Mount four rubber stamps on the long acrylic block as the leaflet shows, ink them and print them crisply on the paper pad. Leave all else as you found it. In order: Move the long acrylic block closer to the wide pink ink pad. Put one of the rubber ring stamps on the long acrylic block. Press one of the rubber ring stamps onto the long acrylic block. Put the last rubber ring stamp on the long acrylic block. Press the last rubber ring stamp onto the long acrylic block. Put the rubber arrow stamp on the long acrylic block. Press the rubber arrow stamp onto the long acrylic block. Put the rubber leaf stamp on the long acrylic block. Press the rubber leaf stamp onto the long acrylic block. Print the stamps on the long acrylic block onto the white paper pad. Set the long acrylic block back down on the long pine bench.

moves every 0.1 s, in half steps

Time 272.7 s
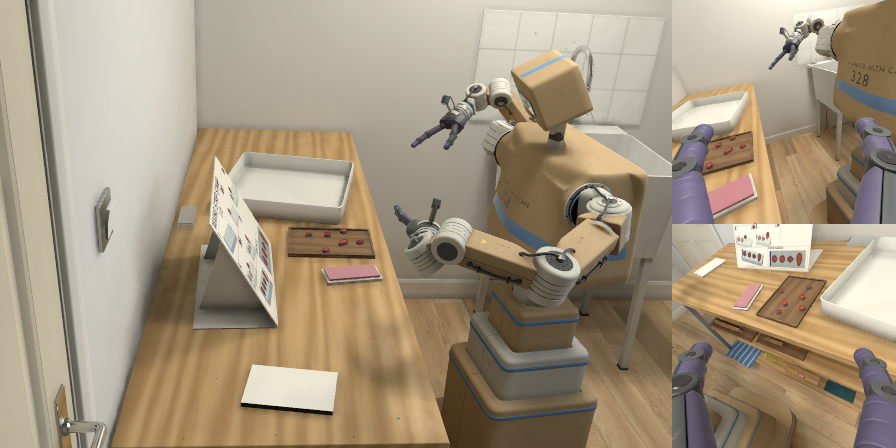C525 R583680773437550440446527580126t500426646i500574647e671682812 L565677635515507599598511484126t500575646i500426647e616672560

R502498500 L502498500
B501499498
B503498492
B505496483
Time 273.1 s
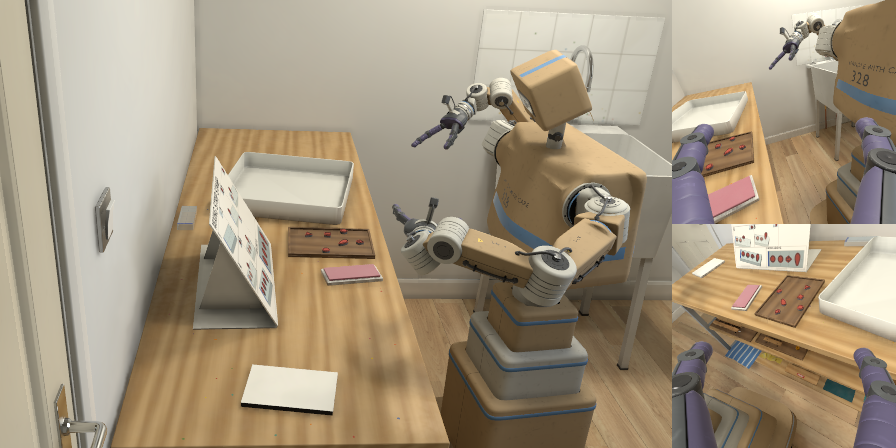C525 R584680775436550441447527581126t500426646i500574647e672682812 L564677636516507598598511483126t500575646i500426647e614672560

B508493474
B511490465
B513488458
B515486450
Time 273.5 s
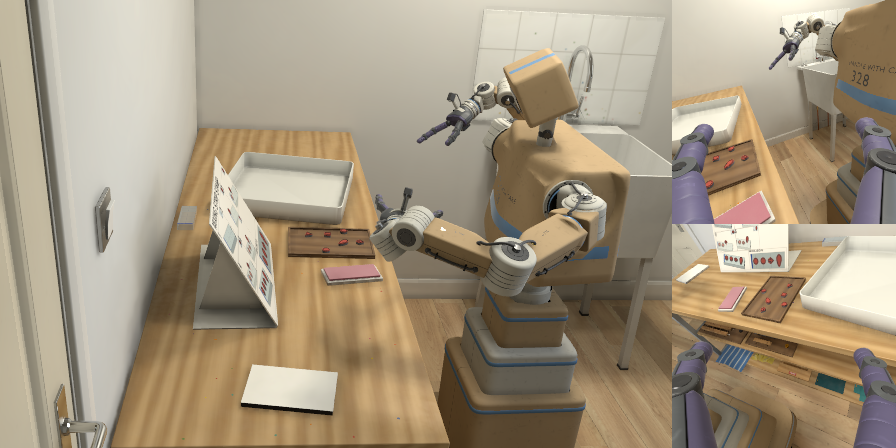C525 R588680785430550449456527586126t500426646i500574647e679682813 L553677650527507596595511472126t500575646i500426647e597672568

B517484444
B519482437
B521480432
B522478426
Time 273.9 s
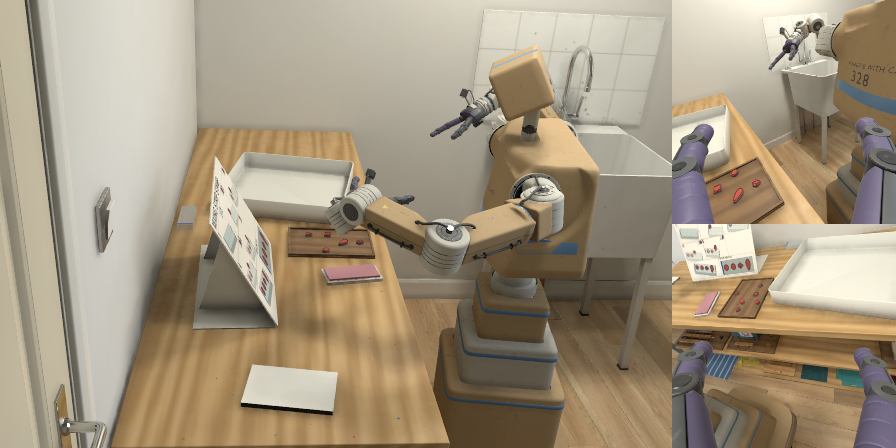C525 R598680802421550463473527593126t500426646i500574647e692682812 L538677676545507589588511455126t500575646i500426647e568672586

B523477421
B524476419
B525475416
R502498499 B526475415
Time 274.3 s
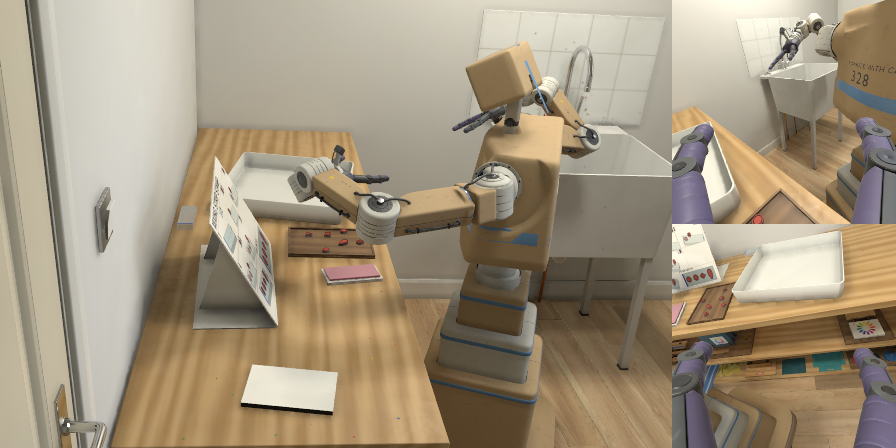C525 R616680821415550483496527596126t500426646i500574647e709682808 L528677713565507576575511435126t500575646i500426647e535672617

B526475414
B525475417
B525475417
B524476419
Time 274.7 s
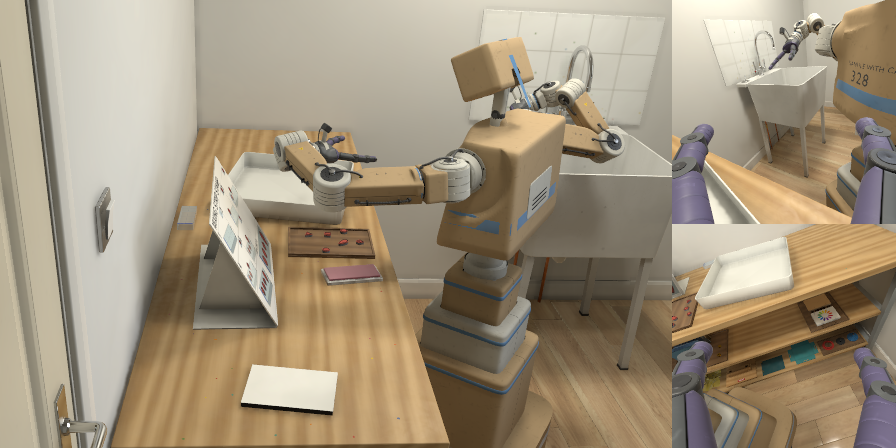C525 R637680835413550504520527594126t500426646i500574647e725682799 L526677751581507558557511418126t500575646i500426647e509672658

B522478424
B522479426
B520481433
B518482439
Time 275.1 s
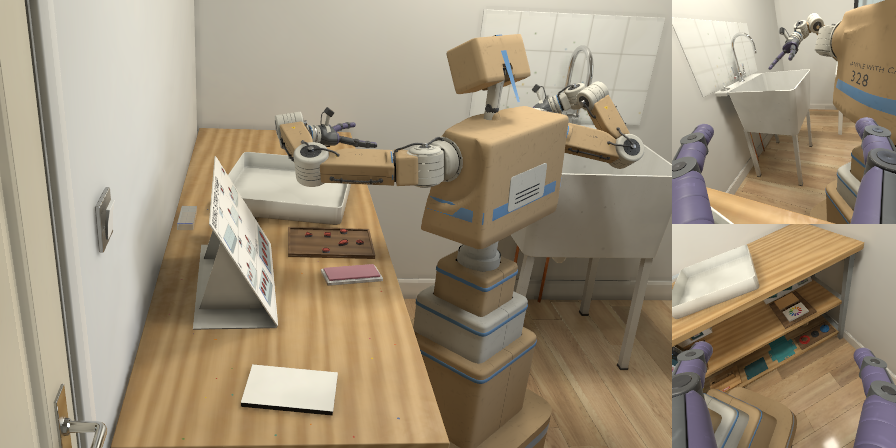C525 R658680842416550522539527588126t500426646i500574647e737682788 L532677783592507539539511408126t500575646i500426647e496672696

B517484445
B515487453
B512489461
B509491468
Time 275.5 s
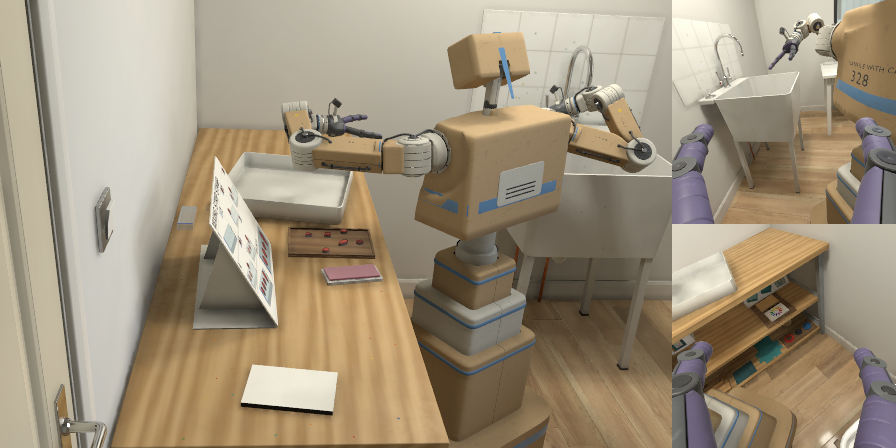C525 R672680844420550533550527582126t500426646i500574647e743682780 L539677803596507527526511404126t500575646i500426647e491672723

B507494477
B505496486
hold
hold
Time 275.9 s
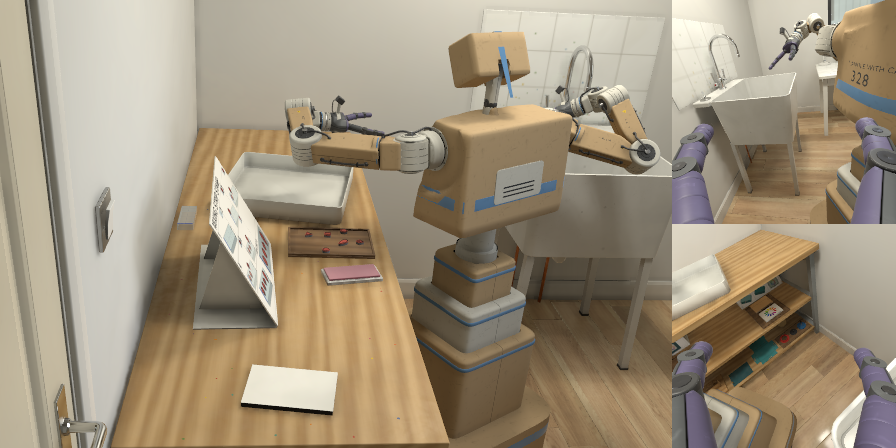C525 R676680844421550536553527581126t500426646i500574647e745682777 L541677808597507524523511403126t500575646i500426647e491672732

hold
hold
hold
hold
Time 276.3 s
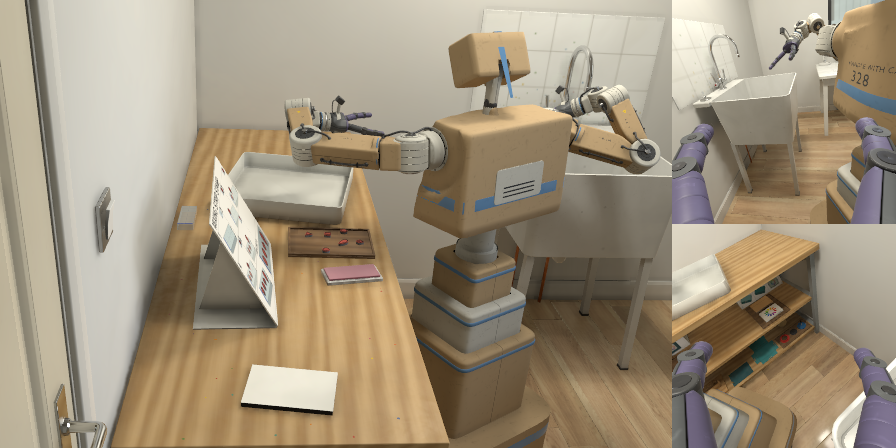C525 R676680844421550536553527581126t500426646i500574647e745682777 L541677808597507524523511403126t500575646i500426647e491672732

hold
E502500
E517499
E543498
E576496
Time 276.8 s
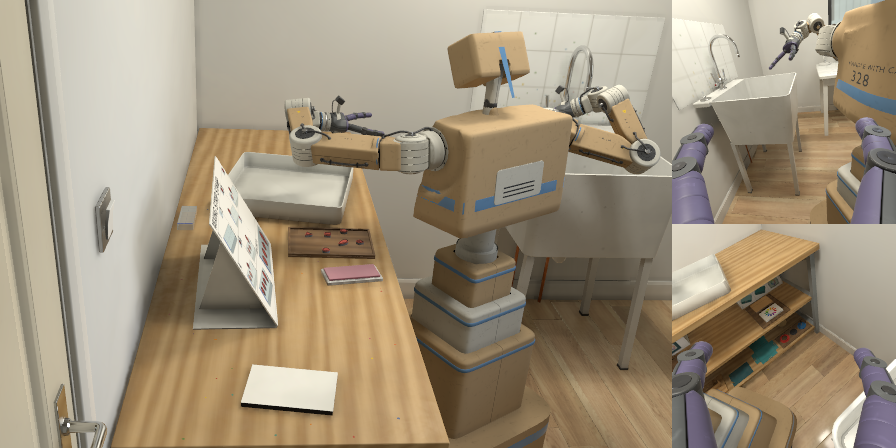C525 R676680844421550535553527581126t500426646i500574647e745682777 L541677808597507524523511403126t500575646i500426647e491672732

E607494
E634493
E651492
E657492
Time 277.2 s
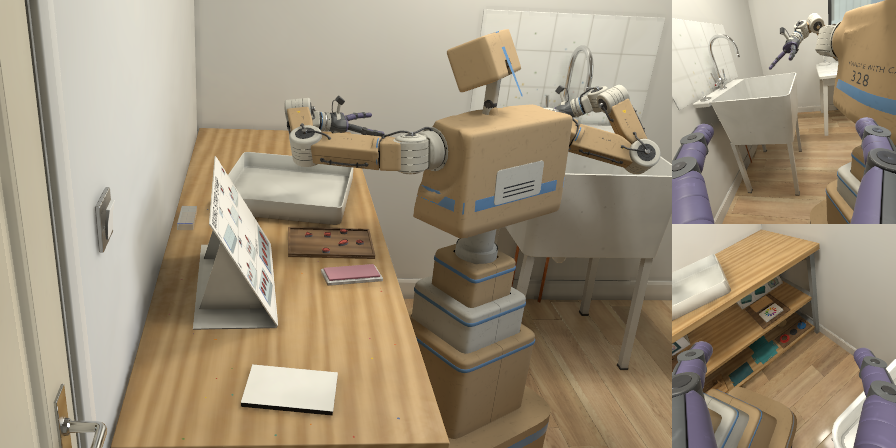C525 R676680844421550535553527581126t500426646i500574647e745682777 L541677808597507524523511403126t500575646i500426647e491672732

E651492
E634492
E609494
E577496
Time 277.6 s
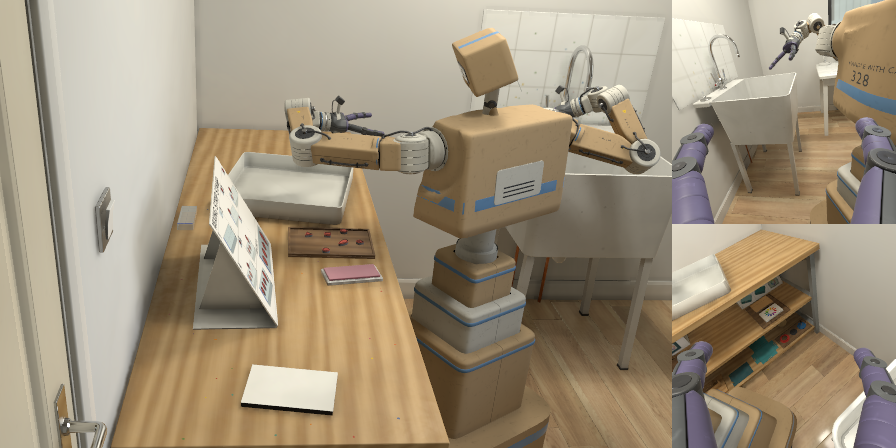C525 R676680844421550535553527581126t500426646i500574647e745682777 L541677808597507524523511403126t500575646i500426647e491672732

hold
hold
hold
hold
hold
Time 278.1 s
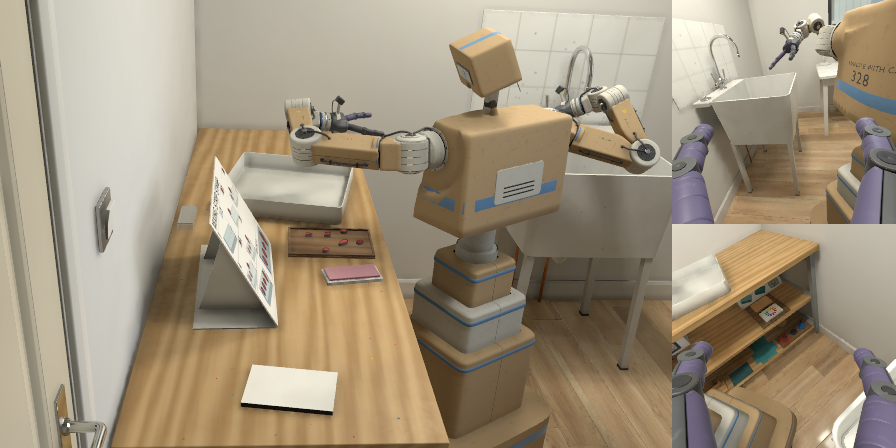C525 R676680844421550535553527581126t500426646i500574647e745682777 L541677808597507524523511403126t500575646i500426647e491672732

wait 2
Lt500501500i500499500
Lt500507496i500493496
Lt500516490i500483491
Lt500522484i500476485
Lt500521484i500478485
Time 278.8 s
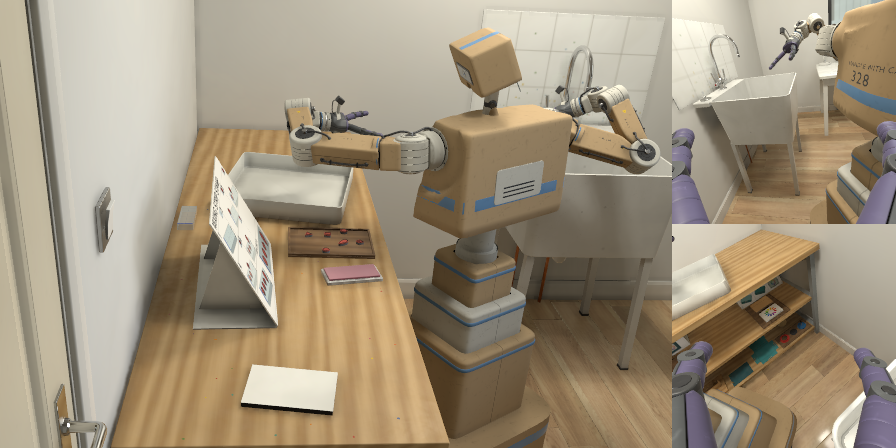C525 R676680844421550535553527581126t500426646i500574647e745682777 L541677808597507524523511403126t500593634i500407637e491672732

Lt500513489
Lt500505495
hold
hold
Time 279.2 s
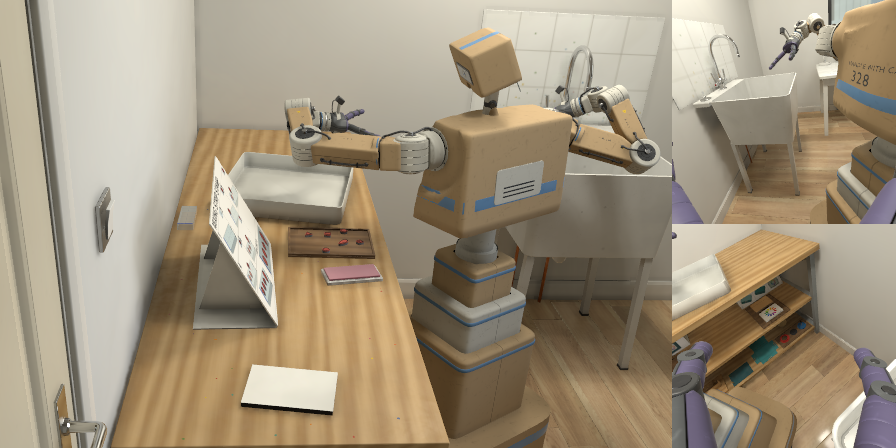C525 R676680844421550535553527581126t500426646i500574647e745682777 L541677808597507524523511403126t500601627i500398629e491672732

L487492494502494500500t500491508i500510506
L471482489502486498500t500488510i500513508
L447470481504474499500t500488509i500513508
L428462473508466499500t500486510i500511508
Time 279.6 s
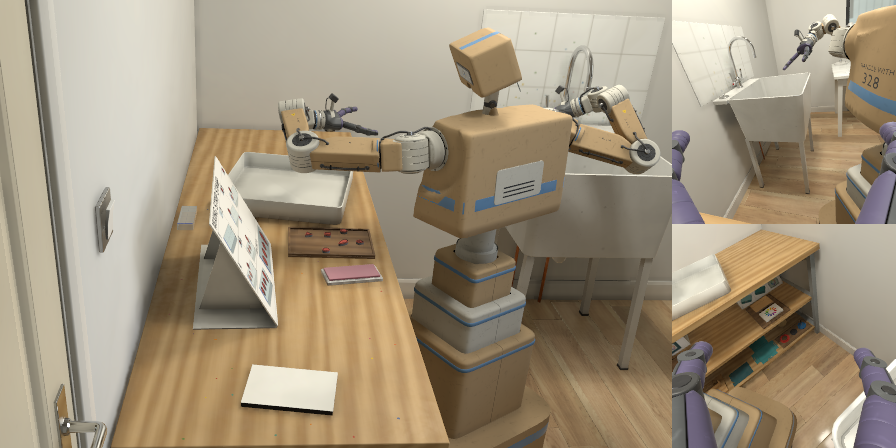C525 R676680844421550535553527581126t500426646i500574647e745682777 L533673806593506537536513408126t500589636i500411637e489674725

L415454465511460498500t500493505i500508506
L411454462511456498500i500509504
L413462463509452497500t500498502i500506504
L413474463509448495500t500495503i500511505e513522391
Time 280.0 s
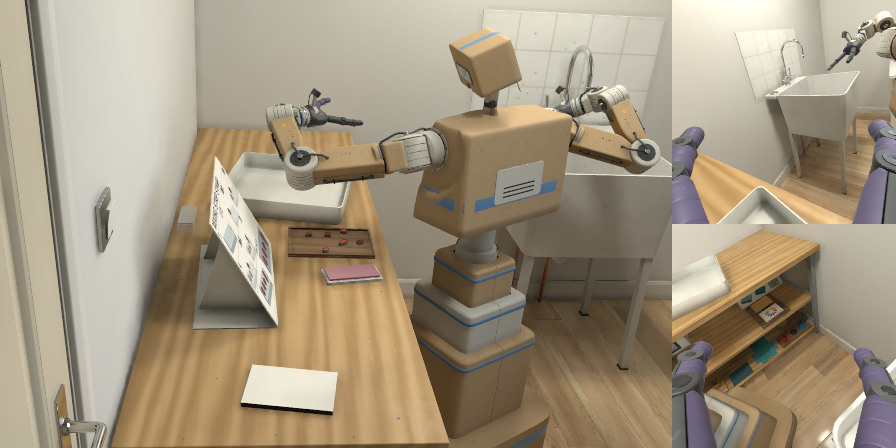C525 R676680844421550535553527581126t500426646i500574647e745682778 L513665799575502566565518426126t500583642i500419642e489679705

L418498471512446492500t500486506i500523508e524520386
L426516481512448490500t500496502i500505502e532516398
L432526484512448490500t500503499i500493498
L435532487512448490500i500487495
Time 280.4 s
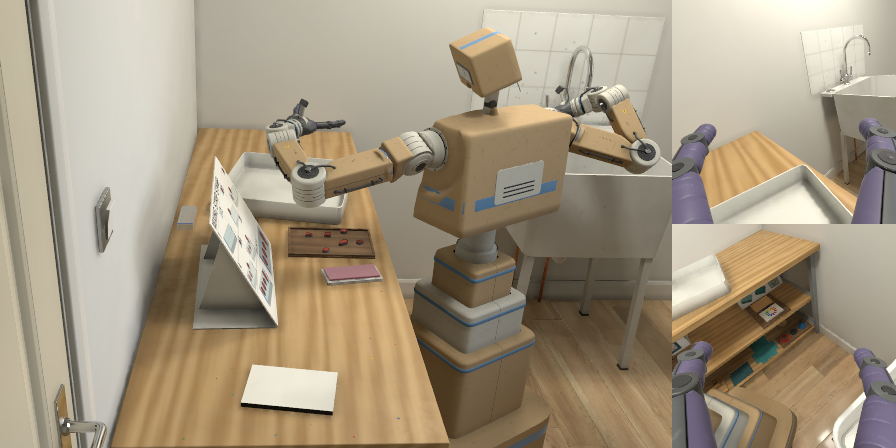C525 R676680844421550535553527581126t500426646i500574647e745682778 L497668795545492589589518457126t500578644i500425646e495681683

L439534487512448490500t500504498e529498440
L436536485514444490500t500501499e534534455
L422542480514436492500e545572461
L411540476508430489500i500499500e546574471
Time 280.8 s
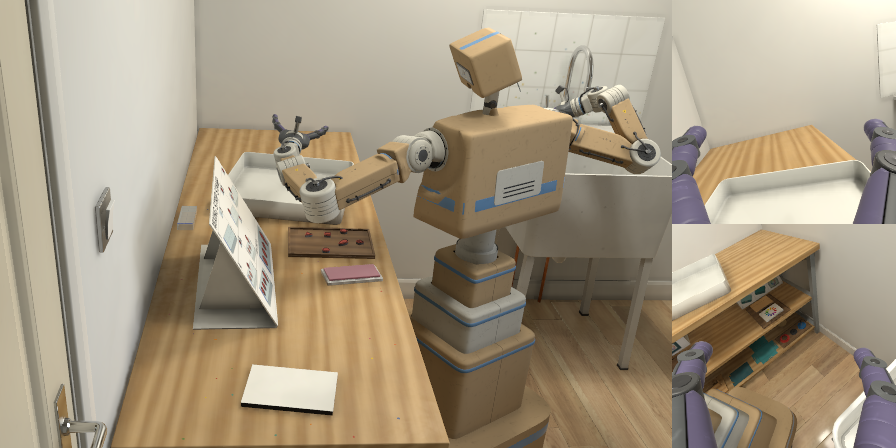C525 R676680844421550535553527581126t500426646i500574647e745682778 L480676792504482598599514499126t500581643i500421643e502687673

L408532478500428486500
L410524480495428481500
L407520484492426474500
L407518484491426468500
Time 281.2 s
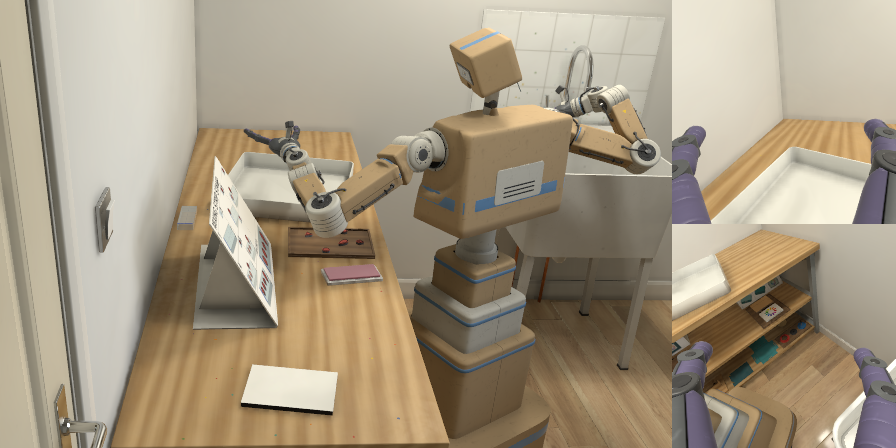C525 R676680844421550536553527581126t500426646i500574647e745682778 L462681789459487590591502542126t500581643i500420643e507696672

L408514480495426469500
L409512476499426469500e487556587
L409512476504426468500e488562618
L409514474505428468500e480542637
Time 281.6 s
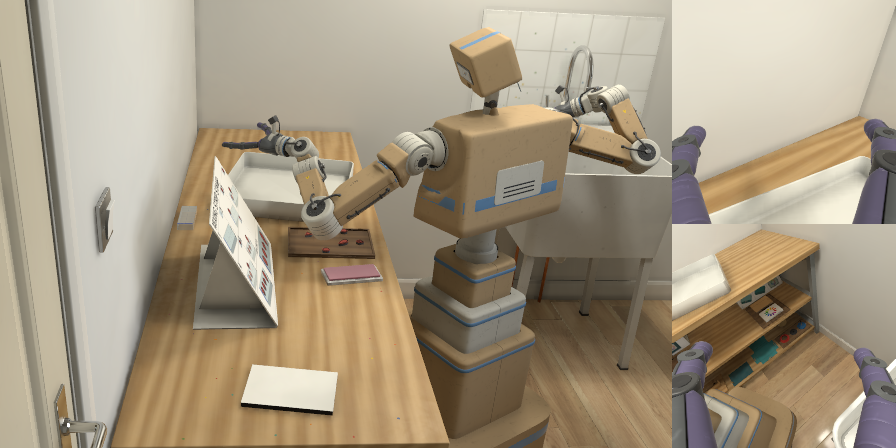C525 R676680844421550536553527581126t500426646i500574647e745682778 L438684782414504551550483585126t500581643i500420643e504706688

L413518473505430468500e465500642
L421526464502440468500e460468615
L431534453496452467500
L439544445488466463500
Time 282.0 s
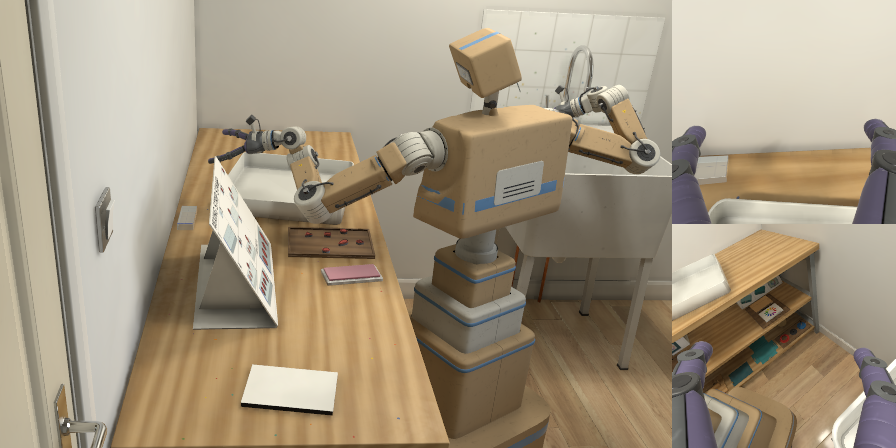C525 R676680844421550536553527581126t500426646i500574647e745682778 L422692772405526515509476597126t500581643i500420643e498705710

L448552440481480458500
L454562435480490452500
L457566432482494450500
L459568430484496453500
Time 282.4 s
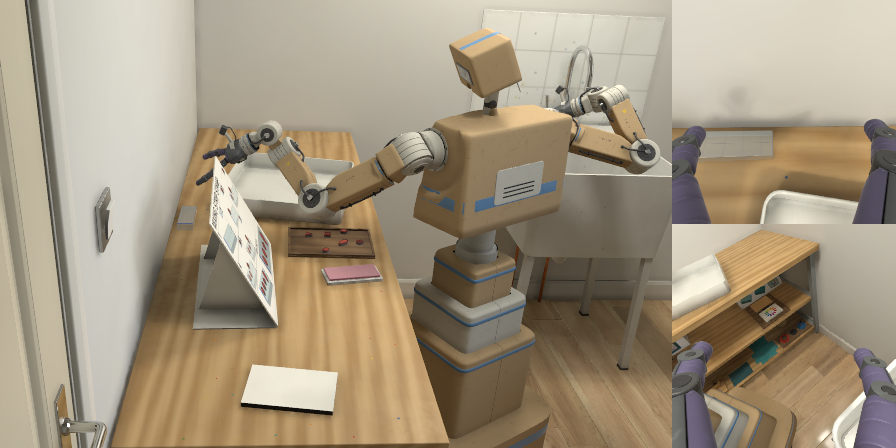C525 R676680844421550536553527581126t500426646i500574647e745682778 L412706757418558502495489599126t500581643i500420643e501708718

L462566428486498453500
L465562431488498453500
L468558438491500458500
L478544453495500471500
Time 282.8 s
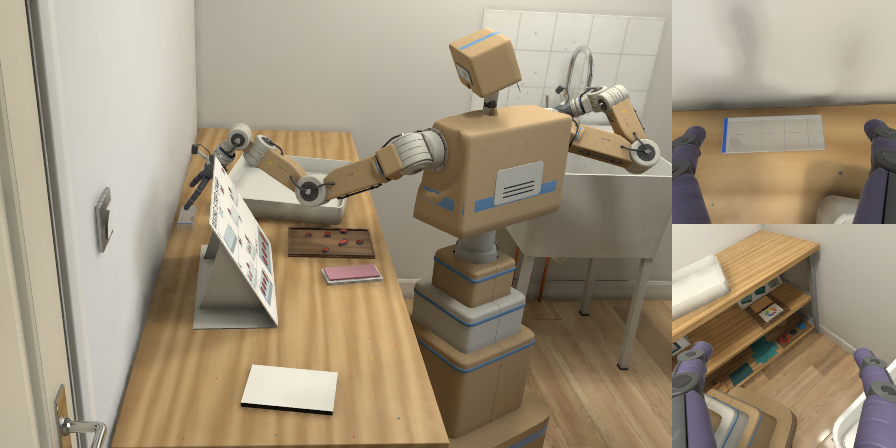C525 R676680844421550536553527581126t500426646i500574647e745682778 L405721743441581497492498600126t500581643i500420643e498702724

L489530472497500481500
L495514485497500491500
hold
hold
hold
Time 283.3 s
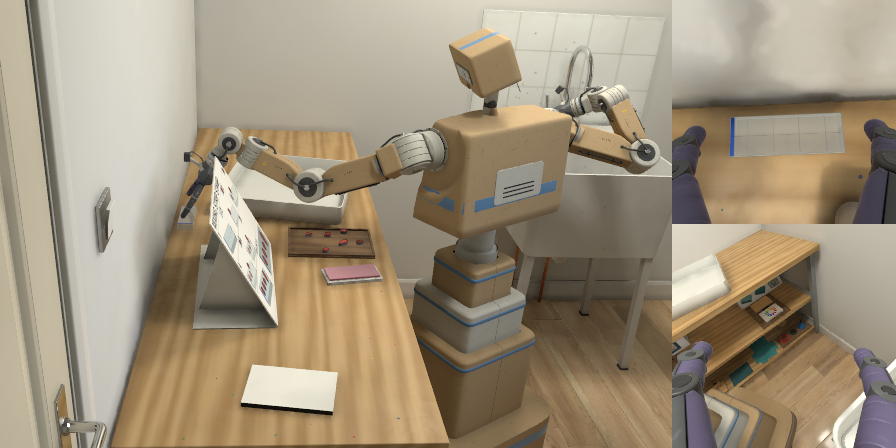C525 R676680844421550536553527581126t500426646i500574647e745682778 L404725741446584496492500600126t500581643i500420643e496698725

hold
L502494500
L502492498
L502492498
hold
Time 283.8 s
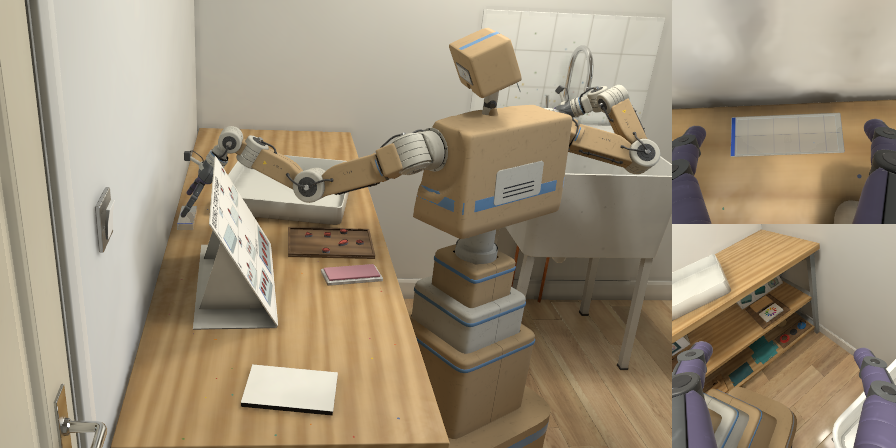C525 R676680844421550536553527581126t500426646i500574647e745682778 L404724741446584495492500600126t500581643i500420643e496698725

hold
L504512501
L508530501
L508538501
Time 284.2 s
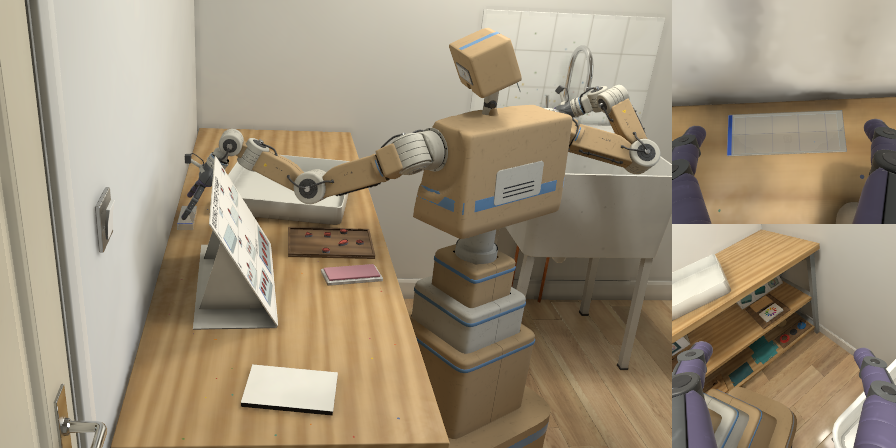C525 R676680844421550536553527581126t500426646i500574647e745682778 L405727741446584496492500600126t500581643i500420643e497700725

L504536501
L502530498
L502520498
L502510500
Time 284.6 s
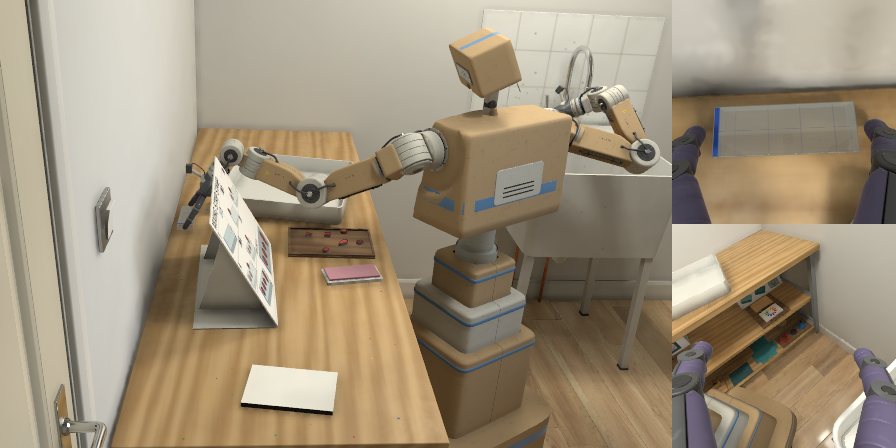C525 R676680844421550535553527581126t500426646i500574647e745682778 L405734741446584495492500600126t500581643i500420643e499703725

hold
hold
hold
Lt500493504i500505503
hold
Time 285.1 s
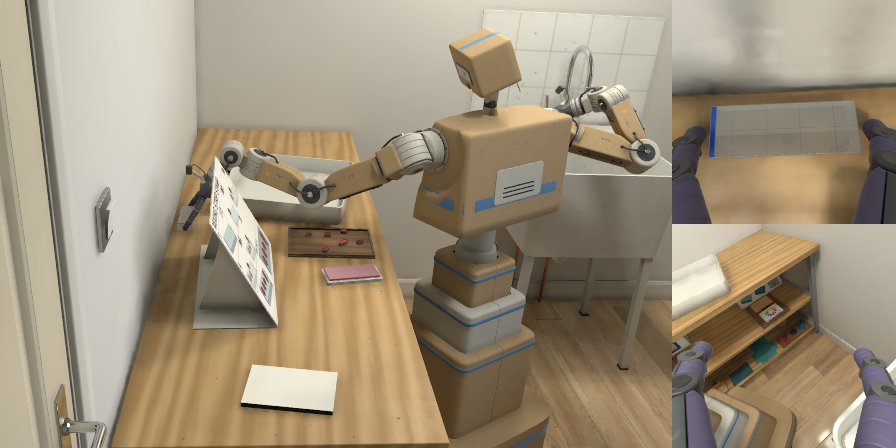C525 R676680844421550536553527581126t500426646i500574647e745682778 L405735741446584495492500600126t500577645i500422644e499703725

Li500506503
Lt500497501i500506502
Lt500498500i500506501
Lt500502499i500501501
Lt500493502i500514504
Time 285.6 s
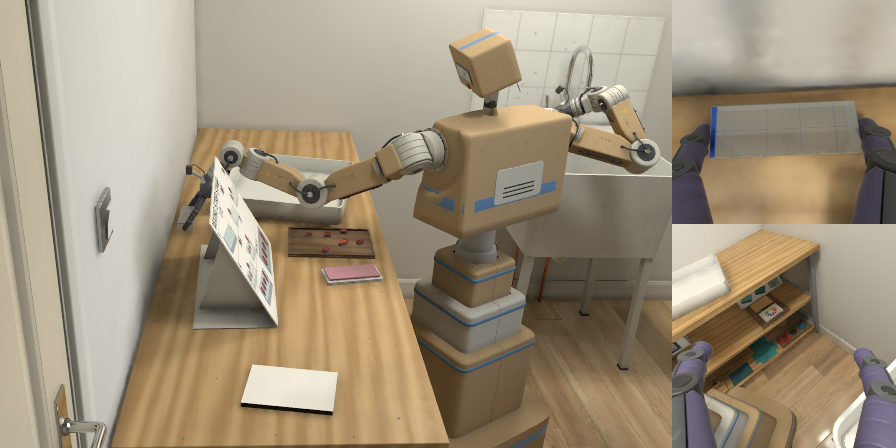C525 R676680844421550536553527581126t500426646i500574647e745682778 L405735741446584495492500600126t500574646i500427646e499703725

Lt500482505i500529507
Lt500475506i500542506
Lt500476505i500540505
L502492498t500473506i500541503
L500484498
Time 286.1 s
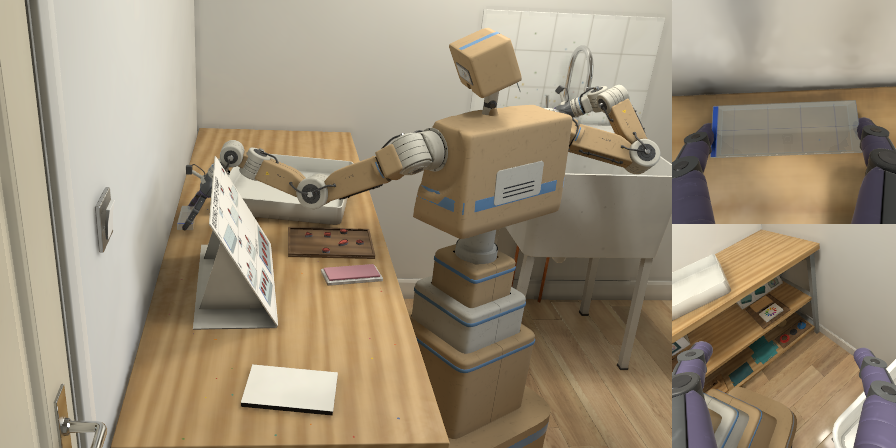C525 R676680844421550536553527581126t500426646i500574647e745682778 L405734741446584495492500600125t500572646i500431648e499703725

L500476498t500474506i500540503
L502472500
L507460505500500502500
L516442513501498508500
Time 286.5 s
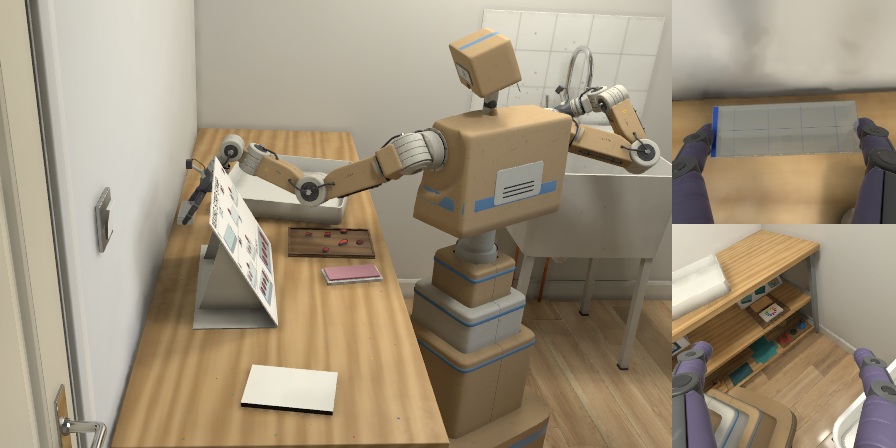C525 R675680844421550536553527581126t500426646i500574647e745682778 L405729742445584495492500600125t500573646i500431647e498701725

L528424525500496514500
L540414537499496520500
L548412549498494526500
L554416554497494528500
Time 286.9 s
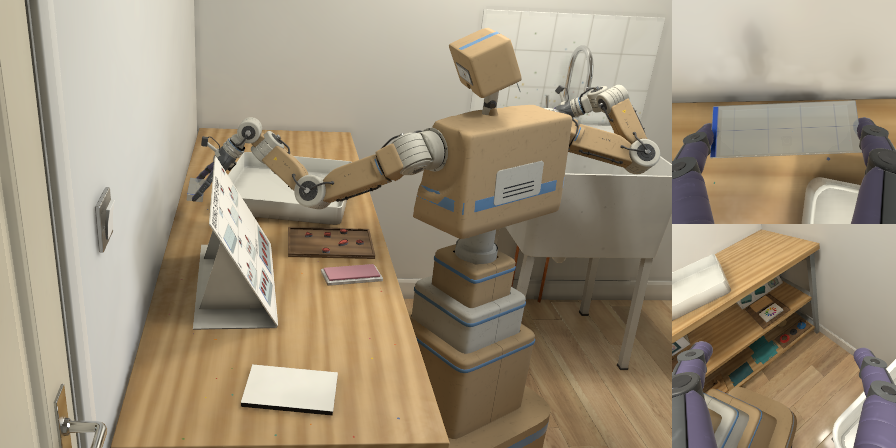C525 R676680844421550536553527581126t500426646i500574647e745682778 L413712749434575493489500599125t500573647i500431647e498702721

L553418556497494528500
L553424556497496528500
L546436549496496524500
L535456532497496516500
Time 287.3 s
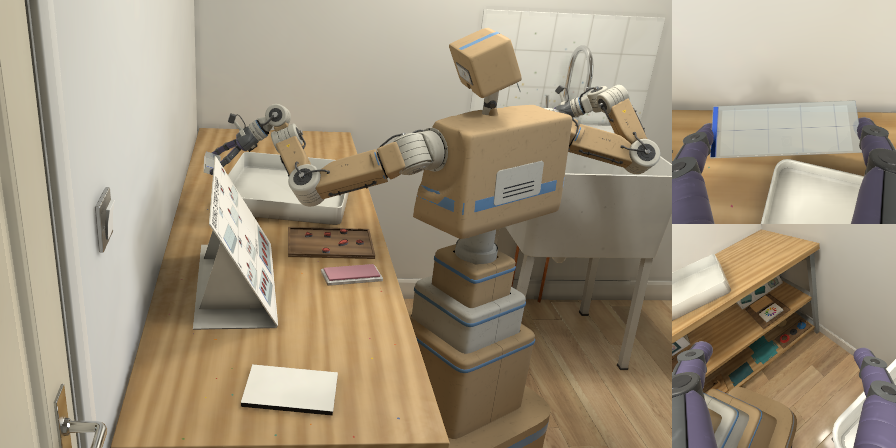C525 R676680844421550536553527581126t500426646i500574647e745682778 L423697761421560488485500599125t500573647i500431647e493694716

L520474516501498508500
L507488505
hold
L502496500500500500500
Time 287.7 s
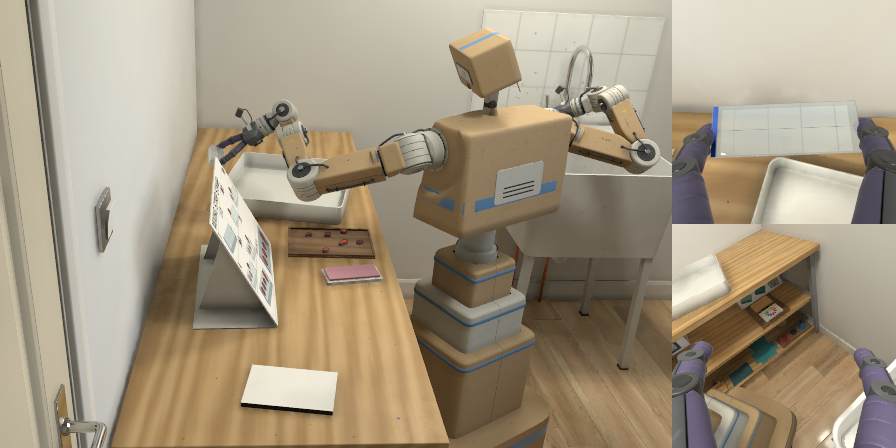C525 R676680844421550536553527581126t500426646i500574647e745682778 L425694763419557487484500599125t500573647i500431647e492691716

L502496498
hold
R502494498 L502492498
R502486498e501478492 L502482498e502492500
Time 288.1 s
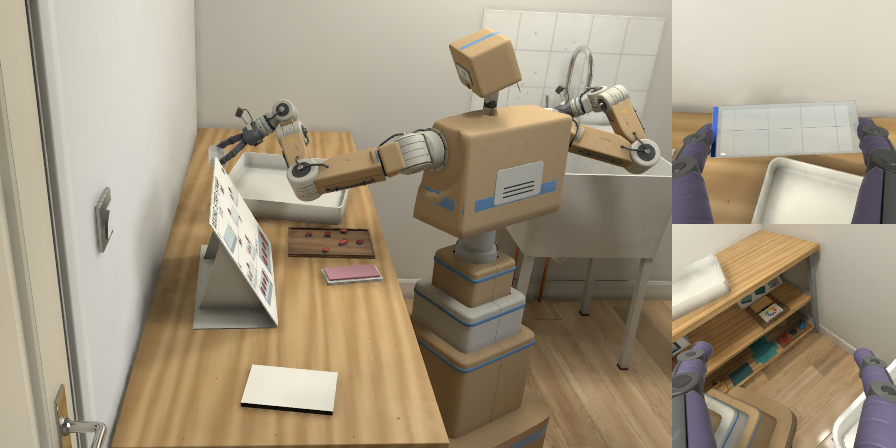C525 R676680844421550536553527581126t500426646i500574647e745682778 L425694763419557487484500599125t500573647i500431647e492691716

R502474498e501460484 L502470498e504478501
R503462496e503448484 L502458498e504462501
R502452498e504444489 L500450498e502454502
R500444498e505438493 L500442498e499450504
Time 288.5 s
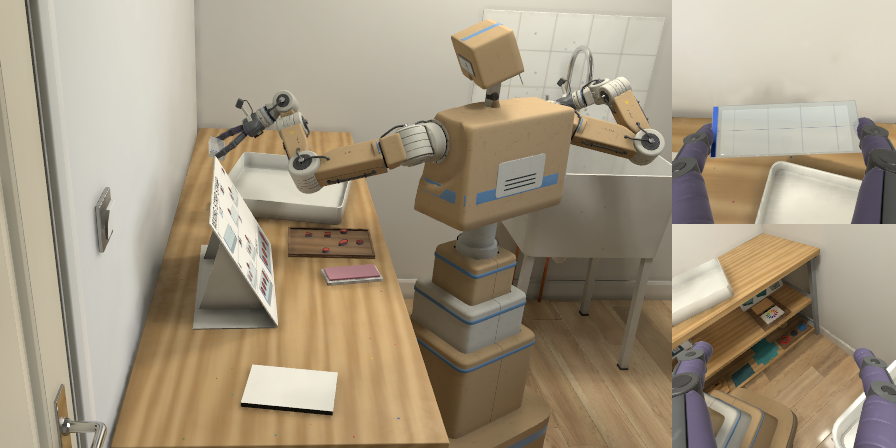C525 R676672844421550535553527581126t500426646i500574647e746672775 L425686763419557487484500599125t500573647i500431647e492684716

R500450498e503446494 L502448498e500454502
R502454498e503452496 L502454498e502458500
R502456498e503452496 L502456498e502456500
R502456498e503452494 L502456498e502456500
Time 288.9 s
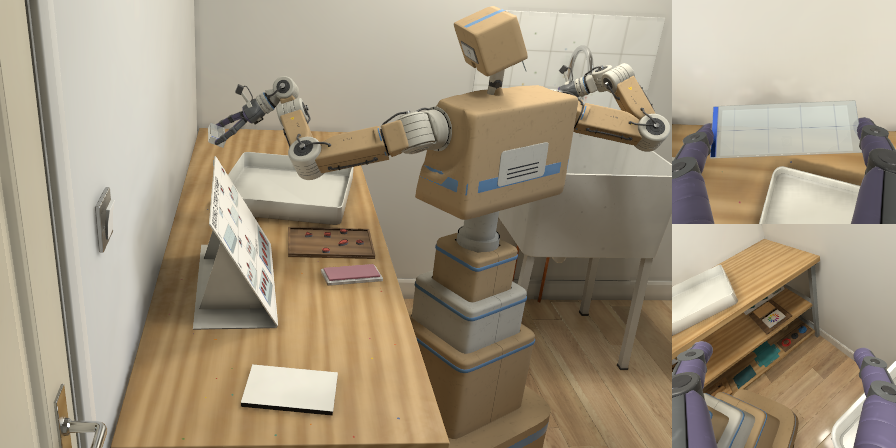C525 R676664844421550535553527581126t500426646i500574647e746660774 L425677763419557487484500599125t500573647i500431647e493674716

R502456498e501452494 L502454500e502458500
R502456498e501450496 L502454500e502456500
R500454500e501448496 L502452498e502452500
R500452498e503446496 L502450498e500452500
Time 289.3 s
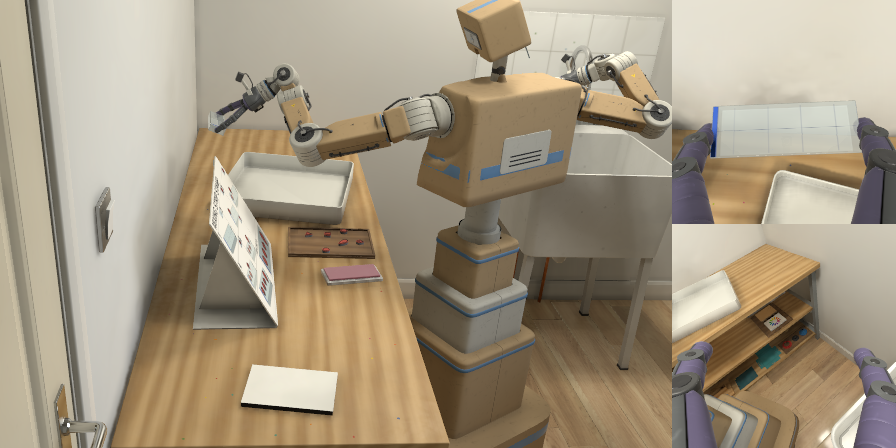C525 R676653844421550536553527581126t500426646i500574647e747650772 L425667763419557487484500599125t500573647i500431647e493665717

R502452498e501446494 L500450498e502452502
R502454498e501448494 L500454498e502456502
R502454498e501446494 L502454498e502456500
R502462498e499450492 L502462498e502458498
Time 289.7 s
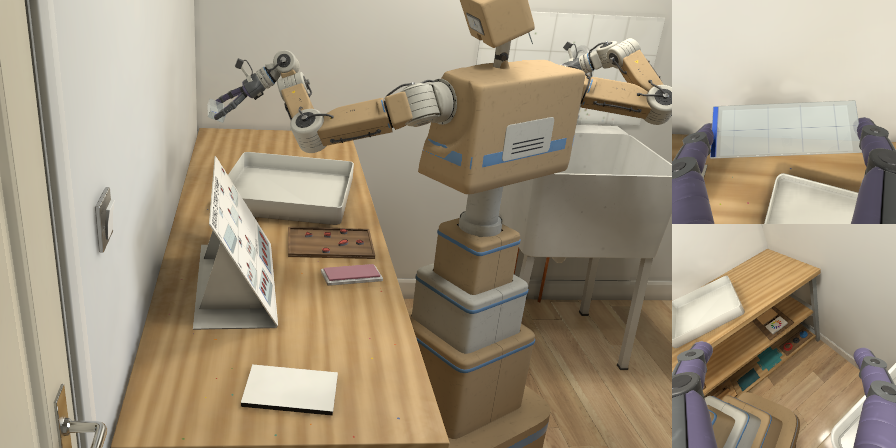C525 R676644844421550535553527581126t500426646i500574647e747638771 L425657763419557487484500599125t500573647i500431647e493655717

R502476498e500460490 L502472498e502468498
R500488498e499476492 Le500484500
hold
hold
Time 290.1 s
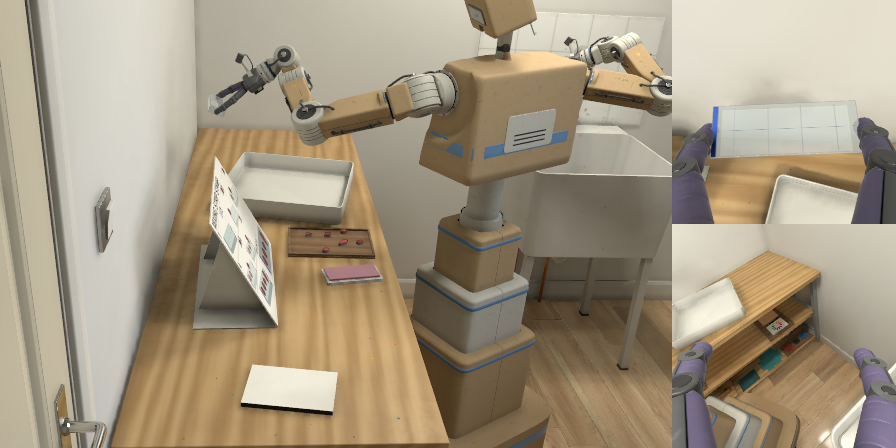C525 R675641844421550535553527581126t500426646i500574647e747632769 L425654763419557487484500599125t500573647i500431647e494651716

hold
hold
B500500502
B500500509
B501501520
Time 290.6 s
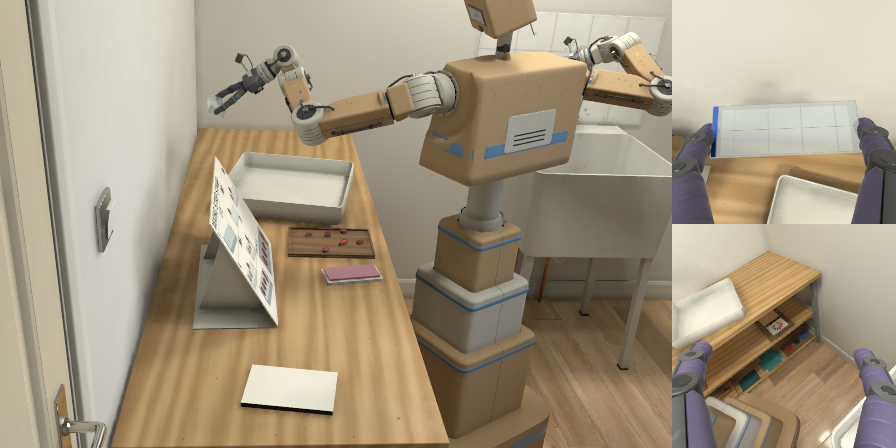C525 R674641845420550535552527581126t500426646i500574647e746632771 L425654761419557486483500599125t500573647i500431647e494651715

B501501532
B501501544
B501501554
L502496499 B501502561
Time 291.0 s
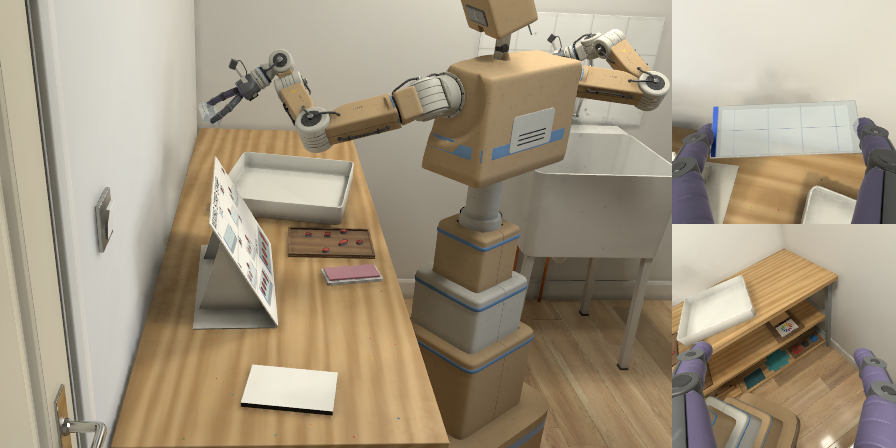C525 R661641850417550525542527587126t500426646i500574647e742632786 L424654737421557476471500596125t500573647i500431647e498651700

R503498499 B501502569
B502503576
B502503579
B502502581
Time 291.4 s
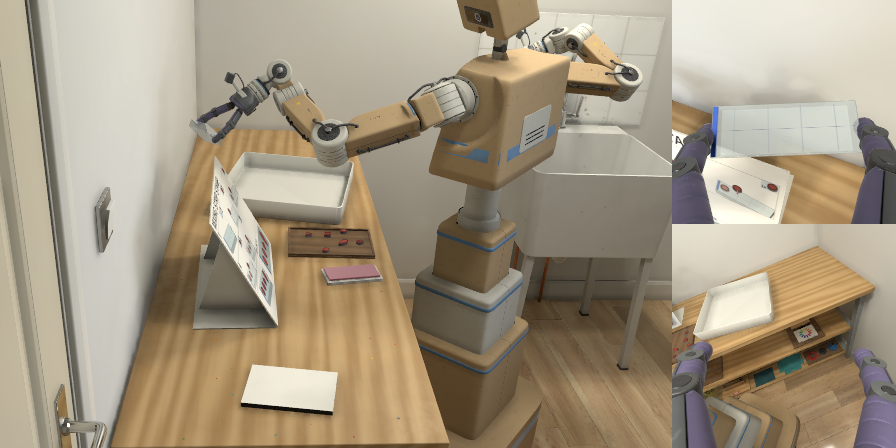C525 R636641856413550506522527594126t500426646i500574647e729632810 L429654694428557460451500587125t500573647i500431647e509651674

B501502580
B501503578
B502503575
B502502569
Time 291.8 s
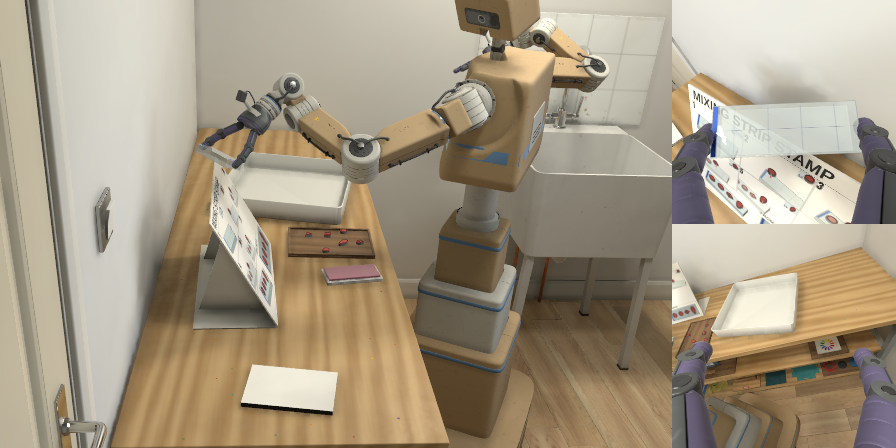C525 R610641856414550487500527596126t500426646i500574647e710632832 L444654651439557445433500574125t500573647i500431647e527651650

B501502563
B501501554
B501501545
B501501534
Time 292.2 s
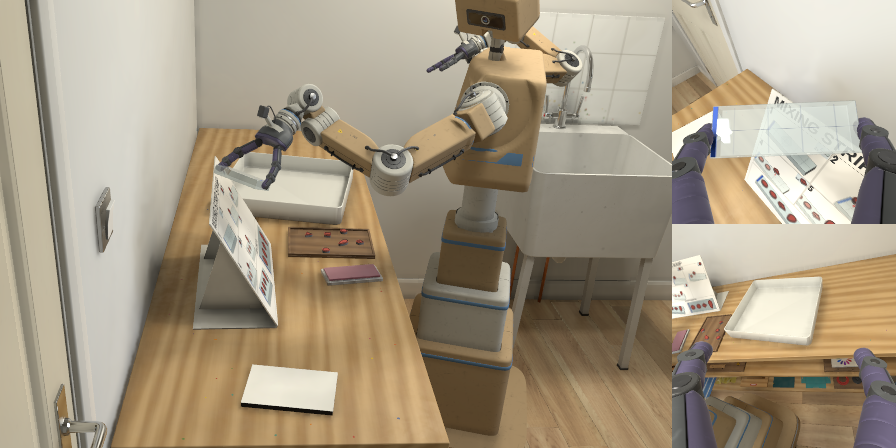C525 R591641853418550473485527595126t500426646i500574647e694632845 L461654624449557436422500562125t500573647i500431647e543651636

B500501522
B500500510
hold
hold
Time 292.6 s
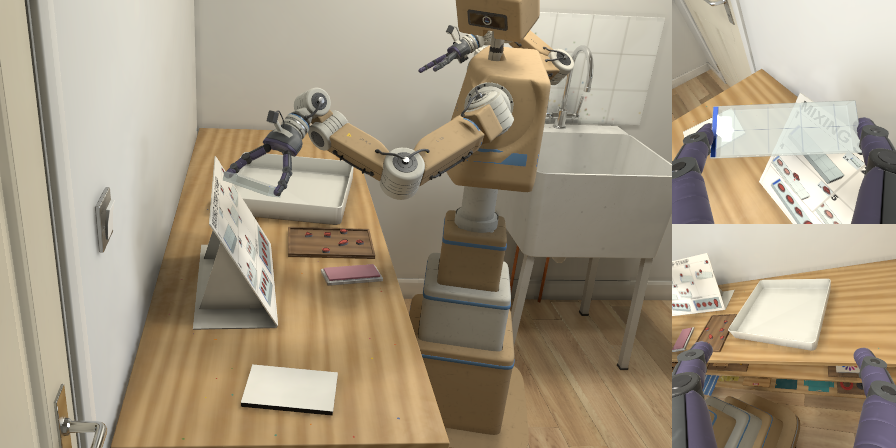C525 R586641851419550469481527594126t500426646i500574647e690632848 L466654617451557434419500559125t500573647i500431647e547651632

hold
hold
hold
E494505
E472521
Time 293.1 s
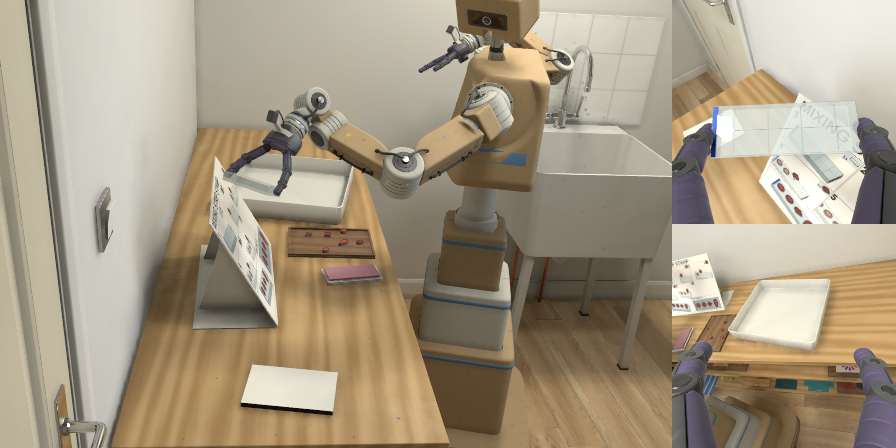C525 R586641851419550469481527594126t500426646i500574647e690632848 L466654617451557433419500559125t500573647i500431647e547651632

E440546
E406571
E383590
E374596
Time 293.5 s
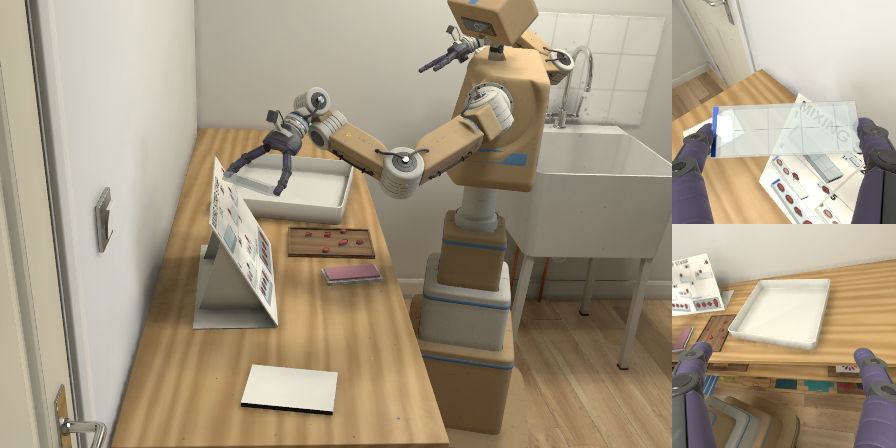C525 R586641851419550469481527594126t500426646i500574647e690632848 L466654617451557433419500559125t500573647i500431647e547651632

E384590
E410569
E445542
hold
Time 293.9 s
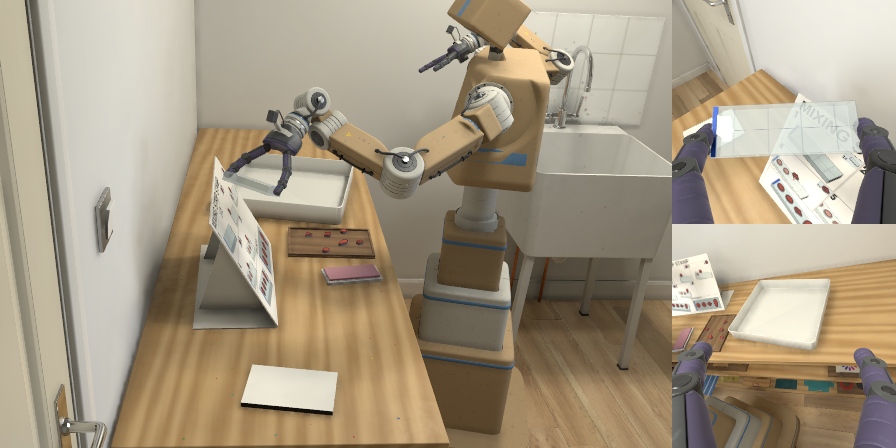C525 R586641851419550469481527594126t500426646i500574647e690632848 L466654617451557433419500559125t500573647i500431647e547651632

hold
hold
hold
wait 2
L505510505497508504500
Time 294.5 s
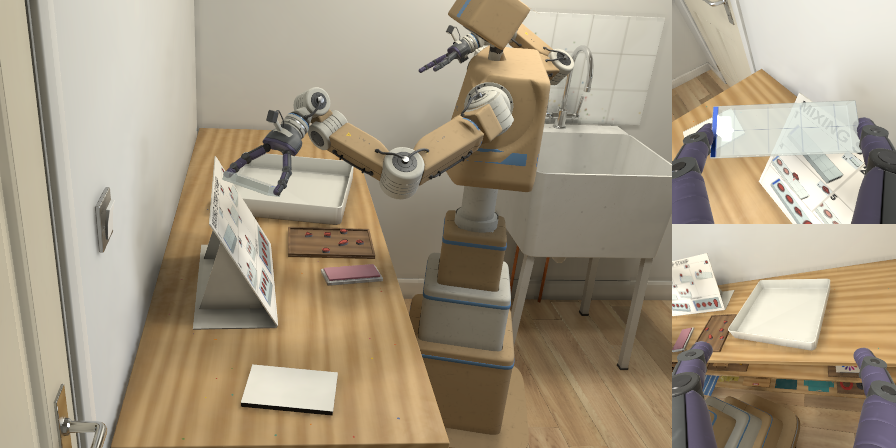C525 R586641851419550469481527594126t500426646i500574647e690632848 L466654617451557433419500559125t500573647i500431647e547651632

L510526512493518507500
L518554523486534514500
L523572532482548521500
L524574536484550524500
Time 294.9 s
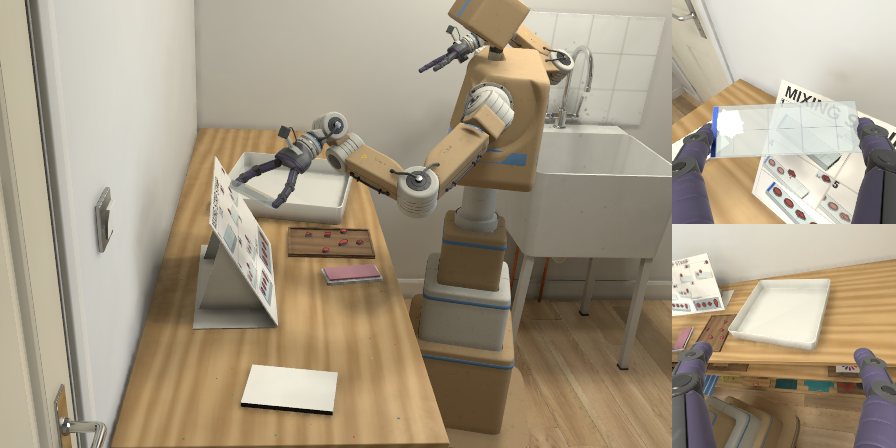C525 R586641851419550469481527594126t500426646i500574647e690632848 L468664622432546443435499576125t500573647i500431647e560663628

L525568531486546522500
L531568521487542518500e635634577
L548578514486544514500e649586543
L560578516485546506500e641526493
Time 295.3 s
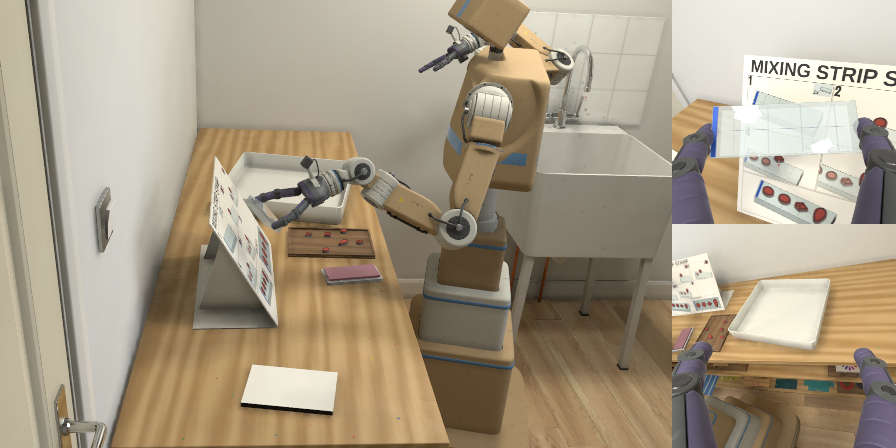C525 R586641852419550469481527594126t500426646i500574647e690632848 L474679628412531465463501593125t500573647i500431647e587688638

L570580520487546496500e626490464
L570574520488544488500e600464448
L568574517487546480500e577448436
L559574514488548472500e546432429
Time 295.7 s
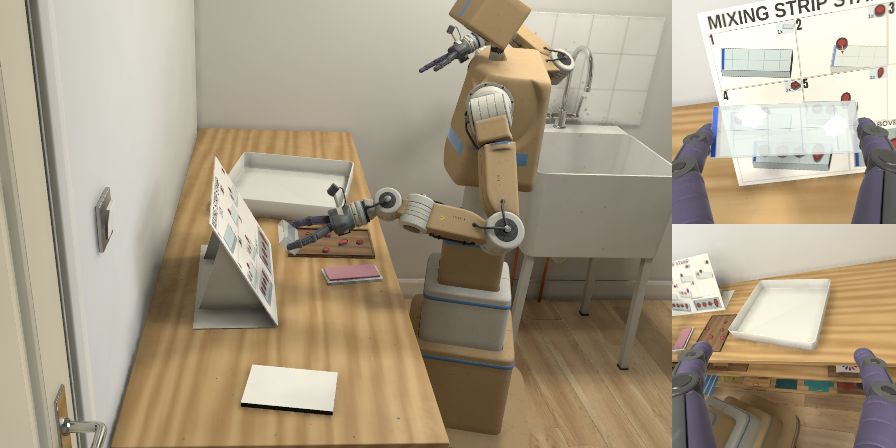C525 R587641851419550469481527594126t500426646i500574647e690632848 L488695633407535492496512599125t500573647i500431647e609683629

L549580508488552462500e509416418
L542578503487554455500
L540574503487556453500
L544566503487560455500
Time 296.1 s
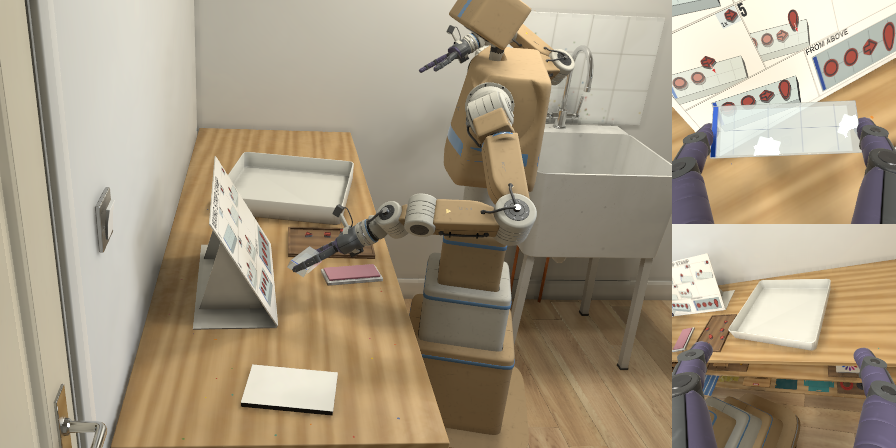C525 R587641851419550469481527594126t500426646i500574647e690632848 L497710635420557517532517593125t500573647i500431647e607666614

L548552502488564460500
L552538503491566466500
L558530504493568468500
L554528503492560472500
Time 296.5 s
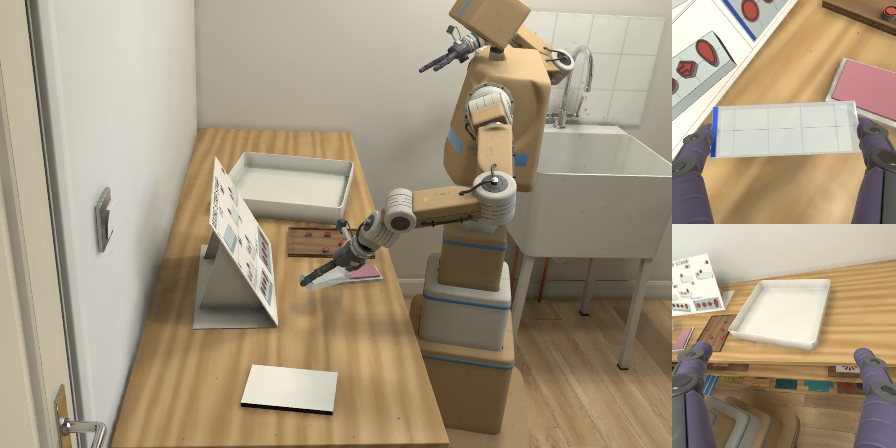C525 R587641851419550469481527594126t500426646i500574647e690632848 L510723638457578546578507562125t500573647i500431647e592651607

L545530499491548480500
L531530499492532487500
L518526501495518493500
L508522501498508498500
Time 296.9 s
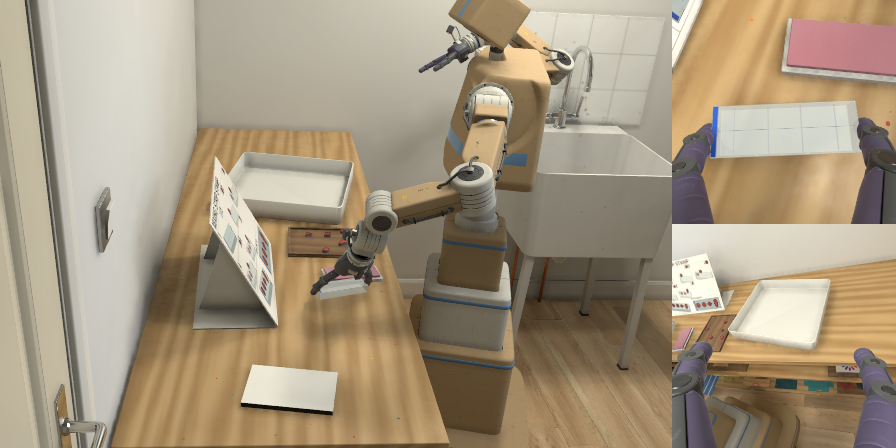C525 R586641851419550470481527594126t500426646i500574647e690632848 L518729638478583550592501539125t500573647i500431647e582649608

L504522501
L500522500
L500516500
L502510500
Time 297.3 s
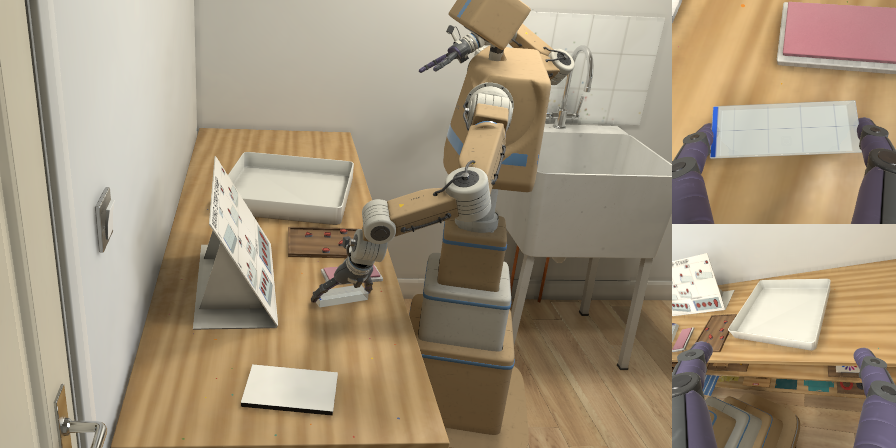C525 R587641851419550470481527594126t500426646i500574647e690632848 L518735638479583551592500538125t500573646i500431647e581652610

L500504500498500500500
hold
hold
L500500500t500478505i500534504
L500498500t500491503i500514504
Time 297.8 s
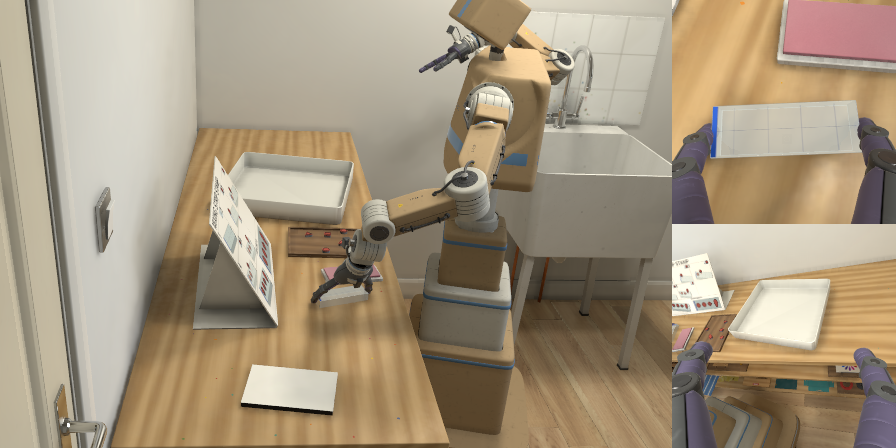C525 R587641851419550469481527594126t500426646i500574647e690632848 L518735638479584550592500538125t500573646i500431647e580652610

L500496500t500501500i500499500
L502494500t500503499i500497500
L502482500t500504498i500496499
L502472500t500506497i500493497
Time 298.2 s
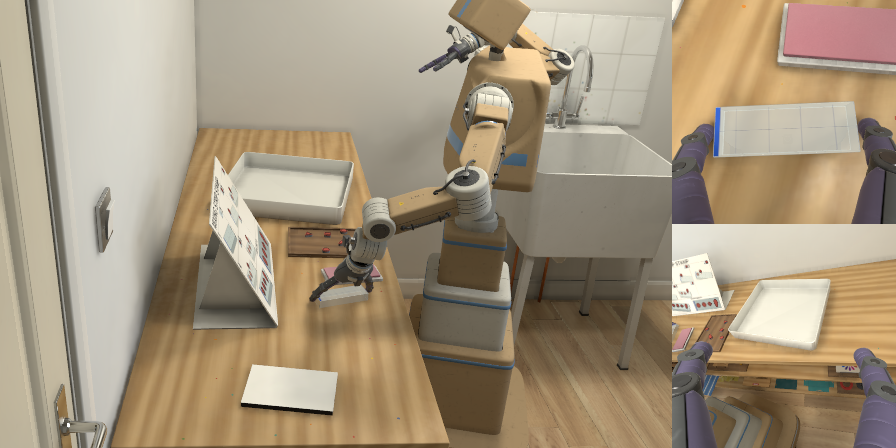C525 R586641851419550470481527594126t500426646i500574647e690632848 L518733638479584550592500538126t500576645i500427647e581651610

L500470502t500504498i500493497
L502472502t500502499i500495498
L502462500i500498499
L502454500
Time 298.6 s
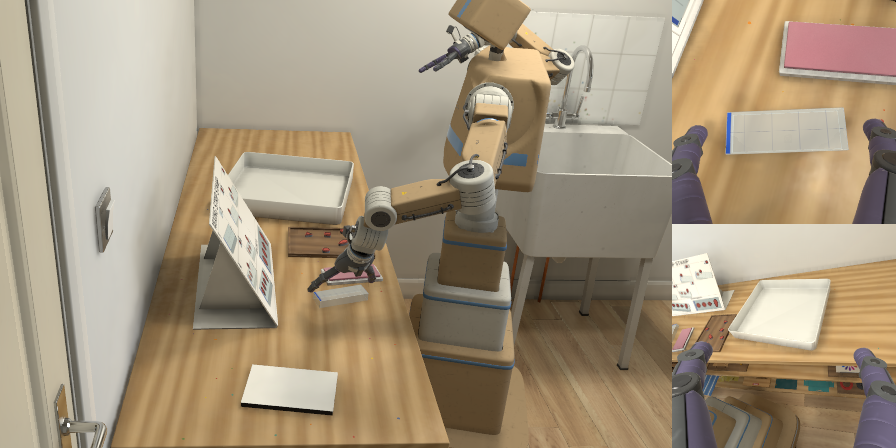C525 R587641851419550470481527594126t500426646i500574647e690632848 L518726638479584550592500538126t500580643i500421644e582647608

L502456500
L502466502
L502480502
hold
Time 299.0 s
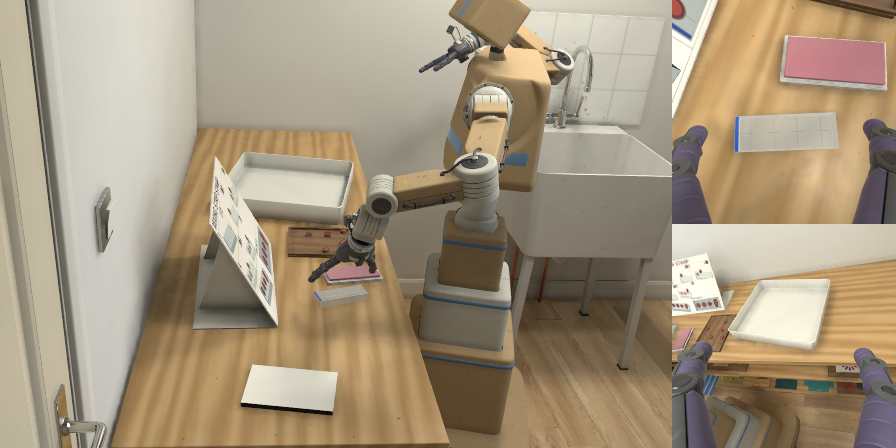C525 R587641851419550469481527594126t500426646i500574647e690632848 L518720638479584550592500538126t500580643i500421644e583642606

hold
L500498500
hold
Lt500499500
Lt500498501i500501501
Lt500497502i500503502
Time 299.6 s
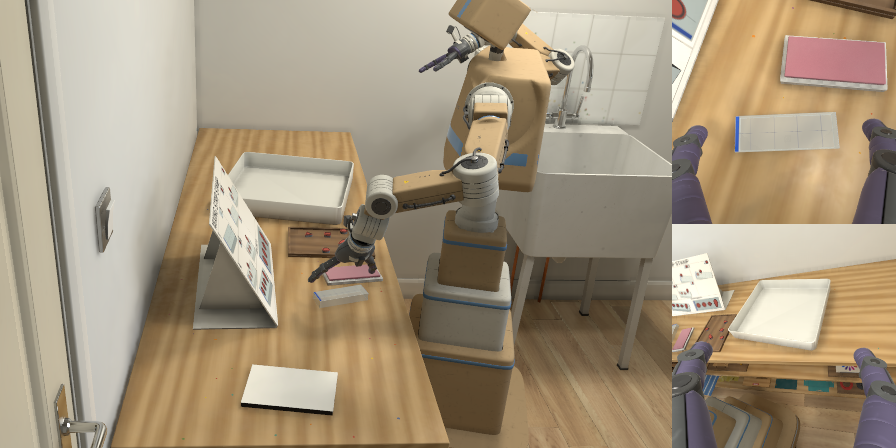C525 R587641851419550470481527594126t500426646i500574647e690632848 L518720638479584550592500538126t500579643i500421644e583642606

Lt500496502i500504502
Lt500496502i500504502
hold
hold
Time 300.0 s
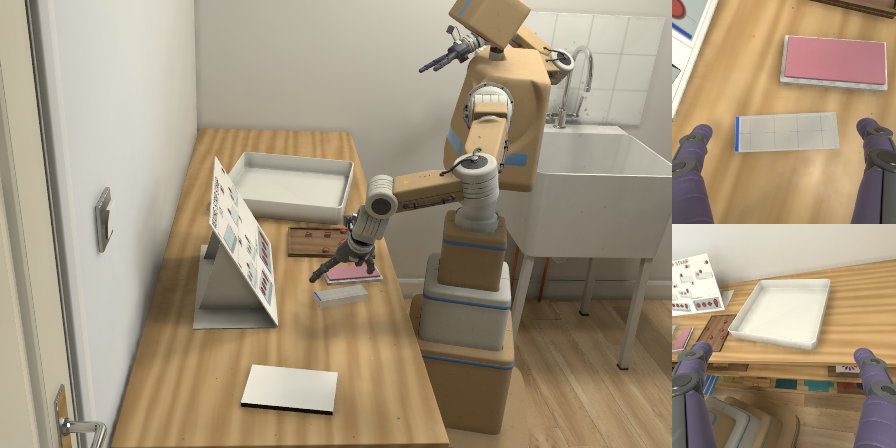C525 R587641851419550470481527594126t500426646i500574647e690632848 L518720638479584550592500538126t500575646i500425646e583642606

hold
hold
L502496514502500500500t500488500i500512500e500494498
L503494533504502501500
L504492560508506503500t500490500i500511500
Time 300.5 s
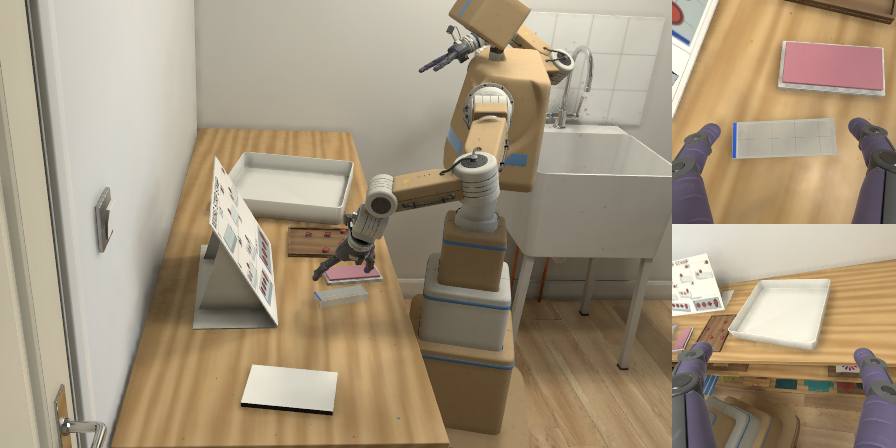C525 R587641851419550470481527594126t500426646i500574647e690632848 L518720641479583551593500538113t500565647i500435647e583642606

L503490582510508504500t500493499i500510499
L504490598512508504500t500494500i500511500
L503488604512508504500t500494500i500511500
L505488606513510504500t500494500i500512500
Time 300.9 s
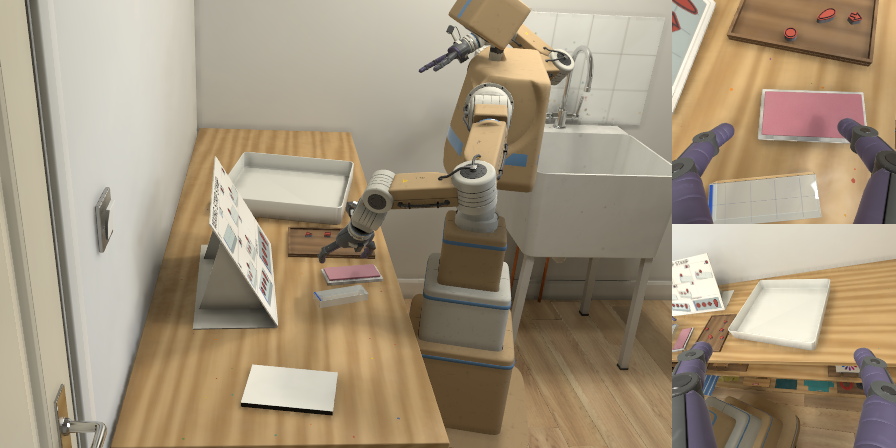C525 R587641851419550470481527594126t500426646i500574647e690632848 L519719661480579558595500532093t500557646i500447647e583648608

L503490606513510504500t500493500i500512500
L503492606513510504500t500493500i500511500
L503496604513508504500t500492500i500512500
L505502604513508504500t500492500i500512500
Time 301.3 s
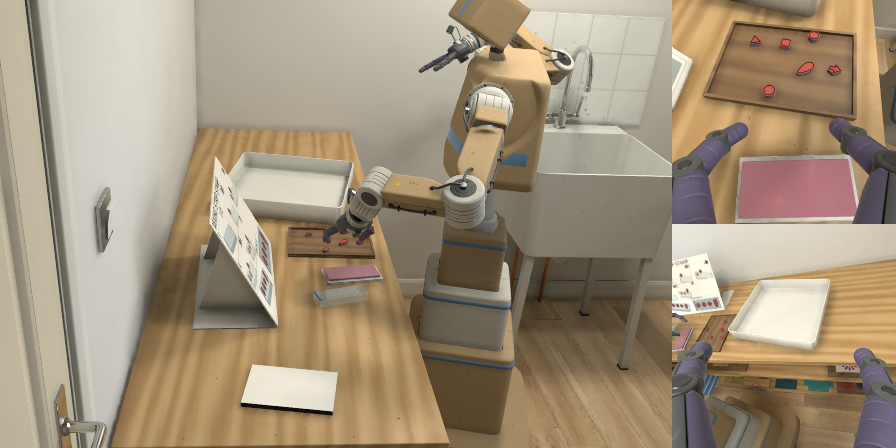C525 R587641851419550470481527594126t500426646i500574647e690632848 L519717683482572567597500526072t500549646i500460647e579659614

L505508604513510504500t500492500i500512500
L505512606513510504500t500492500i500512500
L503514606514508502500t500489500i500505500
L503514602512508502500t500488500i500505500
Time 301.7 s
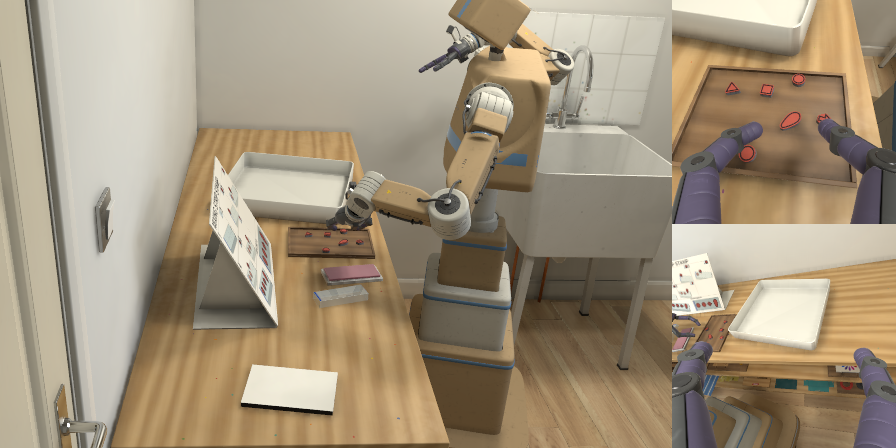C525 R587641851419550470481527594126t500426646i500574647e690632848 L520720706486565574598500519048t500538646i500473647e574671624

L503514604512508502500t500488500
L505516594512508504500t500498500i500506499
L503518580510506502500t500492498i500515496
L503516553506504501500t500497499i500504499
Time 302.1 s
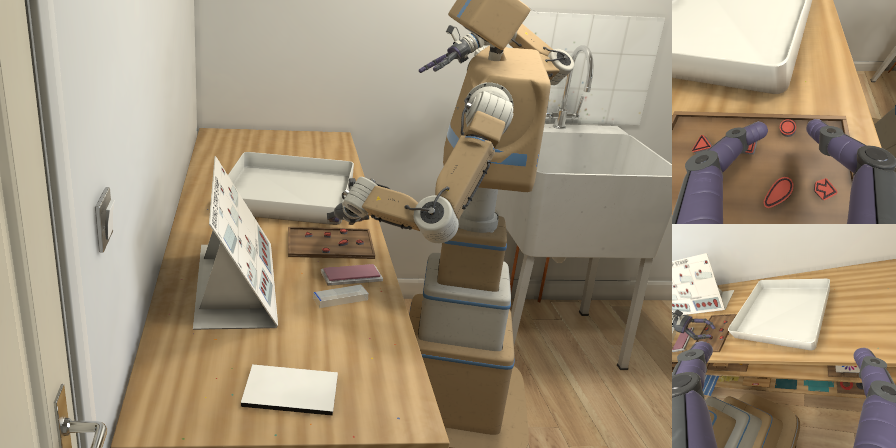C525 R586641852419550470481527594126t500426646i500574647e690632848 L520724726490559580599500513032t500529646i500480646e570680637

L503512529504502501500t500490498i500509497
L502504511t500500501i500492502
L502500502
hold
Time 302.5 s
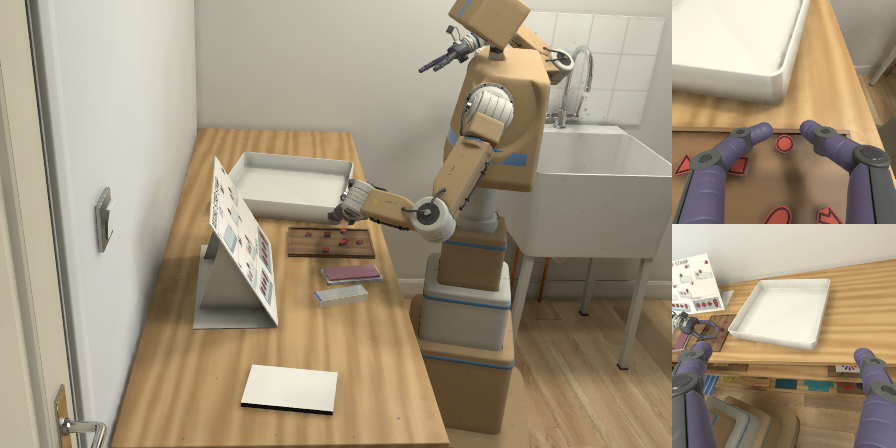C525 R587641851419550469481527594126t500426646i500574647e690632848 L520725730490557581599500512027t500524646i500480646e569682640

hold
hold
hold
L501498496
hold
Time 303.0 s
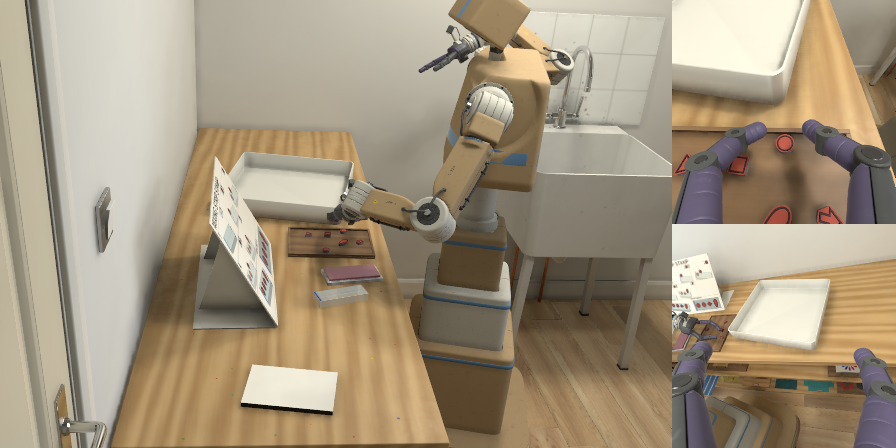C525 R587641852419550469481527594126t500426646i500574647e690632848 L520726730490557581599500512032t500525646i500476647e569682640

L503498496
hold
hold
L500498498
L500508498
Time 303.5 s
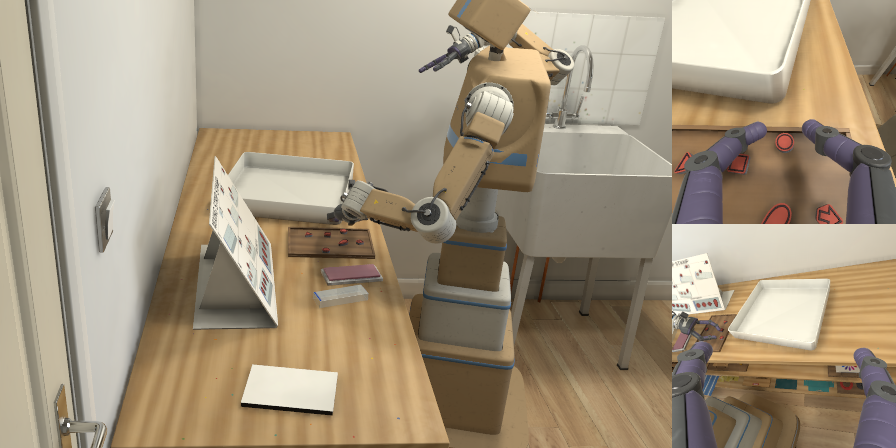C525 R587641851419550469481527594126t500426646i500574647e690632848 L520726730490557581599500512032t500525646i500476647e570682640

L502524500
L502532500
L502532500500500502500
L502526498
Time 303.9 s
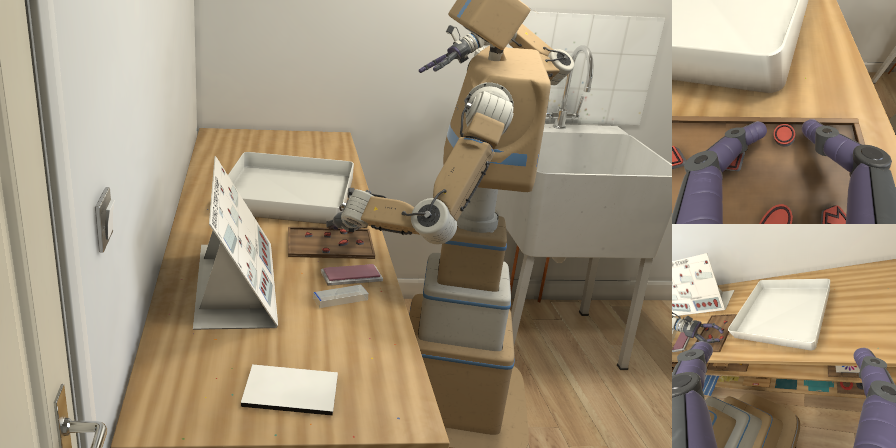C525 R586641852419550469481527594126t500426646i500574647e690632848 L521733730490557581599500512032t500525646i500476647e570684641

L502516498
L500508498
hold
L500498498500500500500
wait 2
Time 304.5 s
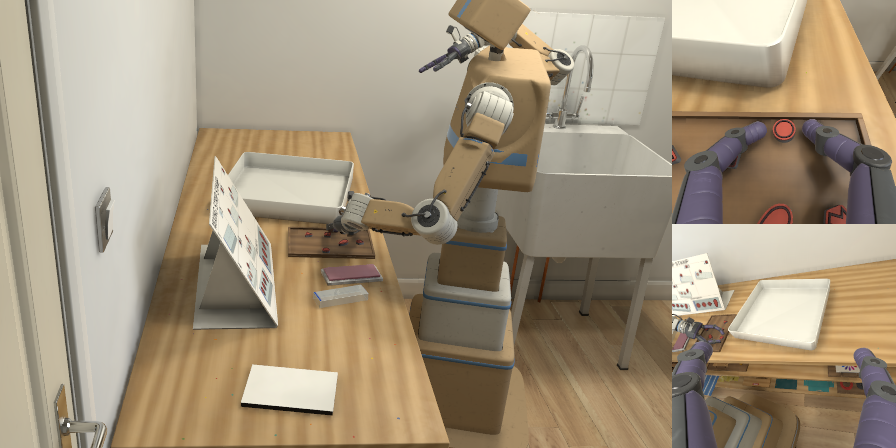C525 R587641852419550469481527594126t500426646i500574647e690632848 L520734730490557581599500512032t500525646i500476647e570684642

Lt500495500i500505500
hold
Lt500494500i500505500
Lt500494500i500505500
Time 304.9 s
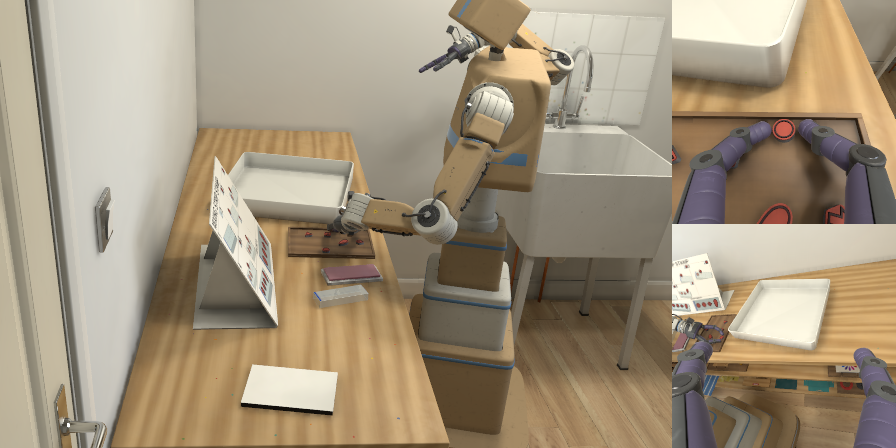C525 R587641852419550469481527594126t500426646i500574647e690632848 L521734730490557581599500512024t500521647i500481647e570684642

Lt500494500i500505500
Lt500494499i500505500
Li500502500
L500500500t500495498i500505498
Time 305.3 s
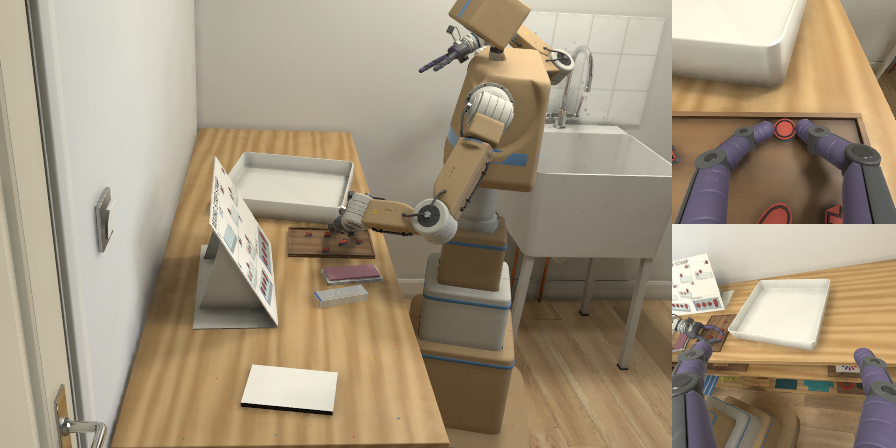C525 R587641852419550469481527594126t500426646i500574647e690632848 L521734730490557581599500512018t500518647i500483647e570684642

Lt500492497i500510496
hold
L500494498t500491497i500510496
L500486498
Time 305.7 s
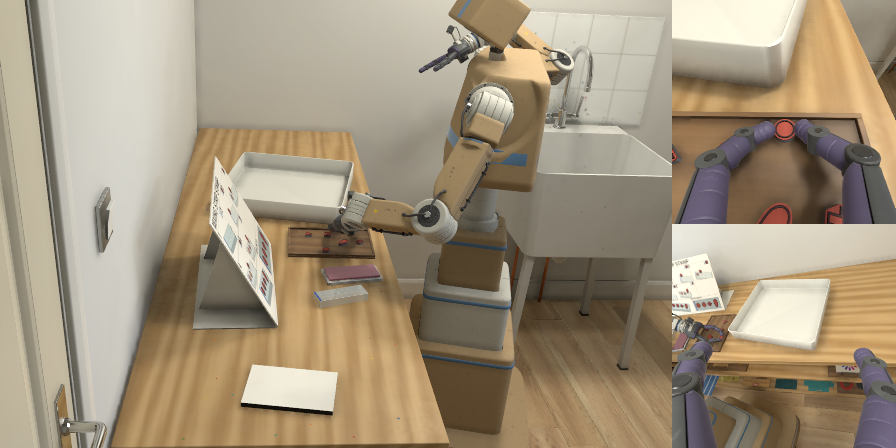C525 R587641852419550469481527594126t500426646i500574647e690632848 L520734730490557581599500512016t500517646i500484646e570684642

L502478500t500493498i500508497
L502476498t500496498i500505498
L500472488500498500500t500496499
L499464469500494500500
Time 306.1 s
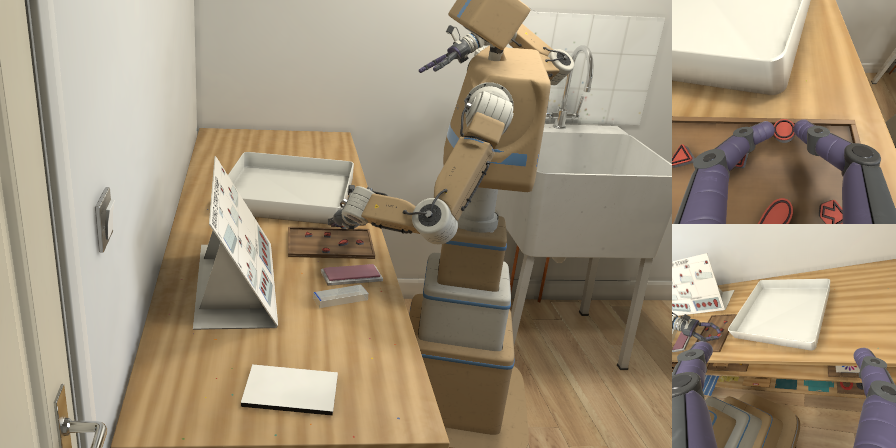C525 R586641852419550469481527594126t500426646i500574647e690632848 L520728728489558581599500513017t500517646i500484646e571683640

L497464443502488500500
L493470418502480500500
L492476401502476500500
L489478395500476500500t500495498i500507498
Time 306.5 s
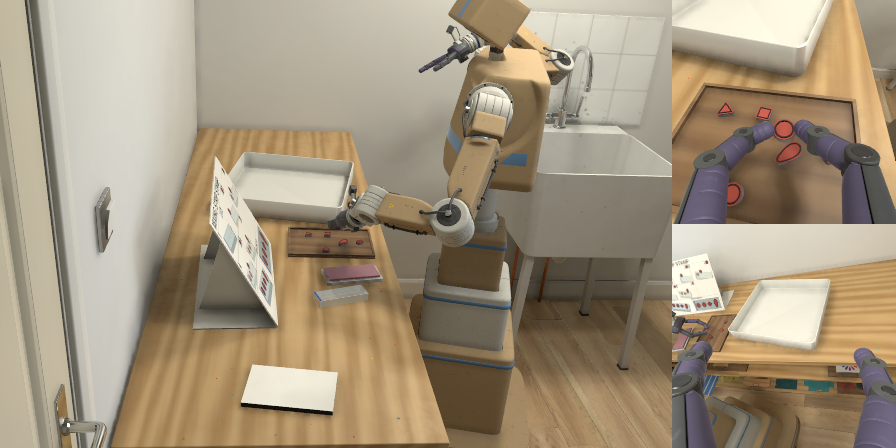C525 R587641851419550469481527594126t500426646i500574647e690632848 L518723711477557579596500528017t500517647i500484646e578678628

L490480391500474500500t500494498i500508497
L490480391500474500500i500509497
L491482395502474500500t500493498i500511497
L489484393502474500500t500493497i500511496
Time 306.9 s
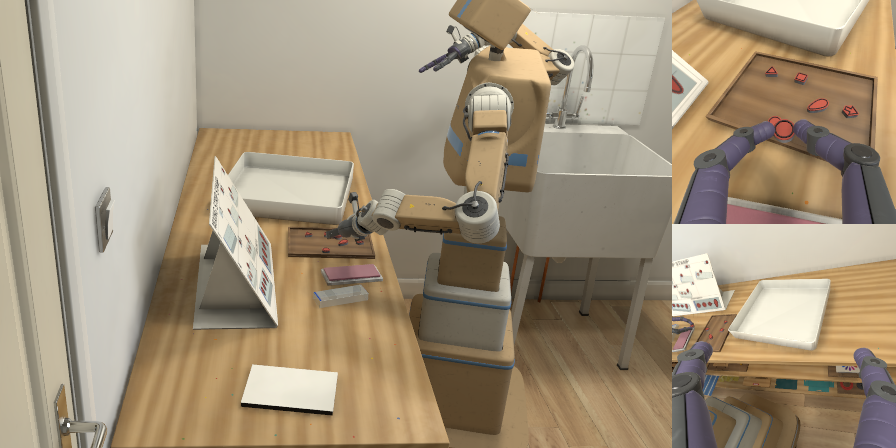C525 R587641851419550469481527594126t500426646i500574647e690632848 L516719687463557573589500545017t500517646i500484647e589668616

L487490393500474500500
L487496394500474500500
L487502393500474500500
L489504393500474502500
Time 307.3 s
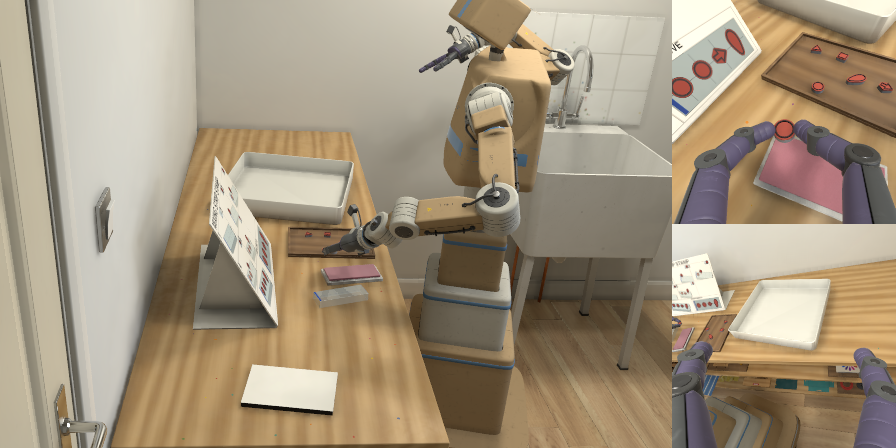C525 R587641851419550469481527594126t500426646i500574647e690632848 L513718665450557565580500561016t500517646i500484646e598660611

L489506395500474502500e532486493
L487506393500472500500e525486494
L488508401500474500500e519492497
L489510409500476500500
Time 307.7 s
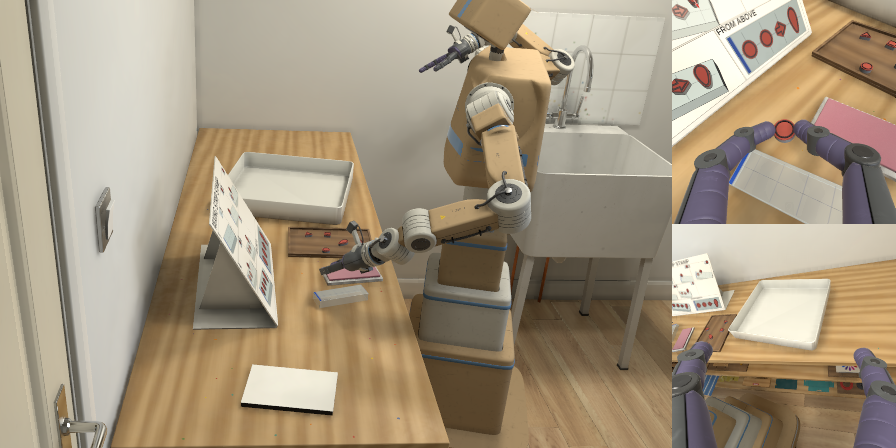C525 R587641851419550469481527594126t500426646i500574647e690632848 L510720642439557555567500574016t500517646i500484646e604658609

L491510430498482500500
L495512455498488500500
L497508479t500494498i500509497
L499502494500496500500t500496499i500506498
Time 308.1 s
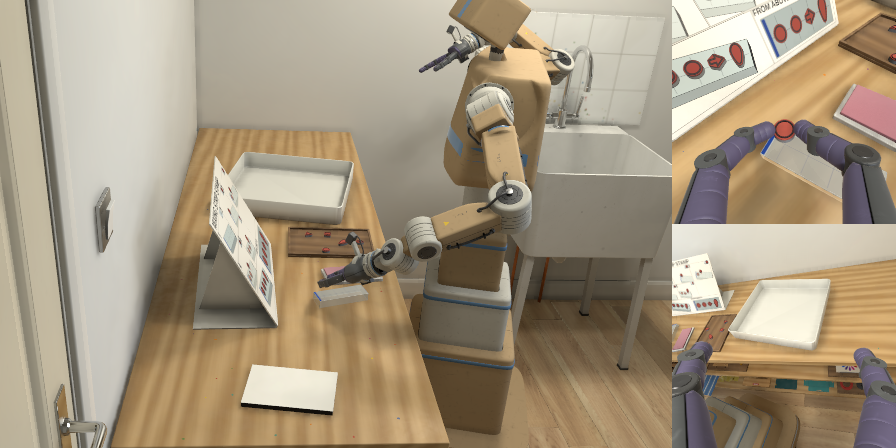C525 R587641851419550469481527594126t500426646i500574647e690632848 L509722633435557550561500579016t500517646i500484646e604658609

Li500505498
hold
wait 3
L499498504
hold
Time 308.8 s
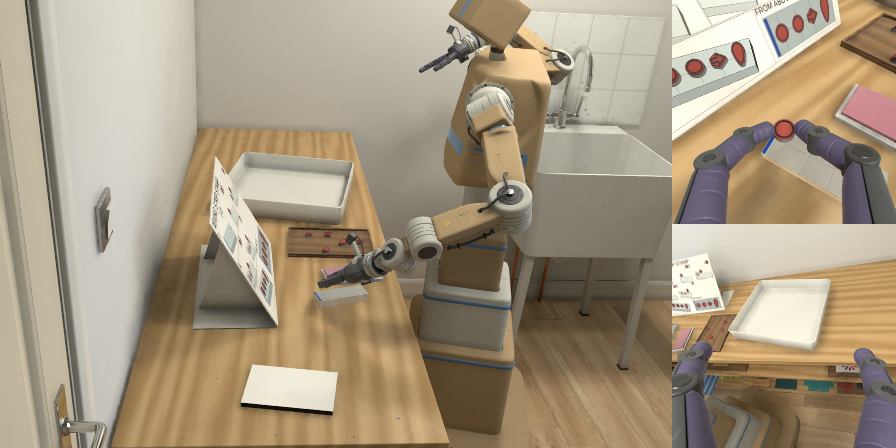C525 R587641851419550470481527594126t500426646i500574647e690632848 L509722634435557550560500580017t500517646i500484646e605658610

hold
hold
L500514502
L500530502
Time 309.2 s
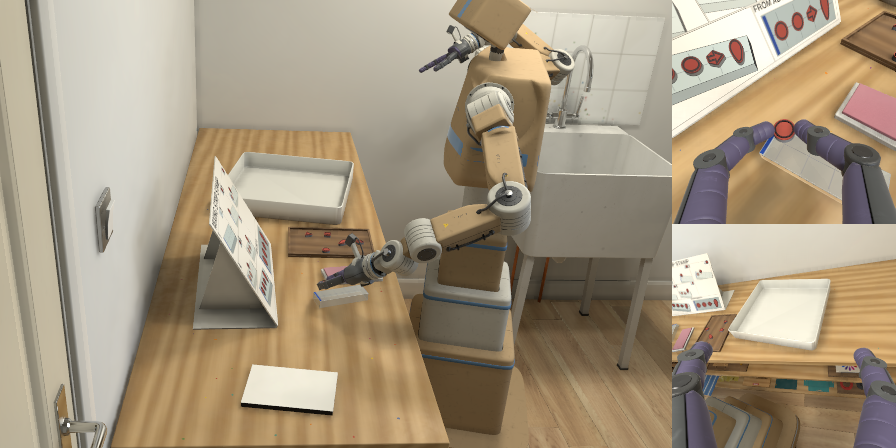C525 R587641851419550470481527594126t500426646i500574647e690632848 L509725634435557550560500580017t500517646i500484646e604659610

L500532502498500500500
L500528502
L500520502
L502512500500500500500
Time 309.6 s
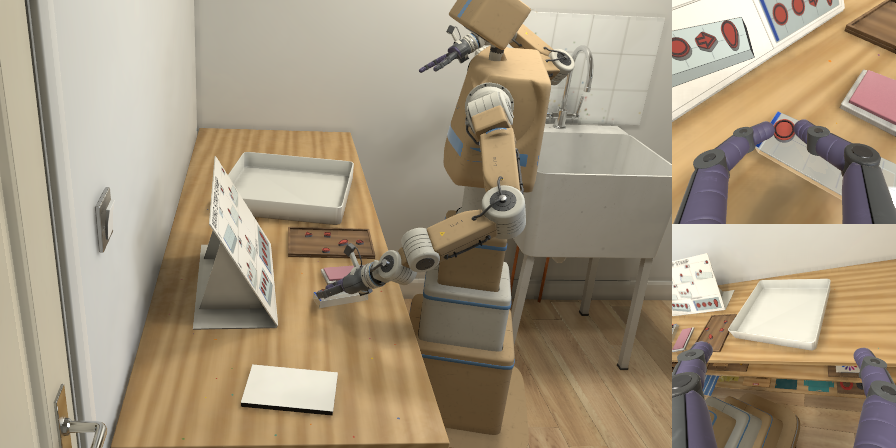C525 R587641851419550470481527594126t500426646i500574647e690632848 L508730634435557550561500580017t500517646i500484646e602662611

hold
hold
Lt500497499i500505499
L500498500t500499500i500502500
L500492500t500501500i500499500
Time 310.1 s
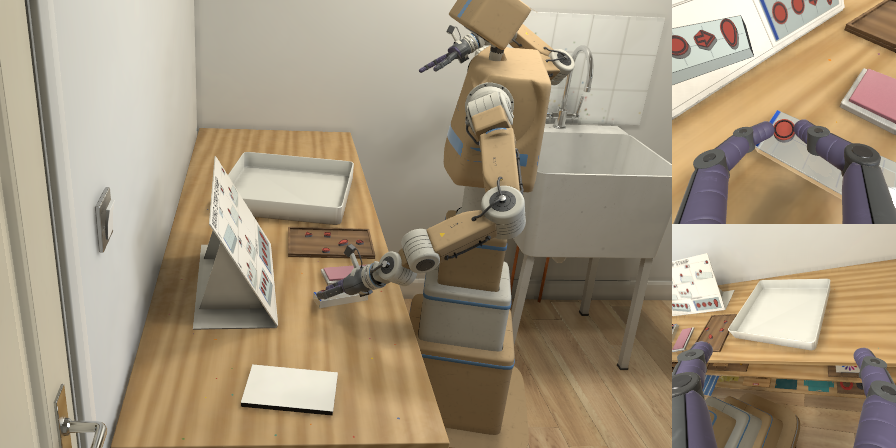C525 R587641851419550469481527594126t500426646i500574647e690632848 L509731634435557550561500580018t500517646i500483647e602662612

L500486498t500504500i500497500
L495482493t500505500i500495500
L488482488
L483488483
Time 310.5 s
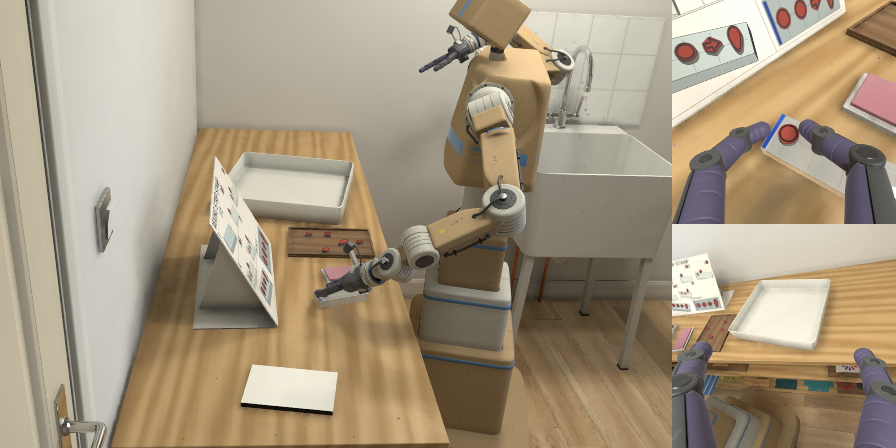C525 R587641851419550470481527594126t500426646i500574647e690632848 L507728633435557550561500580027t500522647i500479647e601661611

L483496483
L489502490
L497508495
L500510500
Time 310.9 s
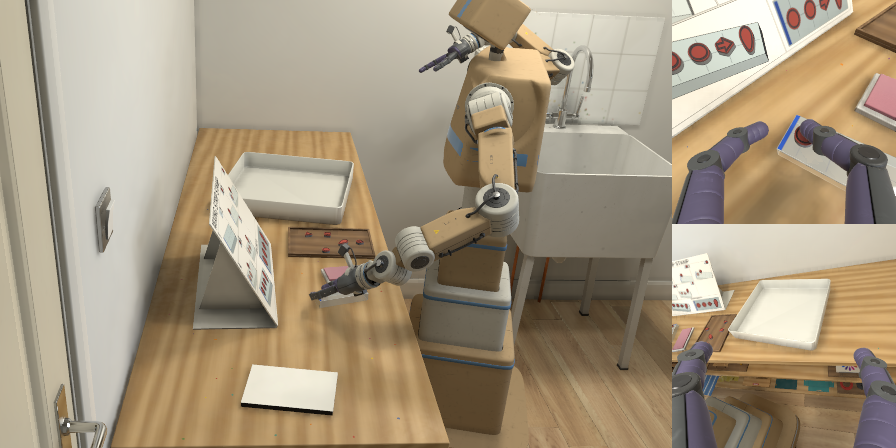C525 R587641851419550469481527594126t500426646i500574647e690632848 L505728630435557550561500579028t500523647i500478647e598661611

L502512500
hold
hold
L500512500t500500499
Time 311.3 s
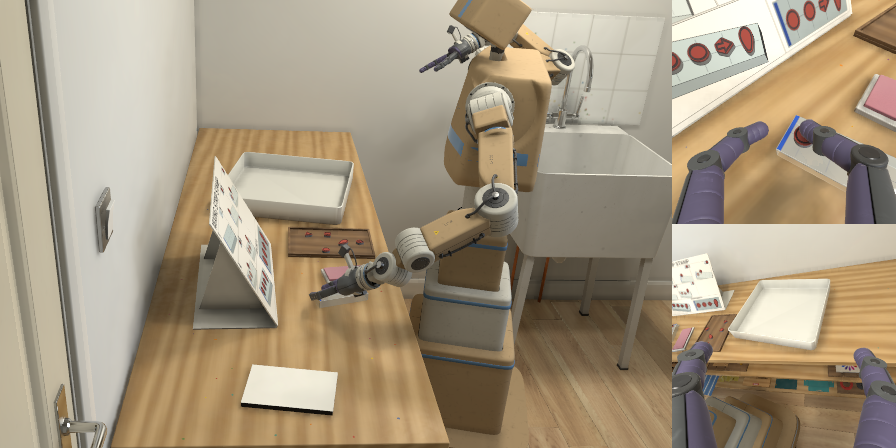C525 R587641851419550469481527594126t500426646i500574647e690632848 L505729630434556550561500579028t500522646i500478647e598661611

hold
hold
L502496498t500503501i500498500
L502482498
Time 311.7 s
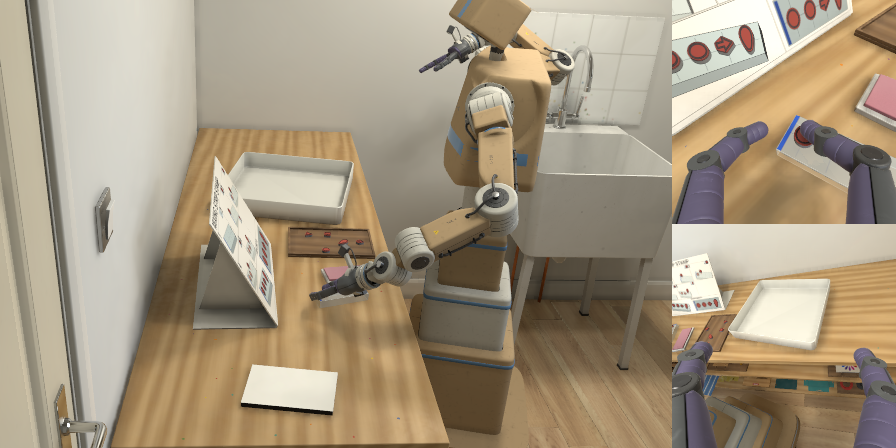C525 R587641851419550469481527594126t500426646i500574647e690632848 L505728630435557550561499580030t500524645i500477647e598661611

L500474502
L501474508500502500500
L502474525500508500500
L503472543500516500500
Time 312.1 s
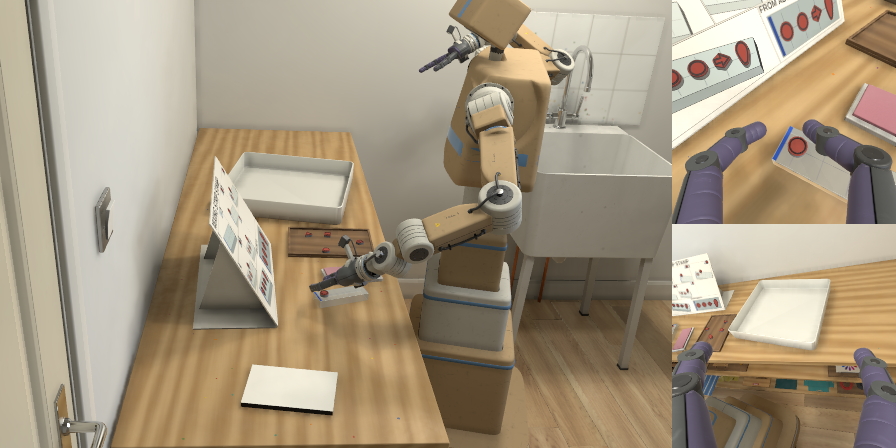C525 R587641851419550470481527594126t500426646i500574647e690632848 L505724632436557551562500578033t500525646i500476647e599659610

L501474567500524502500e483482493
L502480587500530500500
L504484596500532500500
L504486598500534500500t500499500
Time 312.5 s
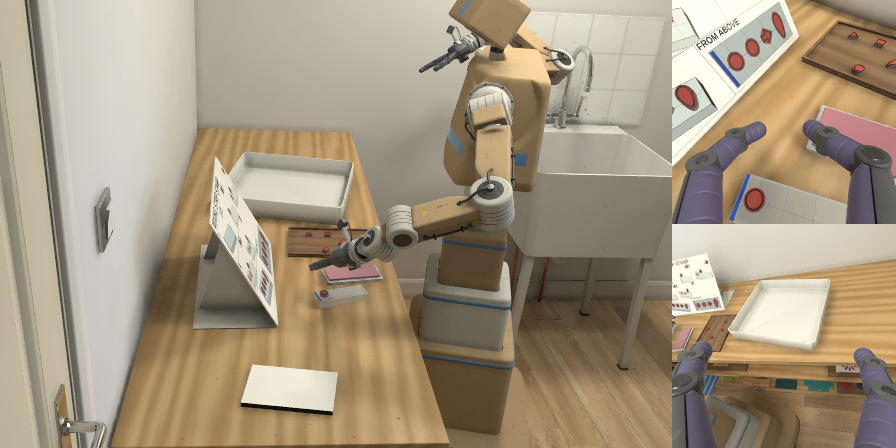C525 R587641851419550470481527594126t500426646i500574647e690632848 L506720652449557564578500562033t500525646i500476647e594656609

L504490600500534500500
L504496598500534500500
L504502600500534500500
L504508598500534500500
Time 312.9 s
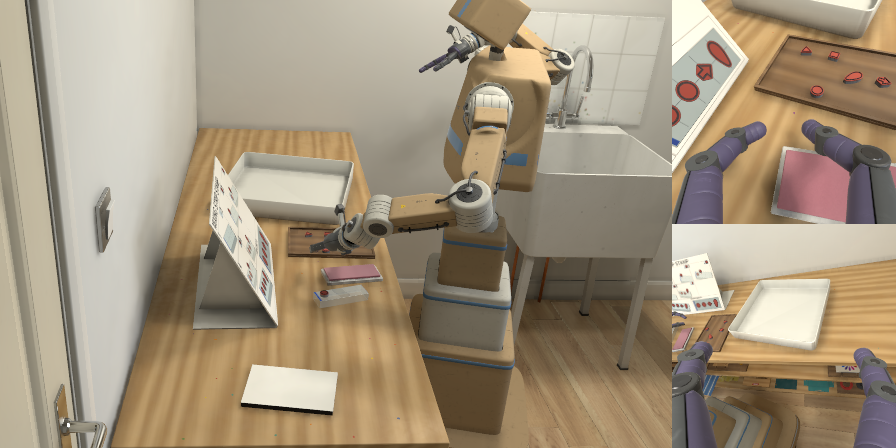C525 R587641851419550470481527594126t500426646i500574647e690632848 L507720671464558573590500544032t500524646i500476647e584660613

L502512598500534500500
L502514598500534500500
L503516590500532498500
L503516578500526500500
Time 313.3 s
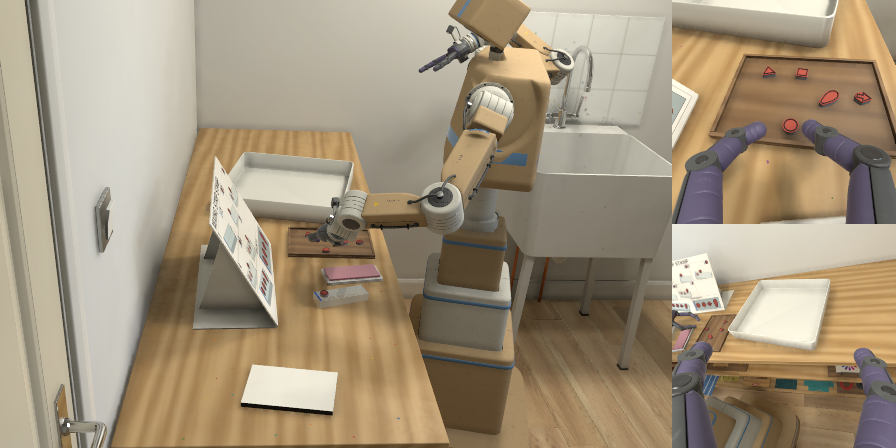C525 R586641851419550470481527594126t500426646i500574647e690632848 L508724693484557581598500519032t500524646i500476647e571667622

L502514549500516500500
L504512527500510500500
L502506511
hold
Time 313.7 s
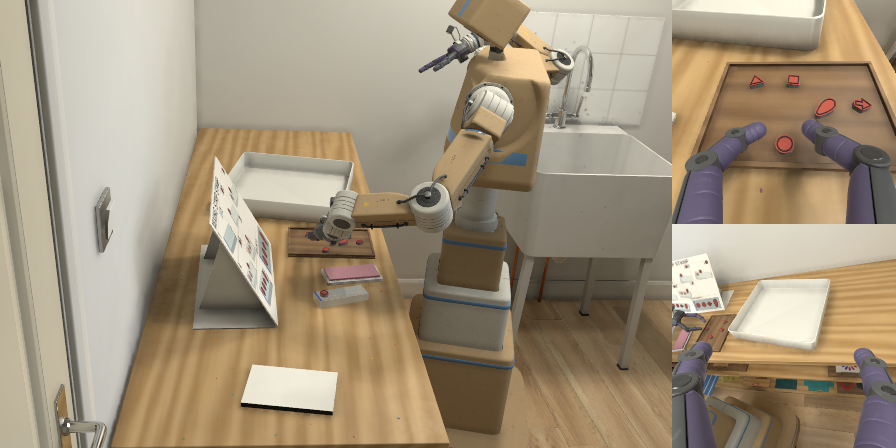C525 R586641851419550470481527594126t500426646i500574647e690632848 L508726698489557581599500513032t500524646i500476647e565669628

hold
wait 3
L503498496
hold
hold
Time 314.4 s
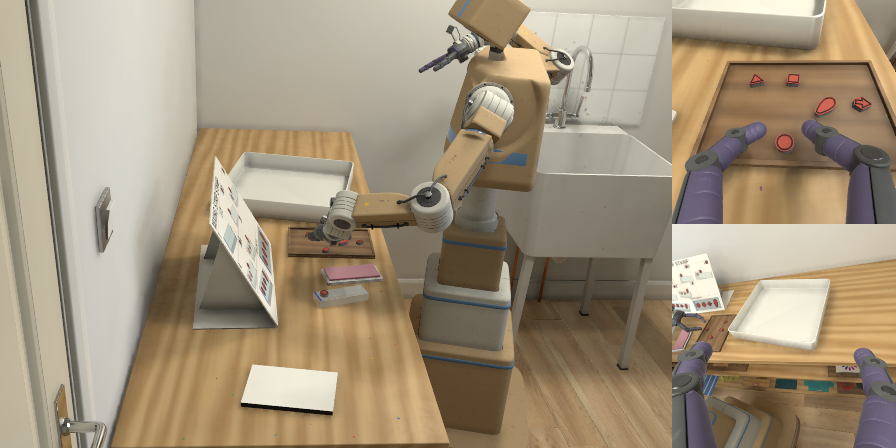C525 R586641851419550469481527594126t500426646i500574647e690632848 L508726698489557581599500513032t500524646i500476647e565669628

hold
L502512498
L500528498
L500532498
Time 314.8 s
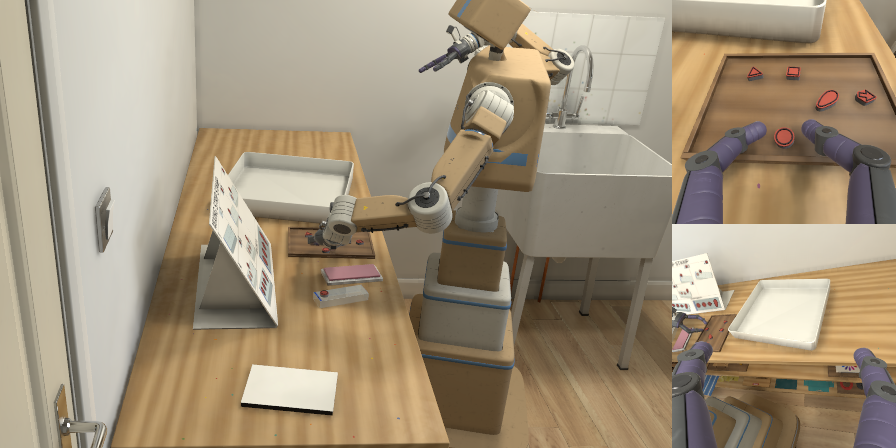C525 R586641851419550469481527594126t500426646i500574647e690632848 L508730698489557581599500513032t500524646i500476647e565670629

L502526500
L502520500
L502512498498500500500
L502504498
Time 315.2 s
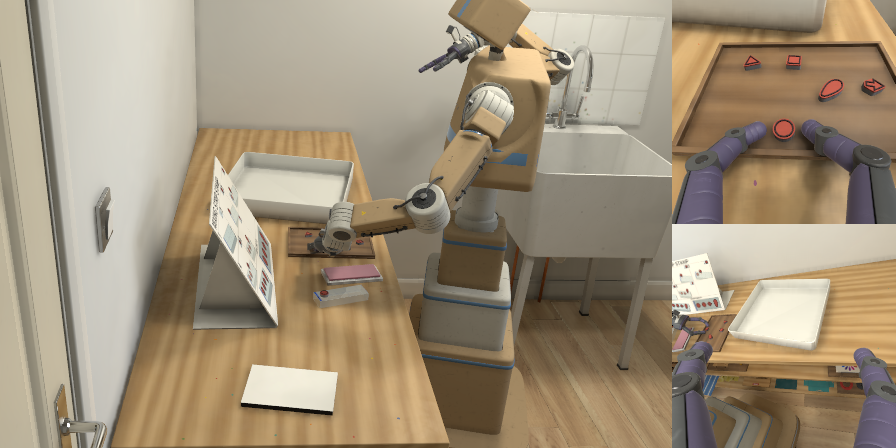C525 R586641851419550469481527594126t500426646i500574647e690632848 L508734698490557581599500513032t500524646i500476647e564671631

L502500500
hold
Lt500501500
Lt500495500i500506500
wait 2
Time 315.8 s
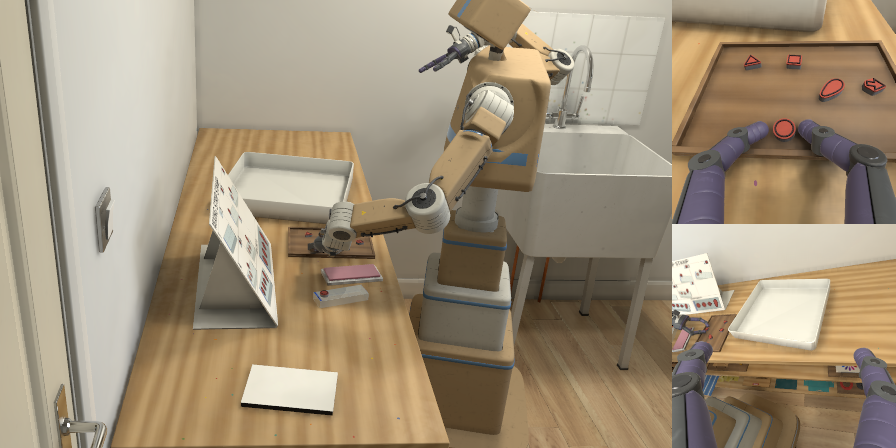C525 R586641851419550469481527594126t500426646i500574647e690632848 L508734698489558581599500513026t500521646i500478647e564671631

Lt500495500i500507499
Lt500495500i500507499
Lt500495500i500507499
Lt500497500i500503500
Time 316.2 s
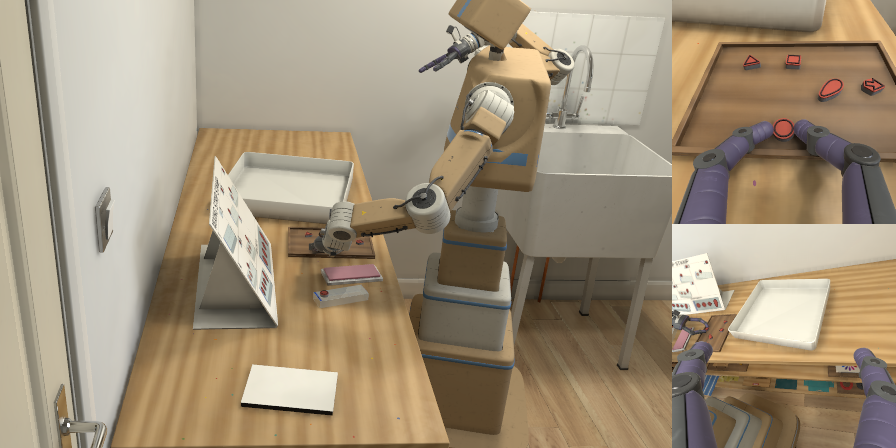C525 R587641851419550469481527594126t500426646i500574647e690632848 L508734698490558581599500513018t500517646i500482647e564671631

Lt500497499i500505498
L500500500t500494497i500511496
Lt500493497
L500498500t500492497
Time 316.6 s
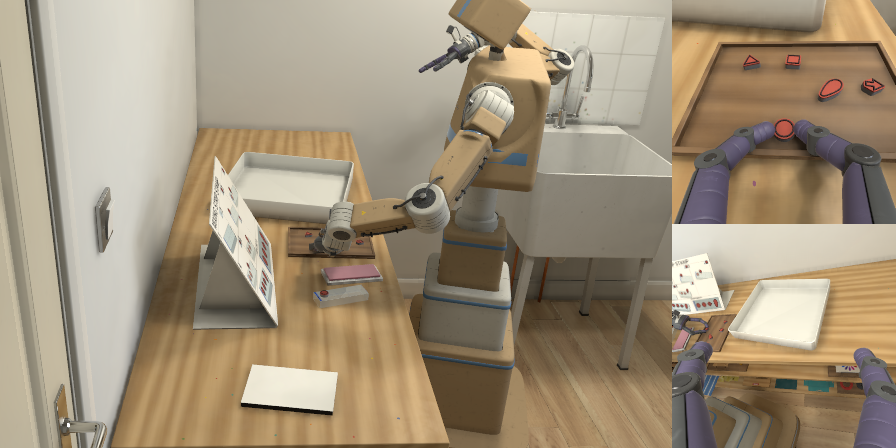C525 R587641851419550469481527594126t500426646i500574647e690632848 L508734698490558581599500512017t500517646i500484647e564671631

L500490498
L500482498
L502476500t500494498i500507498
L503474496500496500500t500496499i500505499
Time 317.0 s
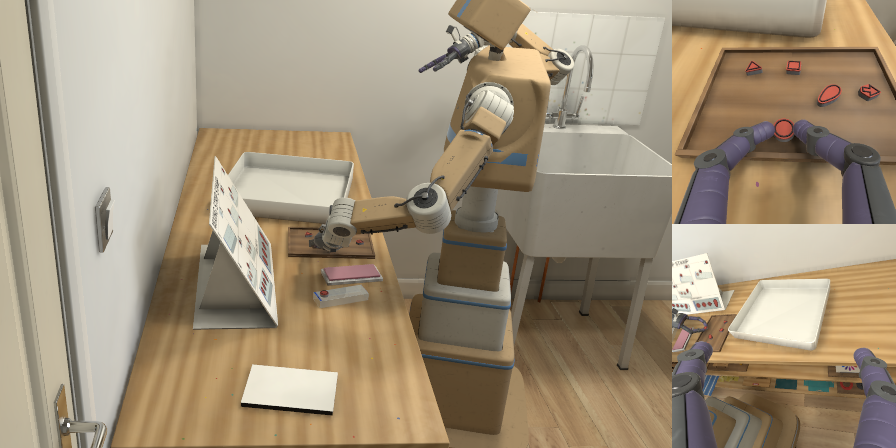C525 R586641851419550469481527594126t500426646i500574647e690632848 L508731698489558581599500513017t500517646i500484647e564670630

L506466479502486500500
L509462459502472500500
L515464432500452500500i500506498
L519468412500436500500e626464425
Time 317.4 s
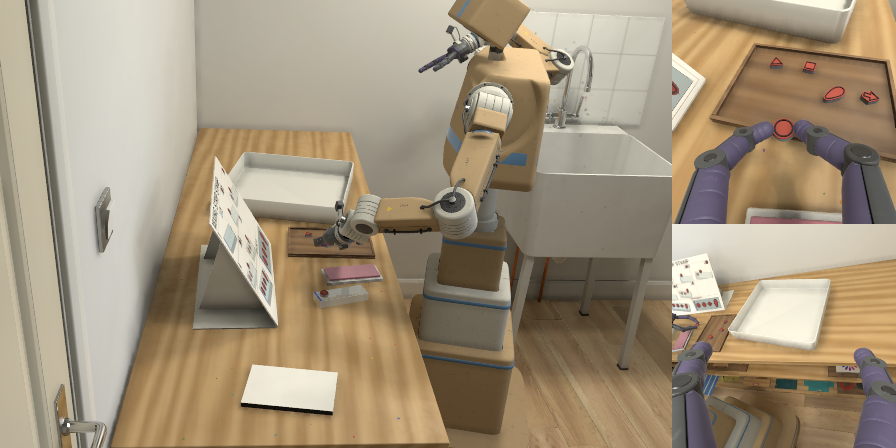C525 R586641851419550469481527594126t500426646i500574647e690632848 L509724687469558575592500538017t500517646i500483647e578668620

L522470404502430502500t500494498i500508497e625448433
L520472406502430502500i500510497e617452454
L518478404502428502500t500493497i500510496
L516488403502426502500i500511496
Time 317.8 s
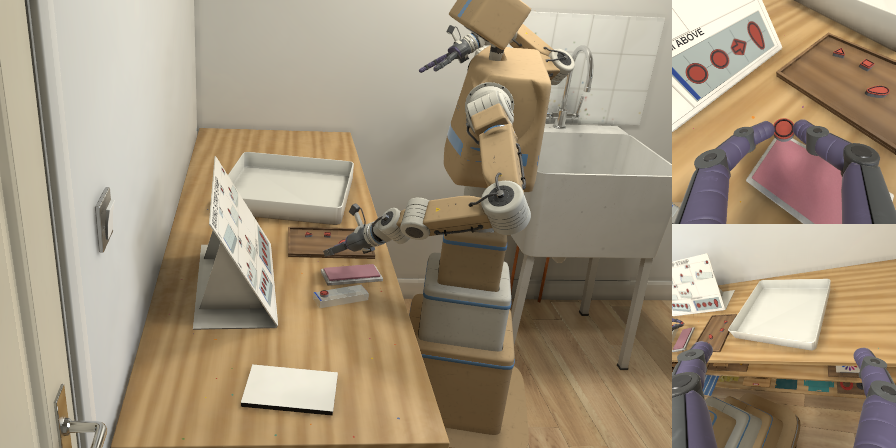C525 R587641851419550469481527594126t500426646i500574647e690632848 L512720669440558555567500574016t500517646i500484647e602659610

L515496397500422502500
L515502395500420502500
L514508403500426502500
L512512415500434500500
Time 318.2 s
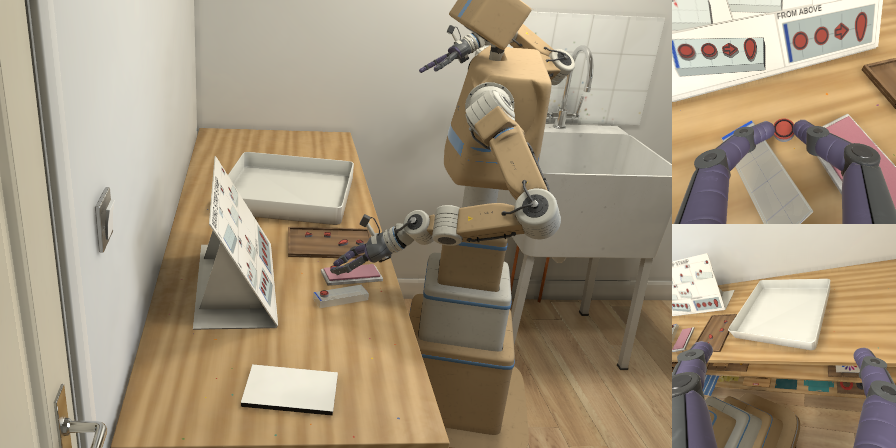C525 R587641851419550469481527594126t500426646i500574647e690632848 L515720647419557516519500598016t500517646i500484647e622664616

L510512441498454500500
L506512464498472500500e516524525
L501508484498486500500t500494498i500509497
L499504494500494500500t500496499i500506498
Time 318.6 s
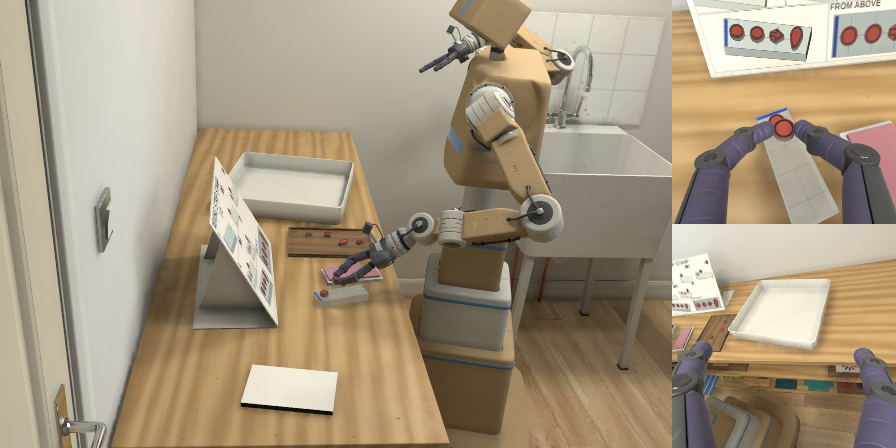C525 R587641851419550469481527594126t500426646i500574647e690632848 L516722637418557496496500600016t500517646i500484647e627669622

Li500505498
hold
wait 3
L498500502
hold
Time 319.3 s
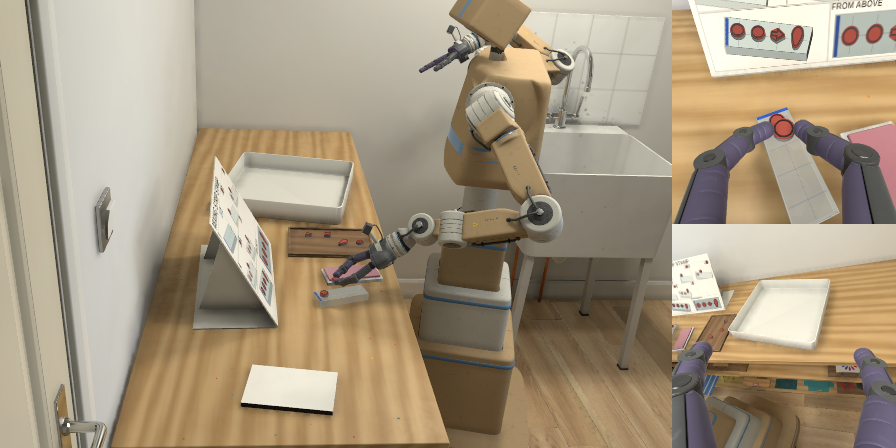C525 R587641851419550469481527594126t500426646i500574647e690632848 L516722637418557496495500600017t500517646i500483647e627670622

hold
hold
L502514502
L504530503
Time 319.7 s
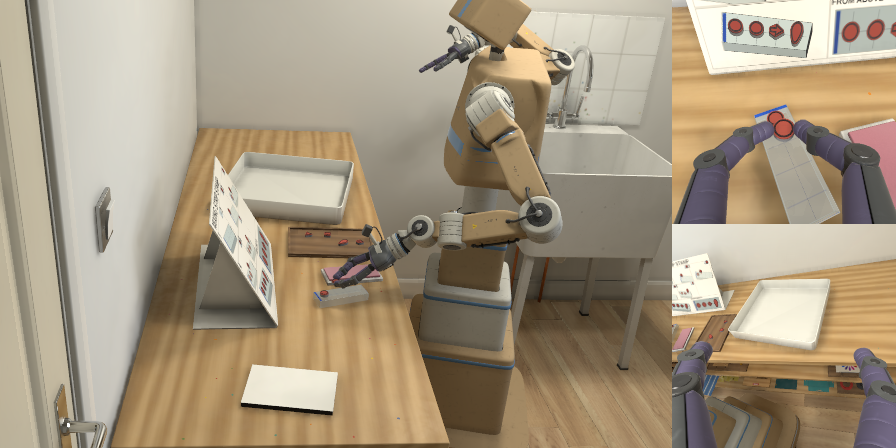C525 R587641851419550469481527594126t500426646i500574647e690632848 L516725638418557496495500600017t500517646i500483647e627671623

L502534500
L500530500
L500522500
L500512500
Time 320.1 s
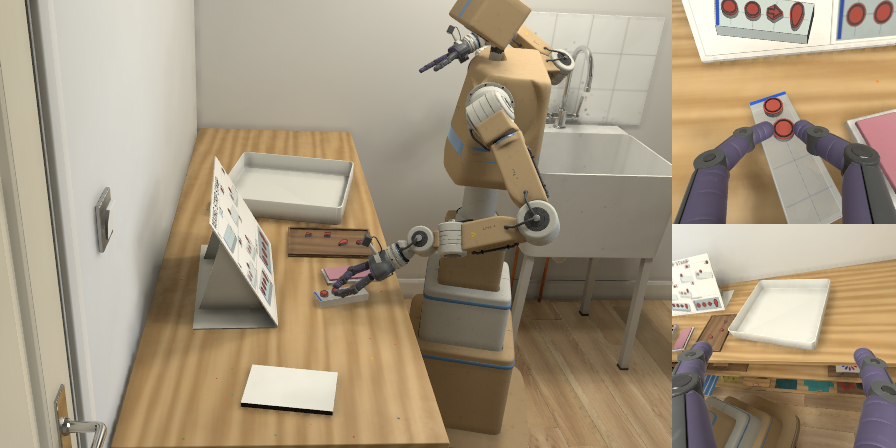C525 R587641851419550469481527594126t500426646i500574647e690632848 L516731638418557496495500600017t500517646i500483647e627674626

hold
hold
Lt500497499i500504499
L498498500t500499500i500501500
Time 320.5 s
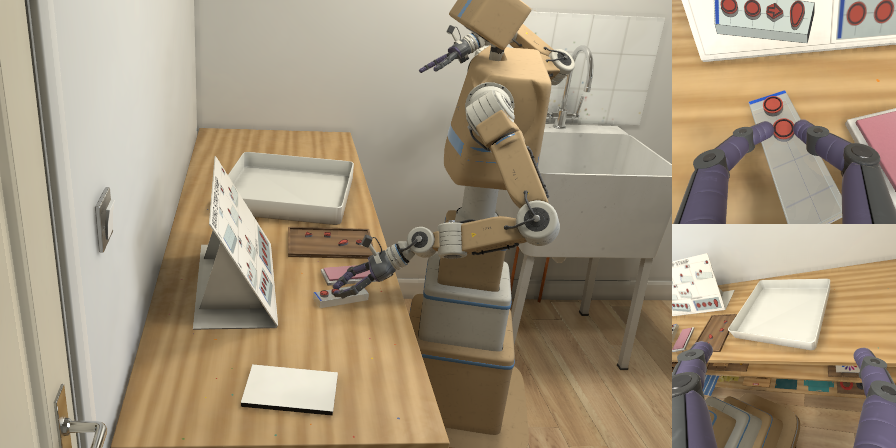C525 R587641851419550469481527594126t500426646i500574647e690632848 L516731638418557496495500600017t500517646i500483647e627675626

L498492500t500501500i500499500
L498486498t500503500i500497500
L500482490t500505500i500495500
L499484482t500505500
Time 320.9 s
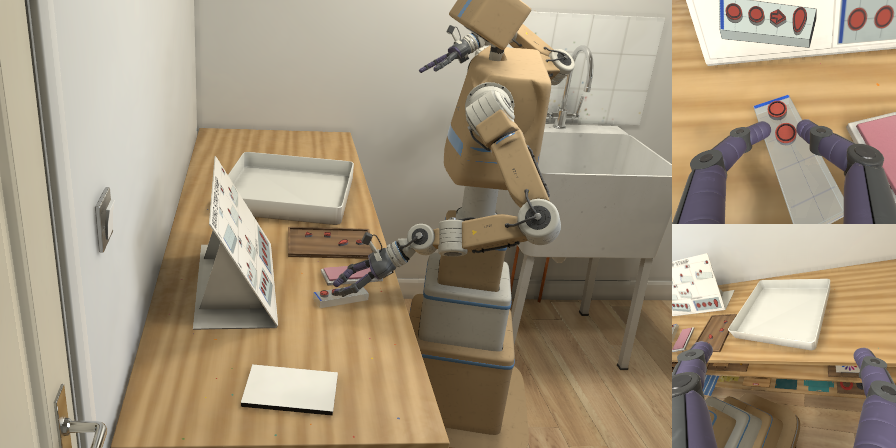C525 R587641851419550469481527594126t500426646i500574647e690632848 L516728636418557496495500600025t500521646i500479647e627673625

L498490477
L498496475
L499504484
L499508494
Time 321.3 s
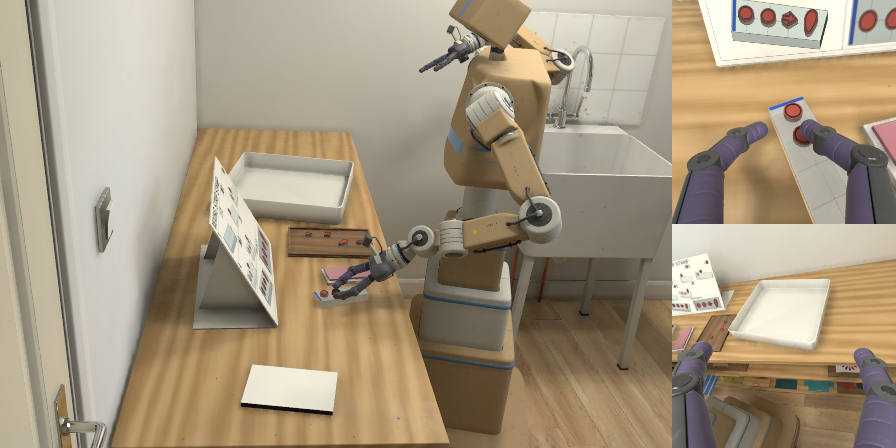C525 R587641851419550469481527594126t500426646i500574647e690632848 L516728632418557496496500600029t500523646i500477647e626671623

L500510500
L500512500
hold
hold
hold
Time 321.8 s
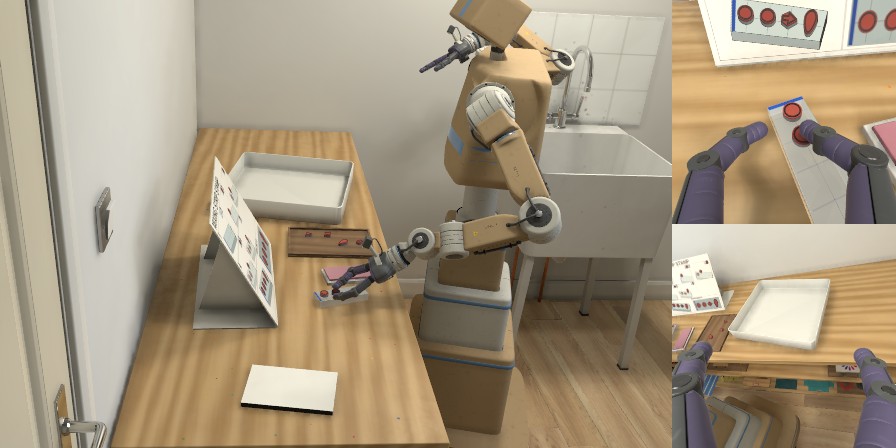C525 R587641852419550469481527594126t500426646i500574647e690632848 L516729633417556497495499600028t500522646i500477647e626672624

L502496498
L502482498
L500474502e498482486
L499474508498502500500
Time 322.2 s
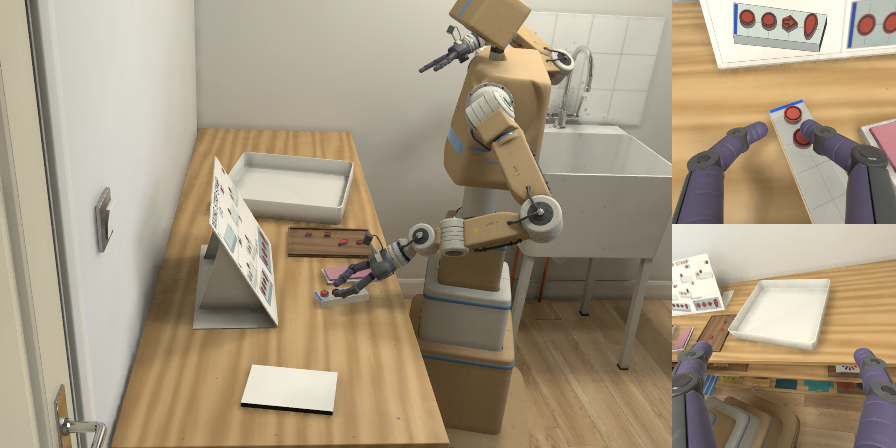C525 R587641851419550470481527594126t500426646i500574647e690632848 L516726633418557496495500600029t500523646i500477647e627669622

L504474525498506500500
L509472546500512500500
L515476571500518500500
L520482590500524500500
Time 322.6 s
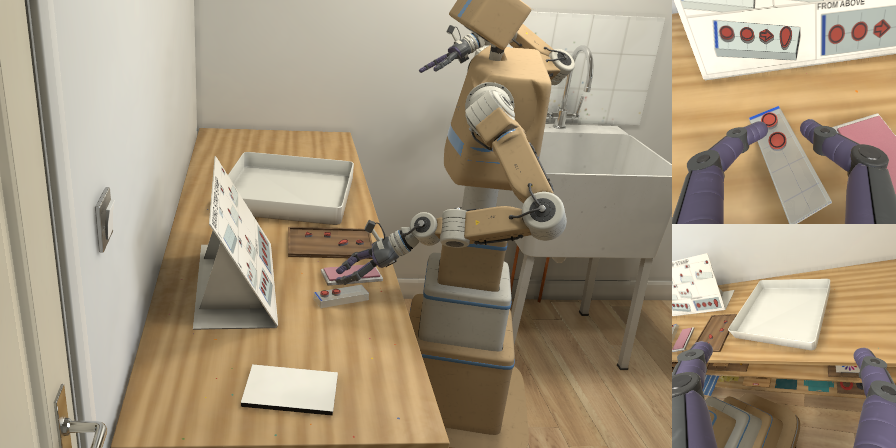C525 R587641851419550470481527594126t500426646i500574647e690632848 L518721642418557503503500600029t500523646i500477647e628668621

L520486601500526500500
L520488601500526500500
L520490601502526500500
L520492599502526500500
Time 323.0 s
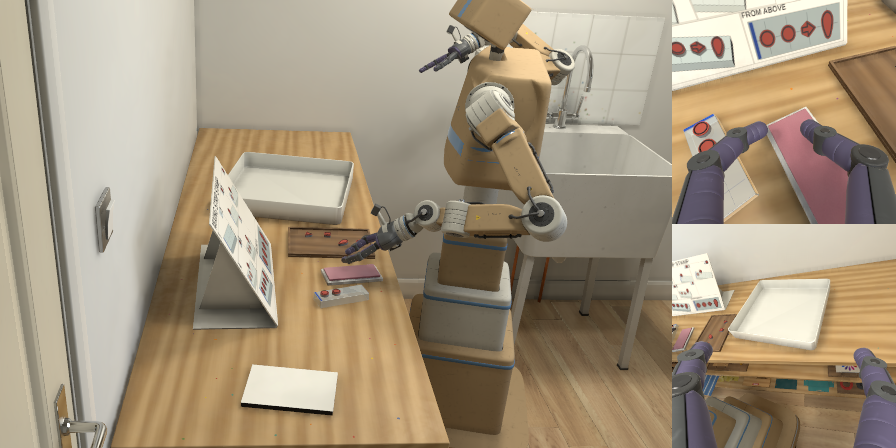C525 R587641851419550470481527594126t500426646i500574647e690632848 L523719663420557517522501598029t500523646i500477647e629671624

L520496601500528500500
L520504601500528500500
L520510601502526498500
L520514601502526498500
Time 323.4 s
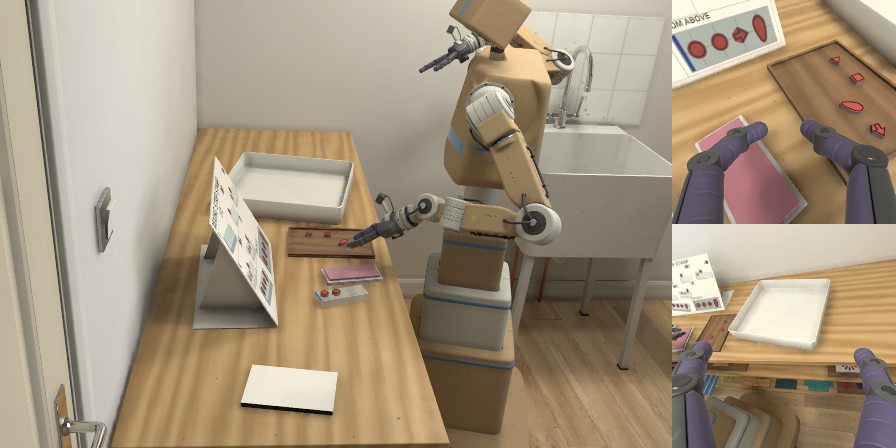C525 R587641851419550470481527594126t500426646i500574647e690632848 L527719685425557532540500592029t500523646i500477647e627678630

L520514599500526500500
L520516599500528500500
L517518592502526500500
L516518578502520500500
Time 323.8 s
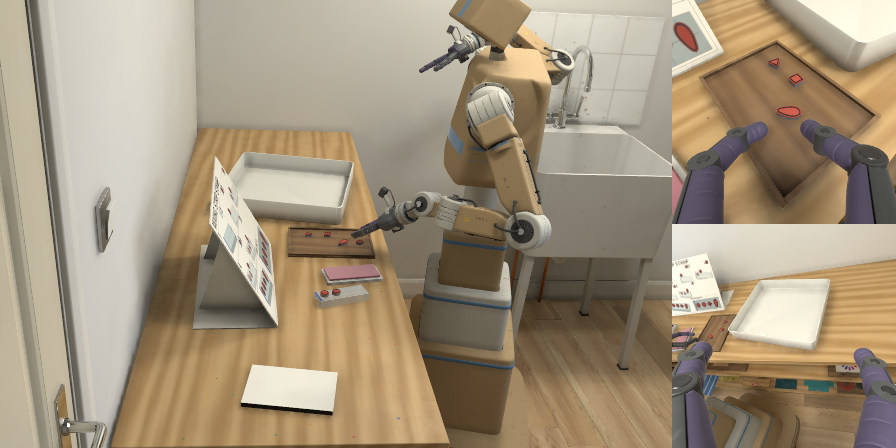C525 R587641851419550470481527594126t500426646i500574647e690632848 L531723706432557546556501583029t500523646i500477647e625685639

L512516551500514498500
L507512530500508498500
L502508511
L500502502500502500500
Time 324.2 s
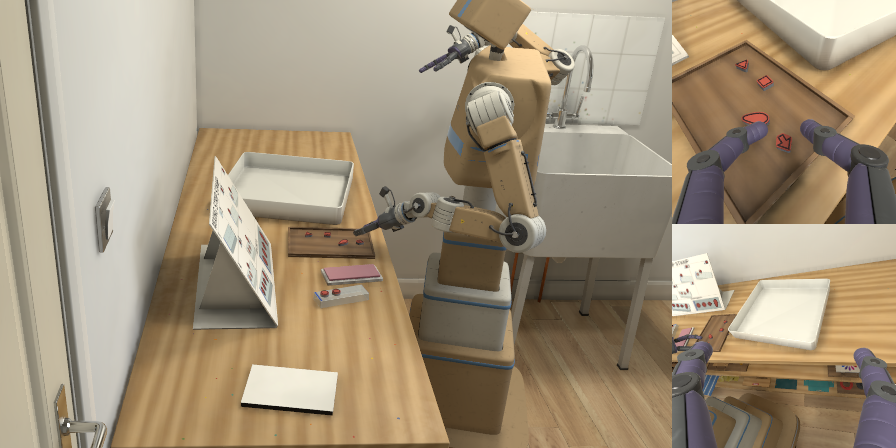C525 R587641852419550469481527594126t500426646i500574647e690632848 L533726714435558550561500579029t500523646i500477647e624688643

hold
hold
hold
L498498498
L499498496
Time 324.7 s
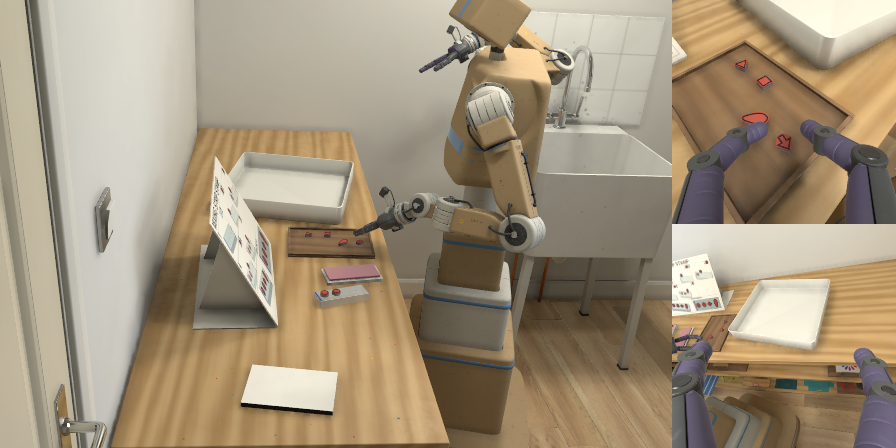C525 R587641852419550469481527594126t500426646i500574647e690632848 L533726714436558550562500579029t500523646i500477647e623688643

L499498496
hold
hold
L498514498502500500500
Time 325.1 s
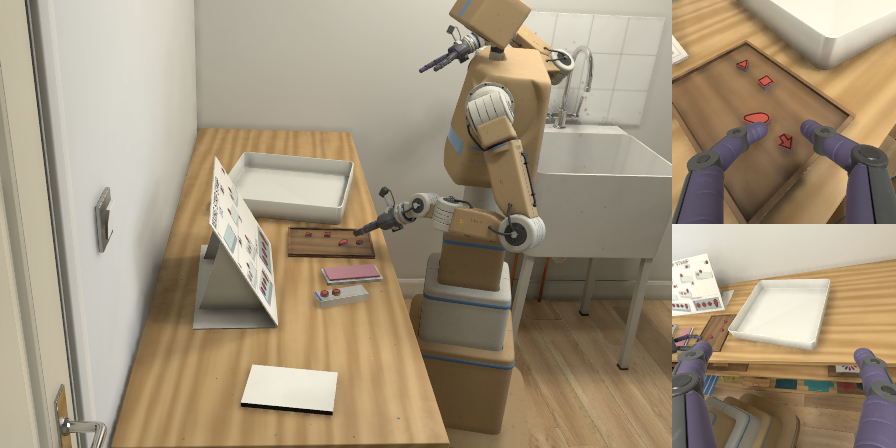C525 R587641852419550469481527594126t500426646i500574647e690632848 L533726714436558550562500579029t500523646i500477647e623688643

L498530498
L500536498
L500530498
L500522498
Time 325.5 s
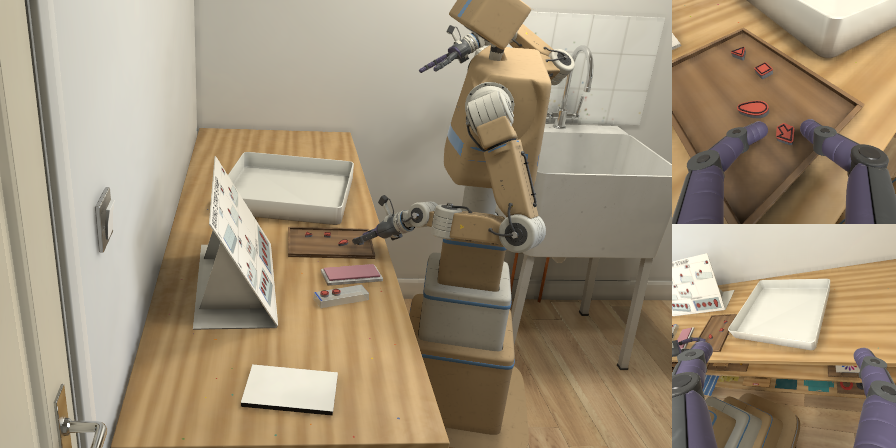C525 R587641852419550469481527594126t500426646i500574647e690632848 L533732714436557551562500579029t500523646i500477647e624689644

L500512500
L500504500
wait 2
Li500501499
Lt500494499i500506499
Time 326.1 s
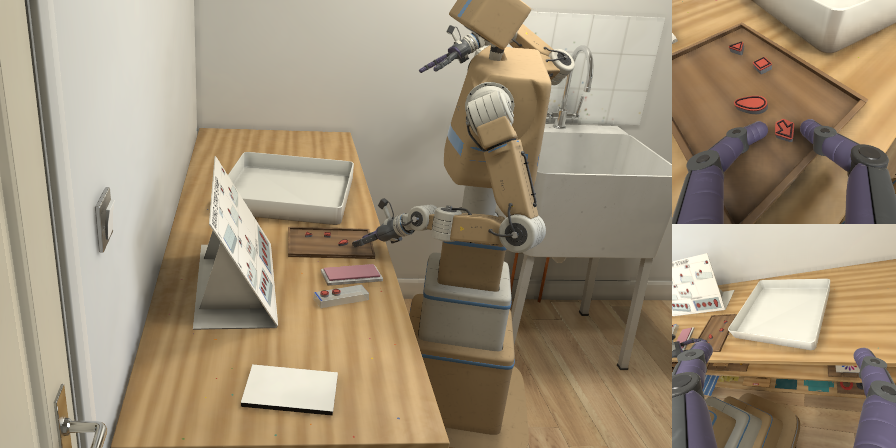C525 R587641852419550469481527594126t500426646i500574647e690632848 L533734714435557551562500579029t500523646i500478647e624689645

Lt500494500
L498500498i500505500
Lt500495500i500504500
Lt500494499i500504500
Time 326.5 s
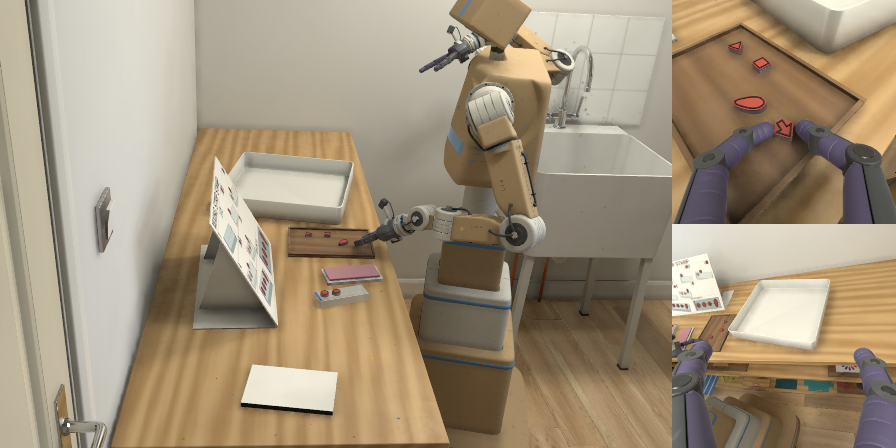C525 R587641852419550469481527594126t500426646i500574647e690632848 L533734714436557551562500579019t500519647i500483646e624689644

Lt500493499i500505500
Lt500493499i500504500
Lt500497499i500502499
Lt500495497i500507497
Lt500493497i500510496
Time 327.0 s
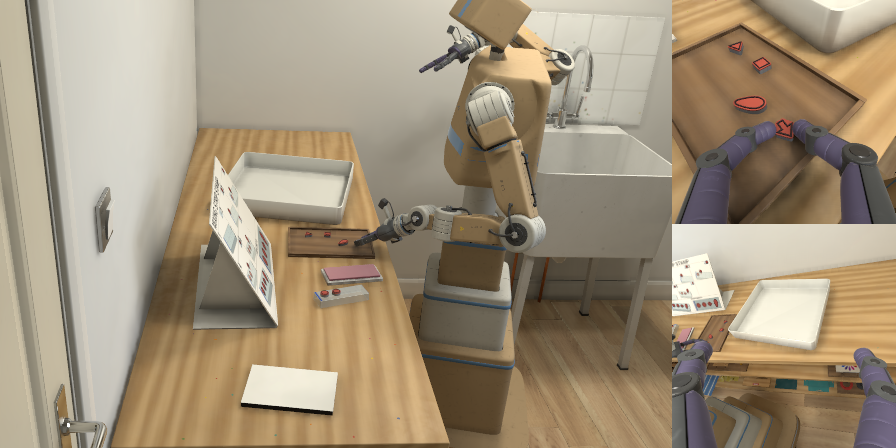C525 R587641852419550469481527594126t500426646i500574647e690632848 L533734714436557551562500579014t500516647i500486646e624689644

L498498498
L498490498
L498482498i500507498
L498478498t500496499i500504499
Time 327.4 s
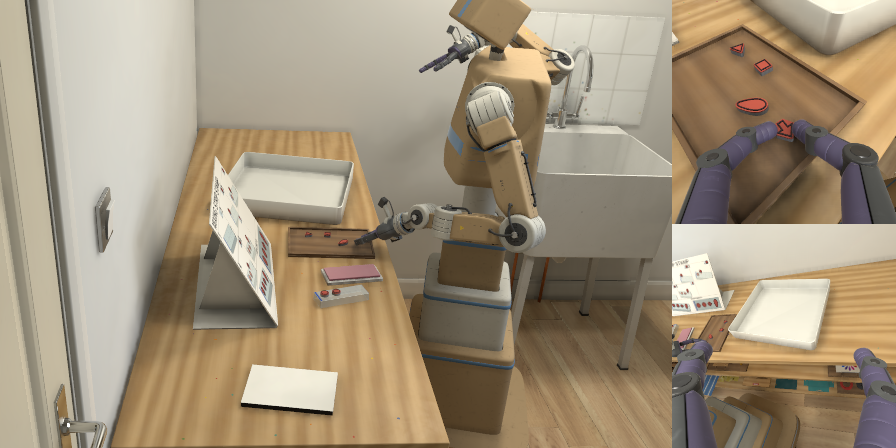C525 R587641851419550469481527594126t500426646i500574647e690632848 L533733714436557551562500579013t500515646i500486646e624689644

L499474496e496494487
L497466479500496500500i500505498e498488477
L495462457500490500500e504480466
L491464430500484500500
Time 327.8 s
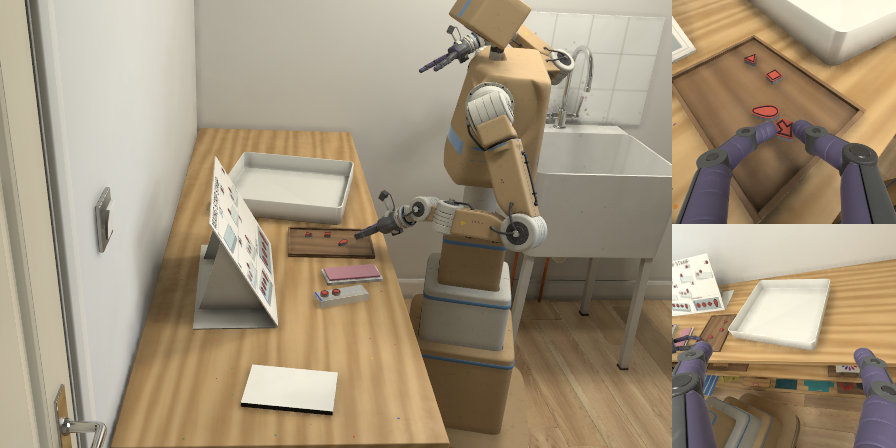C525 R587641852419550469481527594126t500426646i500574647e690632848 L532726709434557549559500581014t500516646i500486647e624686639

L487470409500480500500
L484474400500480500500
L485476396500478500500t500495498i500506498
L485480392500476500500i500508497
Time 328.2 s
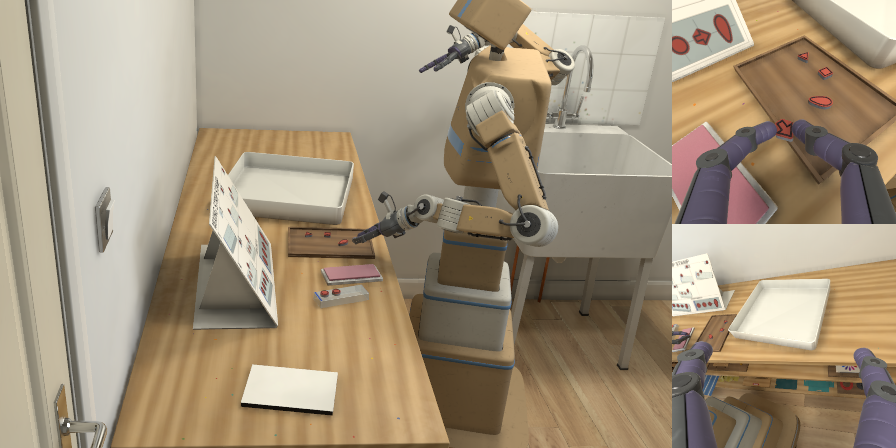C525 R587641851419550469481527594126t500426646i500574647e690632848 L530721691429558540549500587013t500516646i500486646e626676627

L485484392500476502500t500494498
L483492394500476502500i500510496
L483500392500476500500t500493497
L483504392500476500500
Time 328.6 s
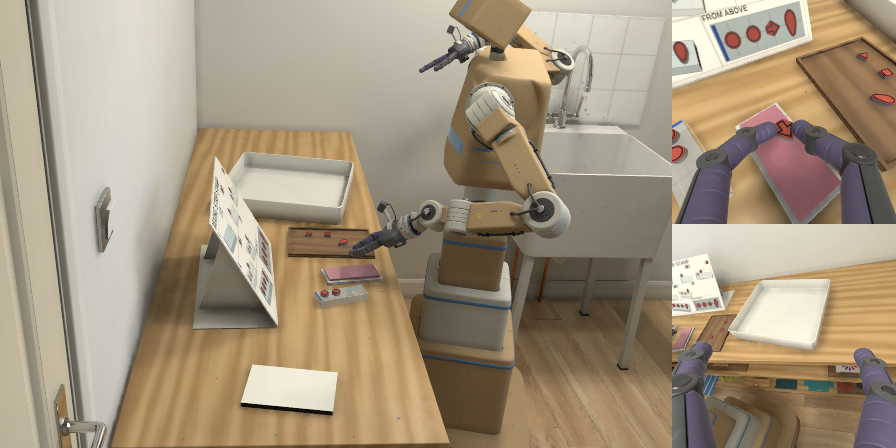C525 R587641851419550469481527594126t500426646i500574647e690632848 L526719666422557526531499595013t500515646i500486646e629665620

L485506394498476500500t500494498i500508497
L486508402498478500500i500509497
L488512415500480500500i500508497
L491512442500486500500t500495498i500507497
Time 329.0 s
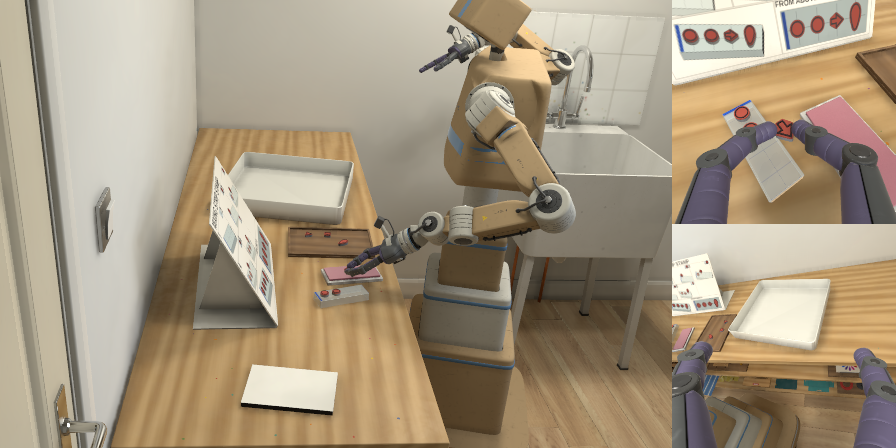C525 R587641851419550469481527594126t500426646i500574647e690632848 L523721644419557514516499599013t500515646i500486646e630661618

L495510467498492500500t500496498i500506498
L496506485498496500500t500497499i500505499
hold
Li500505498
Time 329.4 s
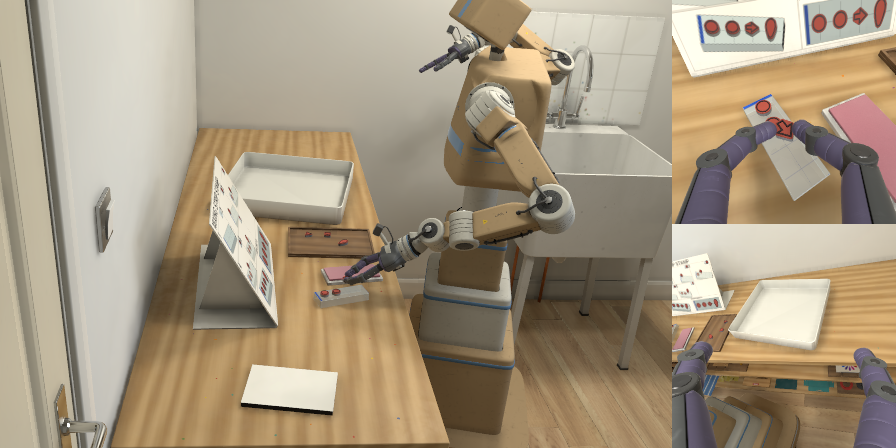C525 R587641851419550469481527594126t500426646i500574647e690632848 L522723640419558511513500599014t500516646i500486647e630662618

hold
hold
hold
L500498502
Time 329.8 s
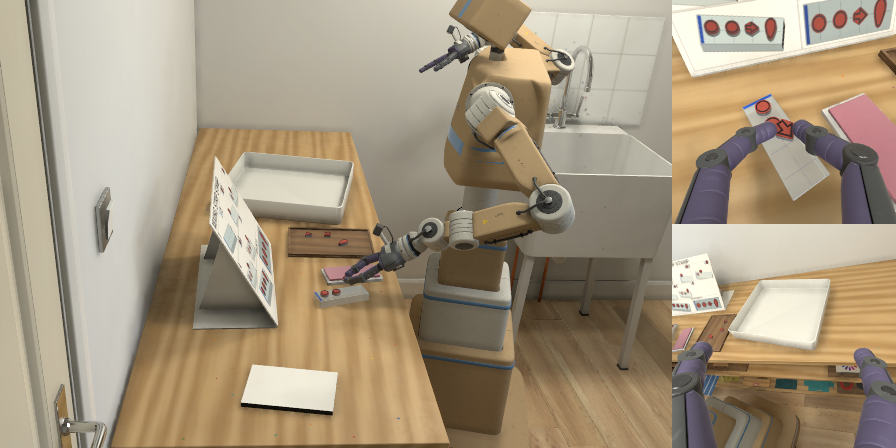C525 R587641851419550469481527594126t500426646i500574647e690632848 L523723640419558510513500599014t500516646i500486646e630662618

L499498504
hold
L500498500
hold
hold
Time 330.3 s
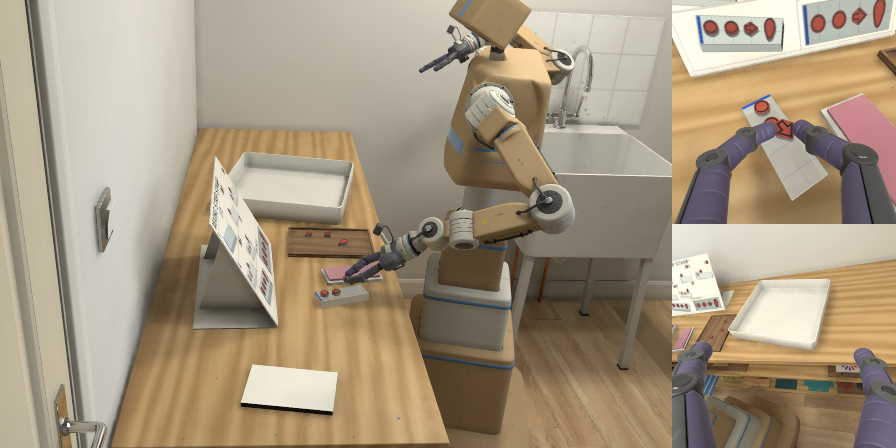C525 R587641851419550469481527594126t500426646i500574647e690632848 L523722640419558510513500599014t500516646i500486646e630662618

L500514498500508500500
L503530494500514500500
L501534494500512500500e487502496
L500530498e490508500
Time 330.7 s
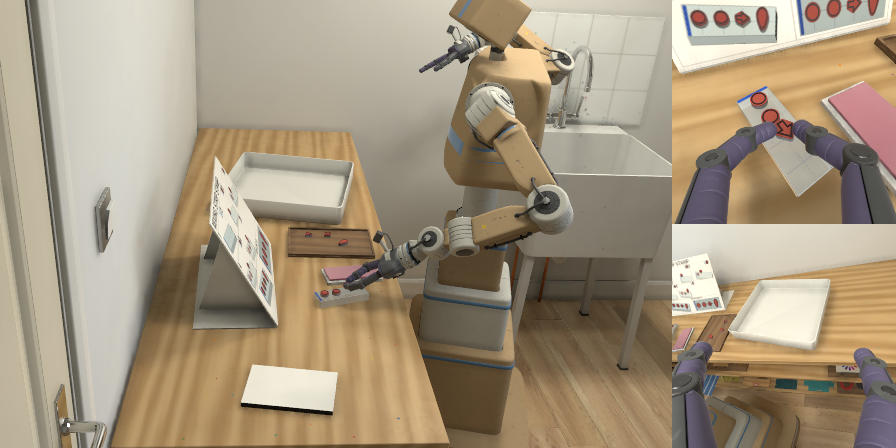C525 R587641851419550469481527594126t500426646i500574647e690632848 L523727639420557516519500598014t500516646i500486646e628662617

L500520502
L500514502
hold
hold
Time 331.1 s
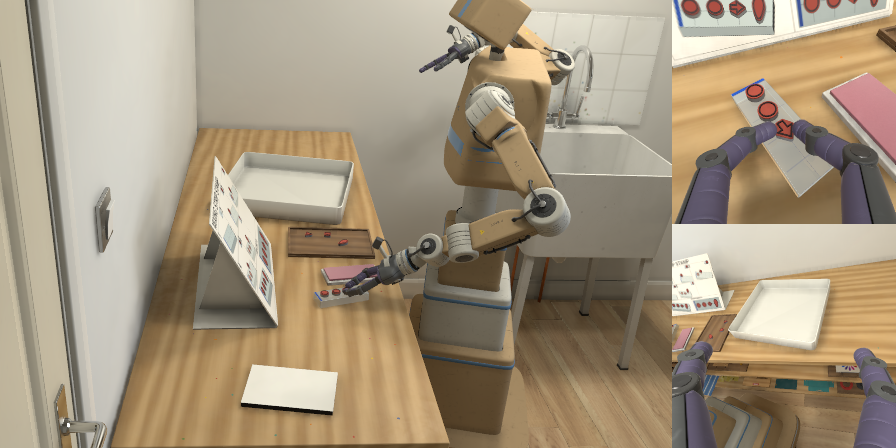C525 R587641851419550469481527594126t500426646i500574647e690632848 L523731640420557516520500598014t500516646i500486646e628664618

hold
L500500500500500500500i500504499
L500498500t500499500i500501500
L500492500t500501500i500499500
L500488502t500503500i500497500
L501484508t500505500i500496500
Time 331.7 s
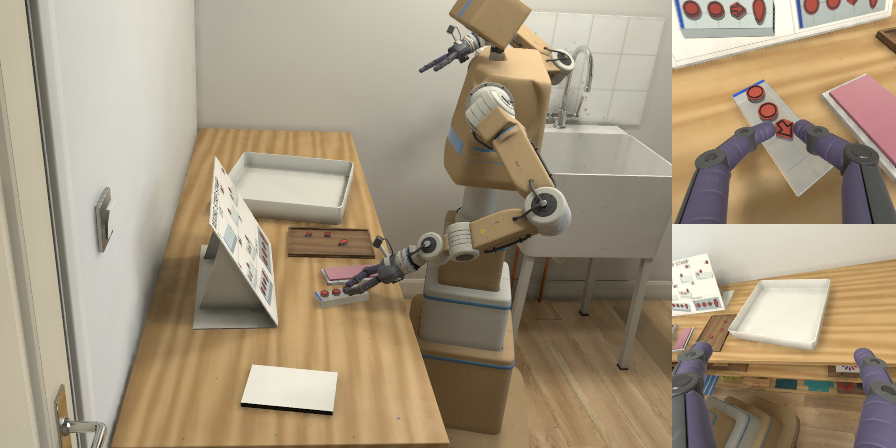C525 R587641851419550469481527594126t500426646i500574647e690632848 L523730640420557516520500598016t500517647i500484646e628663618

L503482519
L504488525
L504496527i500498500
L501504518t500500499
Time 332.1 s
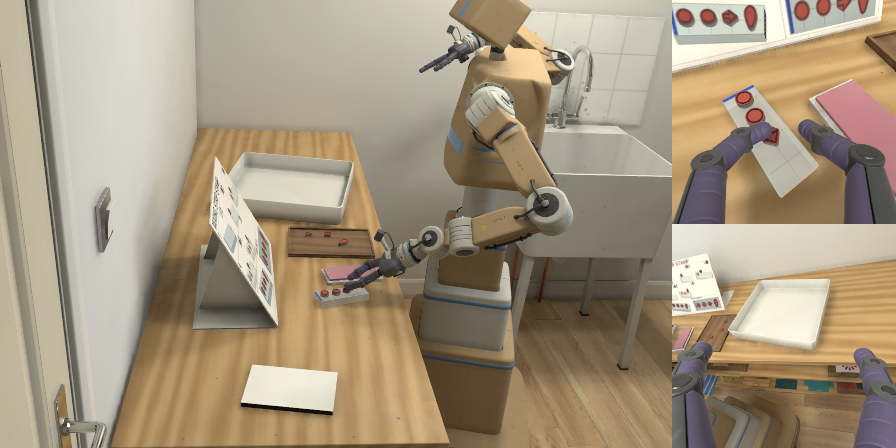C525 R587641851419550469481527594126t500426646i500574647e690632848 L524728644420557516520500598024t500521647i500481647e629664619

L501508508
L500510500
L500512500
hold
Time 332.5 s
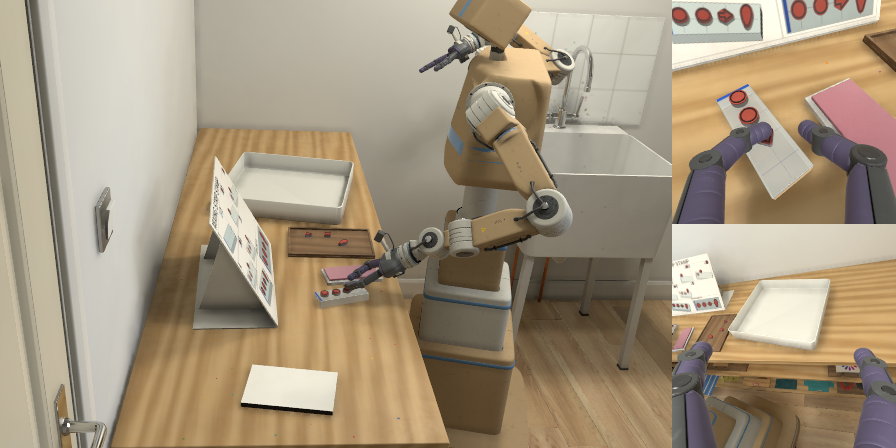C525 R587641851419550469481527594126t500426646i500574647e690632848 L524729645419556516520500598024t500521646i500481646e629665620

hold
L500510500
Li500498501
L500508500t500507501i500490502
L500496500t500510501i500484502
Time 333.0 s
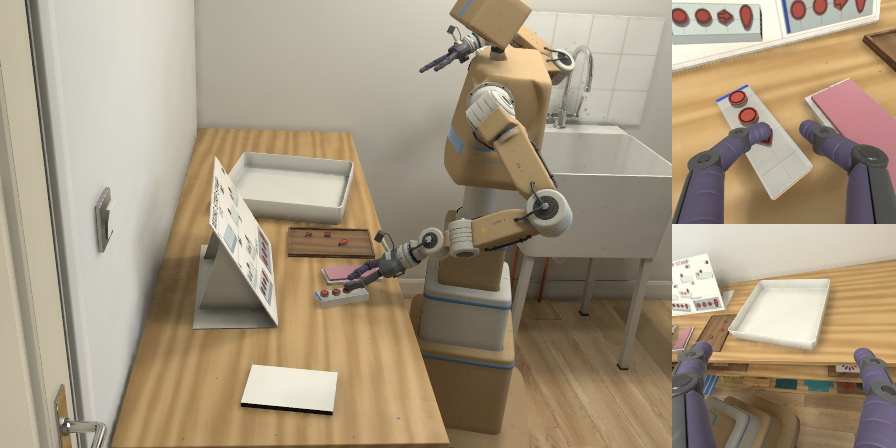C525 R587641851419550469481527594126t500426646i500574647e690632848 L524729645419556516520501598028t500524646i500479646e629665620

L500482500t500509500i500482502
L498474502i500483501
L498474510500502500500i500497500
L499472530500510500500i500504499
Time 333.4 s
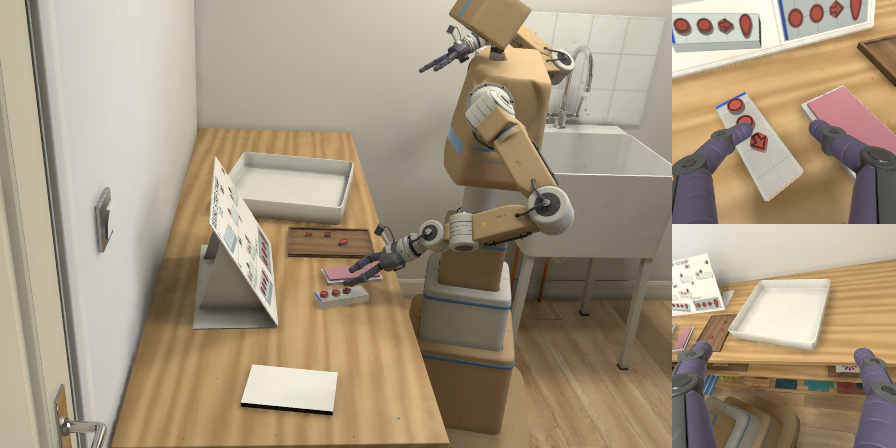C525 R587641851419550470481527594126t500426646i500574647e690632848 L524724647420557517521500598051t500531646i500464647e630663619

L497470554500518500500e481486483
L495476580500526500500
L492482600500532500500
L493486606500534500500
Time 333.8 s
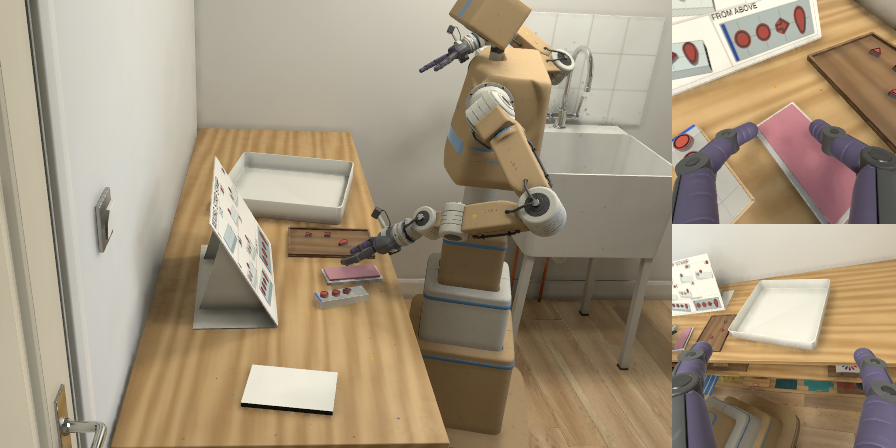C525 R587641851419550470481527594126t500426646i500574647e690632848 L523720665425557532540501592046t500531646i500468646e624663616

L494490609502536500500
L494496610502536498500
L492504610500536498500
L493512606500536500500
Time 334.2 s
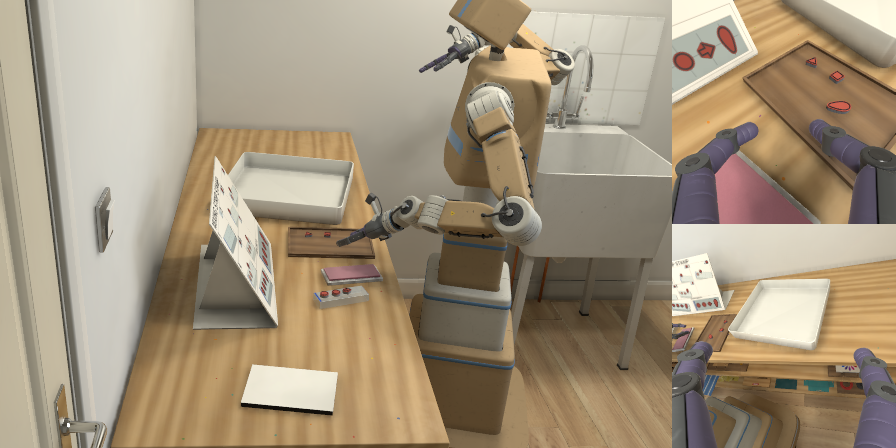C525 R587641851419550470481527594126t500426646i500574647e690632848 L522720689435557550561501579046t500531646i500468646e612670617

L495516605502536500500
L494518598502532498500
L493520590500530498500
L496518564500522500500
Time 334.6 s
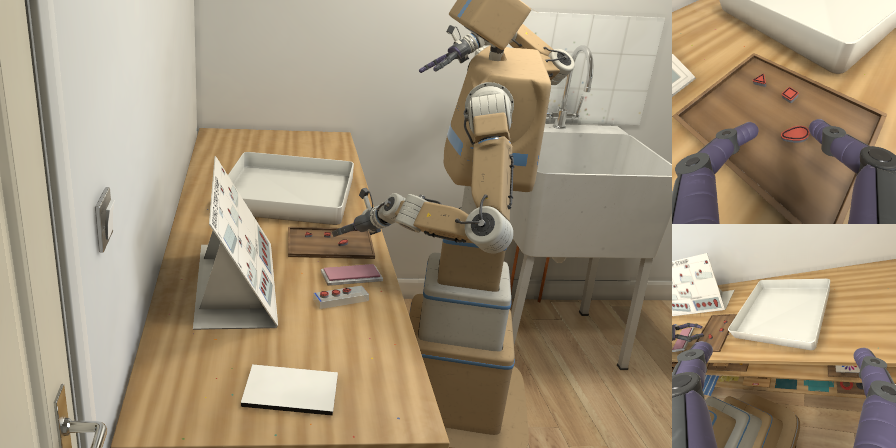C525 R587641851419550470481527594126t500426646i500574647e690632848 L520724709448557563577500564046t500531646i500468646e599680625

L500514536500514500500
L501508516
hold
hold
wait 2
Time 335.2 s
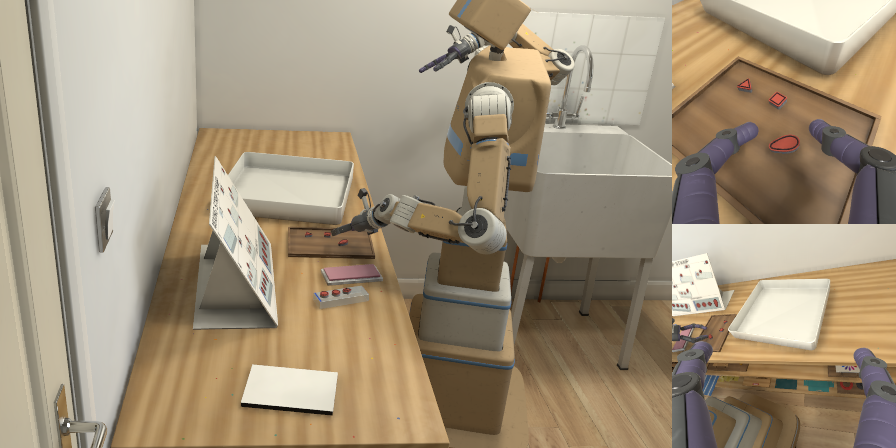C525 R587641851419550469481527594126t500426646i500574647e690632848 L521726712450557565580500561046t500531646i500468646e596682628

L500498498
L501498496
hold
hold
hold
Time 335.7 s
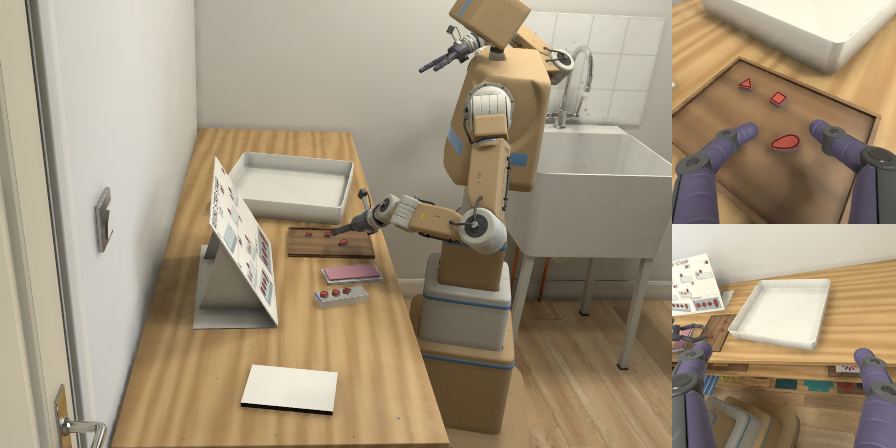C525 R587641851419550469481527594126t500426646i500574647e690632848 L521726712450557565580500561046t500531646i500468646e596682628

L500516498
L500532498
L500534498
L500528500
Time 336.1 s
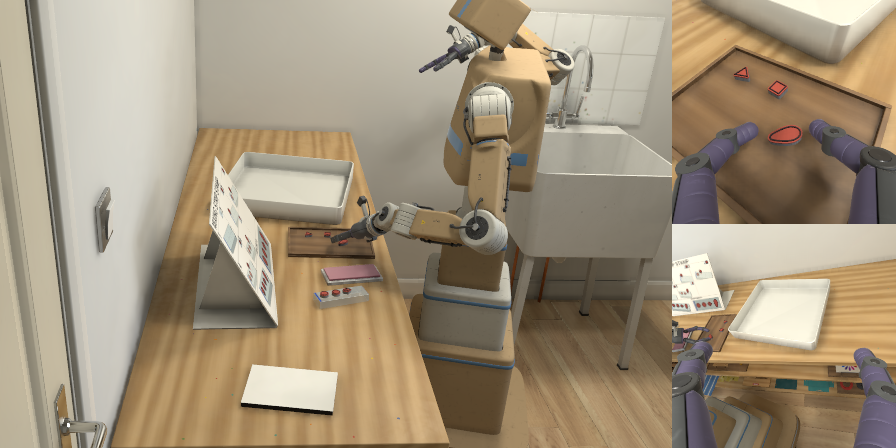C525 R587641851419550469481527594126t500426646i500574647e690632848 L520732711450557565580500561046t500531646i500468646e597684630

L500520498
L500512498
L502506500
hold
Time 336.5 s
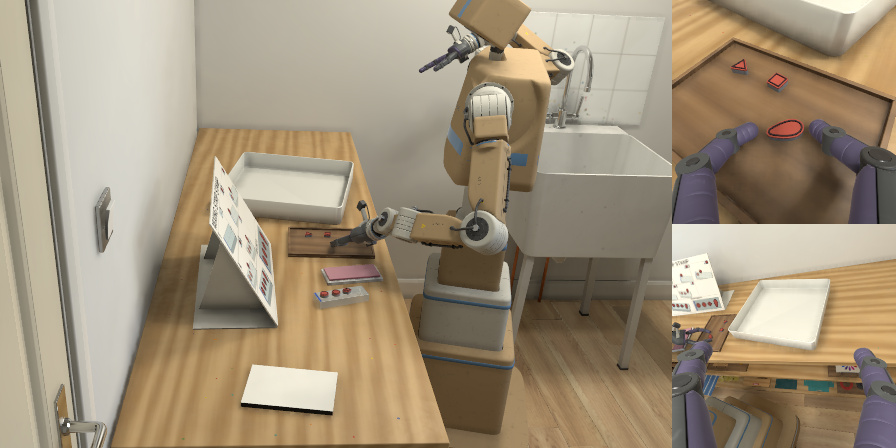C525 R587641851419550469481527594126t500426646i500574647e690632848 L520734711450557565580500561046t500531646i500468646e598684631

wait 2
Lt500496500i500505500
hold
Lt500496500
Lt500495500i500505500
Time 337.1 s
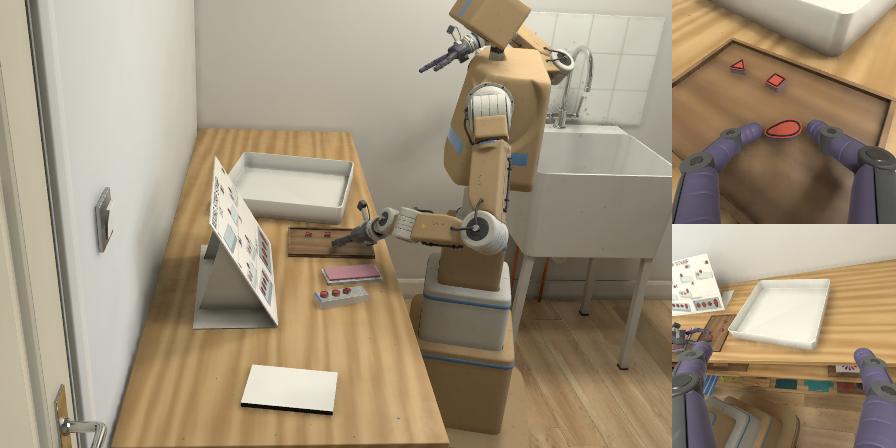C525 R587641851419550469481527594126t500426646i500574647e690632848 L521734712450557565580500561040t500529646i500472647e598685631

L498500498i500505500
Lt500495500i500505500
Lt500495500i500505500
Lt500494500i500505500
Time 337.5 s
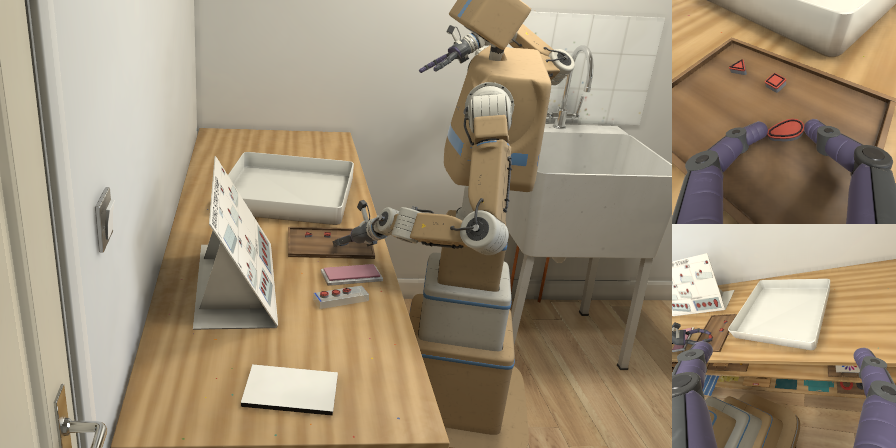C525 R587641851419550469481527594126t500426646i500574647e690632848 L521734712450557565580500560033t500527647i500477647e598684631

Li500505500
Lt500496499i500504499
Lt500493497i500508497
Lt500492497i500509497
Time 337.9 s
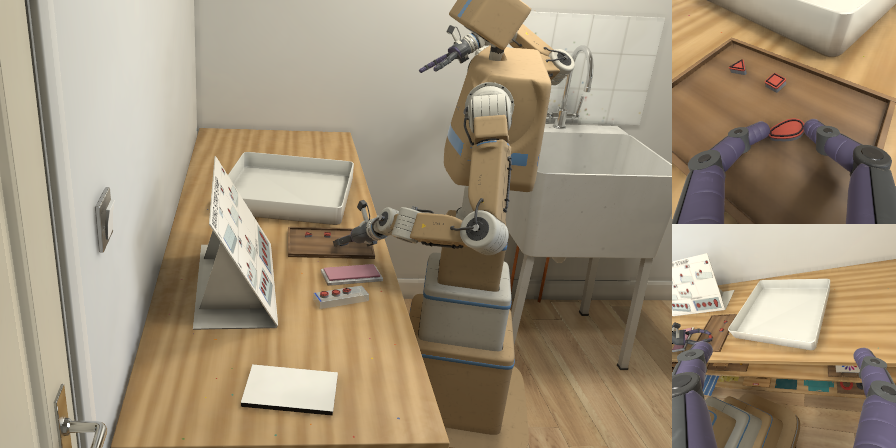C525 R587641851419550469481527594126t500426646i500574647e690632848 L521734712450557565580500560030t500526646i500480646e598684631

L498496498t500490497i500510497
L498486498
L498478498t500492498i500508498
L500476498t500495499i500505499
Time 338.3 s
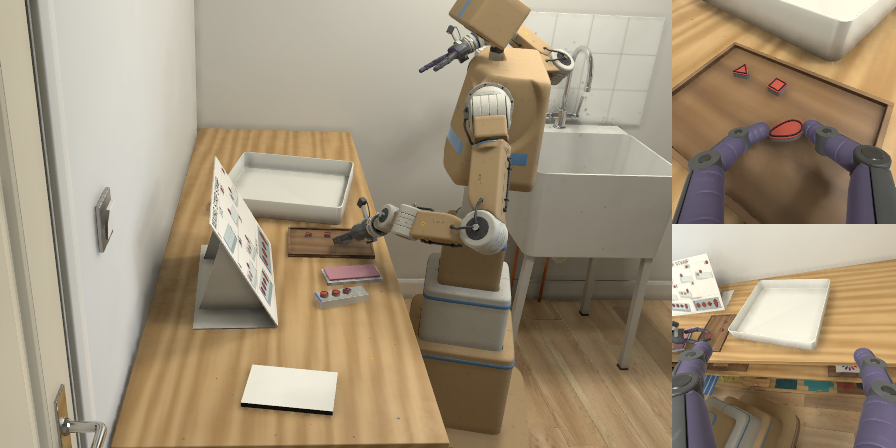C525 R587641851419550469481527594126t500426646i500574647e690632848 L521732711450557565579500561029t500525646i500479647e598684630

L502472490500494500500
L504464474500488500500
L508462451502476500500
L512466427502464500500
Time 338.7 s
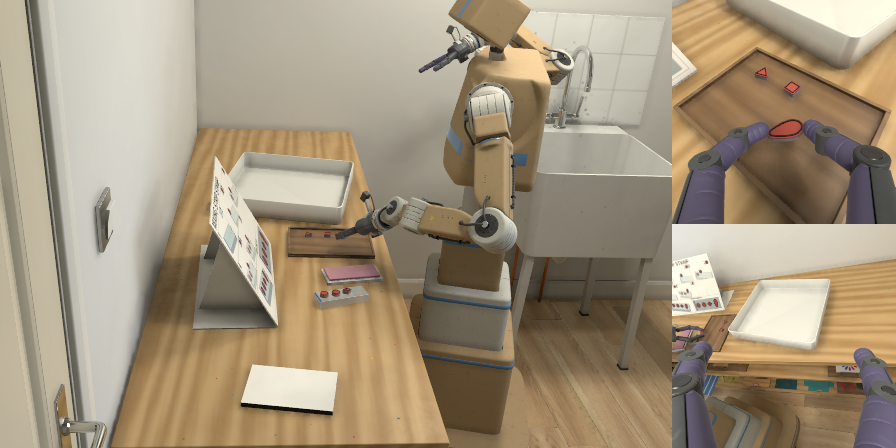C525 R587641851419550469481527594126t500426646i500574647e690632848 L521725704443557559571500570030t500525646i500479647e602680626

L517472412500456500500
L516474403500452500500t500494499i500507498
L517476399500450502500t500494498i500509497
L515482399500448502500t500493498
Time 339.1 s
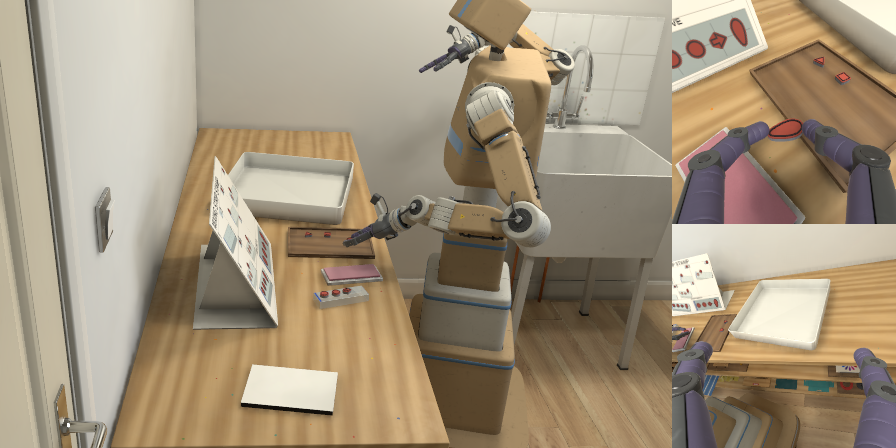C525 R587641851419550469481527594126t500426646i500574647e690632848 L525720683427557537544499590030t500525646i500479647e619674622

L515488399498448500500t500492498i500511497e581488524
L515496399498448500500e573496534
L513502399500448500500
L513504399500448502500
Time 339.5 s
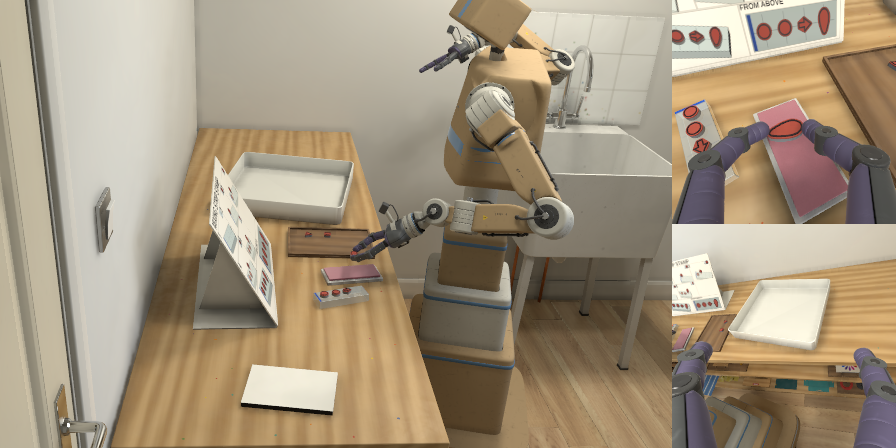C525 R587641851419550469481527594126t500426646i500574647e690632848 L527719662419557508509499600029t500525646i500479647e634672627

L512508403498450502500
L510512413498456500500
L507514432498464500500
L505512456500476500500
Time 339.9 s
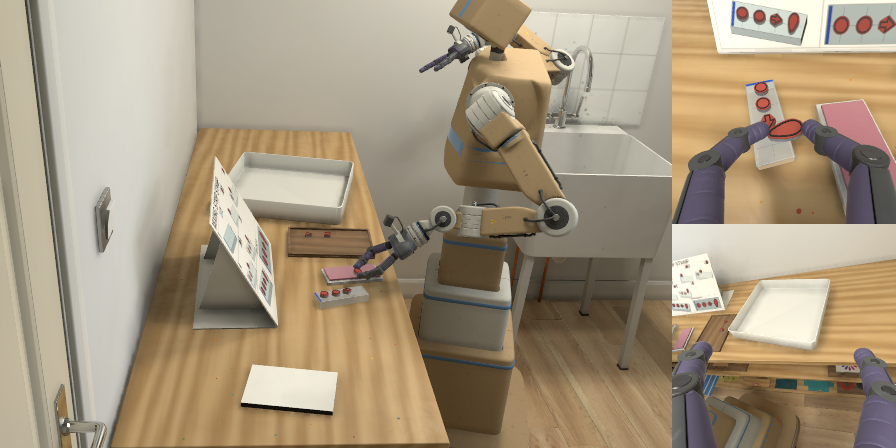C525 R587641851419550469481527594126t500426646i500574647e690632848 L530721645419557485481499598029t500525646i500479647e641675637

L501508480500488500500
L500504490t500495498i500508497
L498502498498498500500t500496499i500506498
hold
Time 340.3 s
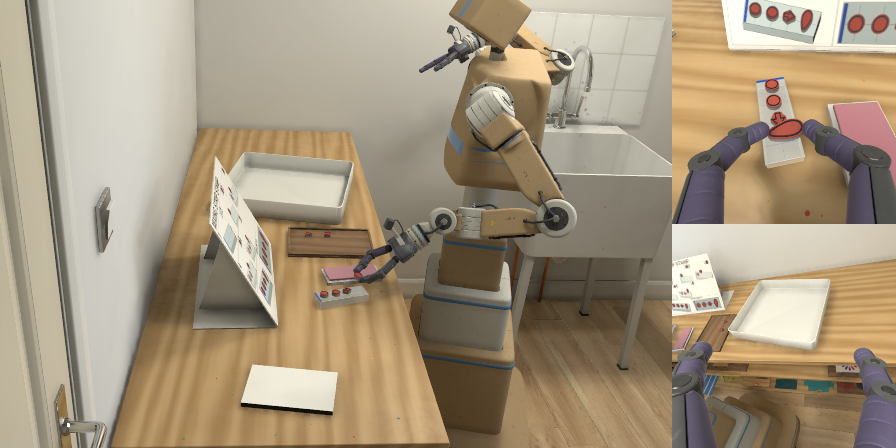C525 R587641851419550469481527594126t500426646i500574647e690632848 L530722643420557482478500598030t500525646i500479647e641676640

hold
hold
hold
L497514491500512500500
L498530486500520500500
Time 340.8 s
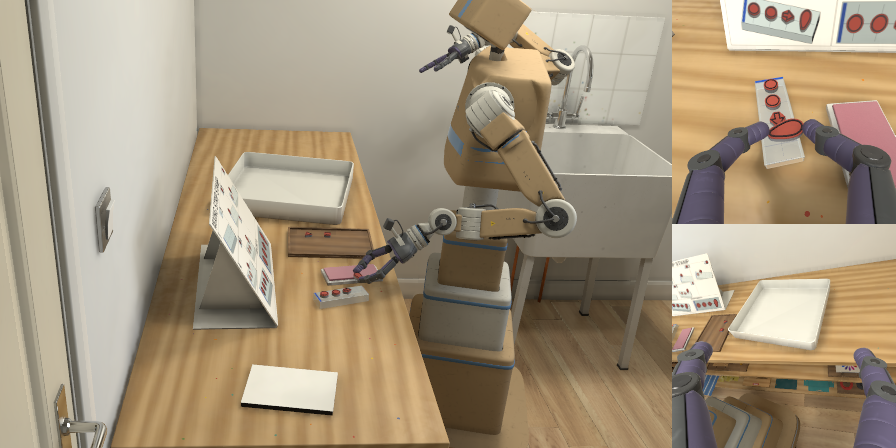C525 R587641852419550469481527594126t500426646i500574647e690632848 L530723643419557484481500598030t500525646i500479647e641675637

L500536488502516500500
L499530496
L500522500500502498500
L500512500
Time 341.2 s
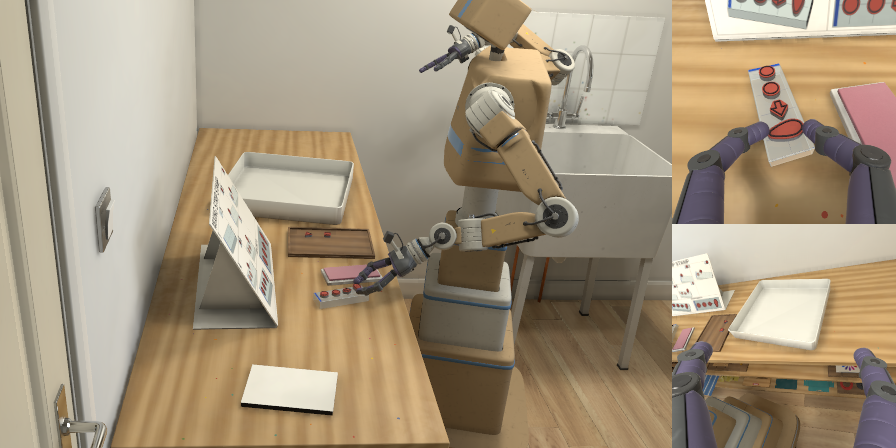C525 R587641851419550469481527594126t500426646i500574647e690632848 L530730642419557490488500599030t500525646i500479647e639673634

L500506500
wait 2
L498500500
Lt500497499i500503499
Lt500499500i500500501
L498498500t500502500i500498500
Lt500505500i500496500
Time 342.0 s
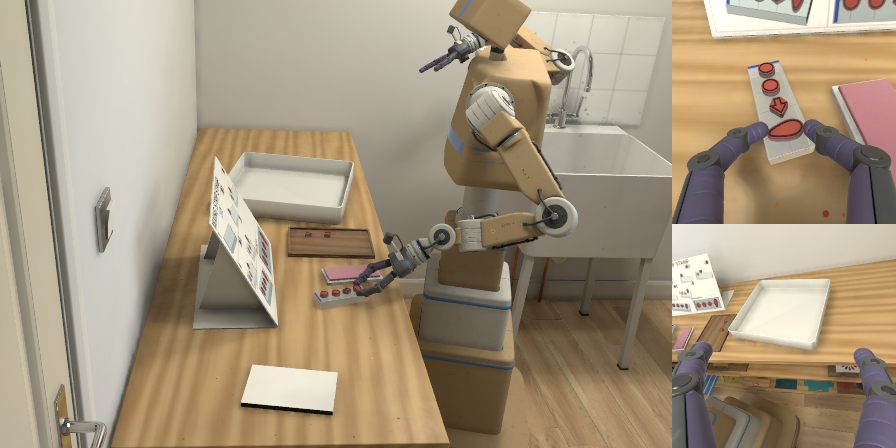C525 R587641851419550469481527594126t500426646i500574647e690632848 L530731642419558490488500599031t500526647i500478647e639673634

Lt500506500i500493500
Lt500503500
Li500496500
Lt500499500
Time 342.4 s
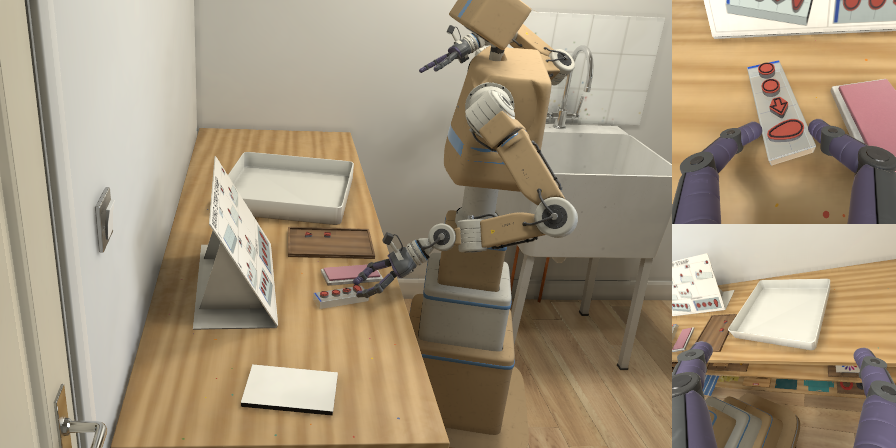C525 R587641851419550469481527594126t500426646i500574647e690632848 L530731642419558490488500599043t500531647i500472647e639673633

L500496500
L500490500
L499484506
L497482518
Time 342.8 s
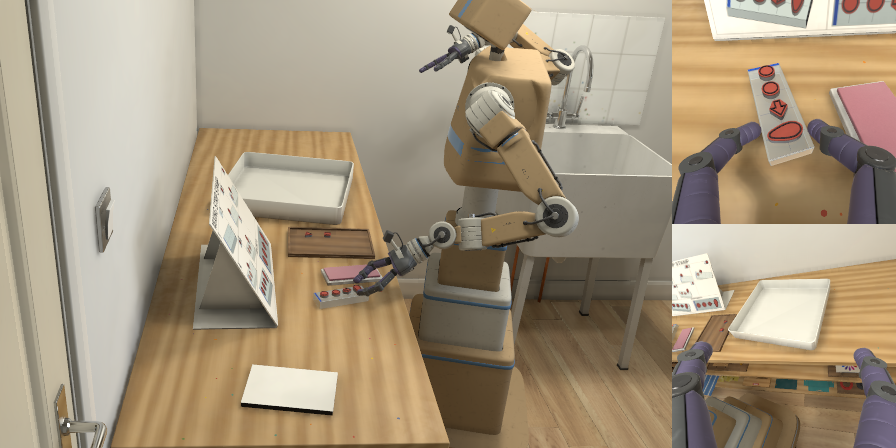C525 R587641851419550469481527594126t500426646i500574647e690632848 L530729642419558490488500599042t500530647i500471647e639673633

L495486532
L494494537
L495502530
L497508516
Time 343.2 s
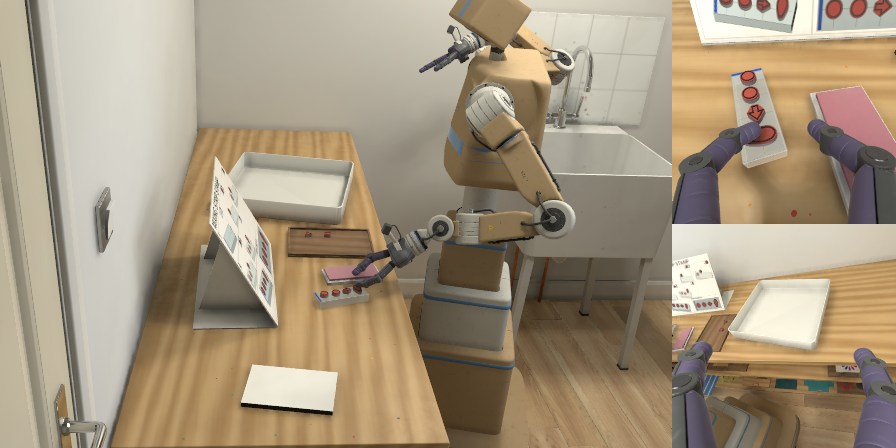C525 R587641851419550469481527594126t500426646i500574647e690632848 L529728649419558490488500599042t500530647i500471647e639677638

L498510502
L498512500
L500512500
hold
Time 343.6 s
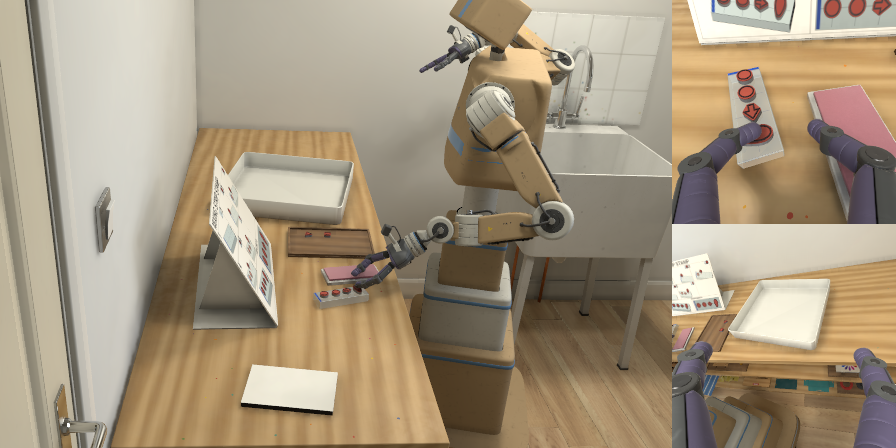C525 R587641852419550469481527594126t500426646i500574647e690632848 L529729649418557490488500599042t500530647i500471646e639678640

hold
hold
L500496500t500509500i500489501e496492485
L500482500i500487501
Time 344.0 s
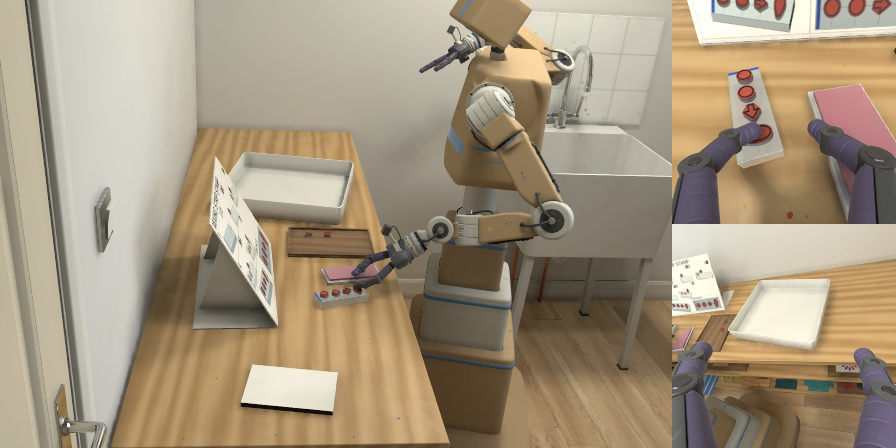C525 R587641852419550469481527594126t500426646i500574647e690632848 L529729650419557490488501599045t500531647i500470646e639678639

L496476497i500486500
L495476495i500496500
L486476490500494500500i500501500
L473474479500488500500
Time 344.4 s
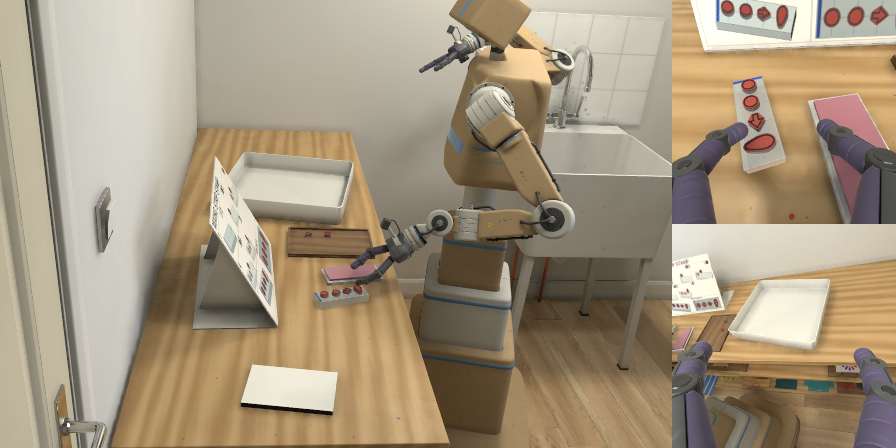C525 R587641851419550469481527594126t500426646i500574647e690632848 L528724648419558489486500599063t500539647i500459647e638677637

L453482464500480500500
L437492453500474500500
L437504453500474500500
L446510459500478500500
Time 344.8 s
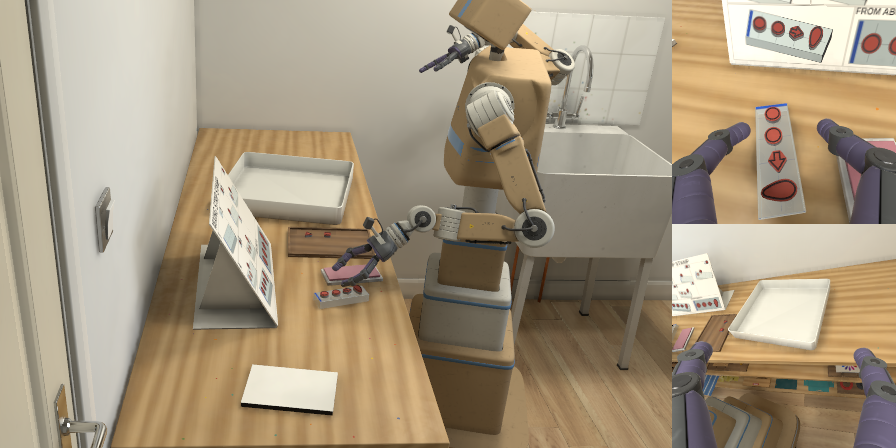C525 R587641851419550469481527594126t500426646i500574647e690632848 L516722640422557476470500596061t500539647i500461647e628685640

L462512469500484500500
L478510484500490500500
L491504492500494500500
hold
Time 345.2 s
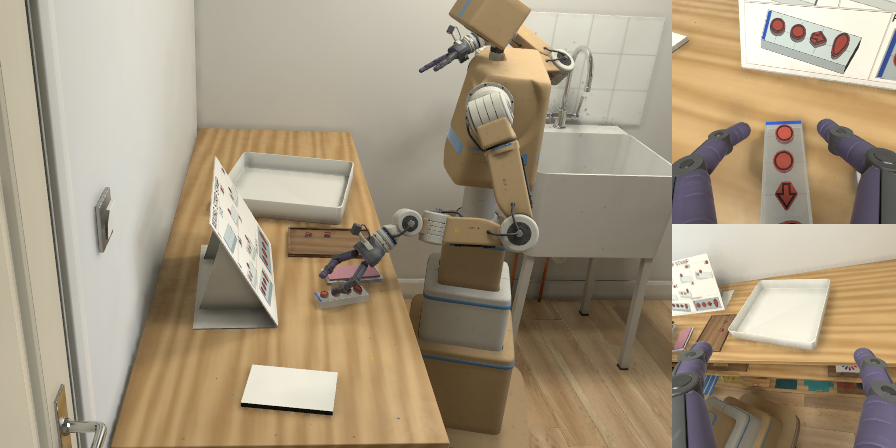C525 R587641851419550469481527594126t500426646i500574647e690632848 L511724635424557469462500593061t500539647i500461647e621689643

hold
hold
L500516500
L500534500
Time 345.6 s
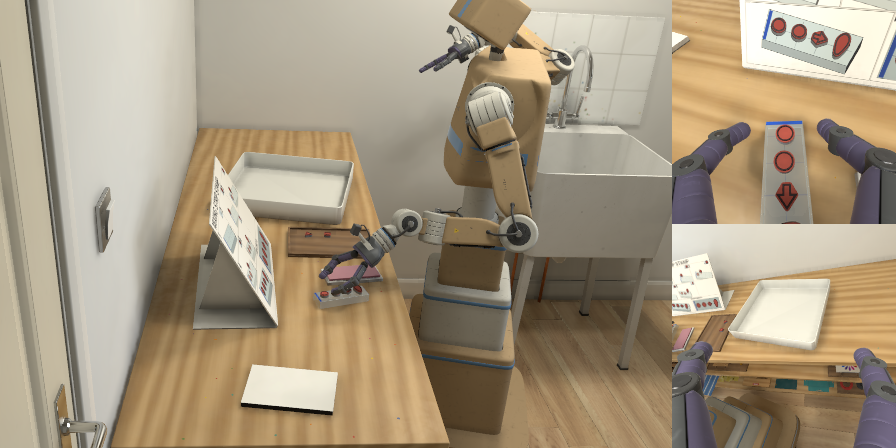C525 R587641851419550469481527594126t500426646i500574647e690632848 L511726635424557469462500593061t500539647i500461647e621689644

L500540498
L500538498
L500532500e498502502
L502524500
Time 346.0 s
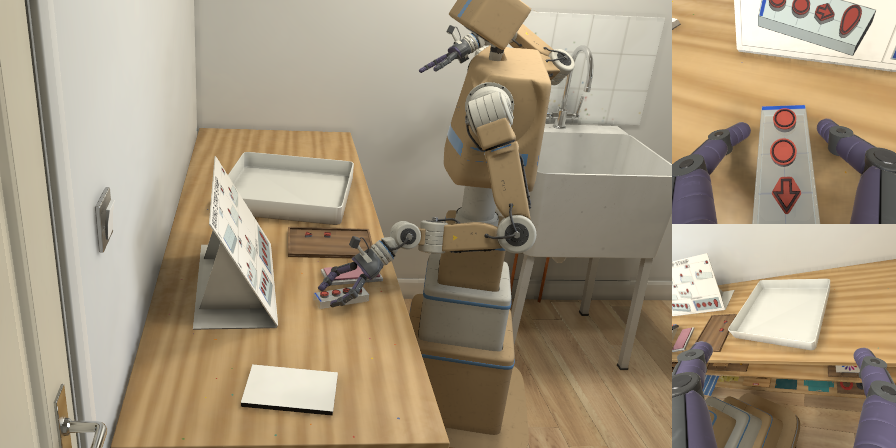C525 R587641851419550469481527594126t500426646i500574647e690632848 L511733635424557469462500593061t500539647i500461647e621690646

L500512500
hold
hold
hold
Rt500512500i500488500 L500498498t500495500i500505500
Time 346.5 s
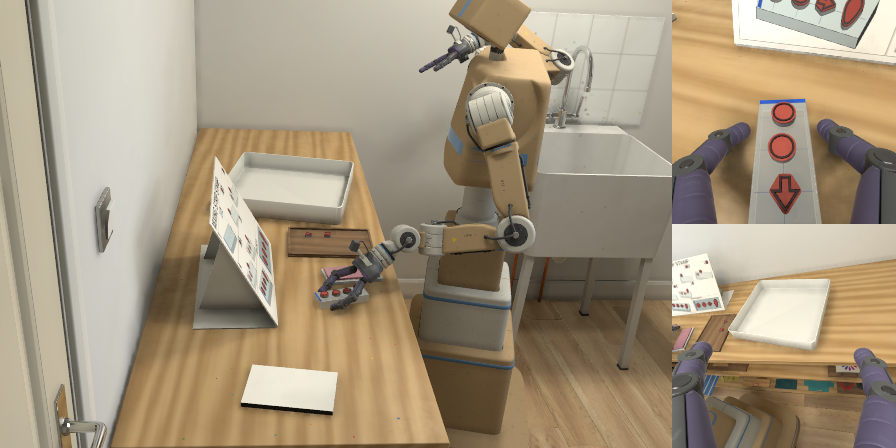C525 R587641851419550469481527594126t500426646i500573647e690632848 L511735635424557469462500593061t500539647i500461647e621691646

hold
Rt500511499i500489499 Lt500495500i500505500
Rt500507499i500490499 Lt500494500i500505500
Rt500506500i500489500 Lt500494500i500505500
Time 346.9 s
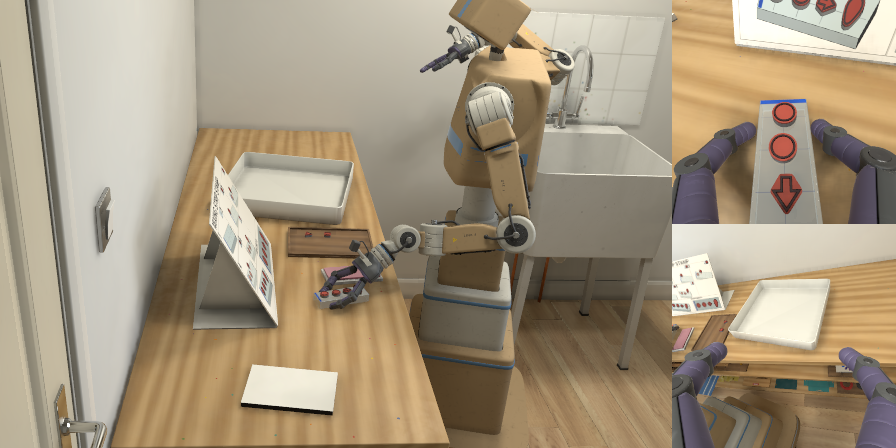C525 R587641851419550469481527594100t500441646i500558646e690632848 L511735635424557469462500593048t500532647i500467647e621691646

Rt500506500i500488500 Lt500494500i500506500
Rt500506500i500488500 Lt500499500i500506500
Rt500507500i500488500 Lt500498499i500502499
Rt500507500i500495500 Lt500489497i500514496
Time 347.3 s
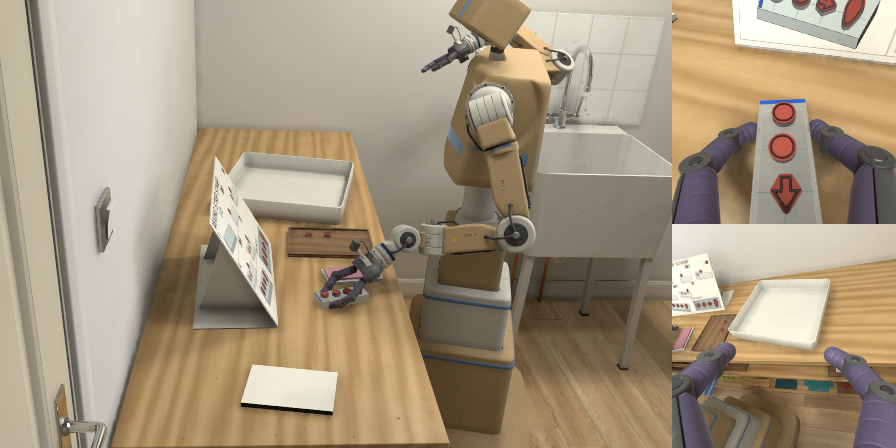C525 R587641851419550469481527594078t500448646i500544647e690632848 L511735635424557469462500593043t500530646i500470647e621691646

Rt500508500i500495500 Lt500479493i500526491
Rt500508500i500496500 Lt500475491i500534487
Rt500508500
Rt500499500i500494500 Li500534486
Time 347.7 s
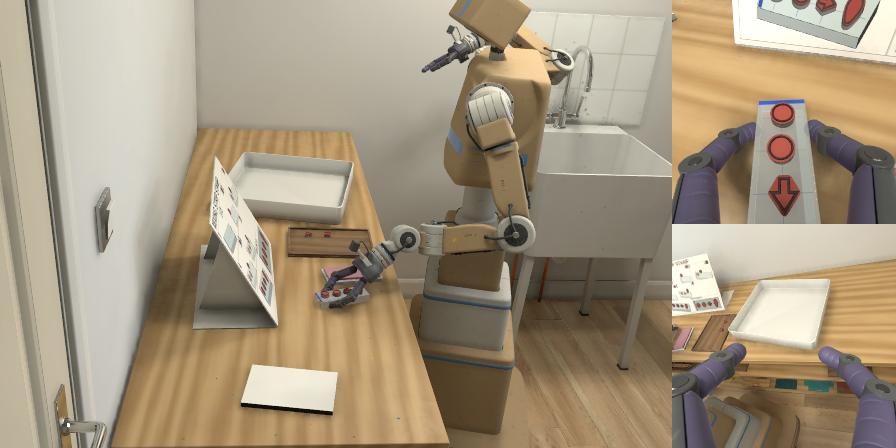C525 R587641851419550469481527594065t500458646i500540647e690632848 L511735635424558469462500593040t500527646i500471646e621691646

Rt500508499i500483497
Rt500503500i500496500
Rt500512499i500490499
Rt500499500i500509501 L500494500
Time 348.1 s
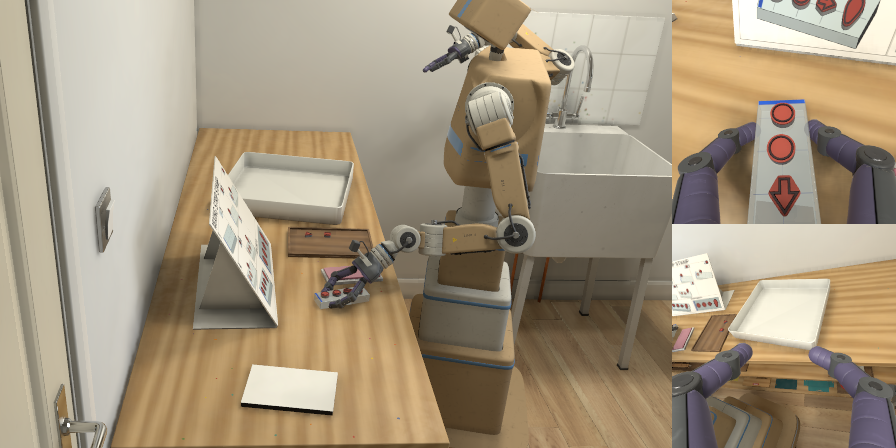C525 R587641851419550469481527594048t500465646i500530646e690632848 L511735635424557469462500593040t500527646i500471646e621691646

L500486500
L500478500
L500474500
L497468504496504499500
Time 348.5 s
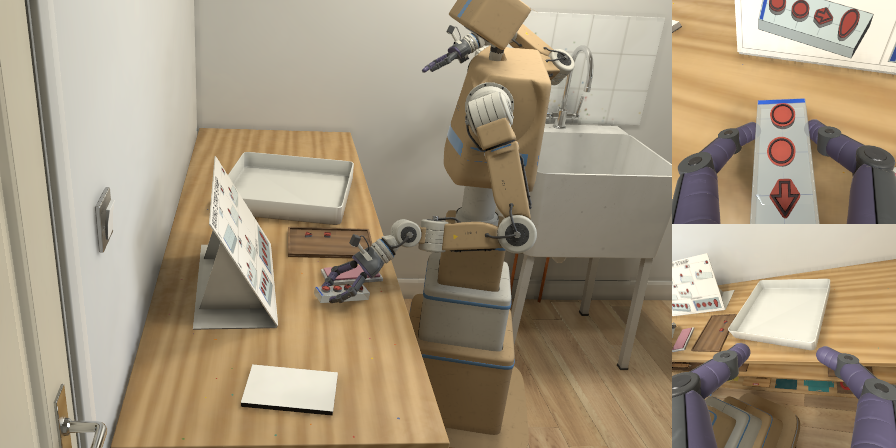C525 R587641851419550469481527594061t500461646i500538646e690632848 L511731635424557469462500593040t500527646i500471646e621690645

L490460509488512496500
L481460519477524492500
L468466533463540488500
L460474544452552486500e458488461
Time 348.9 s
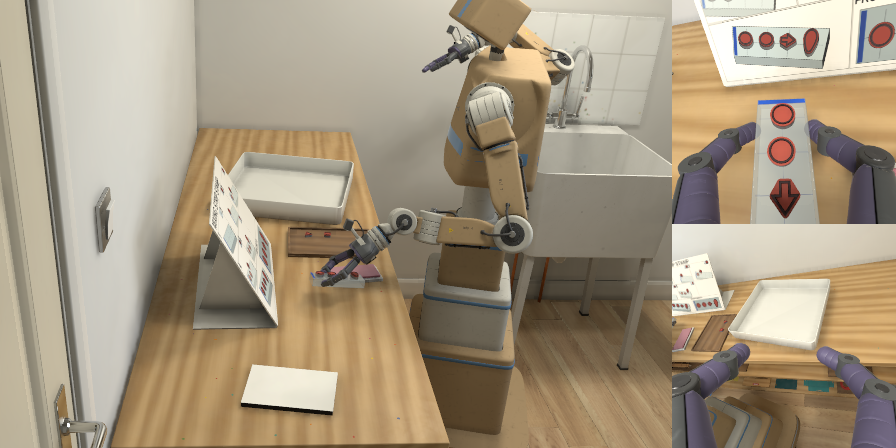C525 R587641851419550469481527594061t500461646i500538646e690632848 L506724640422557474484522596040t500527646i500471646e618689641

L457480550447554487500e452486462
L457482554445556489500e449486465
L458482556445558491500
R494502499498502500500e496508512 L462482557447556491500
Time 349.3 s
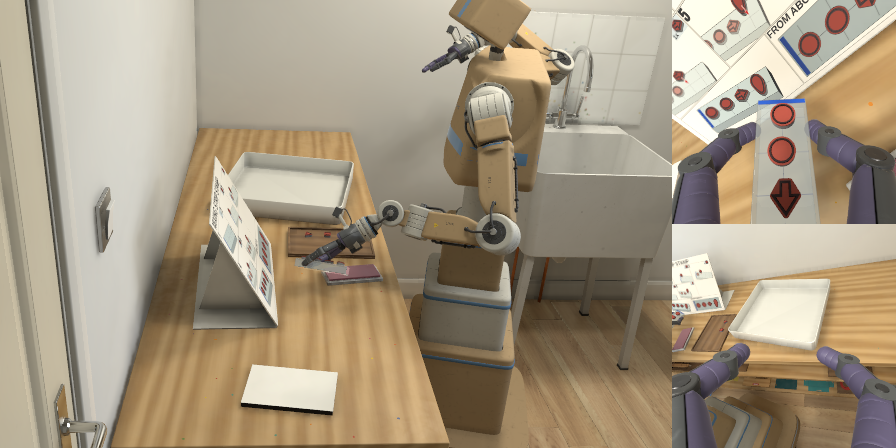C525 R587641851419550470481527594061t500461646i500538646e690632848 L497720652417554485524558578039t500527646i500471646e607686634

R482506499492502497500e481516531 L464480559444556493500
R462514500487504494500 L465480563442558496500
R439524498480508489500e465484555 L467480565441558498500
R422532491472512485500e462454559 L469480568441556500500
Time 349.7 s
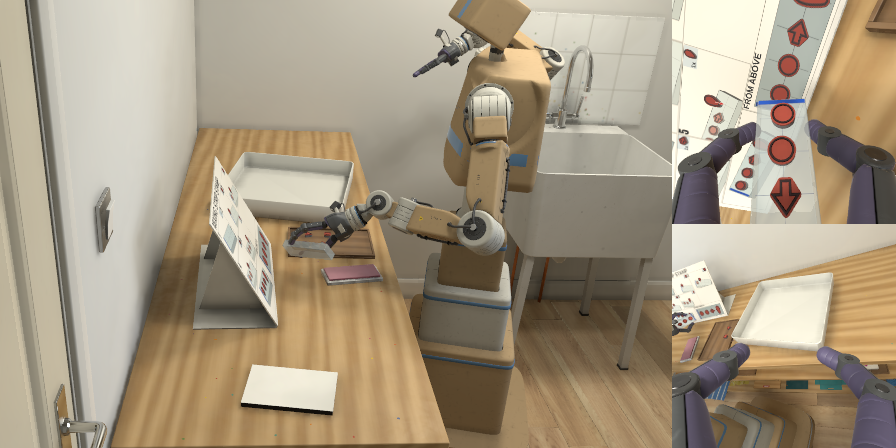C525 R577645851421551467487539591061t500461646i500538646e684633857 L489717666415553497549581531039t500527646i500471646e596684630

R413536486470514485500e449446563 L473482568443556501500
R412536479470516485500e432454566 L474480569445556503500
R411538471470516485500 L478482569442556505500
R409538461468516485500 L480480574442556509500
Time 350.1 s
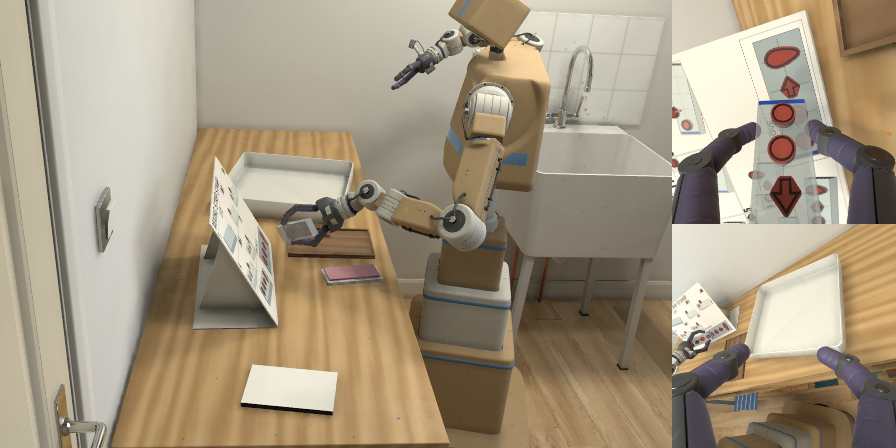C525 R557653846423552463501559581061t500461646i500538646e670624872 L483713681415551509548584475039t500527646i500471646e585681630

R412536455470516485500 L484482574443554511500
R415534448472516485500 L486480575443554513500
R418534442472514485500 L488480575443554515500
R420534434472514483500 L491478578442554517500
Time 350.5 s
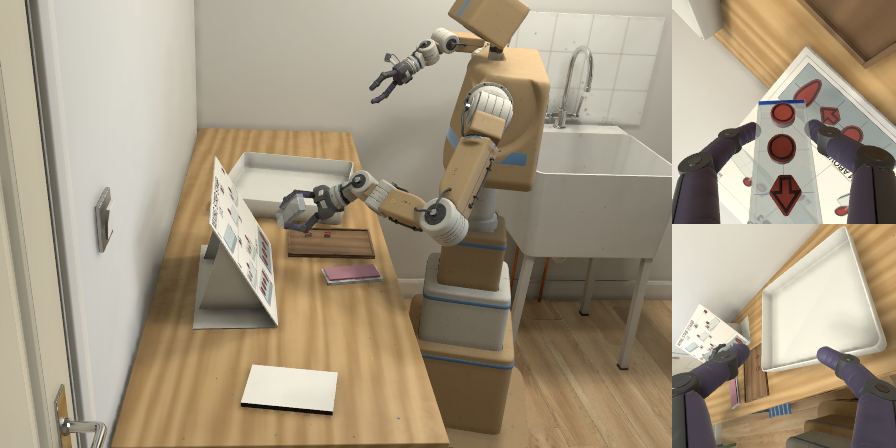C525 R539661835426553459517574565061t500461646i500538646e646624884 L480710698415549521520566428039t500527646i500471646e575680633

R425534429472516483500 L493480580444554519500
R431532424474516484500 L497480579444554521500
R432532418474514484500 L501480583443554523500
R439530417476514484500 L503480582445552523500
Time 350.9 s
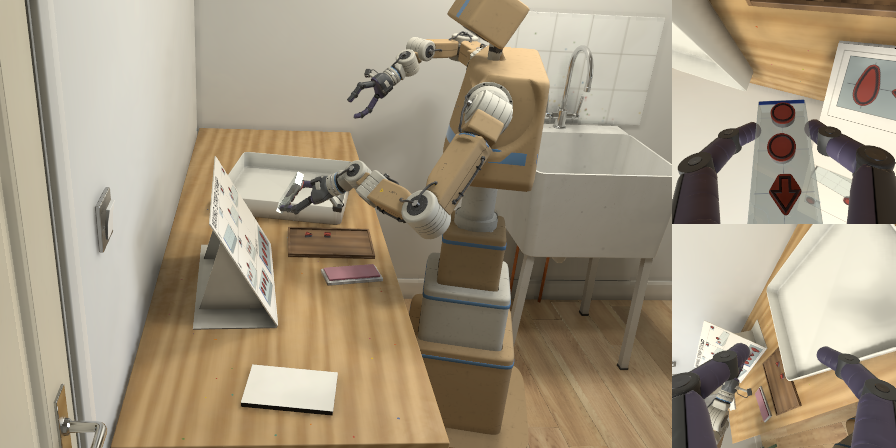C525 R524669819429554456532581548061t500461646i500538646e619628886 L479706716418547533480531407039t500527646i500471646e565678638

R444532412476514484500 L504478584445552527500
R449530406476514484500e384524465 L509478583446552530500
R453530403476514484500e391520460 L513480583448552530500
R457528402478514484500 L516480586448552532500
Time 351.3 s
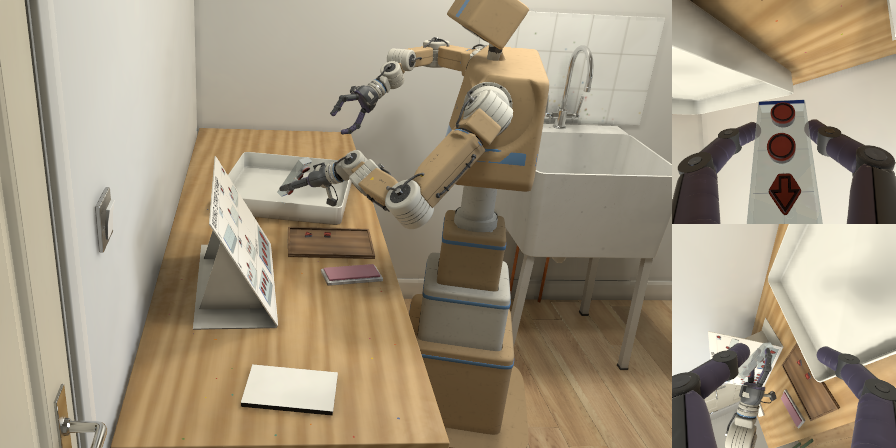C525 R513676800431556453547583530061t500461646i500538646e595633880 L480702734423546545444487418039t500527646i500471646e556675645

R462528400480512485500 L518480586449552536500
R468526399480512485500 L522478587449552538500
R475526403480512485500 L526480585451552539500
R483520420484510487500 L529480584455550539500
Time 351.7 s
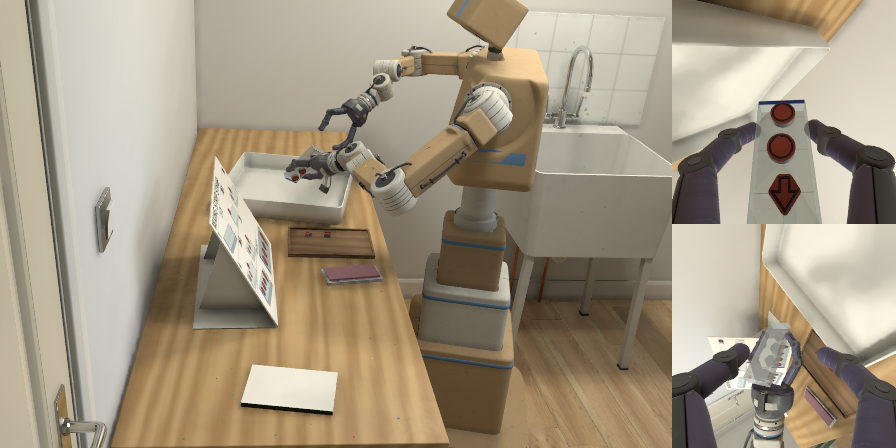C525 R507681782434557451557581516061t500461646i500538646e577639867 L484699750429544555430449450039t500527646i500471646e547671653

R487514441489508492500 L529478582457548540500e460466546
R495506467495504495500 L525482567464538535500
R500502486496502497500 L520486548473528526500
L514492527486516514500
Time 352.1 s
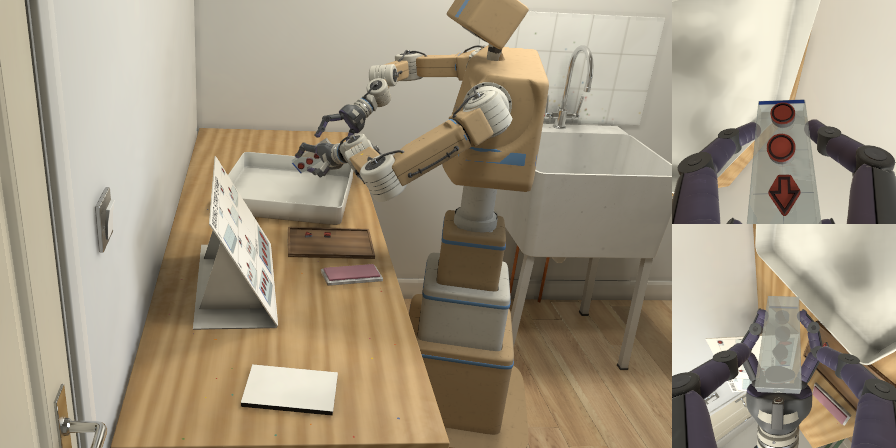C525 R504684774435557450561578509061t500461646i500538646e572641861 L489696766435542563438422489039t500527646i500471646e541665662

R502496498
L502496500500502500500
hold
hold
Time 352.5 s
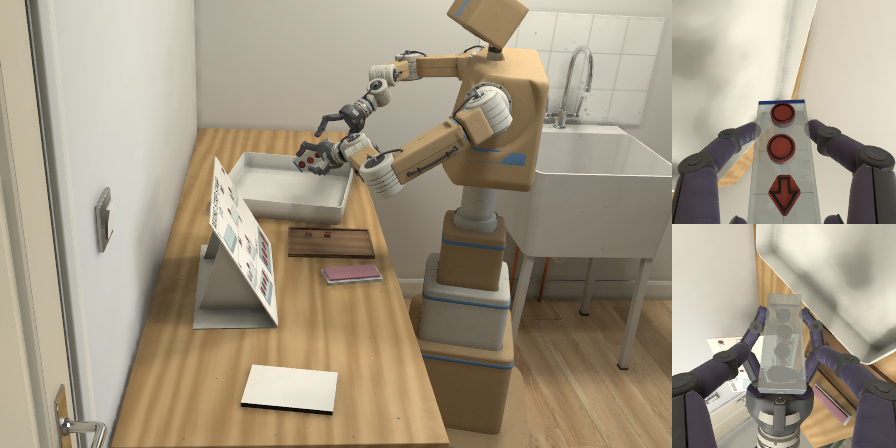C525 R504684774435557450561579509061t500461646i500538646e572641861 L489696766436542564439422491039t500527646i500471646e540665662

hold
hold
R504494499 L504496499
hold
L504496499
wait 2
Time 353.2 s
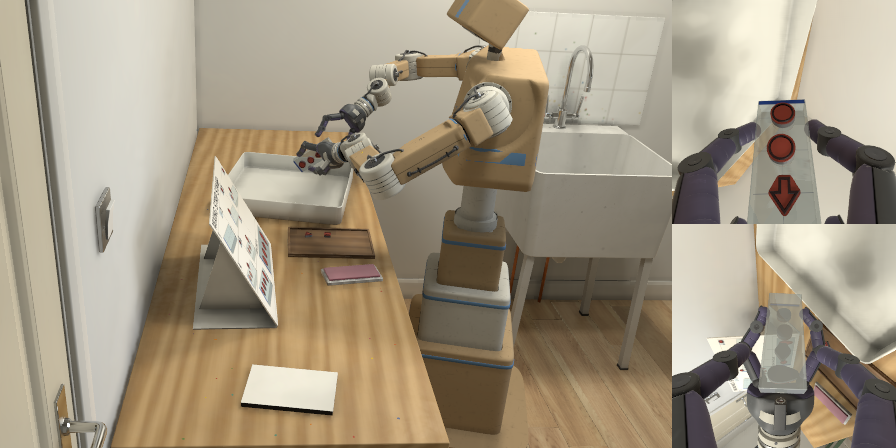C525 R505683774435557450561579509061t500461646i500538646e572641861 L490696766436542564439422490039t500527646i500471646e540665662

B500500501
B499504507
B498510516
B496516528
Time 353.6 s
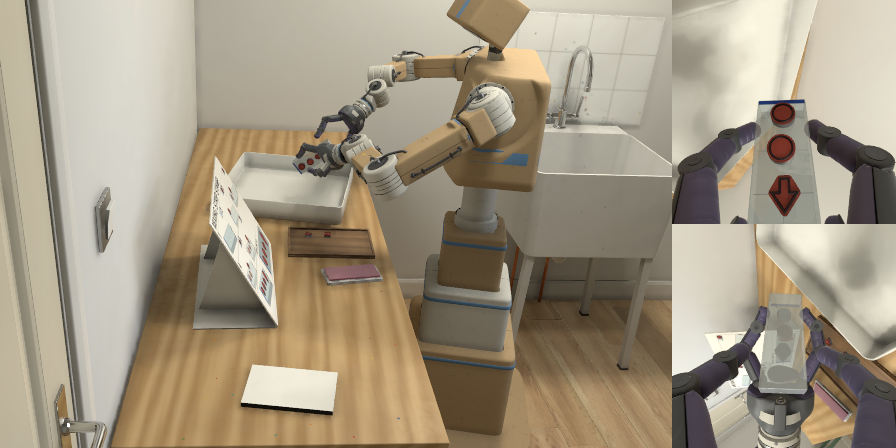C525 R504683768436557448561579511061t500461646i500538646e569641858 L489696760434543562439422489039t500527646i500471646e542665659

B494523540
B492528550
B491534559
B489539567
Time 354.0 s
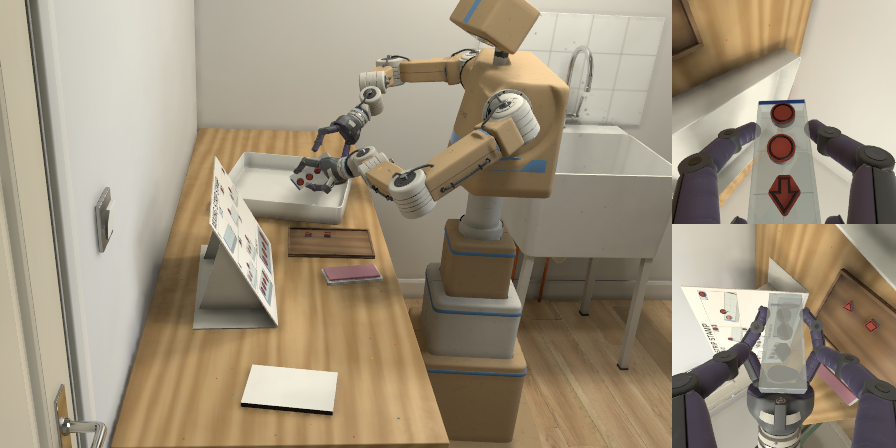C525 R503683736445557439558579520061t500461646i500538646e555641837 L490696726425542551441422479039t500527646i500471646e556665637

B488542573
B487545579
B487545579
B486546580
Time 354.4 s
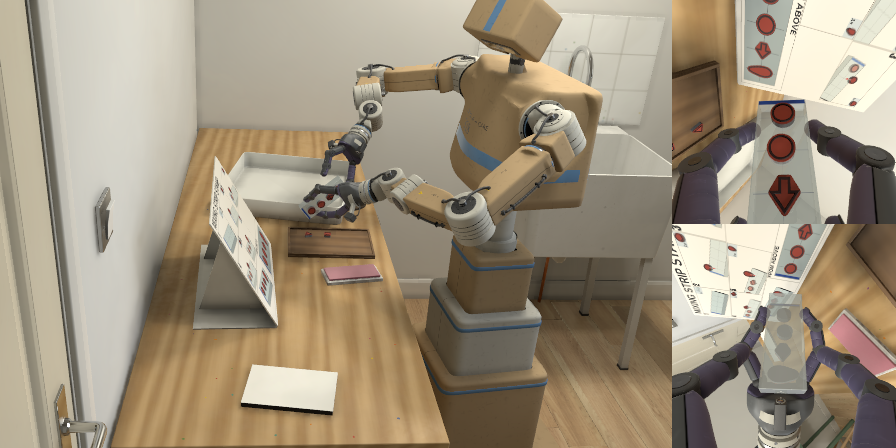C525 R511683690460557428552579533061t500461646i500538646e538641802 L500696678416542533448422466039t500527646i500471646e584665606

B487544578
B487543576
B488540570
B490536562
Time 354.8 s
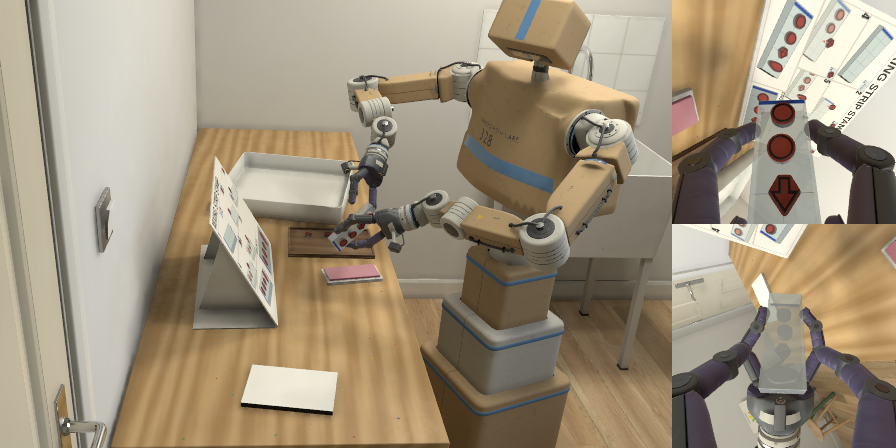C525 R528683650477557421544579544061t500461646i500538646e530641764 L520696635410542514456422456039t500527646i500471646e618665584

B491532555
B493525544
B495519533
R499498506 B497513522
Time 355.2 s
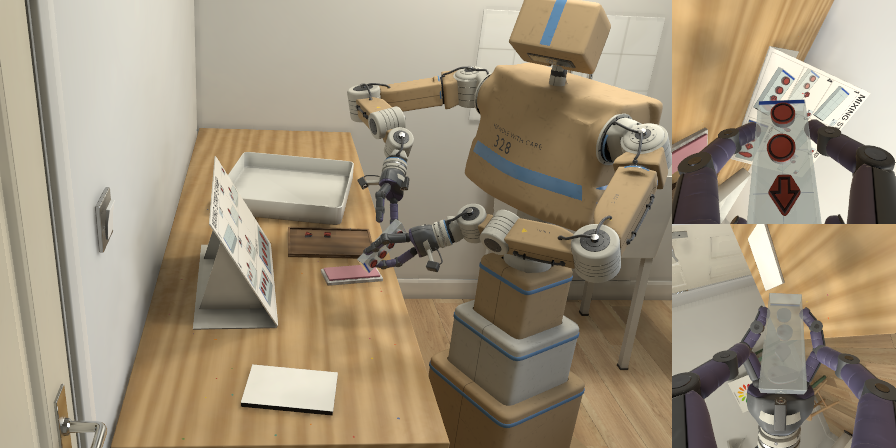C525 R541683629486557419538579549061t500461646i500538646e530641741 L535696614409542503462422451039t500527646i500471646e641665574

B499506510
hold
hold
hold
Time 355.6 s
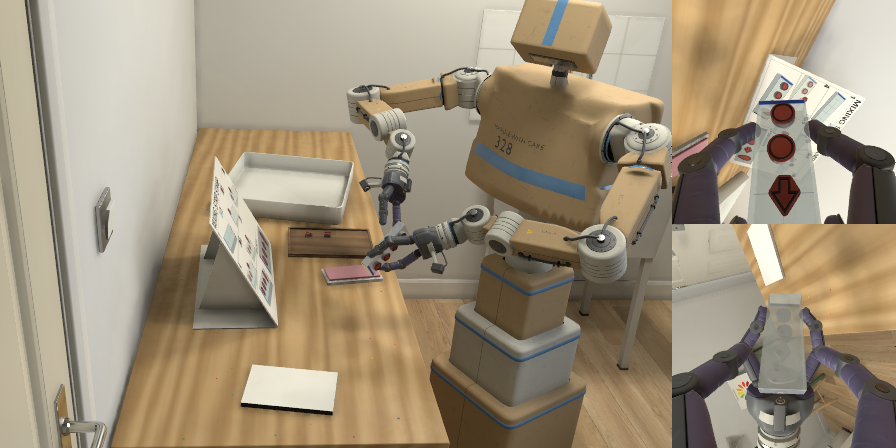C525 R542683628487557419538579549061t500461646i500538646e530641737 L536696613409542502462422451039t500527646i500471646e645665572

hold
hold
hold
R501504492
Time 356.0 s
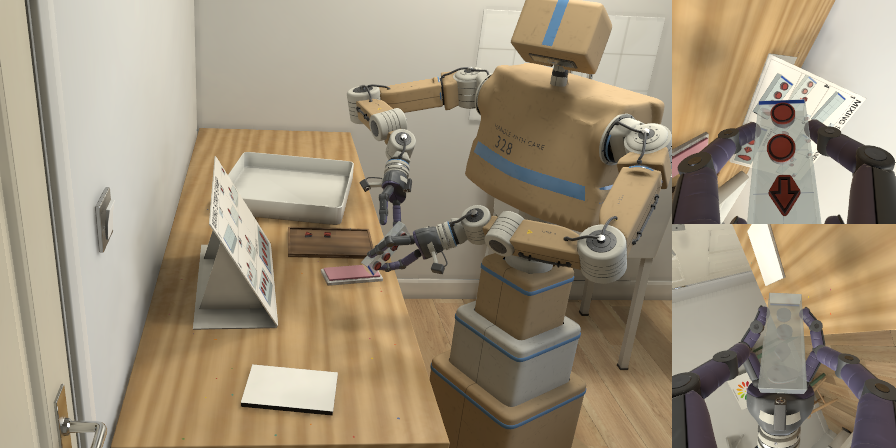C525 R542683628487557419538579549061t500461646i500538646e530641737 L536696613409542502462422451039t500527646i500471646e644665572

R500512480500502500500
R500520467
R498524461501502502500
R498520467
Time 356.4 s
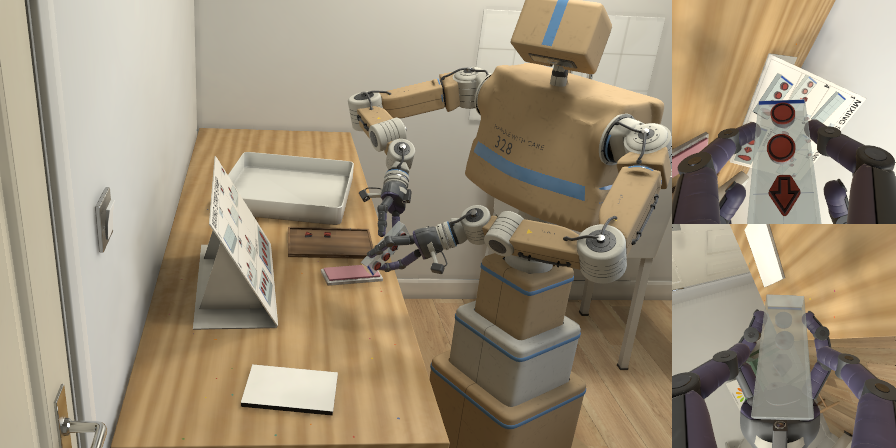C525 R541688621486557419538578549061t500461646i500538646e531644731 L536696613409542502462422451039t500527646i500471646e644665572

R499514478
R501506492
R502500499
hold
hold
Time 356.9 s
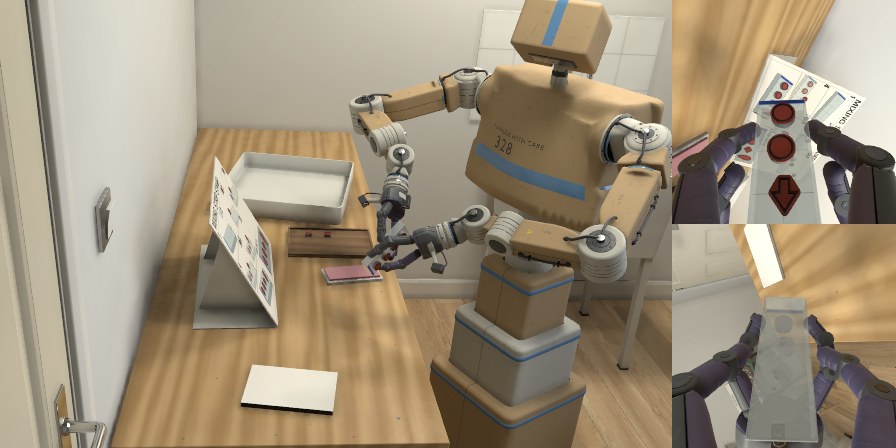C525 R541690619486557419538578549061t500461646i500538646e532646729 L536696613409542502462422451039t500527646i500471646e644665572

Rt500505500i500495500
hold
Rt500505500
Rt500505500i500495500
Ri500495500
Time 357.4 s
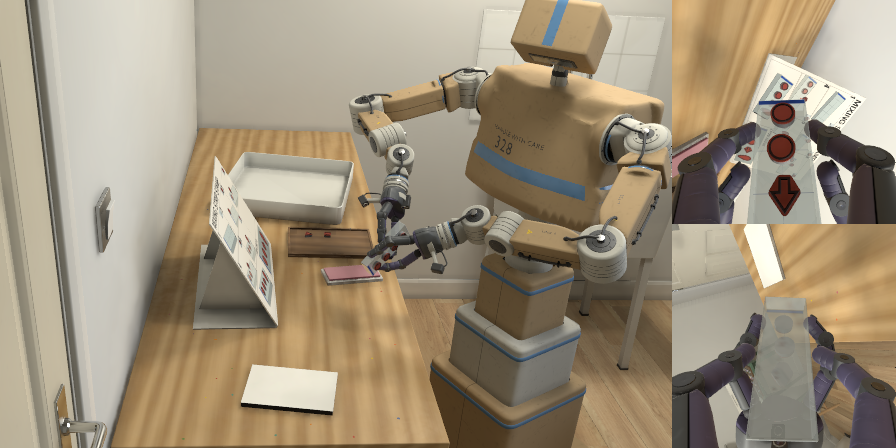C525 R541690619486557419538578549051t500466646i500533646e532646729 L536696613409542502462422451039t500527646i500471646e644665572

Rt500504500
Rt500504500i500495500
Rt500504500i500495500
Ri500495499
Rt500512497i500482495
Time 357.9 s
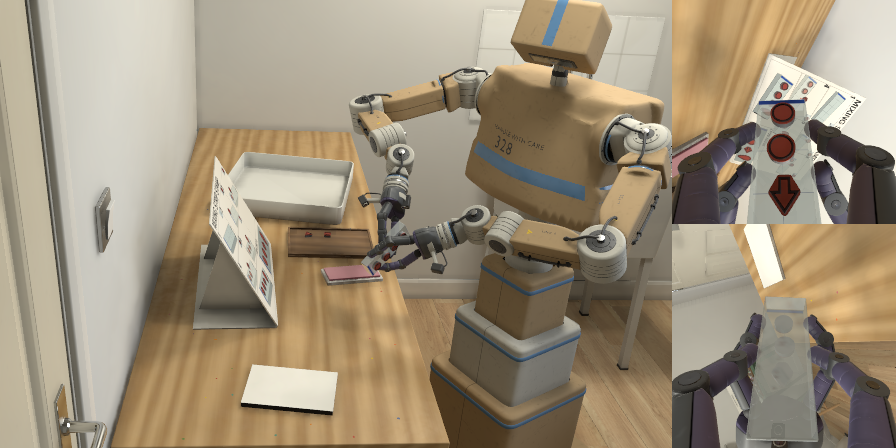C525 R541690619486557419538578549043t500470646i500529647e532646729 L536696613409542502462422451039t500527646i500471646e644665572

Rt500520493i500470489
Rt500523492i500467487
Rt500523492i500466487
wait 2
Lt500488497i500518496
Lt500499500i500501500
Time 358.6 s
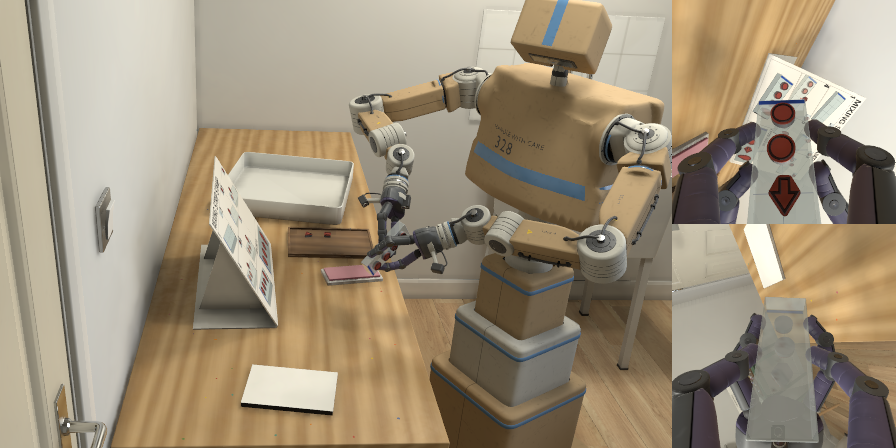C525 R541690619486557419538578549040t500472645i500528646e532646729 L536696613409542502462422451039t500527646i500471646e644665572

Lt500502500i500498500
Lt500504500i500496500
Lt500511500i500492500
Lt500511500i500491500
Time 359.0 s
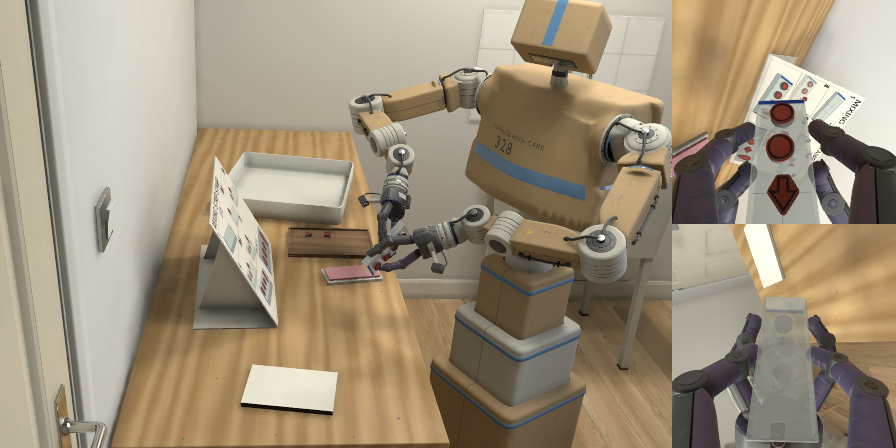C525 R541690619486557419538578549040t500472645i500528646e532646729 L536696613409542502462422451049t500532646i500466647e644665572

Lt500507500i500495500
Li500499500
L508496501
L518490501
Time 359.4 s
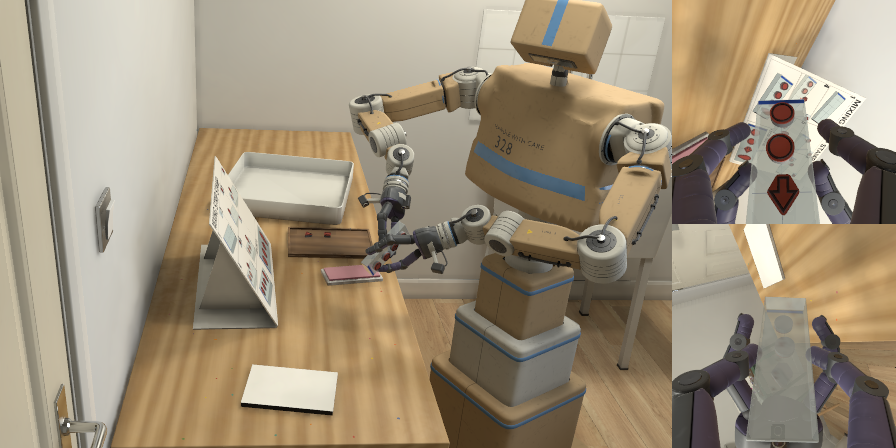C525 R541690619486557419538578549040t500472645i500528646e532646729 L536696613409542502462422451061t500539646i500461647e645664572

R504494505 L533482500
R505488514 L552474499
R503490520500500507500 L553474500
R499500526503500518500 L538480501
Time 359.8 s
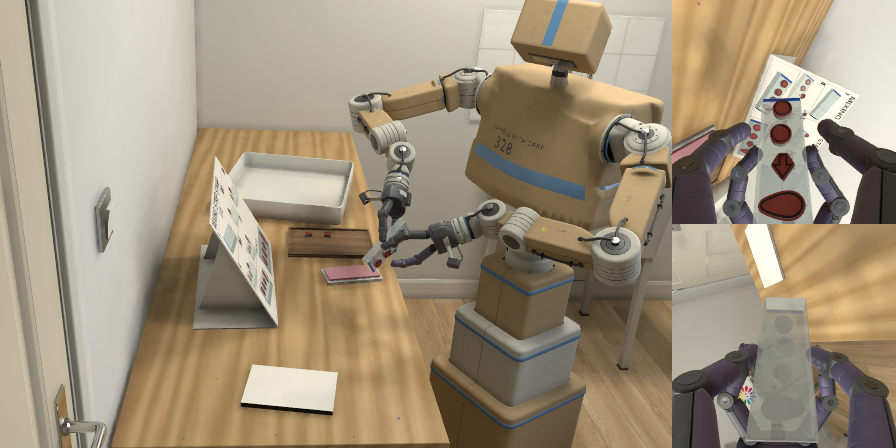C525 R541689621485557419537579549040t500472645i500528646e531645731 L545691612409542502462422451061t500539646i500461647e651663568

R495514534510502533500 L524488502
R490526550517502550500 L523488500
R486534565527502562500 L524488499
R485542574536504568500 L521488502
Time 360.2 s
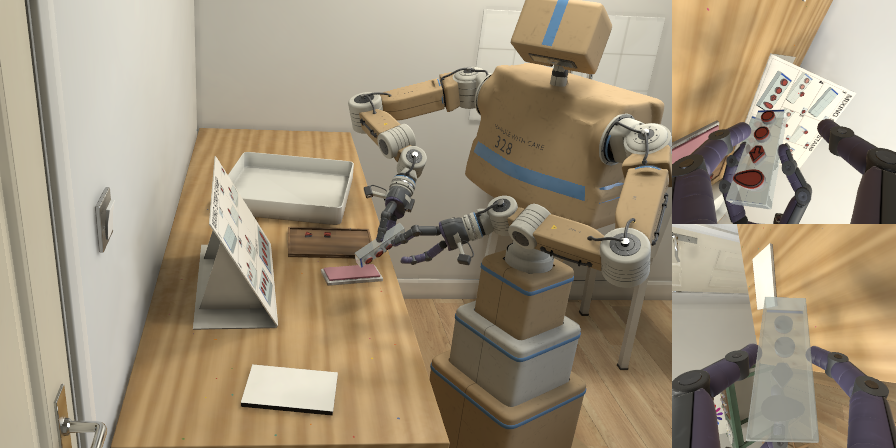C525 R538694631465558426511581558040t500472645i500528646e531645732 L550689612409542502462422451061t500539646i500461647e654663566

R486544571542504566500e516542465 L516492501
R486544565546502561500e549614476
R484548562551502554500e583664500
R478560571560504550500e594652515 L501496504
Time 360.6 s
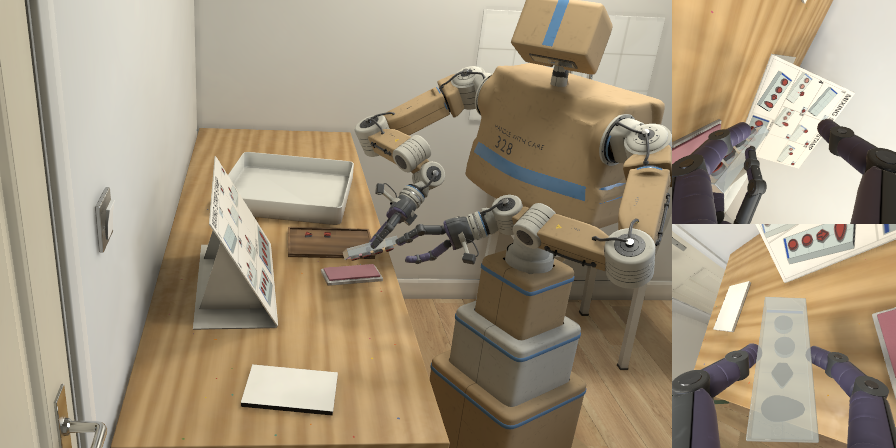C525 R534704645439557445480556580040t500472645i500528646e540665729 L552689612409542502462422450061t500539646i500461647e655663565

R479564576566506545500e578600511
R484562569565506536500
R489554556555504526500
R492540536538502517500
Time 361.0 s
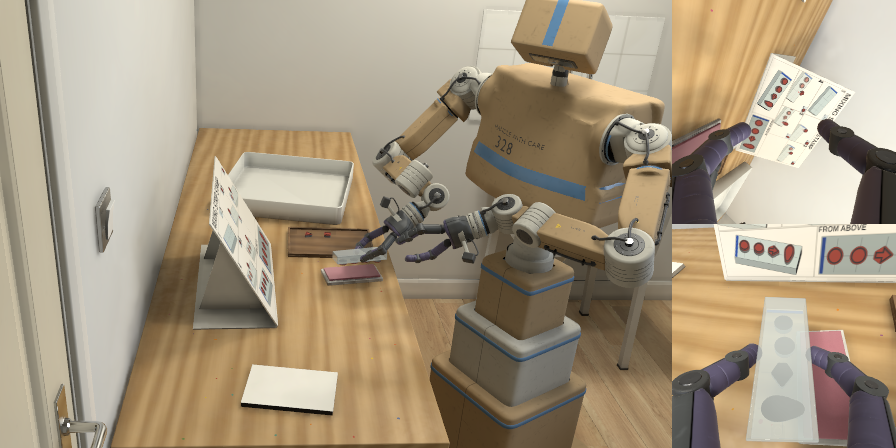C525 R529717659423557473474511596040t500472645i500528646e553680730 L552688612409542502462422451061t500539646i500461647e655662565

R497524520522502509500
R500508510
hold
R501498502
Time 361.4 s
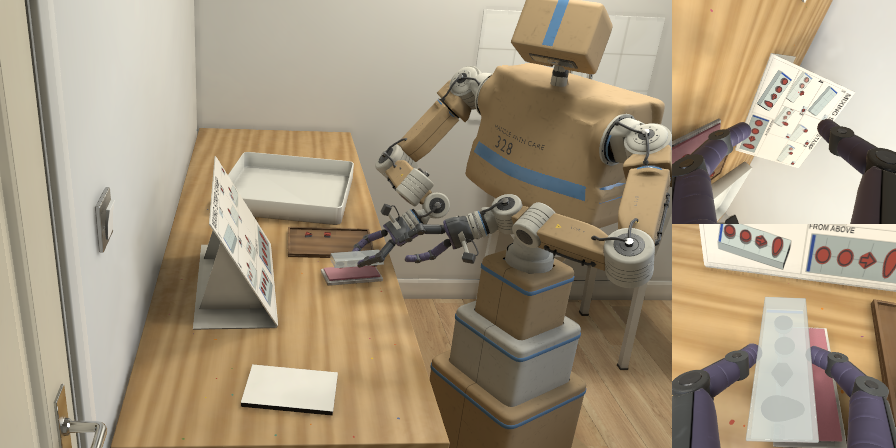C525 R529721662420557479474500597040t500472645i500528646e554682729 L552688612409542502462422451061t500539646i500461647e655662565

hold
hold
R498506517
R493516530
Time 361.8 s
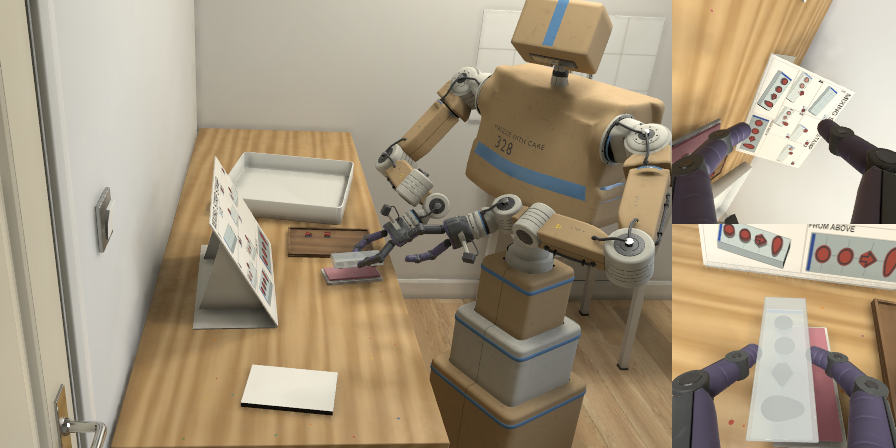C525 R528722663420557479474500597040t500472645i500528646e554681730 L552688612409542502462422451061t500539646i500461647e655662565

R490520537e470476520
R491518534500500503500e471472514
R496520521e478478501
R500520507e488486487 L503498500
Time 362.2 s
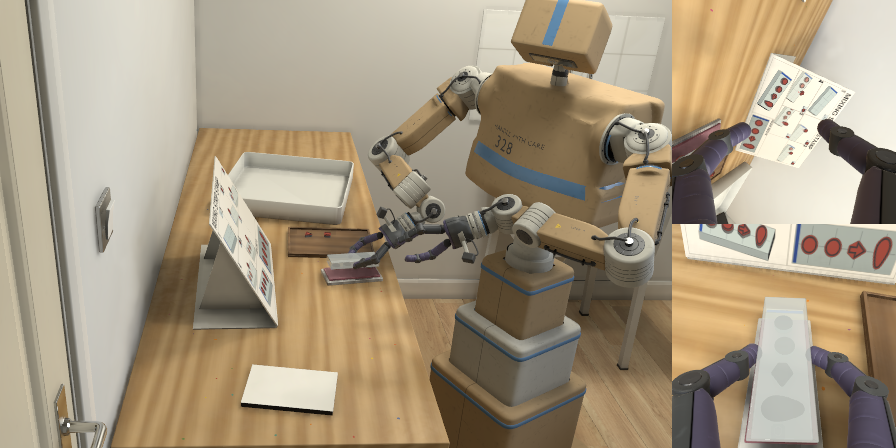C525 R526727669420555478474500597040t500472645i500528646e549677733 L552688612410543502462422451061t500539646i500461647e655662565

R503518500
R503514500
R501512502
R501512502
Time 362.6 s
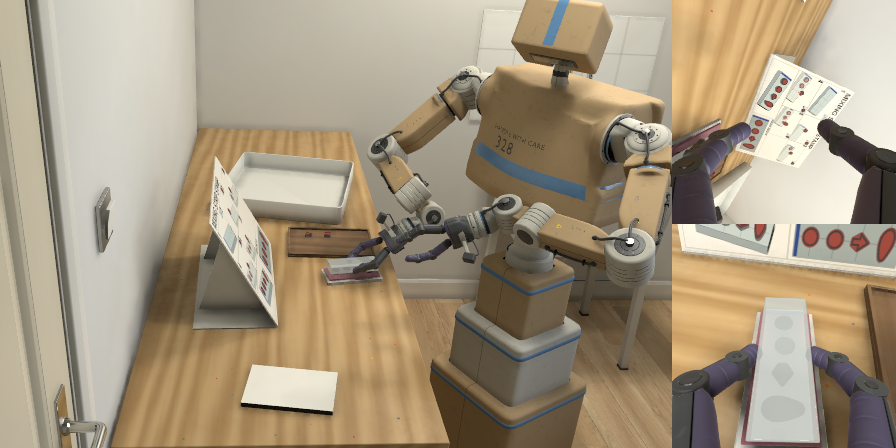C525 R526730669419555478474500597039t500472645i500528646e547675730 L552688612409542502462422451061t500539646i500461647e655662565

hold
hold
hold
hold
R502502503
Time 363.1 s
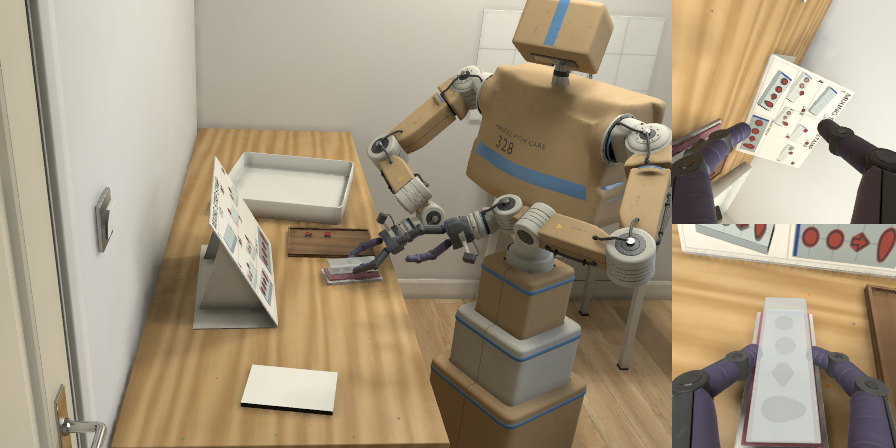C525 R526730669419555479475500597039t500472645i500528646e547675730 L552688612409542502462422451061t500539646i500461647e655662565

R502492503
R502480503
R501470502
R502468503
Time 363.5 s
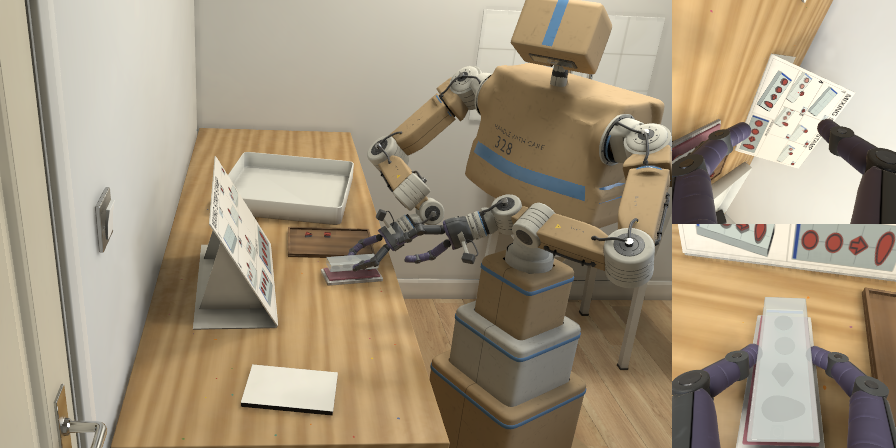C525 R526727669420556479474500597039t500472645i500528646e549677733 L552688612409542502462422451061t500539646i500461647e655662565

R501468504
R487462512500504500500
R471456522500508500500
R452460533500510500500
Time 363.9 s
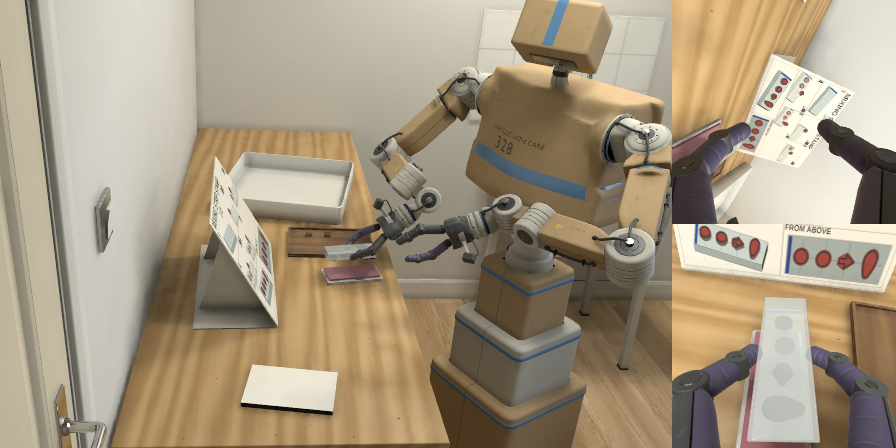C525 R523720671420557481477500597039t500472645i500528646e551680739 L552688612409542502462422451061t500539646i500461647e655662565

R441470542498512501500
R448480537500512503500
R465488526500508503500
R485492514
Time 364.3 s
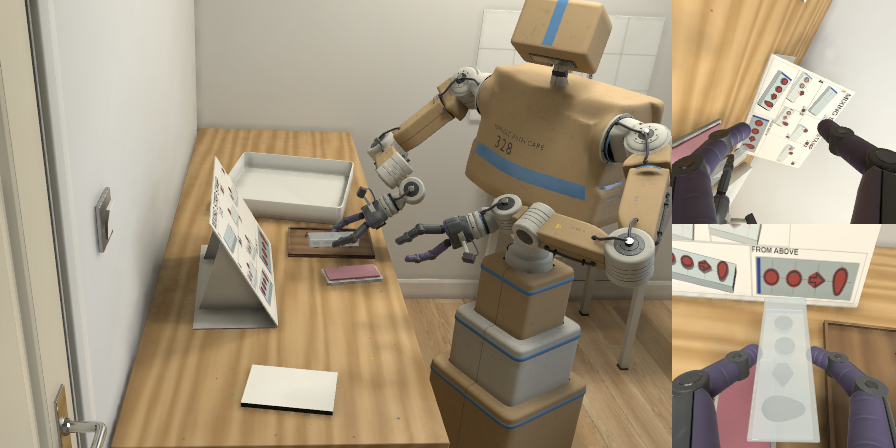C525 R512716679418556487485500599039t500472645i500528646e549677745 L552688612409542502462422451061t500539646i500461647e655662565

hold
hold
R503498500
hold
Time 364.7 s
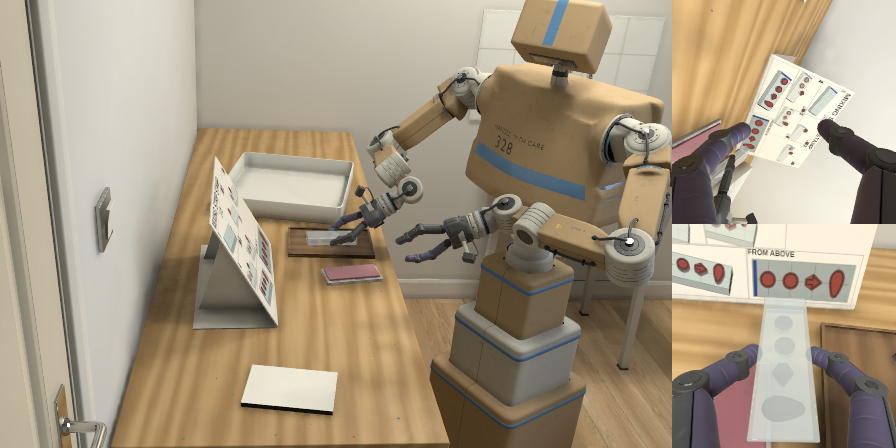C525 R512716679418556487485500599039t500472645i500528646e548677745 L552688612409542502462422451061t500539646i500461647e655662565

hold
B500501501
B504504506
B510511515
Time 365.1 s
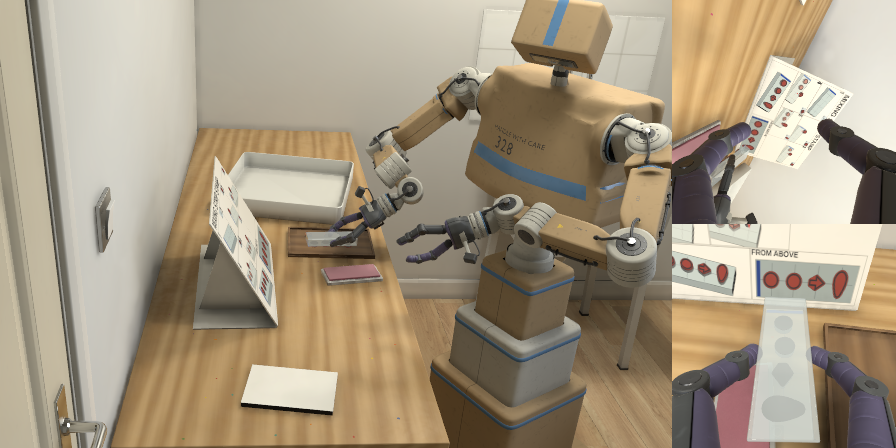C525 R512716677418555486483501599039t500472645i500528646e548676744 L553688610409542501463422450061t500539646i500461647e656662565

B517520526
B524528537
B530535546
B534540553
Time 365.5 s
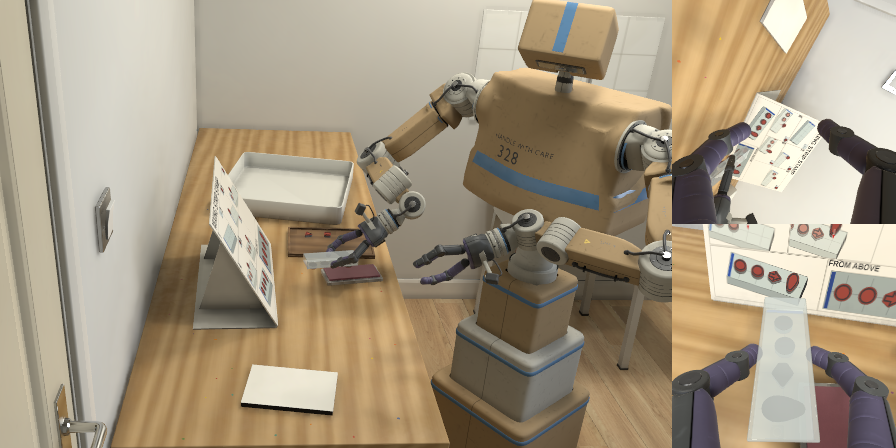C525 R512716644420556477472500596039t500472645i500528646e541676719 L560688583410543490469422446061t500539646i500461647e666662552

B538546560
B540548563
B541550566
B541550566
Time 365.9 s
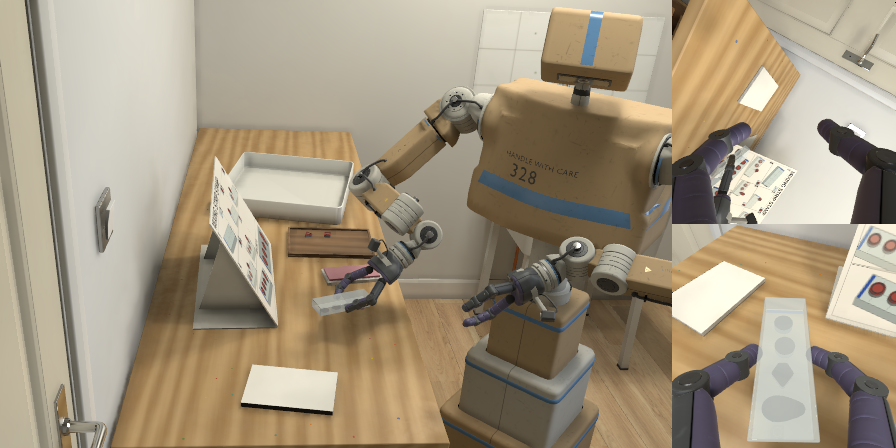C525 R520716593426556462455500589039t500472645i500528646e535676673 L579688542413543474479422441061t500539646i500461647e689662532

B540548563
R503494503 B538546559
B535542555
B529535546
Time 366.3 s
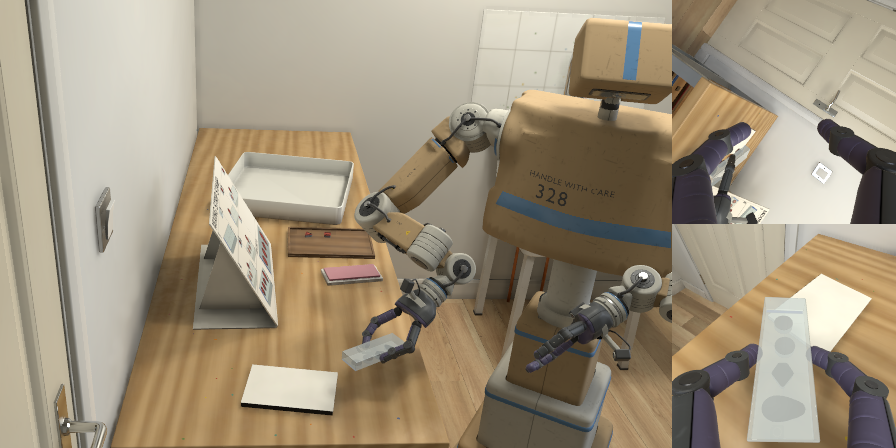C525 R536716549433556451441500580039t500472645i500528646e537677630 L603688509419542460490422439061t500539646i500461647e713662517

B523527536
B517519526
R497496506500500498500 B510511515
hold
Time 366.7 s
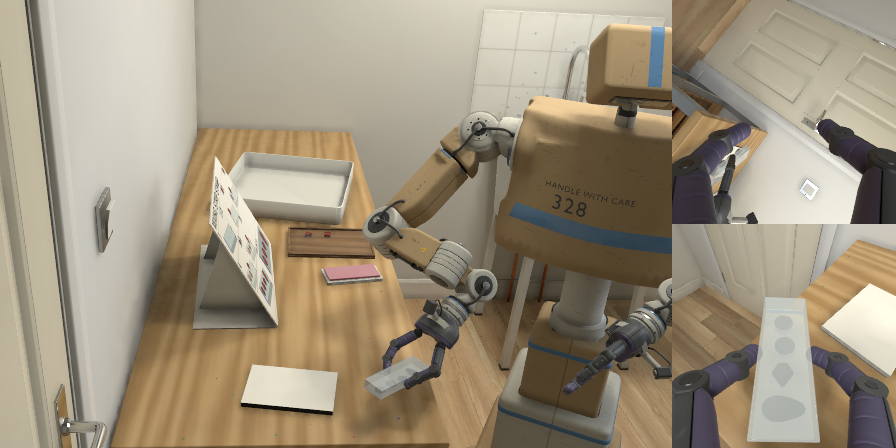C525 R544716533437556447435500576039t500472645i500528646e541677610 L614688497422542454494422438061t500539646i500461647e725662512

hold
hold
hold
hold
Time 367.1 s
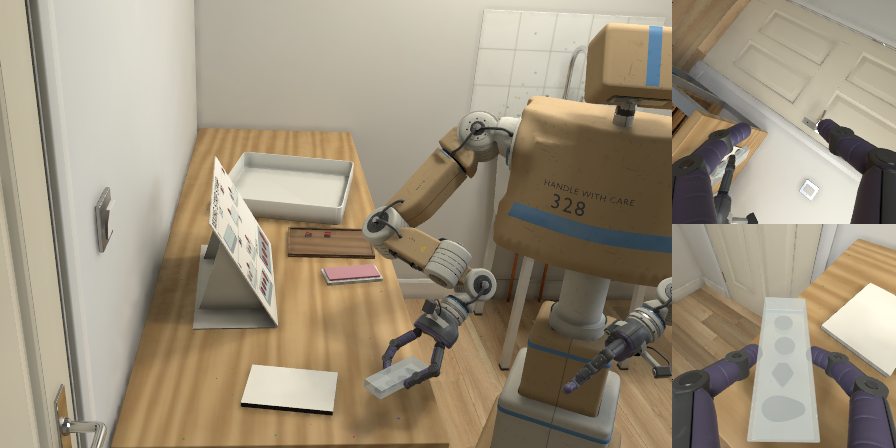C525 R544716534437556446435501576039t500472645i500528646e541677609 L613688498422542454494422438061t500539646i500461647e726662511

hold
hold
E499500
E487496
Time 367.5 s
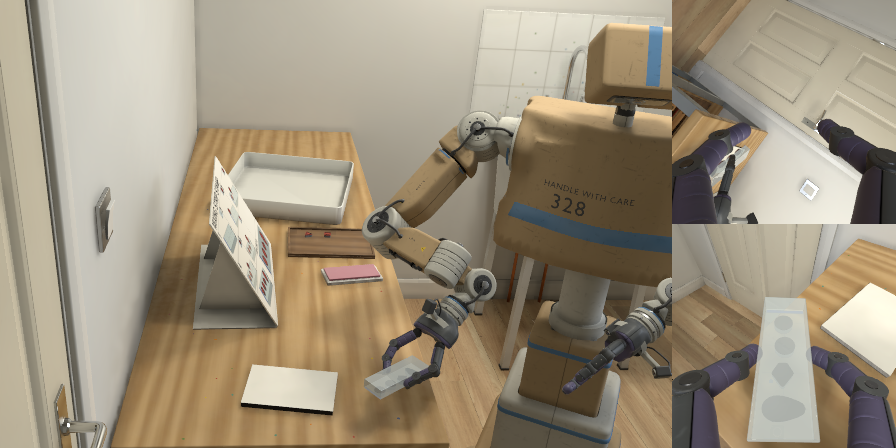C525 R544716534437556446435501576039t500472645i500528646e541677610 L613688498422542454494422438061t500539646i500461647e726662511

E462489
E429479
E396470
E369462
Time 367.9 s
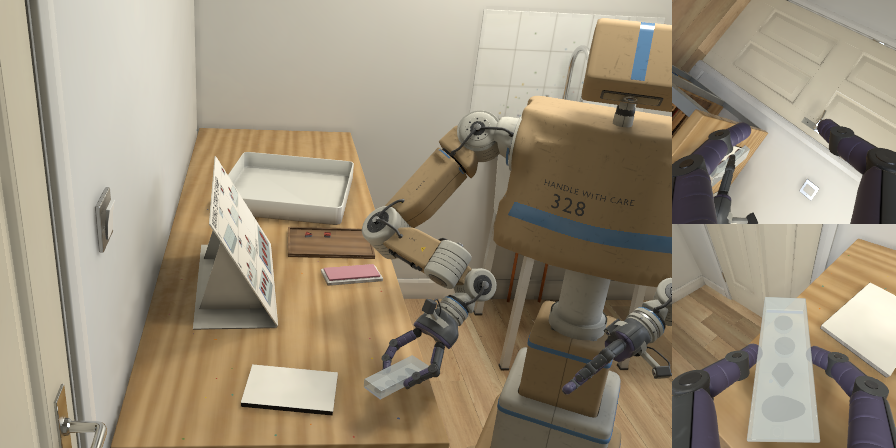C525 R544716534437556446436501576039t500472645i500528646e541677610 L613688498422542454494422438061t500539646i500461647e726662511

E352457
E348456
E355458
E372463
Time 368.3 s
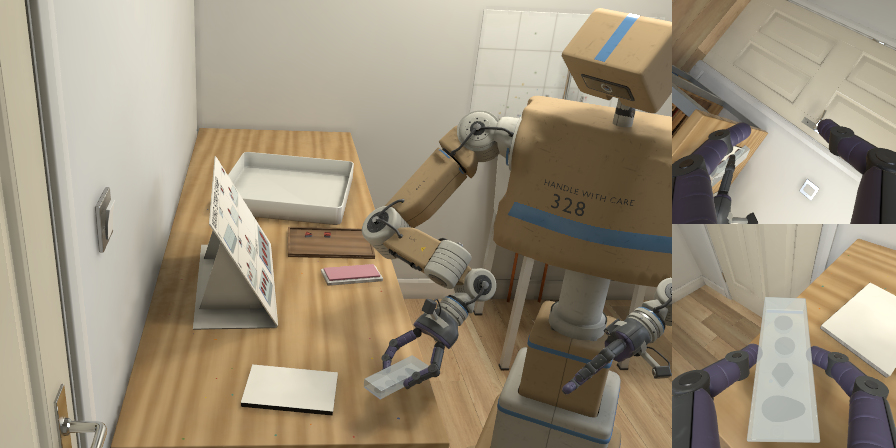C525 R544716534437556446436501576039t500472645i500528646e541677610 L613688498422542454494422438061t500539646i500461647e726662511

E400472
E435482
hold
hold
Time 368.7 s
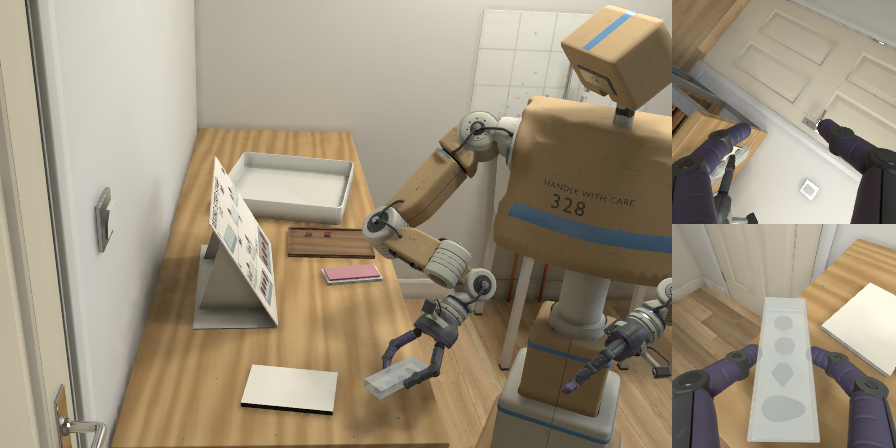C525 R544716534437556446436501576039t500472645i500528646e541677610 L613688498422542454494422438061t500539646i500461647e726662511

hold
hold
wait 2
R493496504500504500500
R480496507500510500500
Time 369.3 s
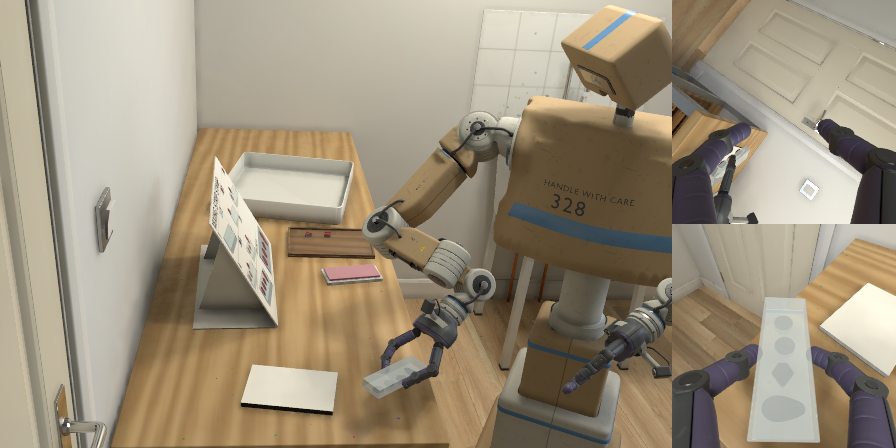C525 R543715534436556448437501578039t500472645i500528646e541677610 L613688498422542454494422438061t500539646i500461647e726662511

R460494513500518500500
R444494519500526500500
R435492521500530502500
R429492521500534502500
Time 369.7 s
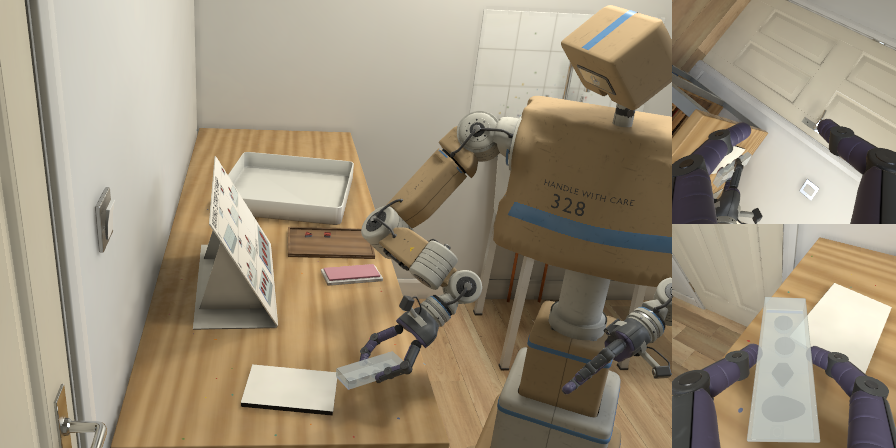C525 R530715538427556461453500588039t500472645i500528646e541678613 L613688498422542454494422438061t500539646i500461647e726662511

R427494521500534500500
R424498522500536500500
R424504522500536502500
R424508522500534502500
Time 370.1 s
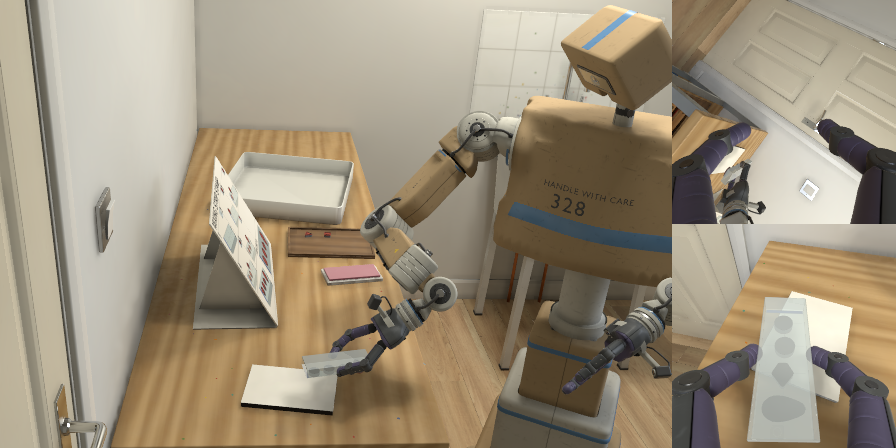C525 R513716542419556481477500597039t500472645i500528646e540677612 L613688498422542454494422438061t500539646i500461647e726662511

R425512520500534502500
R427514521500534500500
R434516518500530500500
R446516517500524500500
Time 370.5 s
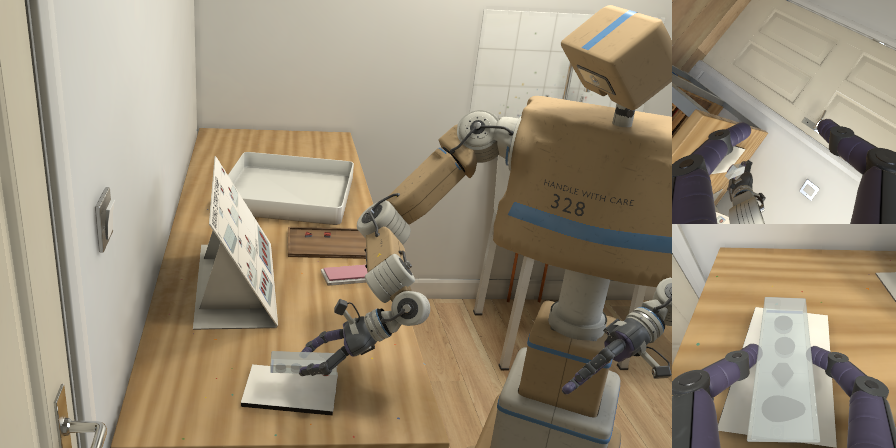C525 R498720547417556500500500600039t500472645i500528646e538673608 L613688498422543454494422438061t500539646i500461647e726662511

R464512512498516501500
R482508508498510500500
R495502503500504500500
hold
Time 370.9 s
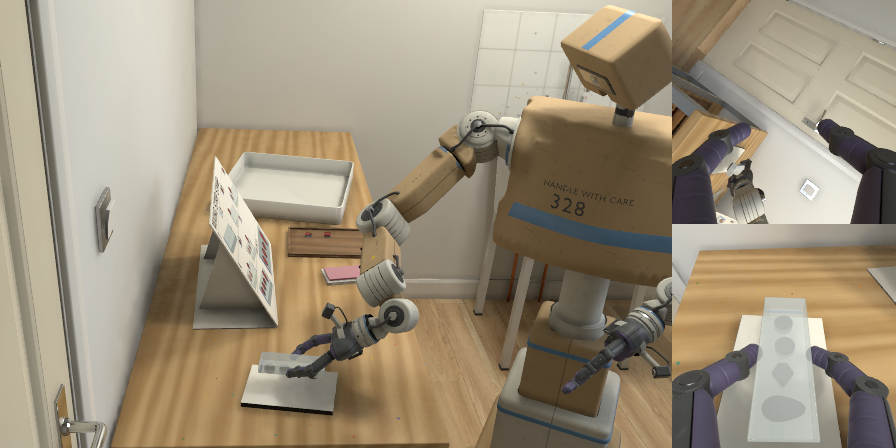C525 R494723548417556506507500600039t500472645i500528646e537670605 L613688498422542454494422438061t500539646i500461647e726662511

hold
hold
hold
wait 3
R504512501500500498500
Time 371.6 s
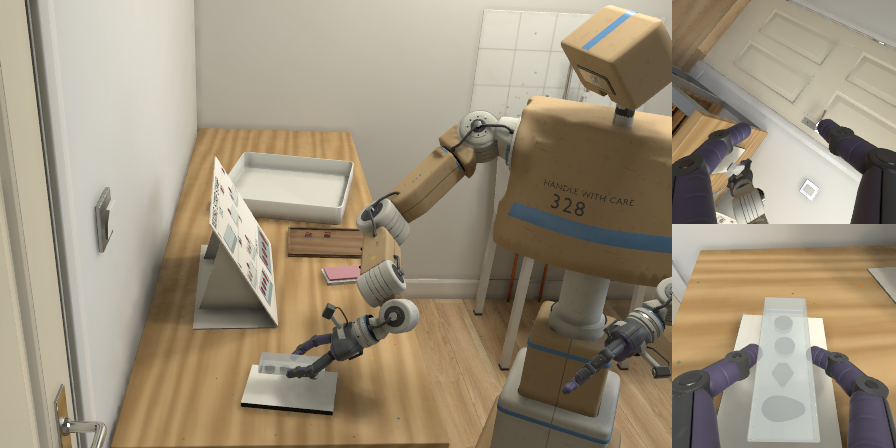C525 R494723548417556505507500600039t500472645i500528646e537670605 L613688498422542454494422438061t500539646i500461647e726662512

R504530501501502496500
R504532501
R504524501
R502518500
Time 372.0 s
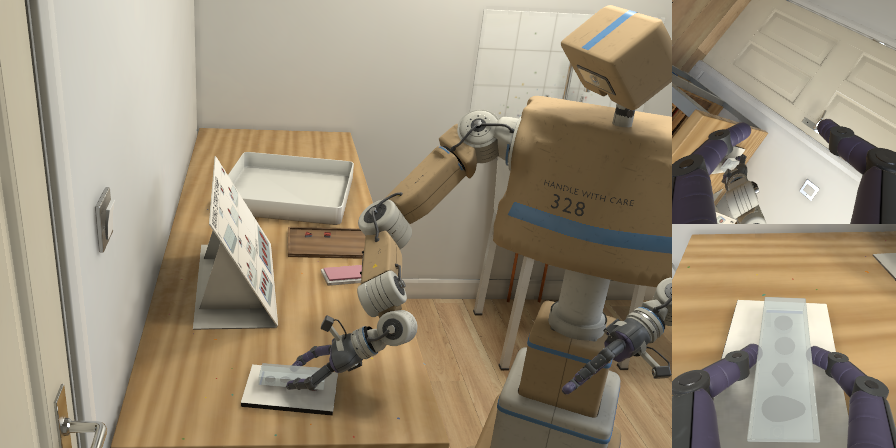C525 R494730548418557507508500600039t500472645i500528646e538670603 L613688498422543454494422438061t500539646i500461647e726662511

R502512500
R501510502
R503512503
R503512503
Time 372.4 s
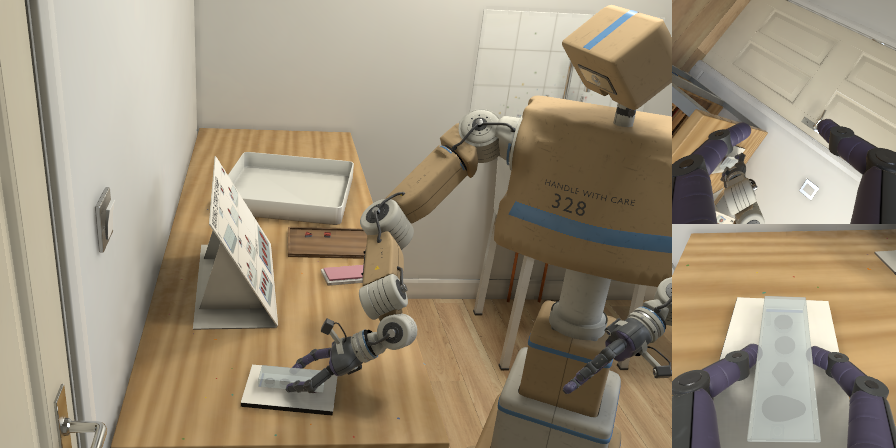C525 R494731547418556507508500600039t500472645i500528646e538669601 L613688498422542454494422438061t500539646i500461647e726662512

hold
hold
R503506503
R503502503
R503496503
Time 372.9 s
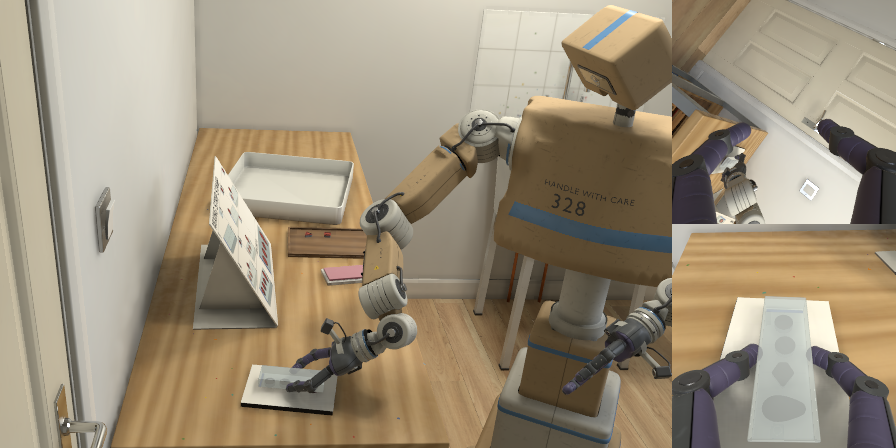C525 R494731547418557507508500600039t500472645i500528646e538669601 L613688498422542454494422438061t500539646i500461647e725662511

R503490503
R503480503
R501468502
R501466502
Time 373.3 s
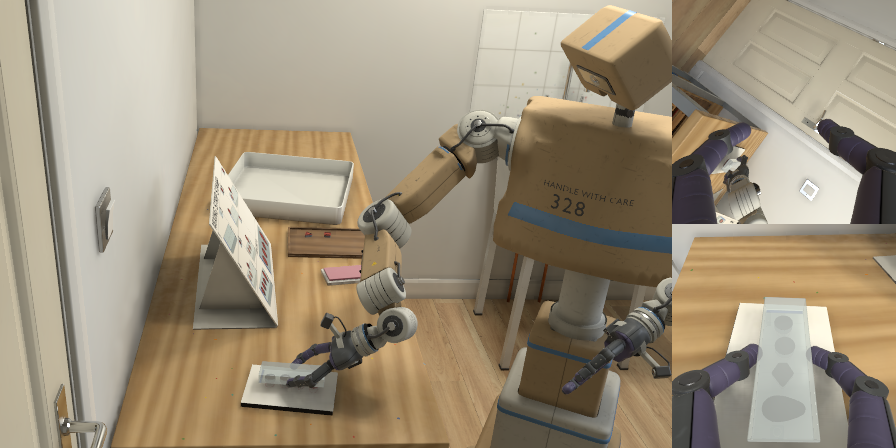C525 R494727547418557506508500600039t500472645i500528646e538670603 L613688498422542454494422438061t500539646i500461647e726662511

R506468501
R515464498496496501500
R529458491488494499500
R552460482476488498500
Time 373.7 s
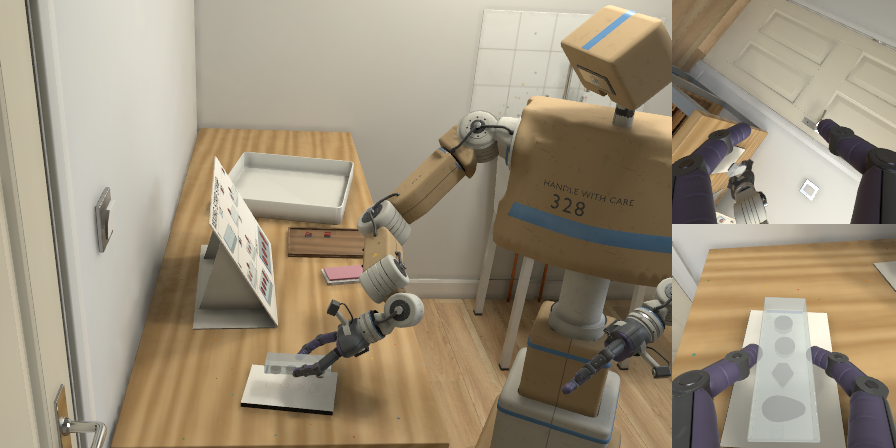C525 R497721546419558502505504600039t500472645i500528646e538672606 L613688498422542454494422438061t500539646i500461647e726662512

R573466473466484498500
R586472468462482495500
R592478463460480488500
R597478458459478483500 L502498500
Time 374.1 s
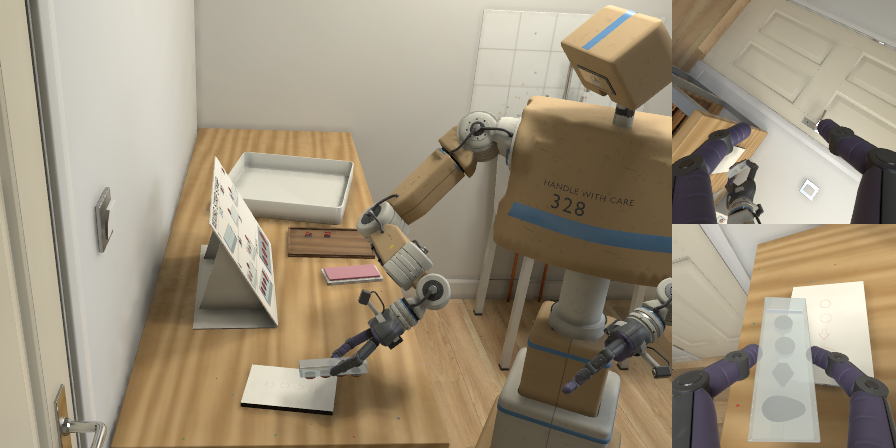C525 R516715537425559472492534594039t500472645i500528646e538675612 L613688498422542454494422438061t500539646i500461647e726662512

R597478460460478480500
R595478460463478476500
R593480459466478473500
R593480457469478467500
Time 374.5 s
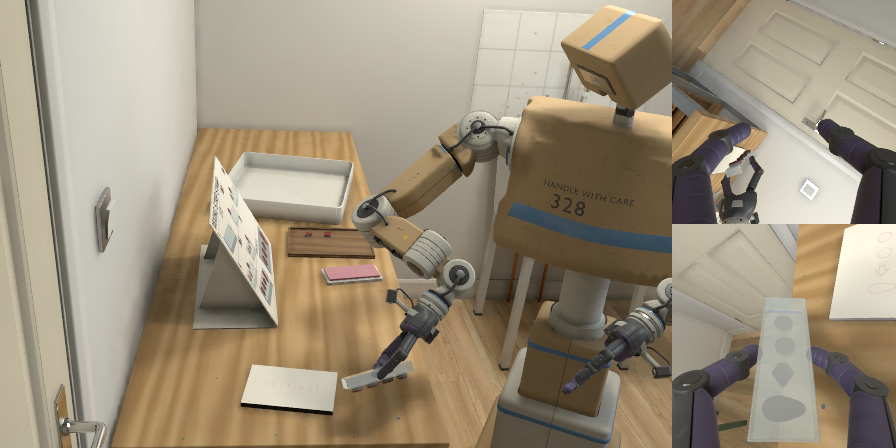C525 R536711528442560445486559579039t500472645i500528646e535671612 L613688498422542454494422438061t500539646i500461647e726662512

R593484459473478467500
R593488459476478463500e475450477
R593492457479478460500e478454480 L501498502
R594494455484478457500e488472481 L502502507502504500500
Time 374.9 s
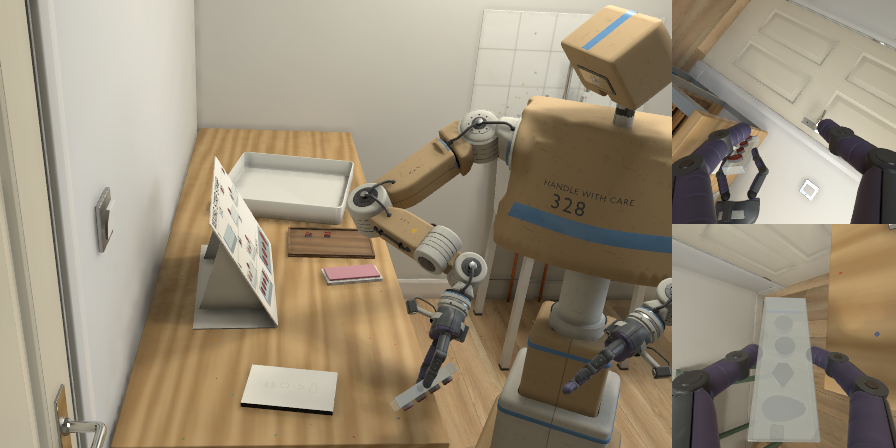C525 R557710519468562428494574567039t500472645i500528646e530663608 L613688498422542455493422438061t500539646i500461647e726662511

R594496455486478457500e500488482 L501508511506508500500
R592498455490478456500e511502482 L502518515510514500500
R592498455495478455500 L501526519514518501500
R594498453501478455500 L502532523516522500500
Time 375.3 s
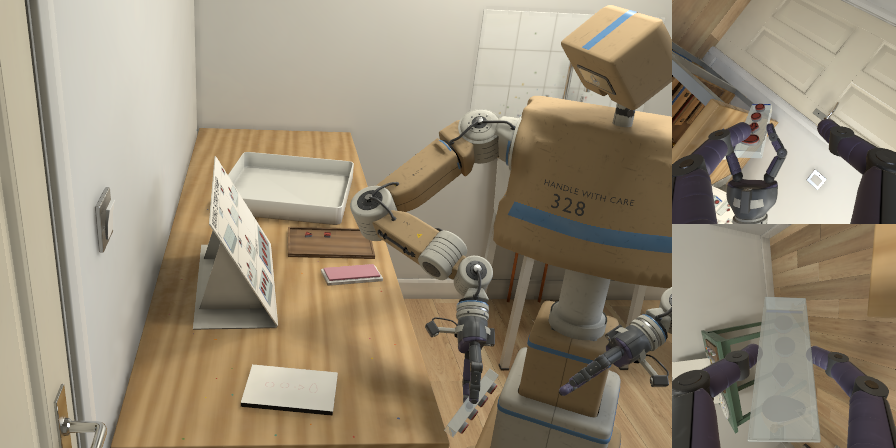C525 R577710509499563423508577563039t500472645i500528646e532663604 L613693501417545467487427433061t500539646i500462647e728662512

R594498453505478456500 L502532525515522498500
R590496454508480459500 L501524519513516497500
R580496460509482463500 L503514513509510498500
R561498470509486471500 L502506507504506499500
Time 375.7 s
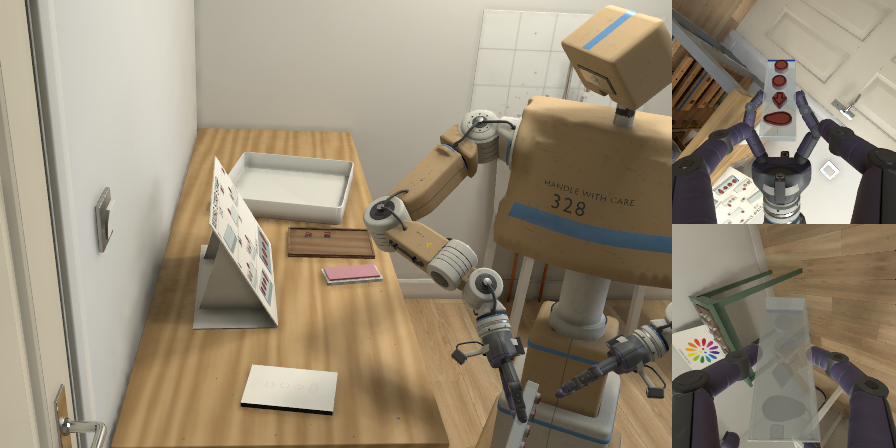C525 R595710500527564428519569569039t500472645i500528646e539664595 L613698505415549479479433429061t500539646i500462647e729661512

R538496481507492481500
R518496492504496491500
hold
hold
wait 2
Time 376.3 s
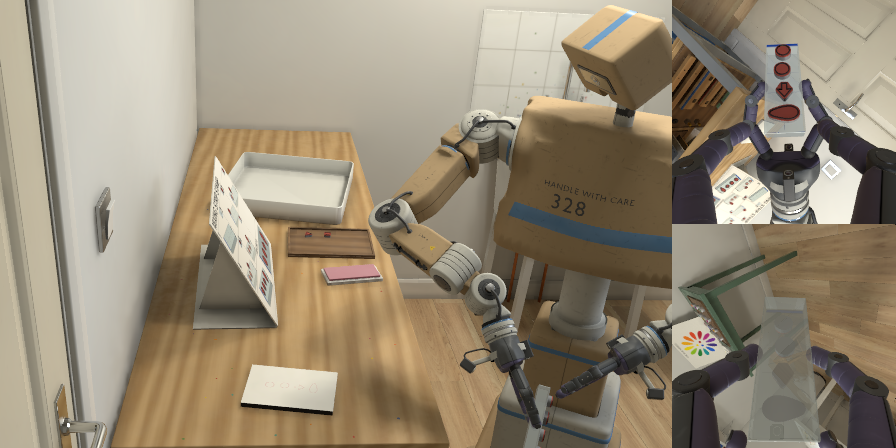C525 R599710498533564431522566572039t500472645i500528646e542664591 L613698505415549480478433429061t500539646i500462647e729661511

hold
R498498501 L498498501
hold
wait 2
L501496502
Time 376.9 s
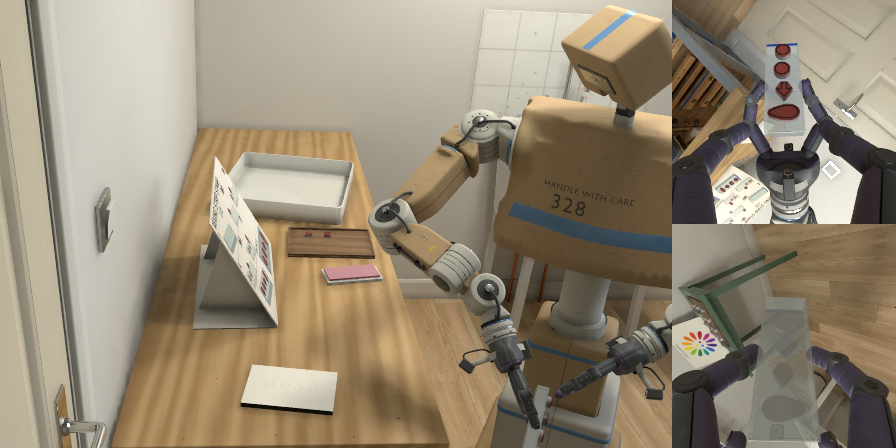C525 R599710498533564431522566572039t500472645i500528646e542664591 L613698505415549480478433429061t500539646i500462647e729661511

B498497498
B494492494
R499496504 B489486489
B485481484
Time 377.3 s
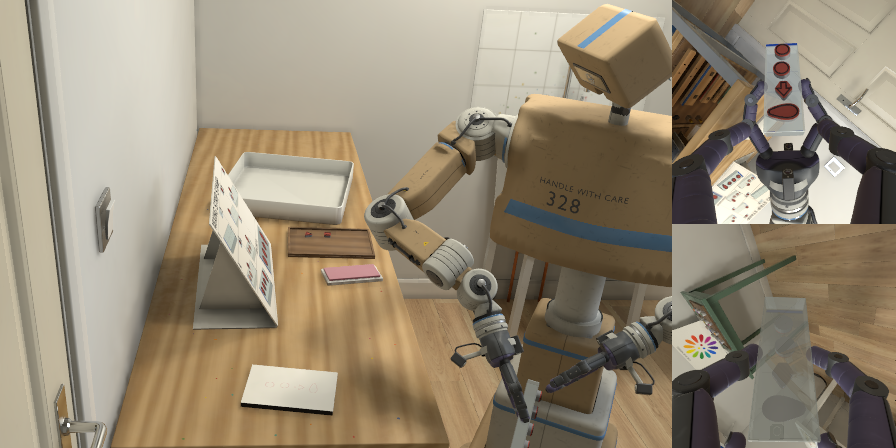C525 R594710503531564430523566571039t500472645i500528646e540664597 L608698510415549482477433429061t500539646i500462647e726661514

B480475480
B476470476
B472465472
B468460468
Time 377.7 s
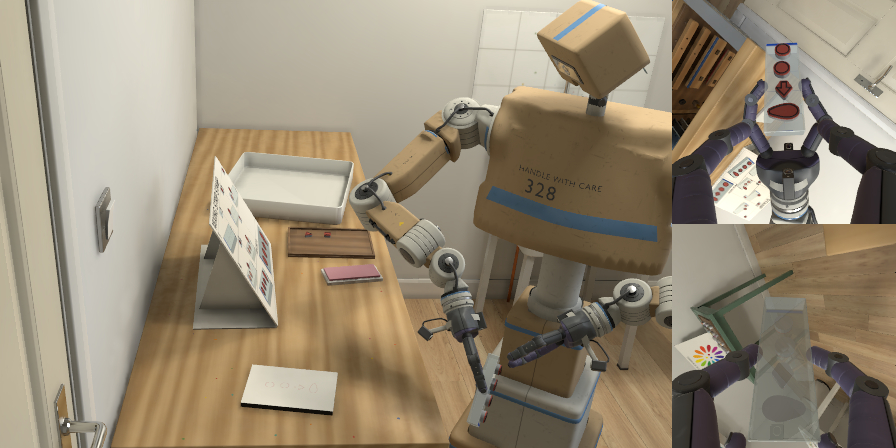C525 R581710520527565428528566570039t500472645i500528646e532664619 L595698526414549487472433431061t500539646i500462647e712661523

B466457466
B463455463
B461452461
B459449459
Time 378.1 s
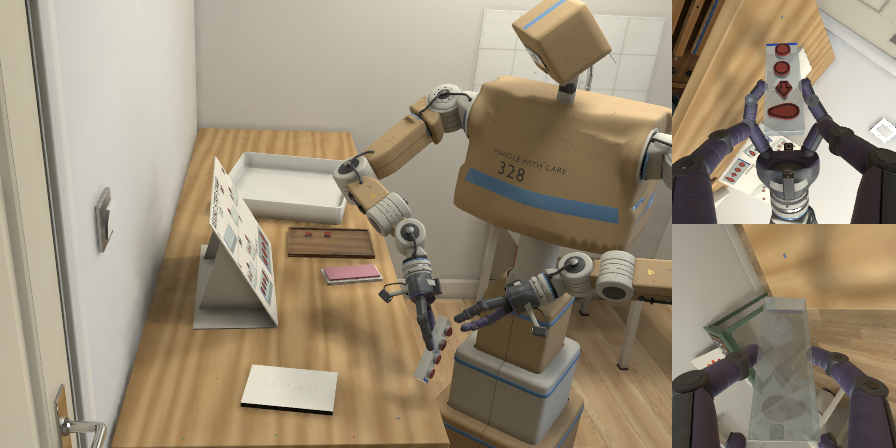C525 R561710551519564426535566566039t500472645i500528646e524664654 L577698555413549497465433434061t500539646i500462647e692661540

B458448458
B458449458
B457448457
B457448458
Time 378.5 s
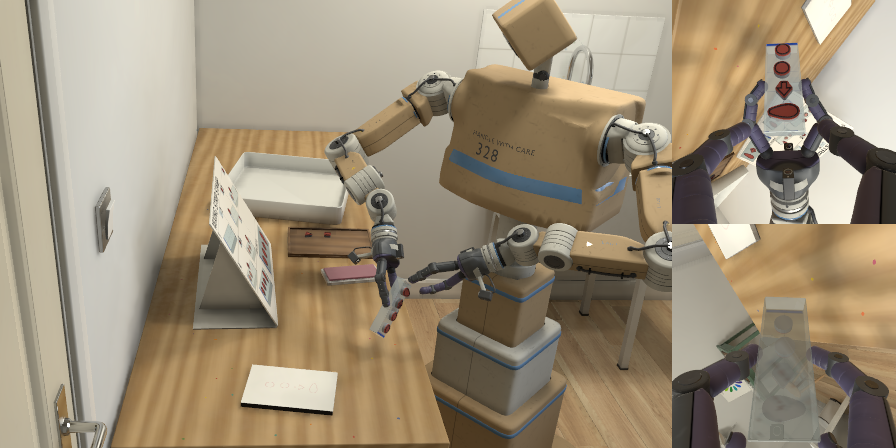C525 R541710594508564424544566561039t500472645i500528646e518664696 L557698596413549509456433440061t500539646i500462647e671661561

B459450460
B462453462
B464455464
B466458466
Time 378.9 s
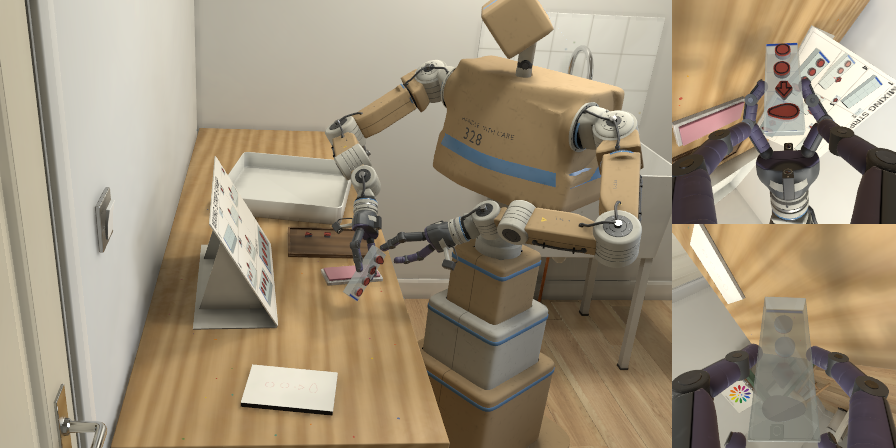C525 R529710630500564423550566555039t500472645i500528646e518664734 L545698630415549518450433445061t500539646i500462647e655661583

B470463470
B473466473
B477471477
B482477481
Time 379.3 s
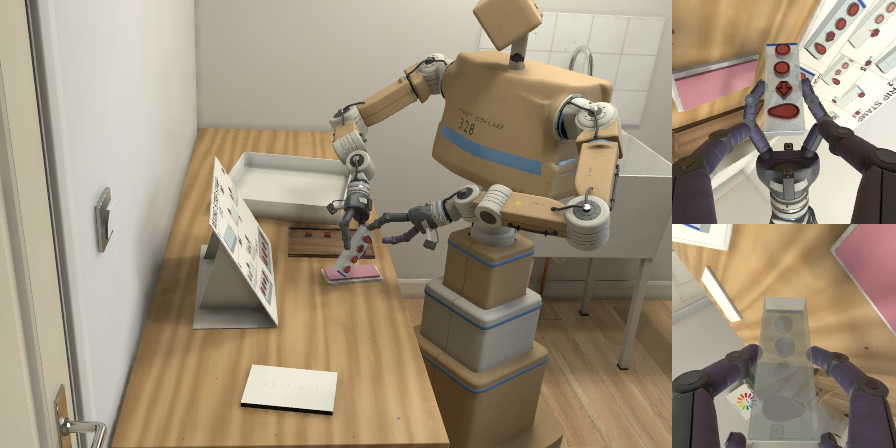C525 R524710652495564423554566552039t500472645i500528646e521664761 L540698652416549524446433449061t500539646i500462647e645661600

B486482485
B491488491
B495494496
hold
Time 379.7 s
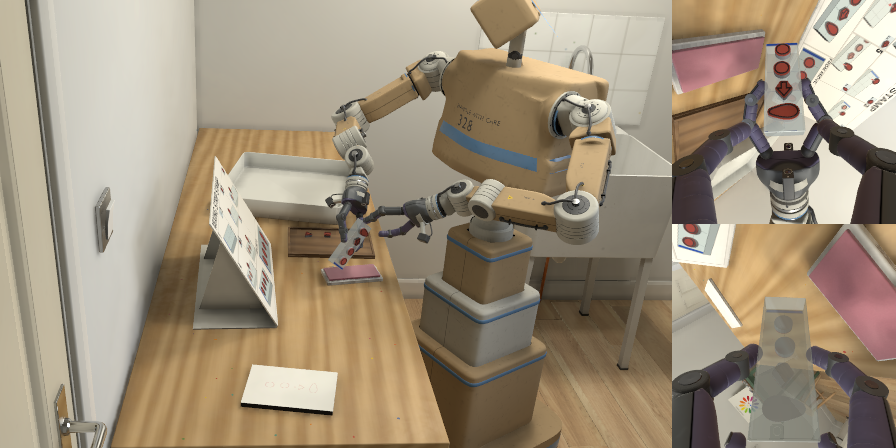C525 R522710662492564424556566550039t500472645i500528646e522664771 L538698661417549526445433450061t500539646i500462647e641661607

hold
hold
hold
L492502507
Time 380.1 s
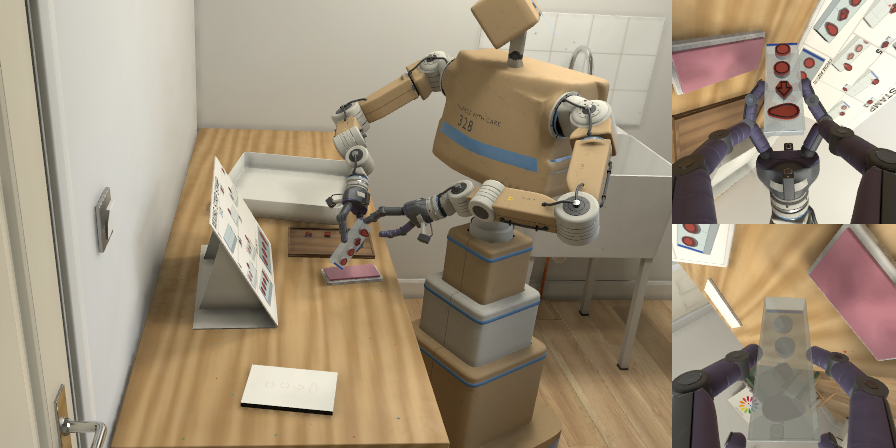C525 R522710662492564424556566550039t500472645i500528646e522664772 L538698661417549527445433450061t500539646i500462647e641661607

L480510508
L468516512
L464518513
L470516511
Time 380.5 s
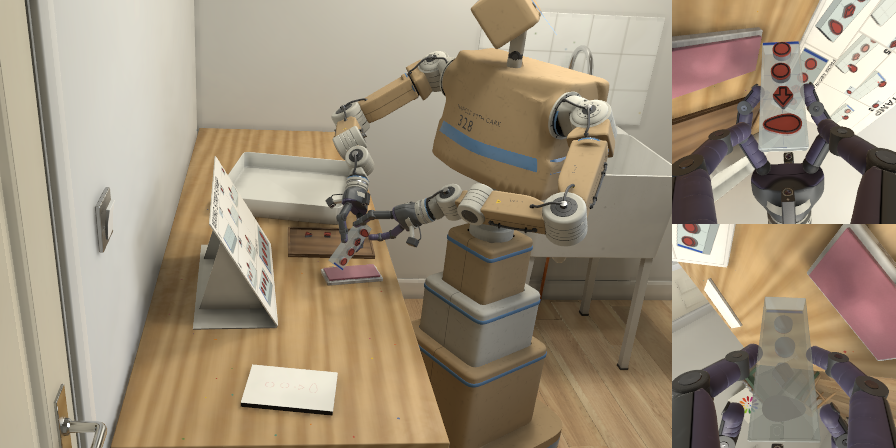C525 R522710662492564424556566550039t500472645i500528646e522664772 L531702663417549527445433450061t500539646i500462647e636663610

L480510508
L491502505
hold
L502498501
hold
Lt500495500i500505500
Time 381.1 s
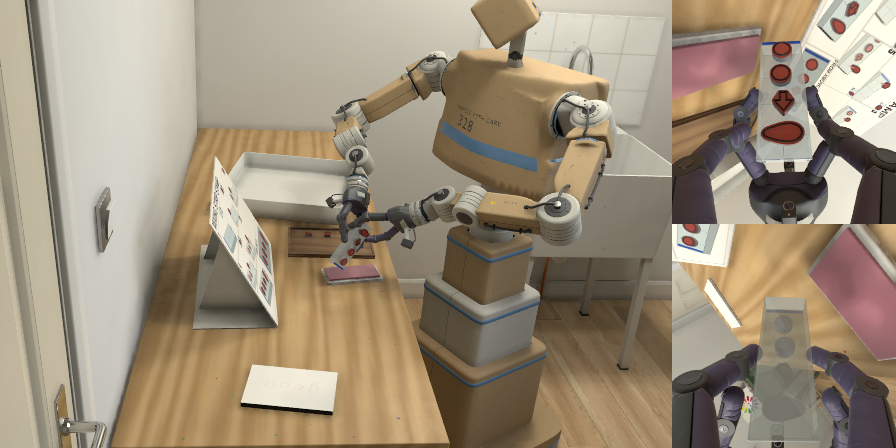C525 R522710662492564424556566550039t500472645i500528646e522664772 L529704664417549527445433450061t500539646i500462647e634664612

hold
Lt500495500i500505500
Lt500495500i500505500
Lt500495500i500505500
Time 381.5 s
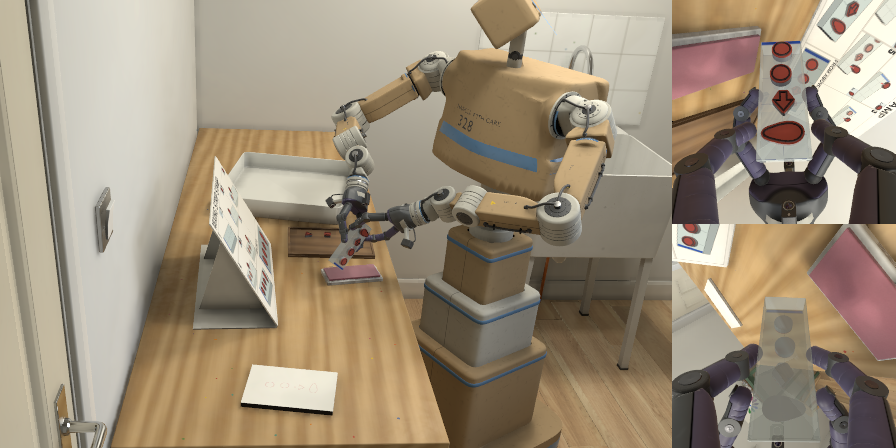C525 R522710662492564424556566550039t500472645i500528646e522664772 L529704664417549527445433450048t500532646i500468647e634664612

Lt500495500i500505500
Lt500495500i500505500
Lt500499500i500501500
Lt500491498i500514497
Lt500483494i500526491
Lt500476491i500535486
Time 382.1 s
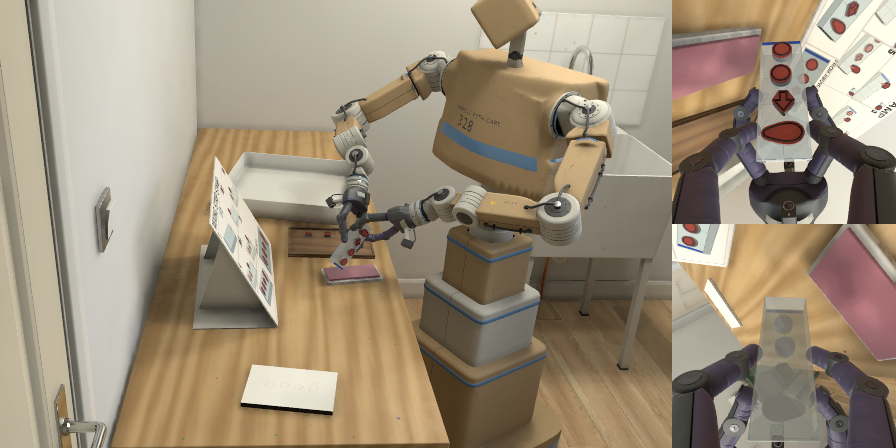C525 R522710662492564424556566550039t500472645i500528646e522664772 L529704664417549527445433450041t500529646i500471647e634664612

Lt500477492
Lt500477492i500534486
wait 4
L503496503
hold
hold
hold
E507499
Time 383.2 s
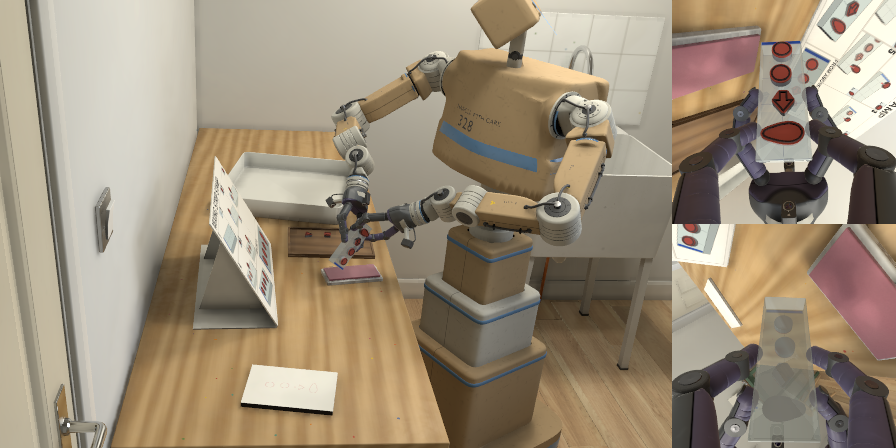C525 R522710662492564424556566550039t500472645i500528646e522664772 L529704664417549526445433450040t500528646i500472646e634664612

E527499
E557499
E590499
E621499
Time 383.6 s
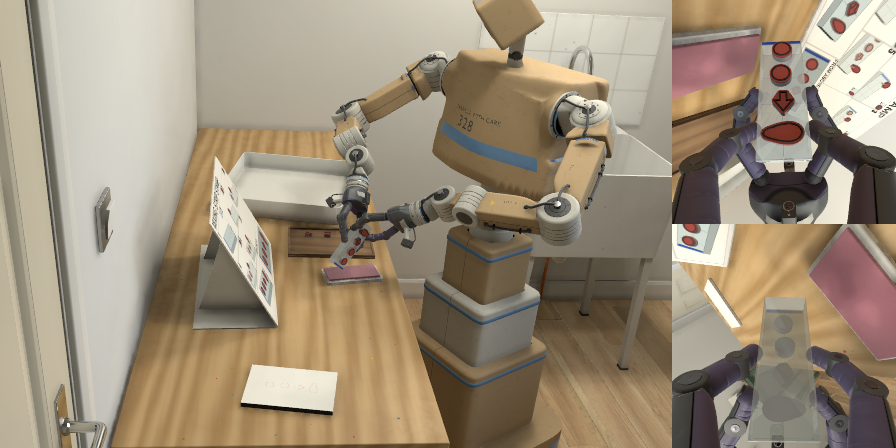C525 R522710662492564424556566550039t500472645i500528646e522664772 L529704664417549527445433450040t500528646i500472646e634664612

E642498
E653498
E652498
E641498
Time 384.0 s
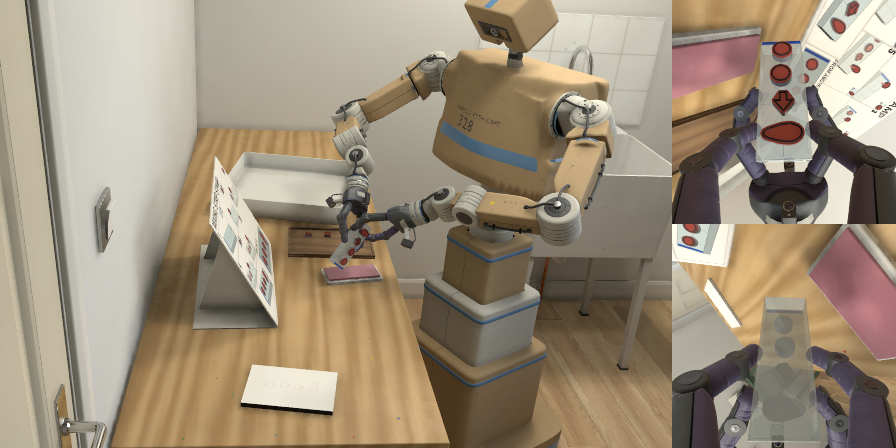C525 R522710662492564424556566550039t500472645i500528646e522664772 L529704664417549527445433450040t500528646i500472646e634664612

E621499
E590499
E555500
hold
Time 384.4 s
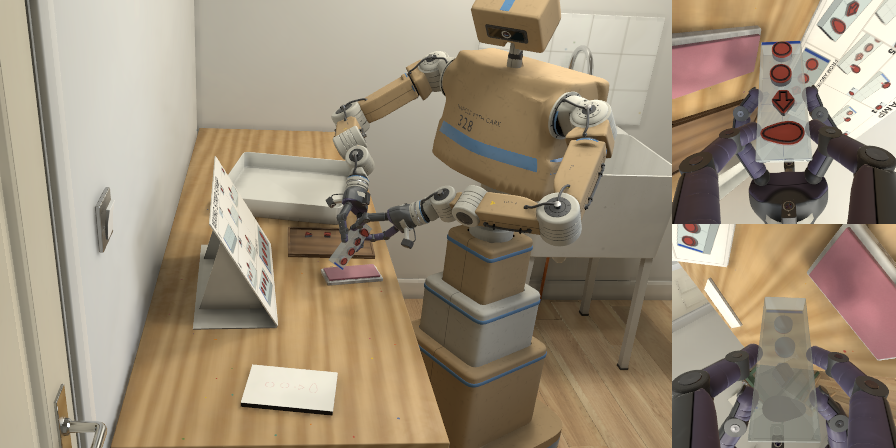C525 R522710662492564424556566550039t500472645i500528646e522664772 L529704664417549527445433450040t500528646i500472646e634664612

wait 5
Rt500517495i500473491
Rt500506499i500490498
Rt500499500i500501500
Rt500497500i500503500
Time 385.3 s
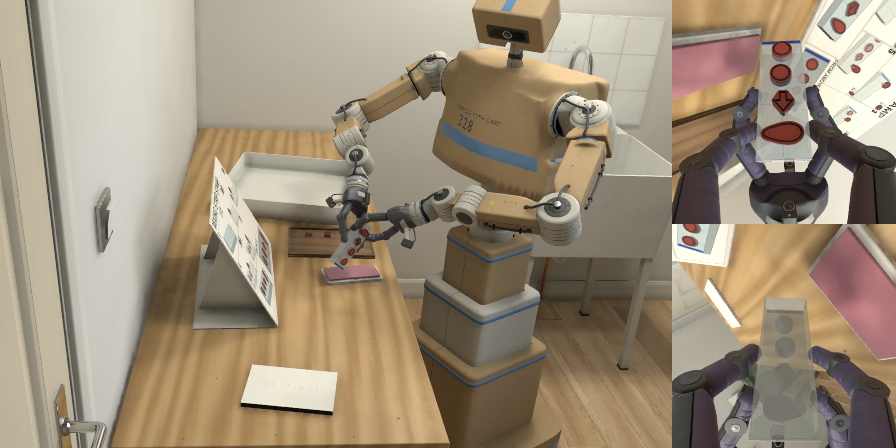C525 R522710662492564424556566550043t500471645i500531647e522664772 L529704664417549527445433450040t500528646i500472646e634664612

Rt500495500i500504500
Rt500490500i500508500
Rt500492501i500509500
Ri500505500
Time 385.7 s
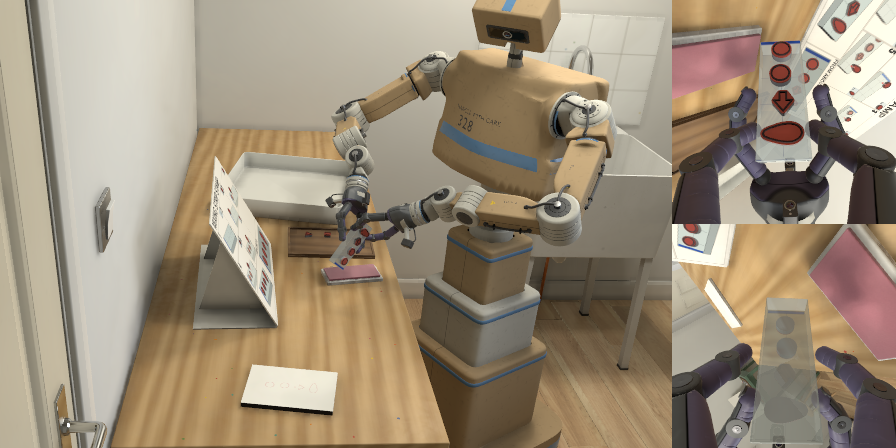C525 R522710662492564424556566550060t500462646i500538647e522664772 L529704664417549527445433450040t500528645i500471646e634664612

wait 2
R502496503i500499500
R502490511 L501496502
R504482521 L503496501
R504468536 L509492499
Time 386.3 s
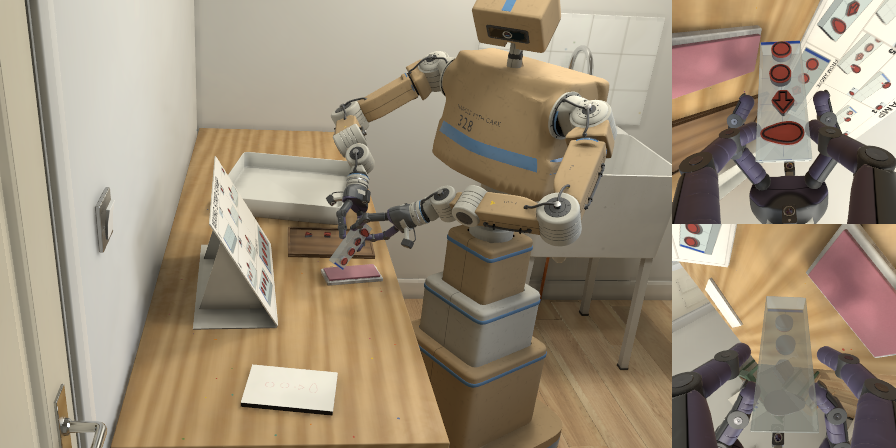C525 R523709664492564424556566550061t500461646i500539647e521664773 L529704664417549527445433450040t500528645i500471646e634664612

R505458544 L515488497
R505466537 L512490497508494497500
R505478526 L507494496517488493500
R503482519 L502496492533478488500
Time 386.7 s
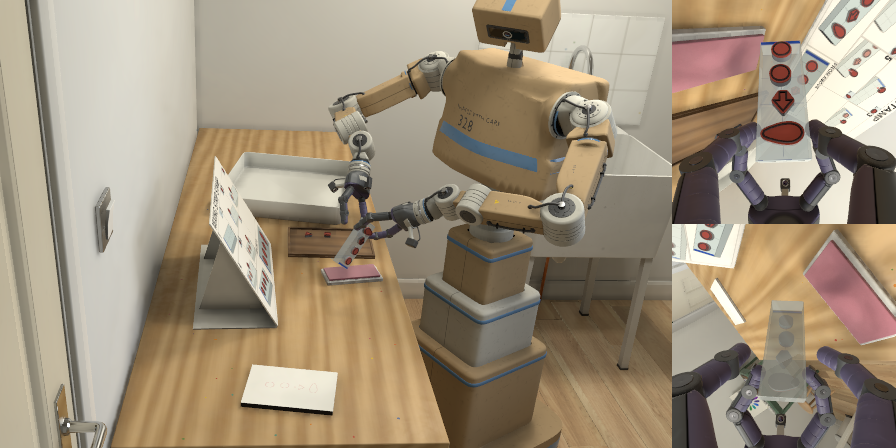C525 R523703671492564424556566550061t500461646i500538647e519661780 L531702663417549526445436446040t500528645i500471646e635664611

R503480519 L501498490546470482500
R503482519 L499498488553464479500
R502484518 L499496488558460479500
R502490511500498500500 L500498486559458477500
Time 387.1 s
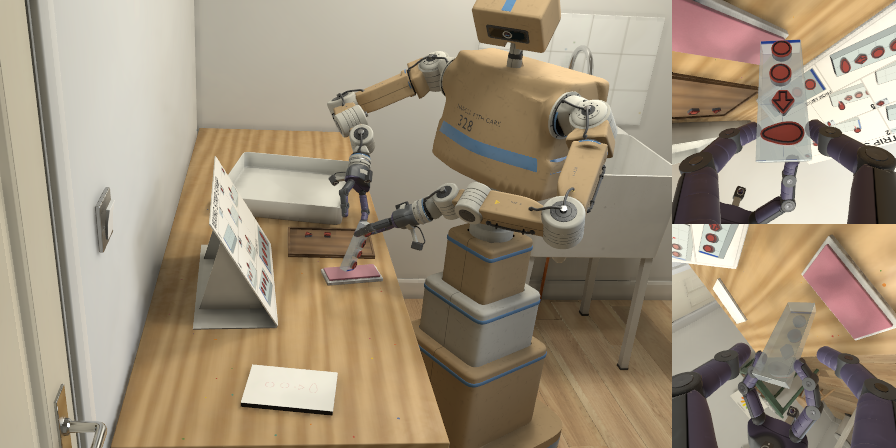C525 R524699675492564424556566550061t500461646i500538647e518659783 L531703660418552524457472414040t500528645i500471646e636667612

L500498486559456477500
L500498486559456477500
L500498486558456479500
L500498486558456479500
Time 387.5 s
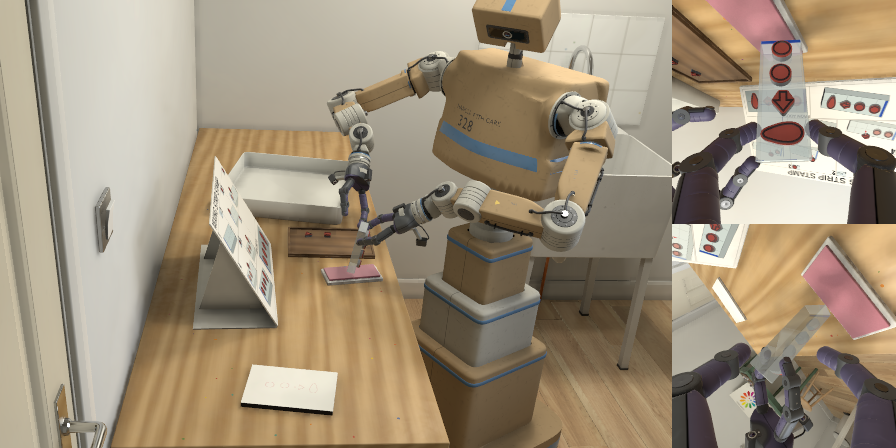C525 R523699675493564424555566551061t500461646i500538647e518659783 L530703657420555521486517403040t500528646i500472646e636670614

L500496486559454480500
L499496481559454480500
L500498478559452480500
L497496473557452481500
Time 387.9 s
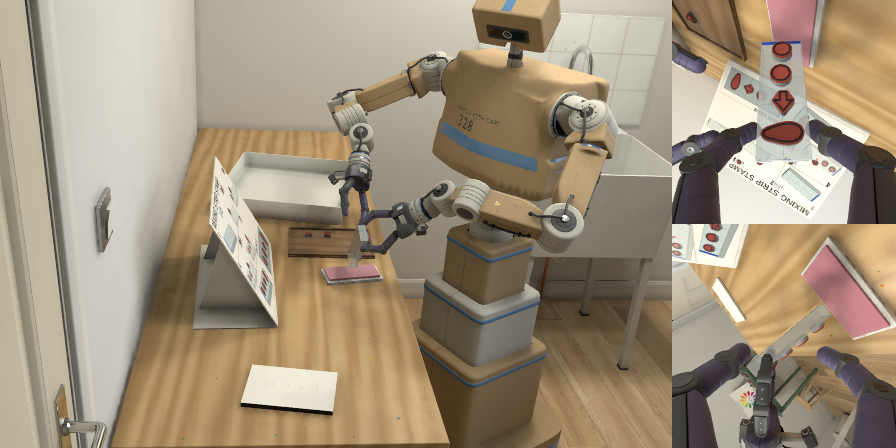C525 R524699675493564424555566551061t500461646i500538647e518659783 L530703653421558519522556420040t500528646i500472646e636672617

L497496471557452481500
L498496468557452481500
L499496469557450484500e492502506
L497500471557450484500e493504507
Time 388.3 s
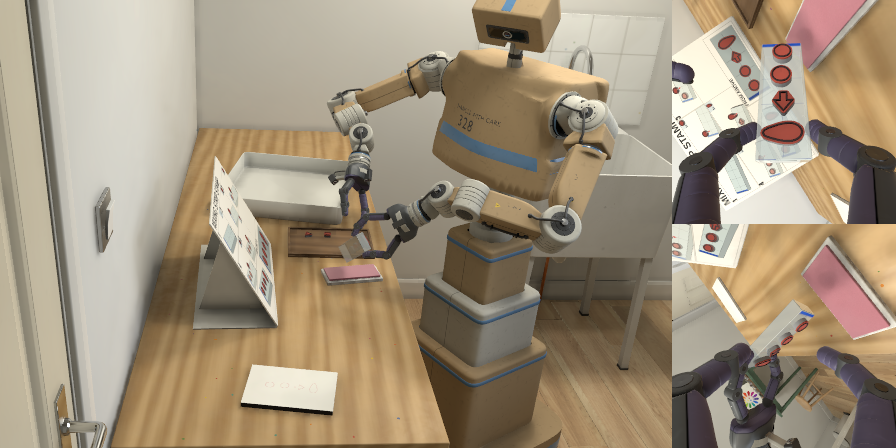C525 R524699675493564424555566551061t500461646i500538647e518659783 L529703646423561516552576462040t500528646i500472646e635674619

L498504472557450484500
L500516478555450485500
L499524481552450485500
L500530486555448485500
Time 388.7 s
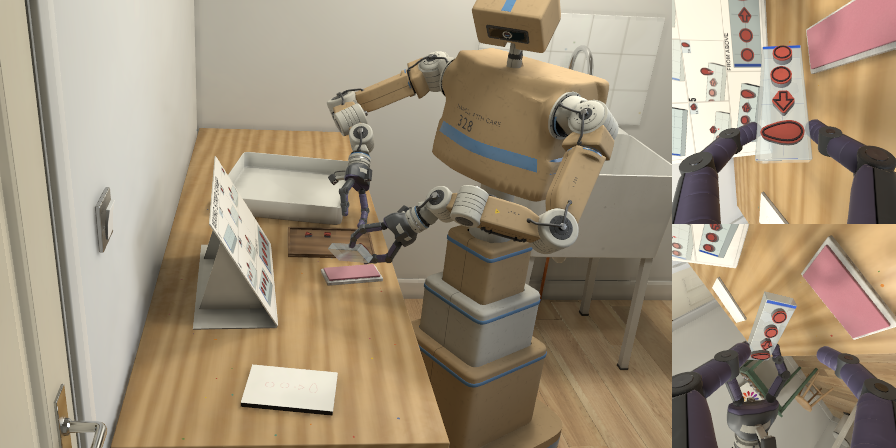C525 R524699675493564424555566551061t500461646i500538647e518659783 L528706641424564514565575509040t500528646i500472646e634677622

L500532486555448485500
L500532486553448486500
L499532488553448486500
L501532487553446486500
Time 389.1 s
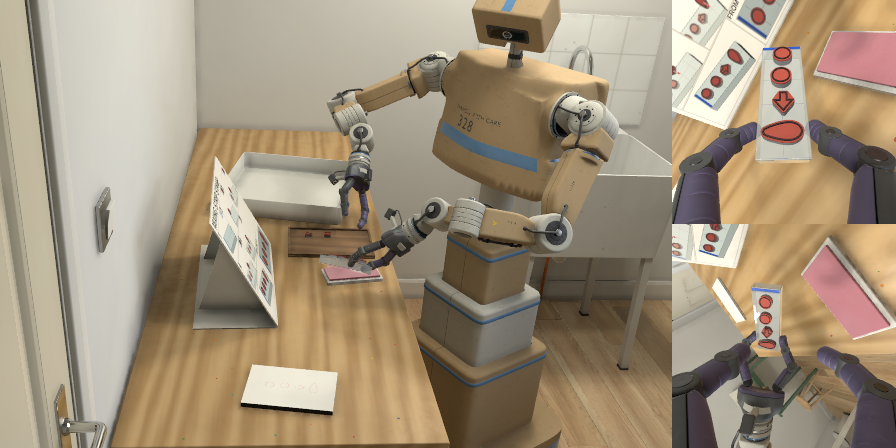C525 R524699675493564424555566551061t500461646i500538647e518659783 L528715638427567512556550566040t500528646i500472646e633682629

L501532487550448488500
L500534486550448488500
L500536486548448490500
L501538490539456491500
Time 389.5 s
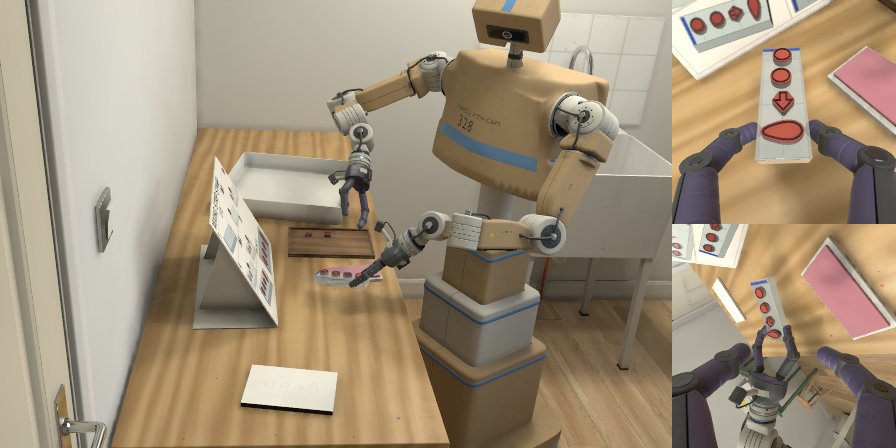C525 R524699675493564424555566551061t500461646i500538647e518659783 L527723635429570510528515595040t500528645i500472646e632685636

L503538493529468493500
L502534496517480496500
L502524499506492501500
L503520501501498502500
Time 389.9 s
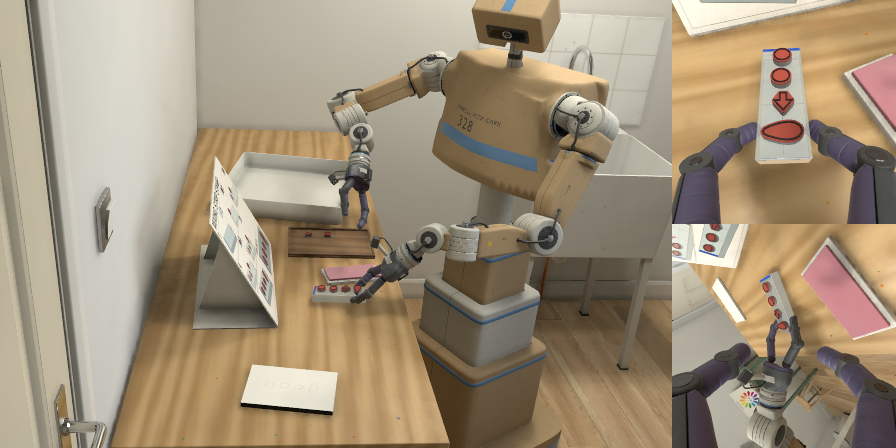C525 R524699675493564424555566551061t500461646i500538647e518659783 L527731633430571509513500599040t500528645i500472646e632687639

L504522499
L503518501
L503512501
hold
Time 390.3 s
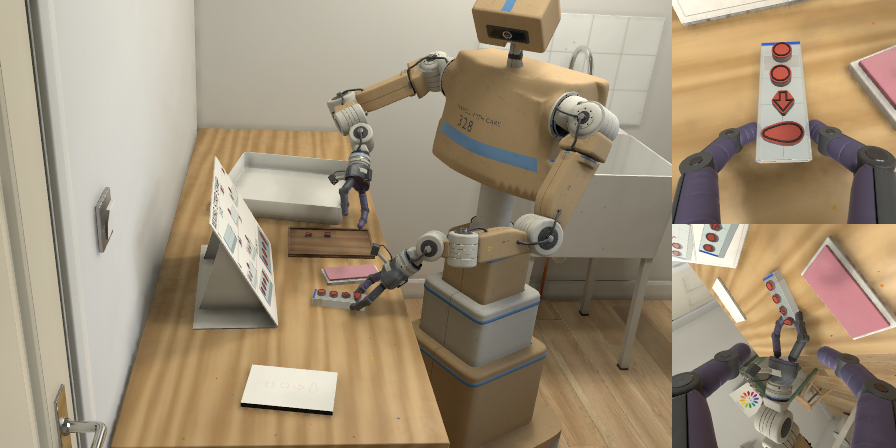C525 R524699676493564424555566551061t500461646i500538647e518659783 L527735633430571509512500599039t500528645i500472646e633687640

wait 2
Lt500488497i500518495
L503496501t500499500i500501500
Lt500502500i500498500
L501492502t500504500i500496500
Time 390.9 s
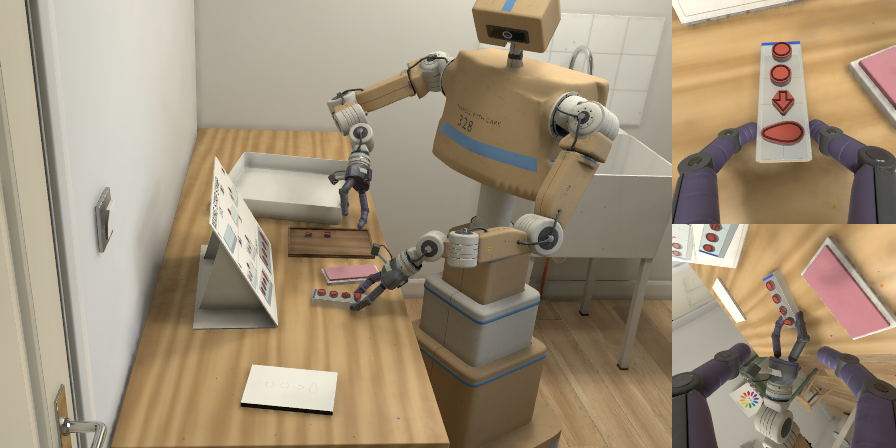C525 R524699676493564424555566551061t500461646i500538647e518659783 L527735633430571509512500599043t500529646i500470647e633688640

L501482502t500508500i500493500
L503470501t500508500i500492500
L506468501i500495500
L507468500t500502500i500498500
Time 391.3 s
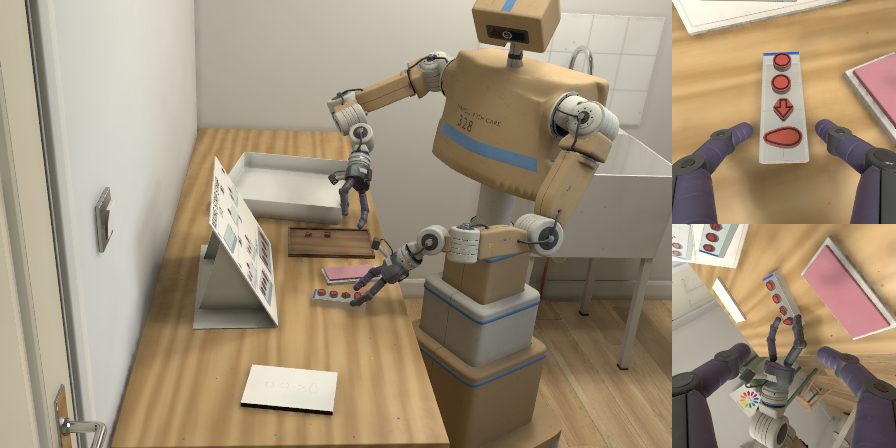C525 R524699675493564424555566551061t500461646i500538647e518659783 L527730633430571509512500599058t500538646i500463647e633687640

L519456499e502496489
L534438497e510496486
L552430495e514500486
L562432492
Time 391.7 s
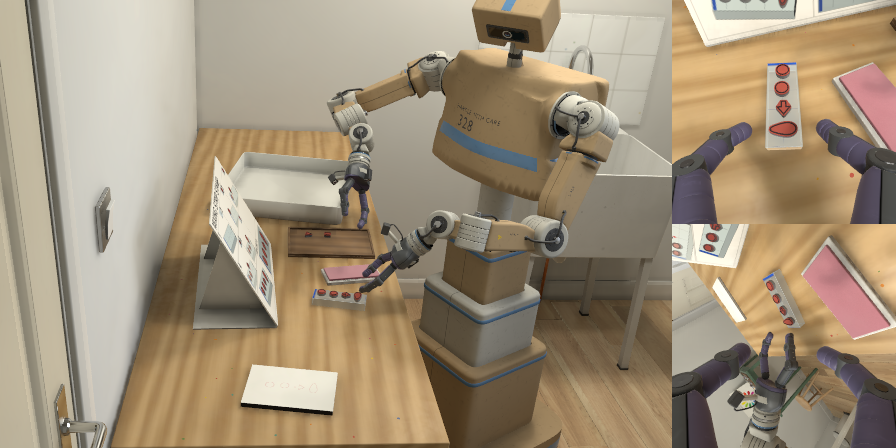C525 R524699675493564424555566551061t500461646i500538647e518659783 L534719633429570508512500599059t500538646i500462647e636688638

L555450492
L537468495
L521482498
hold
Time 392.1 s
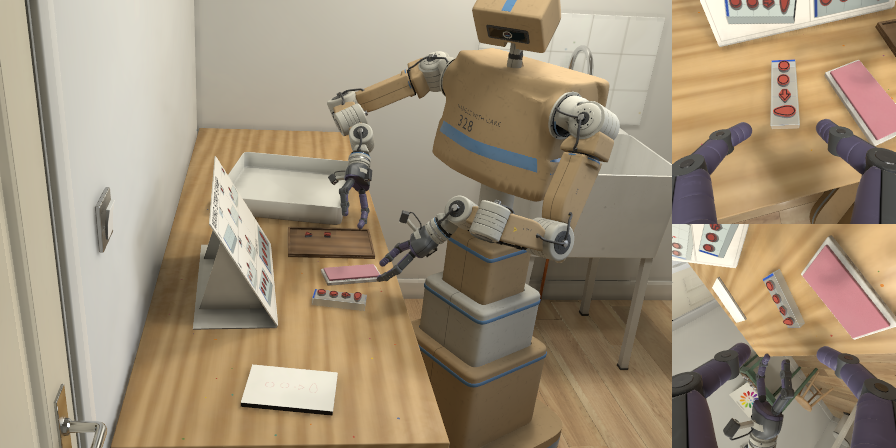C525 R524699675493564424555566551061t500461646i500538647e518659783 L542712632429570508512500599059t500538646i500462647e638688636

L503496501
hold
hold
hold
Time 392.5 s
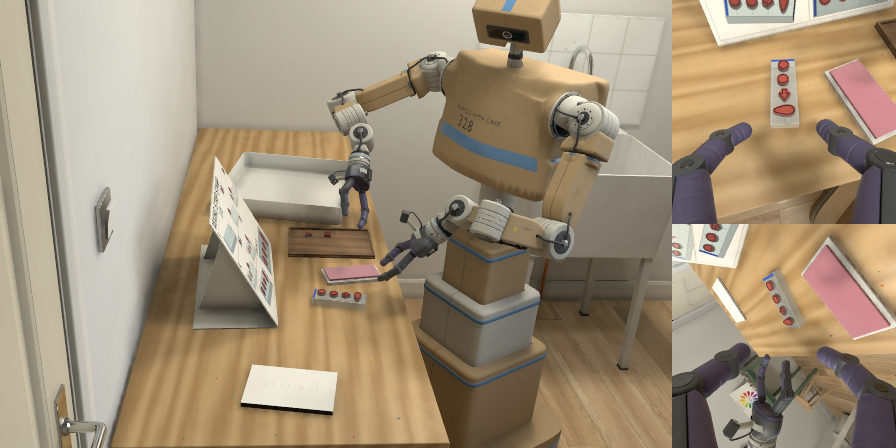C525 R524699675493564424555566551061t500461646i500538647e518659783 L542712631430571509512500599059t500538646i500462647e638688636

hold
hold
hold
hold
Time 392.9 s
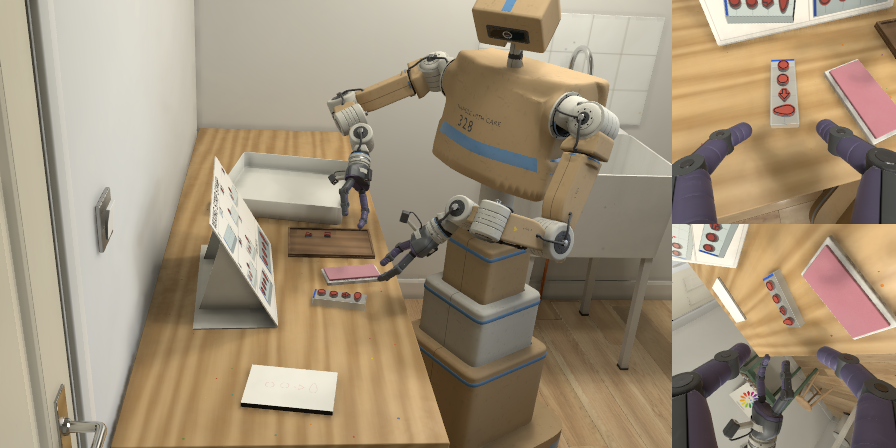C525 R524699675493564424555566551061t500461646i500538647e518659783 L542712631430571509512500599059t500538646i500462647e638688636

hold
hold
hold
hold
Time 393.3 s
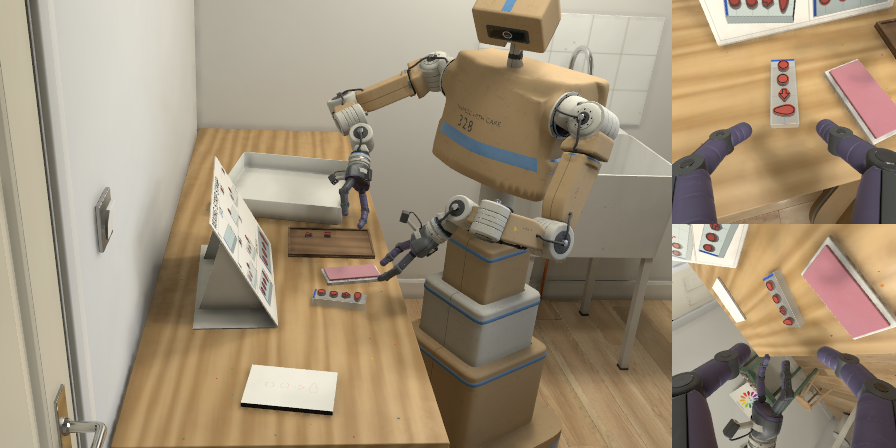C525 R524699675493564424555566551061t500461646i500538647e518659783 L542712631430571509512500599059t500538646i500462647e638688636

done
